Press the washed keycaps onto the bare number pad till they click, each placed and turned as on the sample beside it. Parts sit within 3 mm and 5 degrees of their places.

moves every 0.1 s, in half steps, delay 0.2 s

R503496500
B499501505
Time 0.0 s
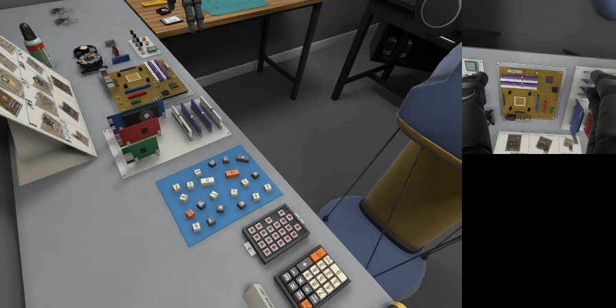C549 R461589475500600500554500416152t500408677i515590678m485590678e563476513

B498505517
B495509532
B492513546
B491517558
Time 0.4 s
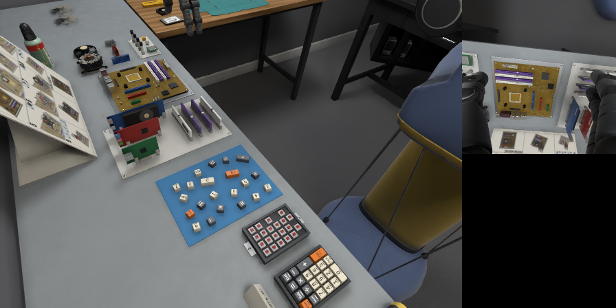C549 R458589458501600500560499420152t500408677i515590678m485590678e559476505

B490519565
B489519568
B489519568
B490518563
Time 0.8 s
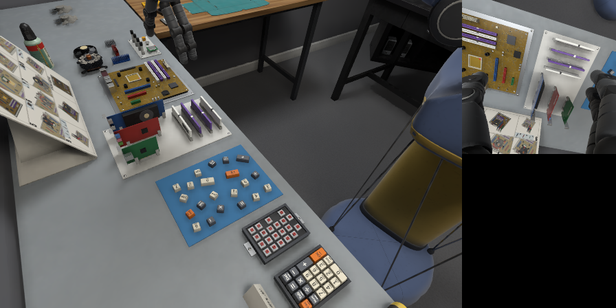C549 R457589414501600500573500432152t500408677i515590678m485590678e547475475

B492515553
B494512540
B496508525
hold
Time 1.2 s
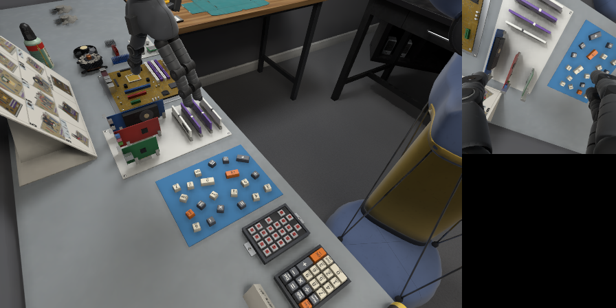C549 R463589372500600500583500445152t500408677i515590678m485590678e541475449

hold
hold
hold
hold
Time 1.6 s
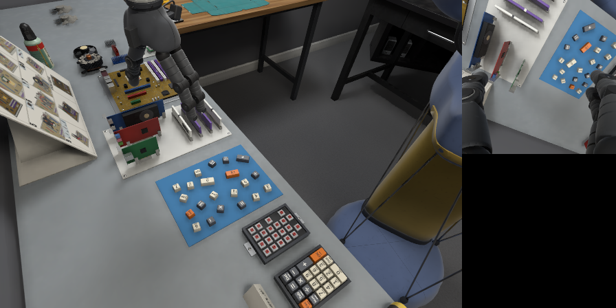C549 R463589370501600500584500446152t500408677i515590678m485590678e541476446

hold
hold
hold
hold
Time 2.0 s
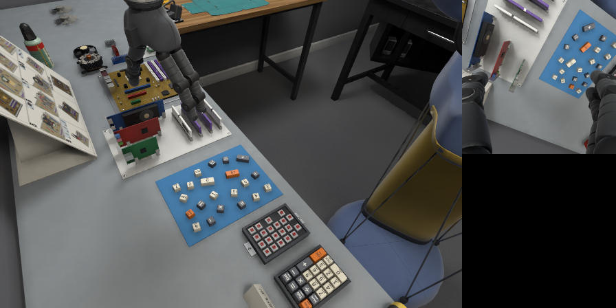C549 R464589370500600500584500446152t500408677i515590678m485590678e541476446

hold
hold
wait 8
R510498501500494500500t500506500i500494500m500494500
R520500498500486500500t500512500i500488500m500488500
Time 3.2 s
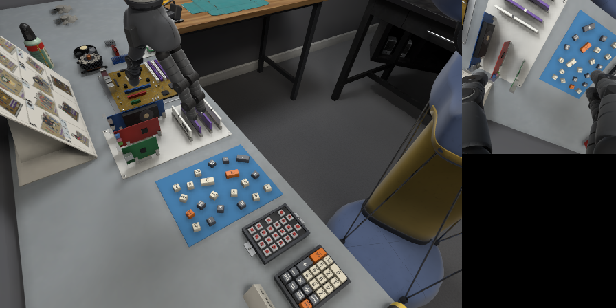C549 R464589370500600500584500446152t500408677i515590678m485590678e541476446

R531500495500472500500i500489500m500489500
R543502492500460500500t500510499i500490499m500490499
R556508490500448500500t500507499i500489499m500489499
R567514489500438500500t500507500i500489500m500489500
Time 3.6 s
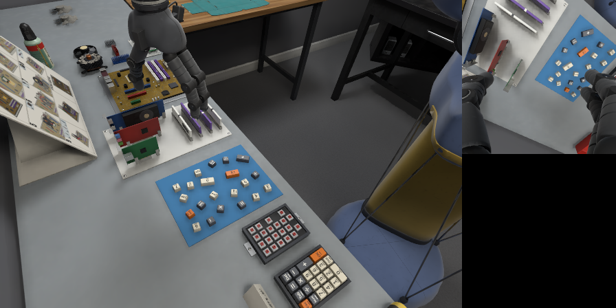C549 R468590369501600500591500459136t500420677i515578679m485578679e543474447

R574516487500430500500t500506500i500488500m500488500
R580520486500424500500t500507500i500487500m500487500
R578524488500422500500t500507500i500488500m500488500
R577528489498424499500t500508500i500488500m500488500
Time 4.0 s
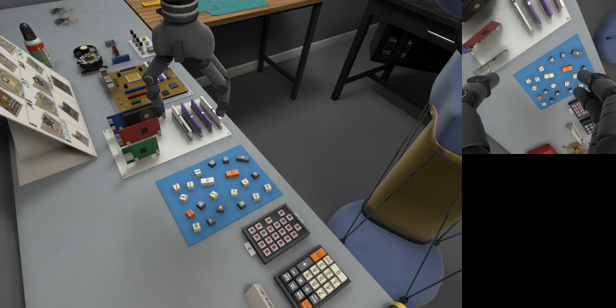C549 R485594365500600501599500515111t500429677i515563678m485563678e547470450

R577532486498424499500t500508500i500488500m500488500
R571536487498424499500t500509500i500488496m500488496
R568542487500422497500t500509500i500488491m500488491e498498490
R564546489501424498500t500510500i500487484m500487484
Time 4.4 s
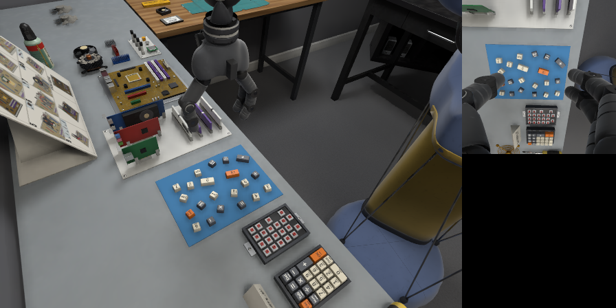C549 R499601363499600500579500562091t500437677i515551678m485551678e550468451

R562554489500422500500t500510500i500488486m500488486
R555558491498424499500t500511496i500489491m500489491
R546564495498424499500t500512489i500490496m500490496
R541570495498422499500t500512485i500490499m500490499
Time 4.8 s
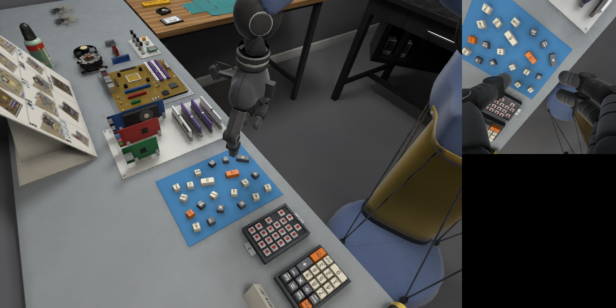C549 R513614360499600501524499597059t500451676i515533661m485533661e547469447

R531568495498428499500t500512486i500489500m500489500
R521564497500434500500t500510491i500495500m500495500e465528473
R513554498499444502500t500508496i500495500m500495500e470524477
R508542499497456500500t500506499e476524485
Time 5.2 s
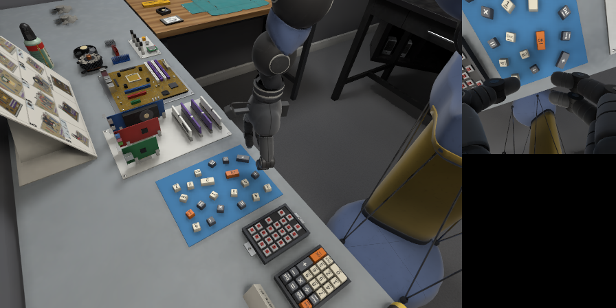C549 R519628358500600500475500597035t500465661i515522660m485522660e540474440

R506528502498470499500t500505501e482522493
R504516501500480500500t500508501
R503506500t500506500
R503500500499498502500t500506500
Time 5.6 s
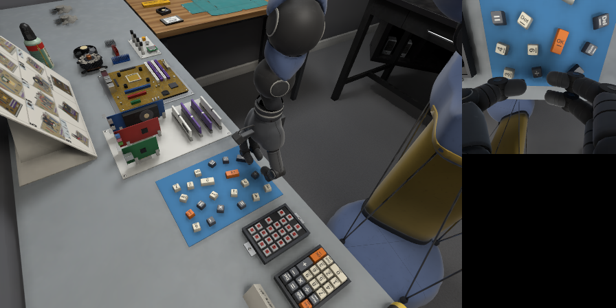C549 R520637358500600500446500584023t500474659i515519660m485519660e537477437

Rt500501498i500498499m500498499
Rt500503497i500496498m500496498
Rt500501499i500499499m500499499
Rt500503499i500498499m500498499
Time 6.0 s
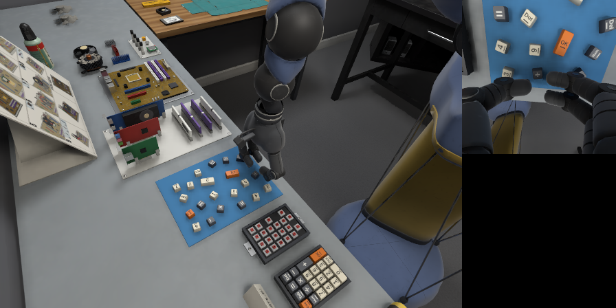C549 R520638358500600500445500583017t500478658i515518660m485518660e537477438

R504494501t500501502i500502501m500502501
R506492500
hold
hold
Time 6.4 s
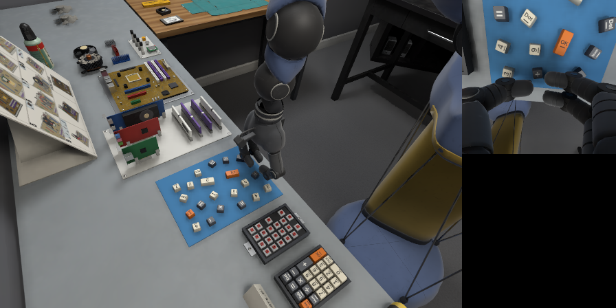C549 R521637358500600500445500583014t500480658i515517659m485517659e537477438

R502498501
hold
R503502500
R504510498
R503516497
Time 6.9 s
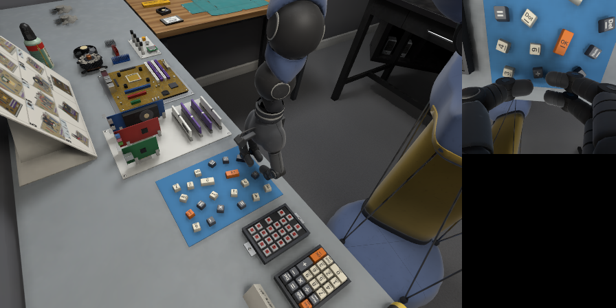C549 R521637358500600500445500583015t500480659i515518660m485518660e537477438

R503516497
R503514500500498500500
R504512501
R504508501500500500500
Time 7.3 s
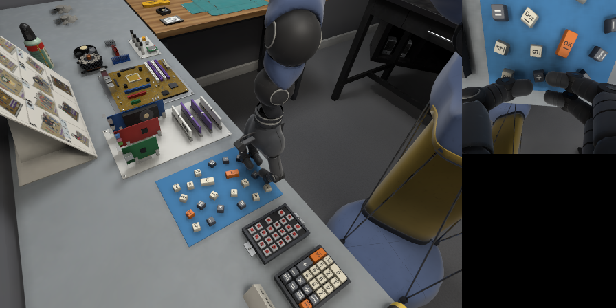C549 R521641358500600500445500583015t500480659i515518660m485518660e534480436

hold
hold
Rt500505500i500496500m500496500
Ri500495500m500495500
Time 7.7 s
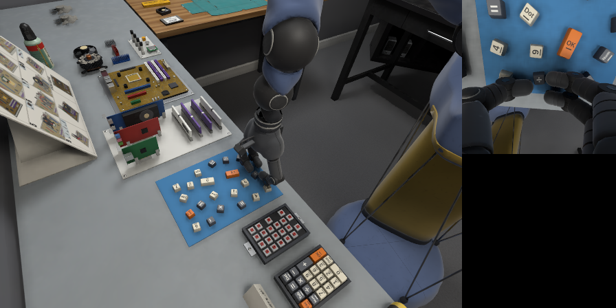C549 R521643358500600500445500583015t500480659i515518660m485518660e533481436

Rt500505500
Rt500504500i500495500m500495500
Rt500499499i500500499m500495500
Rt500499499i500500499m500495500
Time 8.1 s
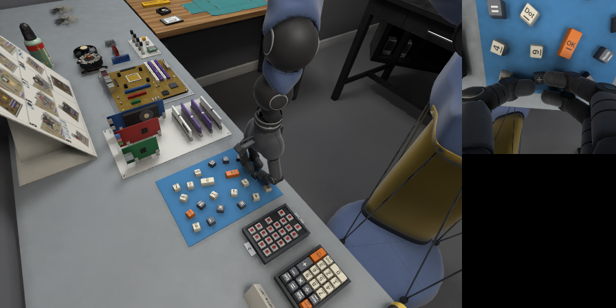C549 R521643358500600500445500583007t500484659i515515661m485513660e533480436

Ri500500499m500495500
Rt500502499i500498500m500501500
Rm500502500
R503490500
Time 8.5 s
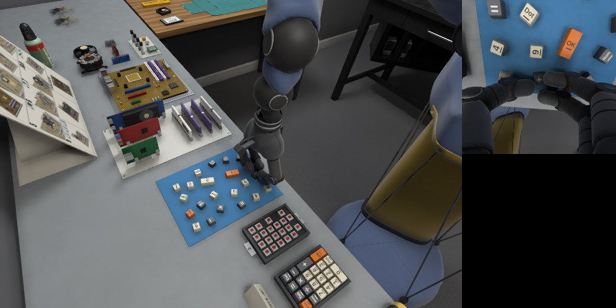C549 R521643358500600500445500583006t500484658i515515660m485508660e533481436

R503484500i500498499
R502478501
R502476501
R503482500
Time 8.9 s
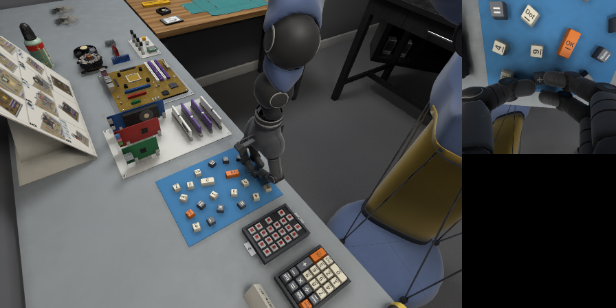C549 R521641358500600500445500583006t500484659i515515661m485511660e535479437

hold
hold
hold
R506492484500502500500
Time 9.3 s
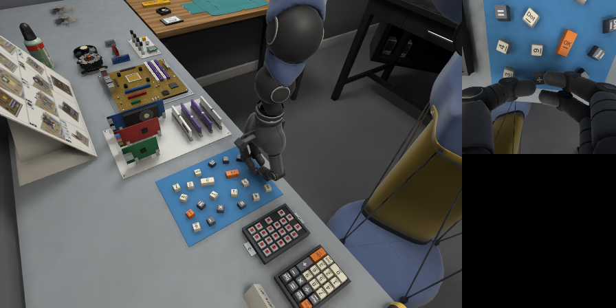C549 R521639358500600500445500583006t500484659i515515661m485511660e536478437

R508486462500506500500
R510478432500508500500
R512474408500510500500
R515480392500512500500e485492403
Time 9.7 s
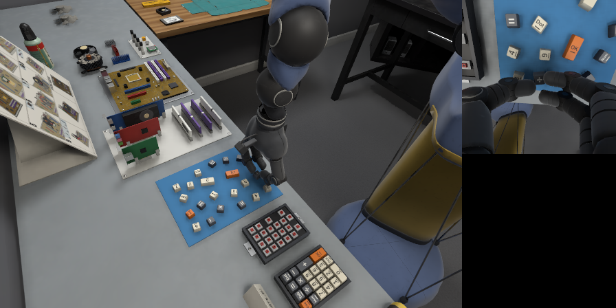C549 R522636350500600500447500585006t500484659i515515661m485511660e534477430

R516490391500512500500e486494399
R516494388497512500500e486504399
R515496392497512500500e472532424
R514500412497510500500e470540446
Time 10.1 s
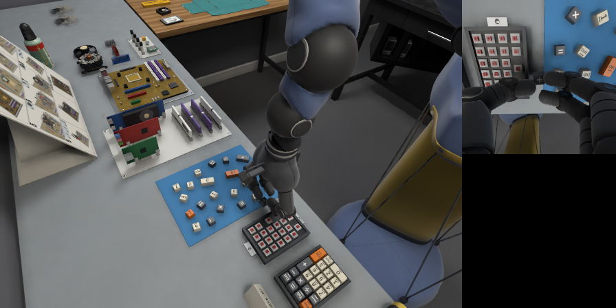C549 R524634326500600501456499590006t500484659i515515660m485511660e532474407

R509504440497508500500e482528456
R506502471
R505498491
hold
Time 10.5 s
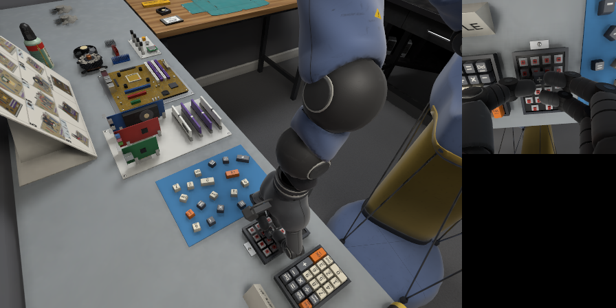C549 R526635311500600501461499592006t500484659i515515660m485511660e528479396

R502496501498500499500
hold
hold
R502504501
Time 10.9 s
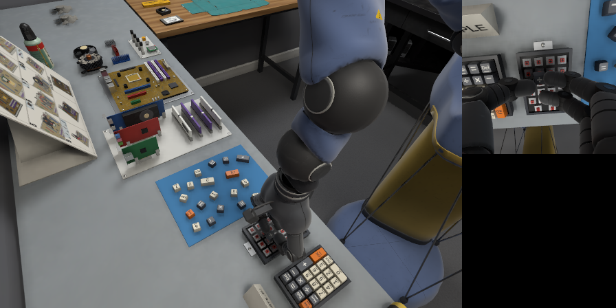C549 R526635311501600500461500592006t500484659i515515660m485511660e528479397

R502510501
R502512501
R502510501t500501500
Ri500499500
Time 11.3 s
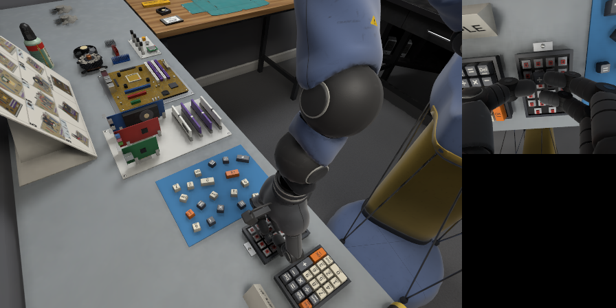C549 R525637311501600500461500592006t500484659i515515660m485511660e527481396

Rt500499500i500501500m500501500
Rt500498500i500503500m500503500
Rt500496500i500504500m500504500
Rm500507500
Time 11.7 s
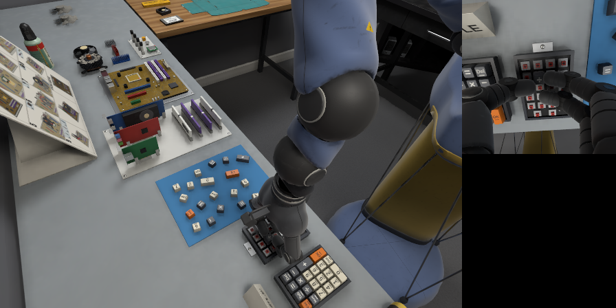C549 R525638311500600500461500592008t500483659i515516660m485512660e527481396

hold
hold
hold
hold
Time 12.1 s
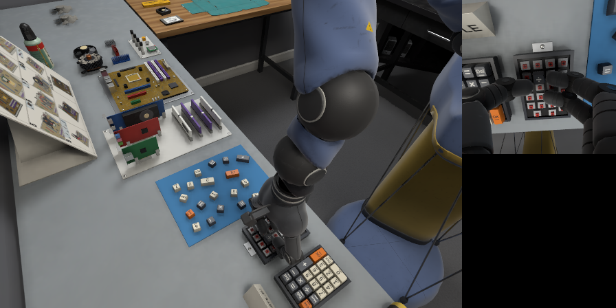C549 R525638311501600500461500592016t500480659i515519661m485518660e527481396

R502488501
R496482505502498501500
R488486514507498504500e496508499
R482496519512500507500e486522491
R486508514509500505500e486522488
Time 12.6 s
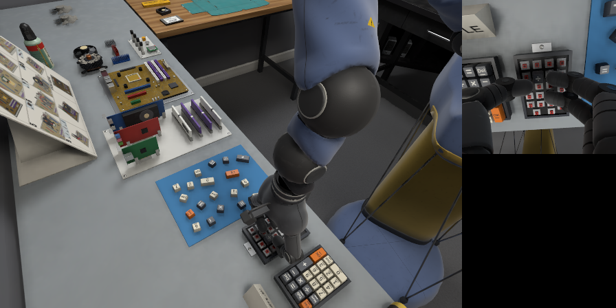C549 R524636313499600502460498592016t500480659i515519661m485518660e527480396

R496516505e489518485
R502520501502500501500
R503522503
R502522504t500498503
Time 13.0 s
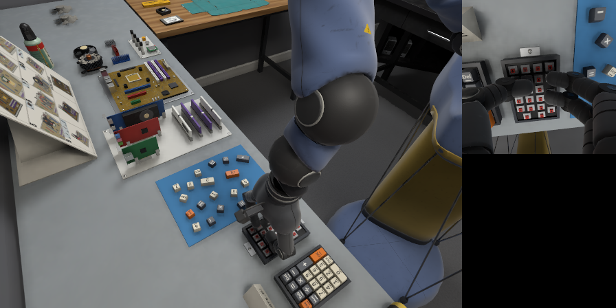C549 R522638314497600506460494591014t500482656i515519661m485518660e525483395

Rt500497505
Rt500496506
Rt500495508
R501512508
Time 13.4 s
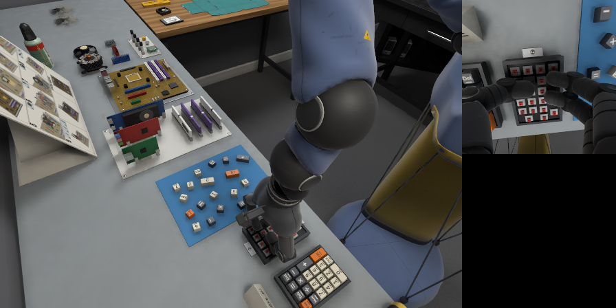C549 R522639314497600505460494591013t500483654i515519661m485518660e525484395

R501492508500500500500t500494509
R499474510497502497500t500494509
R498470524497506497500t500495506
R495476543497512500500t500499500
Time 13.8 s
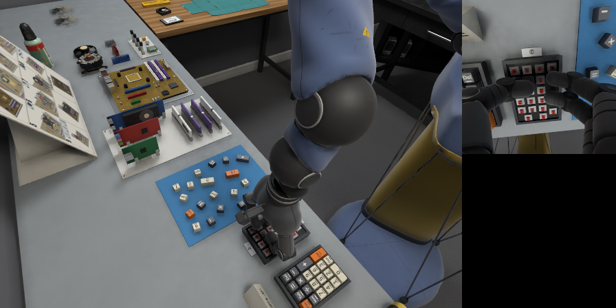C549 R521637315499600503460496592018t500478662i515519661m485518660e525484399

R489484572497522500500t500503496
R483492595498528499500
R482500600497528500500t500503497
R481504597499528502500
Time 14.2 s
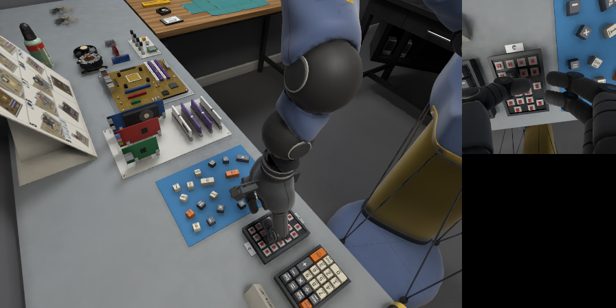C549 R519634329500600501474499597017t500479660i515519661m485518660e526487419

R482506592500528500500e509536601
R485510592503528500500e524496570
R485512595503528500500e542450538
R483508598502530501500e547444534
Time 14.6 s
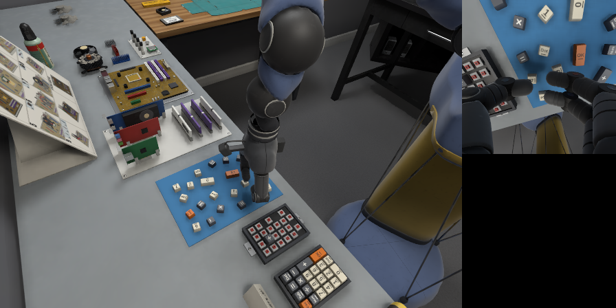C549 R515636350501600499495501600016t500480659i515519661m485518660e529492442

R482508592502528501500e535474548
R486508572502520501500
R492506543502512501500
R500500516
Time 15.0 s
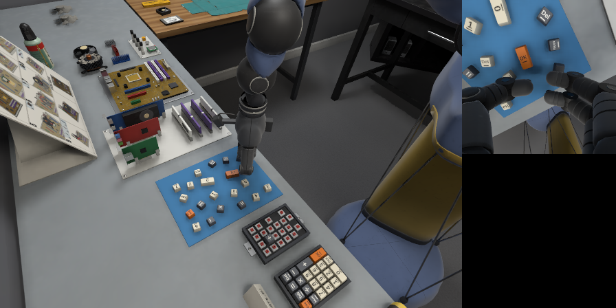C549 R511639369500600500514500599016t500480659i515519661m485518660e537484451

R503498503
hold
hold
R503506500
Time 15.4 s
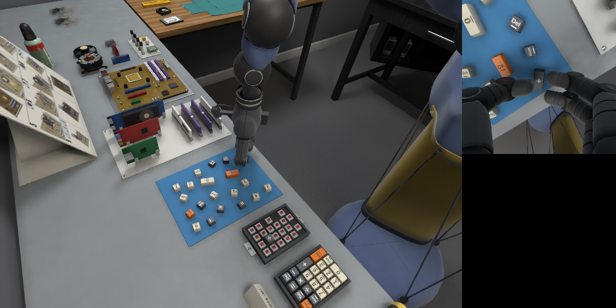C549 R511639371500600500516500599016t500480659i515519661m485518660e538484452

R503516500
R503518500
R503512500
R504504498
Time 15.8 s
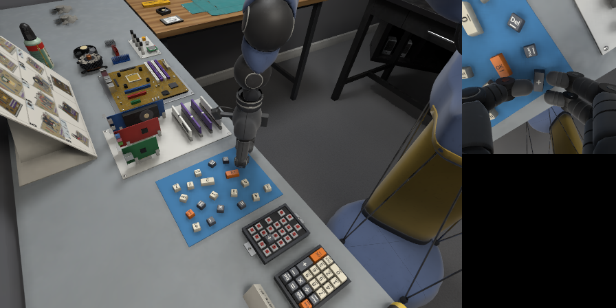C549 R511642371500600500516500599016t500480659i515519661m485518660e536486452

hold
hold
R502496501t500504500i500495500m500496500
Rt500505500i500494500m500495500
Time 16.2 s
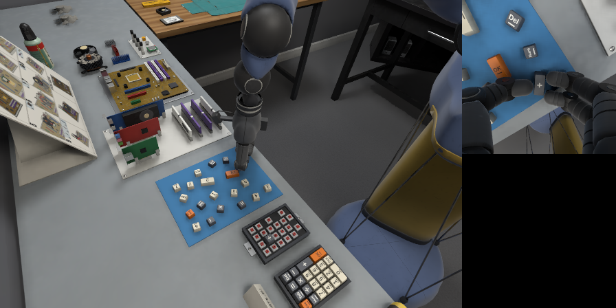C549 R511643370500600500516500599016t500480659i515519661m485518660e536487451

Rm500495500
Rt500504500i500494500m500495500
Rt500500498i500498498m500499499
Rt500500498
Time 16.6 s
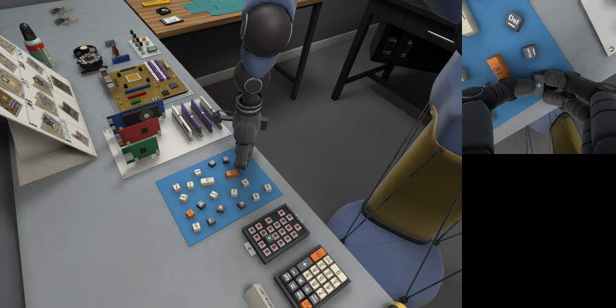C549 R511643371500600500516500599009t500483660i515515661m485515661e536487452

R503498500i500499498
R503490500
R503484500
R503478500
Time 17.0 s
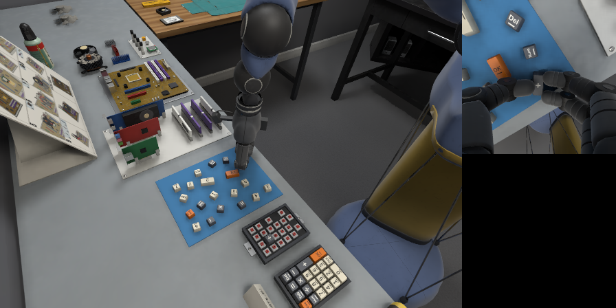C549 R511643371500600500516500599009t500482658i515514660m485514660e536487452

R504476501
R504484501
R502494501
hold
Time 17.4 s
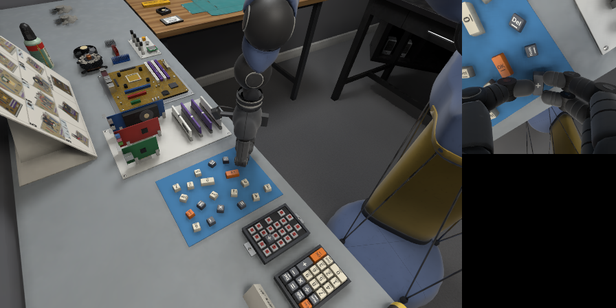C549 R511639371500600500516500599009t500482658i515514660m485514660e538484452

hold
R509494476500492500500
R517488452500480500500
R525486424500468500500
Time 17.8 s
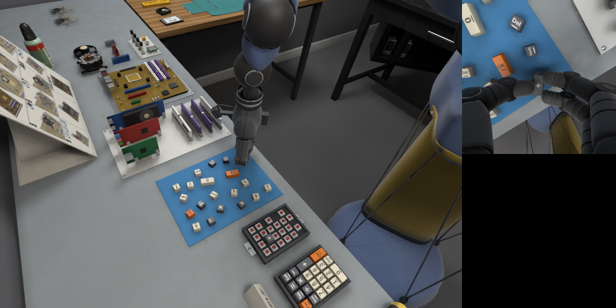C549 R512639369500600500514500599009t500482658i515514660m485515660e537484451

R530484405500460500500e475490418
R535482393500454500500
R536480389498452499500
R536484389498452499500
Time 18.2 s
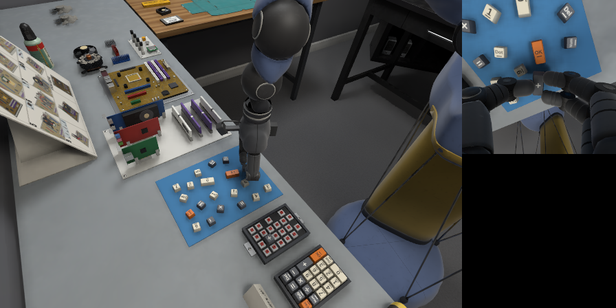C549 R517636349500600501485499599009t500483658i515514660m485514660e532481433

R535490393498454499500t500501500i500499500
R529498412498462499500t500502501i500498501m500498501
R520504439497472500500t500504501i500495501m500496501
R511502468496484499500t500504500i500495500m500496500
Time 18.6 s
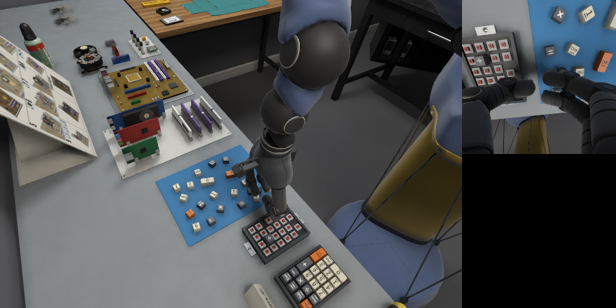C549 R523635327500600502454498589007t500484658i515513660m485514660e531476409

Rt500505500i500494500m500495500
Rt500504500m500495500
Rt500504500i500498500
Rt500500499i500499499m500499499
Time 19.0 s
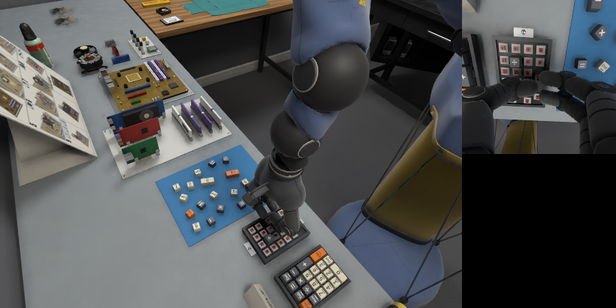C549 R524635322500600500447500585000t500489658i515507661m485509660e530476405

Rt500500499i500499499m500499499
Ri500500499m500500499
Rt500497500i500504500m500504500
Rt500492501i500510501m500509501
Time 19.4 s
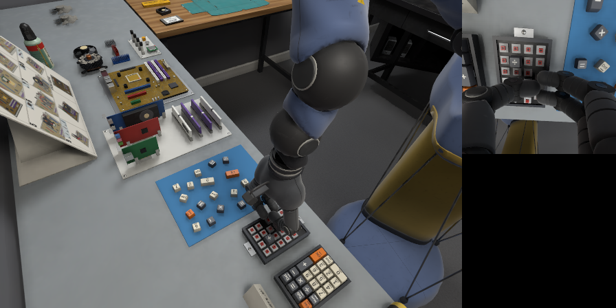C549 R524635322500600500447500585000t500490658i515506660m485507660e530477405

Rt500490501i500512501m500511501
hold
Ri500505500
Rt500499500
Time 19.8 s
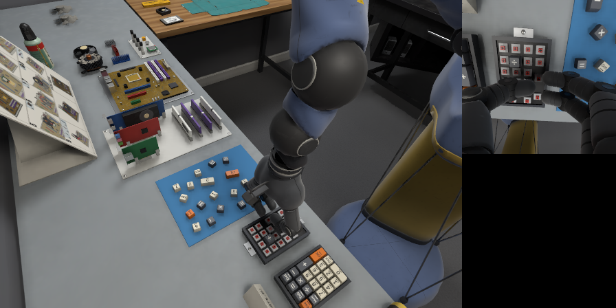C549 R524635322500600500447500585015t500480659i515518660m485517660e530477405

hold
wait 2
R503484500
R502472501500502500500
R503476505500518500500
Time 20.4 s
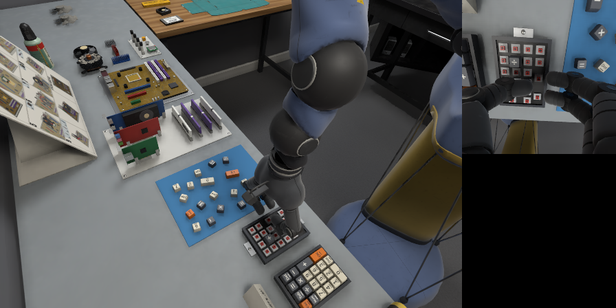C549 R524634322500600500447500585016t500480659i515519660m485518660e531476406

R502490510500538500500
R497498513499564502500
R494498516497584500500
R497496519498592499500
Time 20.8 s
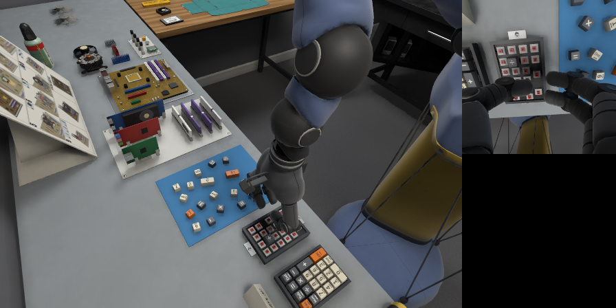C549 R524632324500600499481501598016t500480659i515519660m485518660e530477411

R499496520500594500500
R497496519499594502500
R496496517497594503500
R497498519499594502500
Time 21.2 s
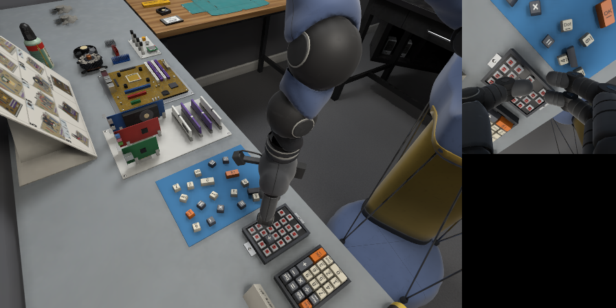C549 R523632328499600498542502591016t500480659i515519660m485518660e528482420

R497498519499592502500
R496498517500592503500
R497496519500594503500
R497496519500596503500
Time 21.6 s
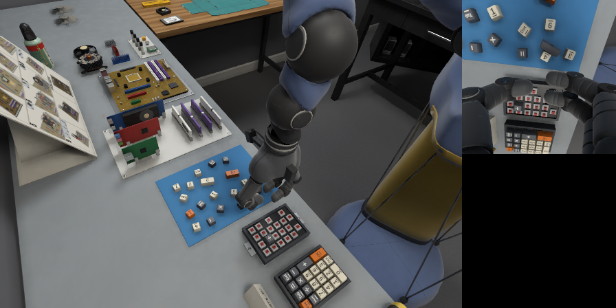C549 R521632332496600499594504533016t500480659i515519660m485518660e527487426

R496498520500594503500
R496498517502592501500
R496498517502592501500
R496502517502592501500
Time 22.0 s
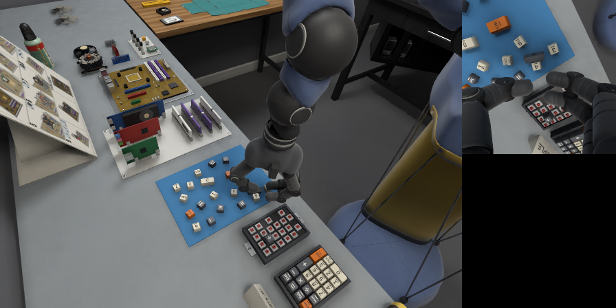C549 R520632336495600501596505471016t500480659i515519660m485518660e526490428

R499510517502594501500
R497516519502594501500
R496520517502588501500
R496518515502572501500
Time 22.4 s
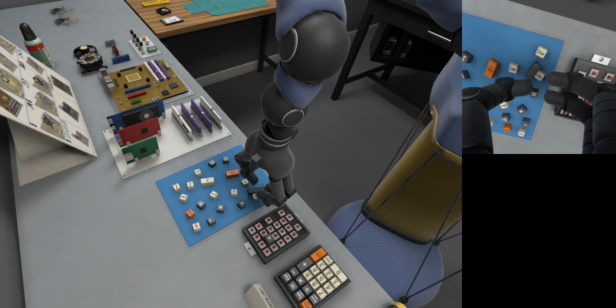C549 R519634340497600506554506416016t500480659i515519660m485518660e524494429

R499512510502552501500
R502502504502526501500
hold
hold
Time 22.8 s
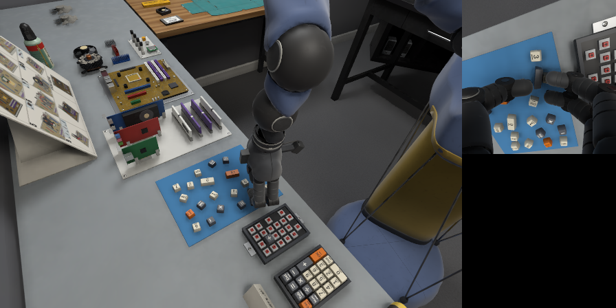C549 R518637342499600508516508402016t500480659i515519660m485518660e522497430

hold
R502508504497500500500
R503518505496498499500
R503518505
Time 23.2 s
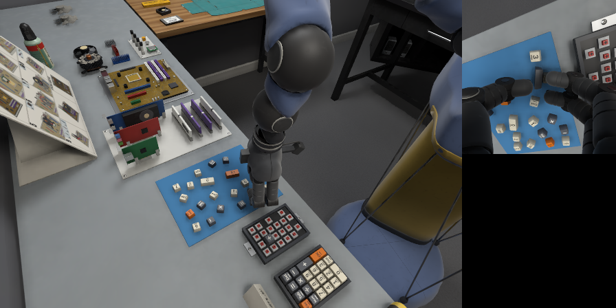C549 R518638342499600507517507402016t500480659i515519660m485518660e522498431

R503512503
hold
R503500500
Rt500505500i500495500m500495500
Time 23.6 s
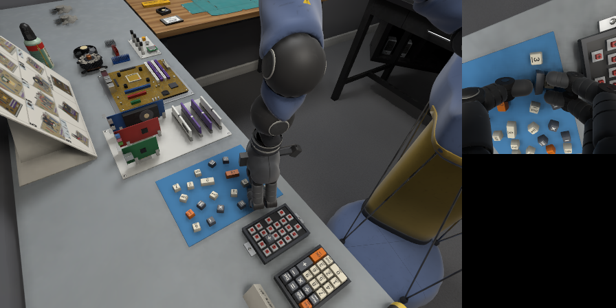C549 R518642343499600506518506402016t500480659i515519660m485518660e521500431

Rt500506500
Ri500495500m500494500
Rt500504500i500495500m500494500
Rt500503500i500495500m500494500
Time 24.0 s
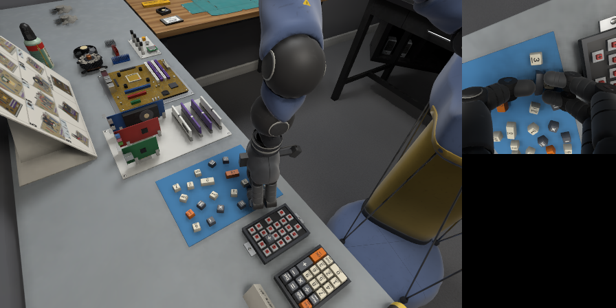C549 R518642343499600506518506402006t500485659i515514660m485513661e521501431

Rt500499500i500499499m500499499
R504496501t500500499m500499498
R503492503
R502484501t500502499i500498499m500498499
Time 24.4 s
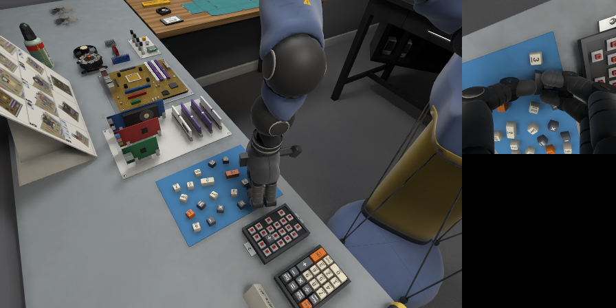C549 R518642343499600506518506402005t500485659i515513660m485512661e521500431

R503478500i500498500
R503476500
R503482500
hold
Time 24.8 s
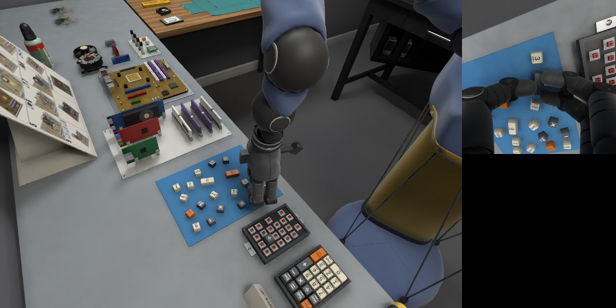C549 R518638343499600506518506402005t500485659i515512660m485512661e522499433

hold
hold
R499496517497494500500
R497494534494486500500e502546569
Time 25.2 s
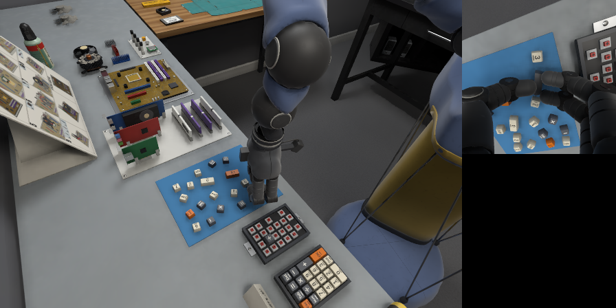C549 R518637343499600506518506402005t500485659i515512661m485512661e522499433

R496494541493482499500e502566585
R495496540496482499500e503560574
R496496539497482500500e511534559
R498496540497482500500e520504548
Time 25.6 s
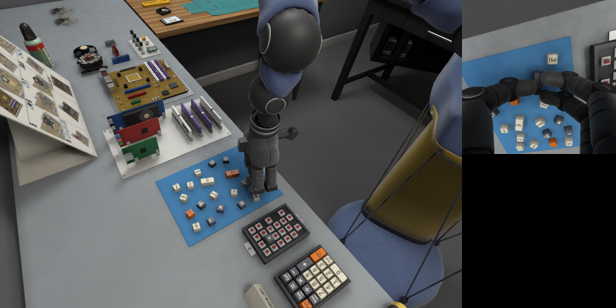C549 R516637352500600501531501405005t500485659i515512661m485512661e524510450

R496498549500478500500e527474536
R494500557502474501500e535450530
R492500562502472501500e541430519
R495504543500480500500e528450508
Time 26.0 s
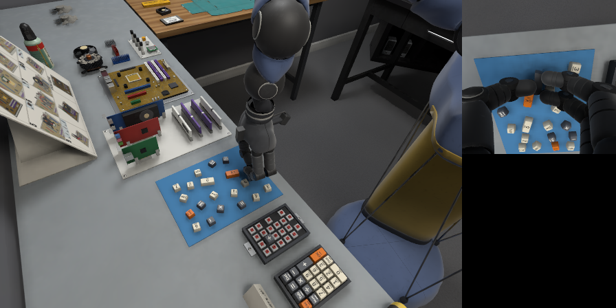C549 R515638361500600500545500411005t500485659i515512661m485512661e530505458

R499514517
R500518503
R502514501
R503504500t500501500i500499500m500499500
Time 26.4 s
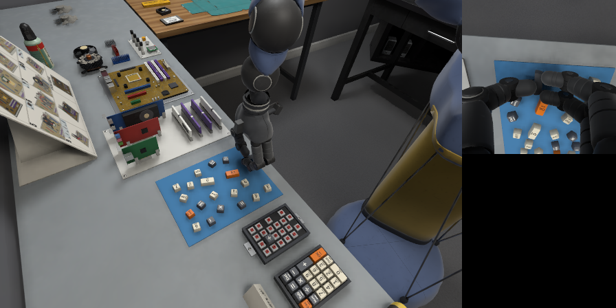C549 R514641367500600500553500415005t500485659i515512661m485512661e533499459

Rt500499500i500501500m500501500
Rt500498500i500502500m500502500
Rt500496500i500504500m500504500
Rt500496500i500506500m500506500
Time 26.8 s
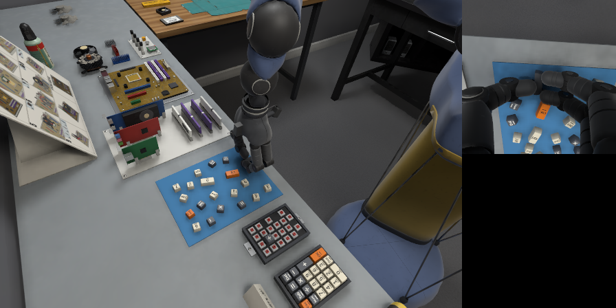C549 R514641367500600500553500415006t500484659i515513661m485513661e532500459

hold
hold
hold
hold
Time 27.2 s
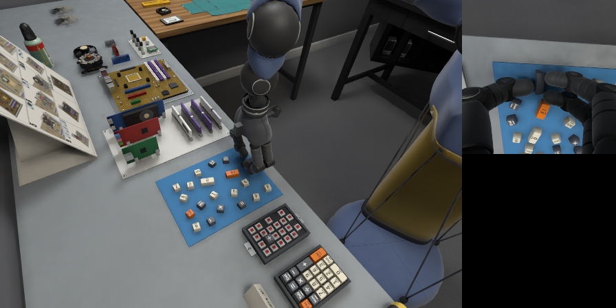C549 R514642367500600500553500415015t500480659i515518661m485518661e532500459

Rm500500499
R503484500i500500499
R503466500
R504466501
R503482503
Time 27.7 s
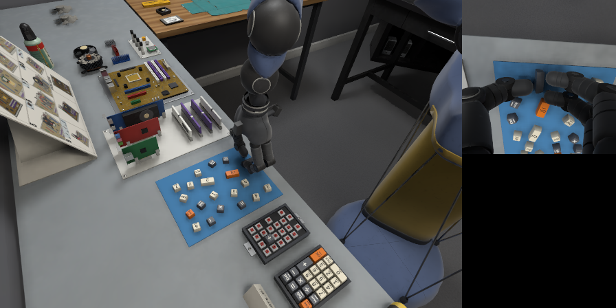C549 R514637366500600499553500415016t500480659i515518660m485518660e534498459

hold
hold
R508504491
R513508485
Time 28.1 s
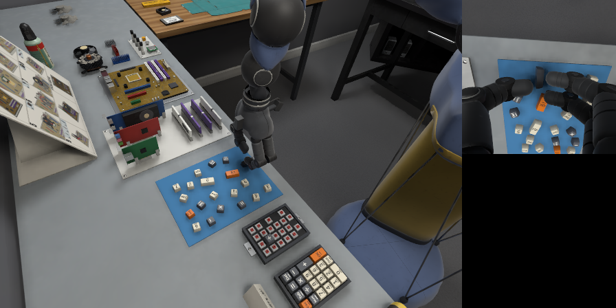C549 R514637367500600500553500415016t500480659i515518660m485518660e534497460

R509514489
R505518497
R503514500
R503506500
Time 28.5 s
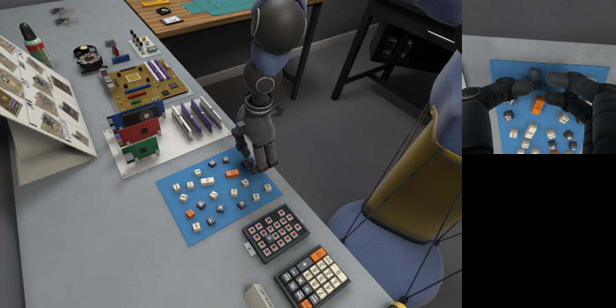C549 R516640365500600500553500415016t500480659i515518660m485518660e532500458

R500500503
R499498507
R498498509t500499501
R497500510
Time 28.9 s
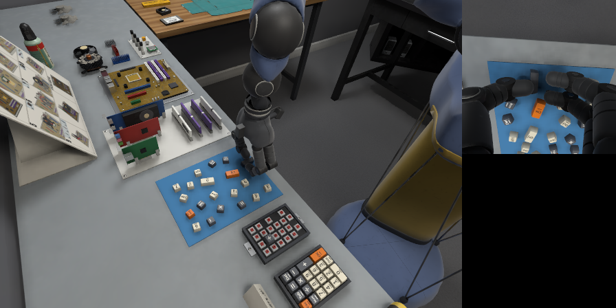C549 R515641365500600500553500415015t500481658i515518660m485518660e532500458

R497500510t500498501
R495502509
R496504507
R498502509
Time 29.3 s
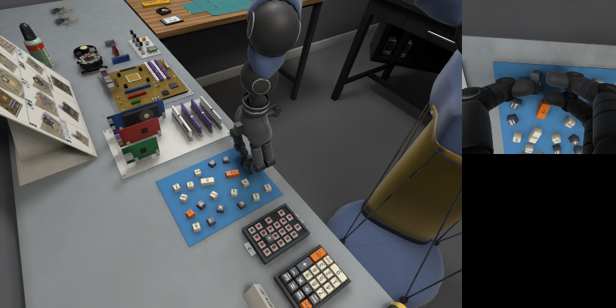C549 R514642367500600500553500415016t500480658i515518660m485518660e532500460

R497498510
R494492513t500501500
R497482510
R500474503
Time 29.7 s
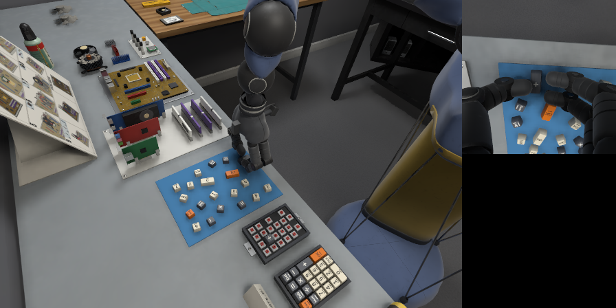C549 R513642370500600500553500415017t500479659i515518660m485518660e534499461

R505478497
R508484491e499494492
hold
hold
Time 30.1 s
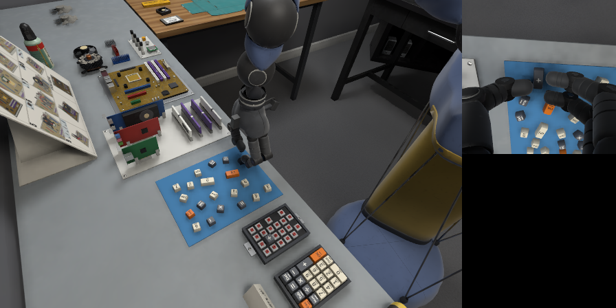C549 R513638369500600500553500415016t500480659i515518660m485518660e535497461

hold
R500500503
R499502504
R499504504
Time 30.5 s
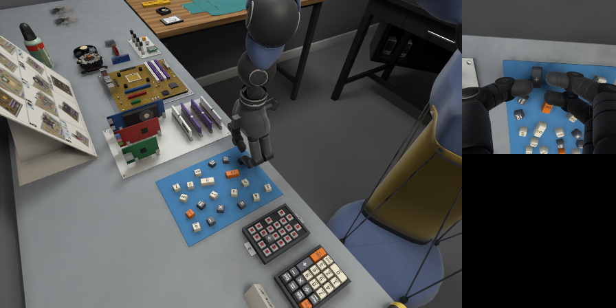C549 R513638369500600500553500415016t500480659i515518660m485518660e535496461

R499502504
R500500503
hold
hold
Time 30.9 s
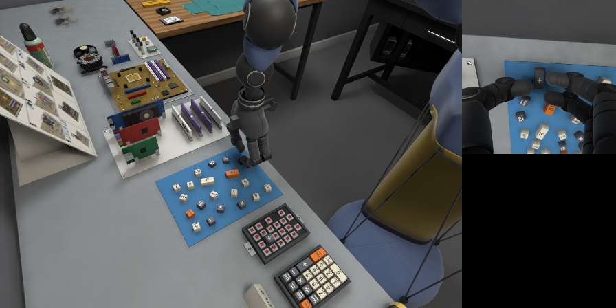C549 R512639370500600500553500415016t500480659i515518660m485518660e535497461

R504506501
R504516501500498500500
R504518501
R503512500
hold
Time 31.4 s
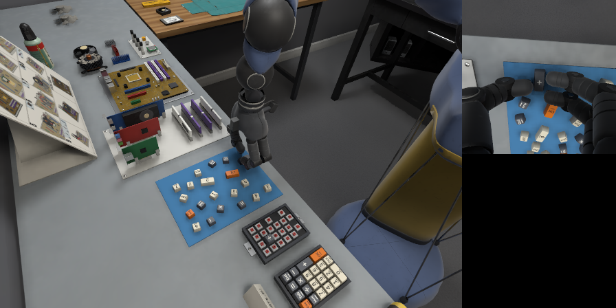C549 R512642370500600500554500416016t500480659i515518660m485518660e534499461

hold
Rt500504499i500496500m500496500
Rt500505499i500495500m500495500
Rt500505500
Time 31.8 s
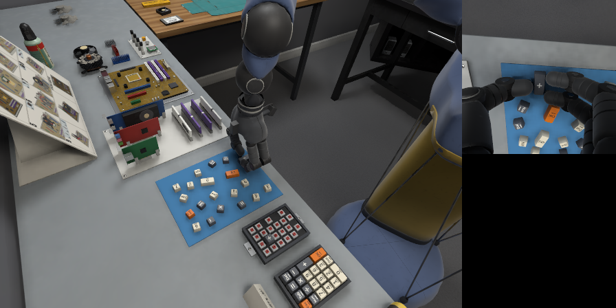C549 R512643370500600500554500416016t500480659i515518660m485518660e533500461

Rt500504500i500495500m500495500
Rt500499500i500499500m500499500
Rt500499499i500499499m500499499
hold
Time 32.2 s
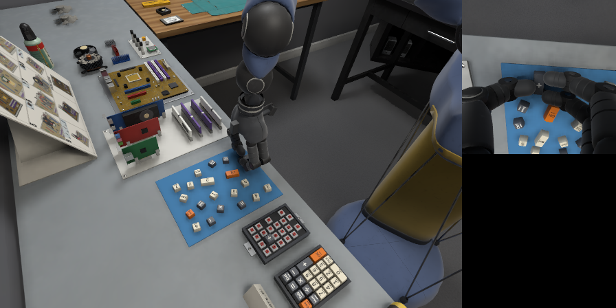C549 R512643370500600500554500416009t500484659i515515661m485515661e533500461

R502492501t500502499i500499499m500499499
R502484501
R504478501t500502500
R504476501
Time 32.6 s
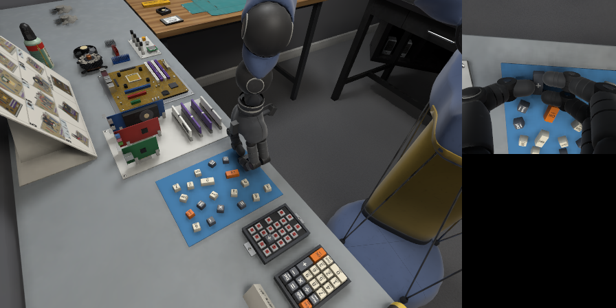C549 R512642370500600500554500416009t500483658i515514660m485514660e534499461

R503482500
hold
hold
hold
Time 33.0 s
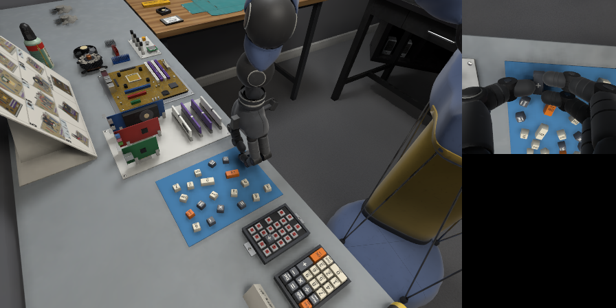C549 R512639370500600500554500416009t500483659i515514660m485514660e535497461

R508494478
R516490456
R519488440e467534464
R521486434e467532459
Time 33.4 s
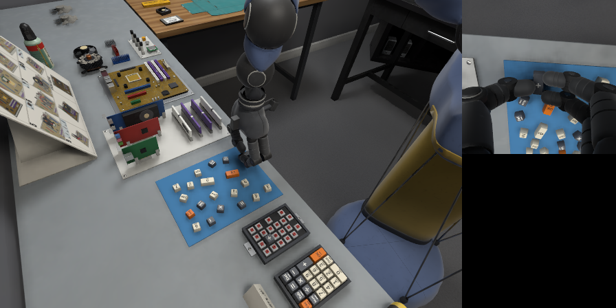C549 R514638365500600500554500416009t500483659i515514660m485514660e533498458

R522488430e471510441
R524486428500500500500e476488430
R525484427
R525484424
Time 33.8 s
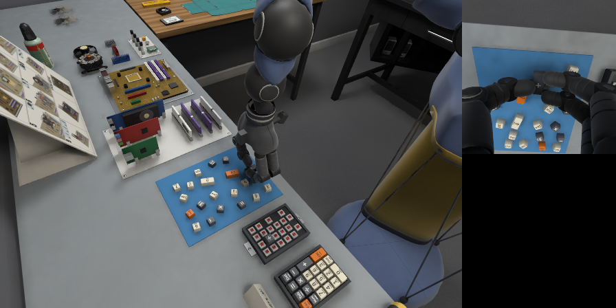C549 R517636352500600500553501415009t500483659i515514660m485514660e526499445

R526490420
R528494411498500499500
R527498415
R522502430
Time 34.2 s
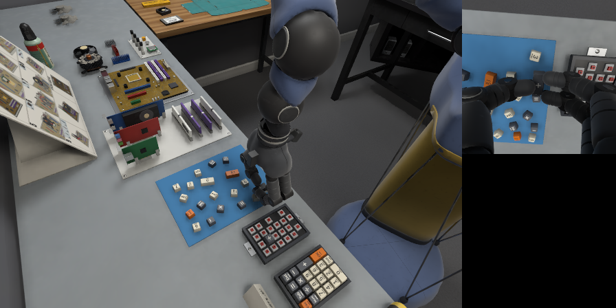C549 R522634332500600501553501415009t500483659i515514660m485514660e524492424

R515502458
R507498485
hold
R502496501
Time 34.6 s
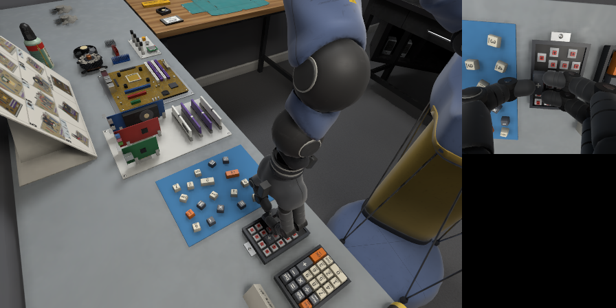C549 R525635322500600501553501415009t500483659i515514660m485514660e523489413

hold
R501500498
R500504500499502502500
R499508502
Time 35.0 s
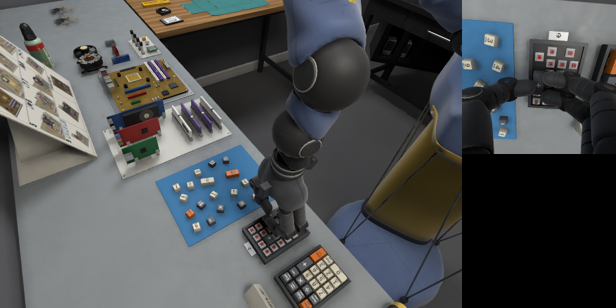C549 R525635322500600500553500415009t500483659i515514660m485514660e523489413

R500510503
R502508501t500501499
Rt500500499i500499500m500499500
Rt500498500i500502500m500502500
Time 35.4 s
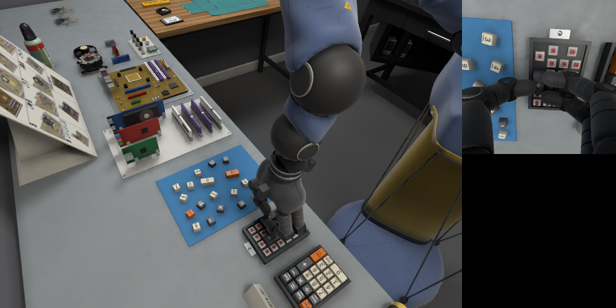C549 R525638322500600500552500415009t500483659i515514660m485514660e522491413

Rt500496500i500504500m500504500
hold
Rt500498500
hold
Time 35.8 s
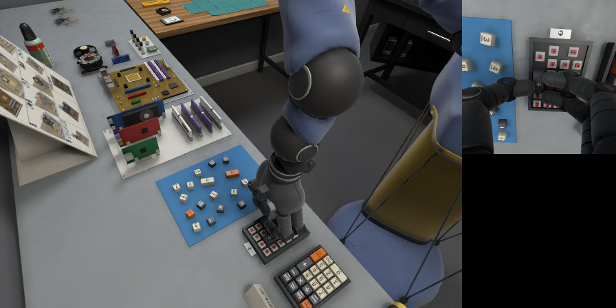C549 R525638322500600500552500415014t500480659i515517660m485517660e522491413

Rm500501500
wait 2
R506490500
R507482495498500499500
R512486486494500495500
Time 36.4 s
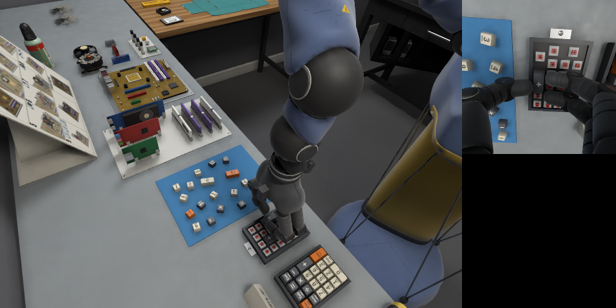C549 R525638322500600500552500415016t500479659i515518660m485519660e522491413

R517496480488500493500
R512508486
R505514494
R504518498
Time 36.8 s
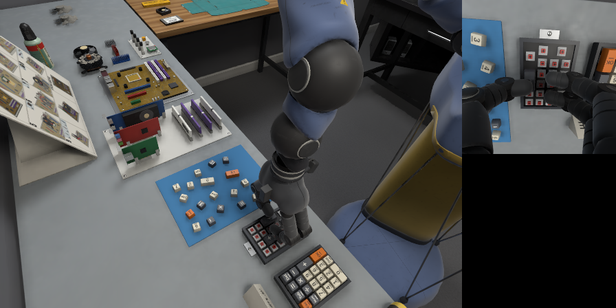C549 R527637319503600494552494415016t500479659i515518660m485519660e521493416

R506522500t500500501
R504522501t500500503
Rt500500504
Rt500500505
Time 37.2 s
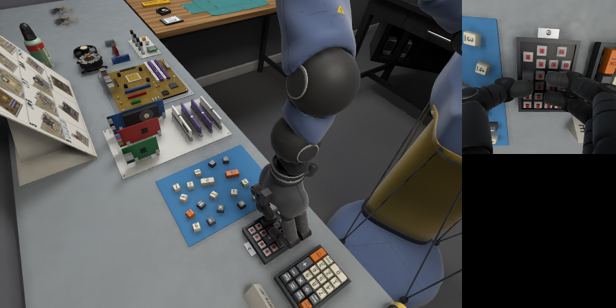C549 R527639319502600495552494415015t500480655i515518660m485519659e521494414

Rt500499506m500500502
R504514498
R504494498501500498500t500499507
R502474501504500501500t500498507
R490472515504498501500
R476476535502496501500t500500499m500500499
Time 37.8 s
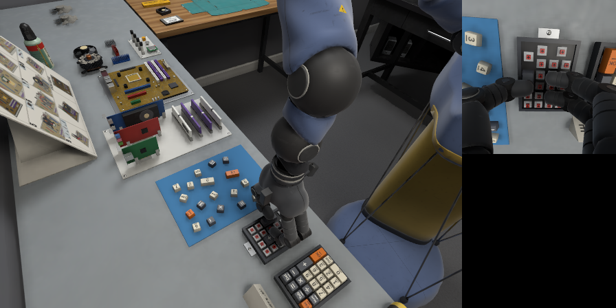C549 R527637318502600496552495415016t500480660i515518660m485519661e522491413

R454486561502494501500t500501497
R436494579503490503500t500501496
R429502584505490504500
R428506583505490504500
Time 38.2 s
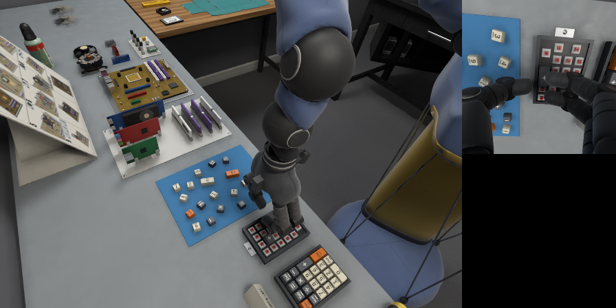C549 R519634328502600498556497417016t500480660i515518660m485519660e523493427

R429508581503490503500
R428510586503490503500
R428510588503490503500
R429508584503490503500e513516550
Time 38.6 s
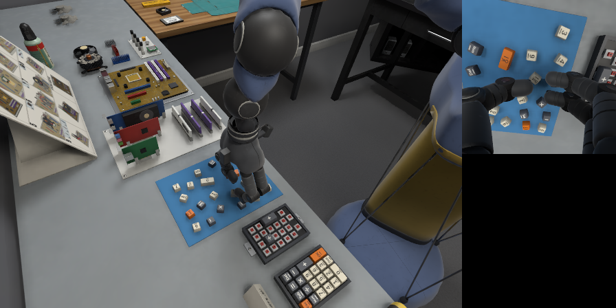C549 R503636346501600499562499422016t500480658i515518660m485519660e525500443

R445506566502492501500
R463504544503494503500
R482502524
R495498509
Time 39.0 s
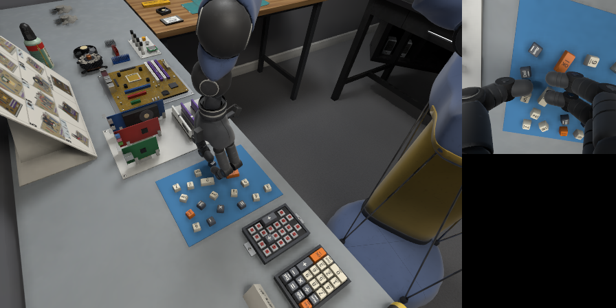C549 R489639363501600499568499426016t500480658i515518660m485519660e528503453

hold
hold
R503506503
R503516503500498500500
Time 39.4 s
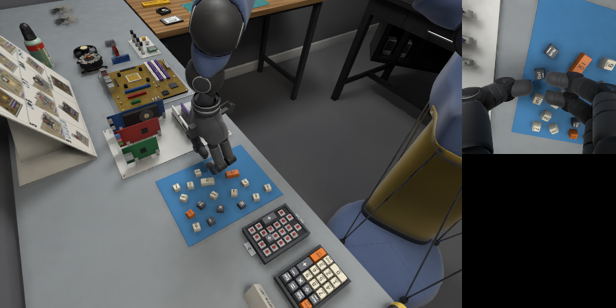C549 R488639364500600500568500427016t500480658i515518660m485519660e528502452

R504518501
R503512500
R503504500
hold
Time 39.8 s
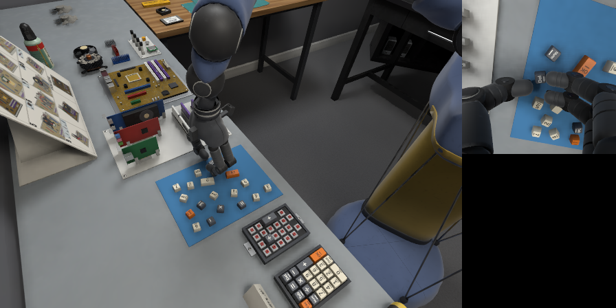C549 R488643364500600501568500427016t500480658i515518660m485519660e527505452

Rt500504500i500496500m500496500
Rt500505500i500495500m500495500
hold
Rt500504500i500495500m500495500
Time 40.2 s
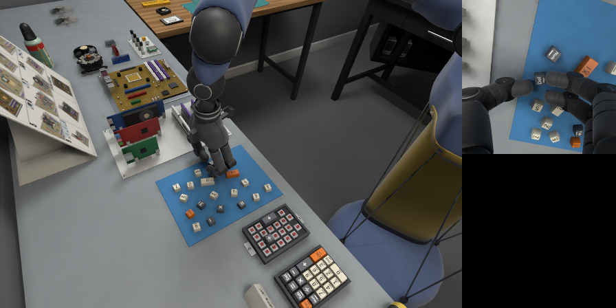C549 R488643364500600500569500427011t500483658i515516660m485516660e527505452

Rt500499500i500500499m500495500
Ri500500499m500495500
Ri500500499m500495500
Rt500501499i500499500m500500499
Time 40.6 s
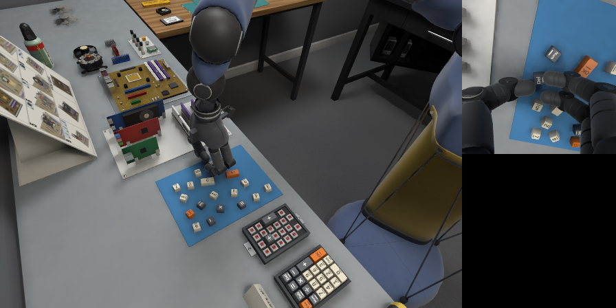C549 R488643364500600500569500427007t500483659i515515660m485511660e527505452

Rt500502499m500501500
R503490500t500504500i500497500m500498500
R503482500t500501499i500499499m500499500
R502476501t500501500
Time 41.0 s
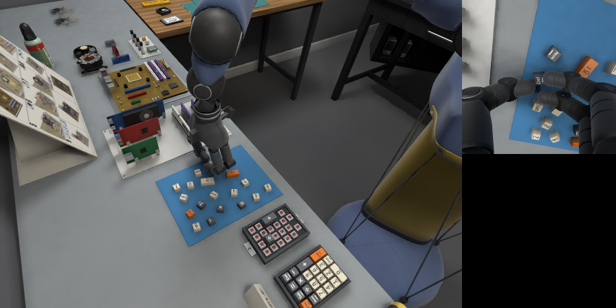C549 R488643364500600500568500427006t500484658i515515660m485510660e527505452

R502476501
R503484500i500498499m500499500
hold
hold
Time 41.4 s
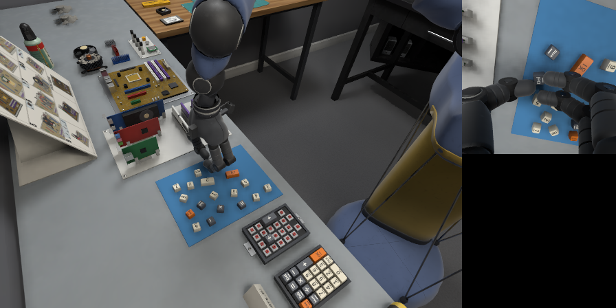C549 R488639364500600500569500427005t500484659i515515660m485508659e528503453

hold
R510494488500488500500
R523492470500472500500
R536488444500454500500
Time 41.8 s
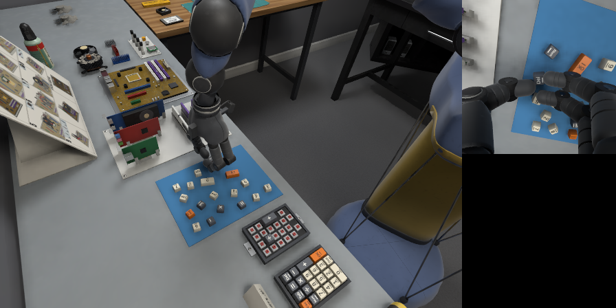C549 R488639363500600500571500430005t500484659i515515660m485507659e528502452

R546486424499440502500
R554484412499434502500
R556484409498434499500
R557484407498432499500
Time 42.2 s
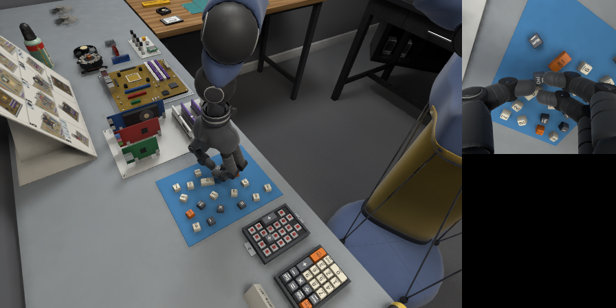C549 R497637348499600501593501464005t500484659i515515660m485507659e526495438

R557484404498432499500
R559488406498434499500
R557494407498436499500
R546500424497448500500
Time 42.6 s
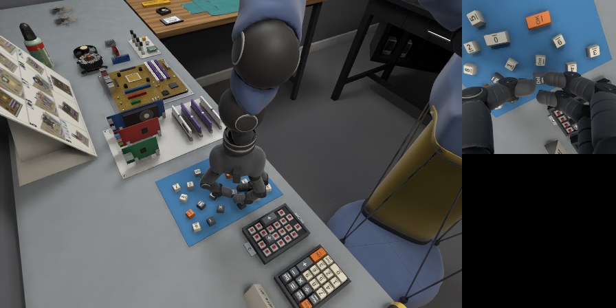C549 R507634329500600501600500508005t500484659i515515660m485507659e525486415

R532502446496464499500
R518500476497482497500
hold
R503496500
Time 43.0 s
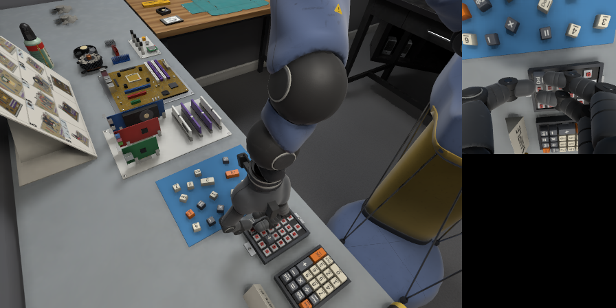C549 R516635314500600501591500542005t500484659i515515660m485507659e526482402

hold
hold
hold
R500502500
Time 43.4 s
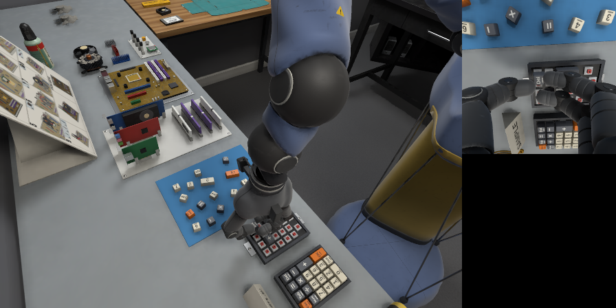C549 R516635314500600500591500542005t500484659i515515660m485507659e526483402

R497508500
R500510500
R503508500i500499500
R503504500
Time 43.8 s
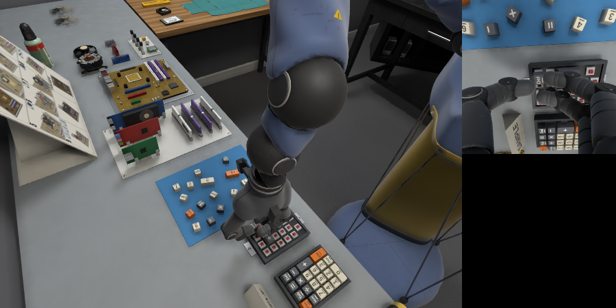C549 R515637314501600500591499542005t500484659i515515660m485507659e525484401

Rt500499500i500501500m500501500
Rt500497500i500502500m500503500
Rt500496500i500504500m500504500
Ri500504500m500510500
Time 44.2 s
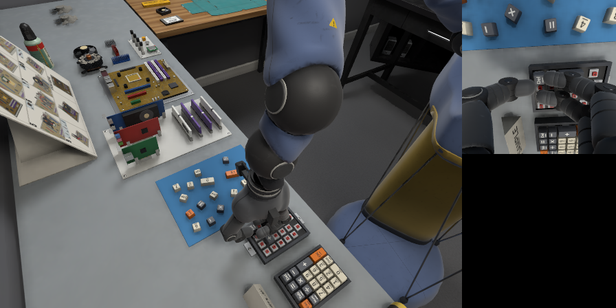C549 R515638314500600500591500542005t500484659i515515660m485508660e525484401

Ri500502500
hold
hold
hold
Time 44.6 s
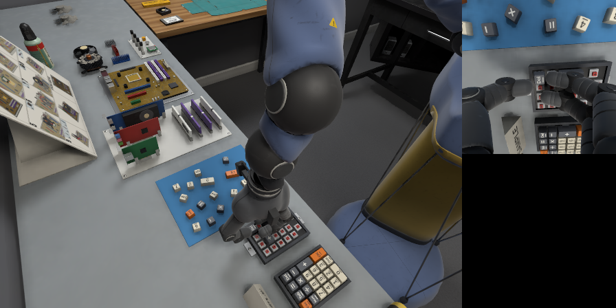C549 R515638314500600500591500542015t500480659i515519660m485516659e525484401

hold
hold
R506488502
R508480506
R514484517504500495500
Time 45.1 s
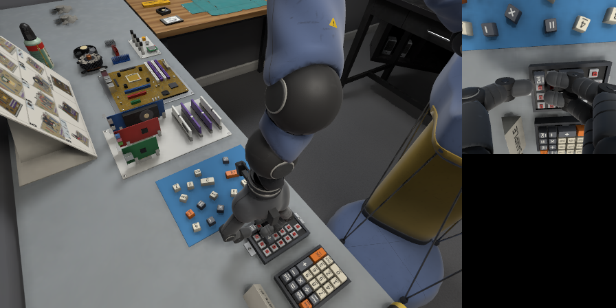C549 R516637314500600500591500542016t500480659i515519660m485518660e525484401

R519496524506500490500
R514508517505500491500
R508516506
R504522501
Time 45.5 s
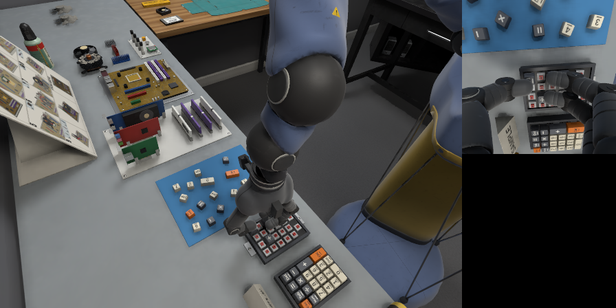C549 R518637318505600502591494542016t500480659i515519660m485518660e526484403

R504522501
R505520504
Rt500498504
hold
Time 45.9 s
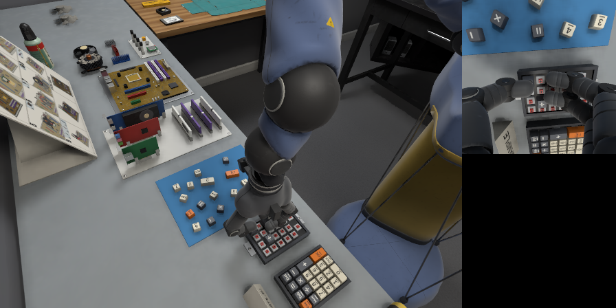C549 R518639318505600502591495542014t500481655i515518659m485518660e525485402

Rt500498506i500500502
R506512502t500497506
R507494504500498500500t500497507
R506474508497500503500t500496507i500500502
R497470526497506503500
R484476547499512504500t500500499i500500499
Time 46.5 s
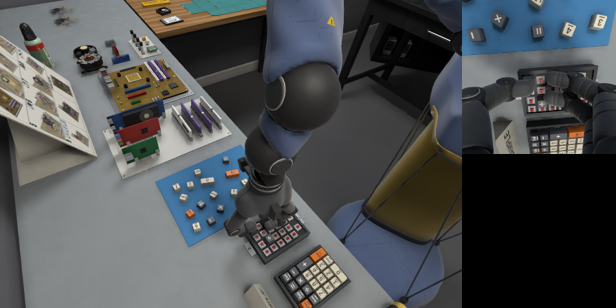C549 R518637318504600502591495542016t500480660i515519661m485518660e526484404

R471488578499518504500t500502497e501510582
R459496604499526504500t500502496e503522608
R454504613500528503500
R457512610500528503500e507532603
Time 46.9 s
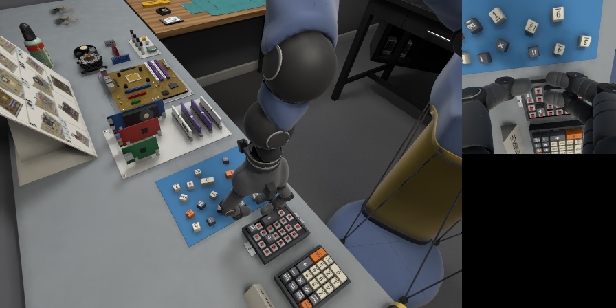C549 R512634334501600500596499529016t500480660i515519660m485518660e527485424

R455514609500528503500e522500573
R455512609503528503500e527492562
R464508592503524503500e517518567
R476508566502516501500e506530555
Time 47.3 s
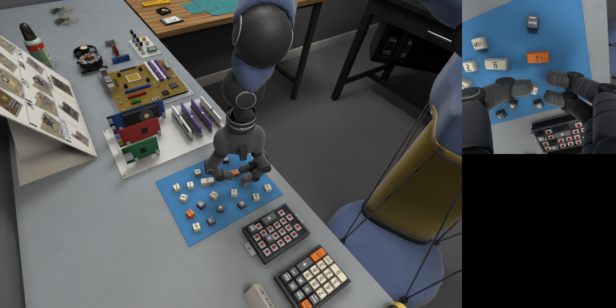C549 R502638358500600499600500509016t500480659i515519660m485518660e532487443

R488504537502508501500
hold
R503496500
hold
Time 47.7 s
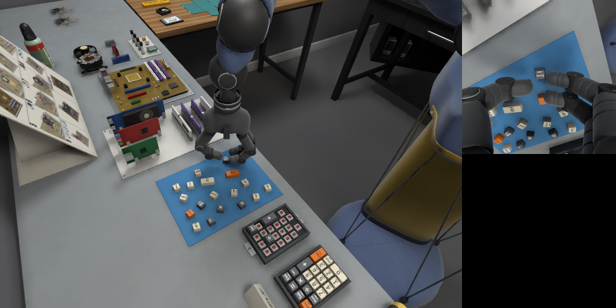C549 R499639367500600499600500501016t500480659i515519660m485518660e534490451

hold
R502506501
R503516500
R503516500
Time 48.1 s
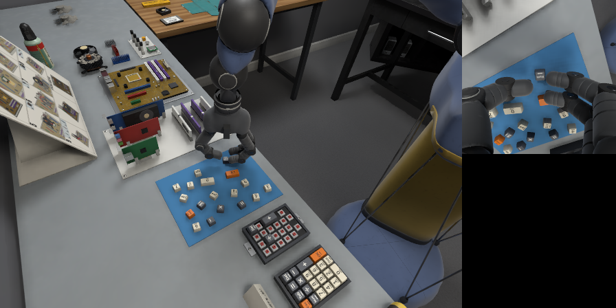C549 R499640367500600500600500501016t500480658i515519660m485518660e533491451

R503512500
hold
hold
Rt500503500i500497500m500497500
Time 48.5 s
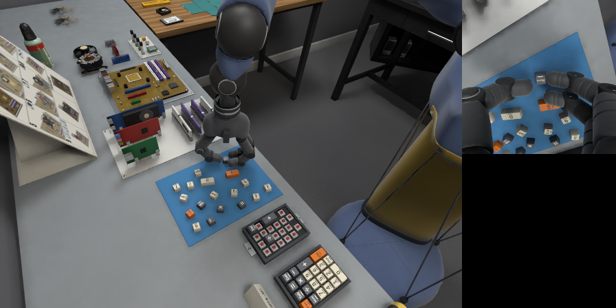C549 R499643367500600500600500501016t500480658i515519660m485518660e532493450

R503498500t500505500i500495500m500496500
hold
Rt500504500i500495500m500496500
Rt500499500i500499500m500496500
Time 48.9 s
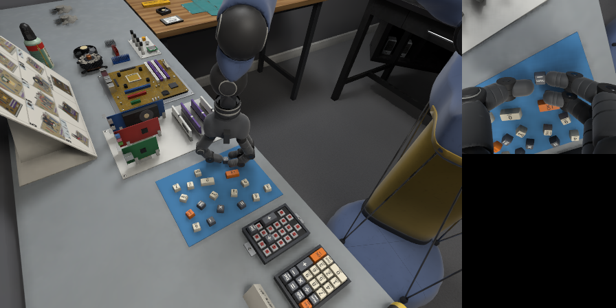C549 R499643367500600500600500501010t500483658i515516660m485515660e532493450

Rm500496501
Ri500500499m500496500
Rm500495500
Rt500502499i500499499m500500499
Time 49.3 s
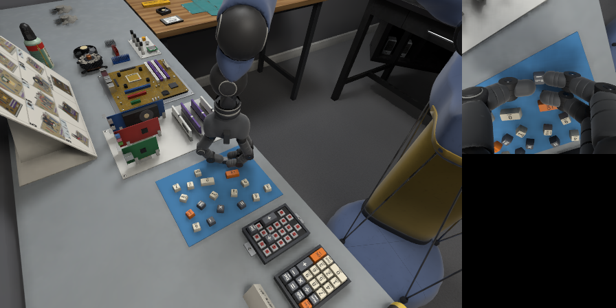C549 R499643367500600500600500501007t500483659i515515660m485511660e532493450

Ri500498500m500501500
Rt500505500i500496500m500498500
Rt500501500i500499500m500499500
Rt500501499
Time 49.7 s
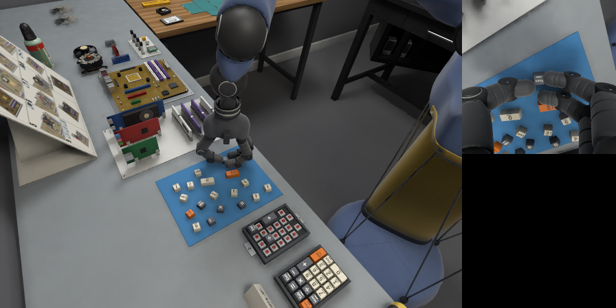C549 R499643367500600500600501501006t500484659i515515660m485509660e532493450

R503492503
R502486501
R503478500
R503476500
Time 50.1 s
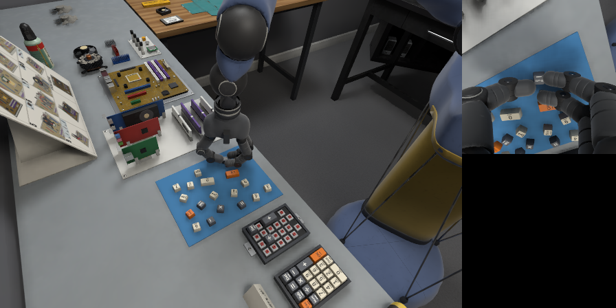C549 R499642367500600500600500501005t500484658i515515660m485508660e532492451

R503482500
hold
hold
hold
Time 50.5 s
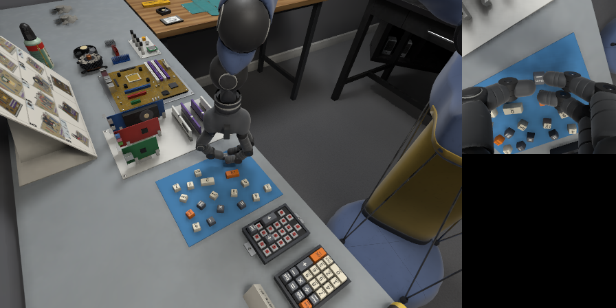C549 R499639367499600500600501501005t500484658i515515660m485508660e534490451

R512492479500512500500
R524488453500526500500
R536486423501542498500e472512450
R546484402501554498500e468508429
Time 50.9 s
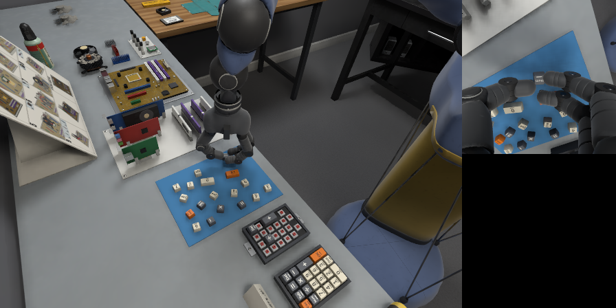C549 R501638362500600500600500492005t500484658i515515660m485508660e532491448

R550482391500558500500e470502417
R552482392500560500500e476494414
R552486392498562499500e479492407
R552490389497562500500t500501500i500498499m500499500
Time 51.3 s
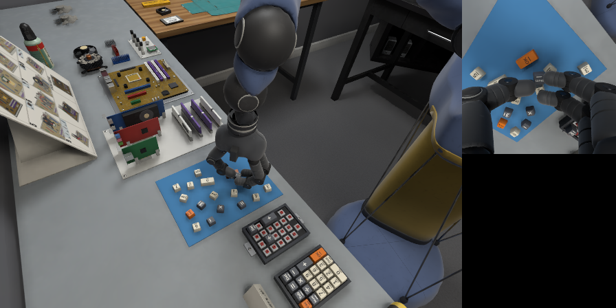C549 R509635342500600501590501456005t500484658i515515660m485508660e526490430

R551494386497562500500
R553496388497562500500
R543500408497552497500
R531502435497536497500
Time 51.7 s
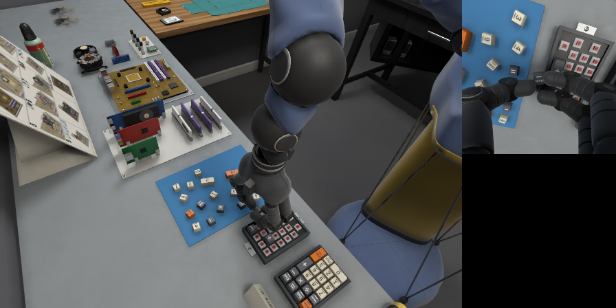C549 R519634318499600501560501420005t500484659i515515660m485508659e524487405

R518502466497520500500
R507498488497508500500
R503496500
hold
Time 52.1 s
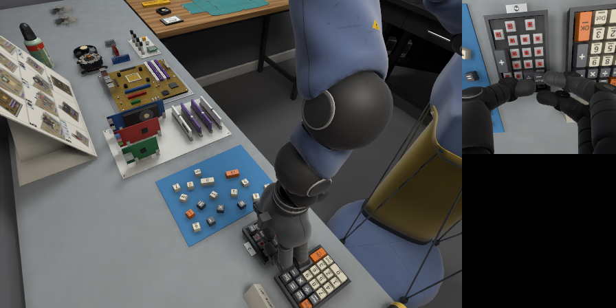C549 R524635305500600501539501408005t500484659i515515660m485507659e523487396

hold
R501502498500496500500
R500508500500494500500
R500510503
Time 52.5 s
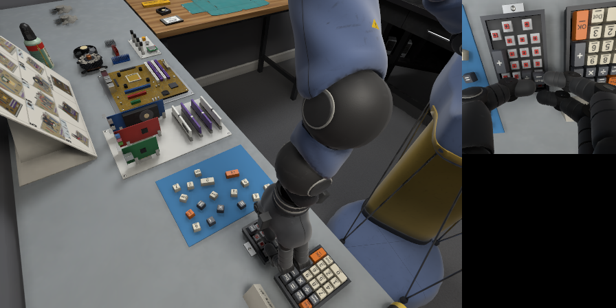C549 R524635305500600500540500408005t500484659i515515660m485507659e523488396

R502510501
R502506501i500499500
Rt500499500i500501500m500501500
Rt500498500i500502500m500502500
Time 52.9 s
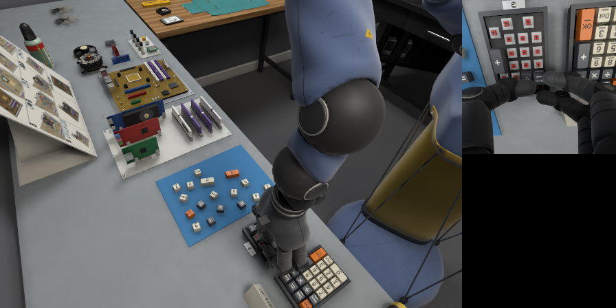C549 R524638305500600500541500409005t500484659i515515660m485507659e522489395

Rt500496500i500504500m500504500
Rt500495500i500505500m500505500
R503496500t500495501i500502500
Rt500495501
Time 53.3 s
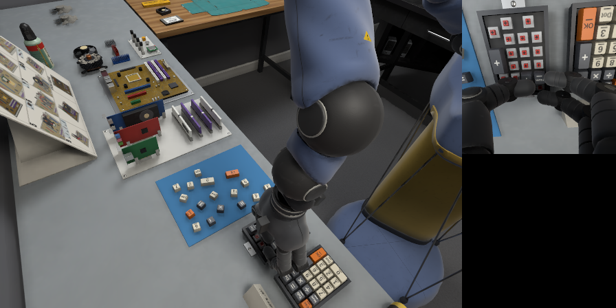C549 R524638305500600500541500409011t500481658i515518661m485511659e522489395

hold
hold
Rt500499500
hold
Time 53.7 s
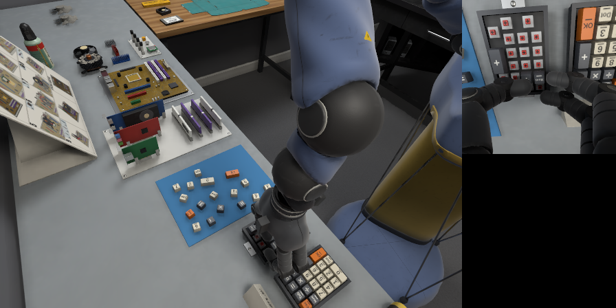C549 R524638305500600500541500409016t500477659i515519660m485513660e522489395

hold
R506490500t500501500
R508484496497500500500
R517486489493500496500t500503500m500505500
R524496484488500495500
R519508487491500495500
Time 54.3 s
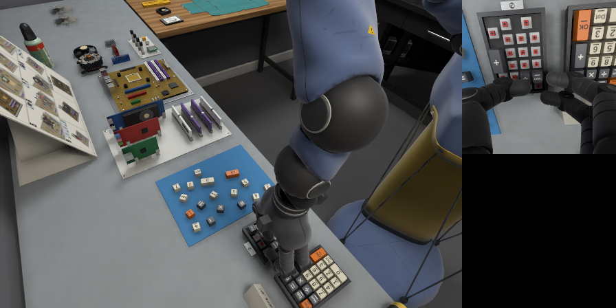C549 R526636304501600498541497409016t500478659i515519660m485513660e522489397

R510516495
R503520500m500501500
R504522501
R506522500t500499503
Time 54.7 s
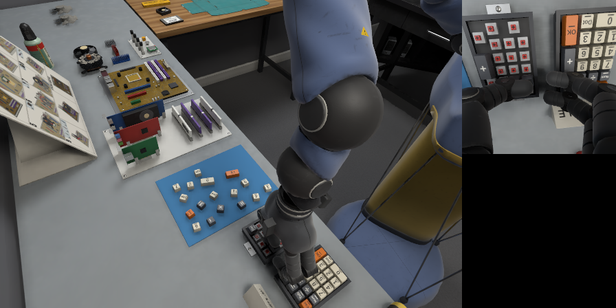C549 R528639303503600494541494409015t500481656i515519660m485518660e521491398

R504518498t500499505
Rt500498506
Rt500498507
R505512497t500497508
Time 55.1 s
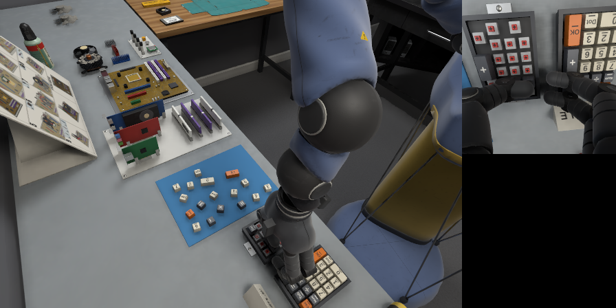C549 R527639303502600495541494409014t500481654i515519660m485518660e521491397

R505492497502500501500
R506474500503496503500t500497508
R504472508503480503500t500497506
R503476524502462501500t500500499
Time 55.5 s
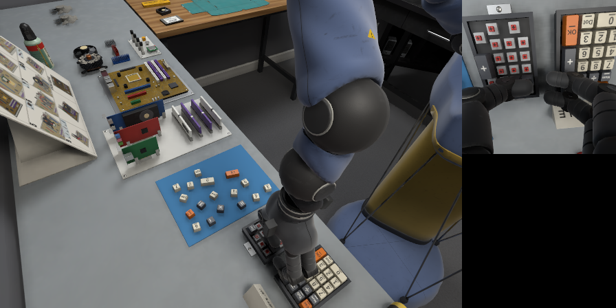C549 R528637302501600497542496409017t500479661i515519660m485518660e522489395

R505486538500438500500t500502497
R502492544502418501500t500502496
R501496548502408501500t500501497
R501498548502408501500
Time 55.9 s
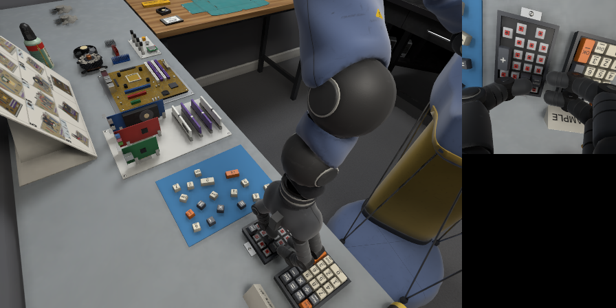C549 R528634311502600498582498443016t500480660i515519660m485518660e525485401

R503498549502408504500
R504498551502408504500
R503496549500408503500
R501496548502408501500
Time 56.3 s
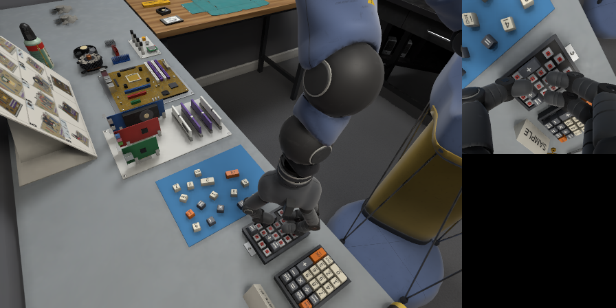C549 R528634320501600500600499501016t500480658i515519660m485518660e527481407

R500496550502410501500
R501496548502410501500
R503496547500412500500
R503498547500412500500
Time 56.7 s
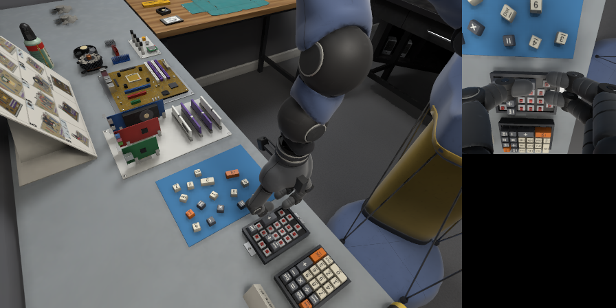C549 R528634331500600500577500564016t500480658i515519660m485518660e530478416

R503498547502414501500
R503496547502412501500
R504500545500416500500
R503518537500432500500
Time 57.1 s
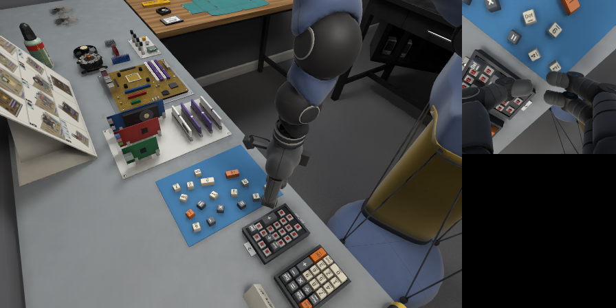C549 R528634342500600500512500599016t500480658i515519660m485518660e533476424

R501532527502450501500
R501524514502472501500
hold
hold
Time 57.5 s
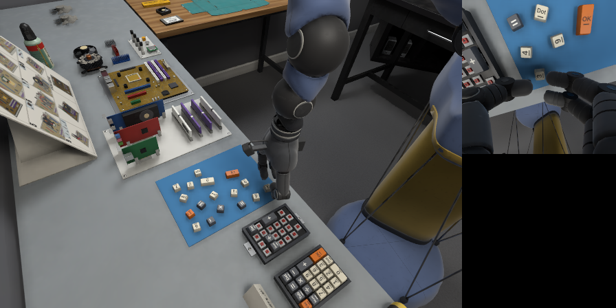C549 R528639347500600500481500598016t500480658i515519660m485518660e533478426

hold
R503506500
R504514498500502500500
R504516498
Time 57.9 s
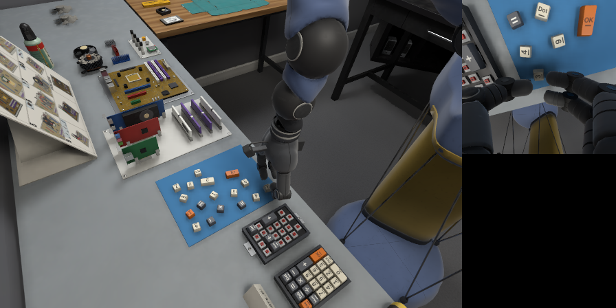C549 R528640347500600500481500598016t500480658i515519660m485518660e532478426

R503512500
R503504500
hold
Rt500504500i500495499m500496500
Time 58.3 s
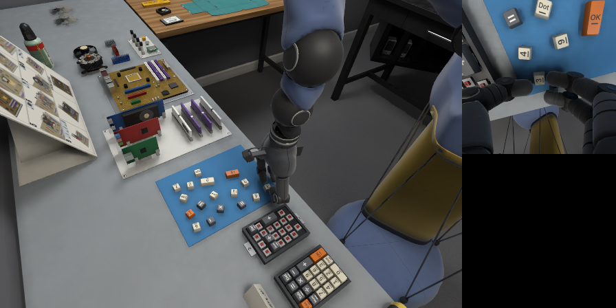C549 R528643347500600500482500598016t500480658i515519660m485518660e531480425

Rt500505500
Ri500495499m500496500
Rt500504500i500495500m500496500
Rt500499500i500500501m500496500
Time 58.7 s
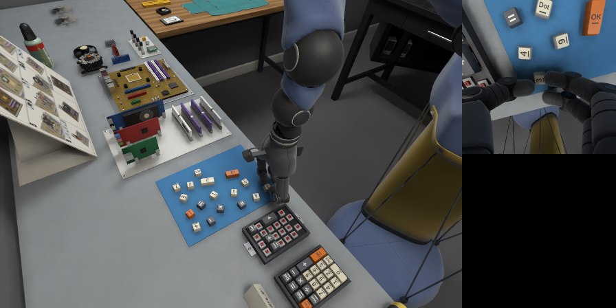C549 R528643347500600500482500598008t500484659i515515660m485514660e531480425

Rm500496501
Ri500500499m500495500
Rm500495500
Rt500502499i500498499m500500499
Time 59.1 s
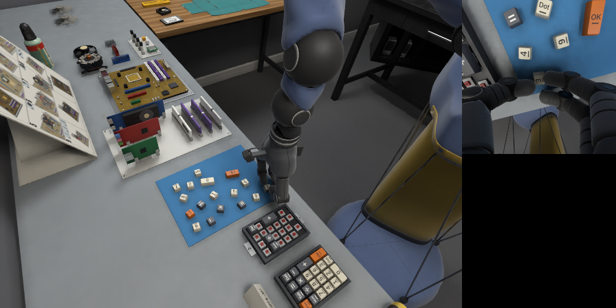C549 R528643347500600500482500598007t500483659i515515661m485510660e531480425

Rt500504500i500496500m500498500
Rt500505500i500495500
Rt500501500i500499499m500499500
hold
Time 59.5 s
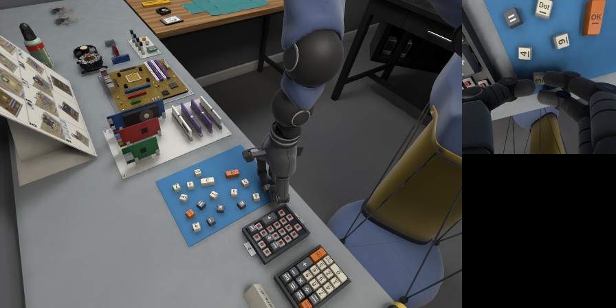C549 R528643347500600500482500598004t500484659i515515661m485508660e531480425

R502492501
R503484500t500502499i500497499m500499500e506494505
R503478500e509488505
R504476501
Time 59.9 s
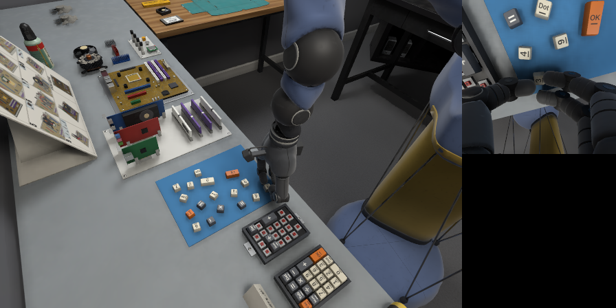C549 R528641346500600500482500598004t500484659i515515661m485507660e532479425

hold
R502494501
hold
hold
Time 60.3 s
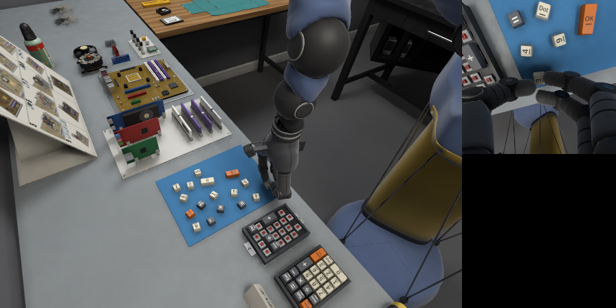C549 R528639347500600500482500598004t500484659i515515661m485506660e533477426

R503494500500518500500
R504490498500540500500
R505478491500562500500
R507466482500580500500
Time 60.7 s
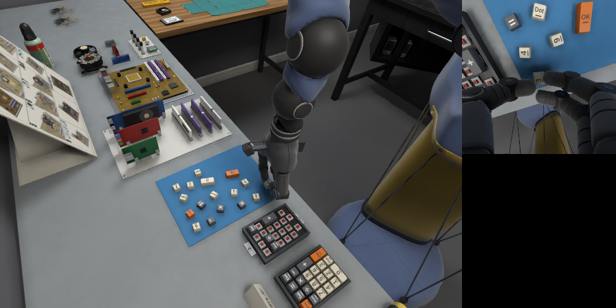C549 R528638346500600500502500600004t500484659i515515661m485506660e533477427

R510474467500588500500e472550518
R514490452500590500500e445596516
R516500435500586500500e451572474
R519500422502580501500e472520427
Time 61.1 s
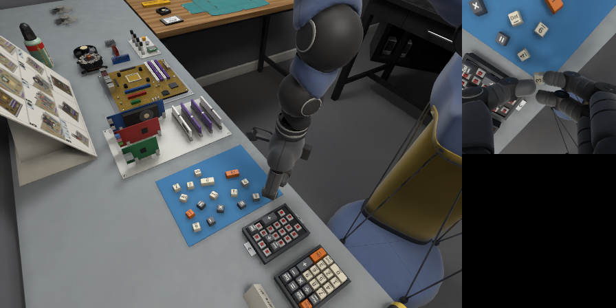C549 R530633339500600500556500583004t500484659i515515661m485506660e528487430

R526498417502570501500e484496411
R523502426500556500500e489498423
R514502452497534500500
R507502482497514500500
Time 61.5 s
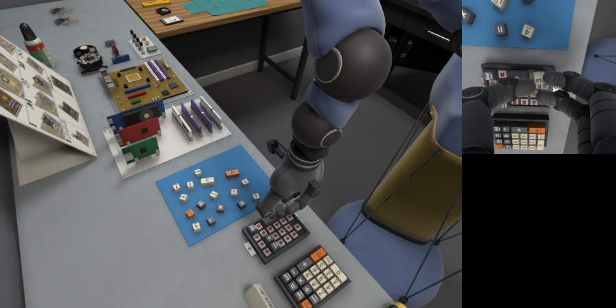C549 R534634321500600501592500540004t500484659i515515661m485506660e524487412

hold
R502496501
hold
hold
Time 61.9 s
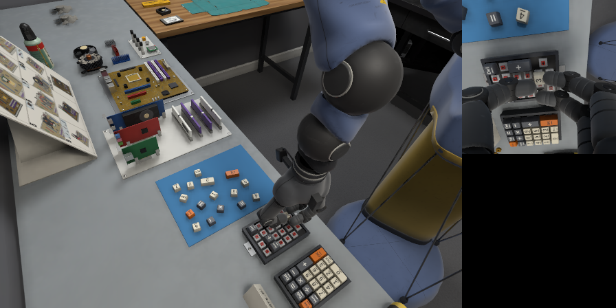C549 R534635320500600500593500537004t500484659i515515661m485506660e524487410

R503504500498498499500
R502510501
R500512503500498500500
R502510501t500501499i500498499
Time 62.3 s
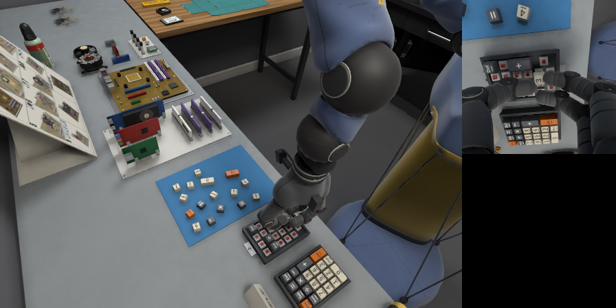C549 R534636320500600500592500538004t500484659i515515661m485506660e523488410

R503506500i500499500
Rt500499500i500501500m500501500
Rt500497500i500503500m500503500
Rt500496500i500504500m500504500
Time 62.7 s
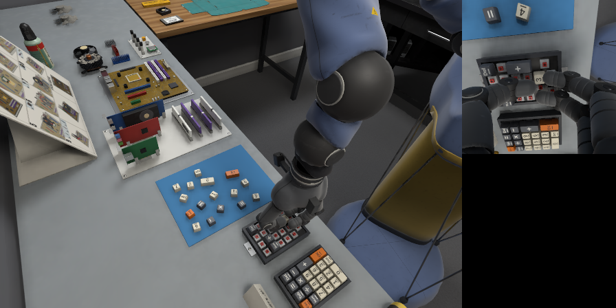C549 R534638320500600500592500539004t500484659i515515661m485507660e523489409

Rt500495500i500505499m500511500
Rt500497500i500502499
Rt500499500
hold
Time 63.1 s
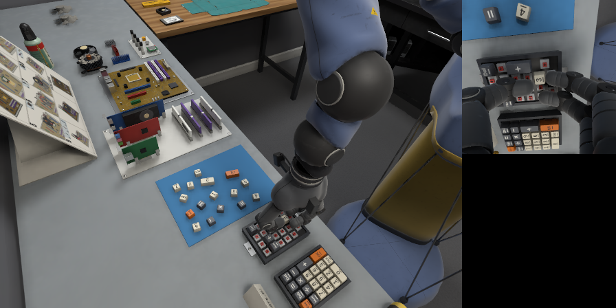C549 R534638320500600500592500539016t500479659i515519660m485516660e523489409

hold
Rm500501500
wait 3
R506488502
R508482506
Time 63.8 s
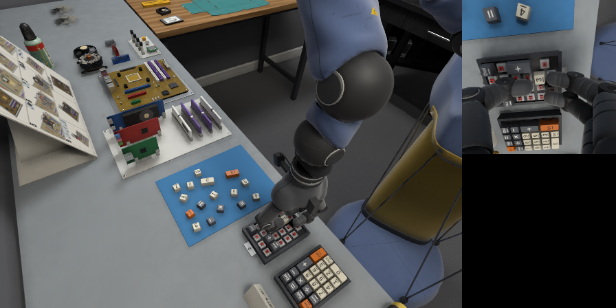C549 R534638320500600500592500539017t500480659i515519660m485518660e523489409

R516486516504500493500
R522496524506500487500
R516506516505500491500
R506514505
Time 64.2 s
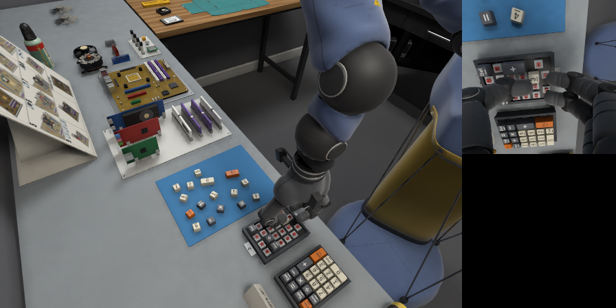C549 R537636323506600502592494539017t500480659i515519660m485518660e523489412

R503520500
R504522501
R506520502
Rt500498504
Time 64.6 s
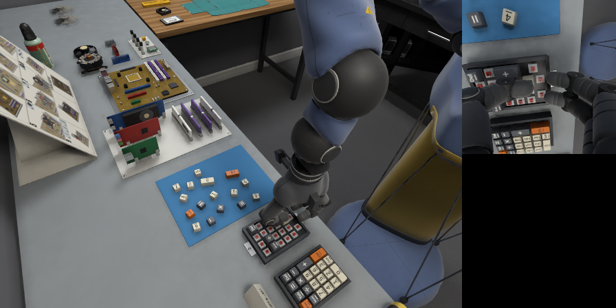C549 R537639323505600502592494539015t500482655i515519660m485518660e522490410

Rt500497506
hold
R507510504t500496507
R507490504500500500500t500496508
R505472507499496504500t500495508
R490470518499480504500t500496506
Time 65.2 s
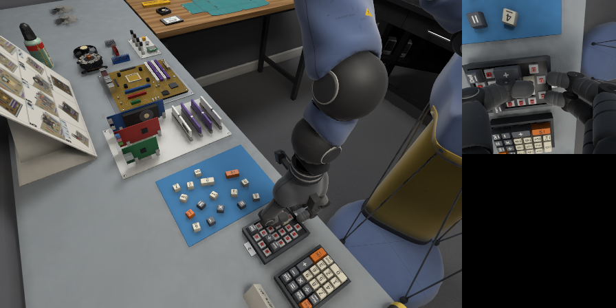C549 R537638323505600502592495538015t500481658i515519660m485518660e523490411

R474476531499462502500t500500499
R457488545499444502500t500502497e511490549
R444494554497430503500t500503496e515490554
R442496556497428503500e511502559
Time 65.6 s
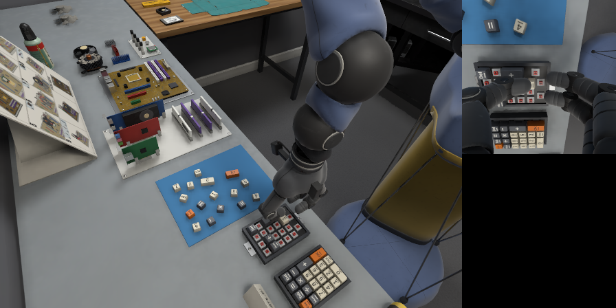C549 R531634330502600501579498562018t500478661i515519660m485518660e525487420

R444502557499428504500
R441506558500426503500t500500499
R442510556500428503500
R441512558500426503500
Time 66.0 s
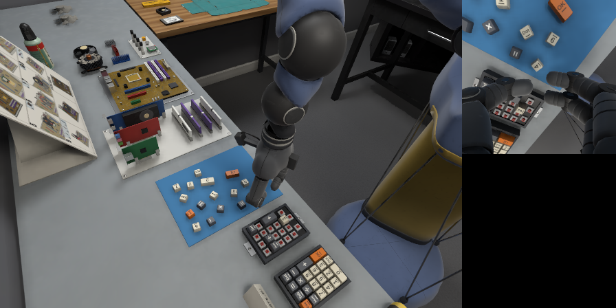C549 R518635342501600500534500594016t500480659i515519660m485518660e528488433

R444514557502426501500
R453510549502438501500
R466506534500456503500
R483502520500476503500
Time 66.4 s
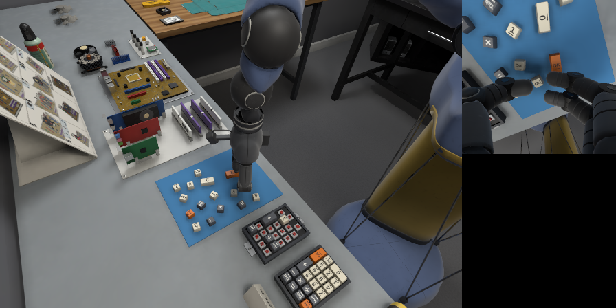C549 R507638353501600500487500599016t500480658i515519660m485518660e530489441

R498498506
hold
hold
R504508501
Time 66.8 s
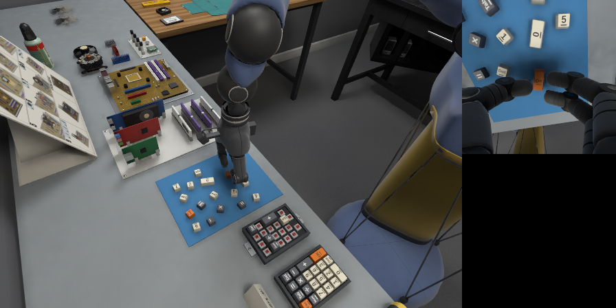C549 R503639357500600500472500596016t500480658i515519660m485518660e531488442

R504516501
R504516501
R503512500
hold
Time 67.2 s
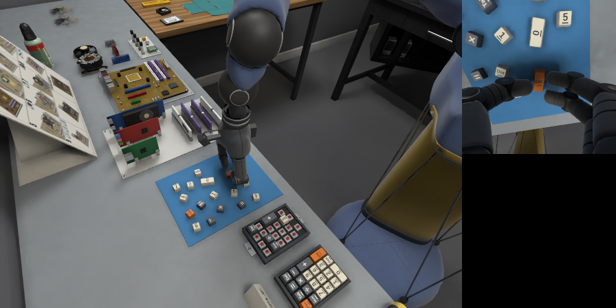C549 R504642357500600500472500596016t500480658i515519660m485518660e530490441

hold
Rt500504500i500496500m500496500
Rt500505500i500495500m500495500
Ri500495500
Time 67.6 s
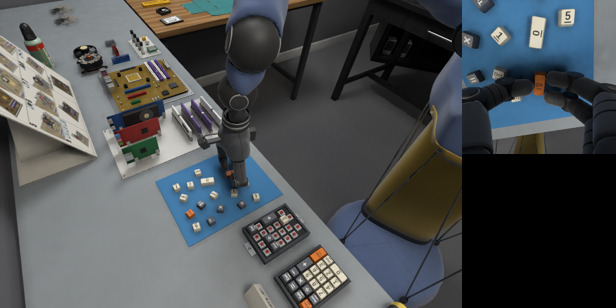C549 R504643357500600500472500596015t500480658i515519660m485518660e529491441

Rt500504500i500495500m500495500
Rt500499500i500499500m500499500
Rt500500499i500499499
hold
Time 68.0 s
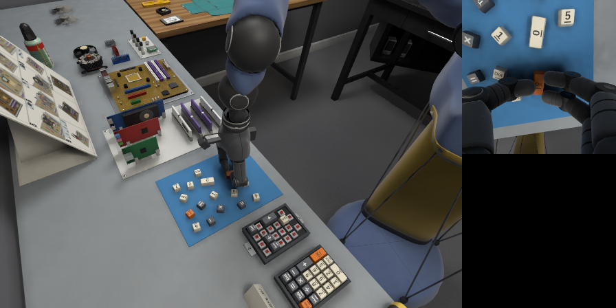C549 R504643357500600500472500596009t500484659i515515661m485515661e529491441

R503492500t500502499i500498499m500498499
R504484501
R504476501
R503476500
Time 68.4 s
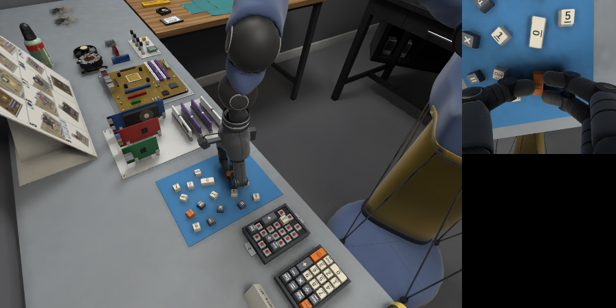C549 R504642357500600500472500596009t500483659i515514660m485514660e530490441

R503482500
R502492501
hold
hold
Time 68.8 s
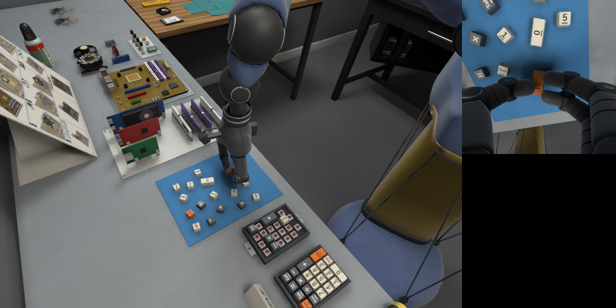C549 R504639357500600500472500596009t500483659i515514660m485514660e531488442

R509496492500496500500
R520492483500492500500
R538486467500488500500
R554482449500484500500e496482455
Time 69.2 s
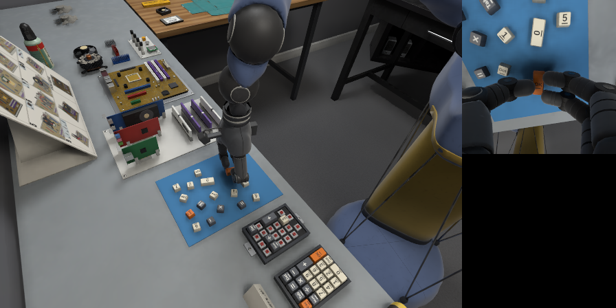C549 R505639356500600500470500595009t500483659i515514660m485514660e531488441

R566480438500480500500
R571480432500480500500
R579484428500480500500
R580492426498482499500
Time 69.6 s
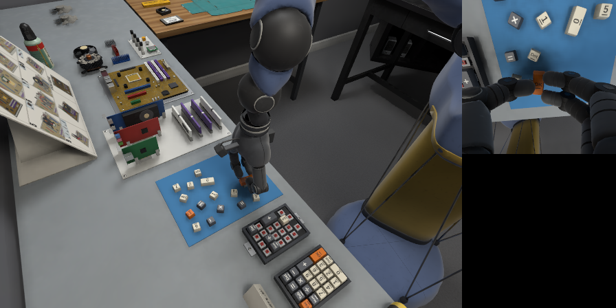C549 R518635342499600500456499590009t500483659i515514660m485514660e530482428

R566498438498486499500
R547504456498490499500
R527502478
R511498493
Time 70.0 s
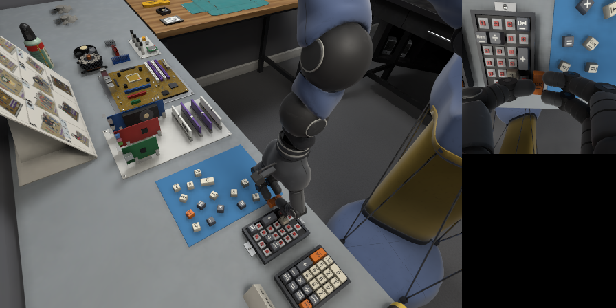C549 R531635329499600501447499585009t500483659i515514660m485514660e530478412

R503496500
R502496501498500499500
hold
R503498500
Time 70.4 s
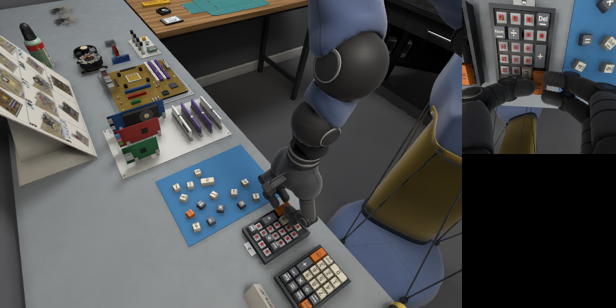C549 R533635328500600500446500584009t500483659i515514660m485514660e530478412

R501504498
R501510498
R503512500
R504510501t500501499i500499500
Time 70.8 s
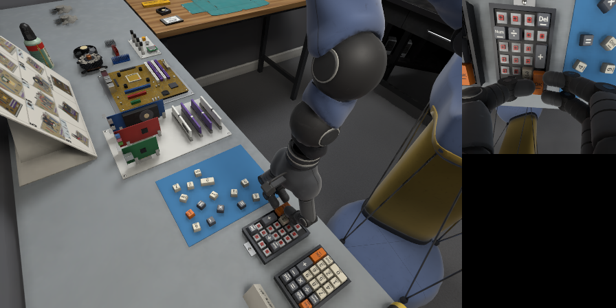C549 R533636327500600500446500584009t500483659i515514660m485514660e529479411

Ri500499500m500499500
R502498501t500499500i500501500m500501500
Rt500497500i500502500m500503500
Rt500496500i500504500m500504500
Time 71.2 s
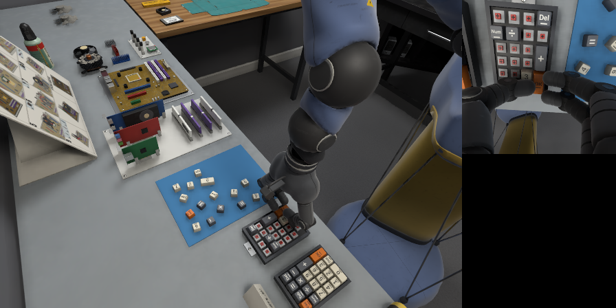C549 R533638327500600500446500584008t500483658i515514660m485514660e528480410

Rt500497500i500504500m500504500
Rt500499500
hold
hold
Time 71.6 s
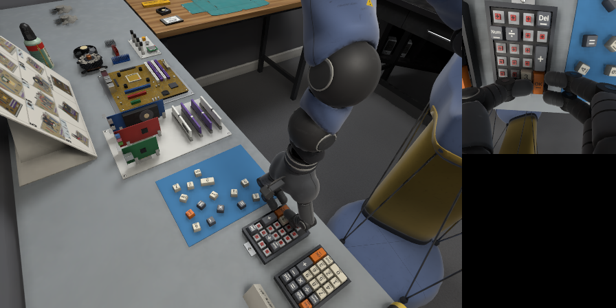C549 R533638327500600500446500584016t500480659i515518660m485518660e528480410

hold
R502490501
R500482506502498501500
R493486515507498504500
R488496521512500507500
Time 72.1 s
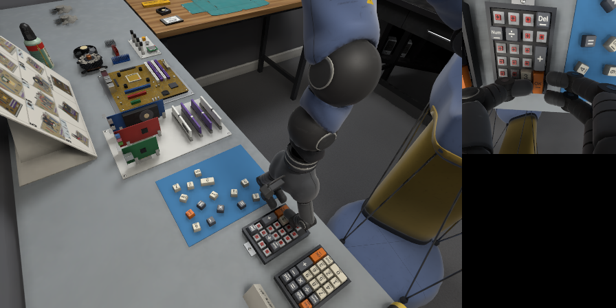C549 R532636328500600500446500584016t500480659i515519660m485519660e529479411

R493508515
R500514506503500503500
R502520501
R502522501
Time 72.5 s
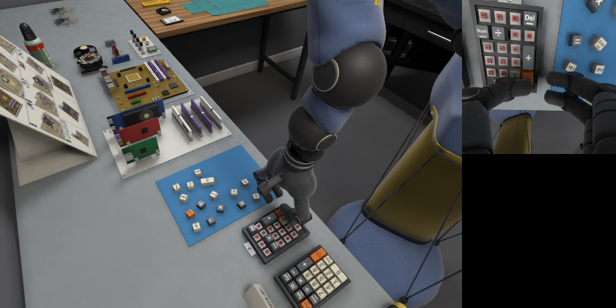C549 R530638331497600506446493584015t500481657i515519660m485519660e530478406

R502520504
Rt500497505
Rt500496507
Rt500496508
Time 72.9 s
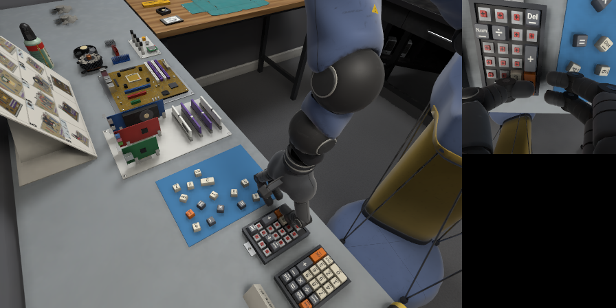C549 R531639330497600505446494584014t500482654i515519660m485519660e529479406

R498512506t500495509
R498492506500500500500
R495472506497500497500t500494509
R481472504497500497500
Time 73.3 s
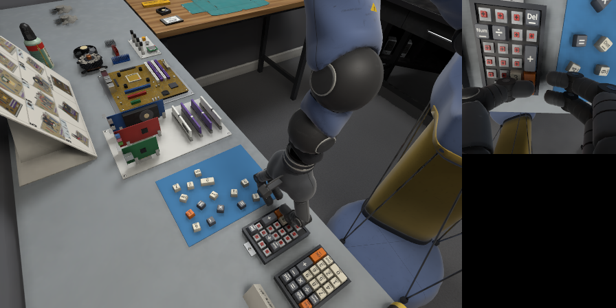C549 R530637331498600504446496584017t500479661i515519660m485519660e529479408

R462478505498496499500t500500499
R436486504498492499500t500503496
R411492503498490499500
R398504506497490500500t500502497
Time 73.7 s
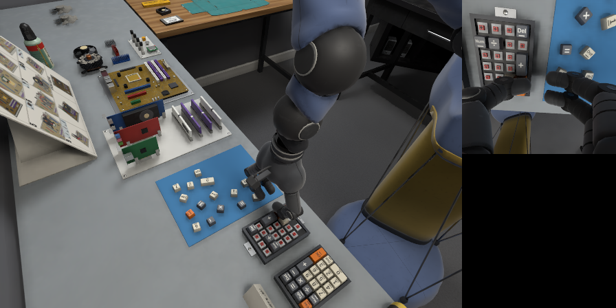C549 R519634332500600501442499582017t500479661i515519660m485519660e530479415

R398512506497490500500
R398516506497490500500
R405514504499490502500
R425512505500490503500
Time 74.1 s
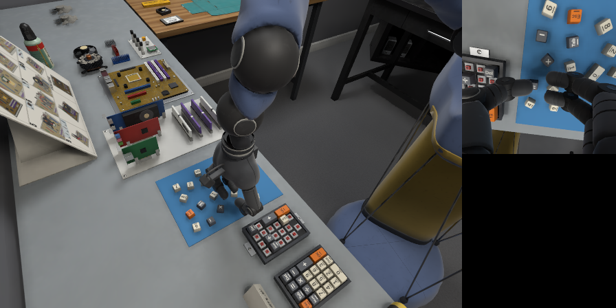C549 R496637333501600500436501577016t500480659i515519660m485519660e527483416

R449508504500494503500
R475502502
hold
hold
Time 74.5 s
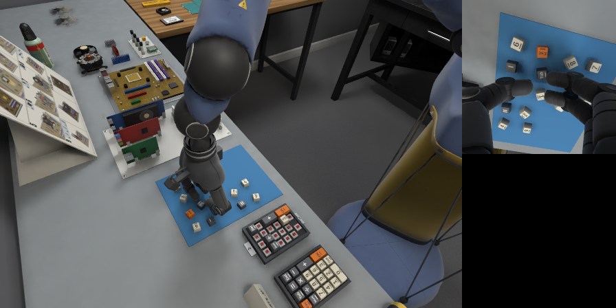C549 R486639334501600500433500574016t500480659i515519660m485519660e526485413

hold
R504506501500498500500
R503516503
R503516503
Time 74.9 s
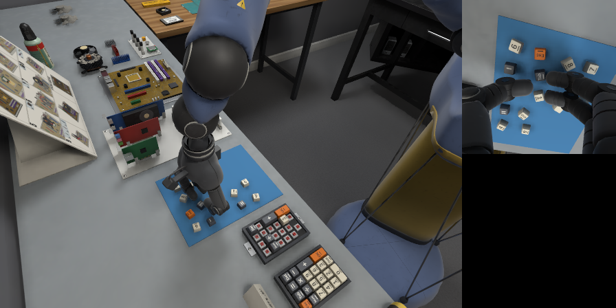C549 R486640334500600500433500574016t500480659i515519660m485519660e525485413

R502512501
hold
hold
Rt500504500i500495500m500495500
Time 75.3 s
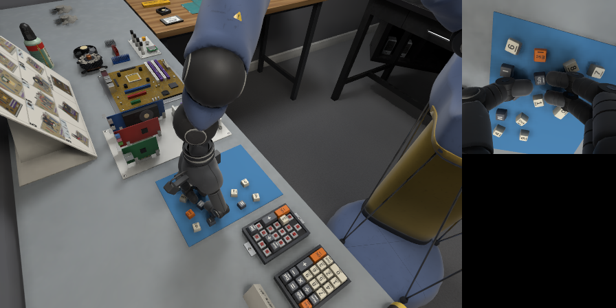C549 R486643334501600500433500574016t500480659i515519660m485519660e524487412

Rt500505500
Ri500494500m500495500
Rt500504500i500494500m500495500
Rt500499500i500499500m500495500
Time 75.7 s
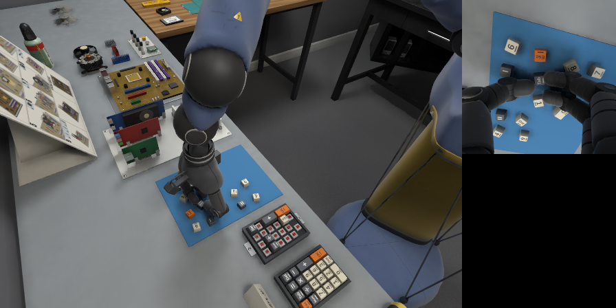C549 R486643334500600500433500574009t500484659i515515661m485514660e524487412

Ri500499499m500495500
Rt500501499i500498499m500498500
Rt500502499i500497499m500500499
Ri500497499
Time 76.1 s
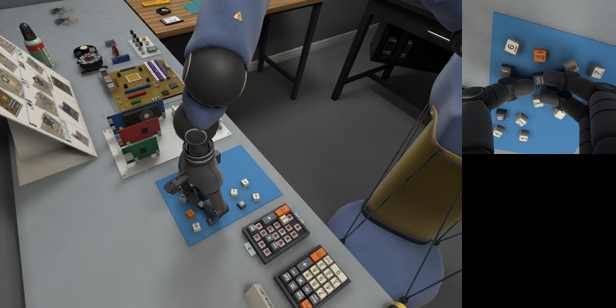C549 R486643334500600500433500574006t500483659i515514661m485509660e524487412

R504490501
R503484500
R503478500
R503476503
R503484503
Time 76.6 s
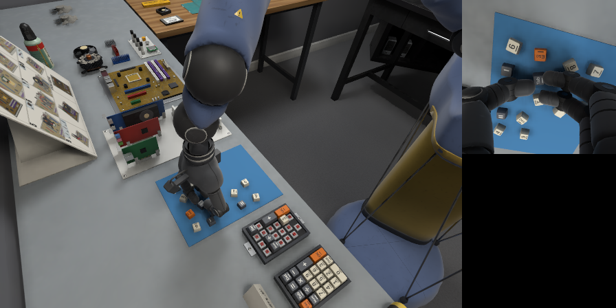C549 R486641334500600500433500574006t500483659i515514661m485510660e525486413

R503492500
hold
hold
R503496500500516500500
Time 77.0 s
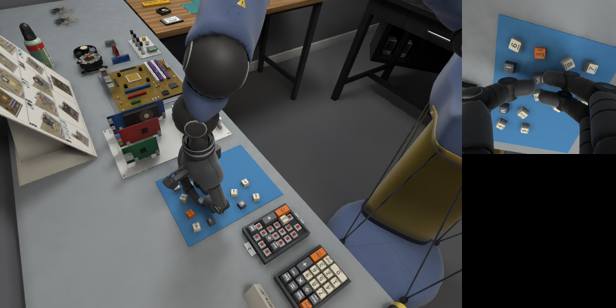C549 R486639334500600500433500574006t500483659i515514661m485510660e526485413

R506496500500536500500
R511494496499558502500
R516490490500576503500
R525488482500584500500
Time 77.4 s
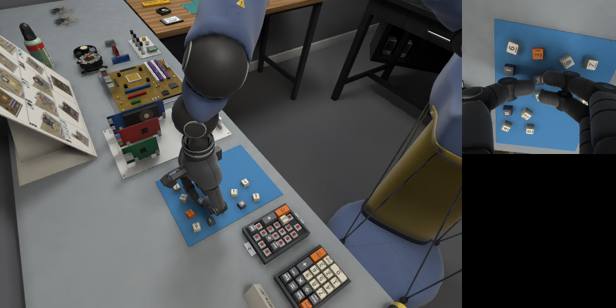C549 R487639334500600500453500588006t500483659i515514661m485510660e525487416

R535484474500584500500
R543480468500582500500
R551478462500582500500e488522493
R559486458500580500500e482532487
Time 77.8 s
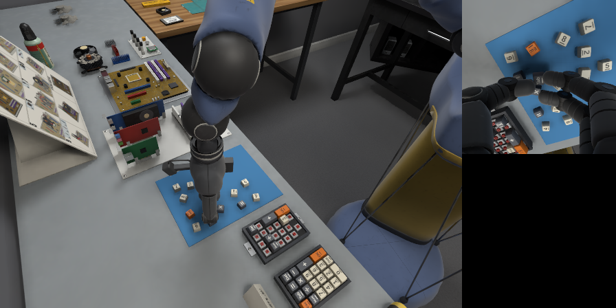C549 R493636328500600500515500599006t500483659i515514661m485510660e523490417

R566492453500578500500e484526476
R574496447501576498500e487514460
R577496442498572499500
R577498442498566499500
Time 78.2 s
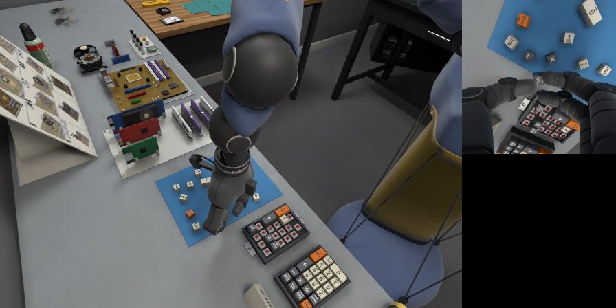C549 R507634318499600500568500574006t500483659i515514661m485510660e521494412

R565502450498554499500
R548504465498536499500
R524500484498518499500
hold
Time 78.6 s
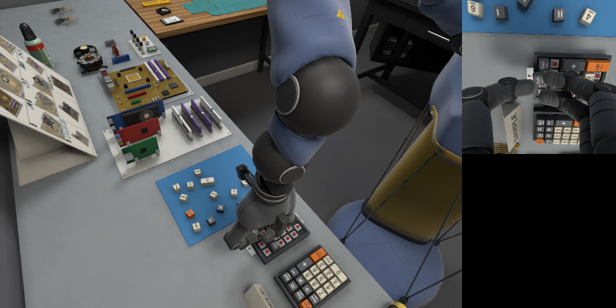C549 R520635307499600500591501541006t500483659i515514661m485510660e520493401

hold
hold
R503504500
R503512500
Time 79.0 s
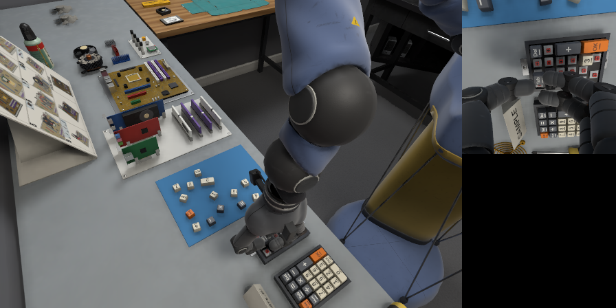C549 R521635306500600500592500539006t500483659i515514661m485510660e520494401

R502514501
R502510501i500498499
R503504500t500501500i500499500
Rt500499500i500501500m500501500
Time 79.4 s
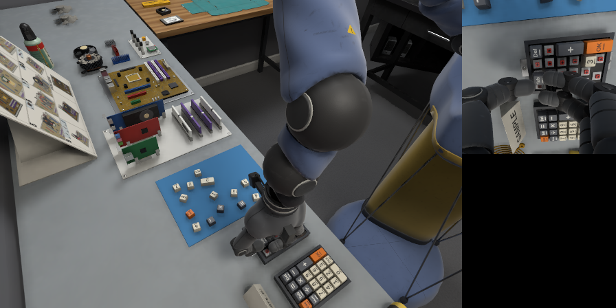C549 R520638306500600500592500539007t500483659i515514661m485510660e519495400

Rt500498500i500503501m500503500
R503498500500500500500t500496500i500504501m500504500
Rt500496500i500506501m500505500
R503498500
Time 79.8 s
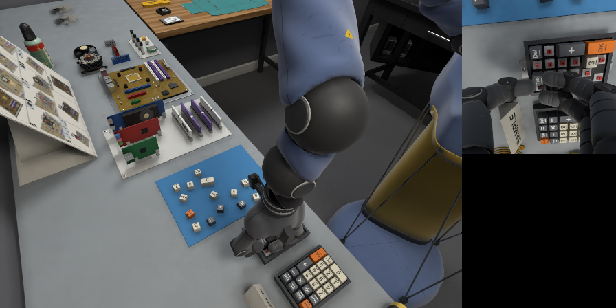C549 R520638306500600500592500539010t500481660i515515660m485512659e519495400

Ri500506501
hold
Ri500505502
hold
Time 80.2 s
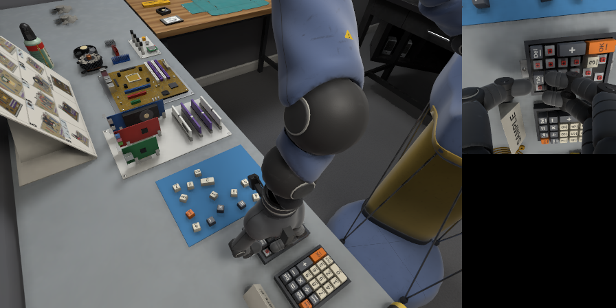C549 R520638306500600500592500539016t500479659i515518660m485516660e519495399

hold
R505490504
R508484506500500500500i500503503
R515486513502500494500t500501499i500500501m500502500
R522496521506500487500i500497499
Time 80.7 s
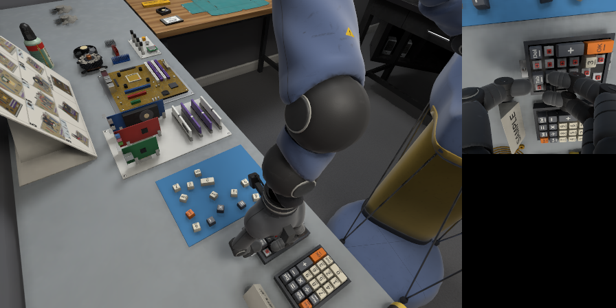C549 R521637307500600500592500539018t500478659i515522662m485516660e520494401

R517508517
R508516506t500501500i500497498m500501500
R503520500
R504524501
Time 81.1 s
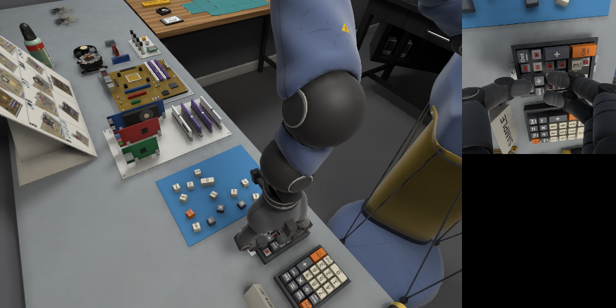C549 R524638309506600502592494539016t500480657i515519661m485518660e519495401

hold
Rt500499504
R505518504t500499505m500501502
hold
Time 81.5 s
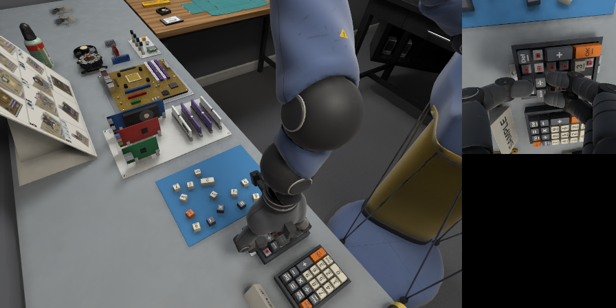C549 R523639309505600502592495539015t500481655i515519660m485518659e519496401

R506514505t500498506m500501503
R507494504502500501500t500498507e496508507
R506474505500502503500e501498517
R495472506500518503500t500498505
R482476509500540503500t500500499m500499499
R466486513499566502500t500501497
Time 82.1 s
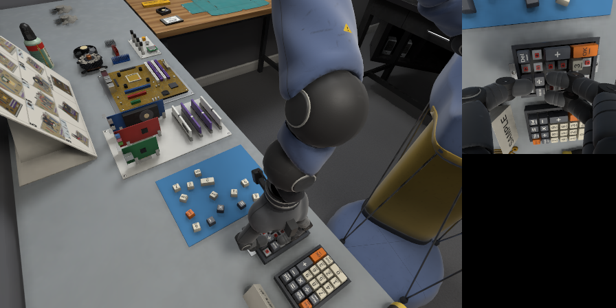C549 R523635310503600501594496534018t500479662i515519660m485519661e519495404

R452494520500588503500t500501496
R448498524500596503500
R449498520500598503500e487536534
R451496521503598503500e487536528
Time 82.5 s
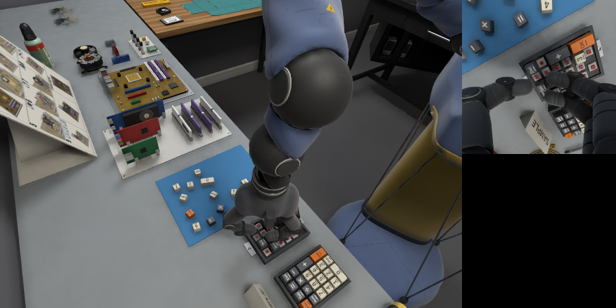C549 R515634313502600500599498484016t500480659i515519660m485519660e518500412

R449496520503598503500
R449498520502598501500
R448498521502598501500
R448498521502596501500
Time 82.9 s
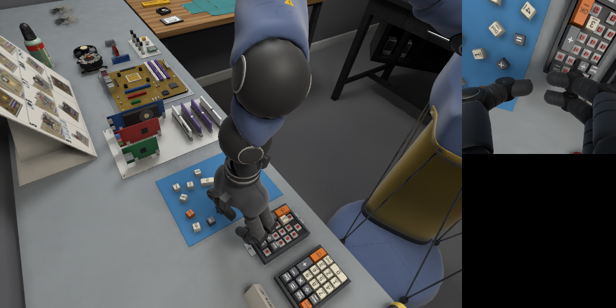C549 R503634318501600500561499421016t500480659i515519660m485519660e516506418

R448502521502598501500e491532516
R449508520500596503500e490536515
R449512520500598503500e491534511
R449512520502598501500e491532508
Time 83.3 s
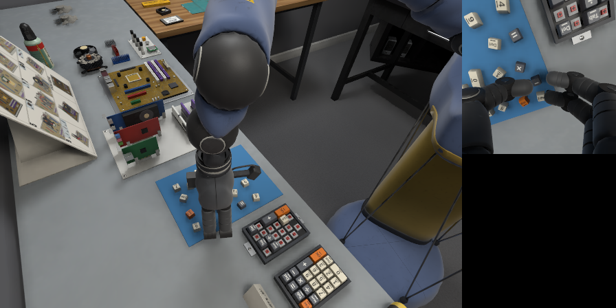C549 R490635323501600500483500401016t500480659i515519660m485519660e515512423

R452512520500592500500e494518500
R462510517500574500500e500496494
R474506512500552503500e501494493
R488500505500528503500e498504496
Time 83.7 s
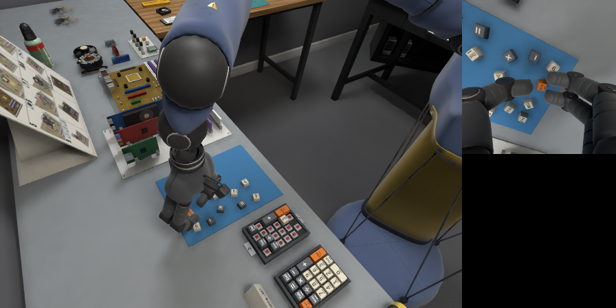C549 R480639327501600500429501429016t500480659i515519660m485519660e514515424

hold
hold
hold
R505506504
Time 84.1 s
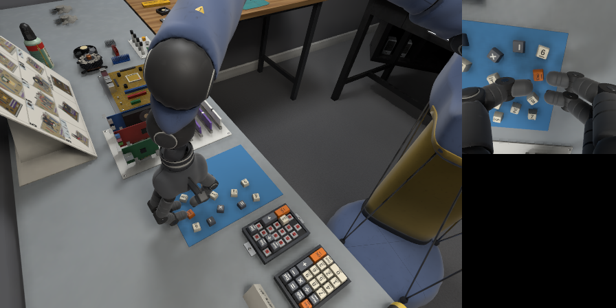C549 R477639328500600500418500443016t500480659i515519660m485519660e514515424

R505514504
R505516504500502500500
R504512501
hold
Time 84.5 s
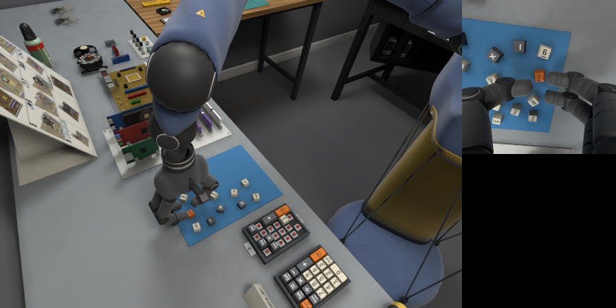C549 R477642329500600500418500443016t500480659i515519660m485519660e513516423

R503498500
Rt500504500i500495500m500495500
Rt500505500
Ri500495500m500495500
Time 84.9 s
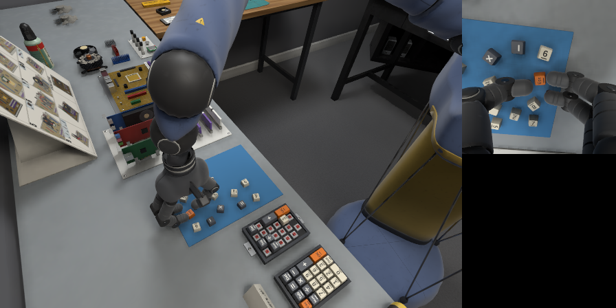C549 R477643329500600500418500443015t500480659i515518660m485518660e513516423

Rt500504500i500495500m500494500
Rt500499500i500499500m500495500
Rm500495499
Rt500501499i500498498m500500499
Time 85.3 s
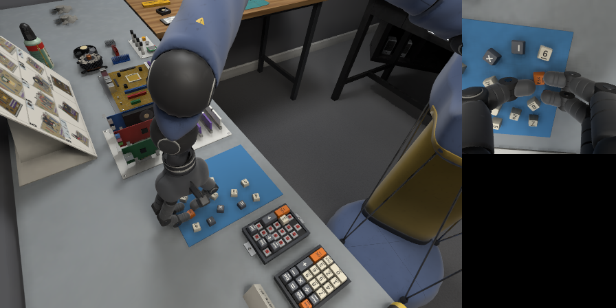C549 R477643329500600500418500443007t500484659i515515661m485511661e513516423

Ri500498499m500501499
Ri500498499m500501500
R503490500
R503482500i500497499
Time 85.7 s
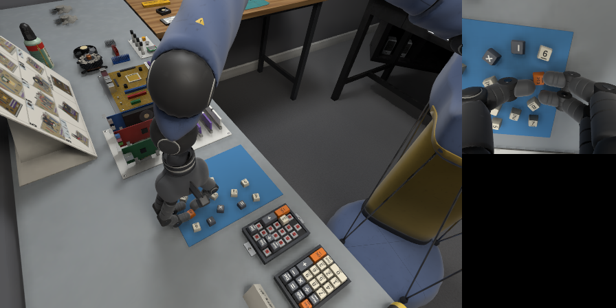C549 R477643329500600500418500443007t500483659i515515661m485510659e513516423

R503476500t500502499
R503476503
R503484503
hold
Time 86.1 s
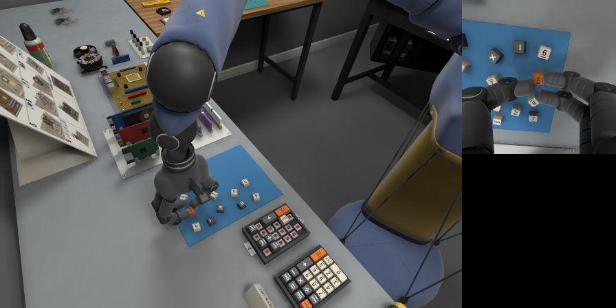C549 R478639329500600500418500443007t500483659i515515661m485510660e514515424

hold
R503496500500480500500
R503496500500458500500
R507494498502432501500
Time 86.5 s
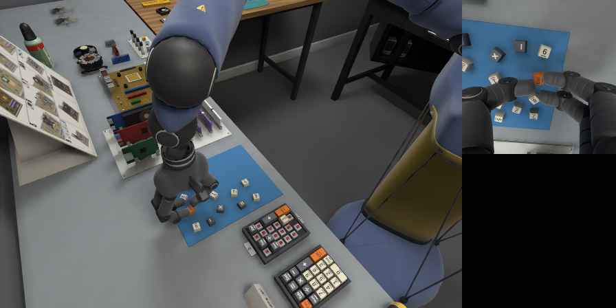C549 R478639329500600500421500439007t500483659i515515661m485510660e514514424

R511494496499412502500
R516492493500404500500e503484490
R521490491500402500500
R529488485500400500500
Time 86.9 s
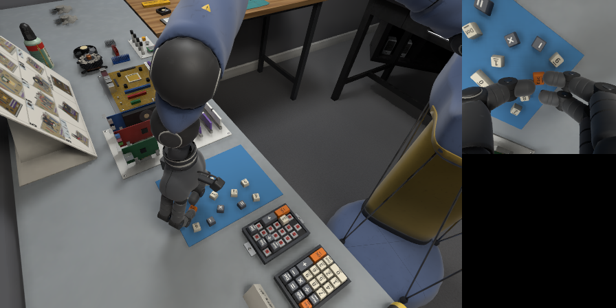C549 R479638328500600500470500405007t500483659i515515661m485510660e515510422

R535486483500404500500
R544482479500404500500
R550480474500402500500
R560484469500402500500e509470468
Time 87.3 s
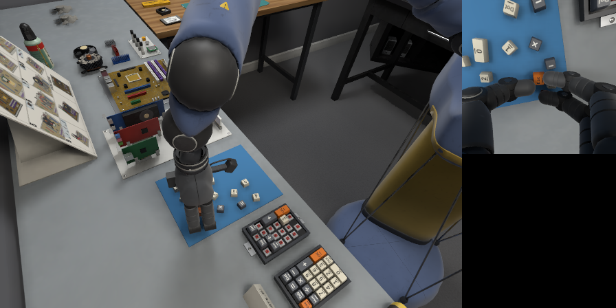C549 R486636324500600500543500410007t500483659i515515661m485510660e517503418

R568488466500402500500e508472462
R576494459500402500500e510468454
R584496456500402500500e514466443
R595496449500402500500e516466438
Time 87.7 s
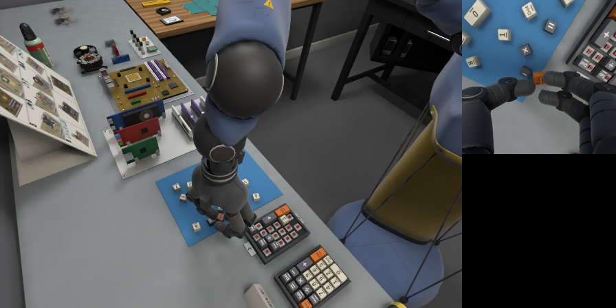C549 R500634316499600500593501463007t500483659i515515661m485510660e520494409

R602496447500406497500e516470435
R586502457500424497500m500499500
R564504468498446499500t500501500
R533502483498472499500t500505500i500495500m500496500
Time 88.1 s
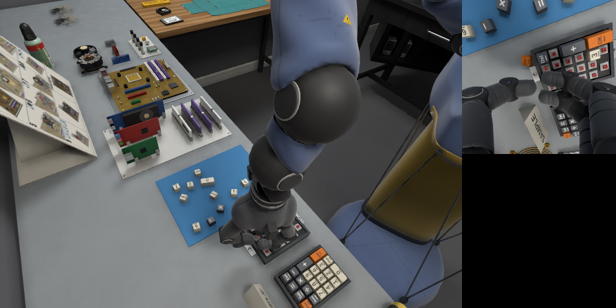C549 R519635305499600501595500530004t500485658i515512660m485510660e524486395

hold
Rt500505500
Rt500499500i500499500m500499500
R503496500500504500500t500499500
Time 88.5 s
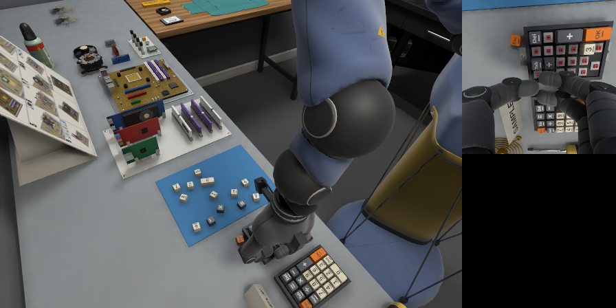C549 R523635303500600500591500542000t500490658i515508660m485507660e525485392

R497492503500520500500t500497500i500503500m500503500
R489488507500540500500t500494500i500507500m500508500
R480490512500568500500t500492500i500510500m500511500
R473496516500588500500t500493500m500510500
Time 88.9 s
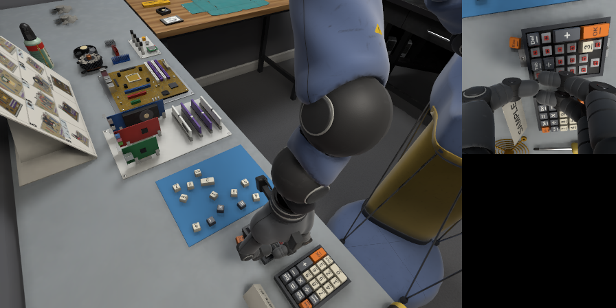C549 R521634303500600500598500521003t500486658i515511660m485511660e524486394

R470498517500598500500
R469496515500600500500
R471496515500600500500i500501500e481536529
R471498515502600501500e481538529
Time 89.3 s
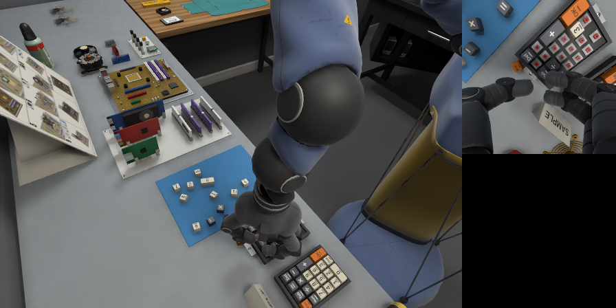C549 R514634307501600500586499449016t500480658i515518660m485519660e521492401

R471498515502598501500
R471498515502596501500
R476508513499576502500
R485518508499552502500
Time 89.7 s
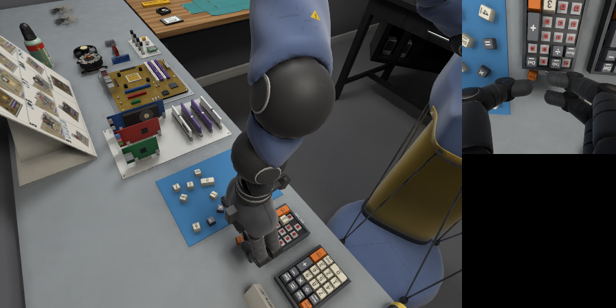C549 R507634310500600500531500405016t500480658i515518660m485519660e518498407

R495514506500528500500
hold
R503496500
hold
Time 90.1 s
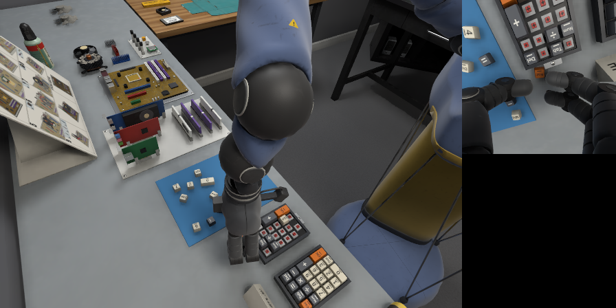C549 R506637311501600500514500401016t500480658i515518660m485519660e517502408

R503498500
R503506500502502501500
R502516501
R502520501
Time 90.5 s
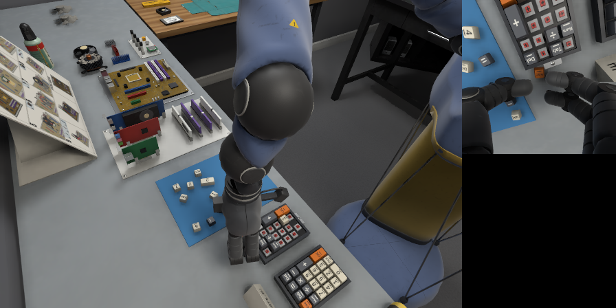C549 R506639311500600500513500401016t500480658i515518660m485519660e517502407

R504518501
R504514501
R504510501
R503504500
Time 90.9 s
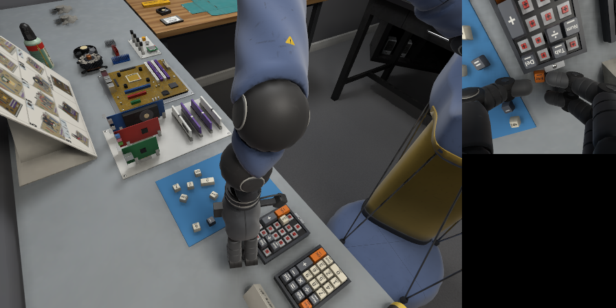C549 R506643311500600501513501401016t500480658i515518660m485519660e516503406

hold
hold
Rt500504500i500496500m500496500
Rt500505500i500495500m500495500
Rt500505500i500495500
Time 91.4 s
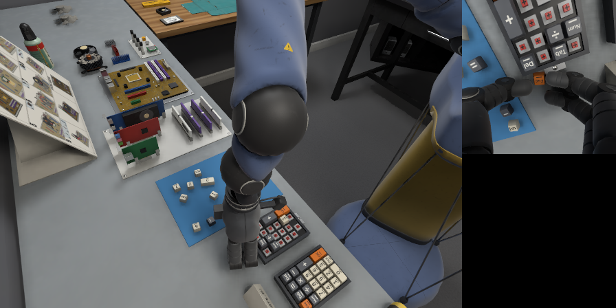C549 R506644311500600500513500401013t500482658i515517660m485517660e516504406

Rt500504500i500495500m500495500
Rt500498500i500499500m500495500
Ri500500499m500495500
Rm500495500
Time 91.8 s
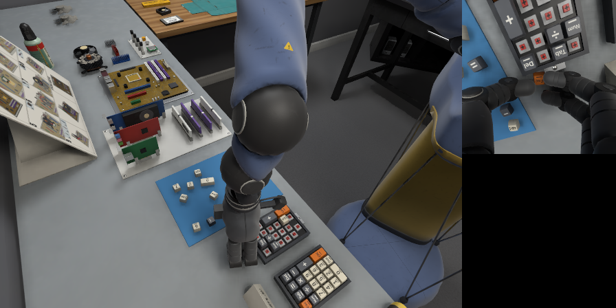C549 R506643311500600500513500401007t500484659i515515661m485512660e516504406

Rt500501500i500499499m500501500
Ri500498500m500501500
Rt500504500i500497500m500498500
Rt500501500i500499500m500499500
Rt500502499
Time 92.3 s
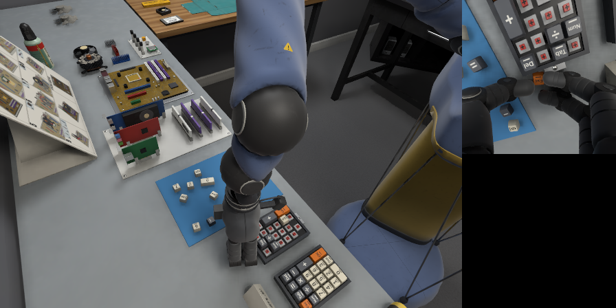C549 R506644311500600500513500401006t500483659i515514661m485509660e516504406

Ri500499499
R502492501
R502484501
R504476501
R504476501
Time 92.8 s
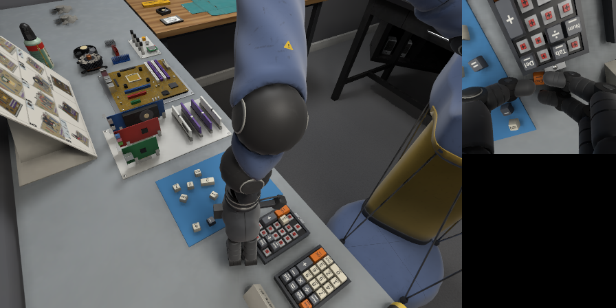C549 R506642311500600500513500401006t500484659i515515660m485509660e516503406

R503484500
hold
hold
R502496501
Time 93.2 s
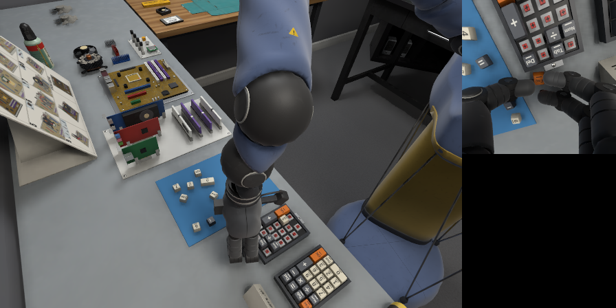C549 R506639311500600500513500401006t500484659i515515660m485509660e516502407

hold
hold
R503476500
R507460498
R531466485499486502500
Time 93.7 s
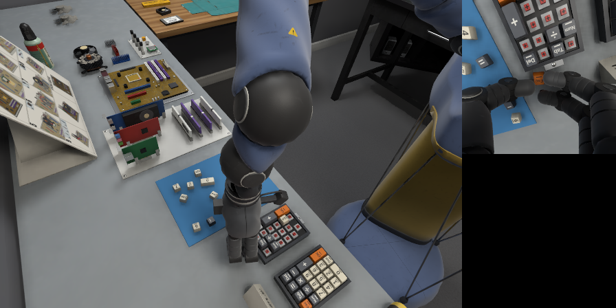C549 R506639311500600500513500401006t500484659i515515660m485509660e517501407

R557486472500472500500e502490473
R569498464500466500500
R565504466500468500500
R541502479500480500500
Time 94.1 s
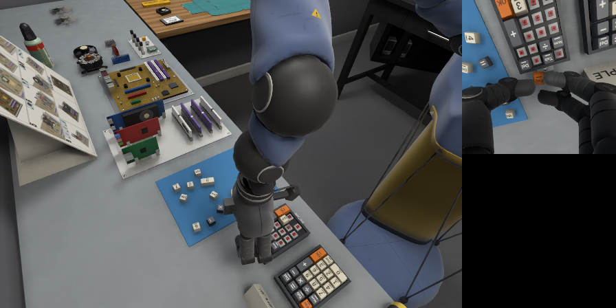C549 R516634306499600500529500404006t500484659i515515660m485509660e518497403

hold
Ri500497499m500499500
R502498501
hold
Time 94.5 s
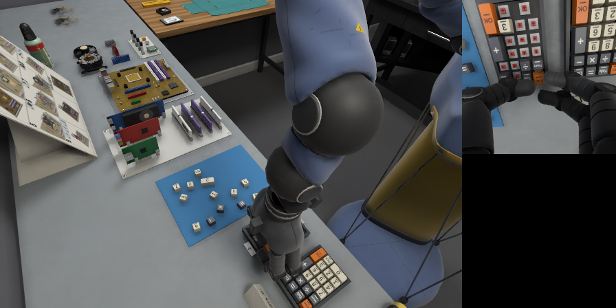C549 R520635303499600500538500407006t500484659i515515660m485509660e519496399

hold
hold
R503496500
hold
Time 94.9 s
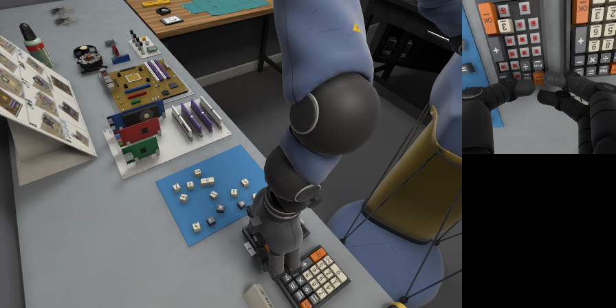C549 R520635303500600500538500407005t500484659i515515661m485508660e519496399

hold
R503504500500498500500
R503512500
R503514500
R503510500t500501500i500498499
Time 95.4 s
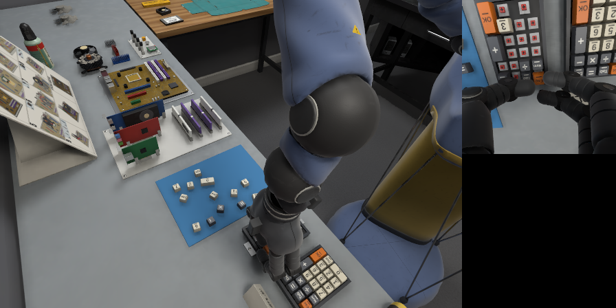C549 R520637303500600500539500408005t500484659i515515661m485508660e518497398

Ri500499500
Rt500499500i500501500m500501500
Rt500498500i500503500m500503500
Rt500496500i500504500m500504500
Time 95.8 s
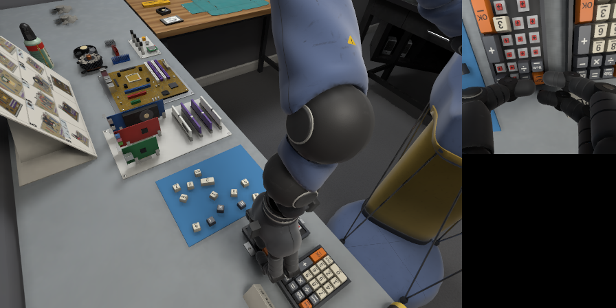C549 R520638303500600500539500408006t500483659i515515661m485508660e518497397

Rt500495500i500505500m500505500
Rt500495500i500503500
Rt500495501
hold
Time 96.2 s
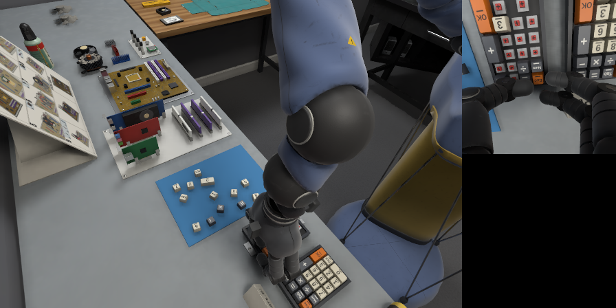C549 R520638303500600500539500408015t500479658i515519661m485513660e518497397

hold
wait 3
R504490498
R508484496498500499500
R517486489493498496500t500502500m500505500
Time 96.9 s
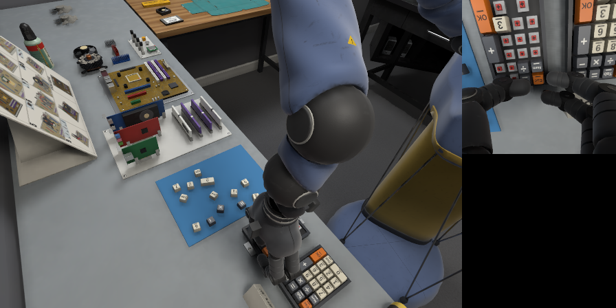C549 R521637302500600500538500408018t500476659i515519661m485514660e518497397

R523494482488500495500t500503500i500499500
R516506487490500497500m500504500
R507514495i500499499
R503520500
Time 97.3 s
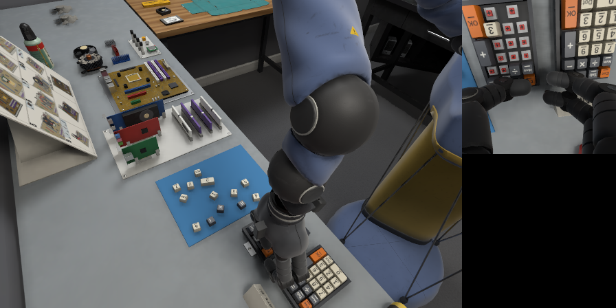C549 R524638300502600494539493408017t500479658i515519661m485518660e517499401

R504524498t500501501
R504522498
Rt500500504
hold
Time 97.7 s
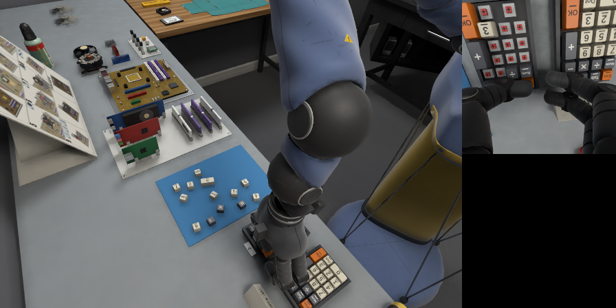C549 R524639300502600494539494408015t500481655i515518660m485518660e517499400

Rt500499506
R505514497498500499500t500499507
R505494497501500498500
R503474500504498501500t500499507
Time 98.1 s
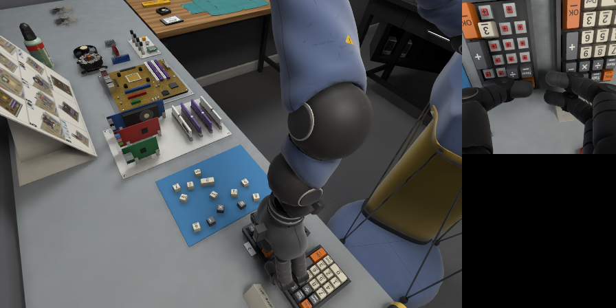C549 R524638300502600495539495408015t500480656i515518660m485518660e517499399

R487472515503484503500t500499505e504492514
R468474535503466503500t500500499e499498538
R447484560503446503500t500501497e500502552
R434494572503432503500e514476543
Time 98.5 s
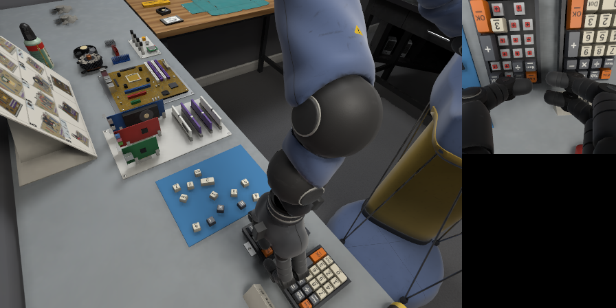C549 R520634303501600498551498414017t500479662i515518660m485518660e519497402

R428498576503428503500t500500498e527450530
R427494574502428504500e523460535
R434502570502434504500
R447524560502446501500
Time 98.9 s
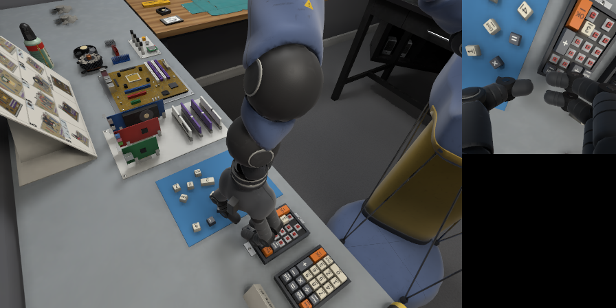C549 R503634321500600499590499456016t500480659i515518660m485518660e523489412

R462534542502462501500
R483518517502482501500
R499500504
R506494500
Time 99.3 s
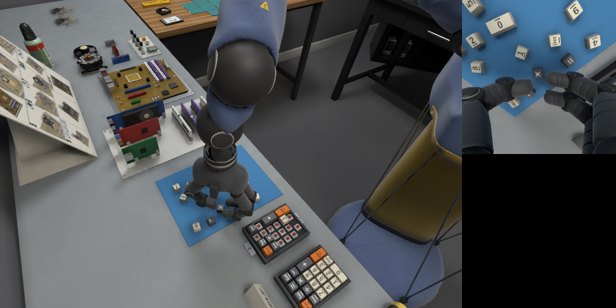C549 R496640329501600500598499478016t500480659i515518660m485518660e523491416

hold
hold
hold
R502498501
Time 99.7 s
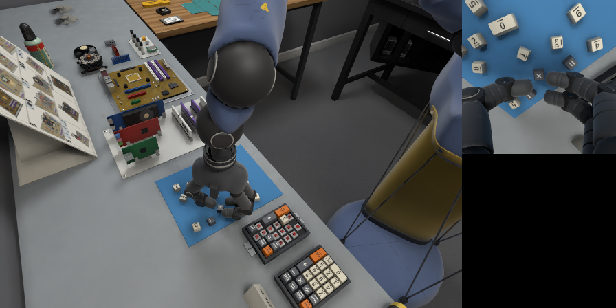C549 R496639329500600500598500478016t500480659i515518660m485518660e523491416

hold
R502496501
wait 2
R503506500500498500500
R503514500
R503516500499498502500
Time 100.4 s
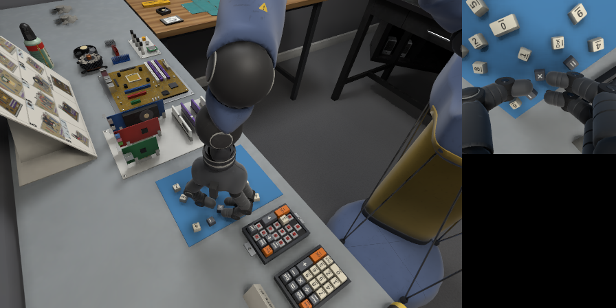C549 R496640329500600500598500479016t500480659i515518660m485518660e522491416

R504512501
R503504503
hold
R503496500
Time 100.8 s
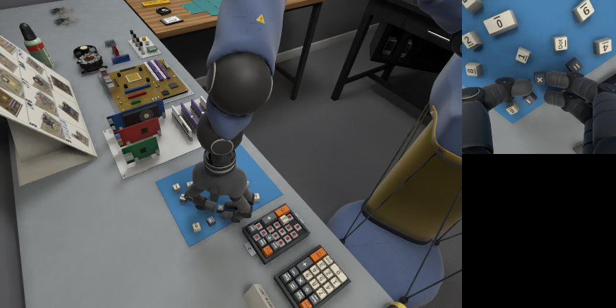C549 R496643329500600500598500480016t500480659i515518660m485518660e522493415

Rt500504500i500496500m500496500
Rt500505500i500495500m500495500
Rt500505500m500495500
Rt500504500i500495500m500495500
Rt500499500i500499500m500495500
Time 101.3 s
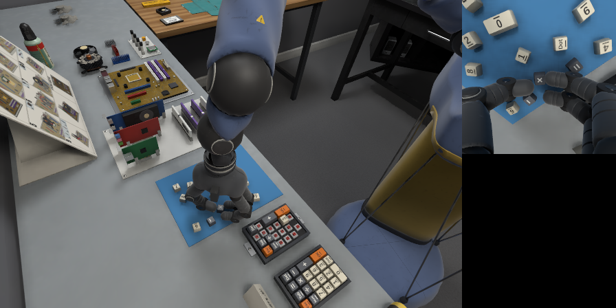C549 R496643329500600500598500480009t500483659i515515660m485515660e522493415

Ri500500499m500495500
Ri500500499m500495500
Rt500502499i500498499m500500499
hold
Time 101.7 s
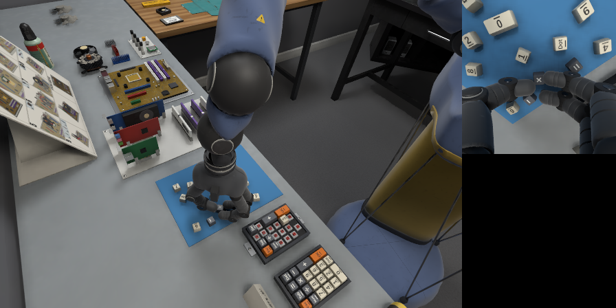C549 R496643329500600500598500480007t500483659i515515660m485510660e522493415

R503490500
R503484500m500501500
R503478500
R503476503
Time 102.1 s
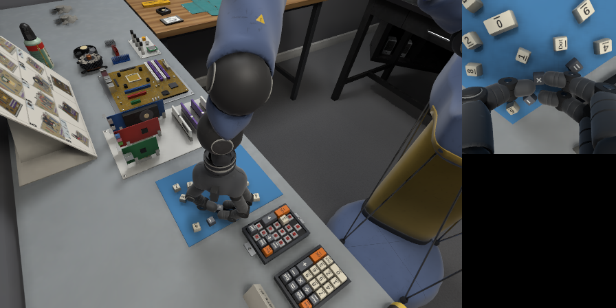C549 R496642329500600500598500480006t500483659i515515660m485510659e522492416

R503482503
R503492500
hold
hold
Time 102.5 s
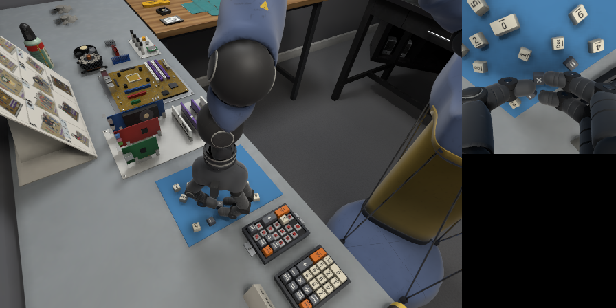C549 R496639329500600499598500480006t500484659i515515660m485510659e523491417

R503496500500482500500
R504494501500458500500
R506492500500434500500
R510488498500414500500
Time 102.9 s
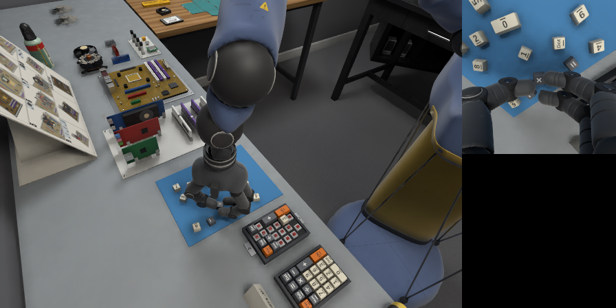C549 R496639329500600500600500494006t500484659i515515660m485510659e523489416

R515482494500404500500
R522478492502402501500
R530478486500402500500
R537482484500404500500
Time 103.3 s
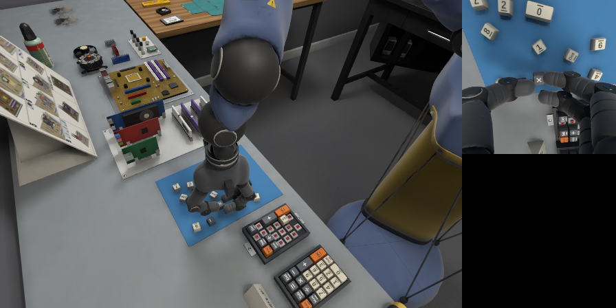C549 R498637328500600500585500552006t500484659i515515660m485510659e527481410

R548490480500404500500
R558494475500404500500e501498480
R570496470500402500500e482526500
R575498467498406499500e484522491
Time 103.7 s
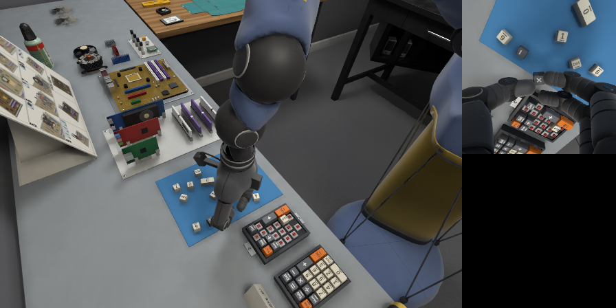C549 R508634323500600501520500598006t500484659i515515660m485510659e531475403

R567502470498424499500e483524486
R551504477500448500500e483526489
R529502488500472500500
hold
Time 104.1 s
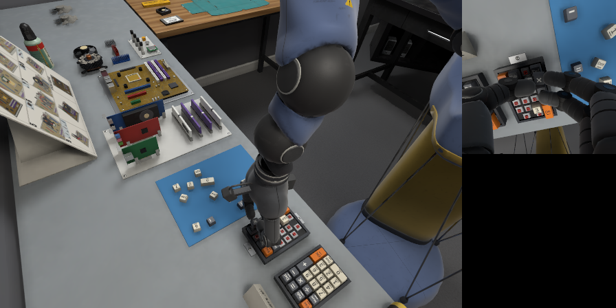C549 R520635317500600500467500594006t500484659i515515660m485510659e528479402

hold
hold
R503496500
hold
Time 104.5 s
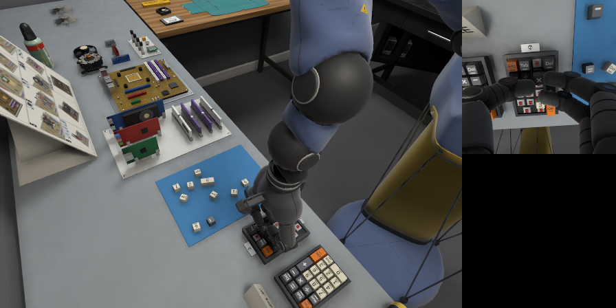C549 R522635316500600500460500592006t500484659i515515660m485510659e528479401

R504496498
hold
hold
hold
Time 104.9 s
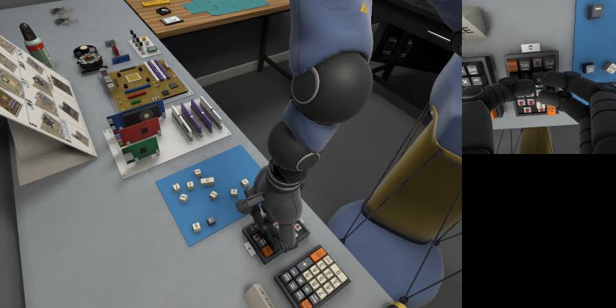C549 R523635315500600500460500592006t500484659i515515660m485510659e528479401

R504502501
R504510501
R503512500
R503510500
R503504500t500501500i500499500
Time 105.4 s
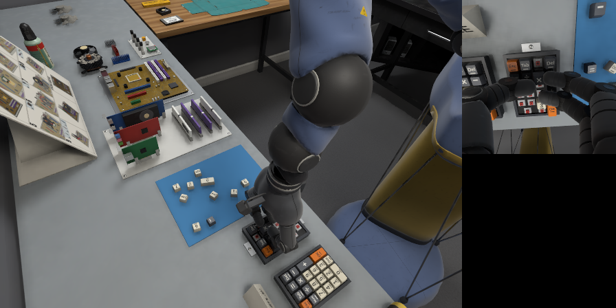C549 R523637315500600500460500592006t500484659i515515660m485510659e528480400

Rt500499500i500501500m500501500
Rt500497500i500502500m500503500
Rt500496500i500504500m500504500
Rm500507501
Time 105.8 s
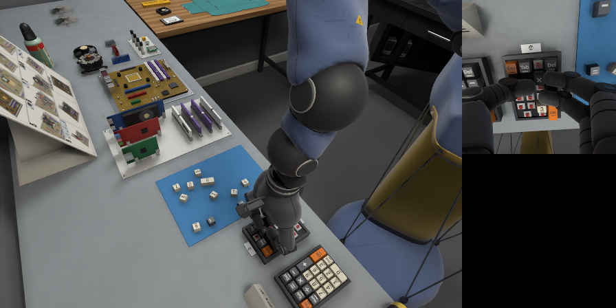C549 R523638315500600500460500592008t500483659i515515660m485511659e527481399

hold
hold
Rm500502500
hold
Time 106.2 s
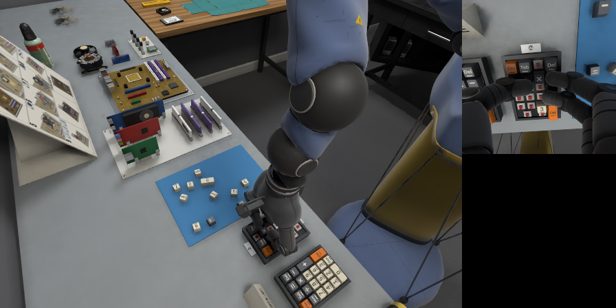C549 R523638315500600500460500592015t500480659i515519661m485517660e527481399

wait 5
R503498503
hold
hold
hold
R500490503
R496482505
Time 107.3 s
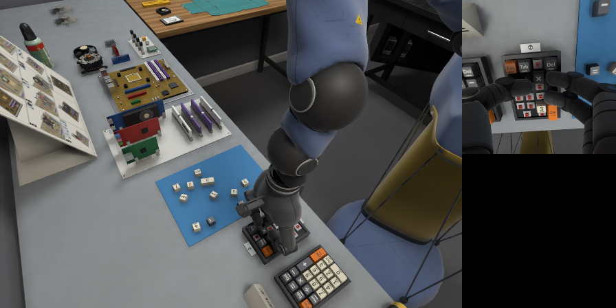C549 R523638315500600500460500592016t500480659i515519661m485518660e527481400

R488486514506498502500
R482496519513498506500e496506481
R488506511e485524487
R496516505e480532496
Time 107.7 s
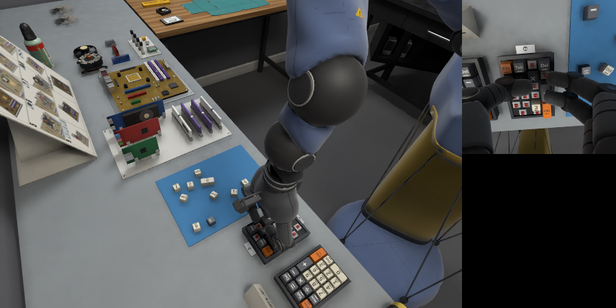C549 R520636318498600504459495591016t500480659i515519661m485518660e528480399

R500520503e483528496
R502522504t500500501e486524491
R502522504e490518487
Rm500501501e492514488
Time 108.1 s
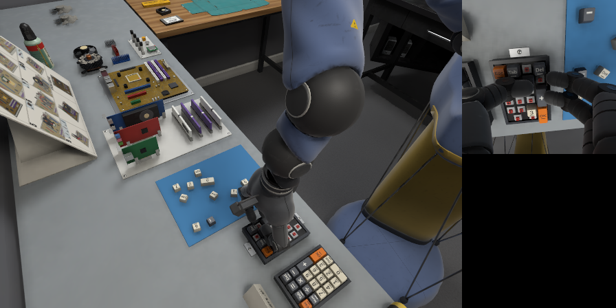C549 R520639318497600505459494591015t500481656i515519661m485518659e525484399

Rt500498505
Rm500500502
R500514506t500497506
R499494507500502500500t500497507m500500503
R491474508496502499500
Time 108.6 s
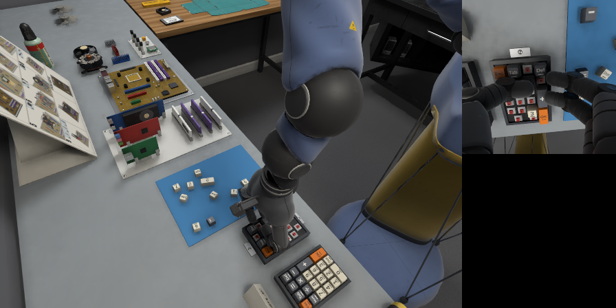C549 R520639318498600505459495591015t500481655i515519661m485519659e525484399

R450470513494500498500m500500501
R408476516494500498500t500500499m500500499
R386498517496500499500t500501497
R389516517
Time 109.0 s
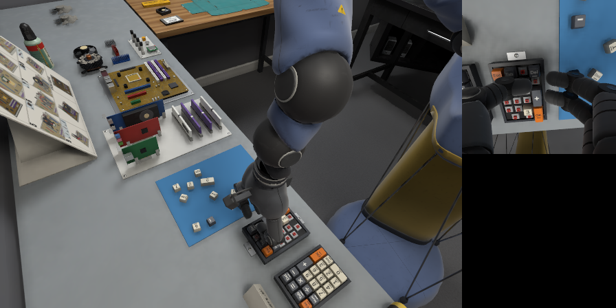C549 R512635320500600502459499591018t500478662i515519661m485519661e525485409

R431516510t500501498
R479502503
hold
hold
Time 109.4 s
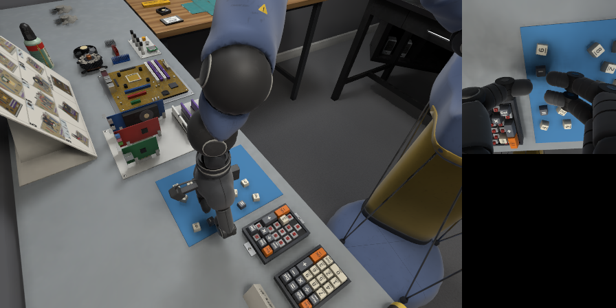C549 R493637323501600500459500591016t500480659i515519661m485519660e523488409

hold
hold
hold
R503498500
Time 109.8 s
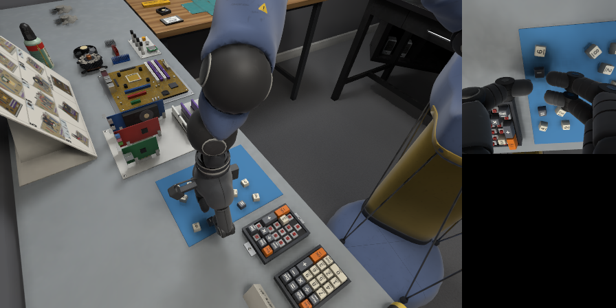C549 R493637323500600500459500591016t500480659i515519661m485519660e523488409

R503498500
hold
hold
R503506500500502500500
R503514500e487524500
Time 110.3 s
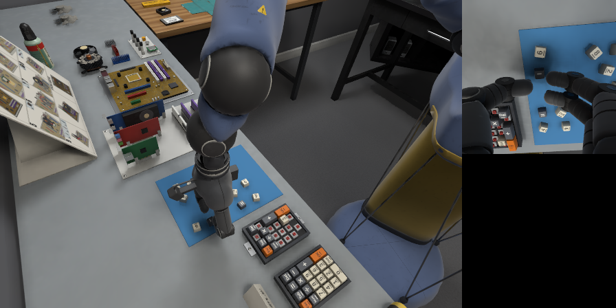C549 R493637323500600500459500591016t500480659i515519661m485519660e523488409

R502518501e487524500
R503516503e490518497
R504512501e492514494
R503510500e494512495
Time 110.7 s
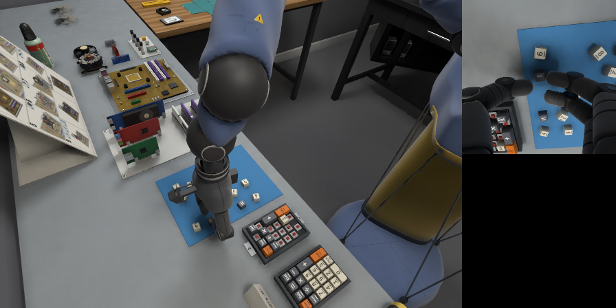C549 R493641323500600500460500592016t500480659i515519661m485519660e522491409

R503504500e495510496
Re496508499
Rt500504500i500495500m500496500
Rt500505500i500494500m500495500
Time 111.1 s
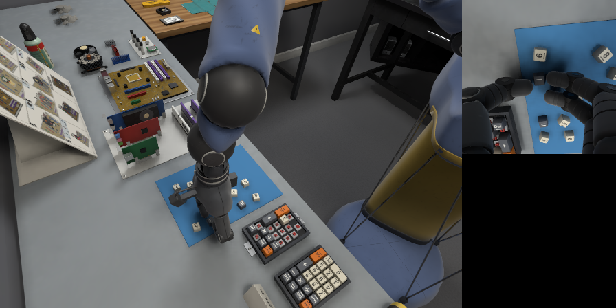C549 R493643323500600500460500592016t500480659i515519661m485519660e521492408

R503498500m500495500
Rt500504500i500494499m500495500
Rt500499500i500499499m500495500
Rm500495500
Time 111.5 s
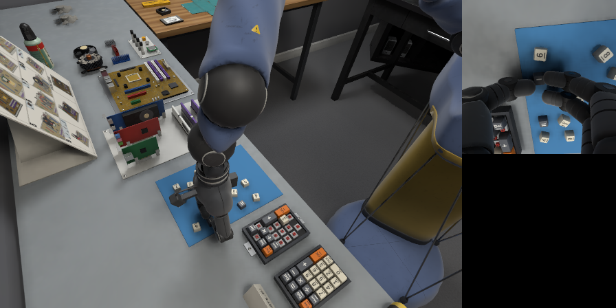C549 R493643323500600500460500592008t500484659i515515661m485514660e521492408

Rm500495500
Rt500502499i500498499m500500499
hold
R504490501t500503499i500497499
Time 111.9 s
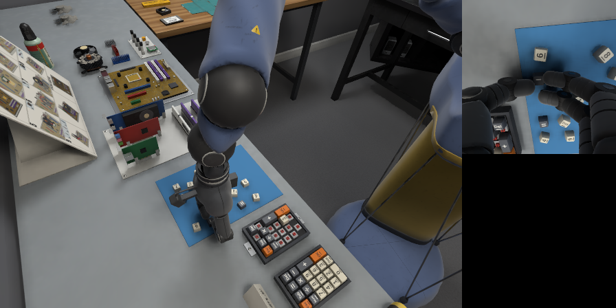C549 R493643323500600500460500592006t500483659i515514660m485508660e521492408

R503482503
R502476501
R503476500
R503484500
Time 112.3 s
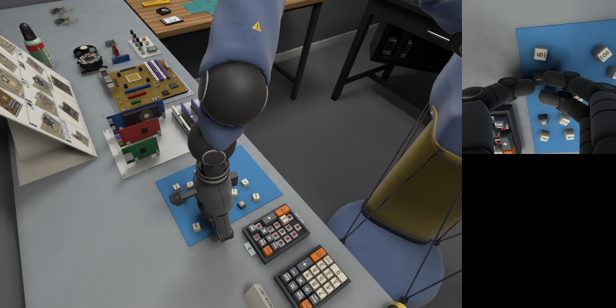C549 R493641323500600500460500592007t500483659i515515661m485510659e522491409

hold
hold
R555478494500502500500
R607460488
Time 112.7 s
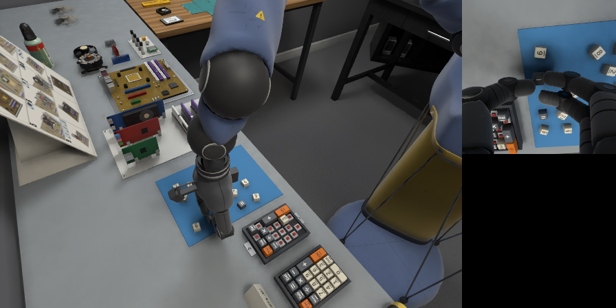C549 R493639323500600500460500592007t500483659i515515661m485510659e522490409

R629470486500502500500
R624492487
R575504492
R528502498
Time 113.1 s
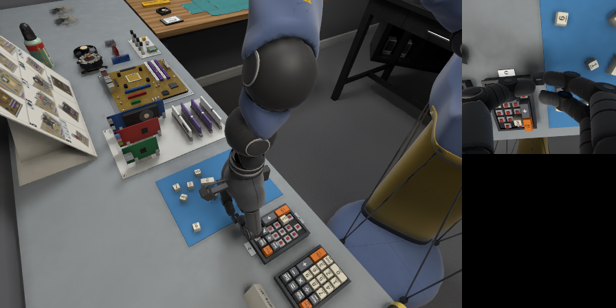C549 R514634320499600500462500592007t500483659i515515661m485510659e525485409

hold
hold
hold
hold
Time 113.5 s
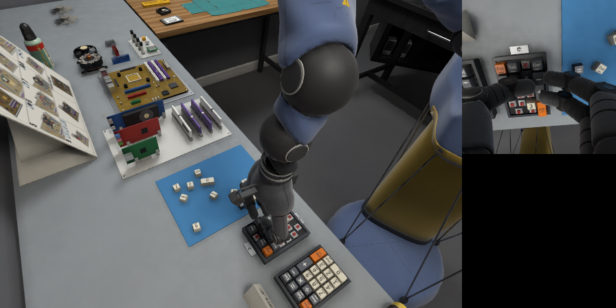C549 R520635319500600500462500592007t500483659i515515661m485510659e525485409

R506496500
R506496500
hold
hold
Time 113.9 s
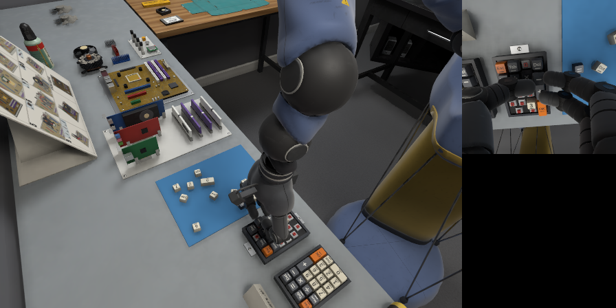C549 R520635319500600500462500592007t500483659i515515661m485510659e525485409

R503504500500498500500
R503512500
R503512500499498502500
R502510501t500501499i500498499
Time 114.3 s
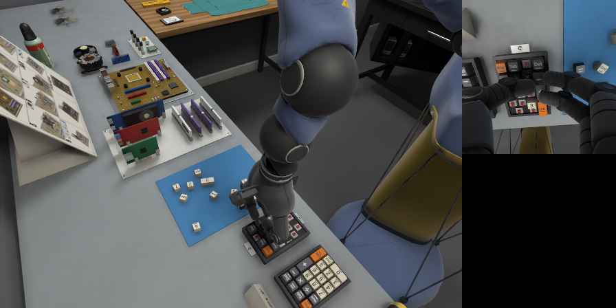C549 R520636319501600500461500592007t500483659i515515661m485510659e525485408

Ri500499500
Rt500499500i500501500m500501500
Rt500498500i500502500m500503500
Rt500496500i500504500m500504500
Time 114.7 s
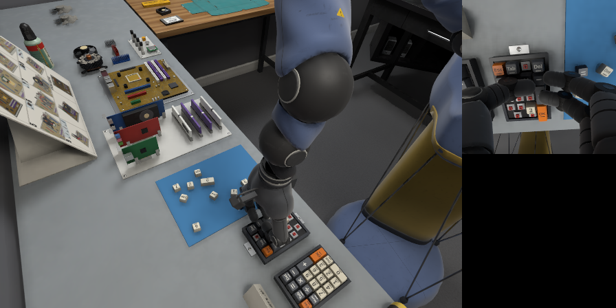C549 R520638319500600500460500592007t500483659i515515661m485511659e524486408

Rm500507500
hold
hold
hold
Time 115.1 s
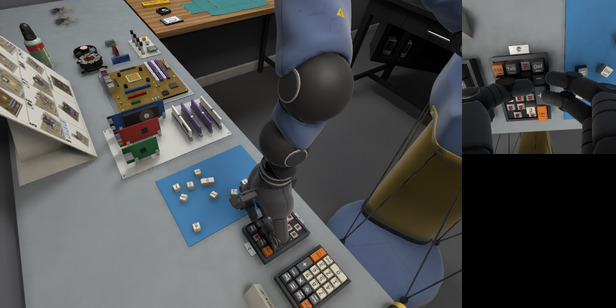C549 R520638319500600500460500592015t500480659i515518661m485516659e524486408

Ri500500499
Rm500501501
hold
Rt500501500
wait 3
R502498501
hold
hold
R500488503
R498482506502500501500
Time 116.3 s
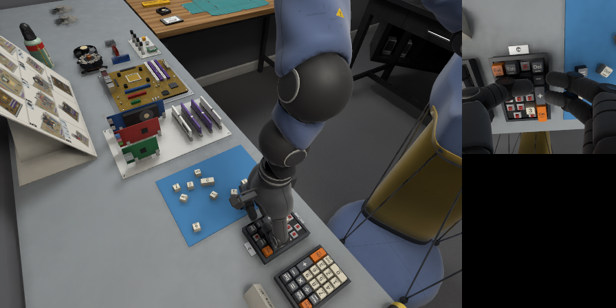C549 R520638319500600500460500592016t500480659i515518660m485519660e524486408

R490486512507500504500
R482496519512500505500
R487508512510500503500
R496516507
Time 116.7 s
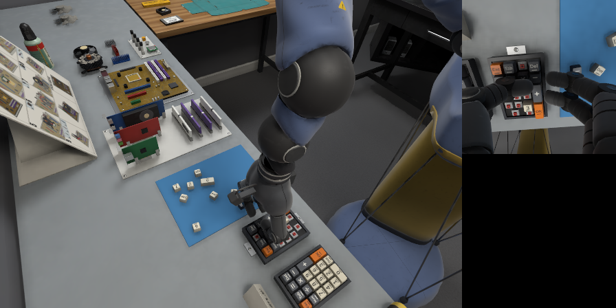C549 R518636321498600503460497592016t500480659i515518660m485519660e526484406

R502520501
R502522504t500499501
R500520506
Rt500497504
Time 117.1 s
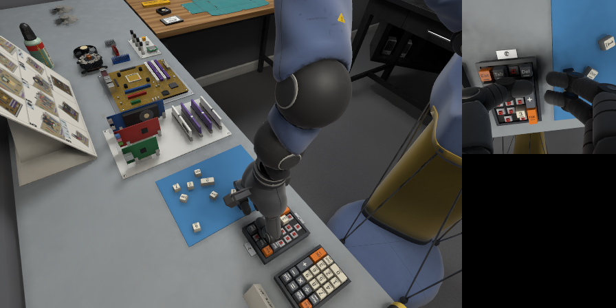C549 R517638322498600506460494592014t500482656i515518660m485519660e525485403

R500516506t500497506
Rt500496507
R499510507
R501490508500500500500t500495508
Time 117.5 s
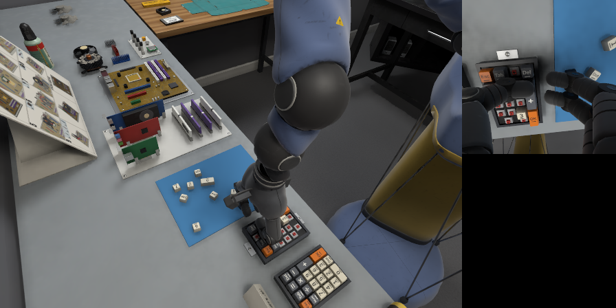C549 R517639322498600505460494592014t500482654i515518660m485519660e525485403

R498472509496504499500t500495508
R491470508496518499500t500496505
R481474507498536499500t500500499
R464486509500562500500t500503497
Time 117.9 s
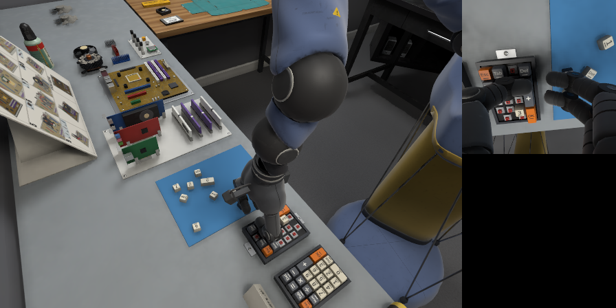C549 R515635323499600502466497594019t500477663i515518660m485519660e526485410

R450494513499582502500t500503496e482538534
R445498516497588500500
R443498518497590500500
R443502518499590502500
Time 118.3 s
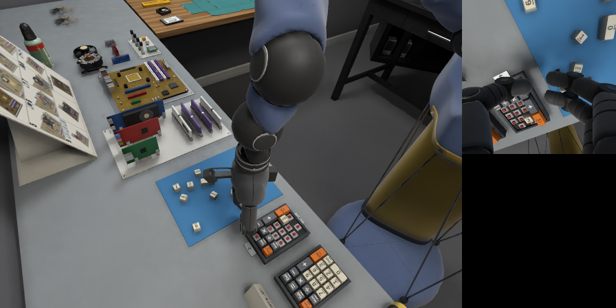C549 R505634326501600501521499598016t500480659i515519660m485519660e523491418

R446506517500590503500
R446508517500590503500
R446506515499590502500
R445506516500592500500e484542513
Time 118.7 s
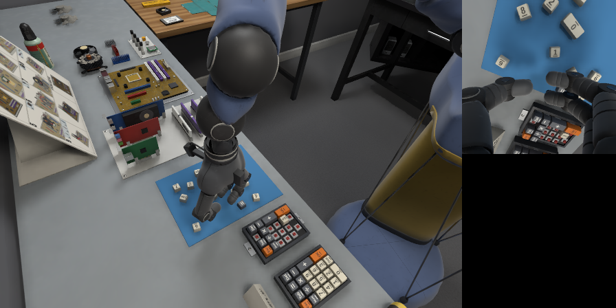C549 R494635329501600500573499569016t500480659i515519660m485519660e520498423

R445508516502590501500e484542507
R443506518502592501500
R446504515500588503500
R458504512500568503500
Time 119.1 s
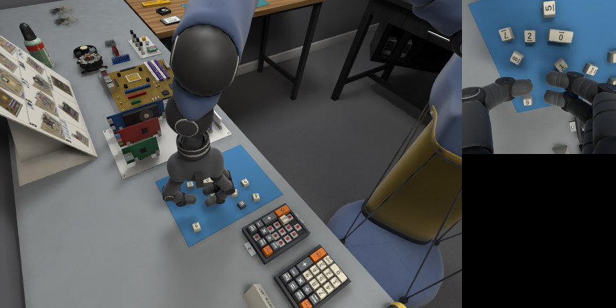C549 R481637333501600500600499506016t500480659i515519660m485519660e517506426

R472504508502548501500
R488500505500524500500
R499498502499508502500
hold
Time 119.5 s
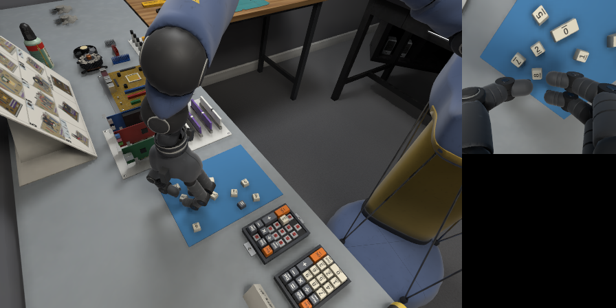C549 R472639336501600500592499461016t500480659i515519660m485519660e516510426

hold
R503508503
R503516503
R502516501
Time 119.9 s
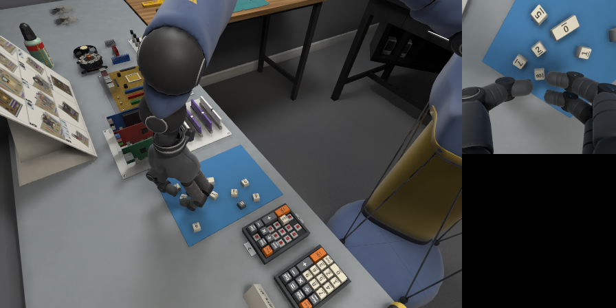C549 R472639336500600499591500459016t500480659i515519660m485519660e516510427

R503510500
R504504501
hold
hold
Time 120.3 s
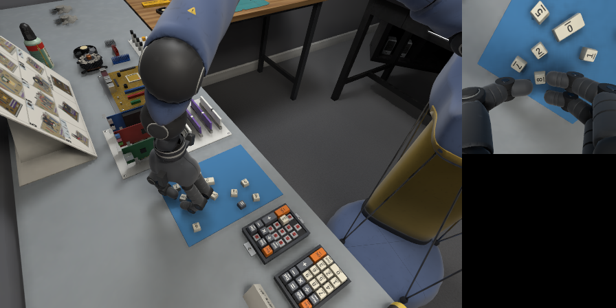C549 R472643336500600500591500459016t500480659i515519660m485519660e516511426

Rt500505500i500495500m500495500
R502498501
Ri500495500m500495500
Rt500504500i500495500m500495500
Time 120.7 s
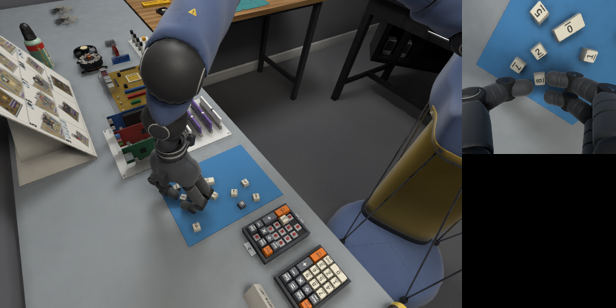C549 R472643336500600499591500459010t500483659i515516660m485516660e516511426

Rt500499500i500499500m500495500
Ri500500499m500495500
Rt500501499i500498499m500498500
Rt500502499m500500499
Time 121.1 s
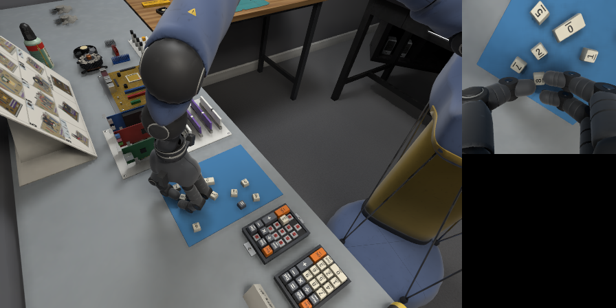C549 R472643336500600499591500459007t500483659i515515661m485510660e516511426

R503492500
R503486500i500497499
R503480500t500502499
R504476501
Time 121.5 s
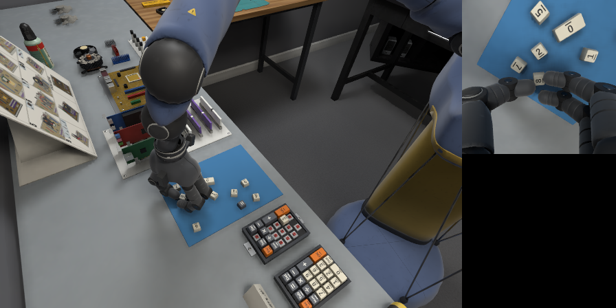C549 R472642336500600499591500459006t500484659i515515661m485510659e516511427

R503478500
hold
R502494501503500500500
hold
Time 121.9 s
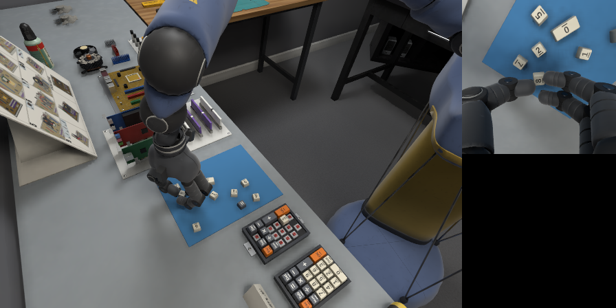C549 R472639336500600500591500459006t500484659i515515661m485510659e516510427

R503496500500500500500
R515496497500496500500
R535490490500488500500
R560484475500476500500e501494496
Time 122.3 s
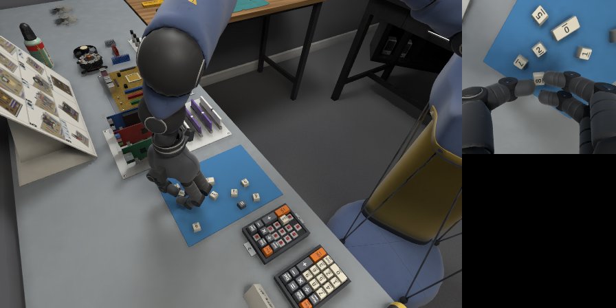C549 R474639335500600500592500462006t500484659i515515661m485510659e516509426

R588480464500464500500
R604478460500458500500
R607478457500456500500
R607484457498456499500
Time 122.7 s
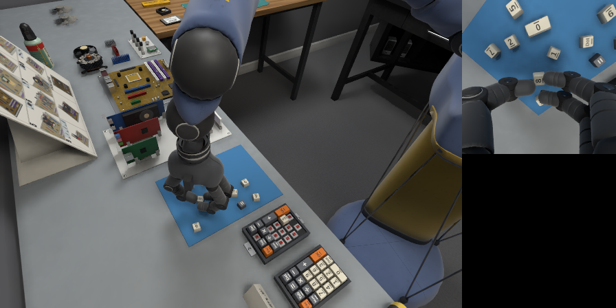C549 R490636328500600500599501484006t500484659i515515661m485510659e518504424

R607492457500456497500
R607496457500456497500e502482454
R608498455498456499500e501484449
R596500463498462499500e502486452
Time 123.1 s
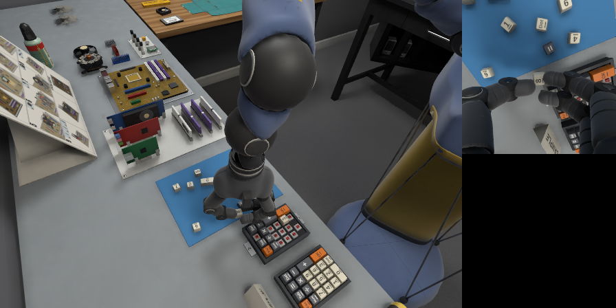C549 R512634318499600500599501517006t500484659i515515661m485510659e519497415

R573502472500472497500e502490460
R545504483500482497500e499500476
R519502493
hold
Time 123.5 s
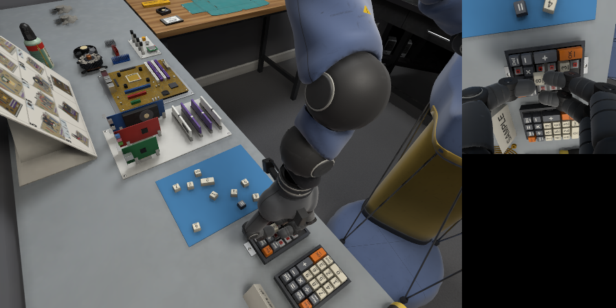C549 R528635312499600501592500538006t500484659i515515661m485510659e520494405

R503496500498500499500
hold
R503496500
hold
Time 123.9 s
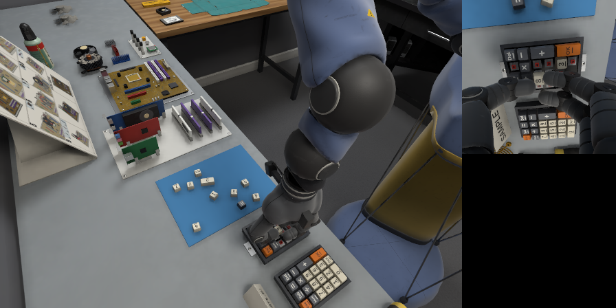C549 R529635312500600500592500539006t500484659i515515661m485510659e520494405

R501504498
R503510497
R503512497
R503510500t500501499
R502504501t500501500i500499500
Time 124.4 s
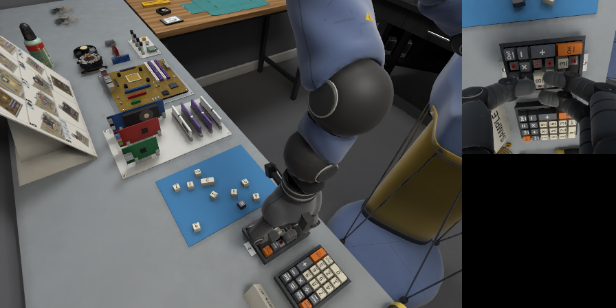C549 R529637311500600500592500539006t500484659i515515661m485510659e519495404

Rt500499500i500501500m500501500
Rt500497500i500502500m500503500
Rt500496500i500504500m500504500
Rt500495501i500504500m500505500
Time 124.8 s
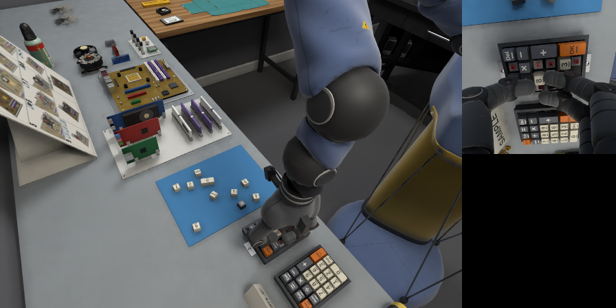C549 R528638311500600500592500539007t500483659i515515661m485511659e519495404

Rt500496501
Rt500496501m500502500
Rt500496501
hold
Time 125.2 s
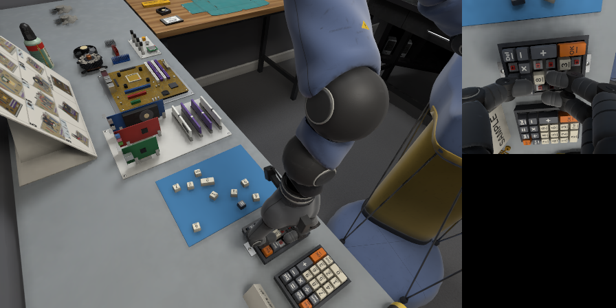C549 R528638311500600500592500539015t500480659i515519661m485515659e519495404

hold
hold
R506490502
R508484506
R514486514502500494500t500502500m500502500
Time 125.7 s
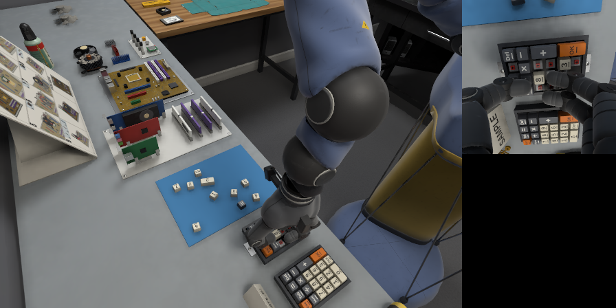C549 R529637311500600500592500539018t500477659i515519661m485515659e519495404

R522496521506500487500i500500499m500503500
R517508517t500503499
R508516506503500497500i500499499
R503520500
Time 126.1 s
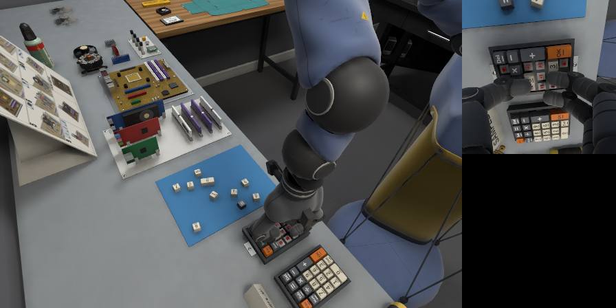C549 R532637315506600502592494539017t500479659i515519660m485518660e519496406

R504524501
Rt500500503
R505518504
Rt500500505i500501502
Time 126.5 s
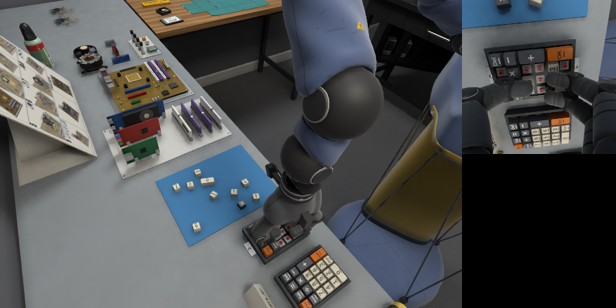C549 R531639314505600502592494539015t500480655i515518659m485518660e519496405

hold
R507514504t500499506
R507494504499500502500t500498507i500500503
R503474505497500503500
R483470504497502503500t500498505i500500501
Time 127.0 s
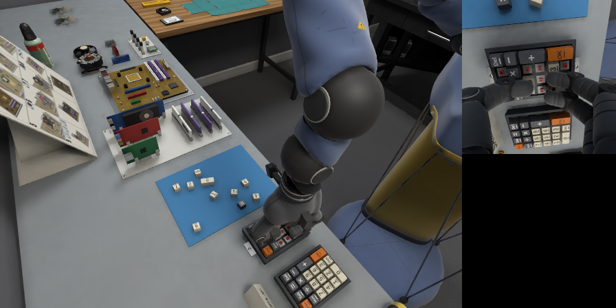C549 R531638314504600502592495538015t500481658i515519660m485518660e519496406

R459476502500504503500t500500499i500499499
R426488501500508503500t500501497e493514515
R401494500499512504500t500501496
R390498504499514504500
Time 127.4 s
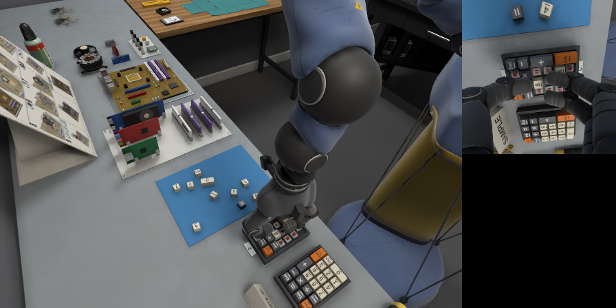C549 R522634315502600501593498536016t500480661i515519661m485518660e520495410

R388498502499514504500
R388506502499512504500
R395516503500512503500
R417520503500510503500
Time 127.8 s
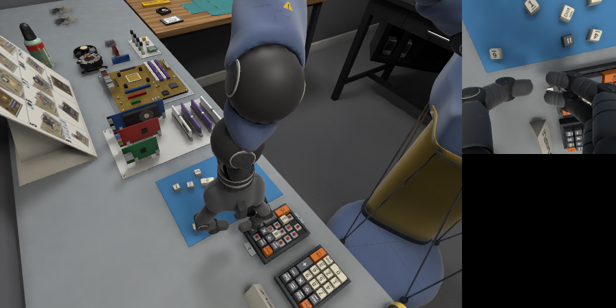C549 R494635316501600500597499525016t500480659i515518661m485518660e518498411

R442518501500508503500
R472508500
R494500500
R503496500
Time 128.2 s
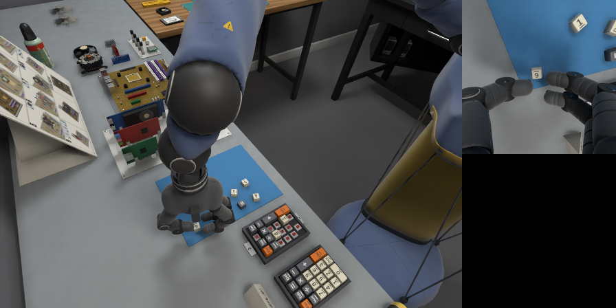C549 R483639316501600501598499520016t500480659i515518661m485518660e517501407

R503496500499500502500
R503498500
R503506503
R503514503
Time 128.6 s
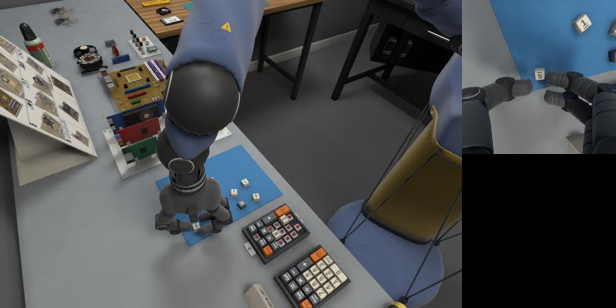C549 R483639316500600500598500520016t500480659i515518661m485518660e517501407

R502514501
R502510501e493518499
R504504501499498502500
R504500501
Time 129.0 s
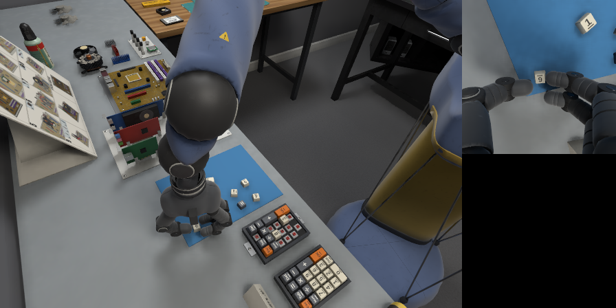C549 R483642316500600500598500520016t500480659i515518661m485518660e516503407

hold
Rt500504500i500495500m500496501
Rt500505500
Ri500494499m500495500
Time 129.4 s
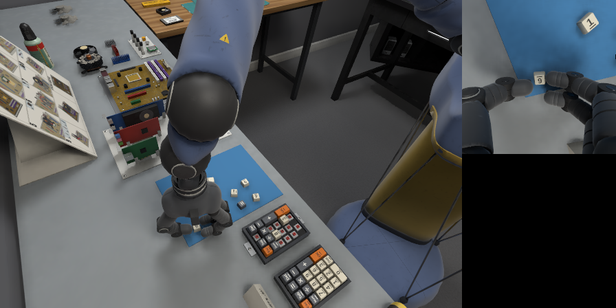C549 R483643316500600500598500521013t500482659i515517661m485517660e516503408

Rt500504500i500494500m500495500
Rt500499500i500499500m500495500
Ri500499499m500495500
Rm500495500
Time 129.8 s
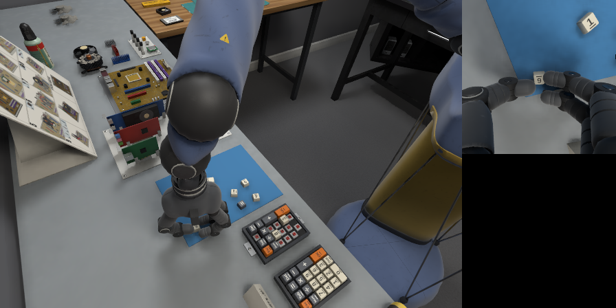C549 R483643316500600500598500521007t500484660i515515662m485512660e516503408

Rt500502499i500497498m500500499
R502496501i500497499
R502490501t500503499
R503482500
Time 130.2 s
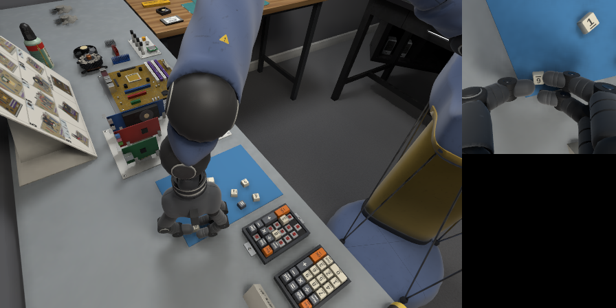C549 R483643316500600500598500521006t500483659i515514661m485509660e516503408

R503476500
R503476500
R502484501
hold
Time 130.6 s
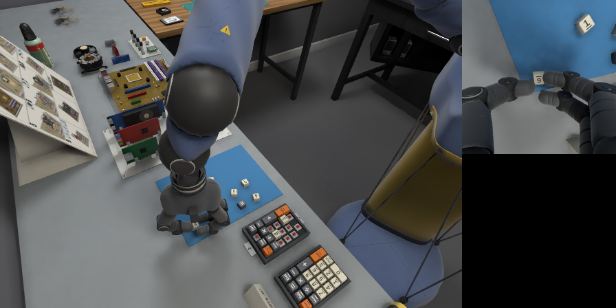C549 R483639316500600500598500521006t500483659i515514661m485510659e517502409

R504496501
hold
R506494500500504500500
R514490502500518500500
R530486502500536500500e494516513
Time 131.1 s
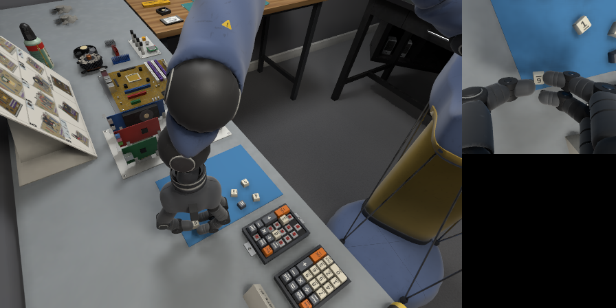C549 R483639316500600500598500521006t500483659i515514661m485510659e517501409

R554478504500558500500e491526529
R573474507500574500500e494524532
R583478507500576500500e496518523
R590488505501576498500e496516515
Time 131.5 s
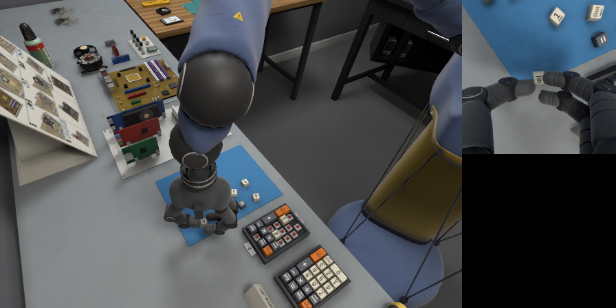C549 R491636317500600499599500487006t500483659i515514661m485510659e516505415

R588496504501574498500
R590498505500572497500
R589498507500570497500
R584500506501564498500
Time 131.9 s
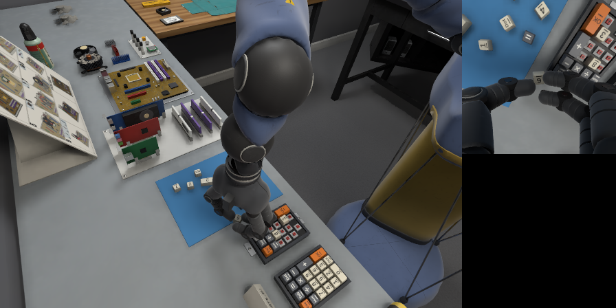C549 R512634318499600500572500431006t500483659i515514661m485510659e516507418

R570504504501552498500
R546502502498532499500e496514502
R520500501498514499500e495516506
hold
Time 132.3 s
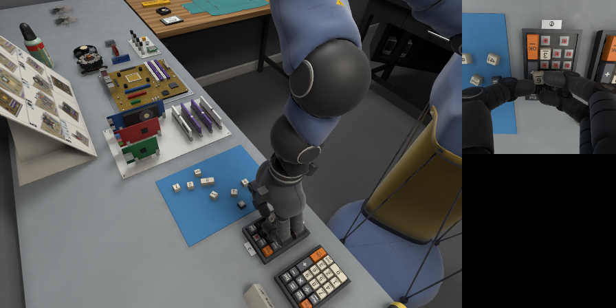C549 R527635318499600500541500409006t500483659i515514661m485511659e516507417

hold
R503498500501498498500
R504504501
R504510501
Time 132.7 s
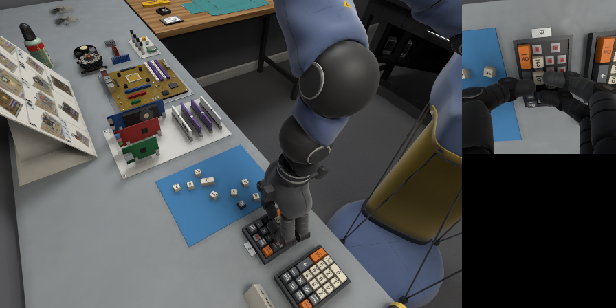C549 R527635318500600500540500408006t500483659i515514661m485511659e515507417

R504512501
R503510500t500501499
Rt500501500i500499500
Rt500499500i500501500m500501500
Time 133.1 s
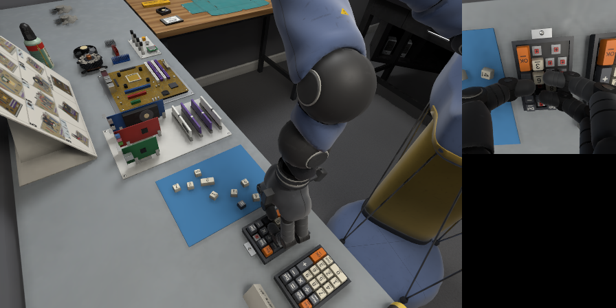C549 R527638318500600500540500408007t500483659i515514661m485511659e515508416

Rt500498500i500502500m500503500
Rt500496500i500504500m500504500
Rt500495500i500505500m500505500
hold
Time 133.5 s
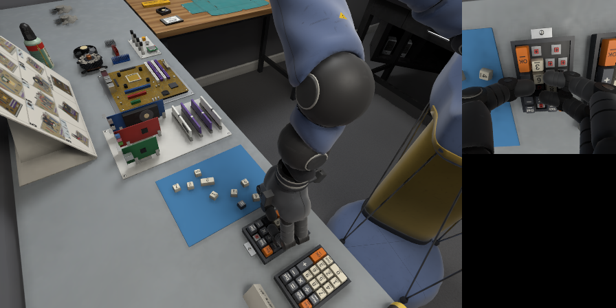C549 R527638318500600500540500408009t500482659i515515661m485512659e515508416

Rt500496500m500502500
hold
hold
Rt500500501
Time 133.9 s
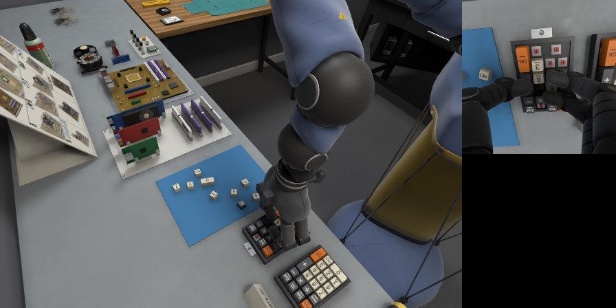C549 R527638318500600500540500408017t500478659i515520661m485516659e515508416

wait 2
R504490501t500501500
R508484496498500499500
R517486489493500496500t500502499m500502500
R525494482488500495500i500499499
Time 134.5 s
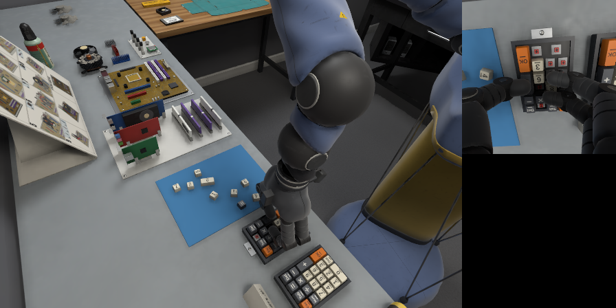C549 R528637318500600500540500408018t500478659i515520661m485516659e515508416

R520506488490500497500
R508514496t500501500
R503520500
R504522498
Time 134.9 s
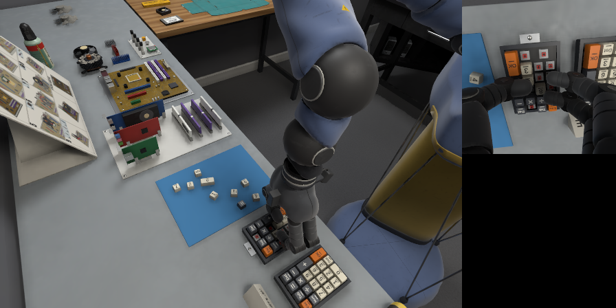C549 R531638315503600494540493409017t500479658i515519660m485518660e514510419

R504522498
Rt500500504m500501501
Rt500500505
Rm500501502
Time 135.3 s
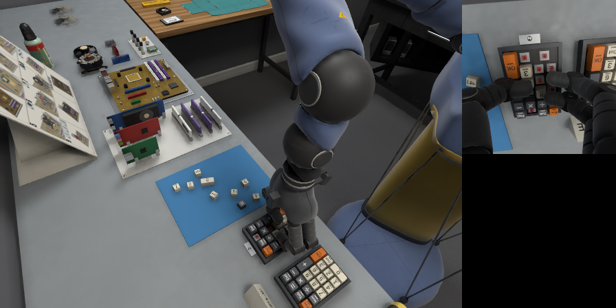C549 R531639316502600494540494409016t500480655i515519660m485518659e514510418

R504514498t500500506
R504494498501500498500t500500507
R501474498504498501500m500501503e503494497
R486470507503494503500m500500501
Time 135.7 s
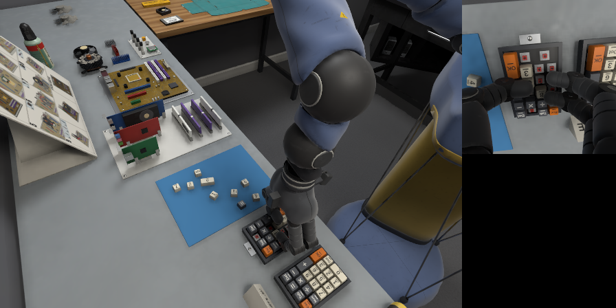C549 R531638316502600495540495409016t500480659i515519660m485519660e515509417

R465476523502488501500t500500499m500500499
R438486539502480501500t500500497
R416494550503474503500
R406498552505470504500
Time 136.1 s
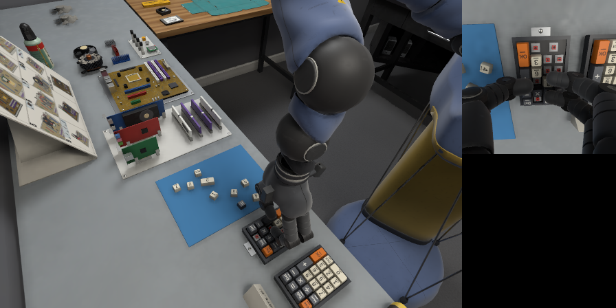C549 R523634320501600497549497413016t500480661i515519660m485519660e515510423

R406500552505468504500t500500499e506508536
R408510550503470503500e507500529
R411520550503472503500
R426520542500476503500
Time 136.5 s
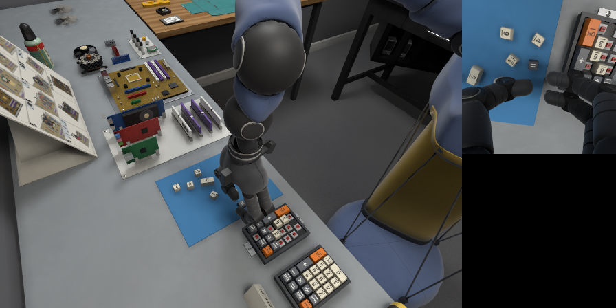C549 R503635331501600499567499426016t500480659i515519660m485519660e517512433

R449514530500484503500
R476504516500492503500
R496500505
hold
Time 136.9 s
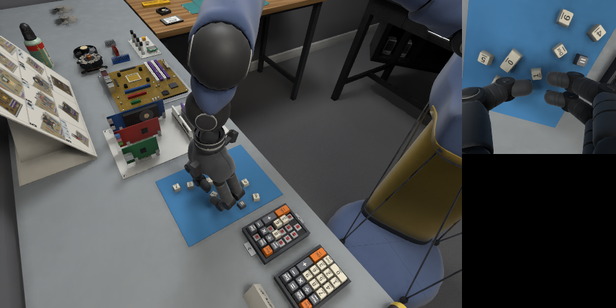C549 R491639338501600499576499435016t500480659i515519660m485519660e517515437

hold
R502506501502500501500
R503516503
R504518501
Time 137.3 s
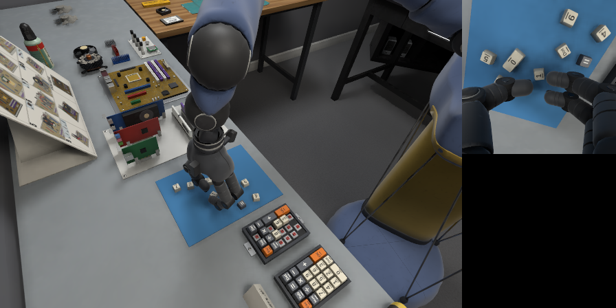C549 R490641338500600500576500435016t500480659i515519660m485519660e517515436

R503510500
R503504500
hold
hold
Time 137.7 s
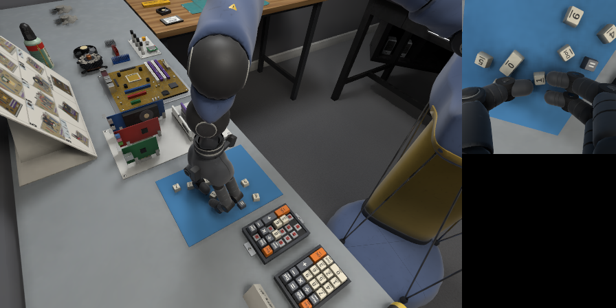C549 R491643338500600500576500435016t500480659i515519660m485519660e516515435

R502496501t500504500i500495500m500496500
Rt500505500m500495500
Ri500495500
R503496500t500504500i500495500m500495500
Rt500499499i500499499m500495500
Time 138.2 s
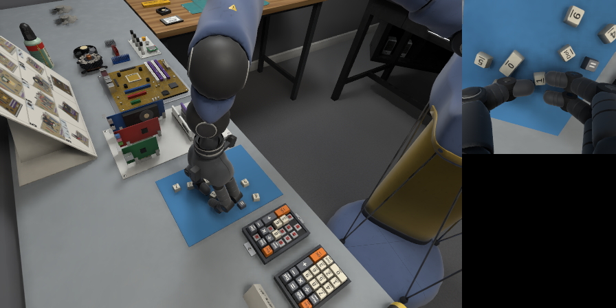C549 R491643338500600500576500435009t500484659i515516661m485515660e516515435

Rt500498499m500495500
Rm500495500
Rt500501500i500499499m500501500
Rt500502500i500498500m500501500
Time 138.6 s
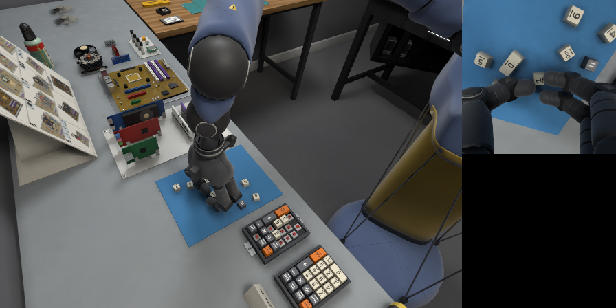C549 R491643338500600500576500435007t500483658i515515660m485510660e516515435

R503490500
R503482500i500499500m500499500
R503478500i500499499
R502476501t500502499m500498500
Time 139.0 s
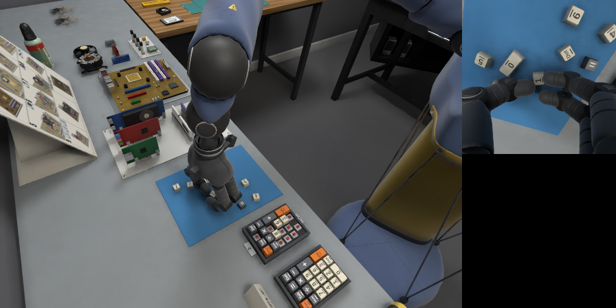C549 R490642338500600500576500435007t500483659i515514661m485510660e517515436

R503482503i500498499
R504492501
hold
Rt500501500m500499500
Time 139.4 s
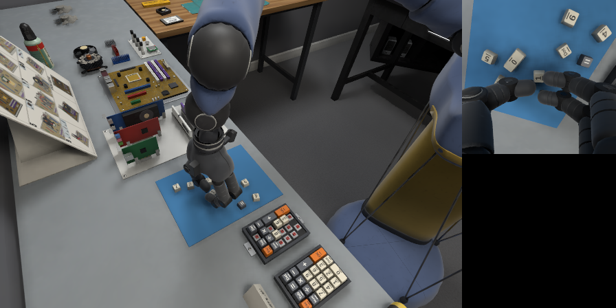C549 R491639338500600500576500435004t500485658i515514660m485509660e517514436

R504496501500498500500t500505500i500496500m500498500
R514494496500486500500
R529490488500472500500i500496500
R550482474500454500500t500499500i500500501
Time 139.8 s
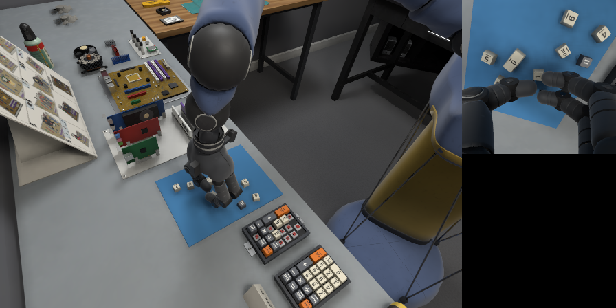C549 R491639338500600500578500437000t500487658i515511660m485507660e517513436

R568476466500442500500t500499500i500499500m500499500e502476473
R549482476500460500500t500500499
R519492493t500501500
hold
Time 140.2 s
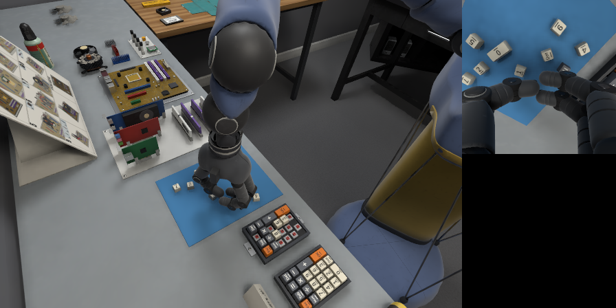C549 R502635332500600501595501469000t500489658i515509660m485506660e518508431

hold
R485502508500522500500t500499500i500502500m500501500
R462508520499554502500t500495500i500505500m500507500
R447514529499572502500t500491500i500509500m500511500
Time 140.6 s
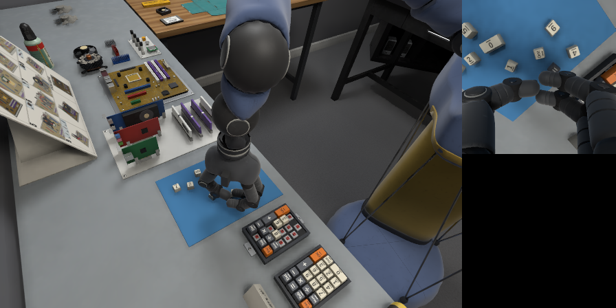C549 R502636332500600500594500467000t500489658i515509660m485506660e518509432

R445516532500576500500i500508500m500511500
R462510523500554500500
hold
R502496501
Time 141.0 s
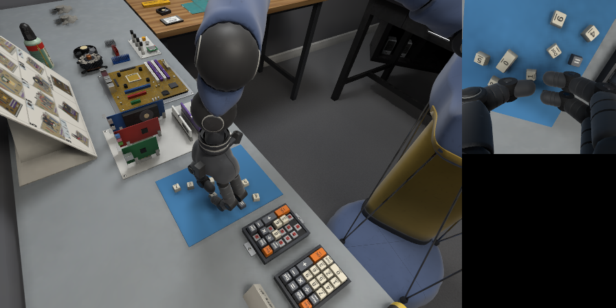C549 R490640339501600500564499423014t500481658i515517660m485517660e517515437

Rt500499501
R503496500500500500500
hold
R502500501
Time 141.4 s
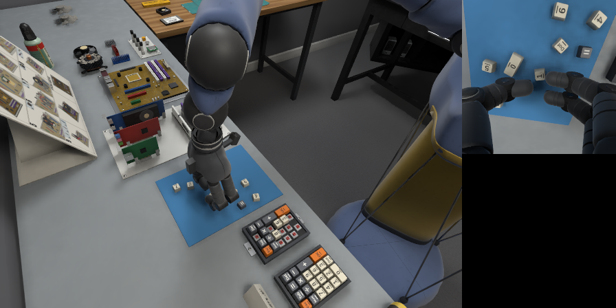C549 R490639339500600500563500422016t500480658i515518660m485518660e517515437

R504508501
R504514501
R503514500
R503510500
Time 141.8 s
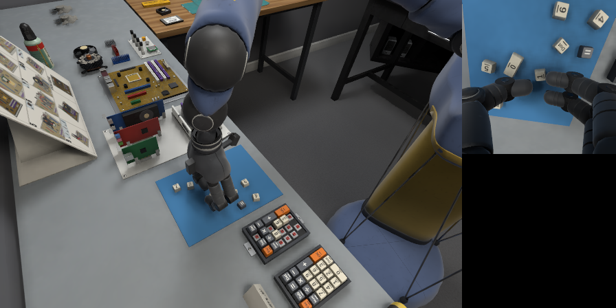C549 R490641339500600500563500422016t500480659i515518660m485518660e517516436

hold
hold
Rt500502500i500499500m500499500
Rt500506500i500495500m500495500
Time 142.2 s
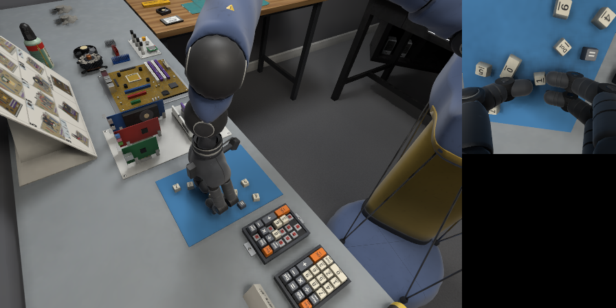C549 R490643339500600500563500422016t500480659i515518660m485518660e516516436

hold
Rt500505500i500495500m500495500
Rt500499500i500499500m500495500
Rt500499499i500500499m500495500
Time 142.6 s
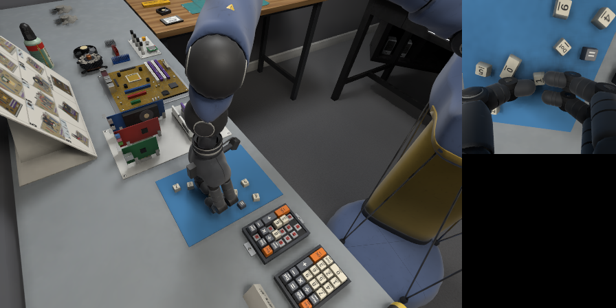C549 R490643339500600500563500422008t500484660i515515661m485513660e516516436

R502498501m500495500
Rt500501499i500499499m500501500
Ri500498500m500501500
R503492500t500502500
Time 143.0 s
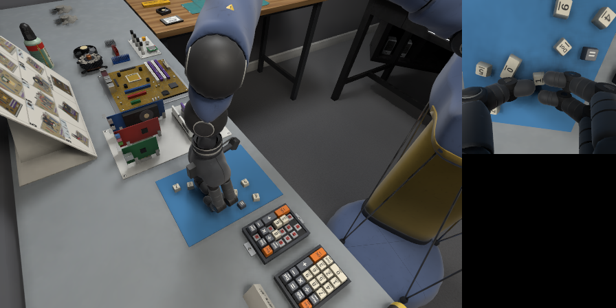C549 R490643339500600500563500422006t500483658i515515660m485509660e516516436

R503484500
R503478500t500502499e500502503
R503474500m500499500e500504506
R503482503
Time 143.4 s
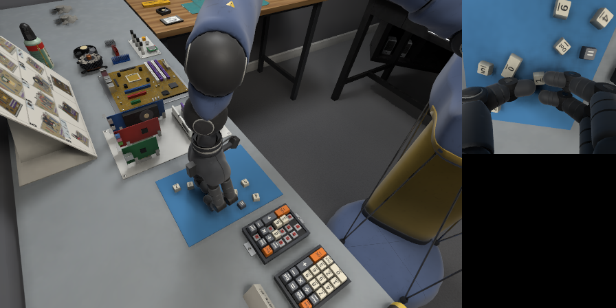C549 R490641339500600500563500422006t500484659i515515661m485510660e517516437

hold
hold
R503496500
hold
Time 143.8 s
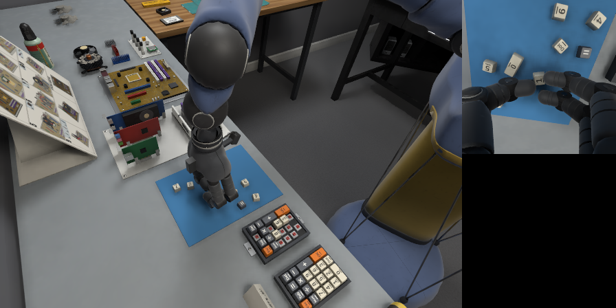C549 R490639339500600500563500422006t500484659i515515661m485510660e517516437

hold
hold
R502496501
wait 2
R518492494500486500500
R537486484500470500500
R560478472502454501500
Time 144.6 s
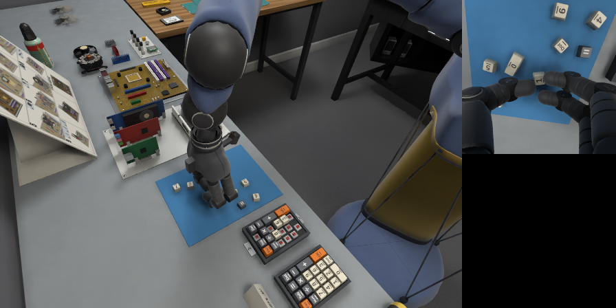C549 R490639339500600500564500423006t500484659i515515661m485510660e517515437

R580476461502440501500
R591480454500434500500
R594486454498432499500e501472456
R597492453498432499500e501472449
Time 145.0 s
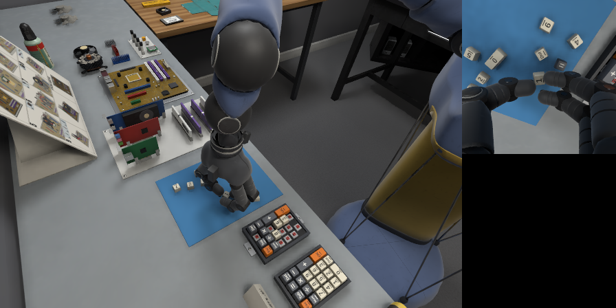C549 R506635330499600501591501458006t500484659i515515661m485510660e518507429

R599496450498432499500e502470439
R601496449500432497500e503470432
R598496452500436497500
R580502461498448499500
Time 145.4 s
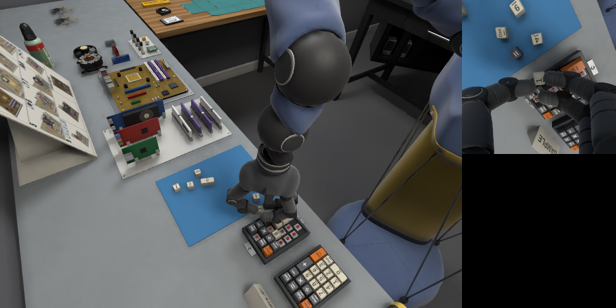C549 R524634320499600500600501502006t500484659i515515661m485510660e519498415

R557504472498464499500
R530502486498480499500
hold
hold
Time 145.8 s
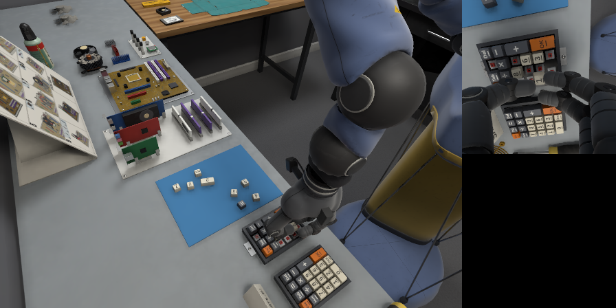C549 R539635313499600501593501536006t500484659i515515661m485510660e520493403

hold
hold
hold
R503498500
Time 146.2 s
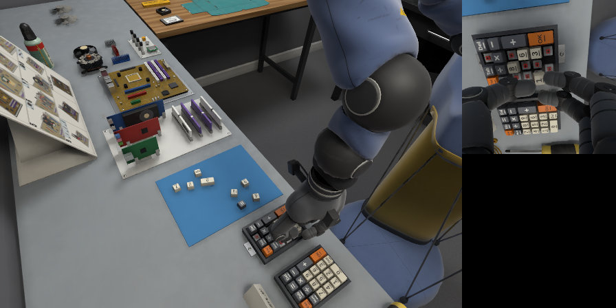C549 R539635312500600500593500537006t500484659i515515661m485510660e520494404

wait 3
R501504498
R500510497
R501512498
R503508500t500501500
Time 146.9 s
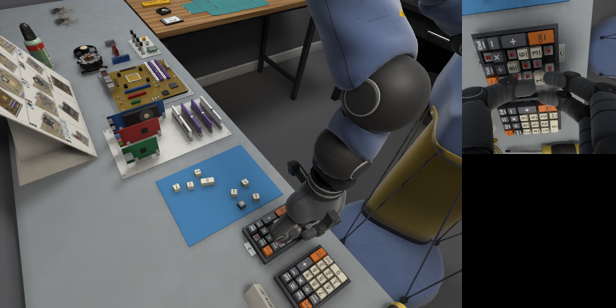C549 R539636312500600500593500537006t500484659i515515661m485510660e520494403

R504504501t500501500i500499500
Rt500499500i500501500m500501500
Rt500497500i500502500m500503500
Rt500496500i500504500m500504500
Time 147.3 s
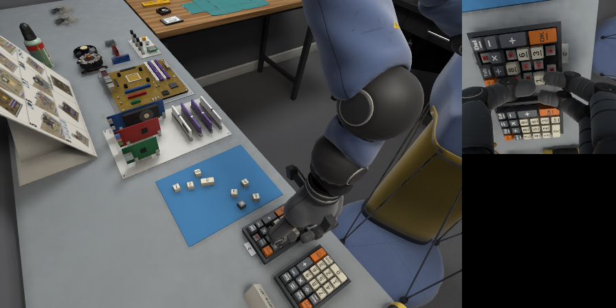C549 R539638312499600500593500537006t500484659i515515661m485510660e519495402

Rm500508500
Ri500502499
hold
hold
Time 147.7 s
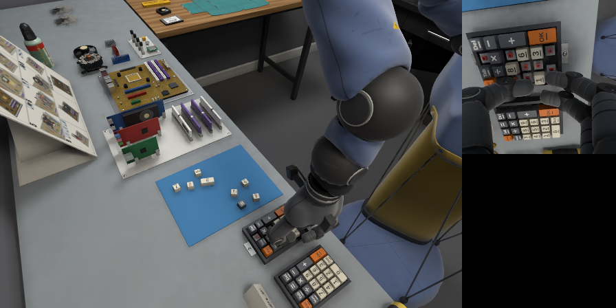C549 R539638312500600500593500537014t500480659i515519661m485516660e519495402

hold
hold
hold
R503488503
R508482506501500498500
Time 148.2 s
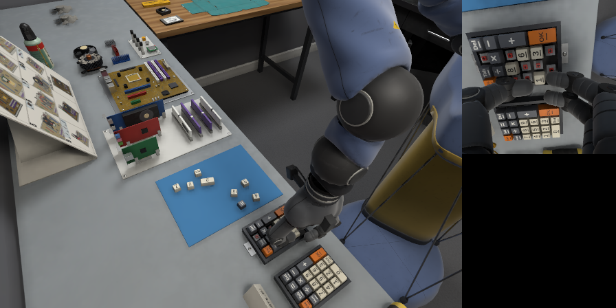C549 R539638312500600500593500537016t500480659i515519660m485518660e519495402

R517486514504500493500
R522496521505500488500
R516506516503500490500
R508514506
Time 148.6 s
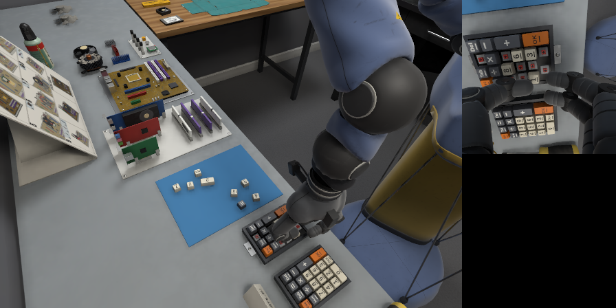C549 R542636315504600502593495537016t500480659i515519660m485518660e520495405

R504520501
R504524501e490522494
R506522502t500498503
Rt500497505
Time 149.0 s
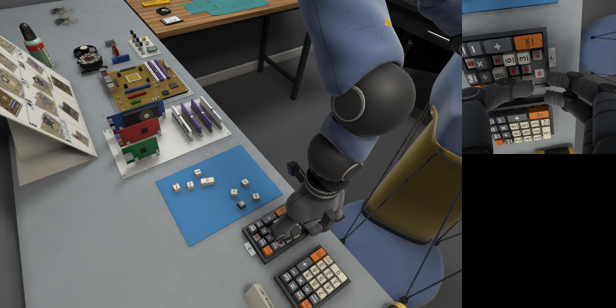C549 R542639315506600502593494537014t500482654i515519660m485518660e519497405

R507516504t500497506
Rt500496508
R507512504
R507492504502500501500t500495509
R506472505499496504500t500494509
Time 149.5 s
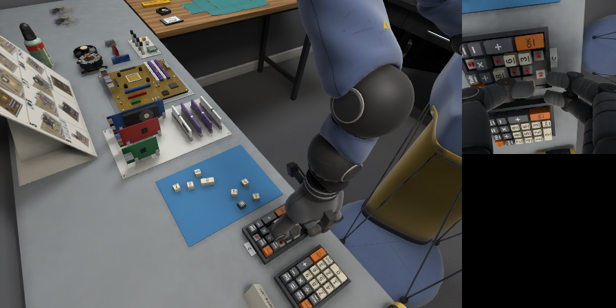C549 R542639315505600502593495537014t500482655i515519660m485518660e518497405

R496470515499484504500t500495507
R482478527499466502500t500499500
R468488544499446502500t500503496
R456494555499430502500t500503495e498522571
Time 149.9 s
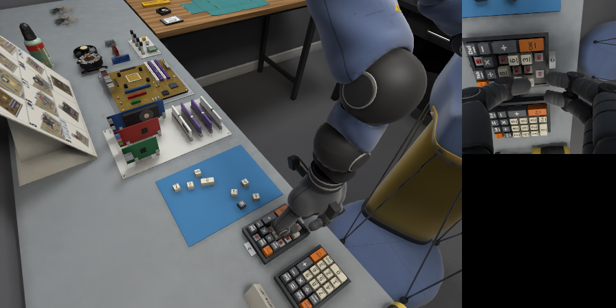C549 R540634318502600501587497549019t500477664i515519660m485518660e520495410

R454496558497424503500e500528578
R454498558499424504500e501528577
R455496556499426504500
R456496555500428503500
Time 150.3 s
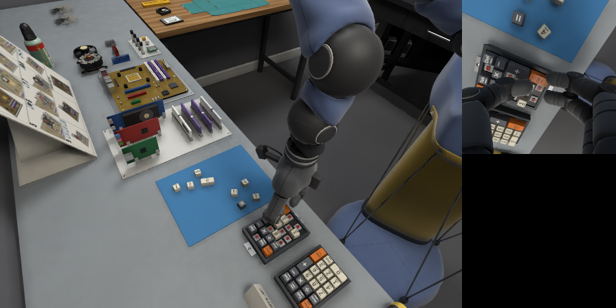C549 R530634330501600500549500587016t500480659i515519660m485518660e521500427

R455502556502426501500e511514559
R454514558502424501500e524470531
R455520556503426503500e533432504
R463516547502440504500e526450501
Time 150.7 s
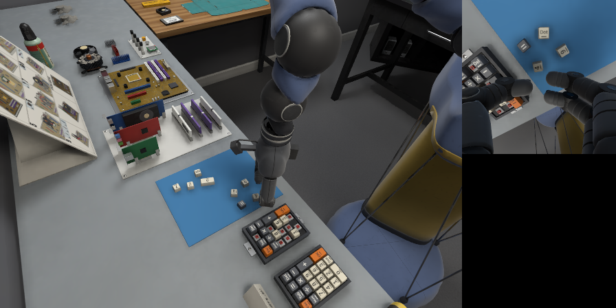C549 R520636343501600499495501600016t500480659i515519660m485518660e524500440

R472512534500456503500e511486515
R485506518499476502500
hold
hold
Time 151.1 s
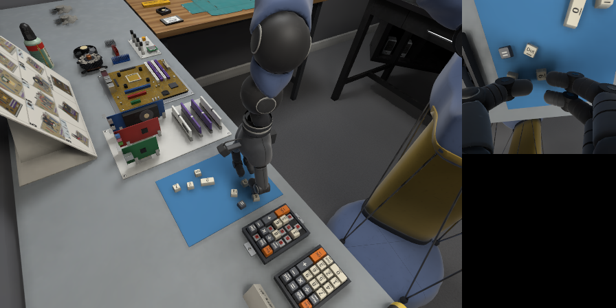C549 R513639351500600500461500592016t500480659i515519660m485518660e528494441

hold
hold
R506506502
R507514501
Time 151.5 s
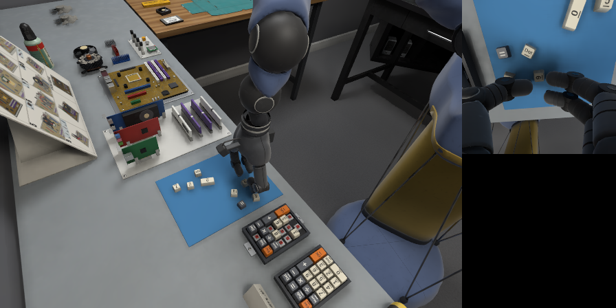C549 R513639350500600500461500592016t500480659i515519660m485518660e528493441

R506516500
R503512500
R503506500
R503500500500500500500
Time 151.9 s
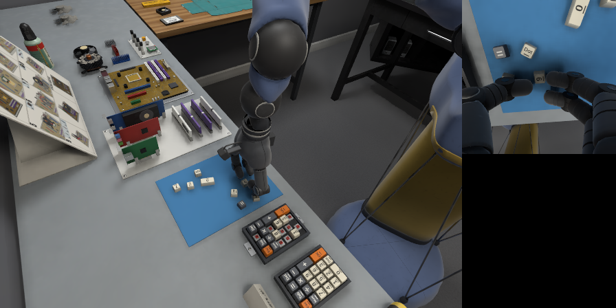C549 R514643350500600500461500592016t500480659i515519660m485518660e526495440

hold
Rt500504500i500496500m500496500
Rt500505500i500495500m500495500
hold
Rt500504500i500495500m500495500
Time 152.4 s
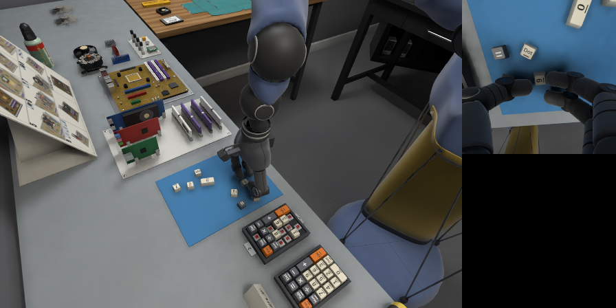C549 R514643350500600500461500592011t500482659i515516660m485516660e526496440

Rt500499500i500499500m500495500
Rm500495500
Ri500500499m500495500
Rt500502499i500498499m500500499
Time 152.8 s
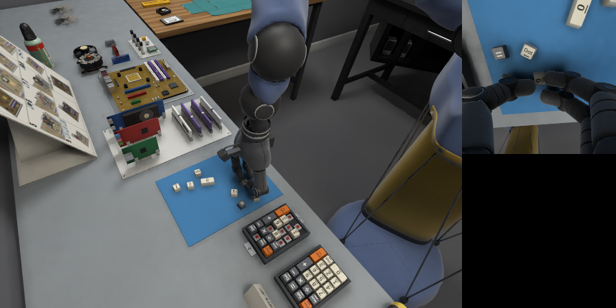C549 R514643350500600500461500592007t500483659i515515661m485510660e526496440

R503494500
R504490501t500503499
R503484503m500501500
R502478501
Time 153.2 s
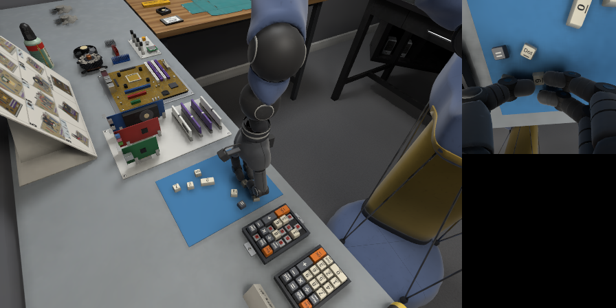C549 R514643350500600500461500592006t500483659i515515660m485509659e526495440

R503476500i500497499
R503484500
hold
R502496501
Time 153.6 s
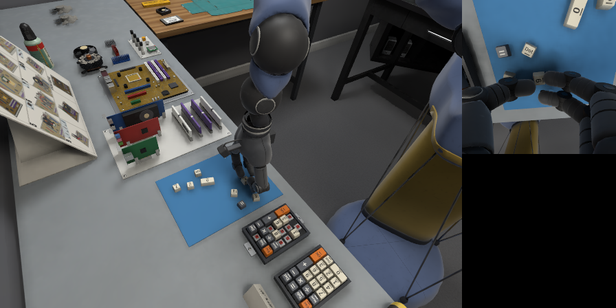C549 R514639350500600500461500592006t500484659i515515661m485510659e528493441

hold
R503496500500504500500
R503496500500518500500
R504496498500534500500
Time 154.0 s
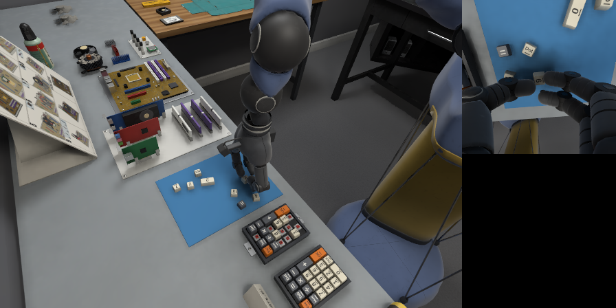C549 R514639351500600500461500592006t500484659i515515661m485510659e528493441

R506494490500556500500
R508490481500574500500
R514484468500584500500
R520482457500584500500
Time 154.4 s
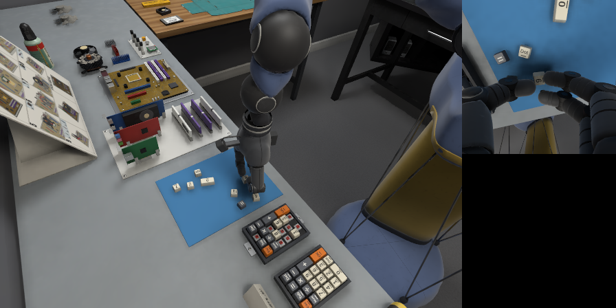C549 R515638348500600500501500600006t500484659i515515661m485510659e527495441

R525480443500582500500e481512458
R528480432500578500500e480508446
R531486419500576500500
R535494409500574500500
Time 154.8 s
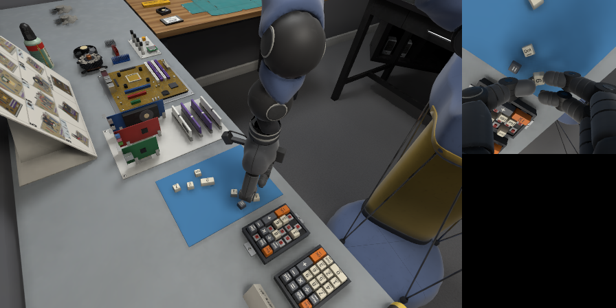C549 R519634336500600500559500580006t500484659i515515661m485510659e523496431

R535500412500566500500
R531502426497552500500
R521502450497534500500
hold
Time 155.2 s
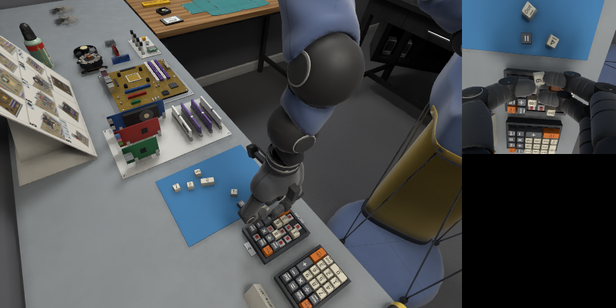C549 R525635318500600501590500543006t500484659i515515661m485510659e522491410

R504498498
hold
R503496500498500499500
hold
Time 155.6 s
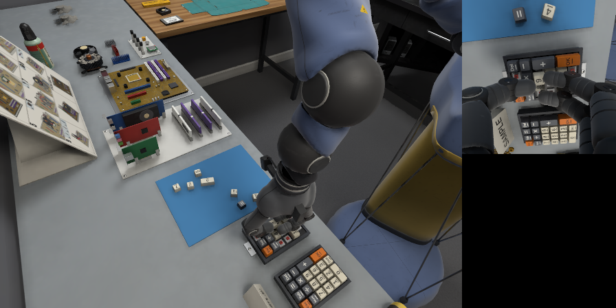C549 R526635315500600501593500538006t500484659i515515661m485510659e521491407

hold
R502504501
R499510502499500502500
R500512500
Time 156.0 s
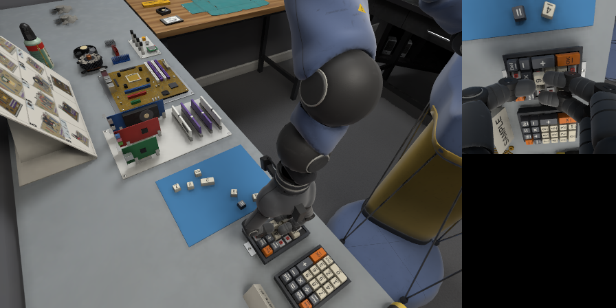C549 R526635315500600500593499538006t500484659i515515661m485510659e521492407

R502510501t500501500
Ri500499500
Rt500499500i500501500m500501500
Rt500498500i500503500m500503500
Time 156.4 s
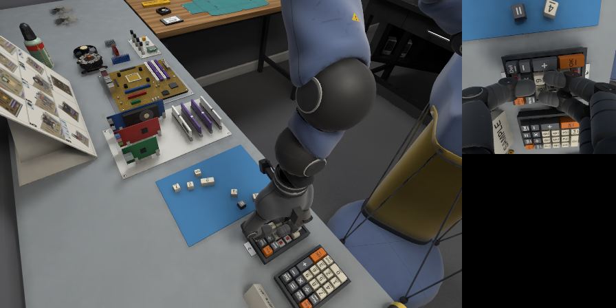C549 R526638315500600500593500538006t500484659i515515661m485510659e521493407

Rt500496500i500504500m500504500
Rt500495500i500505500m500505500
R503498500i500505501m500503500
Rt500496500
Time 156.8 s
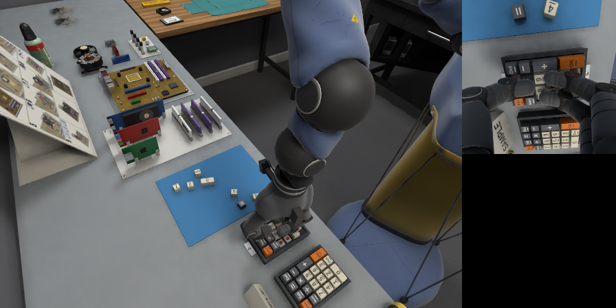C549 R526638315500600500593500538012t500481659i515518660m485513659e520493407

Ri500503501
Rt500499500i500503501
Ri500503501
Rt500501500i500503501
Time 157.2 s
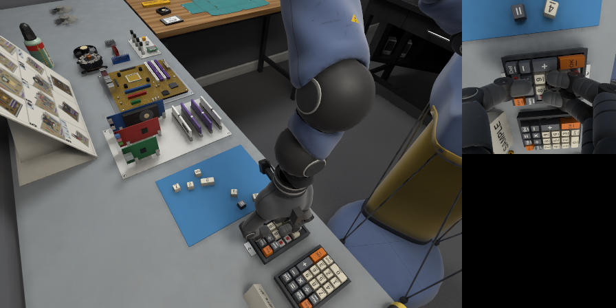C549 R526638315500600500593500538017t500478659i515520660m485515659e521493407

hold
R504496501
R505490504
R508484506501500498500t500501500i500502501
R516486516504500493500i500498500m500503500
R522496521505500488500t500501500i500497499
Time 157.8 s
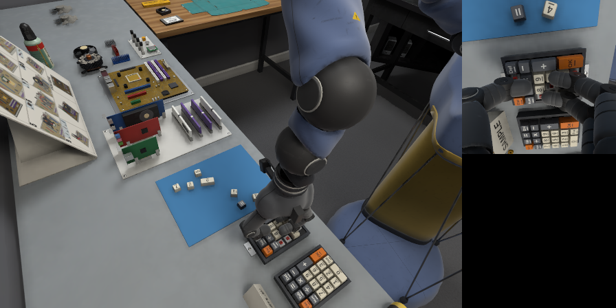C549 R526637316501600500593499538018t500479659i515522661m485515659e521492408

R516508516m500503501
R508516506503500497500i500498499
R504520501
R504522501t500500501i500499500
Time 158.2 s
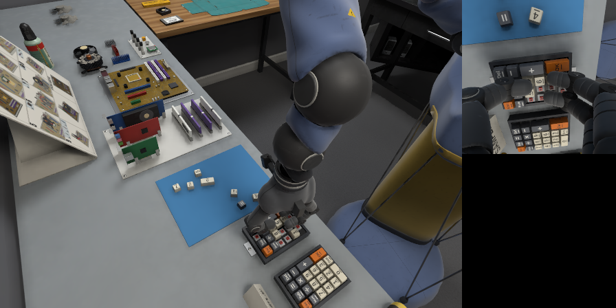C549 R529638319506600502592494537016t500480657i515520660m485518660e520493409

R506522502t500500503
hold
Rt500499505
Ri500499502
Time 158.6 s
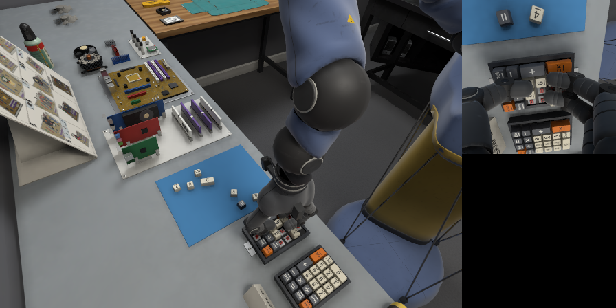C549 R529639318505600502593494537015t500481655i515519659m485518660e520494408

R506514502t500499506
R506494502499498502500
R506474505497496503500t500498507i500499502
R502470513497484503500e504498529
R496476520497468503500t500499500i500500499e504500532
R489488532497446503500t500501497i500500499e504502535
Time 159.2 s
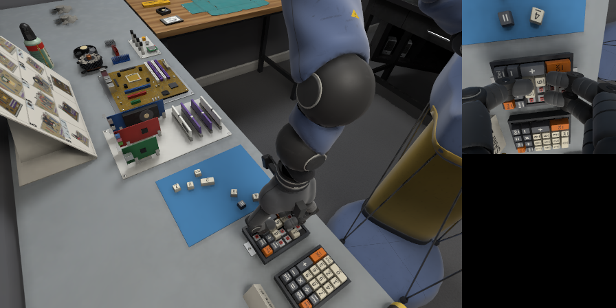C549 R529636319503600501592496540016t500479662i515518661m485518660e521492412

R484494544499426504500t500501496e504502545
R481496547497420503500
R480496549499418502500
R480496549500420503500
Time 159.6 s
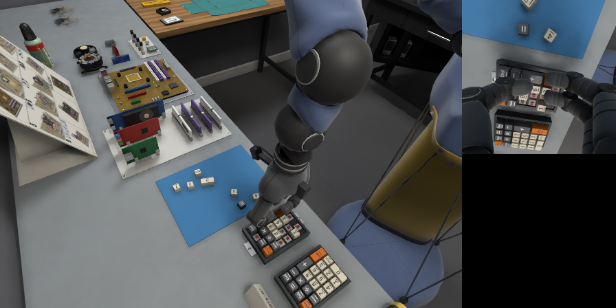C549 R526634327501600500565499576016t500480659i515518660m485518660e523493422

R483498545502422501500
R488510537502436501500
R492518525502456501500
R497514513502478501500
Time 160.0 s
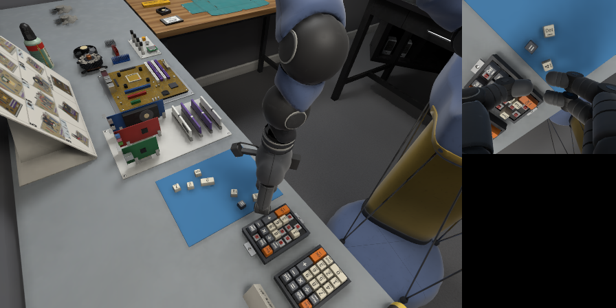C549 R521634337500600500512500599016t500480659i515518660m485518660e525493431

hold
hold
hold
hold
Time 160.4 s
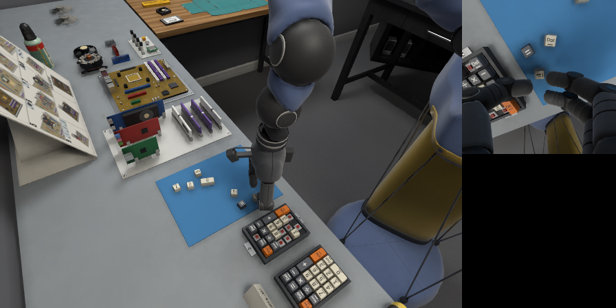C549 R520637339500600500498500600016t500480659i515518660m485518660e524494432

R503508500
R503516500
R503518500
R503514500
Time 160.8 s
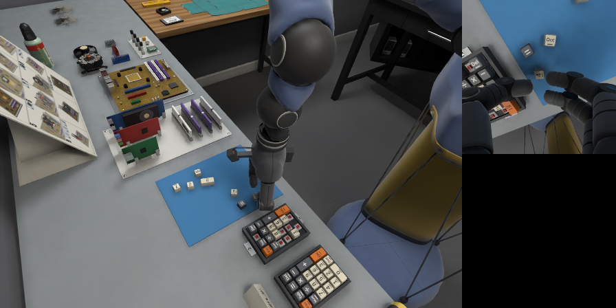C549 R520639339500600500498500600016t500480659i515518660m485518660e524495431

R504514501
R504510501
R503504500
hold
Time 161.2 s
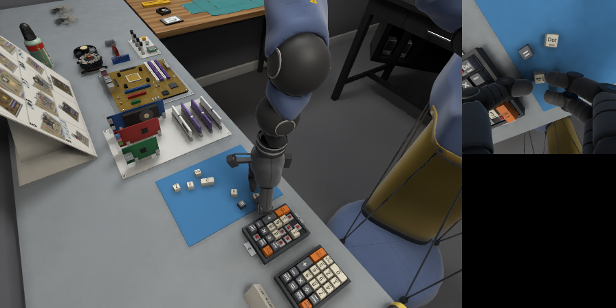C549 R521643339500600500498500600016t500480659i515518660m485518660e523496430

hold
Rt500504500i500496500m500496500
Rt500505500i500495500m500495500
Ri500495500m500495500
Rt500504500i500495500m500495500
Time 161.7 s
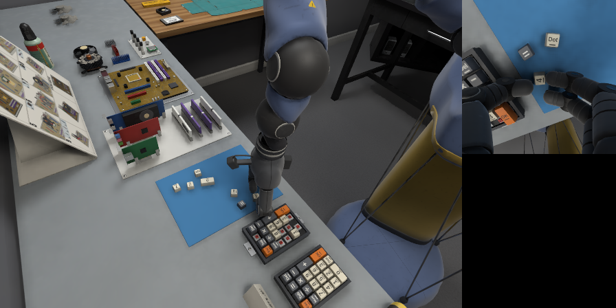C549 R521643339500600500498500600010t500483659i515516660m485516660e522496429

Rt500499500i500499500m500495500
Rm500495500
Rt500500499i500498499m500500499
Rt500502499i500497499m500500499
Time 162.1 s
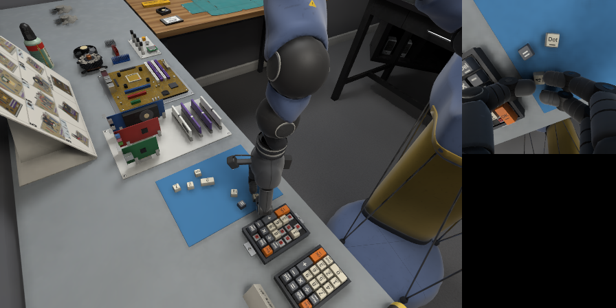C549 R521643339500600500498500600006t500483659i515514661m485509660e522496429

hold
R503490500
R503484500
R503478500
R502476501
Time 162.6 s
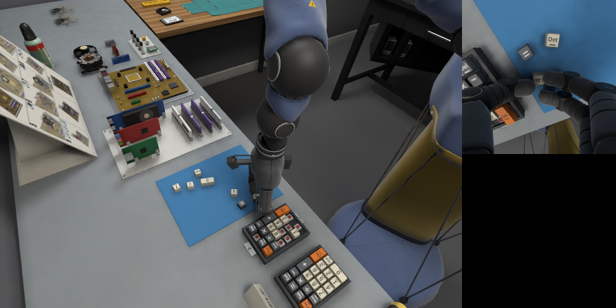C549 R521642339500600500498500600006t500483659i515514661m485510659e523496430

R503484503
hold
R503498500
hold
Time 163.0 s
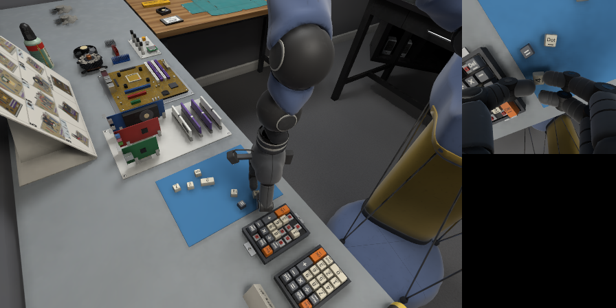C549 R521639339500600500498500600006t500483659i515514661m485510659e524495431

R503494500500502500500
R504478498500516500500
R507464495500532500500
R510472485500554500500
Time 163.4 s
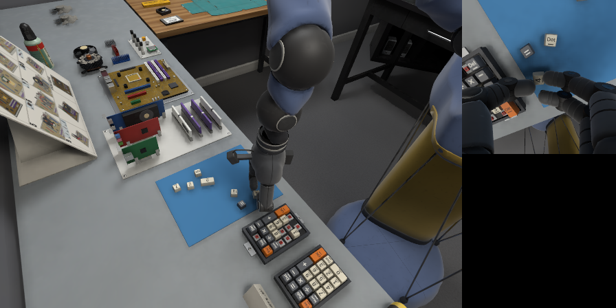C549 R521637339500600500503500600006t500483659i515514661m485510659e524494432

R517488470500572500500
R527498452500576500500
R534498437500576500500
R543496424498576499500
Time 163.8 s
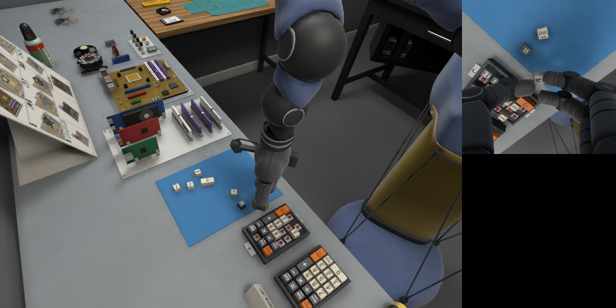C549 R524634332500600500549500587006t500483659i515514661m485510659e524492426

R548496415498574499500
R546500421498562499500
R538504430498548499500e494504427
R525502458497528500500e495510459
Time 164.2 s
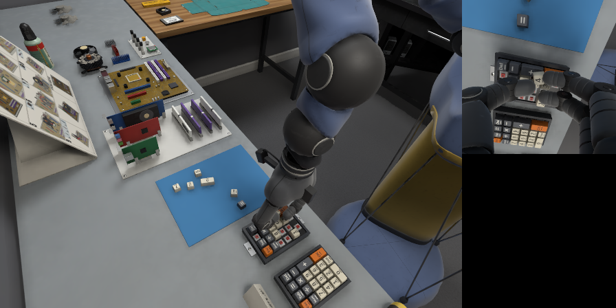C549 R532634317500600501584500554006t500483659i515514661m485510659e523489406

R512500486497510500500e495510490
R503496500e495510506
hold
hold
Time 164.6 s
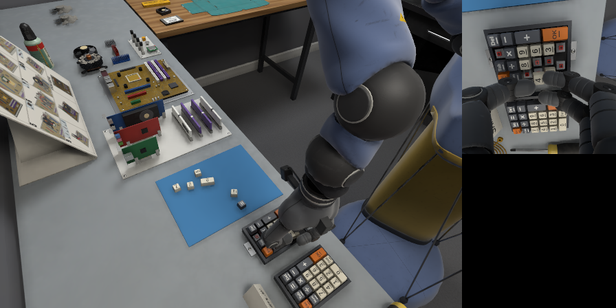C549 R535635309500600500592500538006t500483659i515514661m485510659e522489400

R503502500
R502508501
R500512503
R502512501
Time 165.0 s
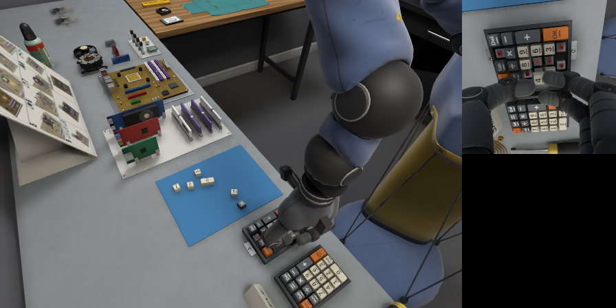C549 R535636309500600500592500539006t500483659i515514661m485510659e522490400

Rt500501500i500499499
R503500500t500499500i500501500
Rt500498500i500502501m500502500
R502498501t500496500i500504501m500504500
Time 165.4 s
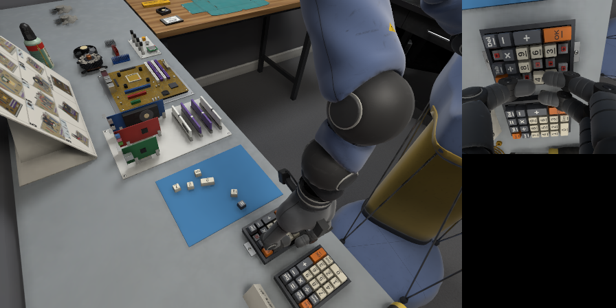C549 R535638309500600500592500539006t500484659i515514660m485510659e521491399

Rt500495500i500506501m500505500
Rt500497500
Rt500499500i500505501
Ri500505501
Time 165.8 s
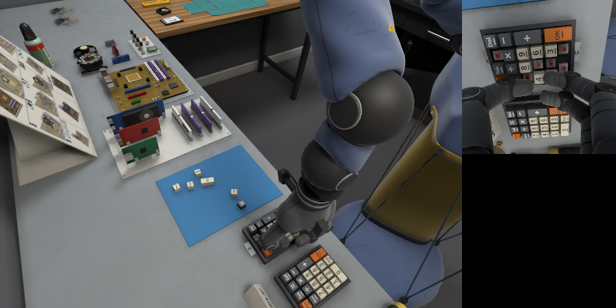C549 R535638309500600500592500539013t500479659i515516660m485514659e521491399

hold
Ri500504502
hold
hold
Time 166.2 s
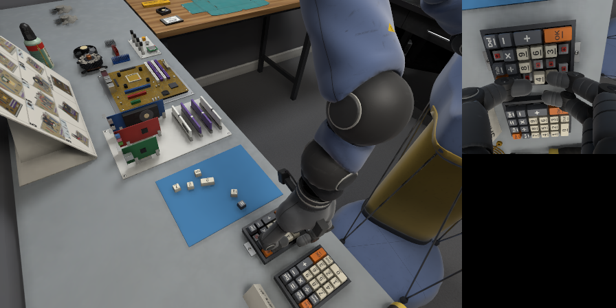C549 R535638309500600500592500539016t500479659i515520660m485515659e521491399

R506490502
R508484506501500498500
R516486516504500493500i500499500m500503500
R522496521505500488500t500501500i500497499
R516506516
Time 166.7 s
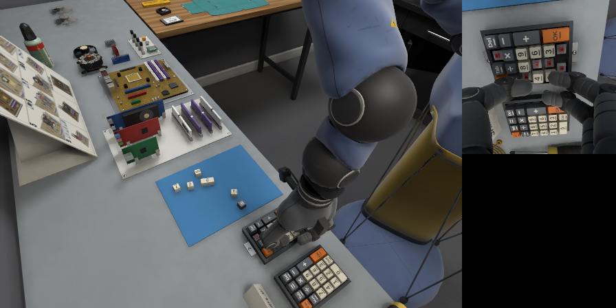C549 R536636310501600500592498539017t500479659i515522662m485515659e522490401

R506514505503500497500i500498499m500502501
R504520498
R506524500i500499499
R506522502
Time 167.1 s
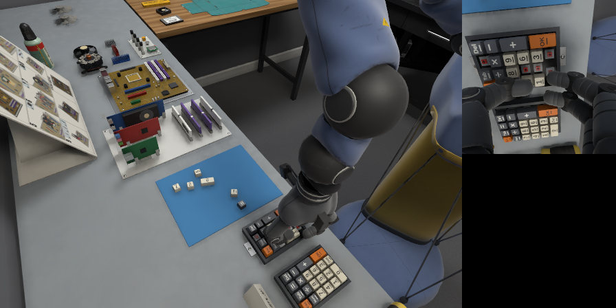C549 R538638313506600503592493538015t500481657i515519661m485518660e521492401

hold
Rt500497506
Rt500496507
R507512504t500495508
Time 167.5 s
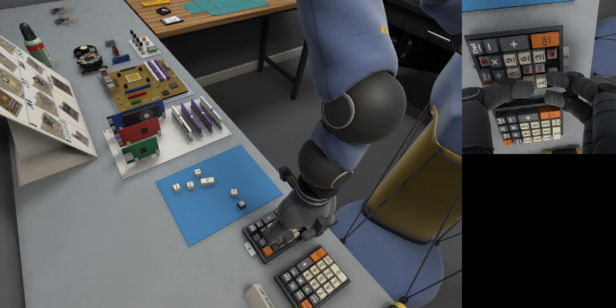C549 R538639313505600502592494538014t500482654i515519660m485518660e521492400

R507492504500500500500
R506472505499502504500t500494509
R494470510499518504500t500495506
R479476519499538502500t500500499
R463486532499564502500t500502497e490530562
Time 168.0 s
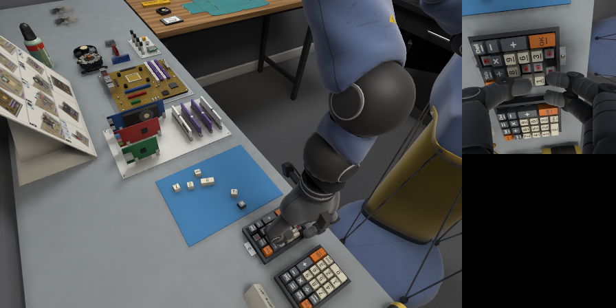C549 R537635313503600501594497533019t500477663i515519660m485518660e522490404

R451494542500586503500t500503496e486540569
R449498546502594504500e487542565
R448496543502594504500
R448496543503594503500
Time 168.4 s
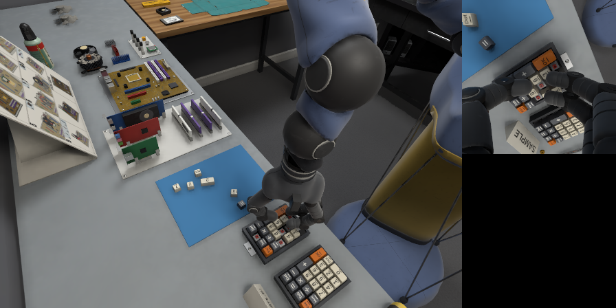C549 R527634322502600499597498476017t500480659i515519660m485519660e520497419

R445496543503594503500
R444500544502594501500
R447504544502592501500
R449512546502594501500e494552547
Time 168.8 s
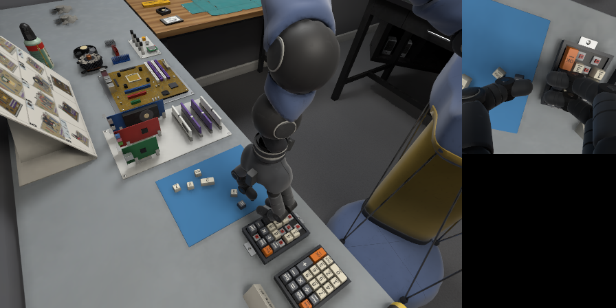C549 R514634333501600499550499413016t500480659i515519660m485519660e519505432

R448520543502592501500e494556545
R460520535502572501500e497536529
R473512522502550501500e504498508
R489502509500526503500e505482497
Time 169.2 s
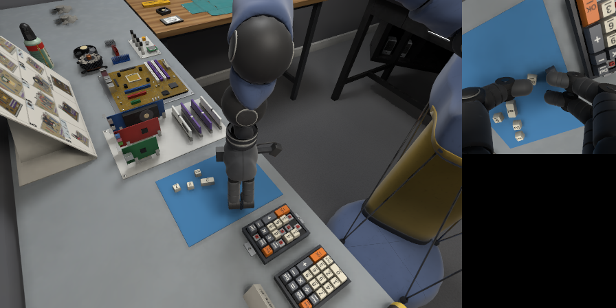C549 R504638341501600499495500400016t500480659i515519660m485519660e519515442

R499498504e503490497
Re498504499
hold
R503498500
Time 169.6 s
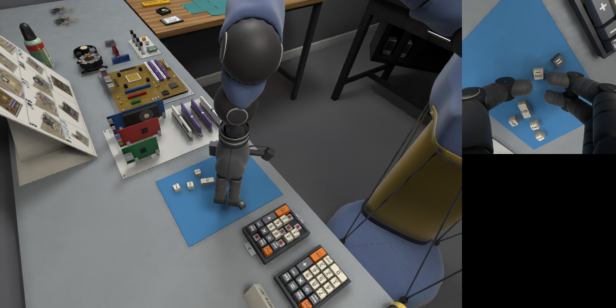C549 R502639342500600500484500401016t500480659i515519660m485519660e520512441

hold
R504502501
R506512502
R506518502
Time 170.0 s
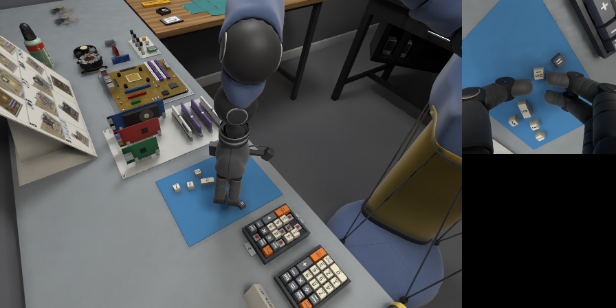C549 R503640342500600500484500401016t500480659i515519660m485519660e519512442

R504514501
R502508501
hold
hold
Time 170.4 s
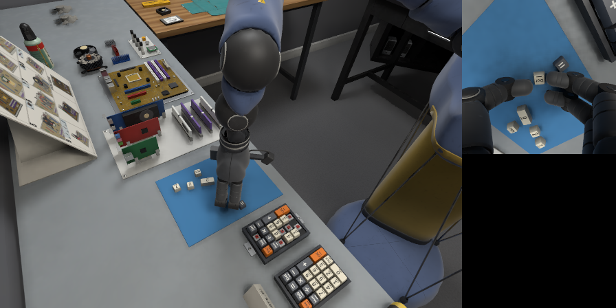C549 R503643342500600500484500401016t500480659i515519660m485519660e519514441

Rt500504500i500496500m500496500
Rt500505500i500495500m500495500
Ri500495500m500495500
Rt500504500i500495500m500495500
Rt500499500i500499500m500495500
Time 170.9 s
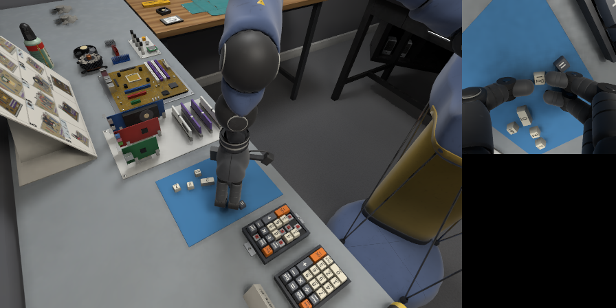C549 R503643342500600500484500401009t500483659i515515660m485515660e519514441

Rm500495499
Ri500500499m500495500
Rt500502499i500498499m500500499
hold
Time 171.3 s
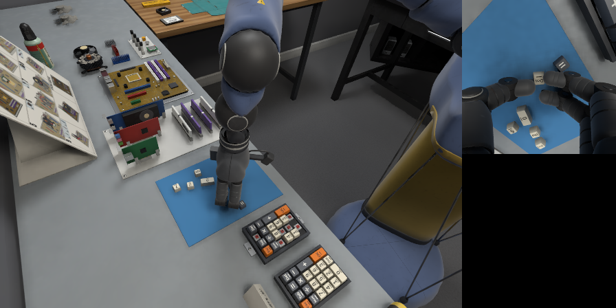C549 R503643342500600500484500401007t500483659i515515661m485510660e519514441

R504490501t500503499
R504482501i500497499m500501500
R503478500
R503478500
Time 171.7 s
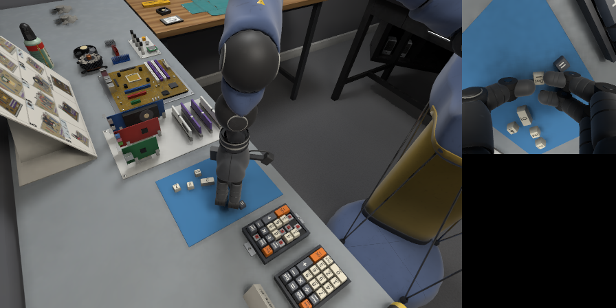C549 R503642342500600499484499401006t500484659i515515661m485510659e519513442

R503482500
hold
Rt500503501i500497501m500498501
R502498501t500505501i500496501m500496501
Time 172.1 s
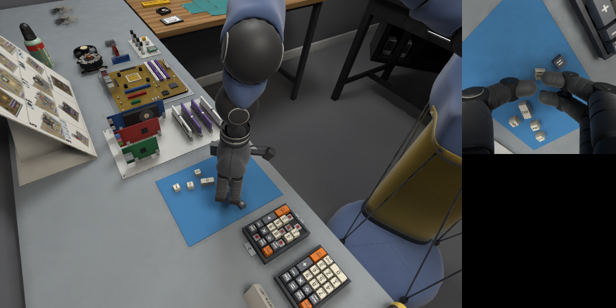C549 R503639342500600499484499401003t500486658i515512660m485510659e520512442

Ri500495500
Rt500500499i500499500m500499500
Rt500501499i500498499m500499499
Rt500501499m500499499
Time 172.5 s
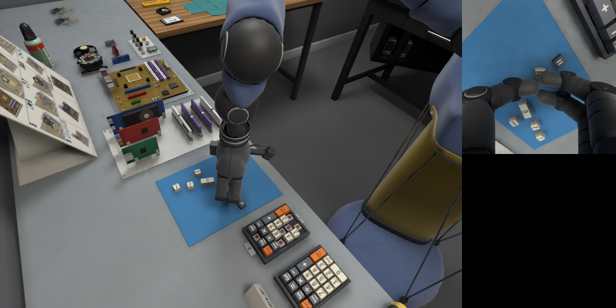C549 R503639342500600500484500401000t500490659i515508660m485507660e520512442

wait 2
R491496532t500499500i500501500m500501500
R482496561502502501500t500495500i500505500m500505500
R484498565t500491501i500510501m500510501
R487496552502502501500t500491500i500510500m500511500
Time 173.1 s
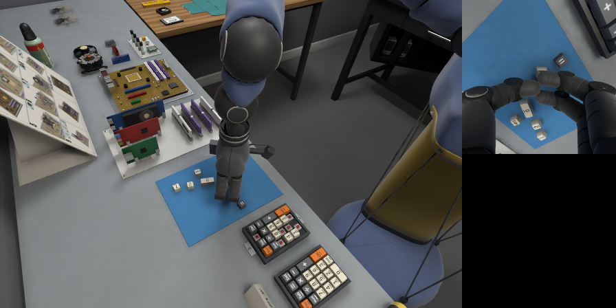C549 R501639347500600500484500401000t500490658i515507660m485507660e521517450

R490496543e510526537
R494496529502502501500t500497500e509504521
hold
hold
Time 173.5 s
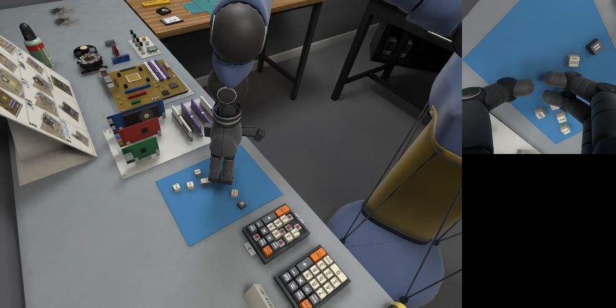C549 R498639358500600499483499402014t500481658i515518660m485518660e523524459

hold
R502498501500484500500e504464485
R500498500500464500500e510426472
R501494498500444500500
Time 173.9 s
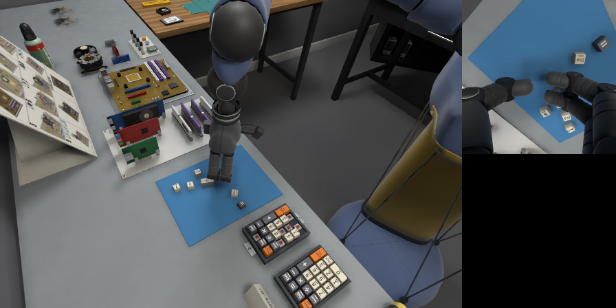C549 R498639358500600500484500401016t500480659i515518660m485518660e524519458

R500494497500426500500e506468484
R498498499500420500500
R498498499500418500500
R500496497500418500500
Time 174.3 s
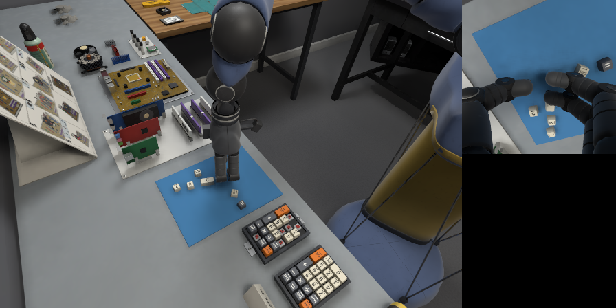C549 R498639358500600501537501407016t500480659i515518660m485518660e526508452

R500496497500416500500
R500496497500416500500
R500496497500422500500e503478484
R500496497500438500500
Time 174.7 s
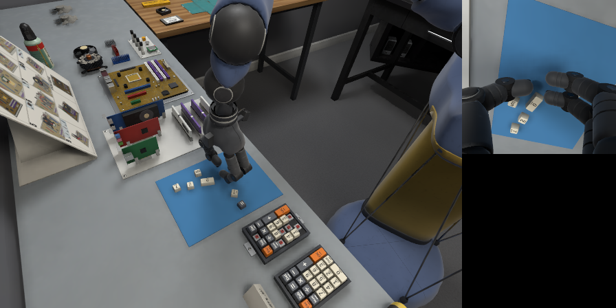C549 R497639357500600501580500440016t500480659i515518660m485518660e526503449

R500498500500456500500
R500496500497476500500
hold
hold
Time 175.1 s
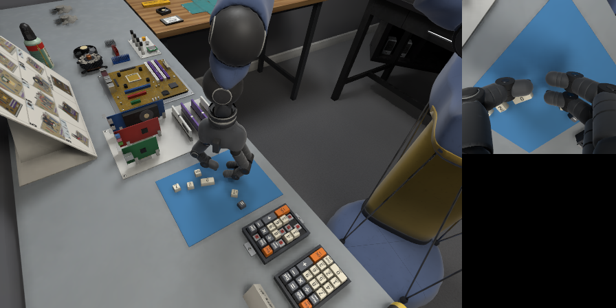C549 R496640357500600501598500479016t500480659i515518660m485518660e527499447

hold
R507498495502518501500
R509498489502536501500
R513496482500558500500
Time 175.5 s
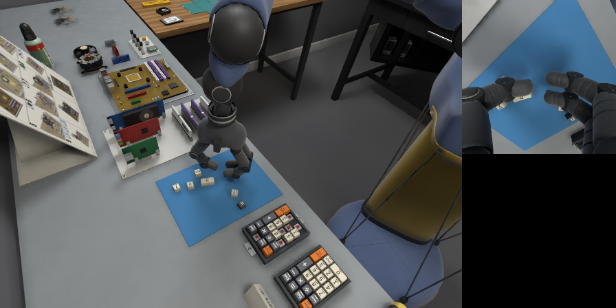C549 R496639357500600500597500478016t500480659i515518660m485518660e527500447

R514496478500576500500
R516498474500582500500
R515498473500582500500
R516496472500586500500
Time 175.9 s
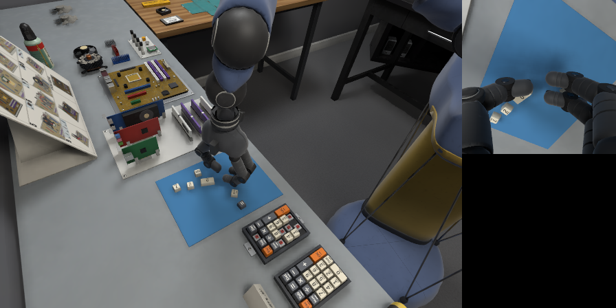C549 R499639352500600501572501430016t500480659i515518660m485518660e524504445

R516496474499584502500
R516498474497582500500
R515496476497580500500
R511496481500566500500
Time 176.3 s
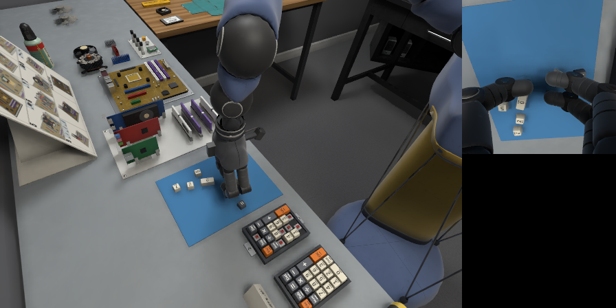C549 R501640346500600501523501403016t500480659i515518660m485518660e522507442

R510496485500546500500
R506498492500524500500
hold
hold
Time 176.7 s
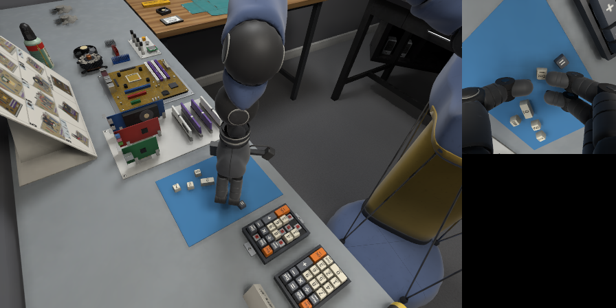C549 R503640342500600501480501402016t500480659i515518660m485518660e521507439

hold
R503506503498506499500
R503514503498514499500
R503516503
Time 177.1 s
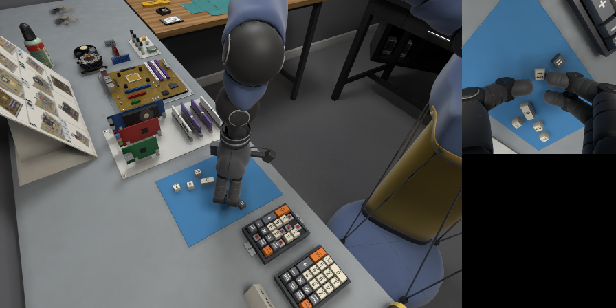C549 R503640342500600500477500403016t500480659i515518660m485518660e520508439

R504510501
R506504500
hold
R503496500
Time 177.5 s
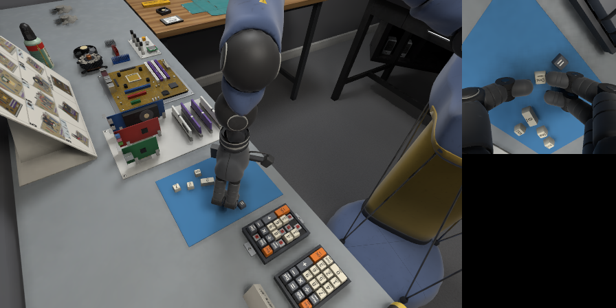C549 R503643343501600500473500404016t500480659i515518660m485518660e520510439

Rt500506500i500496500m500496500
Rt500507500
Ri500495501m500496501
Rt500501500i500499500m500496500
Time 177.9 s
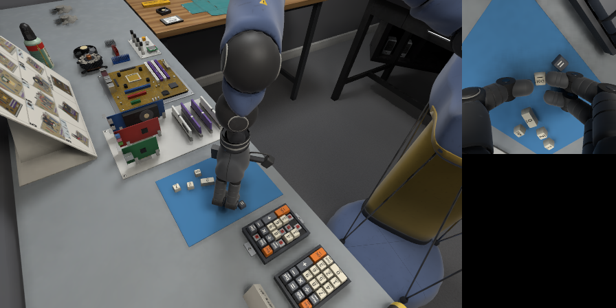C549 R503643343501600500473500404009t500484659i515516660m485516660e520510439

Rt500499499i500500499m500495500
Rm500495500
Rm500495500
Rm500501500
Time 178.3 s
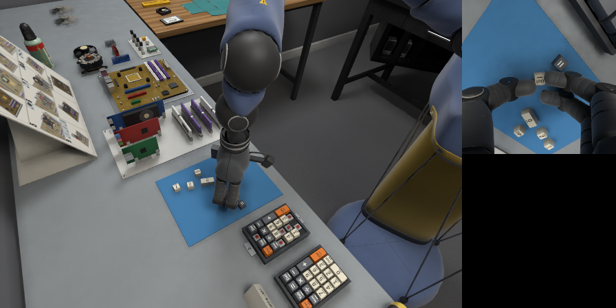C549 R503643343501600500473500404007t500484659i515516660m485511660e520510439

Rt500501500i500499500m500501500
Rt500503500i500497500m500497500
Rt500505500i500495500m500496500
Rt500501500i500499500m500500499
Rt500501499
R502492501m500502500
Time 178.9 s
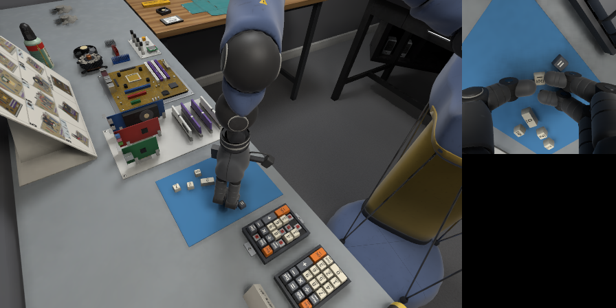C549 R503643343501600500473500404004t500485659i515516661m485507660e520510439

R502484501i500499499
R503478500i500498499m500499500
R504476501
R503484500502502501500
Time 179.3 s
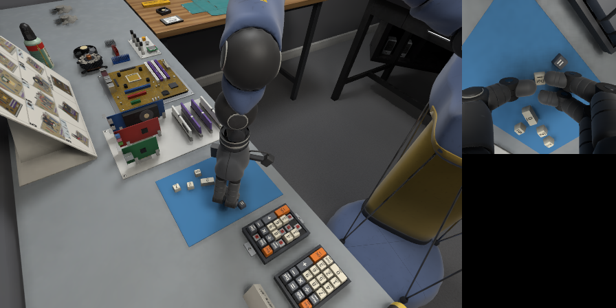C549 R503641343501600500473500404005t500485659i515516661m485509660e520509440

hold
hold
hold
R523488491500488500500
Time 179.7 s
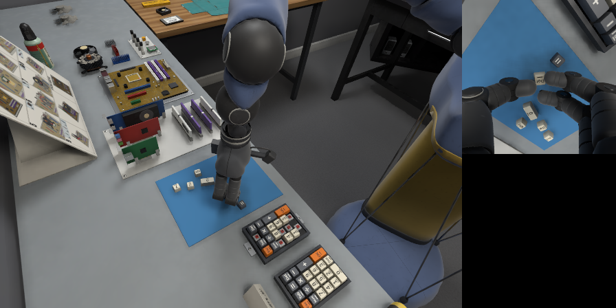C549 R503639342500600500472500404005t500485659i515516661m485509659e520508440

R548480477499474502500
R575472461499458502500
R594472451500446500500
R605482444501440498500
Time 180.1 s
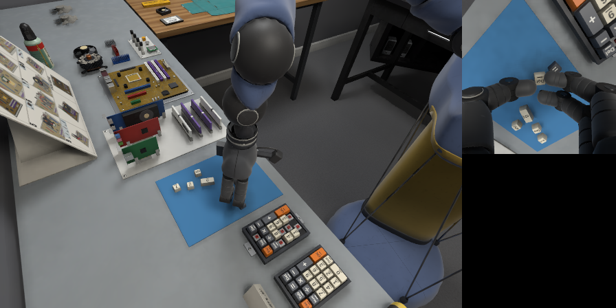C549 R512636338499600500490500401005t500485659i515516661m485509659e521503435

R603494446501442498500
R581502456498454499500
R557504470497468497500
R532502487498484496500
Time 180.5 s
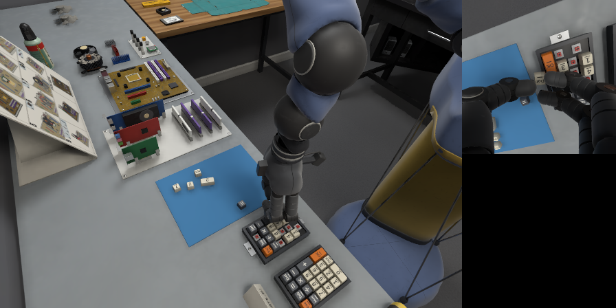C549 R531634327499600501527501404005t500485659i515516661m485509659e522493418

hold
R503498500498500499500
hold
hold
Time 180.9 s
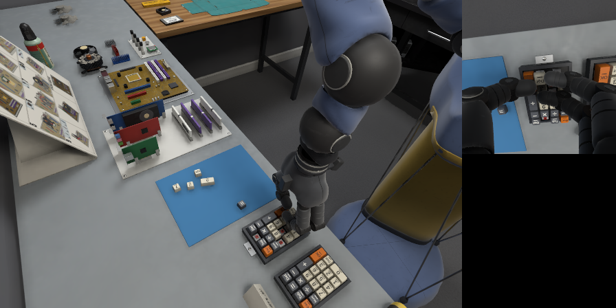C549 R536635324500600500537500407005t500485659i515516661m485509659e522492416

R501504498500498500500
R500510500500496500500
R500512500
R501510498
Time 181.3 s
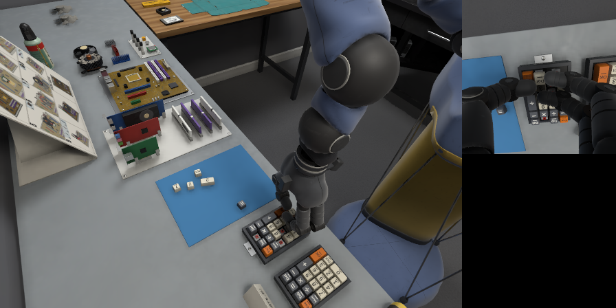C549 R536637324500600500539500408005t500485659i515516661m485509659e522493415

R503504500i500499500
Rt500499500i500501500m500501500
Rt500497500i500502500m500503500
Rt500496500i500504500m500504500
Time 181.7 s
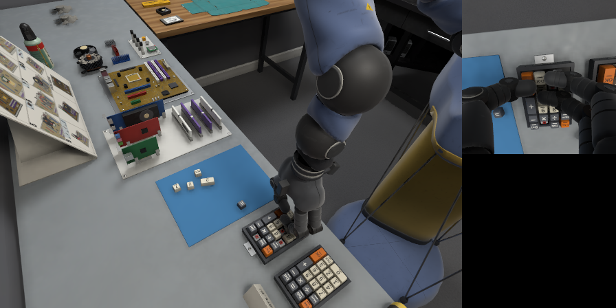C549 R535638324500600500539500408005t500485658i515516661m485509659e521493414

Rt500495500i500505500m500505500
Rt500496501i500501500
Rt500496501
Ri500499500
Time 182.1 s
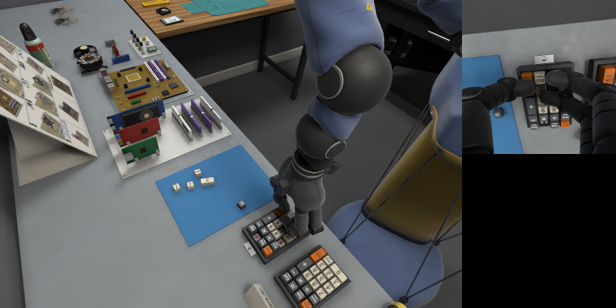C549 R535638324500600500539500408013t500481658i515520661m485513659e521493414

hold
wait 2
R504490498
R508482496
R519486487493500499500t500501500m500504500
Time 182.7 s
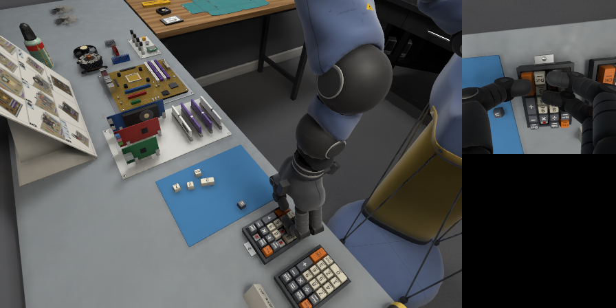C549 R536637324500600500539500408016t500478659i515519661m485514659e521493414

R525496479487500497500
R517506486490500497500t500502500i500499500
R508514496m500502501
R504520498498500499500
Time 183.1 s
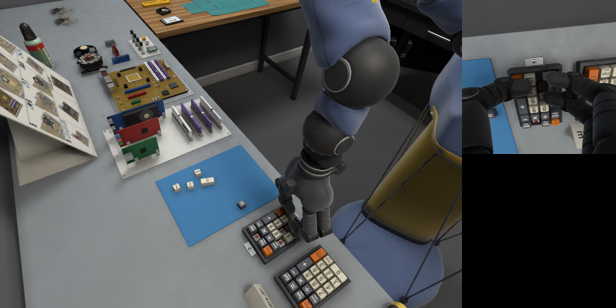C549 R539638320502600494539493408016t500480659i515519661m485518659e521495417

R504522498
R504522498
hold
Rt500499505
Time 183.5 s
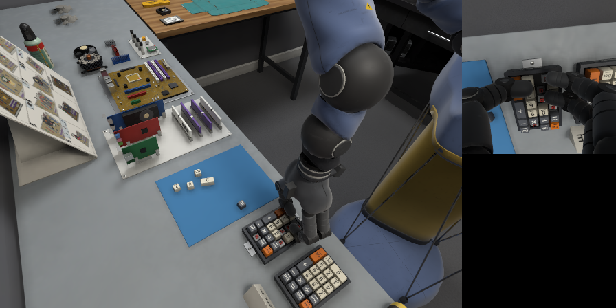C549 R539639321502600494539494408016t500480655i515518661m485518659e520496416

hold
R506514500t500499506
R504494498503500500500t500499507
R503474500504502501500
R486472507504510501500
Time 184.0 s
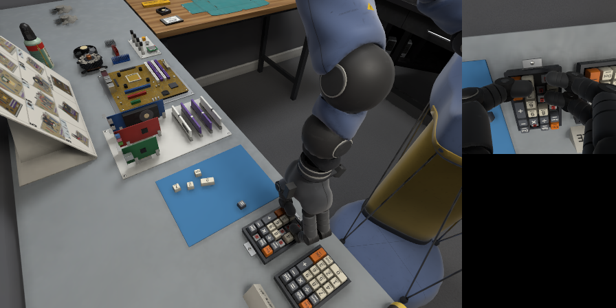C549 R539638320502600495539495408016t500480658i515518661m485519660e521494415

R466476519504518501500t500500499
R439486532504532501500t500501497
R420494539504542501500
R410496545504548501500
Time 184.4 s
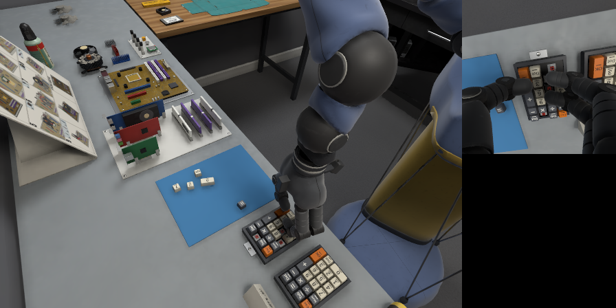C549 R531634324501600498525498403016t500480661i515518661m485519660e522494420

R413500542502546501500t500500499
R430518533500536503500
R454532524500526503500
R477524512503514503500
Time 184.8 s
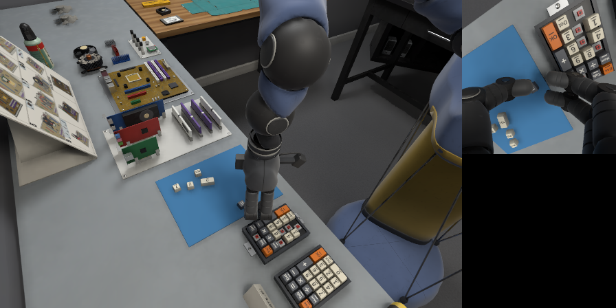C549 R512637334501600499491499400016t500480659i515518661m485519660e521500430

hold
hold
R504496501499500502500
hold
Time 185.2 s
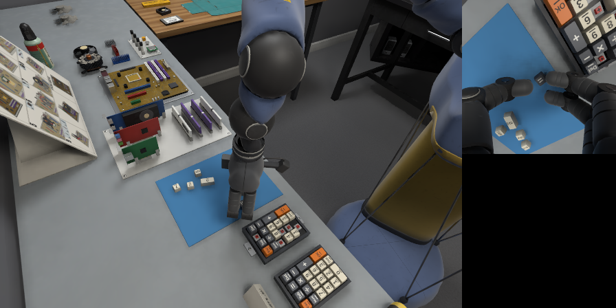C549 R510639334500600500487500401016t500480659i515518661m485519660e520502430

R502500501
R502506501500502500500
R504514501500504500500
R504516501
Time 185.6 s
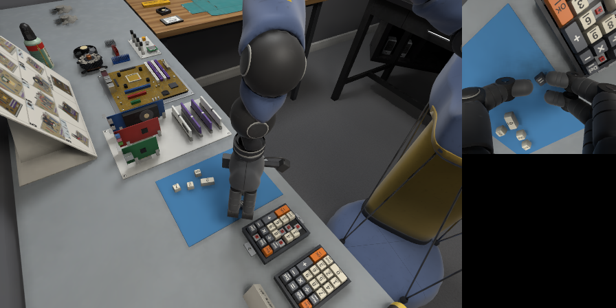C549 R509640335500600500486500401016t500480659i515518661m485519660e520503430

R502512501
hold
hold
Rt500504500i500495500m500495500
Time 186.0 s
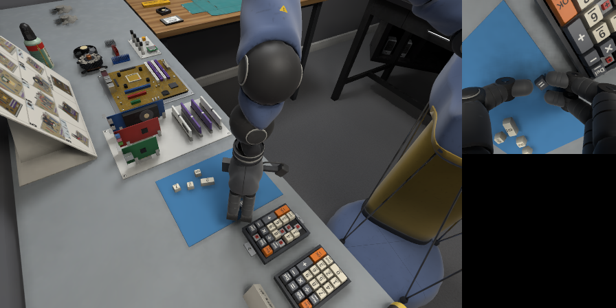C549 R509643335500600500485500401016t500480659i515518661m485519660e519504430

Rt500505500
Ri500494500m500495500
R503498500t500504500i500494500m500495500
Rt500503500i500494500m500495500
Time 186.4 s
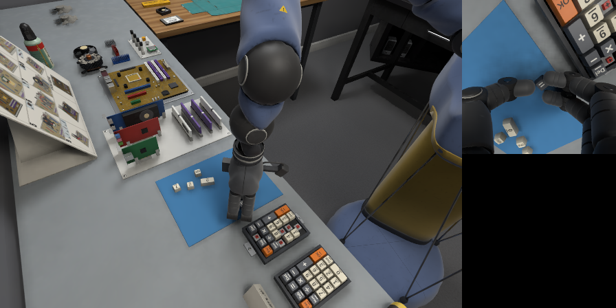C549 R509643335500600500485500401007t500484659i515514661m485514660e519504430

Rt500500499i500499499m500499499
R504498501
R504494501
R502484501
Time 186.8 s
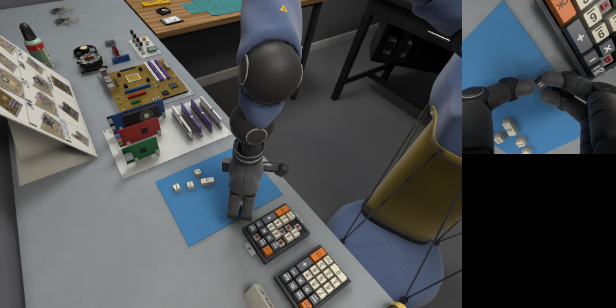C549 R510643335500600500485500401007t500484659i515513661m485513660e519504430

R502476501
R503476500
R503484500
hold
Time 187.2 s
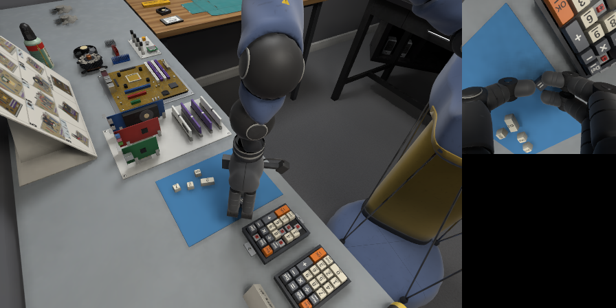C549 R510639335500600499485499401007t500484658i515513660m485513660e520503431

hold
hold
R504496501500480500500e497506500
R504494501500458500500
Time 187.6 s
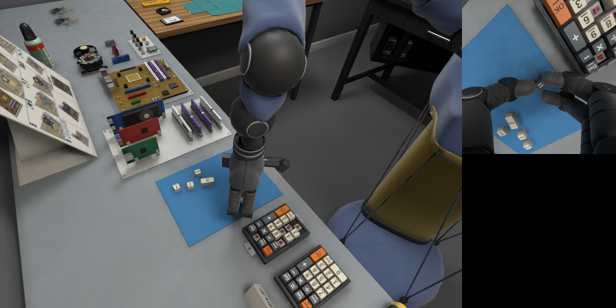C549 R509639335500600500485500401007t500484658i515513660m485513660e520502431

R503492500502434501500
R503490497502414501500
R505484494500404500500
R505478494500404500500
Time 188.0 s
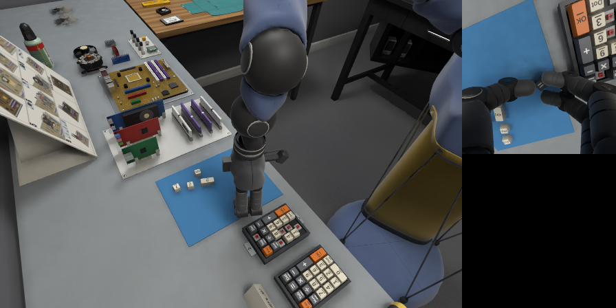C549 R510638334500600500540500408007t500484658i515513660m485513660e521499429

R505478491500404500500
R509484486500402500500
R510488482500400500500
R510494479500400500500
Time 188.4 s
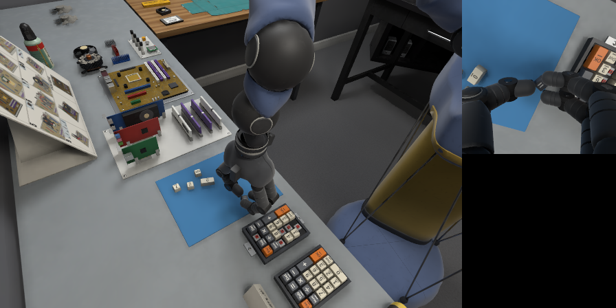C549 R510635332500600500587500451007t500484658i515513660m485513660e524492425

R511496475500398500500
R513498469500398500500
R515496463499400502500
R518496460498400499500
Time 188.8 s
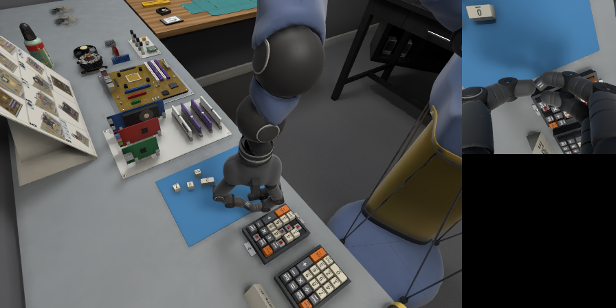C549 R512634326500600501597500526007t500484658i515513660m485513660e526485415

R520496454498400499500
R520498449500400500500
R517500455499418502500e495506456
R515502463497440500500e483528483
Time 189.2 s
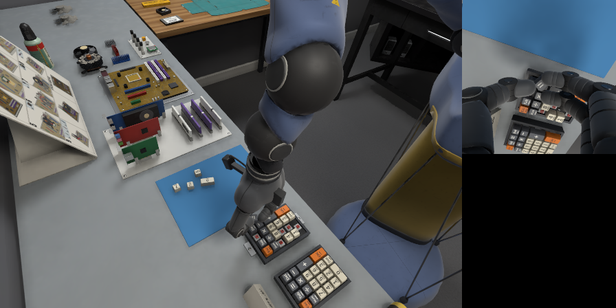C549 R516634315500600501546499589007t500484658i515513660m485513660e529478400

R509504484498468499500e485524496
hold
hold
R504494498
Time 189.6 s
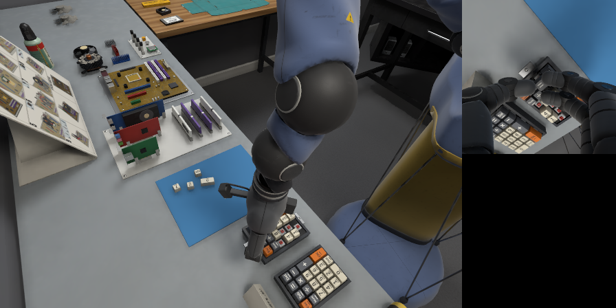C549 R517635312500600500527500596007t500484658i515513660m485513660e527481398

hold
hold
R501496498
hold
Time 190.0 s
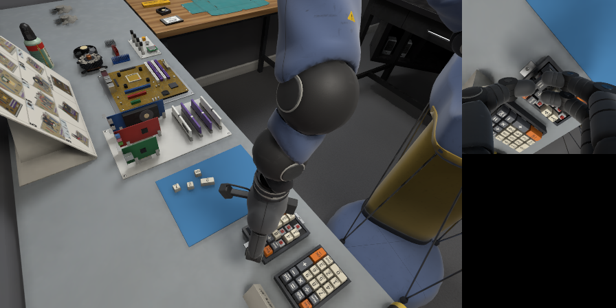C549 R517635311500600500527500596007t500484658i515513660m485513660e527481398

hold
R503504500499498502500
R503510500
R503512500500498500500
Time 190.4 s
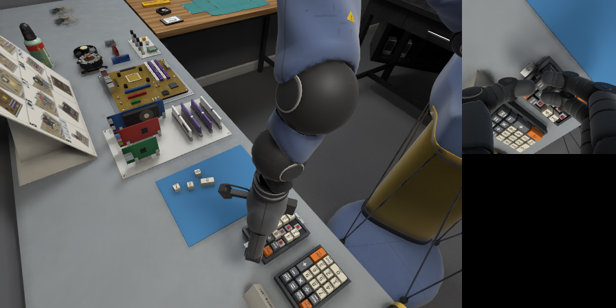C549 R517636311500600500526500597007t500484658i515513660m485513660e527481398

R503510500
hold
Rt500499500i500501500m500501500
Rt500498500i500502500m500503500
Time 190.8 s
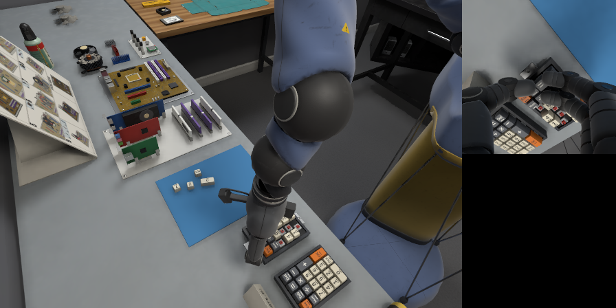C549 R517638311500600500526500597007t500484658i515513660m485513660e526482396

Rt500496500i500504500m500504500
Ri500504500m500504500
Ri500504500
Ri500503501
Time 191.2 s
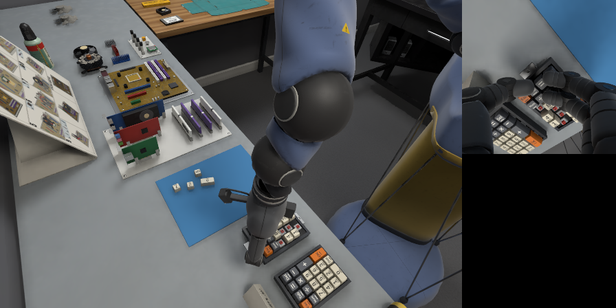C549 R517638311500600500526500597014t500480658i515516660m485517660e526482396

hold
hold
R502498501
hold
hold
R502500504
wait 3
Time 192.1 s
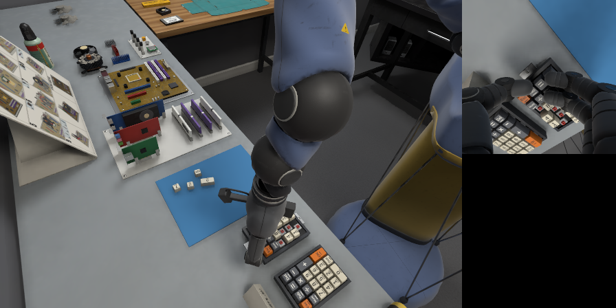C549 R517638311500600500526500597015t500480658i515517660m485518660e526482397

R503492503
R504484508m500501501
R508486522507500498500i500502500
R511494533514500496500i500501500m500501500
R509506521
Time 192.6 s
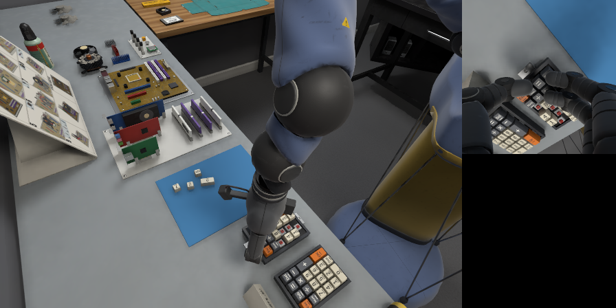C549 R517636314500600502526498597016t500479658i515518661m485518660e527481398

R504516508
R502520504503500500500
R502524504
R503524505t500499503
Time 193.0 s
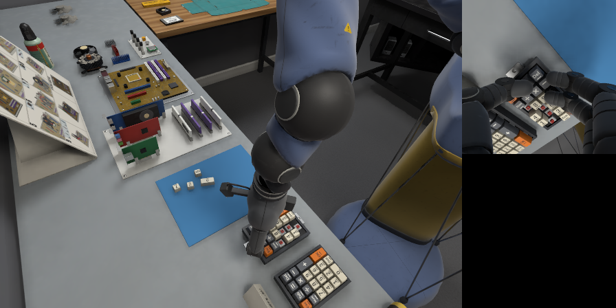C549 R518638316501600506525494597016t500481656i515519660m485519660e527481395

R503522505t500499504i500499501m500500501
Rt500499505
Rm500500502
R503518505t500499506
R502498507497502500500i500499502
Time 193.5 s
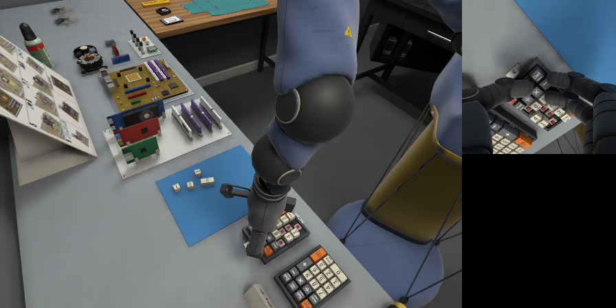C549 R518638316501600506525494597016t500481656i515519659m485519659e527482395

R501478508496504502500t500498507m500499502
R493472512496518502500m500499500
R484476513499538502500t500499500i500500499
R469486521499562502500t500501497m500500499
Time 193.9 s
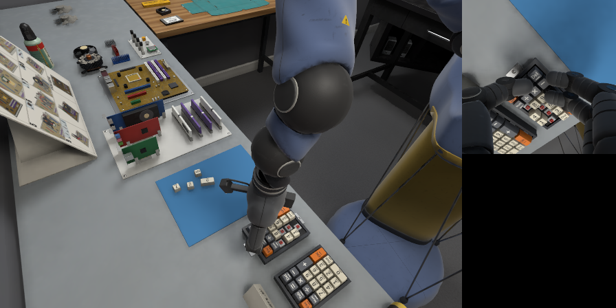C549 R516635318501600502535497594017t500479663i515518661m485518661e527481401

R455492525499580502500t500501496
R451498530499588502500
R451498530499592502500
R451498530500592503500
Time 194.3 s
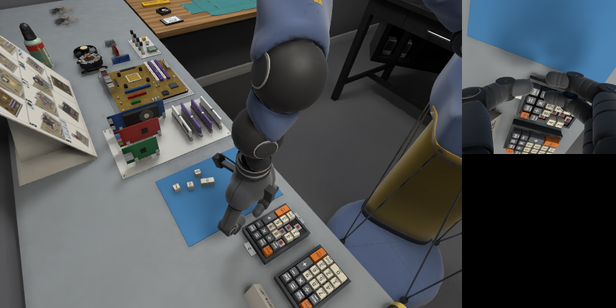C549 R508634322502600501577498564016t500480659i515518660m485518660e525487412

R451498530500590503500
R453502528500590503500
R451504530500592503500
R450506528500592503500
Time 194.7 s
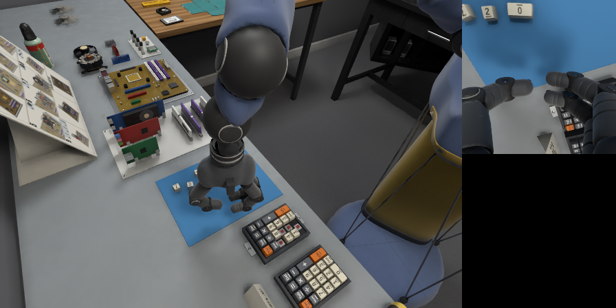C549 R495635330501600499600499491016t500480659i515518660m485518660e522494422

R449506530502592501500
R451504530502590501500e485544524
R453504528500590500500
R451506530500592500500
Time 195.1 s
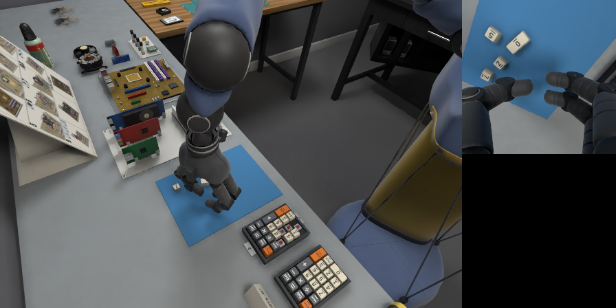C549 R484637336500600500570500429016t500480659i515518660m485518660e519503429

R451504530502592501500
R450502528502590501500
R453500528502588501500
R462502523500570503500
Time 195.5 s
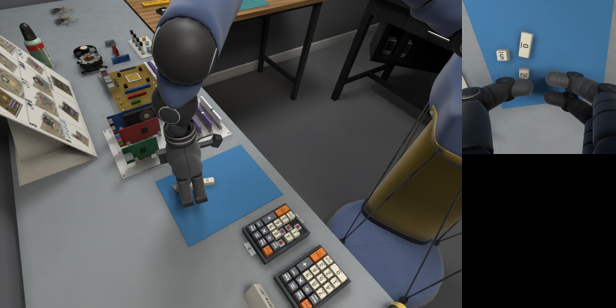C549 R473638343501600500509500400016t500480659i515518660m485518660e518510434

R476504516500548503500
R491502508500524500500
R499498502500508500500
R503496500
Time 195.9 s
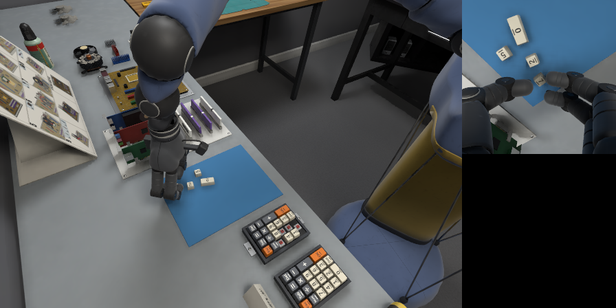C549 R468639346500600500478500402016t500480659i515518660m485518660e517514436

hold
hold
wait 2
R506494500
hold
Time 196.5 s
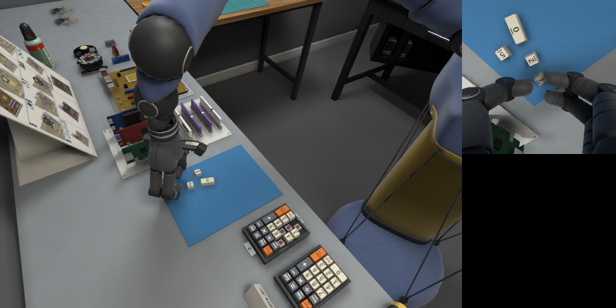C549 R468639346500600500478500403016t500480659i515518660m485518660e517514435

R503496500
hold
hold
R539492512500476500500
R577490523499452502500
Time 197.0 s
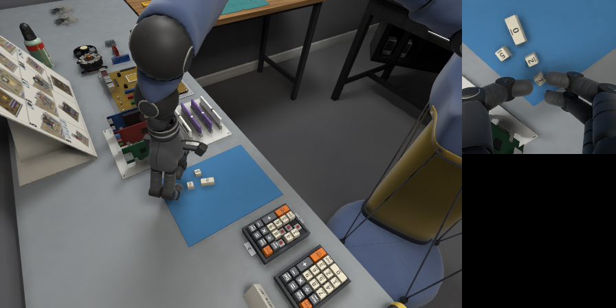C549 R468639345500600500478500403016t500480659i515518660m485518660e517514435

R593494526499444502500e511528559
R587500524502448501500
R554504514503468500500
R519500503501488498500
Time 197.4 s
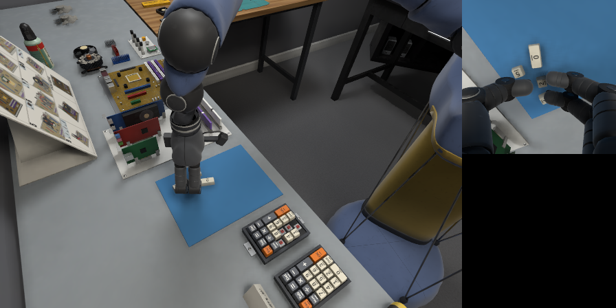C549 R485639350499600499515499401016t500480659i515518660m485518660e520518448

hold
hold
hold
hold
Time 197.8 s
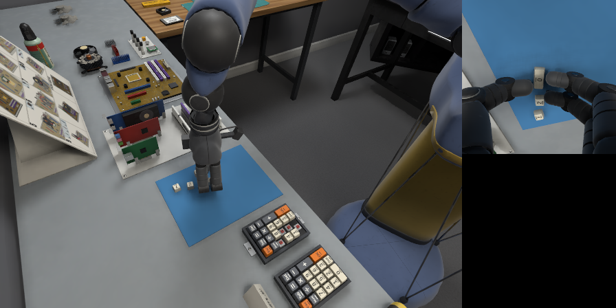C549 R487639350499600500520500402016t500480659i515518660m485518660e520518448

R503496503
hold
hold
R504496501
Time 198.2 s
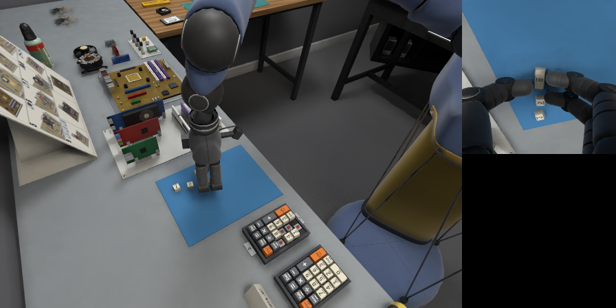C549 R487639351500600500520500402016t500480659i515518660m485518660e520519448

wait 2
R503506500e498496493
R506516500e499488486
R506516500e499488486
R503510500e499490489
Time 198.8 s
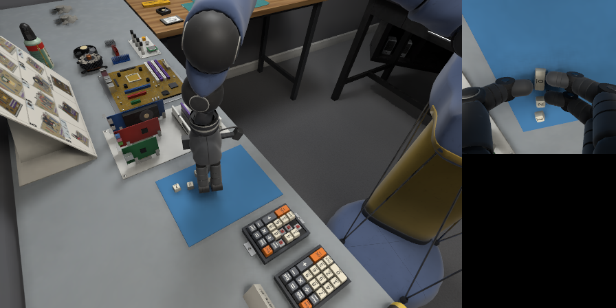C549 R488642350500600500520500402016t500480659i515518660m485518660e520517447

R502504501
hold
hold
Rt500504500i500496500m500496500
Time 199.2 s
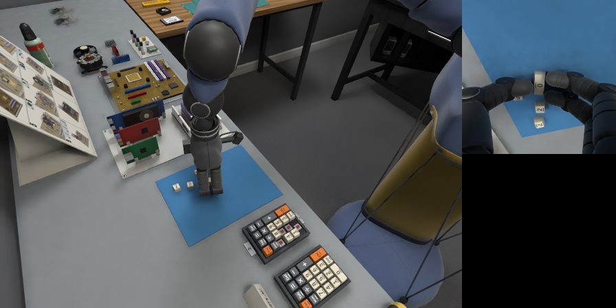C549 R487643350500600500520500402016t500480659i515518660m485518660e520515446

Rt500505500i500495500m500495500
Rm500495500
Rt500504500i500495500m500495500
Rt500500499i500499499m500499499
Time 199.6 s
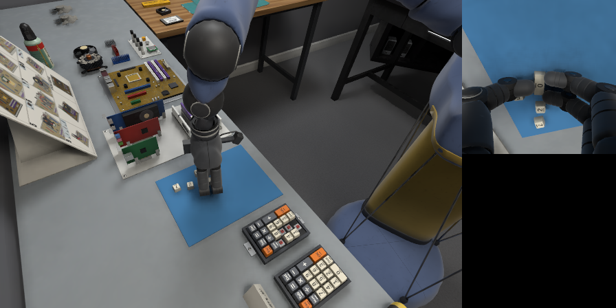C549 R487643350500600500520500402009t500484659i515515660m485515660e520515446

hold
hold
R502490501
R504482501t500501500
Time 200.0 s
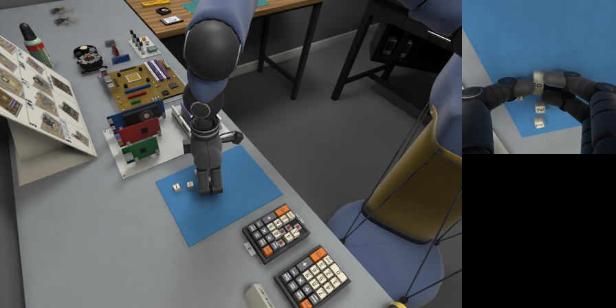C549 R487643351500600500520500402009t500483658i515515660m485515660e520515446

R504476501
R503476500
R503484500t500501499
hold
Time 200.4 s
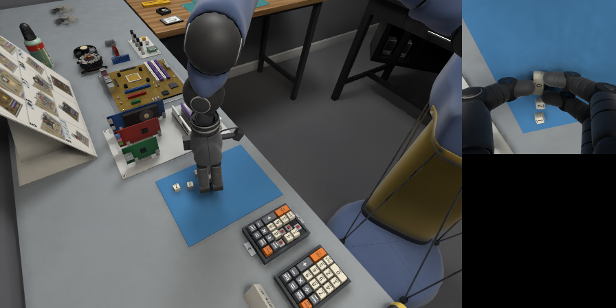C549 R488640351500600500520500402009t500483659i515515660m485515660e521514447

R502496501
Ri500499500m500499500
hold
hold
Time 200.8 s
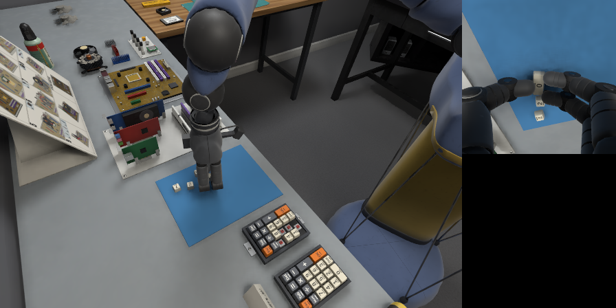C549 R487639351500600500520500402009t500483658i515515660m485515660e521514447

Re497510500
Re494530508
Re490548512
Re490552512
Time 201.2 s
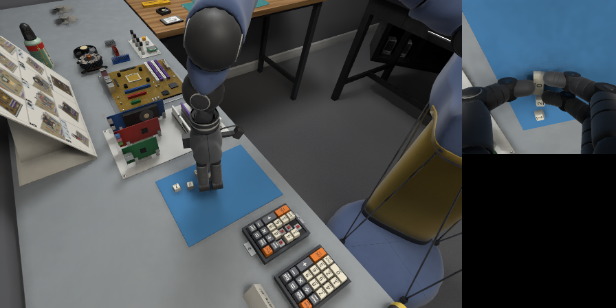C549 R488639350500600500520500402009t500483658i515515660m485515660e521516448

R503498500e491548508
Re492544506
Re492540504
R515494494500508500500
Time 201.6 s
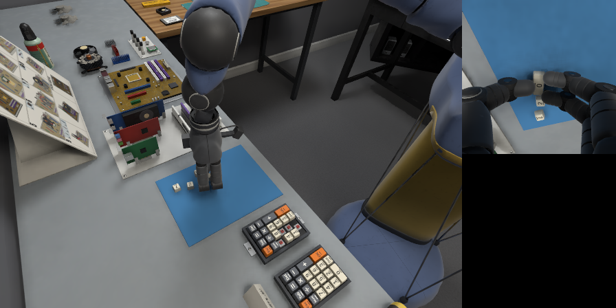C549 R487639350500600500520500402009t500483658i515515660m485515660e519526451

R535492483500520500500e499478483
R560486467500536500500e500454472
R583480455500552500500e497462463
R596480448500560500500e494468458
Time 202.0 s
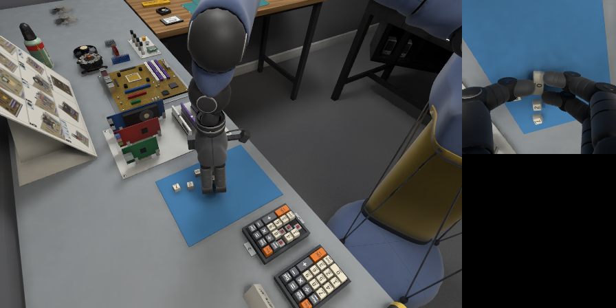C549 R494638346500600500505500400009t500483658i515515660m485515660e518523448

R596480445498560499500e494466451
R599484445500562497500e492468444
R598490446498562499500e494470442
R598496446498562499500
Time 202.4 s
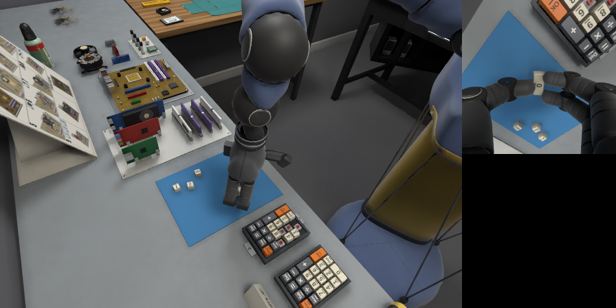C549 R515634334499600501460500408009t500483658i515515660m485515660e517514436

R600496443497562497500
R587496450497554497500
R556498471497534497500
R522498490
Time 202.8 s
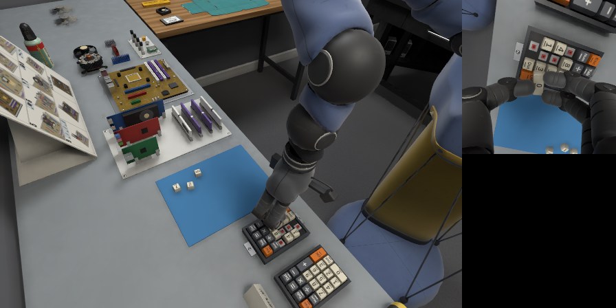C549 R536634322499600501422500437009t500483658i515515660m485515660e517505419

R507498498497504497500
R507498498498504499500
R510498495500504500500
R511498493500504500500
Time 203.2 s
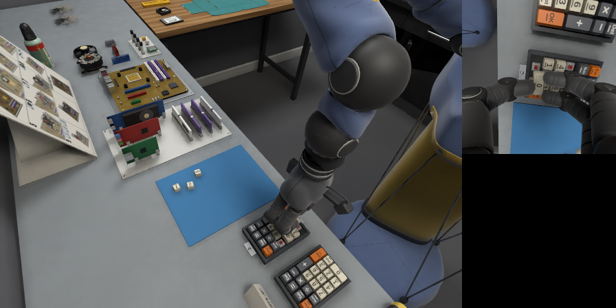C549 R537634321500600500420500440009t500483658i515515660m485515660e517504417

R514500493e490524499
R519504487500502497500e477560499
R520504486e472584500
R516502487e472592502
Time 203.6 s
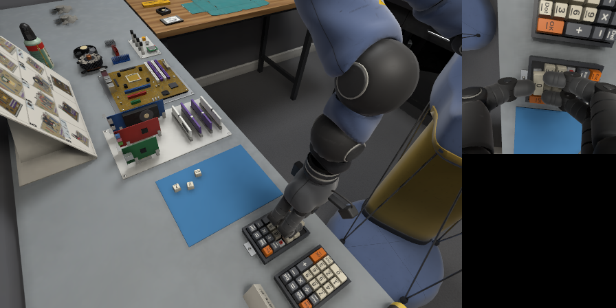C549 R541635318501600500418501442009t500483658i515515660m485515660e514509415

R511500493498504499500e477590512
R504498501498506499500e483584517
R497494510500506500500e488578521
R494492510500506503500e490562521
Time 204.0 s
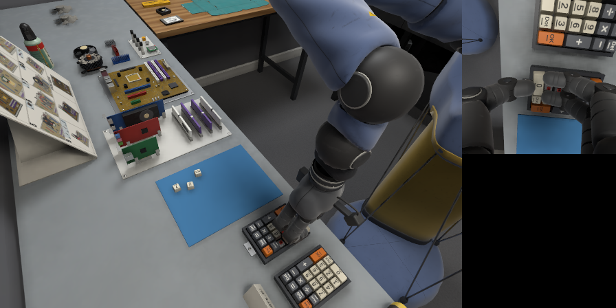C549 R542636317502600500417501445009t500483658i515515660m485515660e509527417

R498496506
R502498501
hold
hold
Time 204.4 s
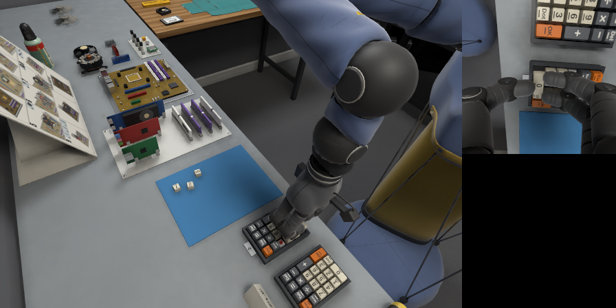C549 R541635319500600500415500447009t500483658i515515660m485515660e508535419

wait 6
R503498500
hold
hold
hold
R504502498500498500500
R507508498e502494494
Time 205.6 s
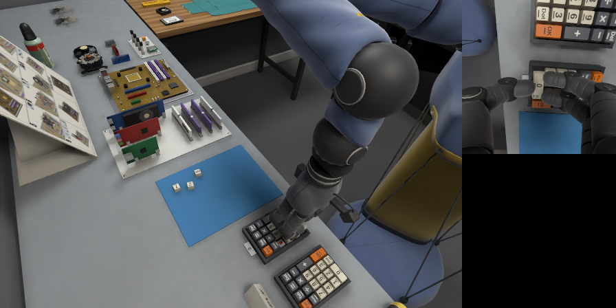C549 R541635318500600500416500446009t500483658i515515660m485515660e508535419

R506510500502498501500e501490496
R504508498t500501500e500492500
R503504500e500490506
Rt500499500i500501500m500501500e502490504
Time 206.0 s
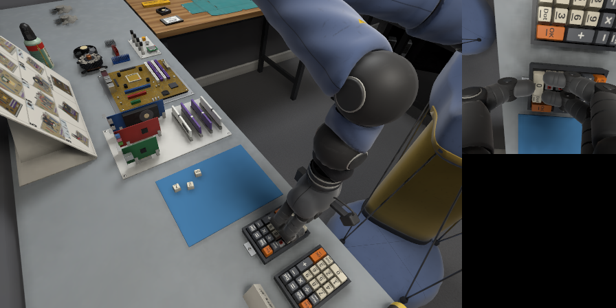C549 R541638318500600501416500445009t500483659i515515660m485515660e508532417

Rt500498500i500503500m500503500
Rt500497500i500504500m500504500
Ri500503500m500503500
hold
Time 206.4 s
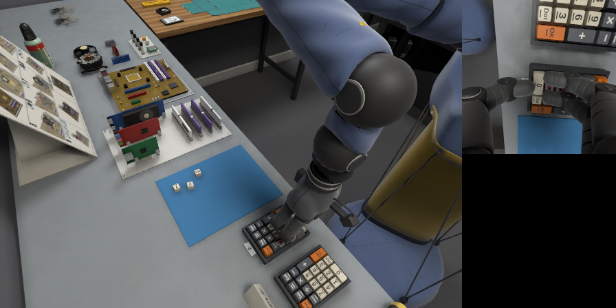C549 R541638318500600500416500445014t500481659i515517660m485517660e509531417

hold
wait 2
R503488500500498500500
R501480498499492502500e505480507
R495486488495464506500e509456505
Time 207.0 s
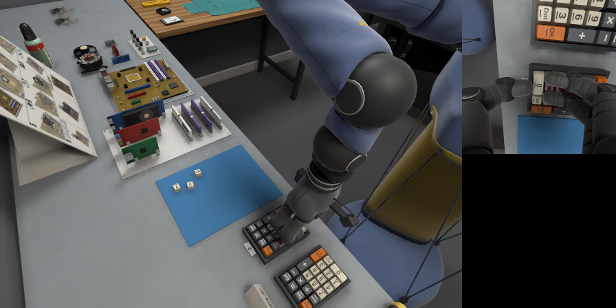C549 R541638318500600500417500445015t500480659i515518660m485518660e509530417

R488494480492438509500e513440503
R490500484494450508500e512450505
R497502495495480503500e509478505
R500506500
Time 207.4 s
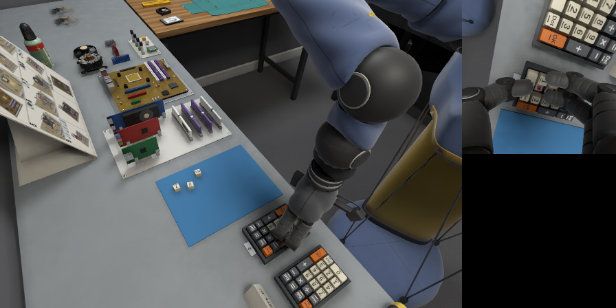C549 R539636315496600496439494421015t500480659i515518660m485518660e511519416

R503510500e503496497
R503516500e503490490
R503522500500500500500e502490491
R500522500e500502497
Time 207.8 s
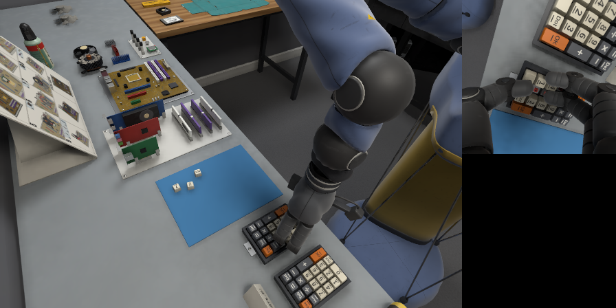C549 R539639315496600495440493420014t500481656i515518660m485518660e512515415

Rt500498504m500501501e497510500
R501518498t500497506
Rm500501502
R501516498t500497507
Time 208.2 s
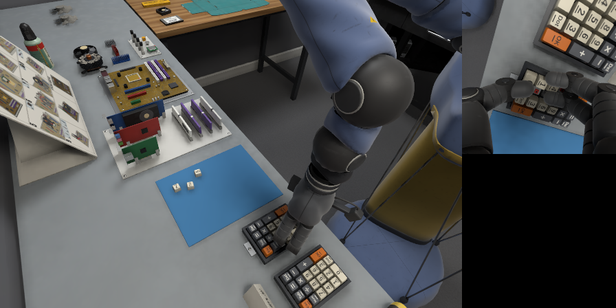C549 R539639315497600495440494420014t500481655i515518660m485518658e513514414

R501498498501502498500t500496508m500501503
R498476499504500498500t500496508e511468496
R489470507504486498500t500496506e514462512
R479474519501468498500t500499501m500500499e507490535
R462484533500450500500t500502497e502518551
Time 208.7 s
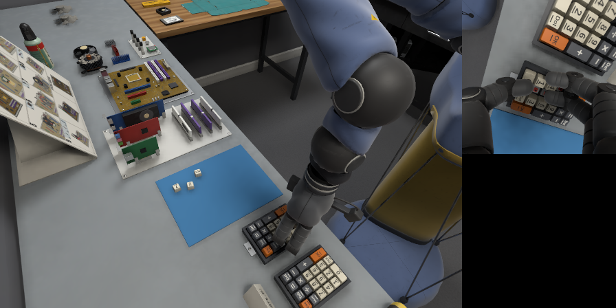C549 R537636315498600498443497418018t500478663i515518660m485519661e515508414

R448494540502436501500t500503496
R444496539503428500500
R442496540503426500500
R442496540503426503500t500500499e501526548
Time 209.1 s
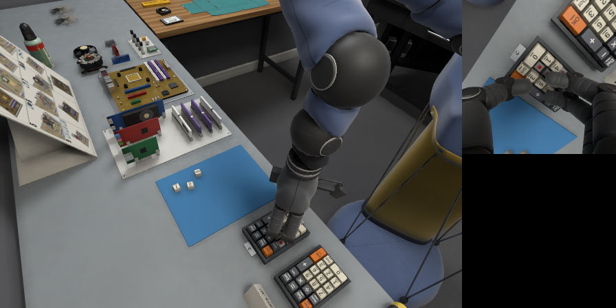C549 R528634322500600498479498402016t500480660i515518660m485519660e515512426

R442498540503426503500
R442500540503426503500
R441500542503426503500
R440504543502426504500
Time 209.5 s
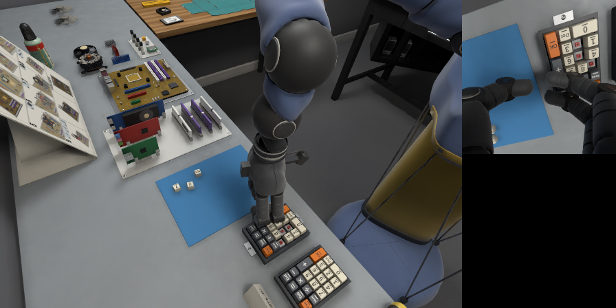C549 R515634331501600499534499406016t500480659i515518660m485519660e516516436

R442506540500426503500e503530537
R441506542502424501500e501534533
R441506542502426501500e503528531
R443506543500426503500
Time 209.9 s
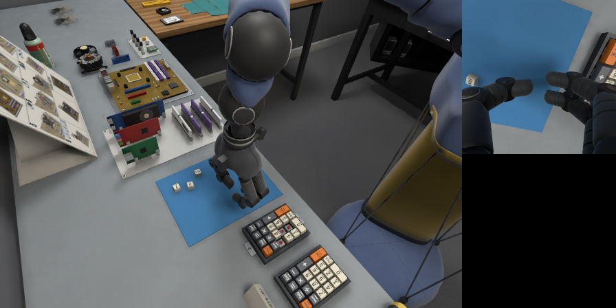C549 R502636340501600500579499439016t500480659i515518660m485519660e517522444

R443504543500426503500
R441504542500424503500
R449506536502436504500e504502508
R460506529502448504500e507472498
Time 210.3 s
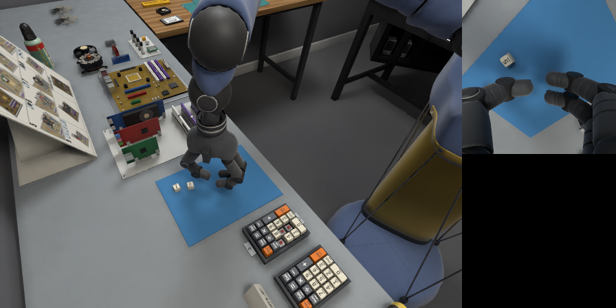C549 R489638350501600499600499491016t500480659i515518660m485519660e519527451

R477500518502468501500e506462492
R494496508
R502498501500498503500
R502498501
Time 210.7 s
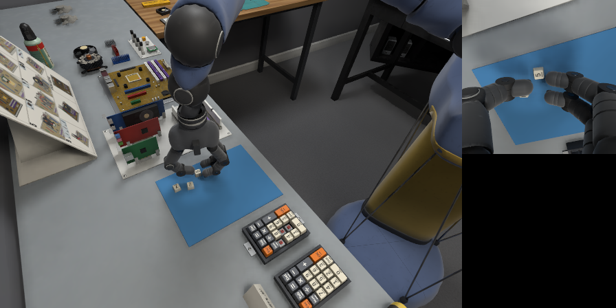C549 R481639355501600500597499524016t500480659i515518660m485519660e520522451

R503496503500500500500
R504496501
hold
R503504500
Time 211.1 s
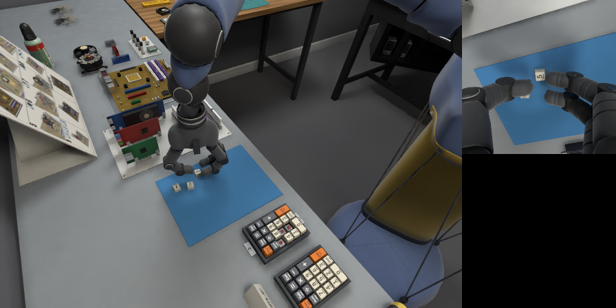C549 R481639355500600500597500524016t500480659i515518660m485519660e520522451

R504512501500498500500e498496493
R504516501e499486489
R503512500e501482490
R503506500e499492492
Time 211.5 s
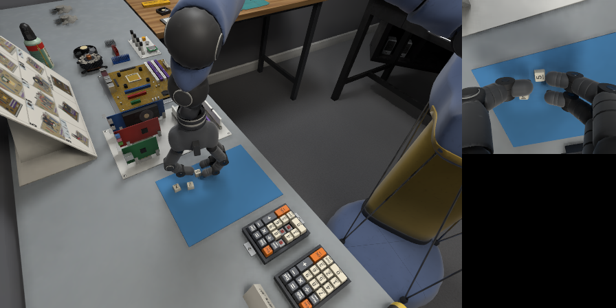C549 R481642355501600500597499525016t500480659i515518660m485519660e520520449

R503500500499500502500e500500500
hold
Rt500502500i500499500m500498500
Rt500505500i500496500m500495500
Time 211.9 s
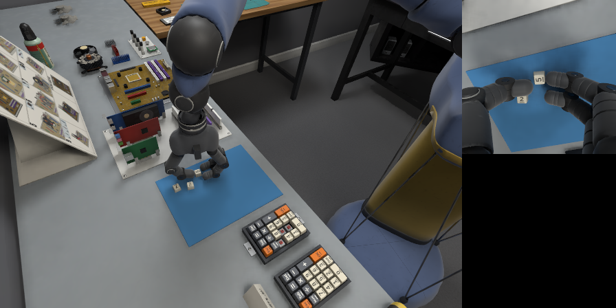C549 R481643355500600500597500525016t500480659i515518660m485519660e520518449

hold
Rt500504500i500496500m500495500
Rt500499500i500500501m500495500
Rm500495500
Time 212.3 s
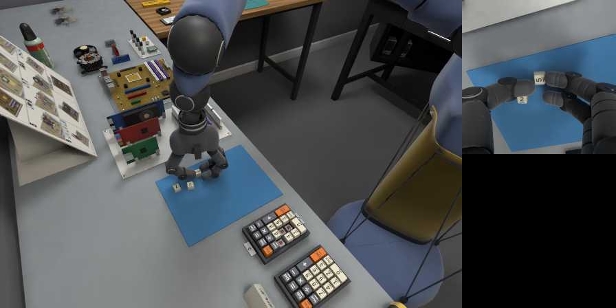C549 R481643355500600500597500525009t500484659i515516660m485515660e520518449

Rm500495500
Rt500500499i500499500m500500499
Rt500502499i500498499m500500499
Rt500505500i500494499m500497500
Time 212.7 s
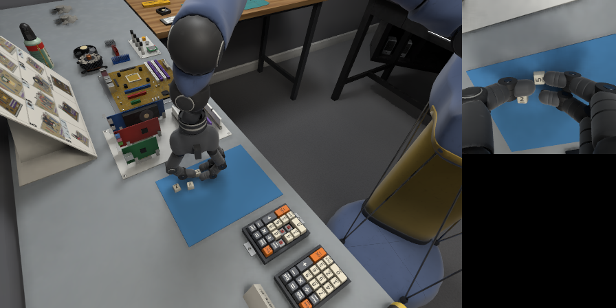C549 R481643355500600500597500525007t500483659i515516661m485509660e520519449

Rt500500501i500499499m500500501
Rt500501500i500498499
Rm500501500
R502492501t500501499
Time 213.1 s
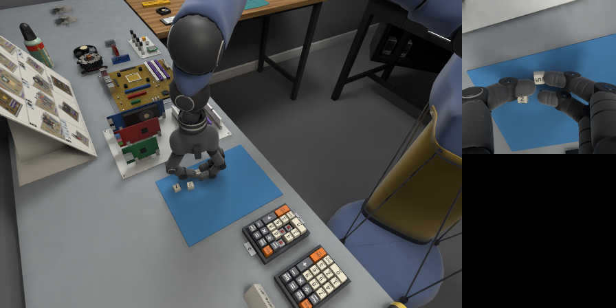C549 R481643355500600500597500525006t500484659i515515661m485509660e520518449

R502486501
R504480501
R504474501e504480493
R503478500e503476490
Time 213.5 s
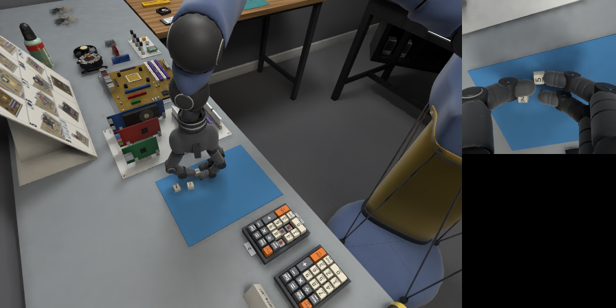C549 R481641355500600500597500525006t500484659i515515661m485509660e521518449

hold
hold
hold
R522494487500498500500
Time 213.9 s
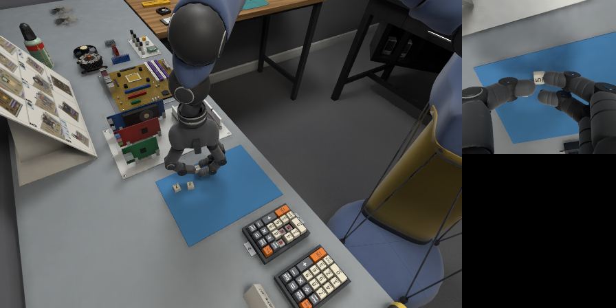C549 R481639355500600500597500525006t500484659i515515661m485509660e521514448

R546490468500496500500
R572484448500494500500
R591480433500492500500
R600480425500490500500
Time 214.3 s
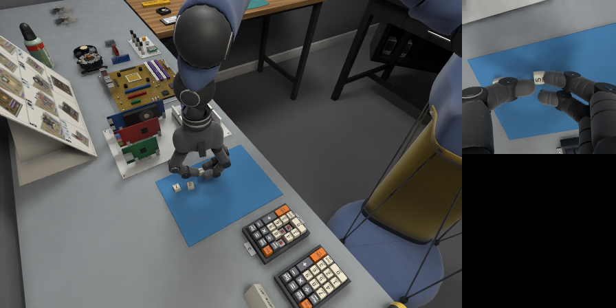C549 R487638350500600500596500527006t500484659i515515661m485509660e521511444

R600482425498490499500
R601486423498492499500
R600490425498492499500e496472421
R601494423500490497500e496476418
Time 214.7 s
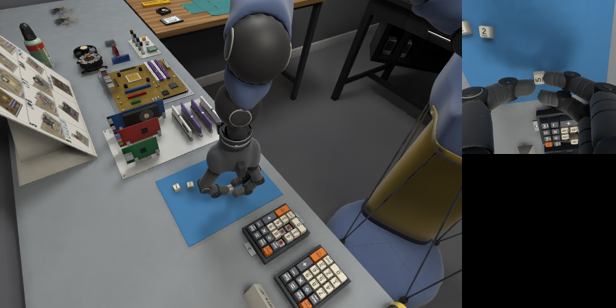C549 R510634331499600501594501534006t500484659i515515661m485509660e520500428

R597498428498490496500
R577500442497494497500t500502498m500499499
R555502460497496497500
R530502480
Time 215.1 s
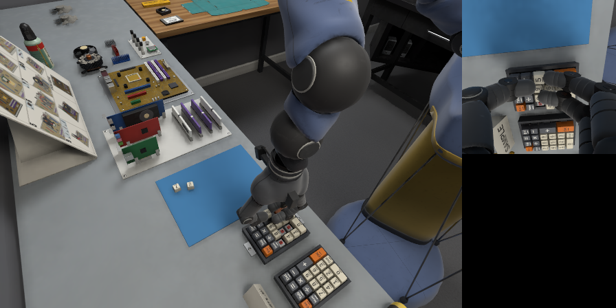C549 R528634317499600501592500539006t500484659i515515661m485509660e521493409

hold
hold
hold
R500504500500502500500
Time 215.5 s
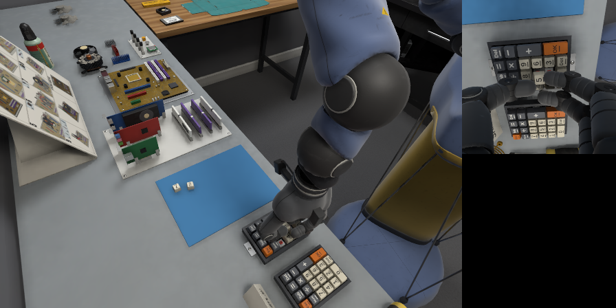C549 R533635313500600500591500541005t500484658i515515661m485509659e521493406

R498510499500504500500
R500512500
R502510501t500501500
R502504501499500502500i500499500
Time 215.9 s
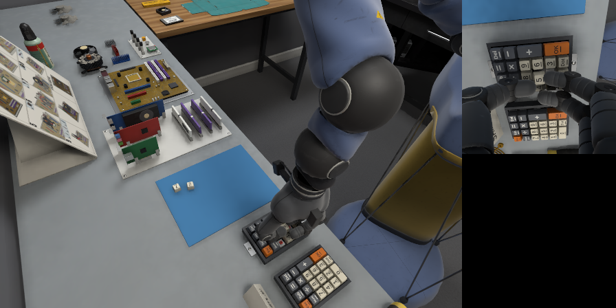C549 R533637313501600500592499539005t500484658i515515661m485509659e520494405

Rt500499500i500501500m500501500
Rt500497500i500502500m500503500
Rt500496500i500504500m500504500
Rt500495500i500505500m500505500
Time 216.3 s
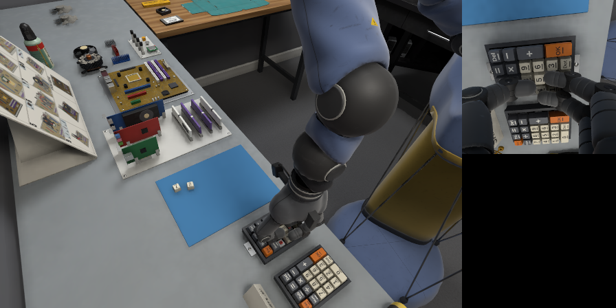C549 R532638313500600500592500539006t500484658i515516661m485509659e520495405

Rm500503500
Rt500497500i500501500
hold
hold
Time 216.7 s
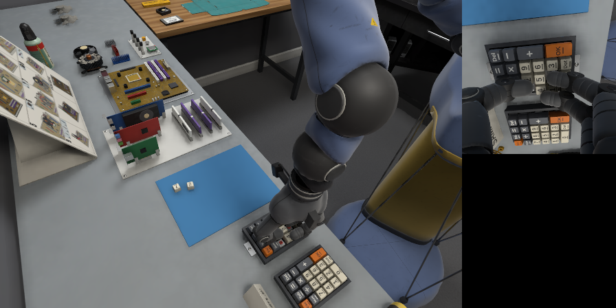C549 R532638313500600500592500539015t500479658i515520661m485514659e520495405

R506488502t500500501
R508482506501500498500t500501500
R516486516504500493500t500502500m500504500
R522496524505500488500i500499499
R516506516505500491500t500501501m500504501
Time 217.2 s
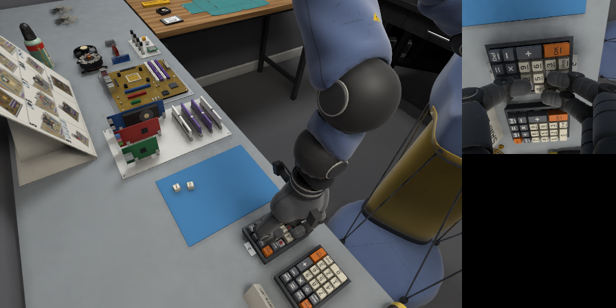C549 R534636315503600501592497539015t500479658i515520661m485514659e520494407

R506514505
R503520500
R504522501
R505522504
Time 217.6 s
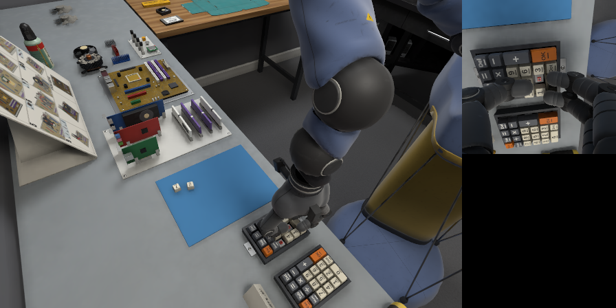C549 R535638317506600503592493539015t500481657i515519660m485518660e519495407

R505520504m500501501
Rt500498504
Rt500498505i500500502
R505516504i500499502m500501502
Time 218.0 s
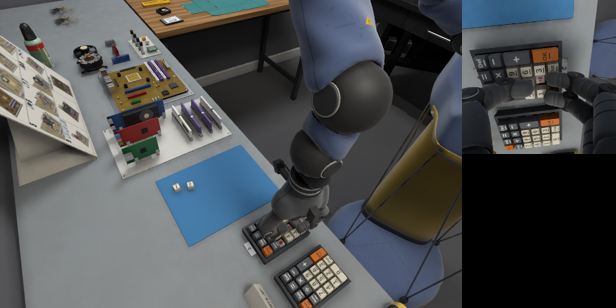C549 R535639317506600502592494539015t500481656i515519659m485518659e519495407

R506494502499500502500t500498506
R503474505498504506500t500497506
R485470511499518504500t500497504e499506536
R460476519499538502500t500500499i500500499m500500499
R430488530499566502500t500501497
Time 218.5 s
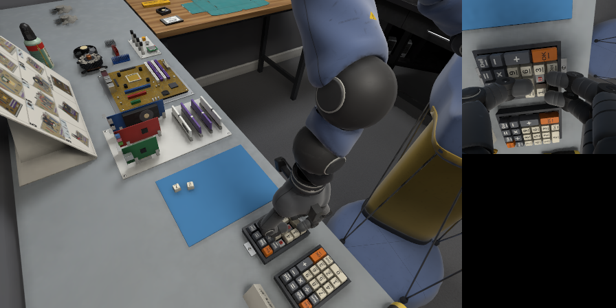C549 R535636317503600501593497536017t500479661i515518661m485519661e520495411

R407494539500588503500
R399496543502596504500
R397498541502596504500
R397502541502596504500e492544540
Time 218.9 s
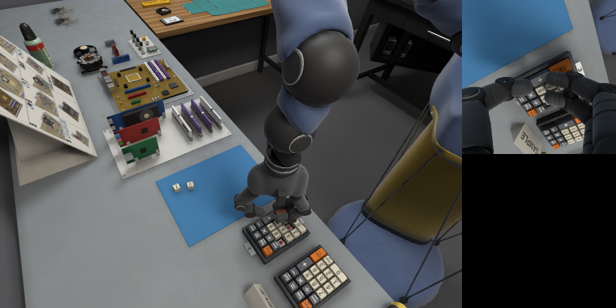C549 R515634326502600499597497474016t500480659i515518660m485519660e519502425

R397506541503596503500e491542532
R397510541503598503500e491542526
R396510543503600503500e490542521
R399510543503596503500
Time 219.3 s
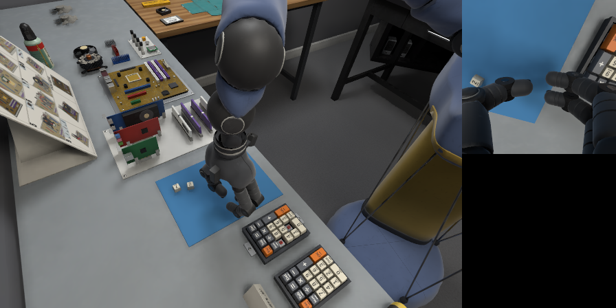C549 R492636335502600499554499416016t500480659i515518660m485519660e517512434

R400510541502594504500
R419508534500574503500
R445504525500550503500
R474500512502528504500
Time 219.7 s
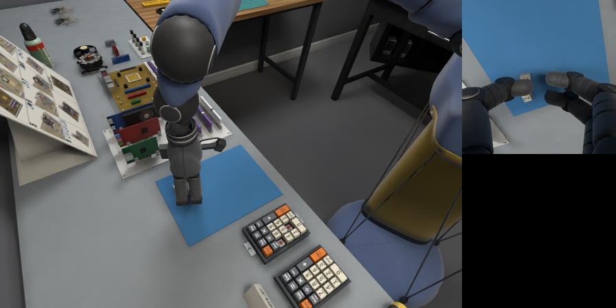C549 R473638343501600500496500400016t500480659i515518660m485519660e516518437

hold
hold
hold
R504496501500480500500
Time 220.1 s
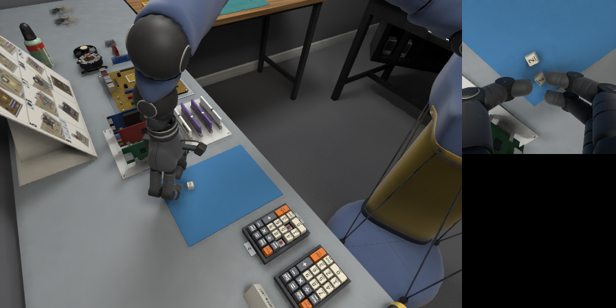C549 R468639346500600500478500402016t500480659i515518660m485519660e516518437

R507496501500460500500
R510496501500436500500
R512498502500416500500e501494496
R512496502500408500500
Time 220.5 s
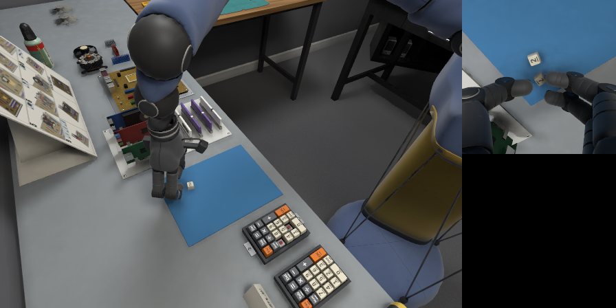C549 R469639346500600500506500400016t500480659i515518660m485519660e516517437

R512496502500408500500
R512496502499406502500
R513498503500408500500
R513496503500408500500
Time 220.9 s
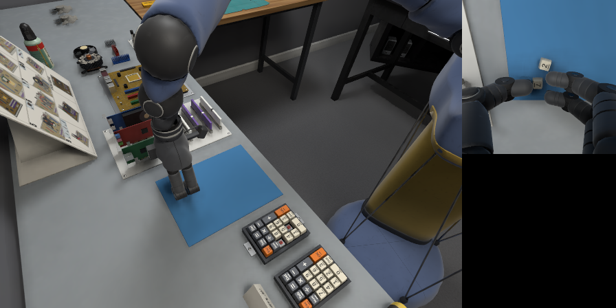C549 R470639346500600500562500422016t500480659i515518660m485519660e518513436

R512496502500408500500
R512496502500406500500e504482493
R513496500500406500500
R513498503500408500500
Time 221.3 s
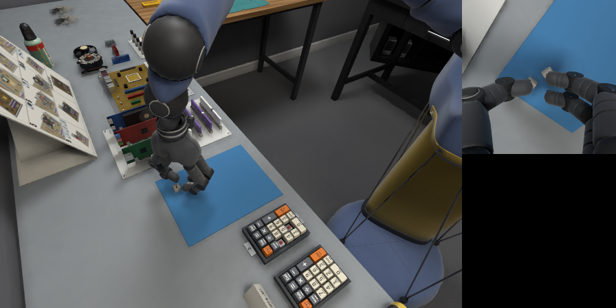C549 R472639346500600500598500481016t500480659i515518660m485519660e519507435

R513496503499408502500
R513494503499406502500
R513496503500408500500
R512496502500408500500
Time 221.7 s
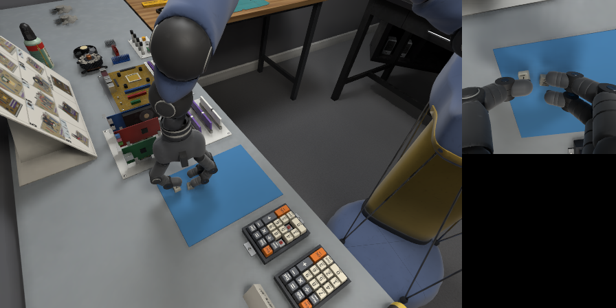C549 R475639346500600500587500550016t500480659i515518660m485519660e521501433

R512496502500408500500
R512496502500406500500
R513496500500410500500
R510496501500430500500
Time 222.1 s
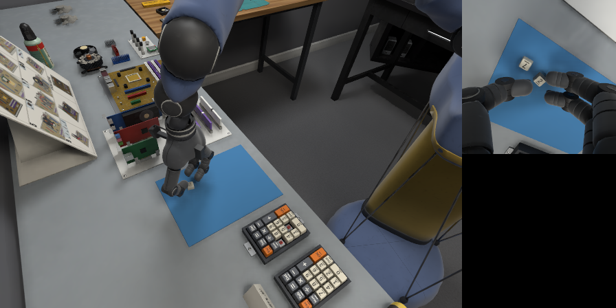C549 R477639347500600500534500594016t500480659i515518660m485519660e524493428

R509496502500452500500
R506496502499474502500
hold
hold
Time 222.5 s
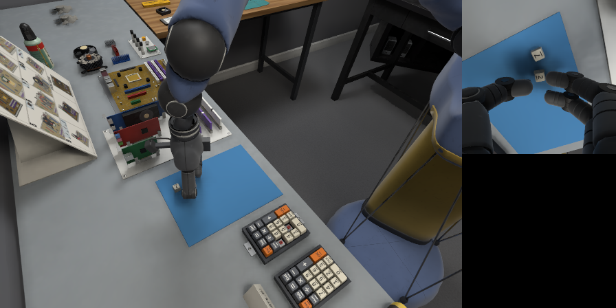C549 R478639347500600500486500599016t500480659i515518660m485519660e525489425

hold
R503498500500518500500
R500496500500542500500
R499496502500568500500e485540521
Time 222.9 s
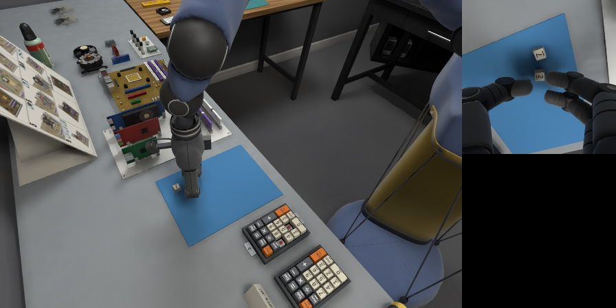C549 R478639347500600500487500599016t500480659i515518660m485519660e525489426

R499498502500588500500
R499498502498596499500
R497496500500596500500
R499496502500598500500
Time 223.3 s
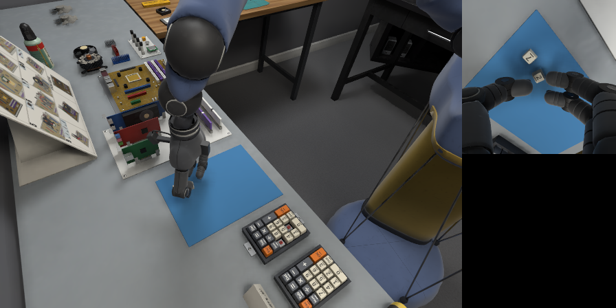C549 R477639347500600500549500587016t500480659i515518660m485519660e523497432

R500496500500598500500
R500496500500596500500
R499496502501598498500
R497496500500598500500
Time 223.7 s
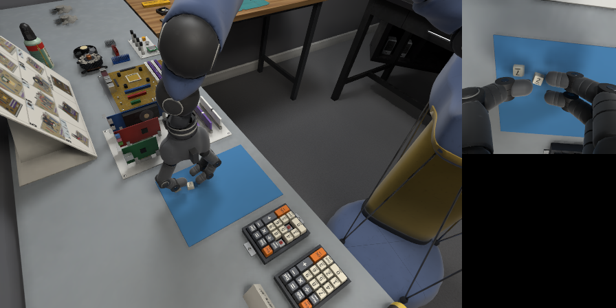C549 R477639347500600499595500531016t500480659i515518660m485519660e521505436

R497496500500594500500
R500498503500576500500
R500496500500552500500
R503496500502526501500
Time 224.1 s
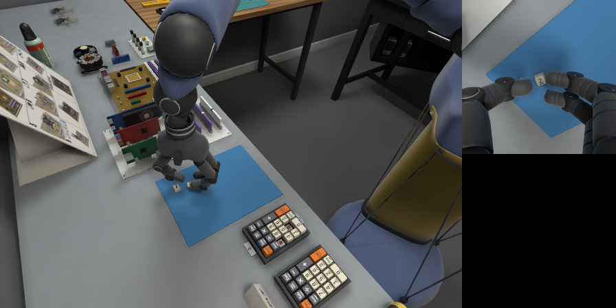C549 R475639347500600499595500470016t500480659i515518660m485519660e519510439

R503496500502508501500
hold
hold
R504506501500500500500
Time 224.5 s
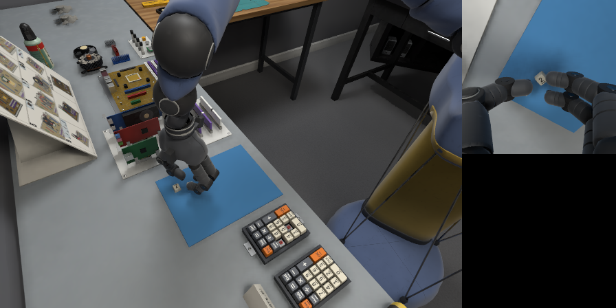C549 R475639347500600500589500454016t500480659i515518660m485519660e519511438

R504514501500502500500
R503516503
R503512503
hold
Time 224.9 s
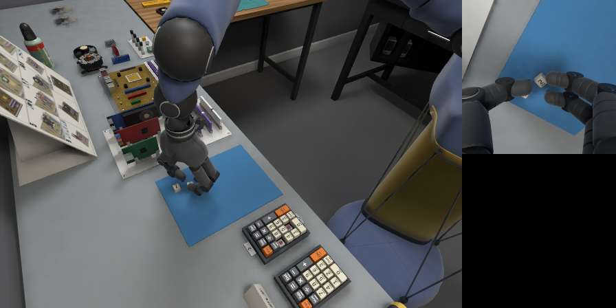C549 R475642347500600500588500453016t500480659i515518660m485519660e519512438

hold
R503496500t500504500i500496500m500496500
Rt500505500i500495500m500495500
hold
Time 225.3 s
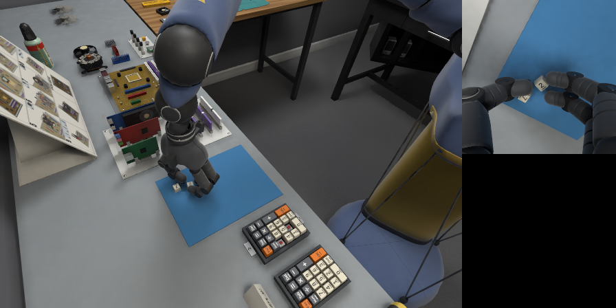C549 R476643347500600500588500453016t500480659i515518660m485519660e518512438

Rt500504500i500495500m500495500
Rt500503500i500495500m500495500
Rt500499500i500499500m500499500
Rt500500499
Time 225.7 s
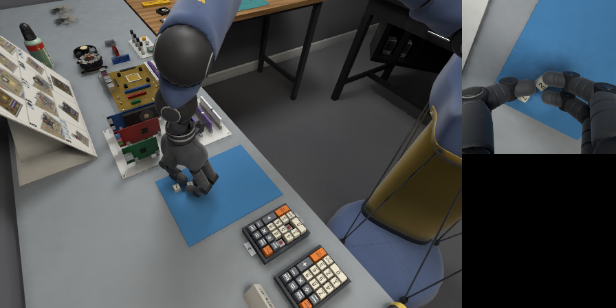C549 R476643347500600500588500453007t500484659i515513660m485514660e518512438

R502492501
R502484501
R503476500t500502499i500499499m500499499
R504474501
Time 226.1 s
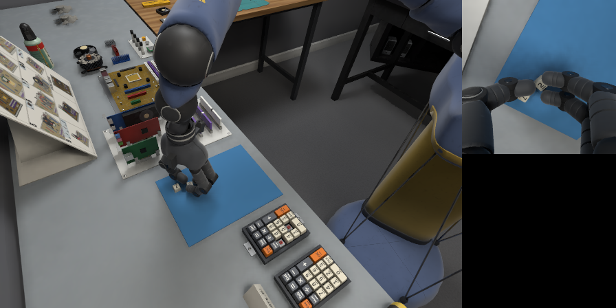C549 R475642347500600500588500453007t500484659i515513660m485514660e519512438

R503482500
hold
hold
hold
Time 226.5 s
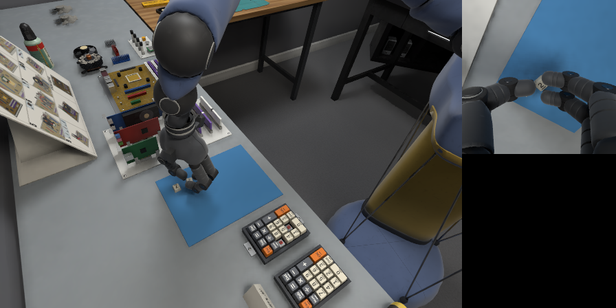C549 R476639347500600500588500453007t500484659i515513660m485514660e519510438

R526492491500482500500
R552488479500458500500e501492493
R581484463500434500500
R602482453500414500500
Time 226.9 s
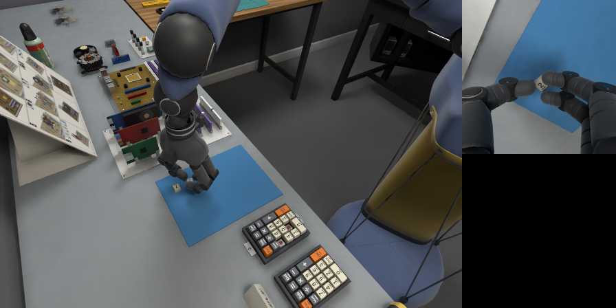C549 R479639346500600500592500462007t500484659i515513660m485514660e519509438

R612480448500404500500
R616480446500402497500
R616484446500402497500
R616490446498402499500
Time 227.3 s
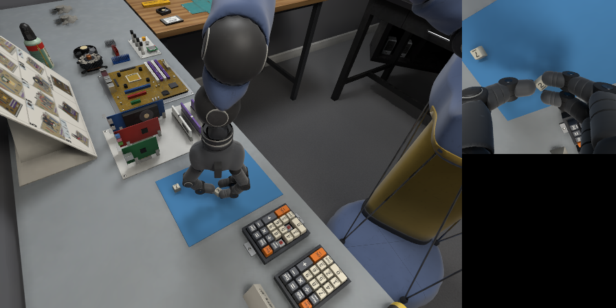C549 R503635333499600500594500534007t500484659i515513660m485514660e521498428

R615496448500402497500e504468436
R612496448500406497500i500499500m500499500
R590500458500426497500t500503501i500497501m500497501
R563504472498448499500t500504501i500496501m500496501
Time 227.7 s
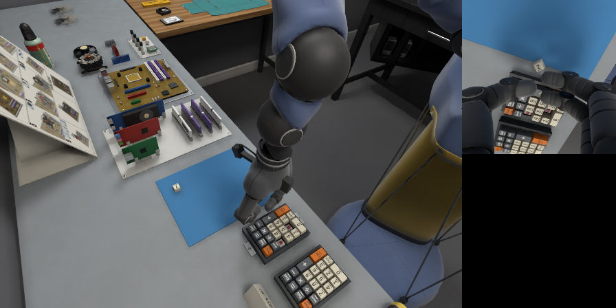C549 R527634322499600501547500588004t500486658i515512660m485513659e524488412

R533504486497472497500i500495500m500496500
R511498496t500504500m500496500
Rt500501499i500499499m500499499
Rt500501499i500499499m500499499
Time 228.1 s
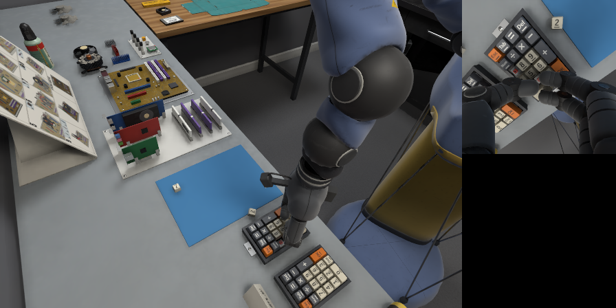C549 R536635318500600500524500597000t500489659i515508660m485509660e525486406

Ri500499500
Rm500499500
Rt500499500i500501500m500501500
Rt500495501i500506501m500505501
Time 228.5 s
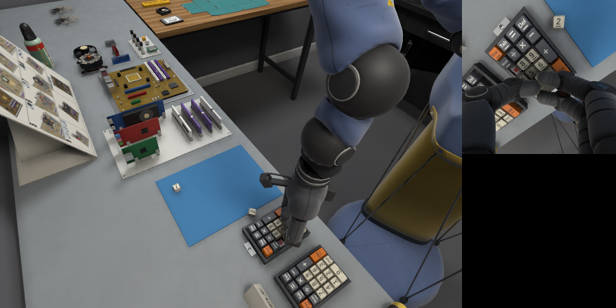C549 R536635317500600500524500597000t500491658i515507660m485508659e524486407

Rt500491501i500511501m500510501
Rt500491500i500511500m500510500
Rm500507500
Rt500497500
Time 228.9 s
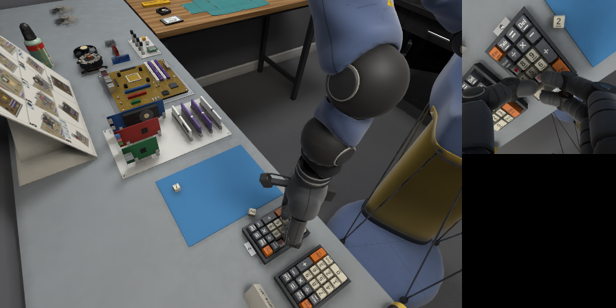C549 R535635317500600500524500597012t500482659i515516660m485516660e524486407

Ri500501500
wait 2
R504496501
R504484501
R496476505500506500500
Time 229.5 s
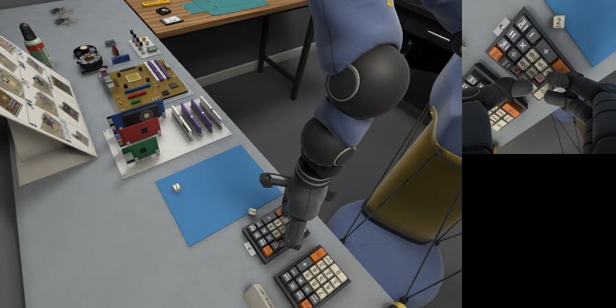C549 R536635318500600500524500597016t500480659i515518660m485518660e524486407

R462480520502536501500
R424494538502570501500
R406520549500586500500
R410538547500582500500
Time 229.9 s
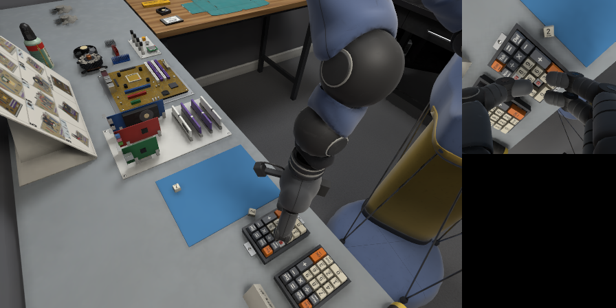C549 R527632322500600500549500587016t500480659i515518660m485518660e524488415

R447530529502550501500
hold
R504496498500502503500
hold
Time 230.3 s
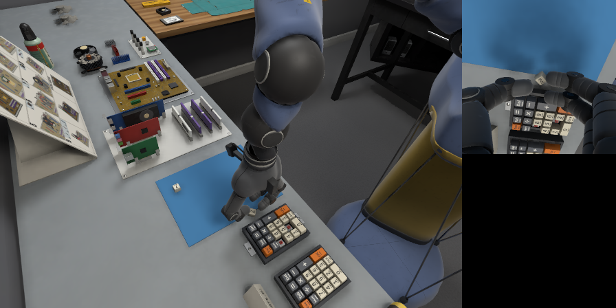C549 R514638328501600500579499562016t500480659i515518660m485518660e521495421

R503498503
R503508500502490501500
R504516498502480501500
R504516498499484502500
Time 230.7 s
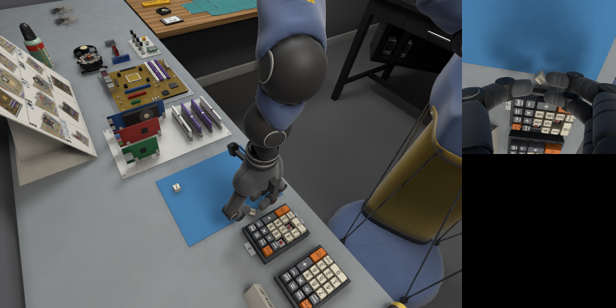C549 R515638328500600500577500564016t500480659i515518660m485518660e521495421

R503514500
R504512501
R504510501
R503504500
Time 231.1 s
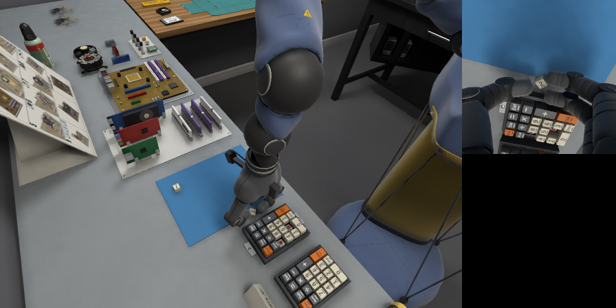C549 R515643328500600500572500569016t500480659i515518660m485518660e520496419

R503500500500500500500
R503496500
Rt500506500i500495500m500495500
hold
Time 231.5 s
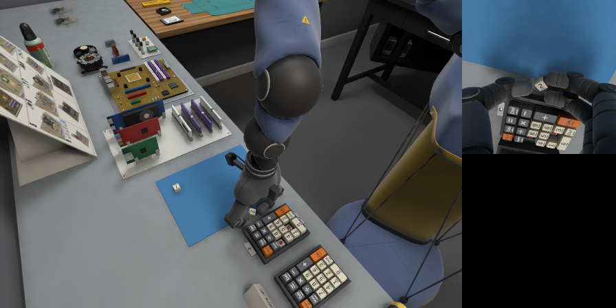C549 R515644328500600500572500569016t500480659i515518660m485518660e520497419

hold
Rt500501500i500499500m500495500
Rt500499499m500495500
Ri500500499m500495500
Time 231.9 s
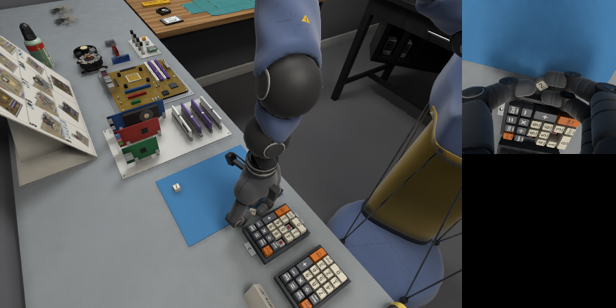C549 R515643328500600500572500569007t500484659i515515660m485513660e520497419

Rt500501499i500499499m500500499
hold
R502494501i500499500
R502488501
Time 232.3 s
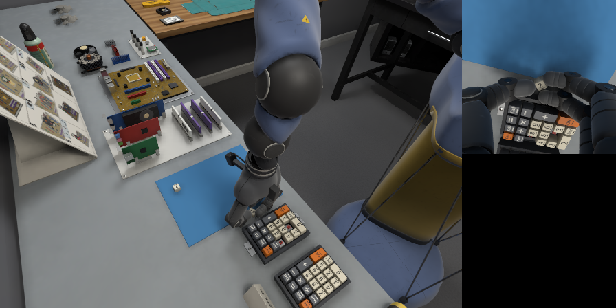C549 R515643328500600500572500569007t500484659i515515660m485512659e520497419

R503480500
R504476501
R504480501i500498499
hold
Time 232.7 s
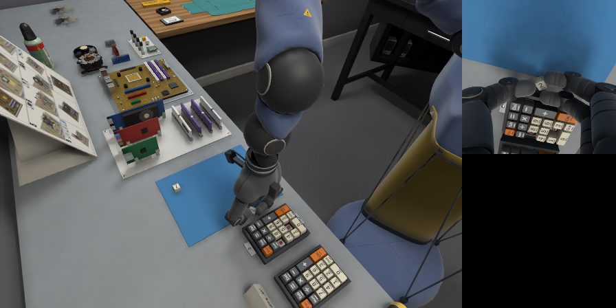C549 R515640328500600500572500569007t500484659i515516660m485512659e521495420

R503494500
hold
hold
R499496510500494500500
R493496520500486500500e498514524
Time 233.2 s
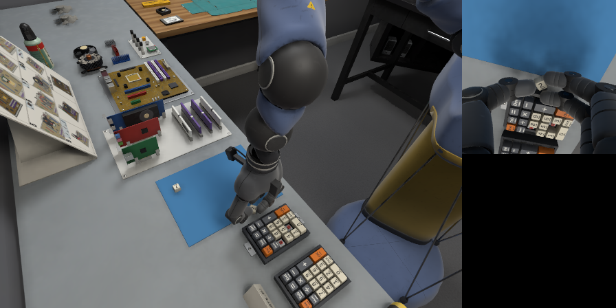C549 R515639328500600500572500569007t500484659i515515660m485512659e521495420

R489498532500476500500
R485500540500472500500
R486500535500476500500
R492504525502482501500
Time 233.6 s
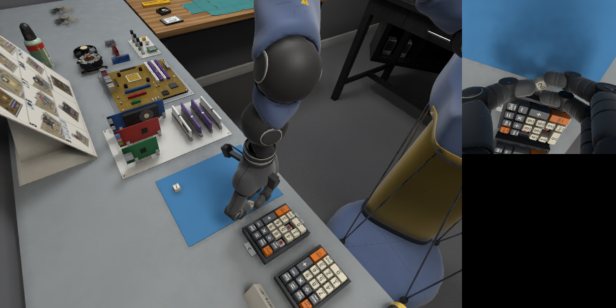C549 R512639334500600500561500580007t500484659i515515660m485512659e522497428

R497508513
R500510503
R503508500
R503504500
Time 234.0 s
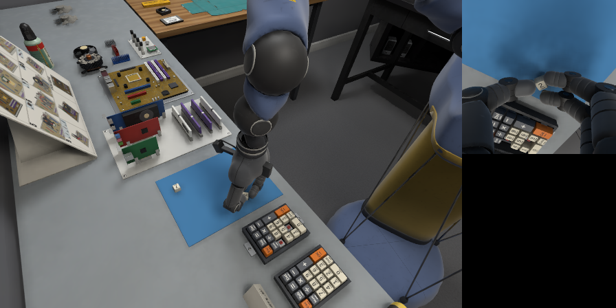C549 R511641337500600500554500584007t500484659i515515660m485512659e522498430

R503500503t500501500i500499500
Rt500499500i500501500m500501500
R503498500t500497500i500502500m500503500
Rt500495500i500503500m500506500
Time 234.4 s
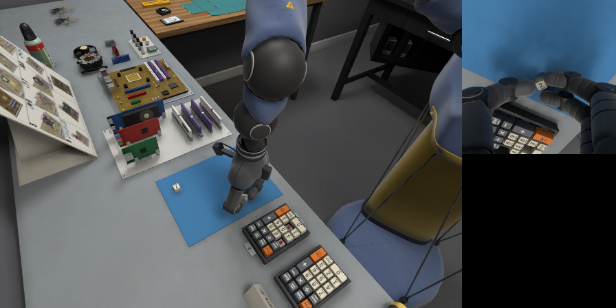C549 R511643338500600500554500584007t500484659i515515660m485512659e522498430

R503496500
Rt500498500m500504501
Ri500501500
R503494500
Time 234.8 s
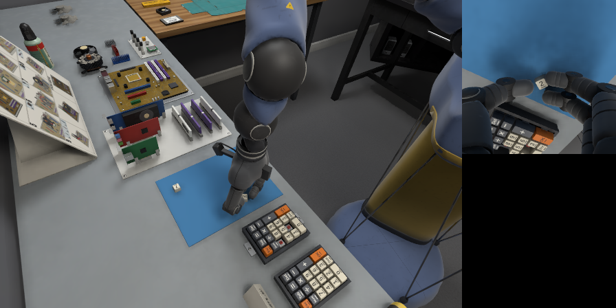C549 R511643338500600500554500584016t500480659i515518660m485518660e522498429

R503480500
R503468500
R503476503
hold
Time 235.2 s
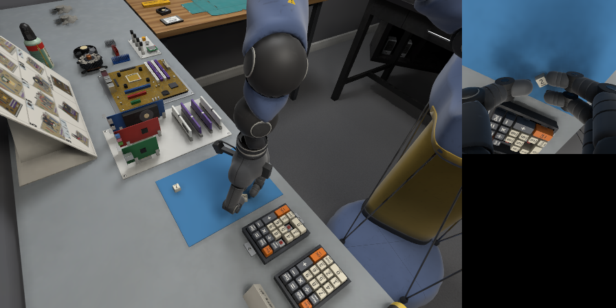C549 R511639337500600500554500584016t500480659i515518660m485518660e523497430

R503498500
hold
R503496500
hold
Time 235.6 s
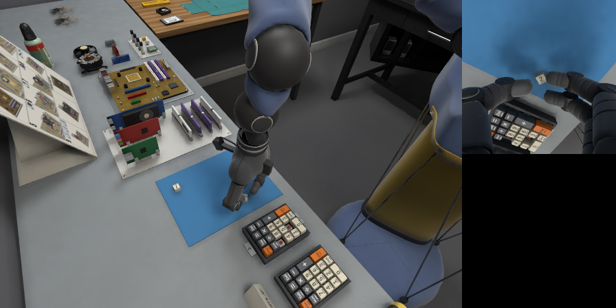C549 R511639337500600500554500584016t500480659i515518660m485518660e523496430

R506496502500488500500
R509498502500468500500
R510500503500456500500
R510500503500452500500
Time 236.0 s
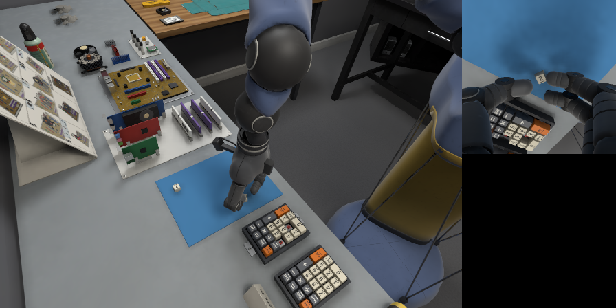C549 R512638338500600500544500590016t500480659i515518660m485518660e523496430

R509500502500462500500
R506498502500482500500
hold
R503496500
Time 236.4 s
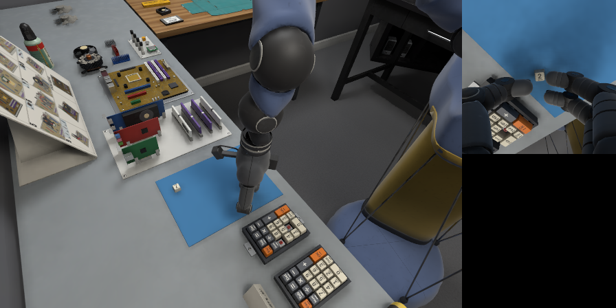C549 R513639338500600500519500598016t500480659i515518660m485518660e524494429

hold
hold
R503506500500498500500
R504516501500496500500
R503516503499496502500
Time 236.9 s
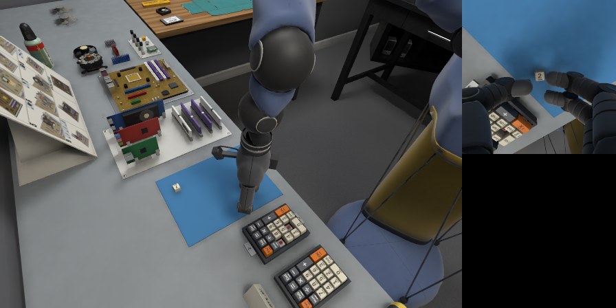C549 R513640338500600500519500598016t500480659i515518660m485518660e524494429

R502510501
R503504500
hold
hold
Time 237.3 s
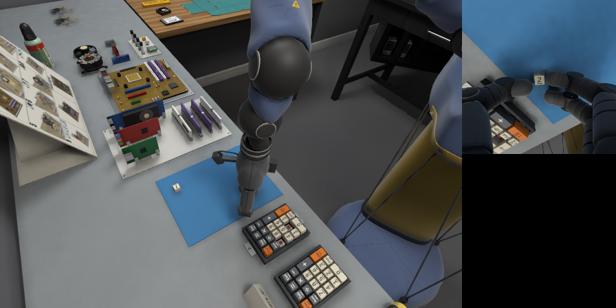C549 R513643338500600500517500599016t500480659i515518660m485518660e523496428

Rt500505500i500496500m500496500
Rt500506500i500495500m500495500
Ri500495500m500495500
Rt500504500i500495500m500495500
Rt500499500i500499500m500495500
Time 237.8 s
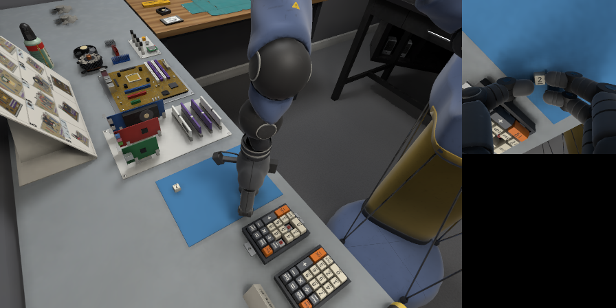C549 R513643338499600500517500599009t500484659i515515660m485515660e523496429

Ri500499499m500495500
Rt500500499i500498499m500498500
Rt500502499i500497499
Ri500498499m500501499
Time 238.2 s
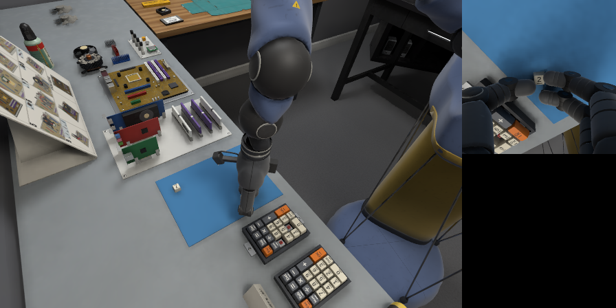C549 R513643338499600500517500599006t500483659i515515661m485509660e523496428

R503490500
R503482500
R502478501i500497499
R502476501
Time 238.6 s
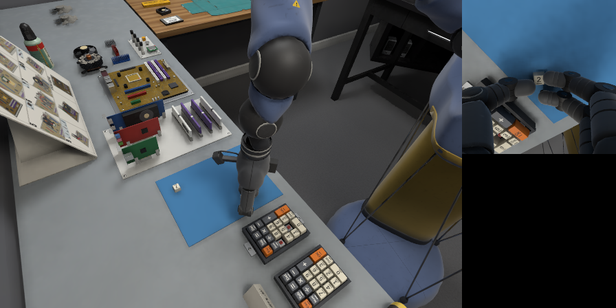C549 R513642338500600500517500599006t500484659i515515661m485510659e523495429

R503484503
hold
hold
hold
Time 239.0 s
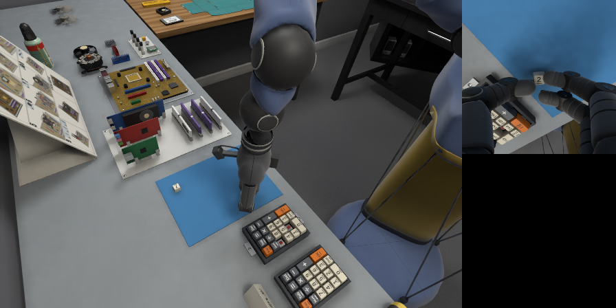C549 R513639338499600500517500599006t500484659i515515661m485510659e524494430

R511482493501490498500
R522470487500478500500
R541472470500464500500
R563482453500452500500
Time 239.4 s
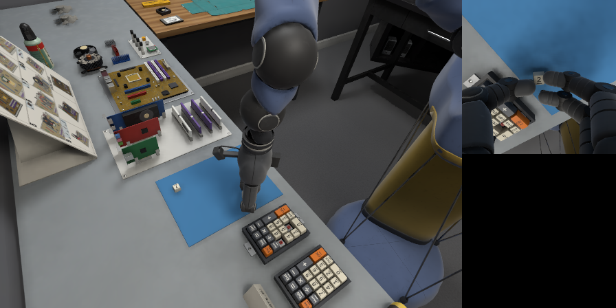C549 R515636337500600500509500600006t500484659i515515661m485510659e525491429

R580492439500448500500
R588498436500450500500
R578502445498460499500
R556504461500472497500e496500452
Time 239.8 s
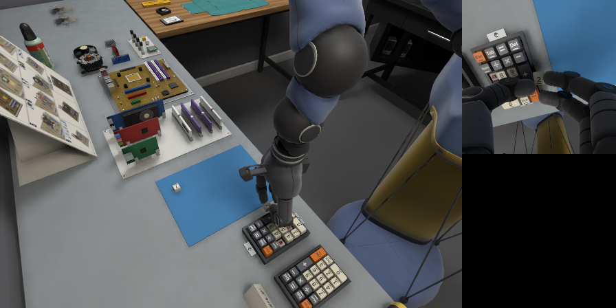C549 R532634323499600501469499595006t500484659i515515661m485510659e527483412

R532502480500486497500e494508476
R512498495498496499500e494508498
Re495508509
hold
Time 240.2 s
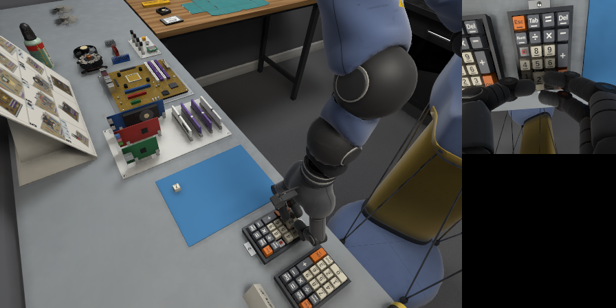C549 R538635319500600500460500592006t500484659i515515661m485510659e527482404

R503500500
R501504498
R500510500500502500500
R502510501
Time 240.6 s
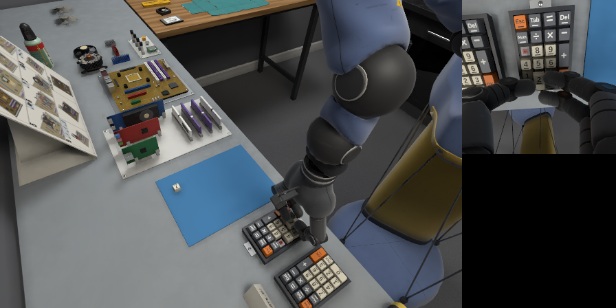C549 R538636319500600500460500592006t500484659i515515661m485510659e526483404

R503510503i500498499
Rt500501500i500499500
Rt500499500i500501500m500501500
Rt500498500i500502500m500503500
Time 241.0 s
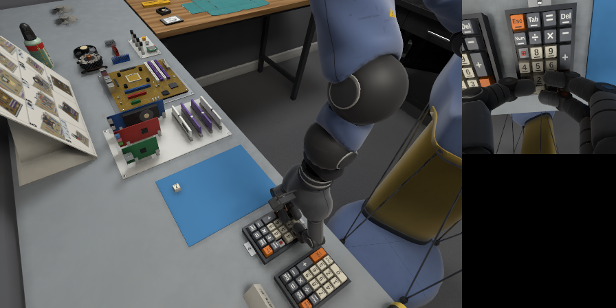C549 R538638319500600500461500592006t500484659i515515661m485510659e526484404

Rt500496500i500504500m500504500
R503498500t500495500i500505500m500505500
Ri500505501
Rt500496500i500504501m500502500
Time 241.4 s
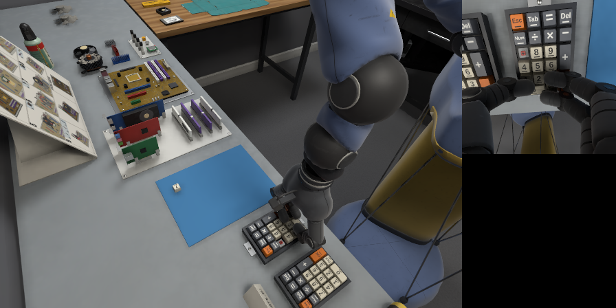C549 R538638319500600500461500592012t500481659i515517660m485514659e526484404

Ri500504501
Rt500499500
Rt500501500
hold
hold
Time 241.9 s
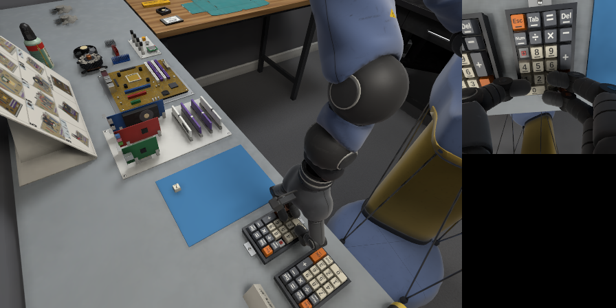C549 R538638319500600500461500592017t500478659i515521660m485516659e526484404

R500490503t500501500
R498484506
R488488514506500502500i500499500m500502500
R480496520513500506500t500501500i500497499m500503500
R487506512
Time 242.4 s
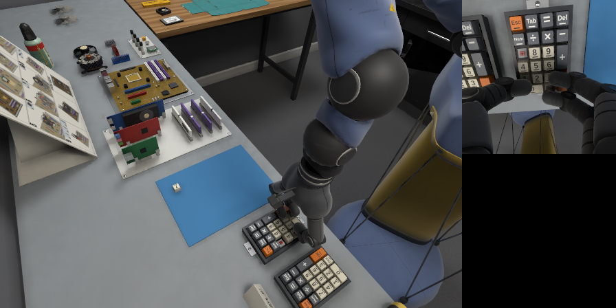C549 R535636321499600503461497592017t500479659i515522661m485516659e526483404

R497514503503500503500m500502501
R502520501
R502524501
R502522504
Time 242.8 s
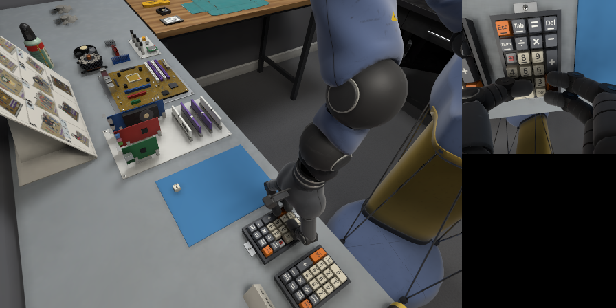C549 R534638322497600506461494592015t500481656i515519660m485519659e527482400

Rt500499504
Rt500498504
Rt500498505
R500516506t500498506i500499502
R500496506498500499500m500500502
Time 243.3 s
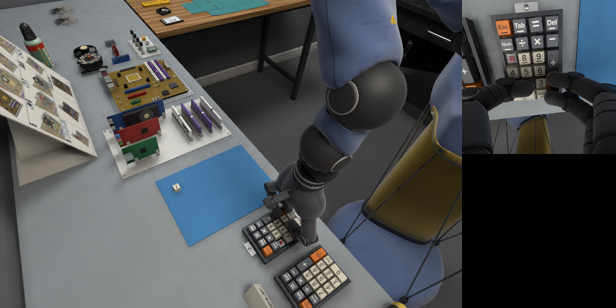C549 R534639322497600505461494592015t500481656i515519659m485519659e526483400

R496476507497500497500t500497506
R477472512496500499500t500498504
R455476517t500500499i500500499
R424486528498502499500t500501497m500500499
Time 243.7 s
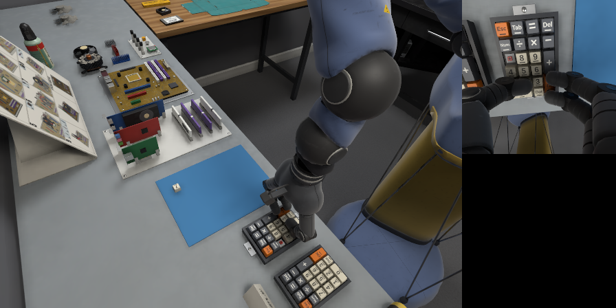C549 R530635324499600502460498592018t500478662i515518661m485519661e527483408

R397494536498502499500
R383500543497500500500t500501498
R382504544497500500500
R383508543
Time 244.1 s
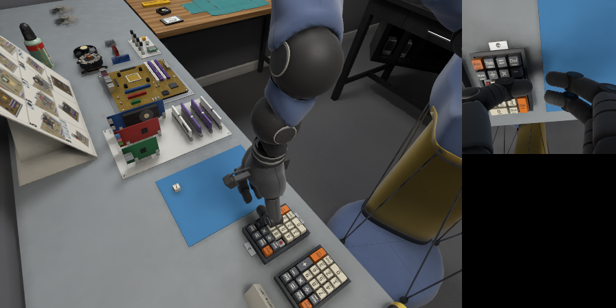C549 R510634331500600501461500592016t500480659i515518660m485519660e526487420

R383510540
R384510538
R388510539
R409510533e486526498
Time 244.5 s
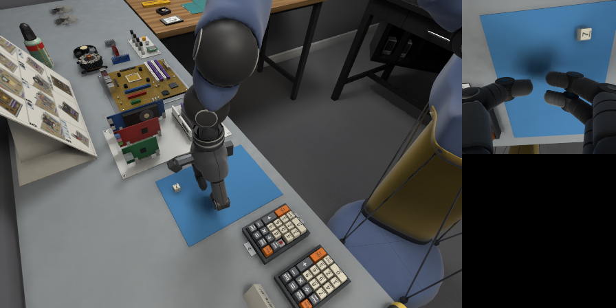C549 R485637340501600500461501592016t500480658i515518660m485519660e524491424

R438506524
R468502513
hold
hold
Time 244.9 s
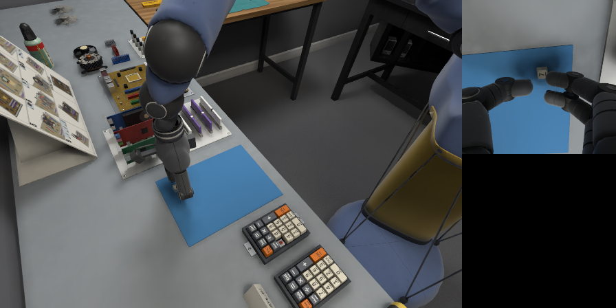C549 R469639346501600500461500592016t500480658i515518660m485519660e522494424

hold
R503506503
R503516503
R504516501
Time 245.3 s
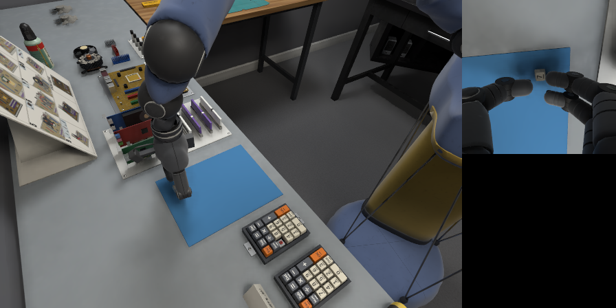C549 R470641346500600500461500592016t500480658i515518660m485519660e522495424

R503510500
R503504500
hold
R504496501
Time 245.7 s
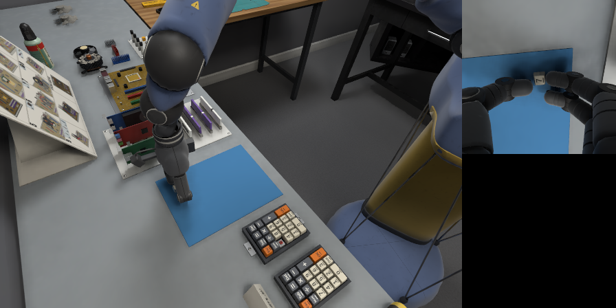C549 R470643346500600500461500592016t500480658i515518660m485519660e521496423

Rt500504500i500496500m500496500
Rt500505500i500495500m500495500
hold
Rt500504500i500495500m500495500
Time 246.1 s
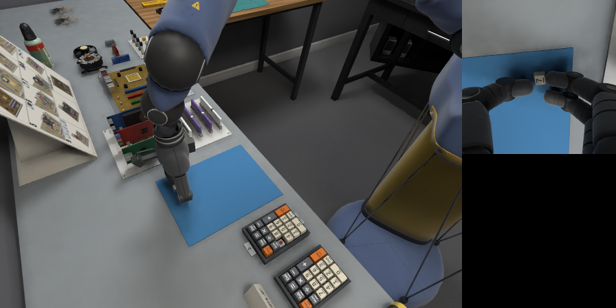C549 R470643346500600500461500592011t500483658i515516660m485516660e521496424

Rt500499500i500499500m500495500
Ri500500499m500495500
Ri500500499m500495500
Rt500501499i500499499m500500499
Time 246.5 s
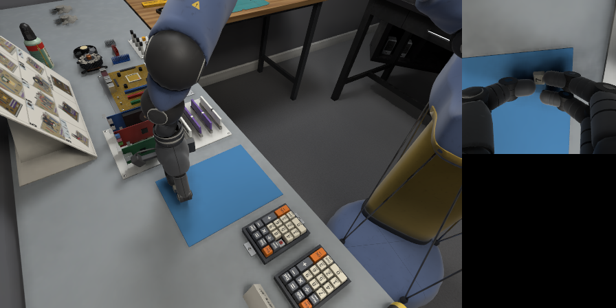C549 R470643346500600500461500592007t500483659i515515661m485511660e521496424

R503494500t500502499i500498499
R503488500i500498500m500502500
R503484500
R502478501
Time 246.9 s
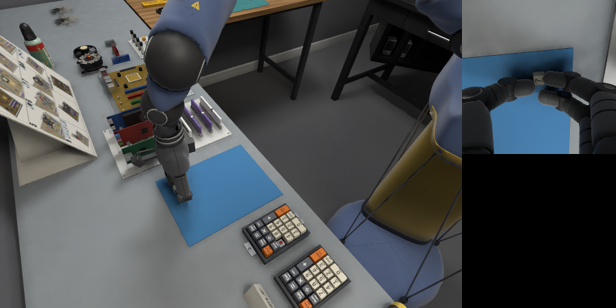C549 R470643346500600500461500592007t500483659i515515660m485510659e522496424

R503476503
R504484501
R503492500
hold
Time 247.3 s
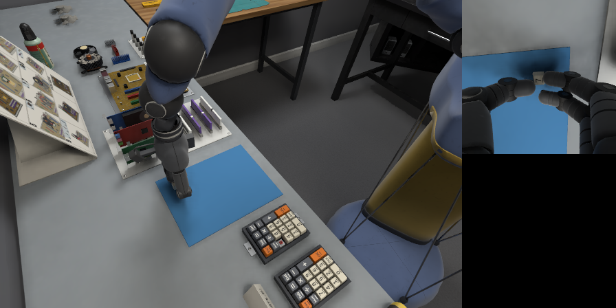C549 R470639346500600500461500592007t500483659i515515661m485511660e523494424

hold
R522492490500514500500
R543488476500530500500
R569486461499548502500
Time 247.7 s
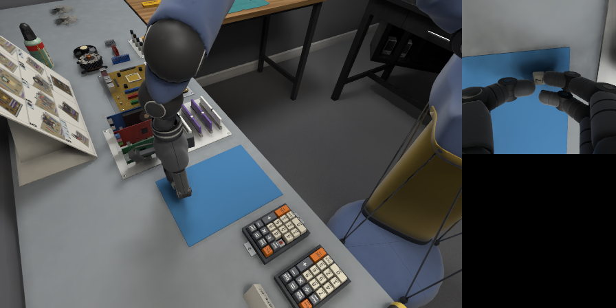C549 R471639345500600500465500594007t500483659i515515661m485511660e523494424

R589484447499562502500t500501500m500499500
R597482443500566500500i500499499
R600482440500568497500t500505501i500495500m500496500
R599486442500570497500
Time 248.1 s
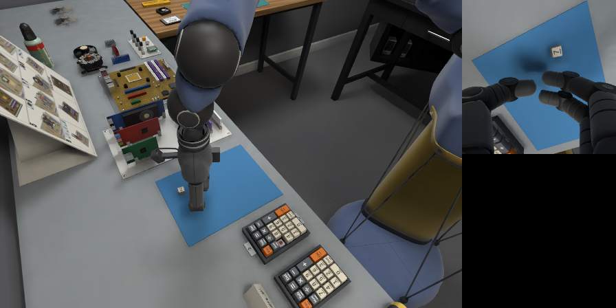C549 R491635332499600500513500599004t500485658i515513660m485510660e522494423

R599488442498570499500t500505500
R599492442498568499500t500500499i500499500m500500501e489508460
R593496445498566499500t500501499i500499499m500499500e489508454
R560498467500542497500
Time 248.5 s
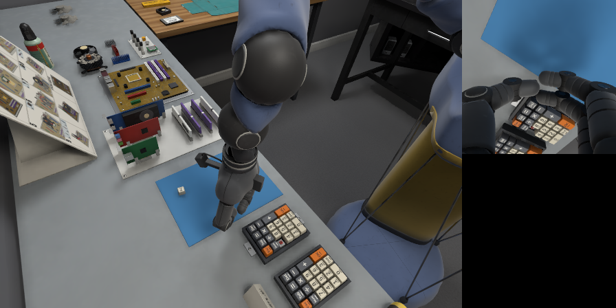C549 R512634319499600500561501579000t500489658i515509660m485507660e521494416

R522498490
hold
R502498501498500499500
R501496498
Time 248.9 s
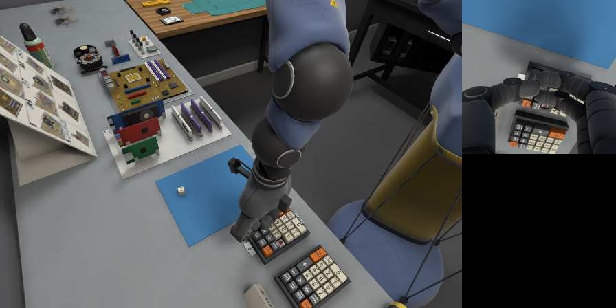C549 R516634316500600500570500571000t500490658i515508659m485506660e521494411

R503496500
R489496509500506500500t500499500i500501500m500501499
R468496520500514500500t500495501i500506501m500506500
R438496534500524500500t500491501i500509501m500511501
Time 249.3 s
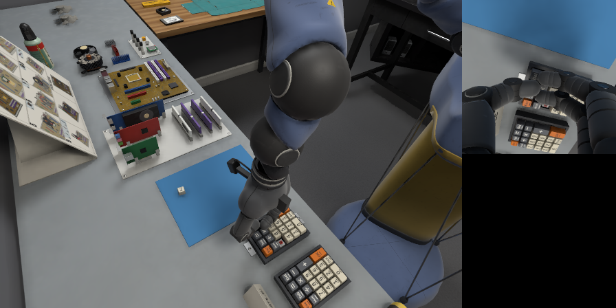C549 R514634317500600500573500569000t500490658i515508659m485507659e520494412

R410498547500534500500t500491501i500509501m500511501
R398504556500540500500t500494500i500506500
R398510556502542501500e489542541
R398512553500542503500
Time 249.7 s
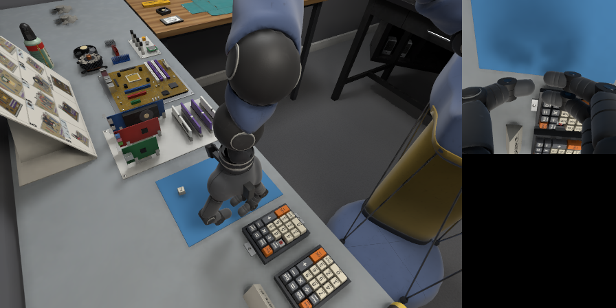C549 R498635326501600499586499551014t500481659i515517660m485517660e519500422

R398516553500540503500
R414512546502534504500
R436508535503526503500
R468502520502514501500
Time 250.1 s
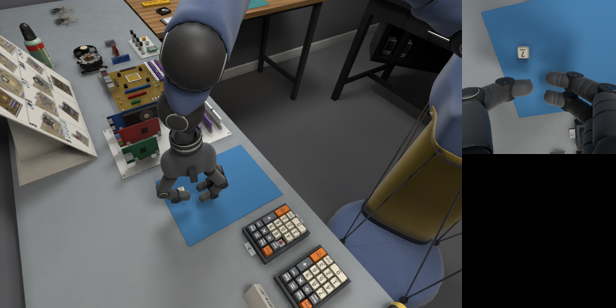C549 R474639339501600500598499522016t500480658i515518660m485518660e518507429

R491498508
hold
R503496500500500503500
hold
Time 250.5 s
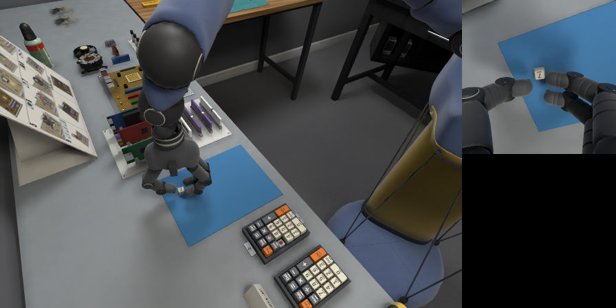C549 R471639340501600500598499518016t500480659i515518660m485518660e518508429

hold
R503504503500498500500
R503514503500496500500
R503516503500496500500
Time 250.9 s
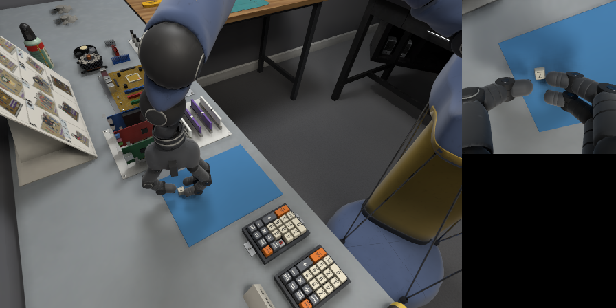C549 R471640340500600500598500518016t500480658i515518660m485518660e518508429

R502512501
R502506501
hold
hold
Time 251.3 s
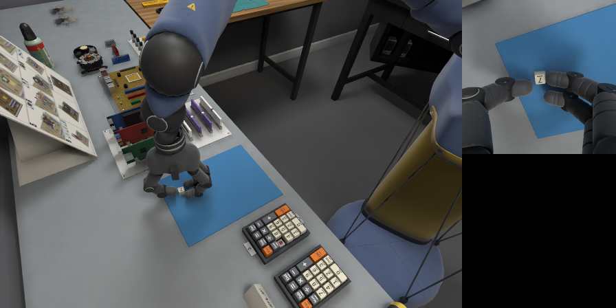C549 R471643341500600500598500520016t500480658i515518660m485518660e517509429

Rt500506500i500495500m500495500
hold
Rt500506500i500495500m500495500
Rt500501500i500498500m500494500
Rt500499500i500499500m500495500
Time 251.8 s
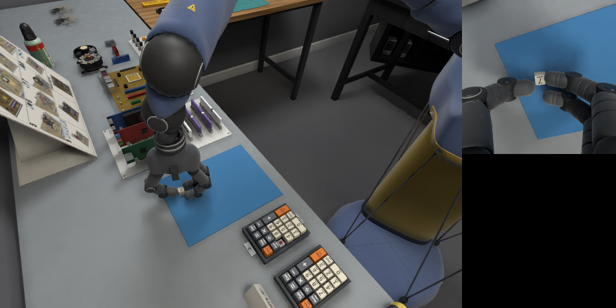C549 R471643341500600500598500520008t500484659i515516660m485515660e517509429

Rt500499499m500494499
Rt500501499i500498499m500500499
Rm500501499
R503494500t500502499i500498499m500501500
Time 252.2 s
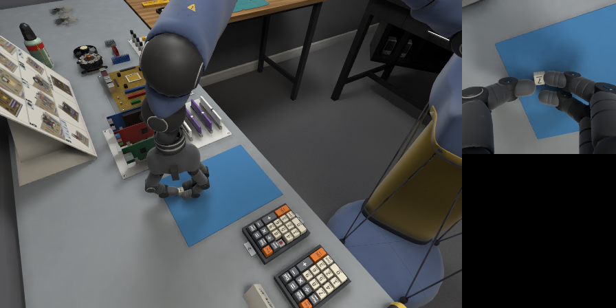C549 R471643341500600500598500520006t500483659i515515661m485509660e517509429

R503488500
R504482501
R504476501
R503476500
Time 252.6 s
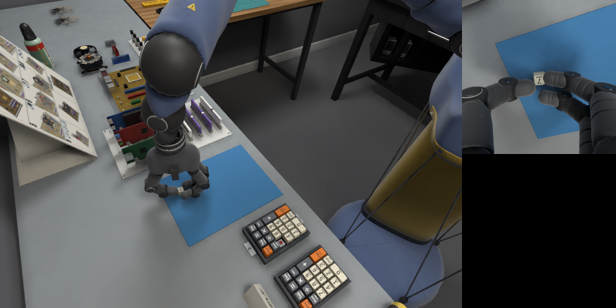C549 R471642341500600500598500520006t500484659i515515661m485510660e517508429

hold
hold
hold
R503496503
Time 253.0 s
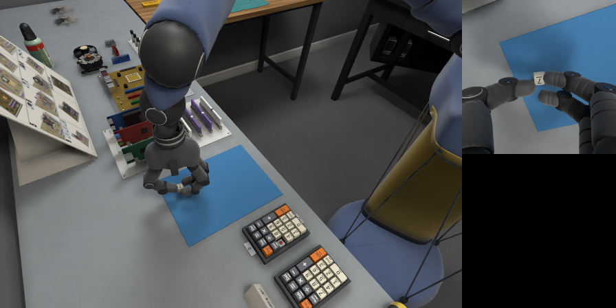C549 R471639341500600500598500520006t500484659i515515661m485510660e518507429

R510494498500504500500
R529490488500516500500
R550488474500532500500
R576484459500550500500e491518495
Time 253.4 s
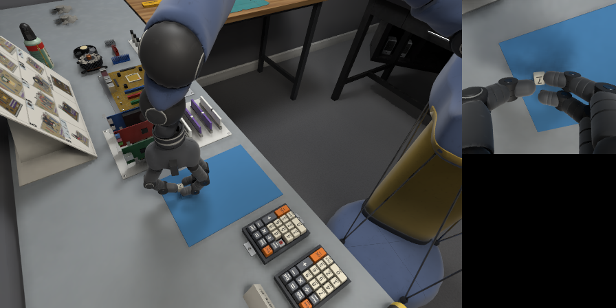C549 R472639340500600500598500517006t500484659i515515661m485510660e518507430

R592480450500562500500e489520488
R599480448500566500500e492506475
R600482446500566500500e496494465
R602486444500566500500e495490459
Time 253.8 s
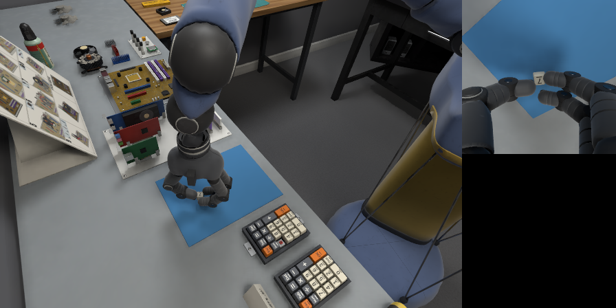C549 R489636331500600500598500478006t500484659i515515661m485510660e517509427

R600492446500566497500
R598496446500566497500
R600498446498568499500
R594500451498562499500
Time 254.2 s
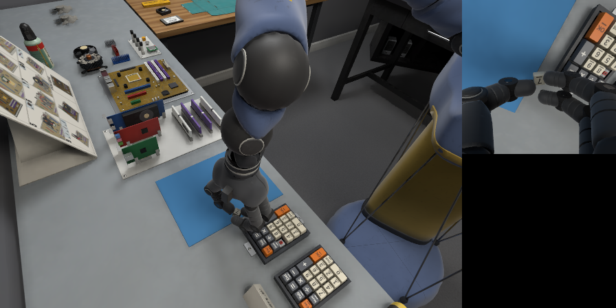C549 R512634317499600501571501429006t500484659i515515661m485510660e516505416

R572504464497546497500e497502461
R546504476497530497500e495512475
R522500490
R507498498500504497500
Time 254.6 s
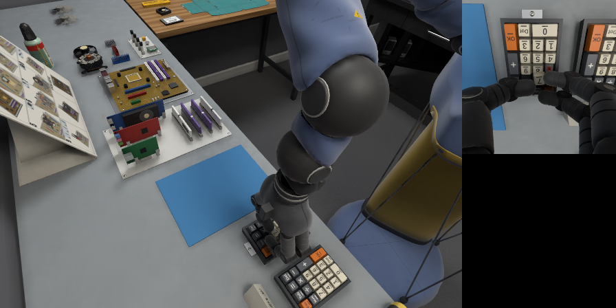C549 R527635309499600501542501409006t500484659i515515661m485510660e516503405

hold
hold
R503504500
R502510501
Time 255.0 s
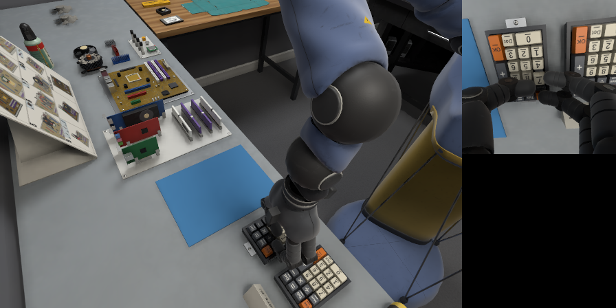C549 R528635308500600500539500408006t500484659i515515661m485510660e516503405

R502512501
R503510500
R503504500499500502500t500501500i500499500
Rt500499500i500501500m500501500
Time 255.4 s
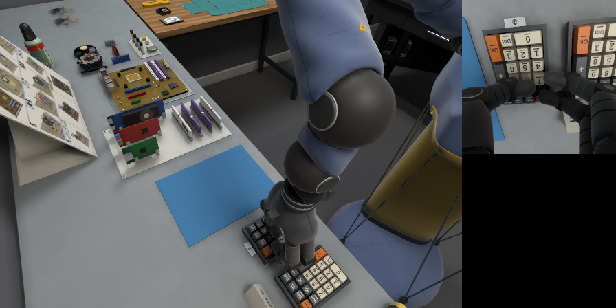C549 R528638308500600500539500408006t500484659i515515661m485510660e515504404

Rt500497500i500502500m500503500
Rt500496500i500504500m500504500
Rt500495500i500504500m500505500
hold
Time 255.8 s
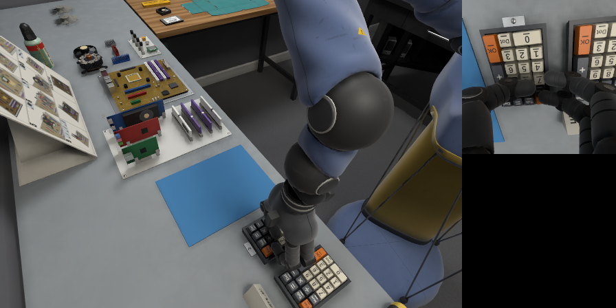C549 R528638308500600500539500408008t500483658i515516661m485511660e515504404

Rt500497501m500502500
Rt500497501
hold
hold
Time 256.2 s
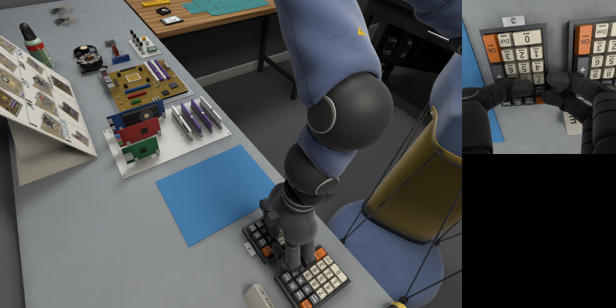C549 R528638308500600500539500408017t500478658i515520661m485515660e515504404

hold
R506490500
R508484496498500499500
R517486489493500496500t500502500i500499500m500503500
R524494481488500495500i500499499
R519506487490500497500m500503500
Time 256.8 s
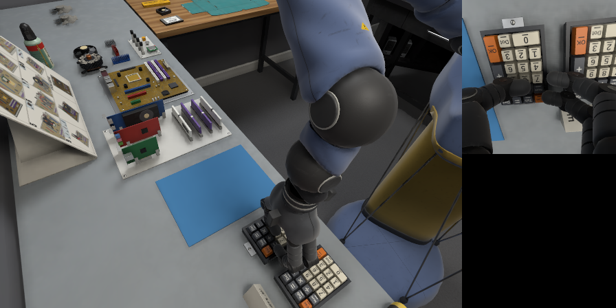C549 R530636306501600498539497408018t500477659i515520661m485515660e515504406

R508516496t500502500
R503520500t500501500
R503524500
hold
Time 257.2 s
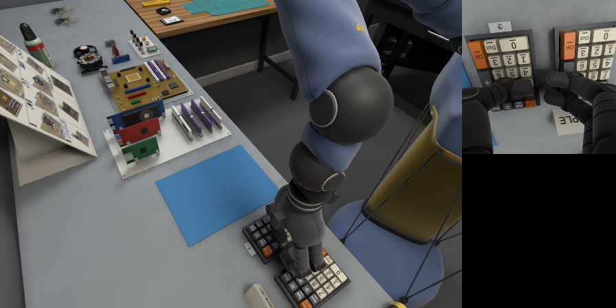C549 R532638305502600494539493408015t500480656i515519660m485518660e515506407

R503518497
Rt500498506
hold
R504512495t500491508i500506500m500506500
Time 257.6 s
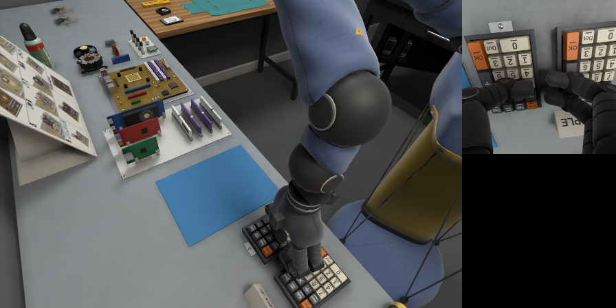C549 R532639305502600494539494408015t500481654i515519660m485518660e515506406

R504488495501500498500t500481508i500514500m500515500
R503464497504500501500t500471514i500521509m500521509e506484500
R495452509506500502500t500467512i500516508e505486512
R486446520503500503500t500488505i500510507m500510507
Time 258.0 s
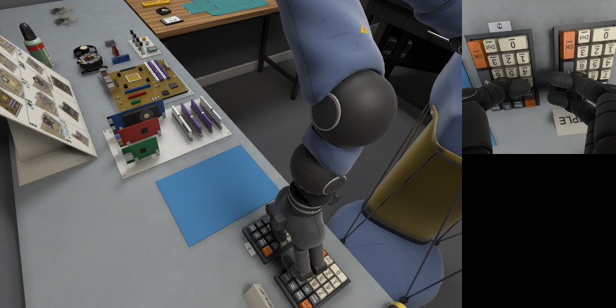C549 R532636304502600496539496408042t500466663i515530662m485530662e515504404

R471436531503500503500t500502499
R461424537506500502500t500509498
R466434531t500505500
R478454520t500503499e511482525
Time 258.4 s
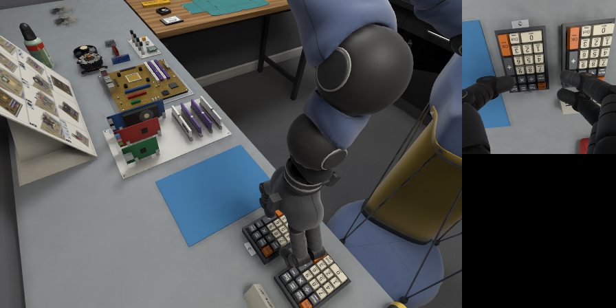C549 R524621312500600499539499408061t500457667i515540669m485540669e518500413

R489476509t500502499e508484509
Rt500501499
hold
Rt500499501
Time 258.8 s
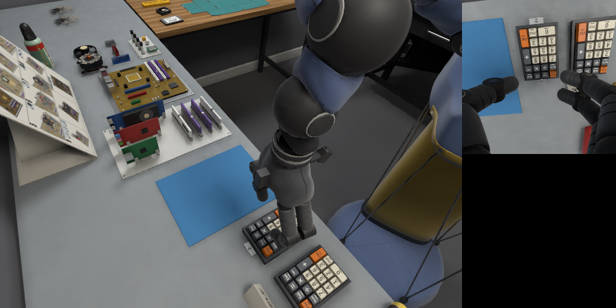C549 R522617313500600500539500408058t500459667i515540669m485540669e520497417

hold
hold
hold
hold
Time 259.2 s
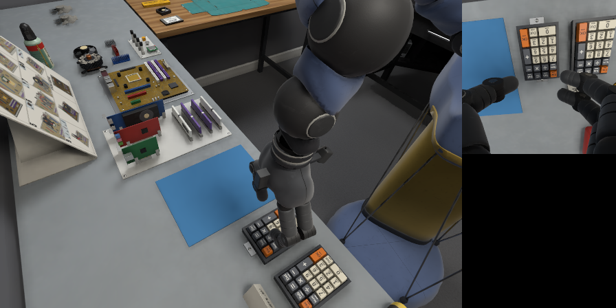C549 R522617313500600500539500408060t500458668i515540669m485540669e520497417

hold
hold
hold
hold
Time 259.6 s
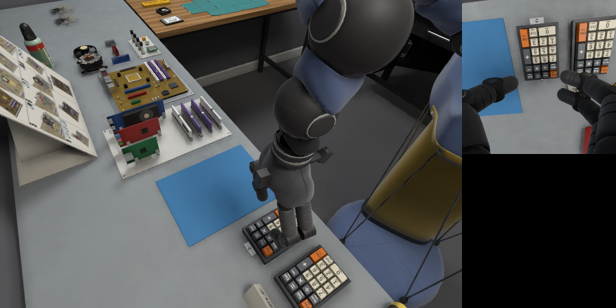C549 R522617313500600500539500408060t500458668i515540669m485540669e520497416

done
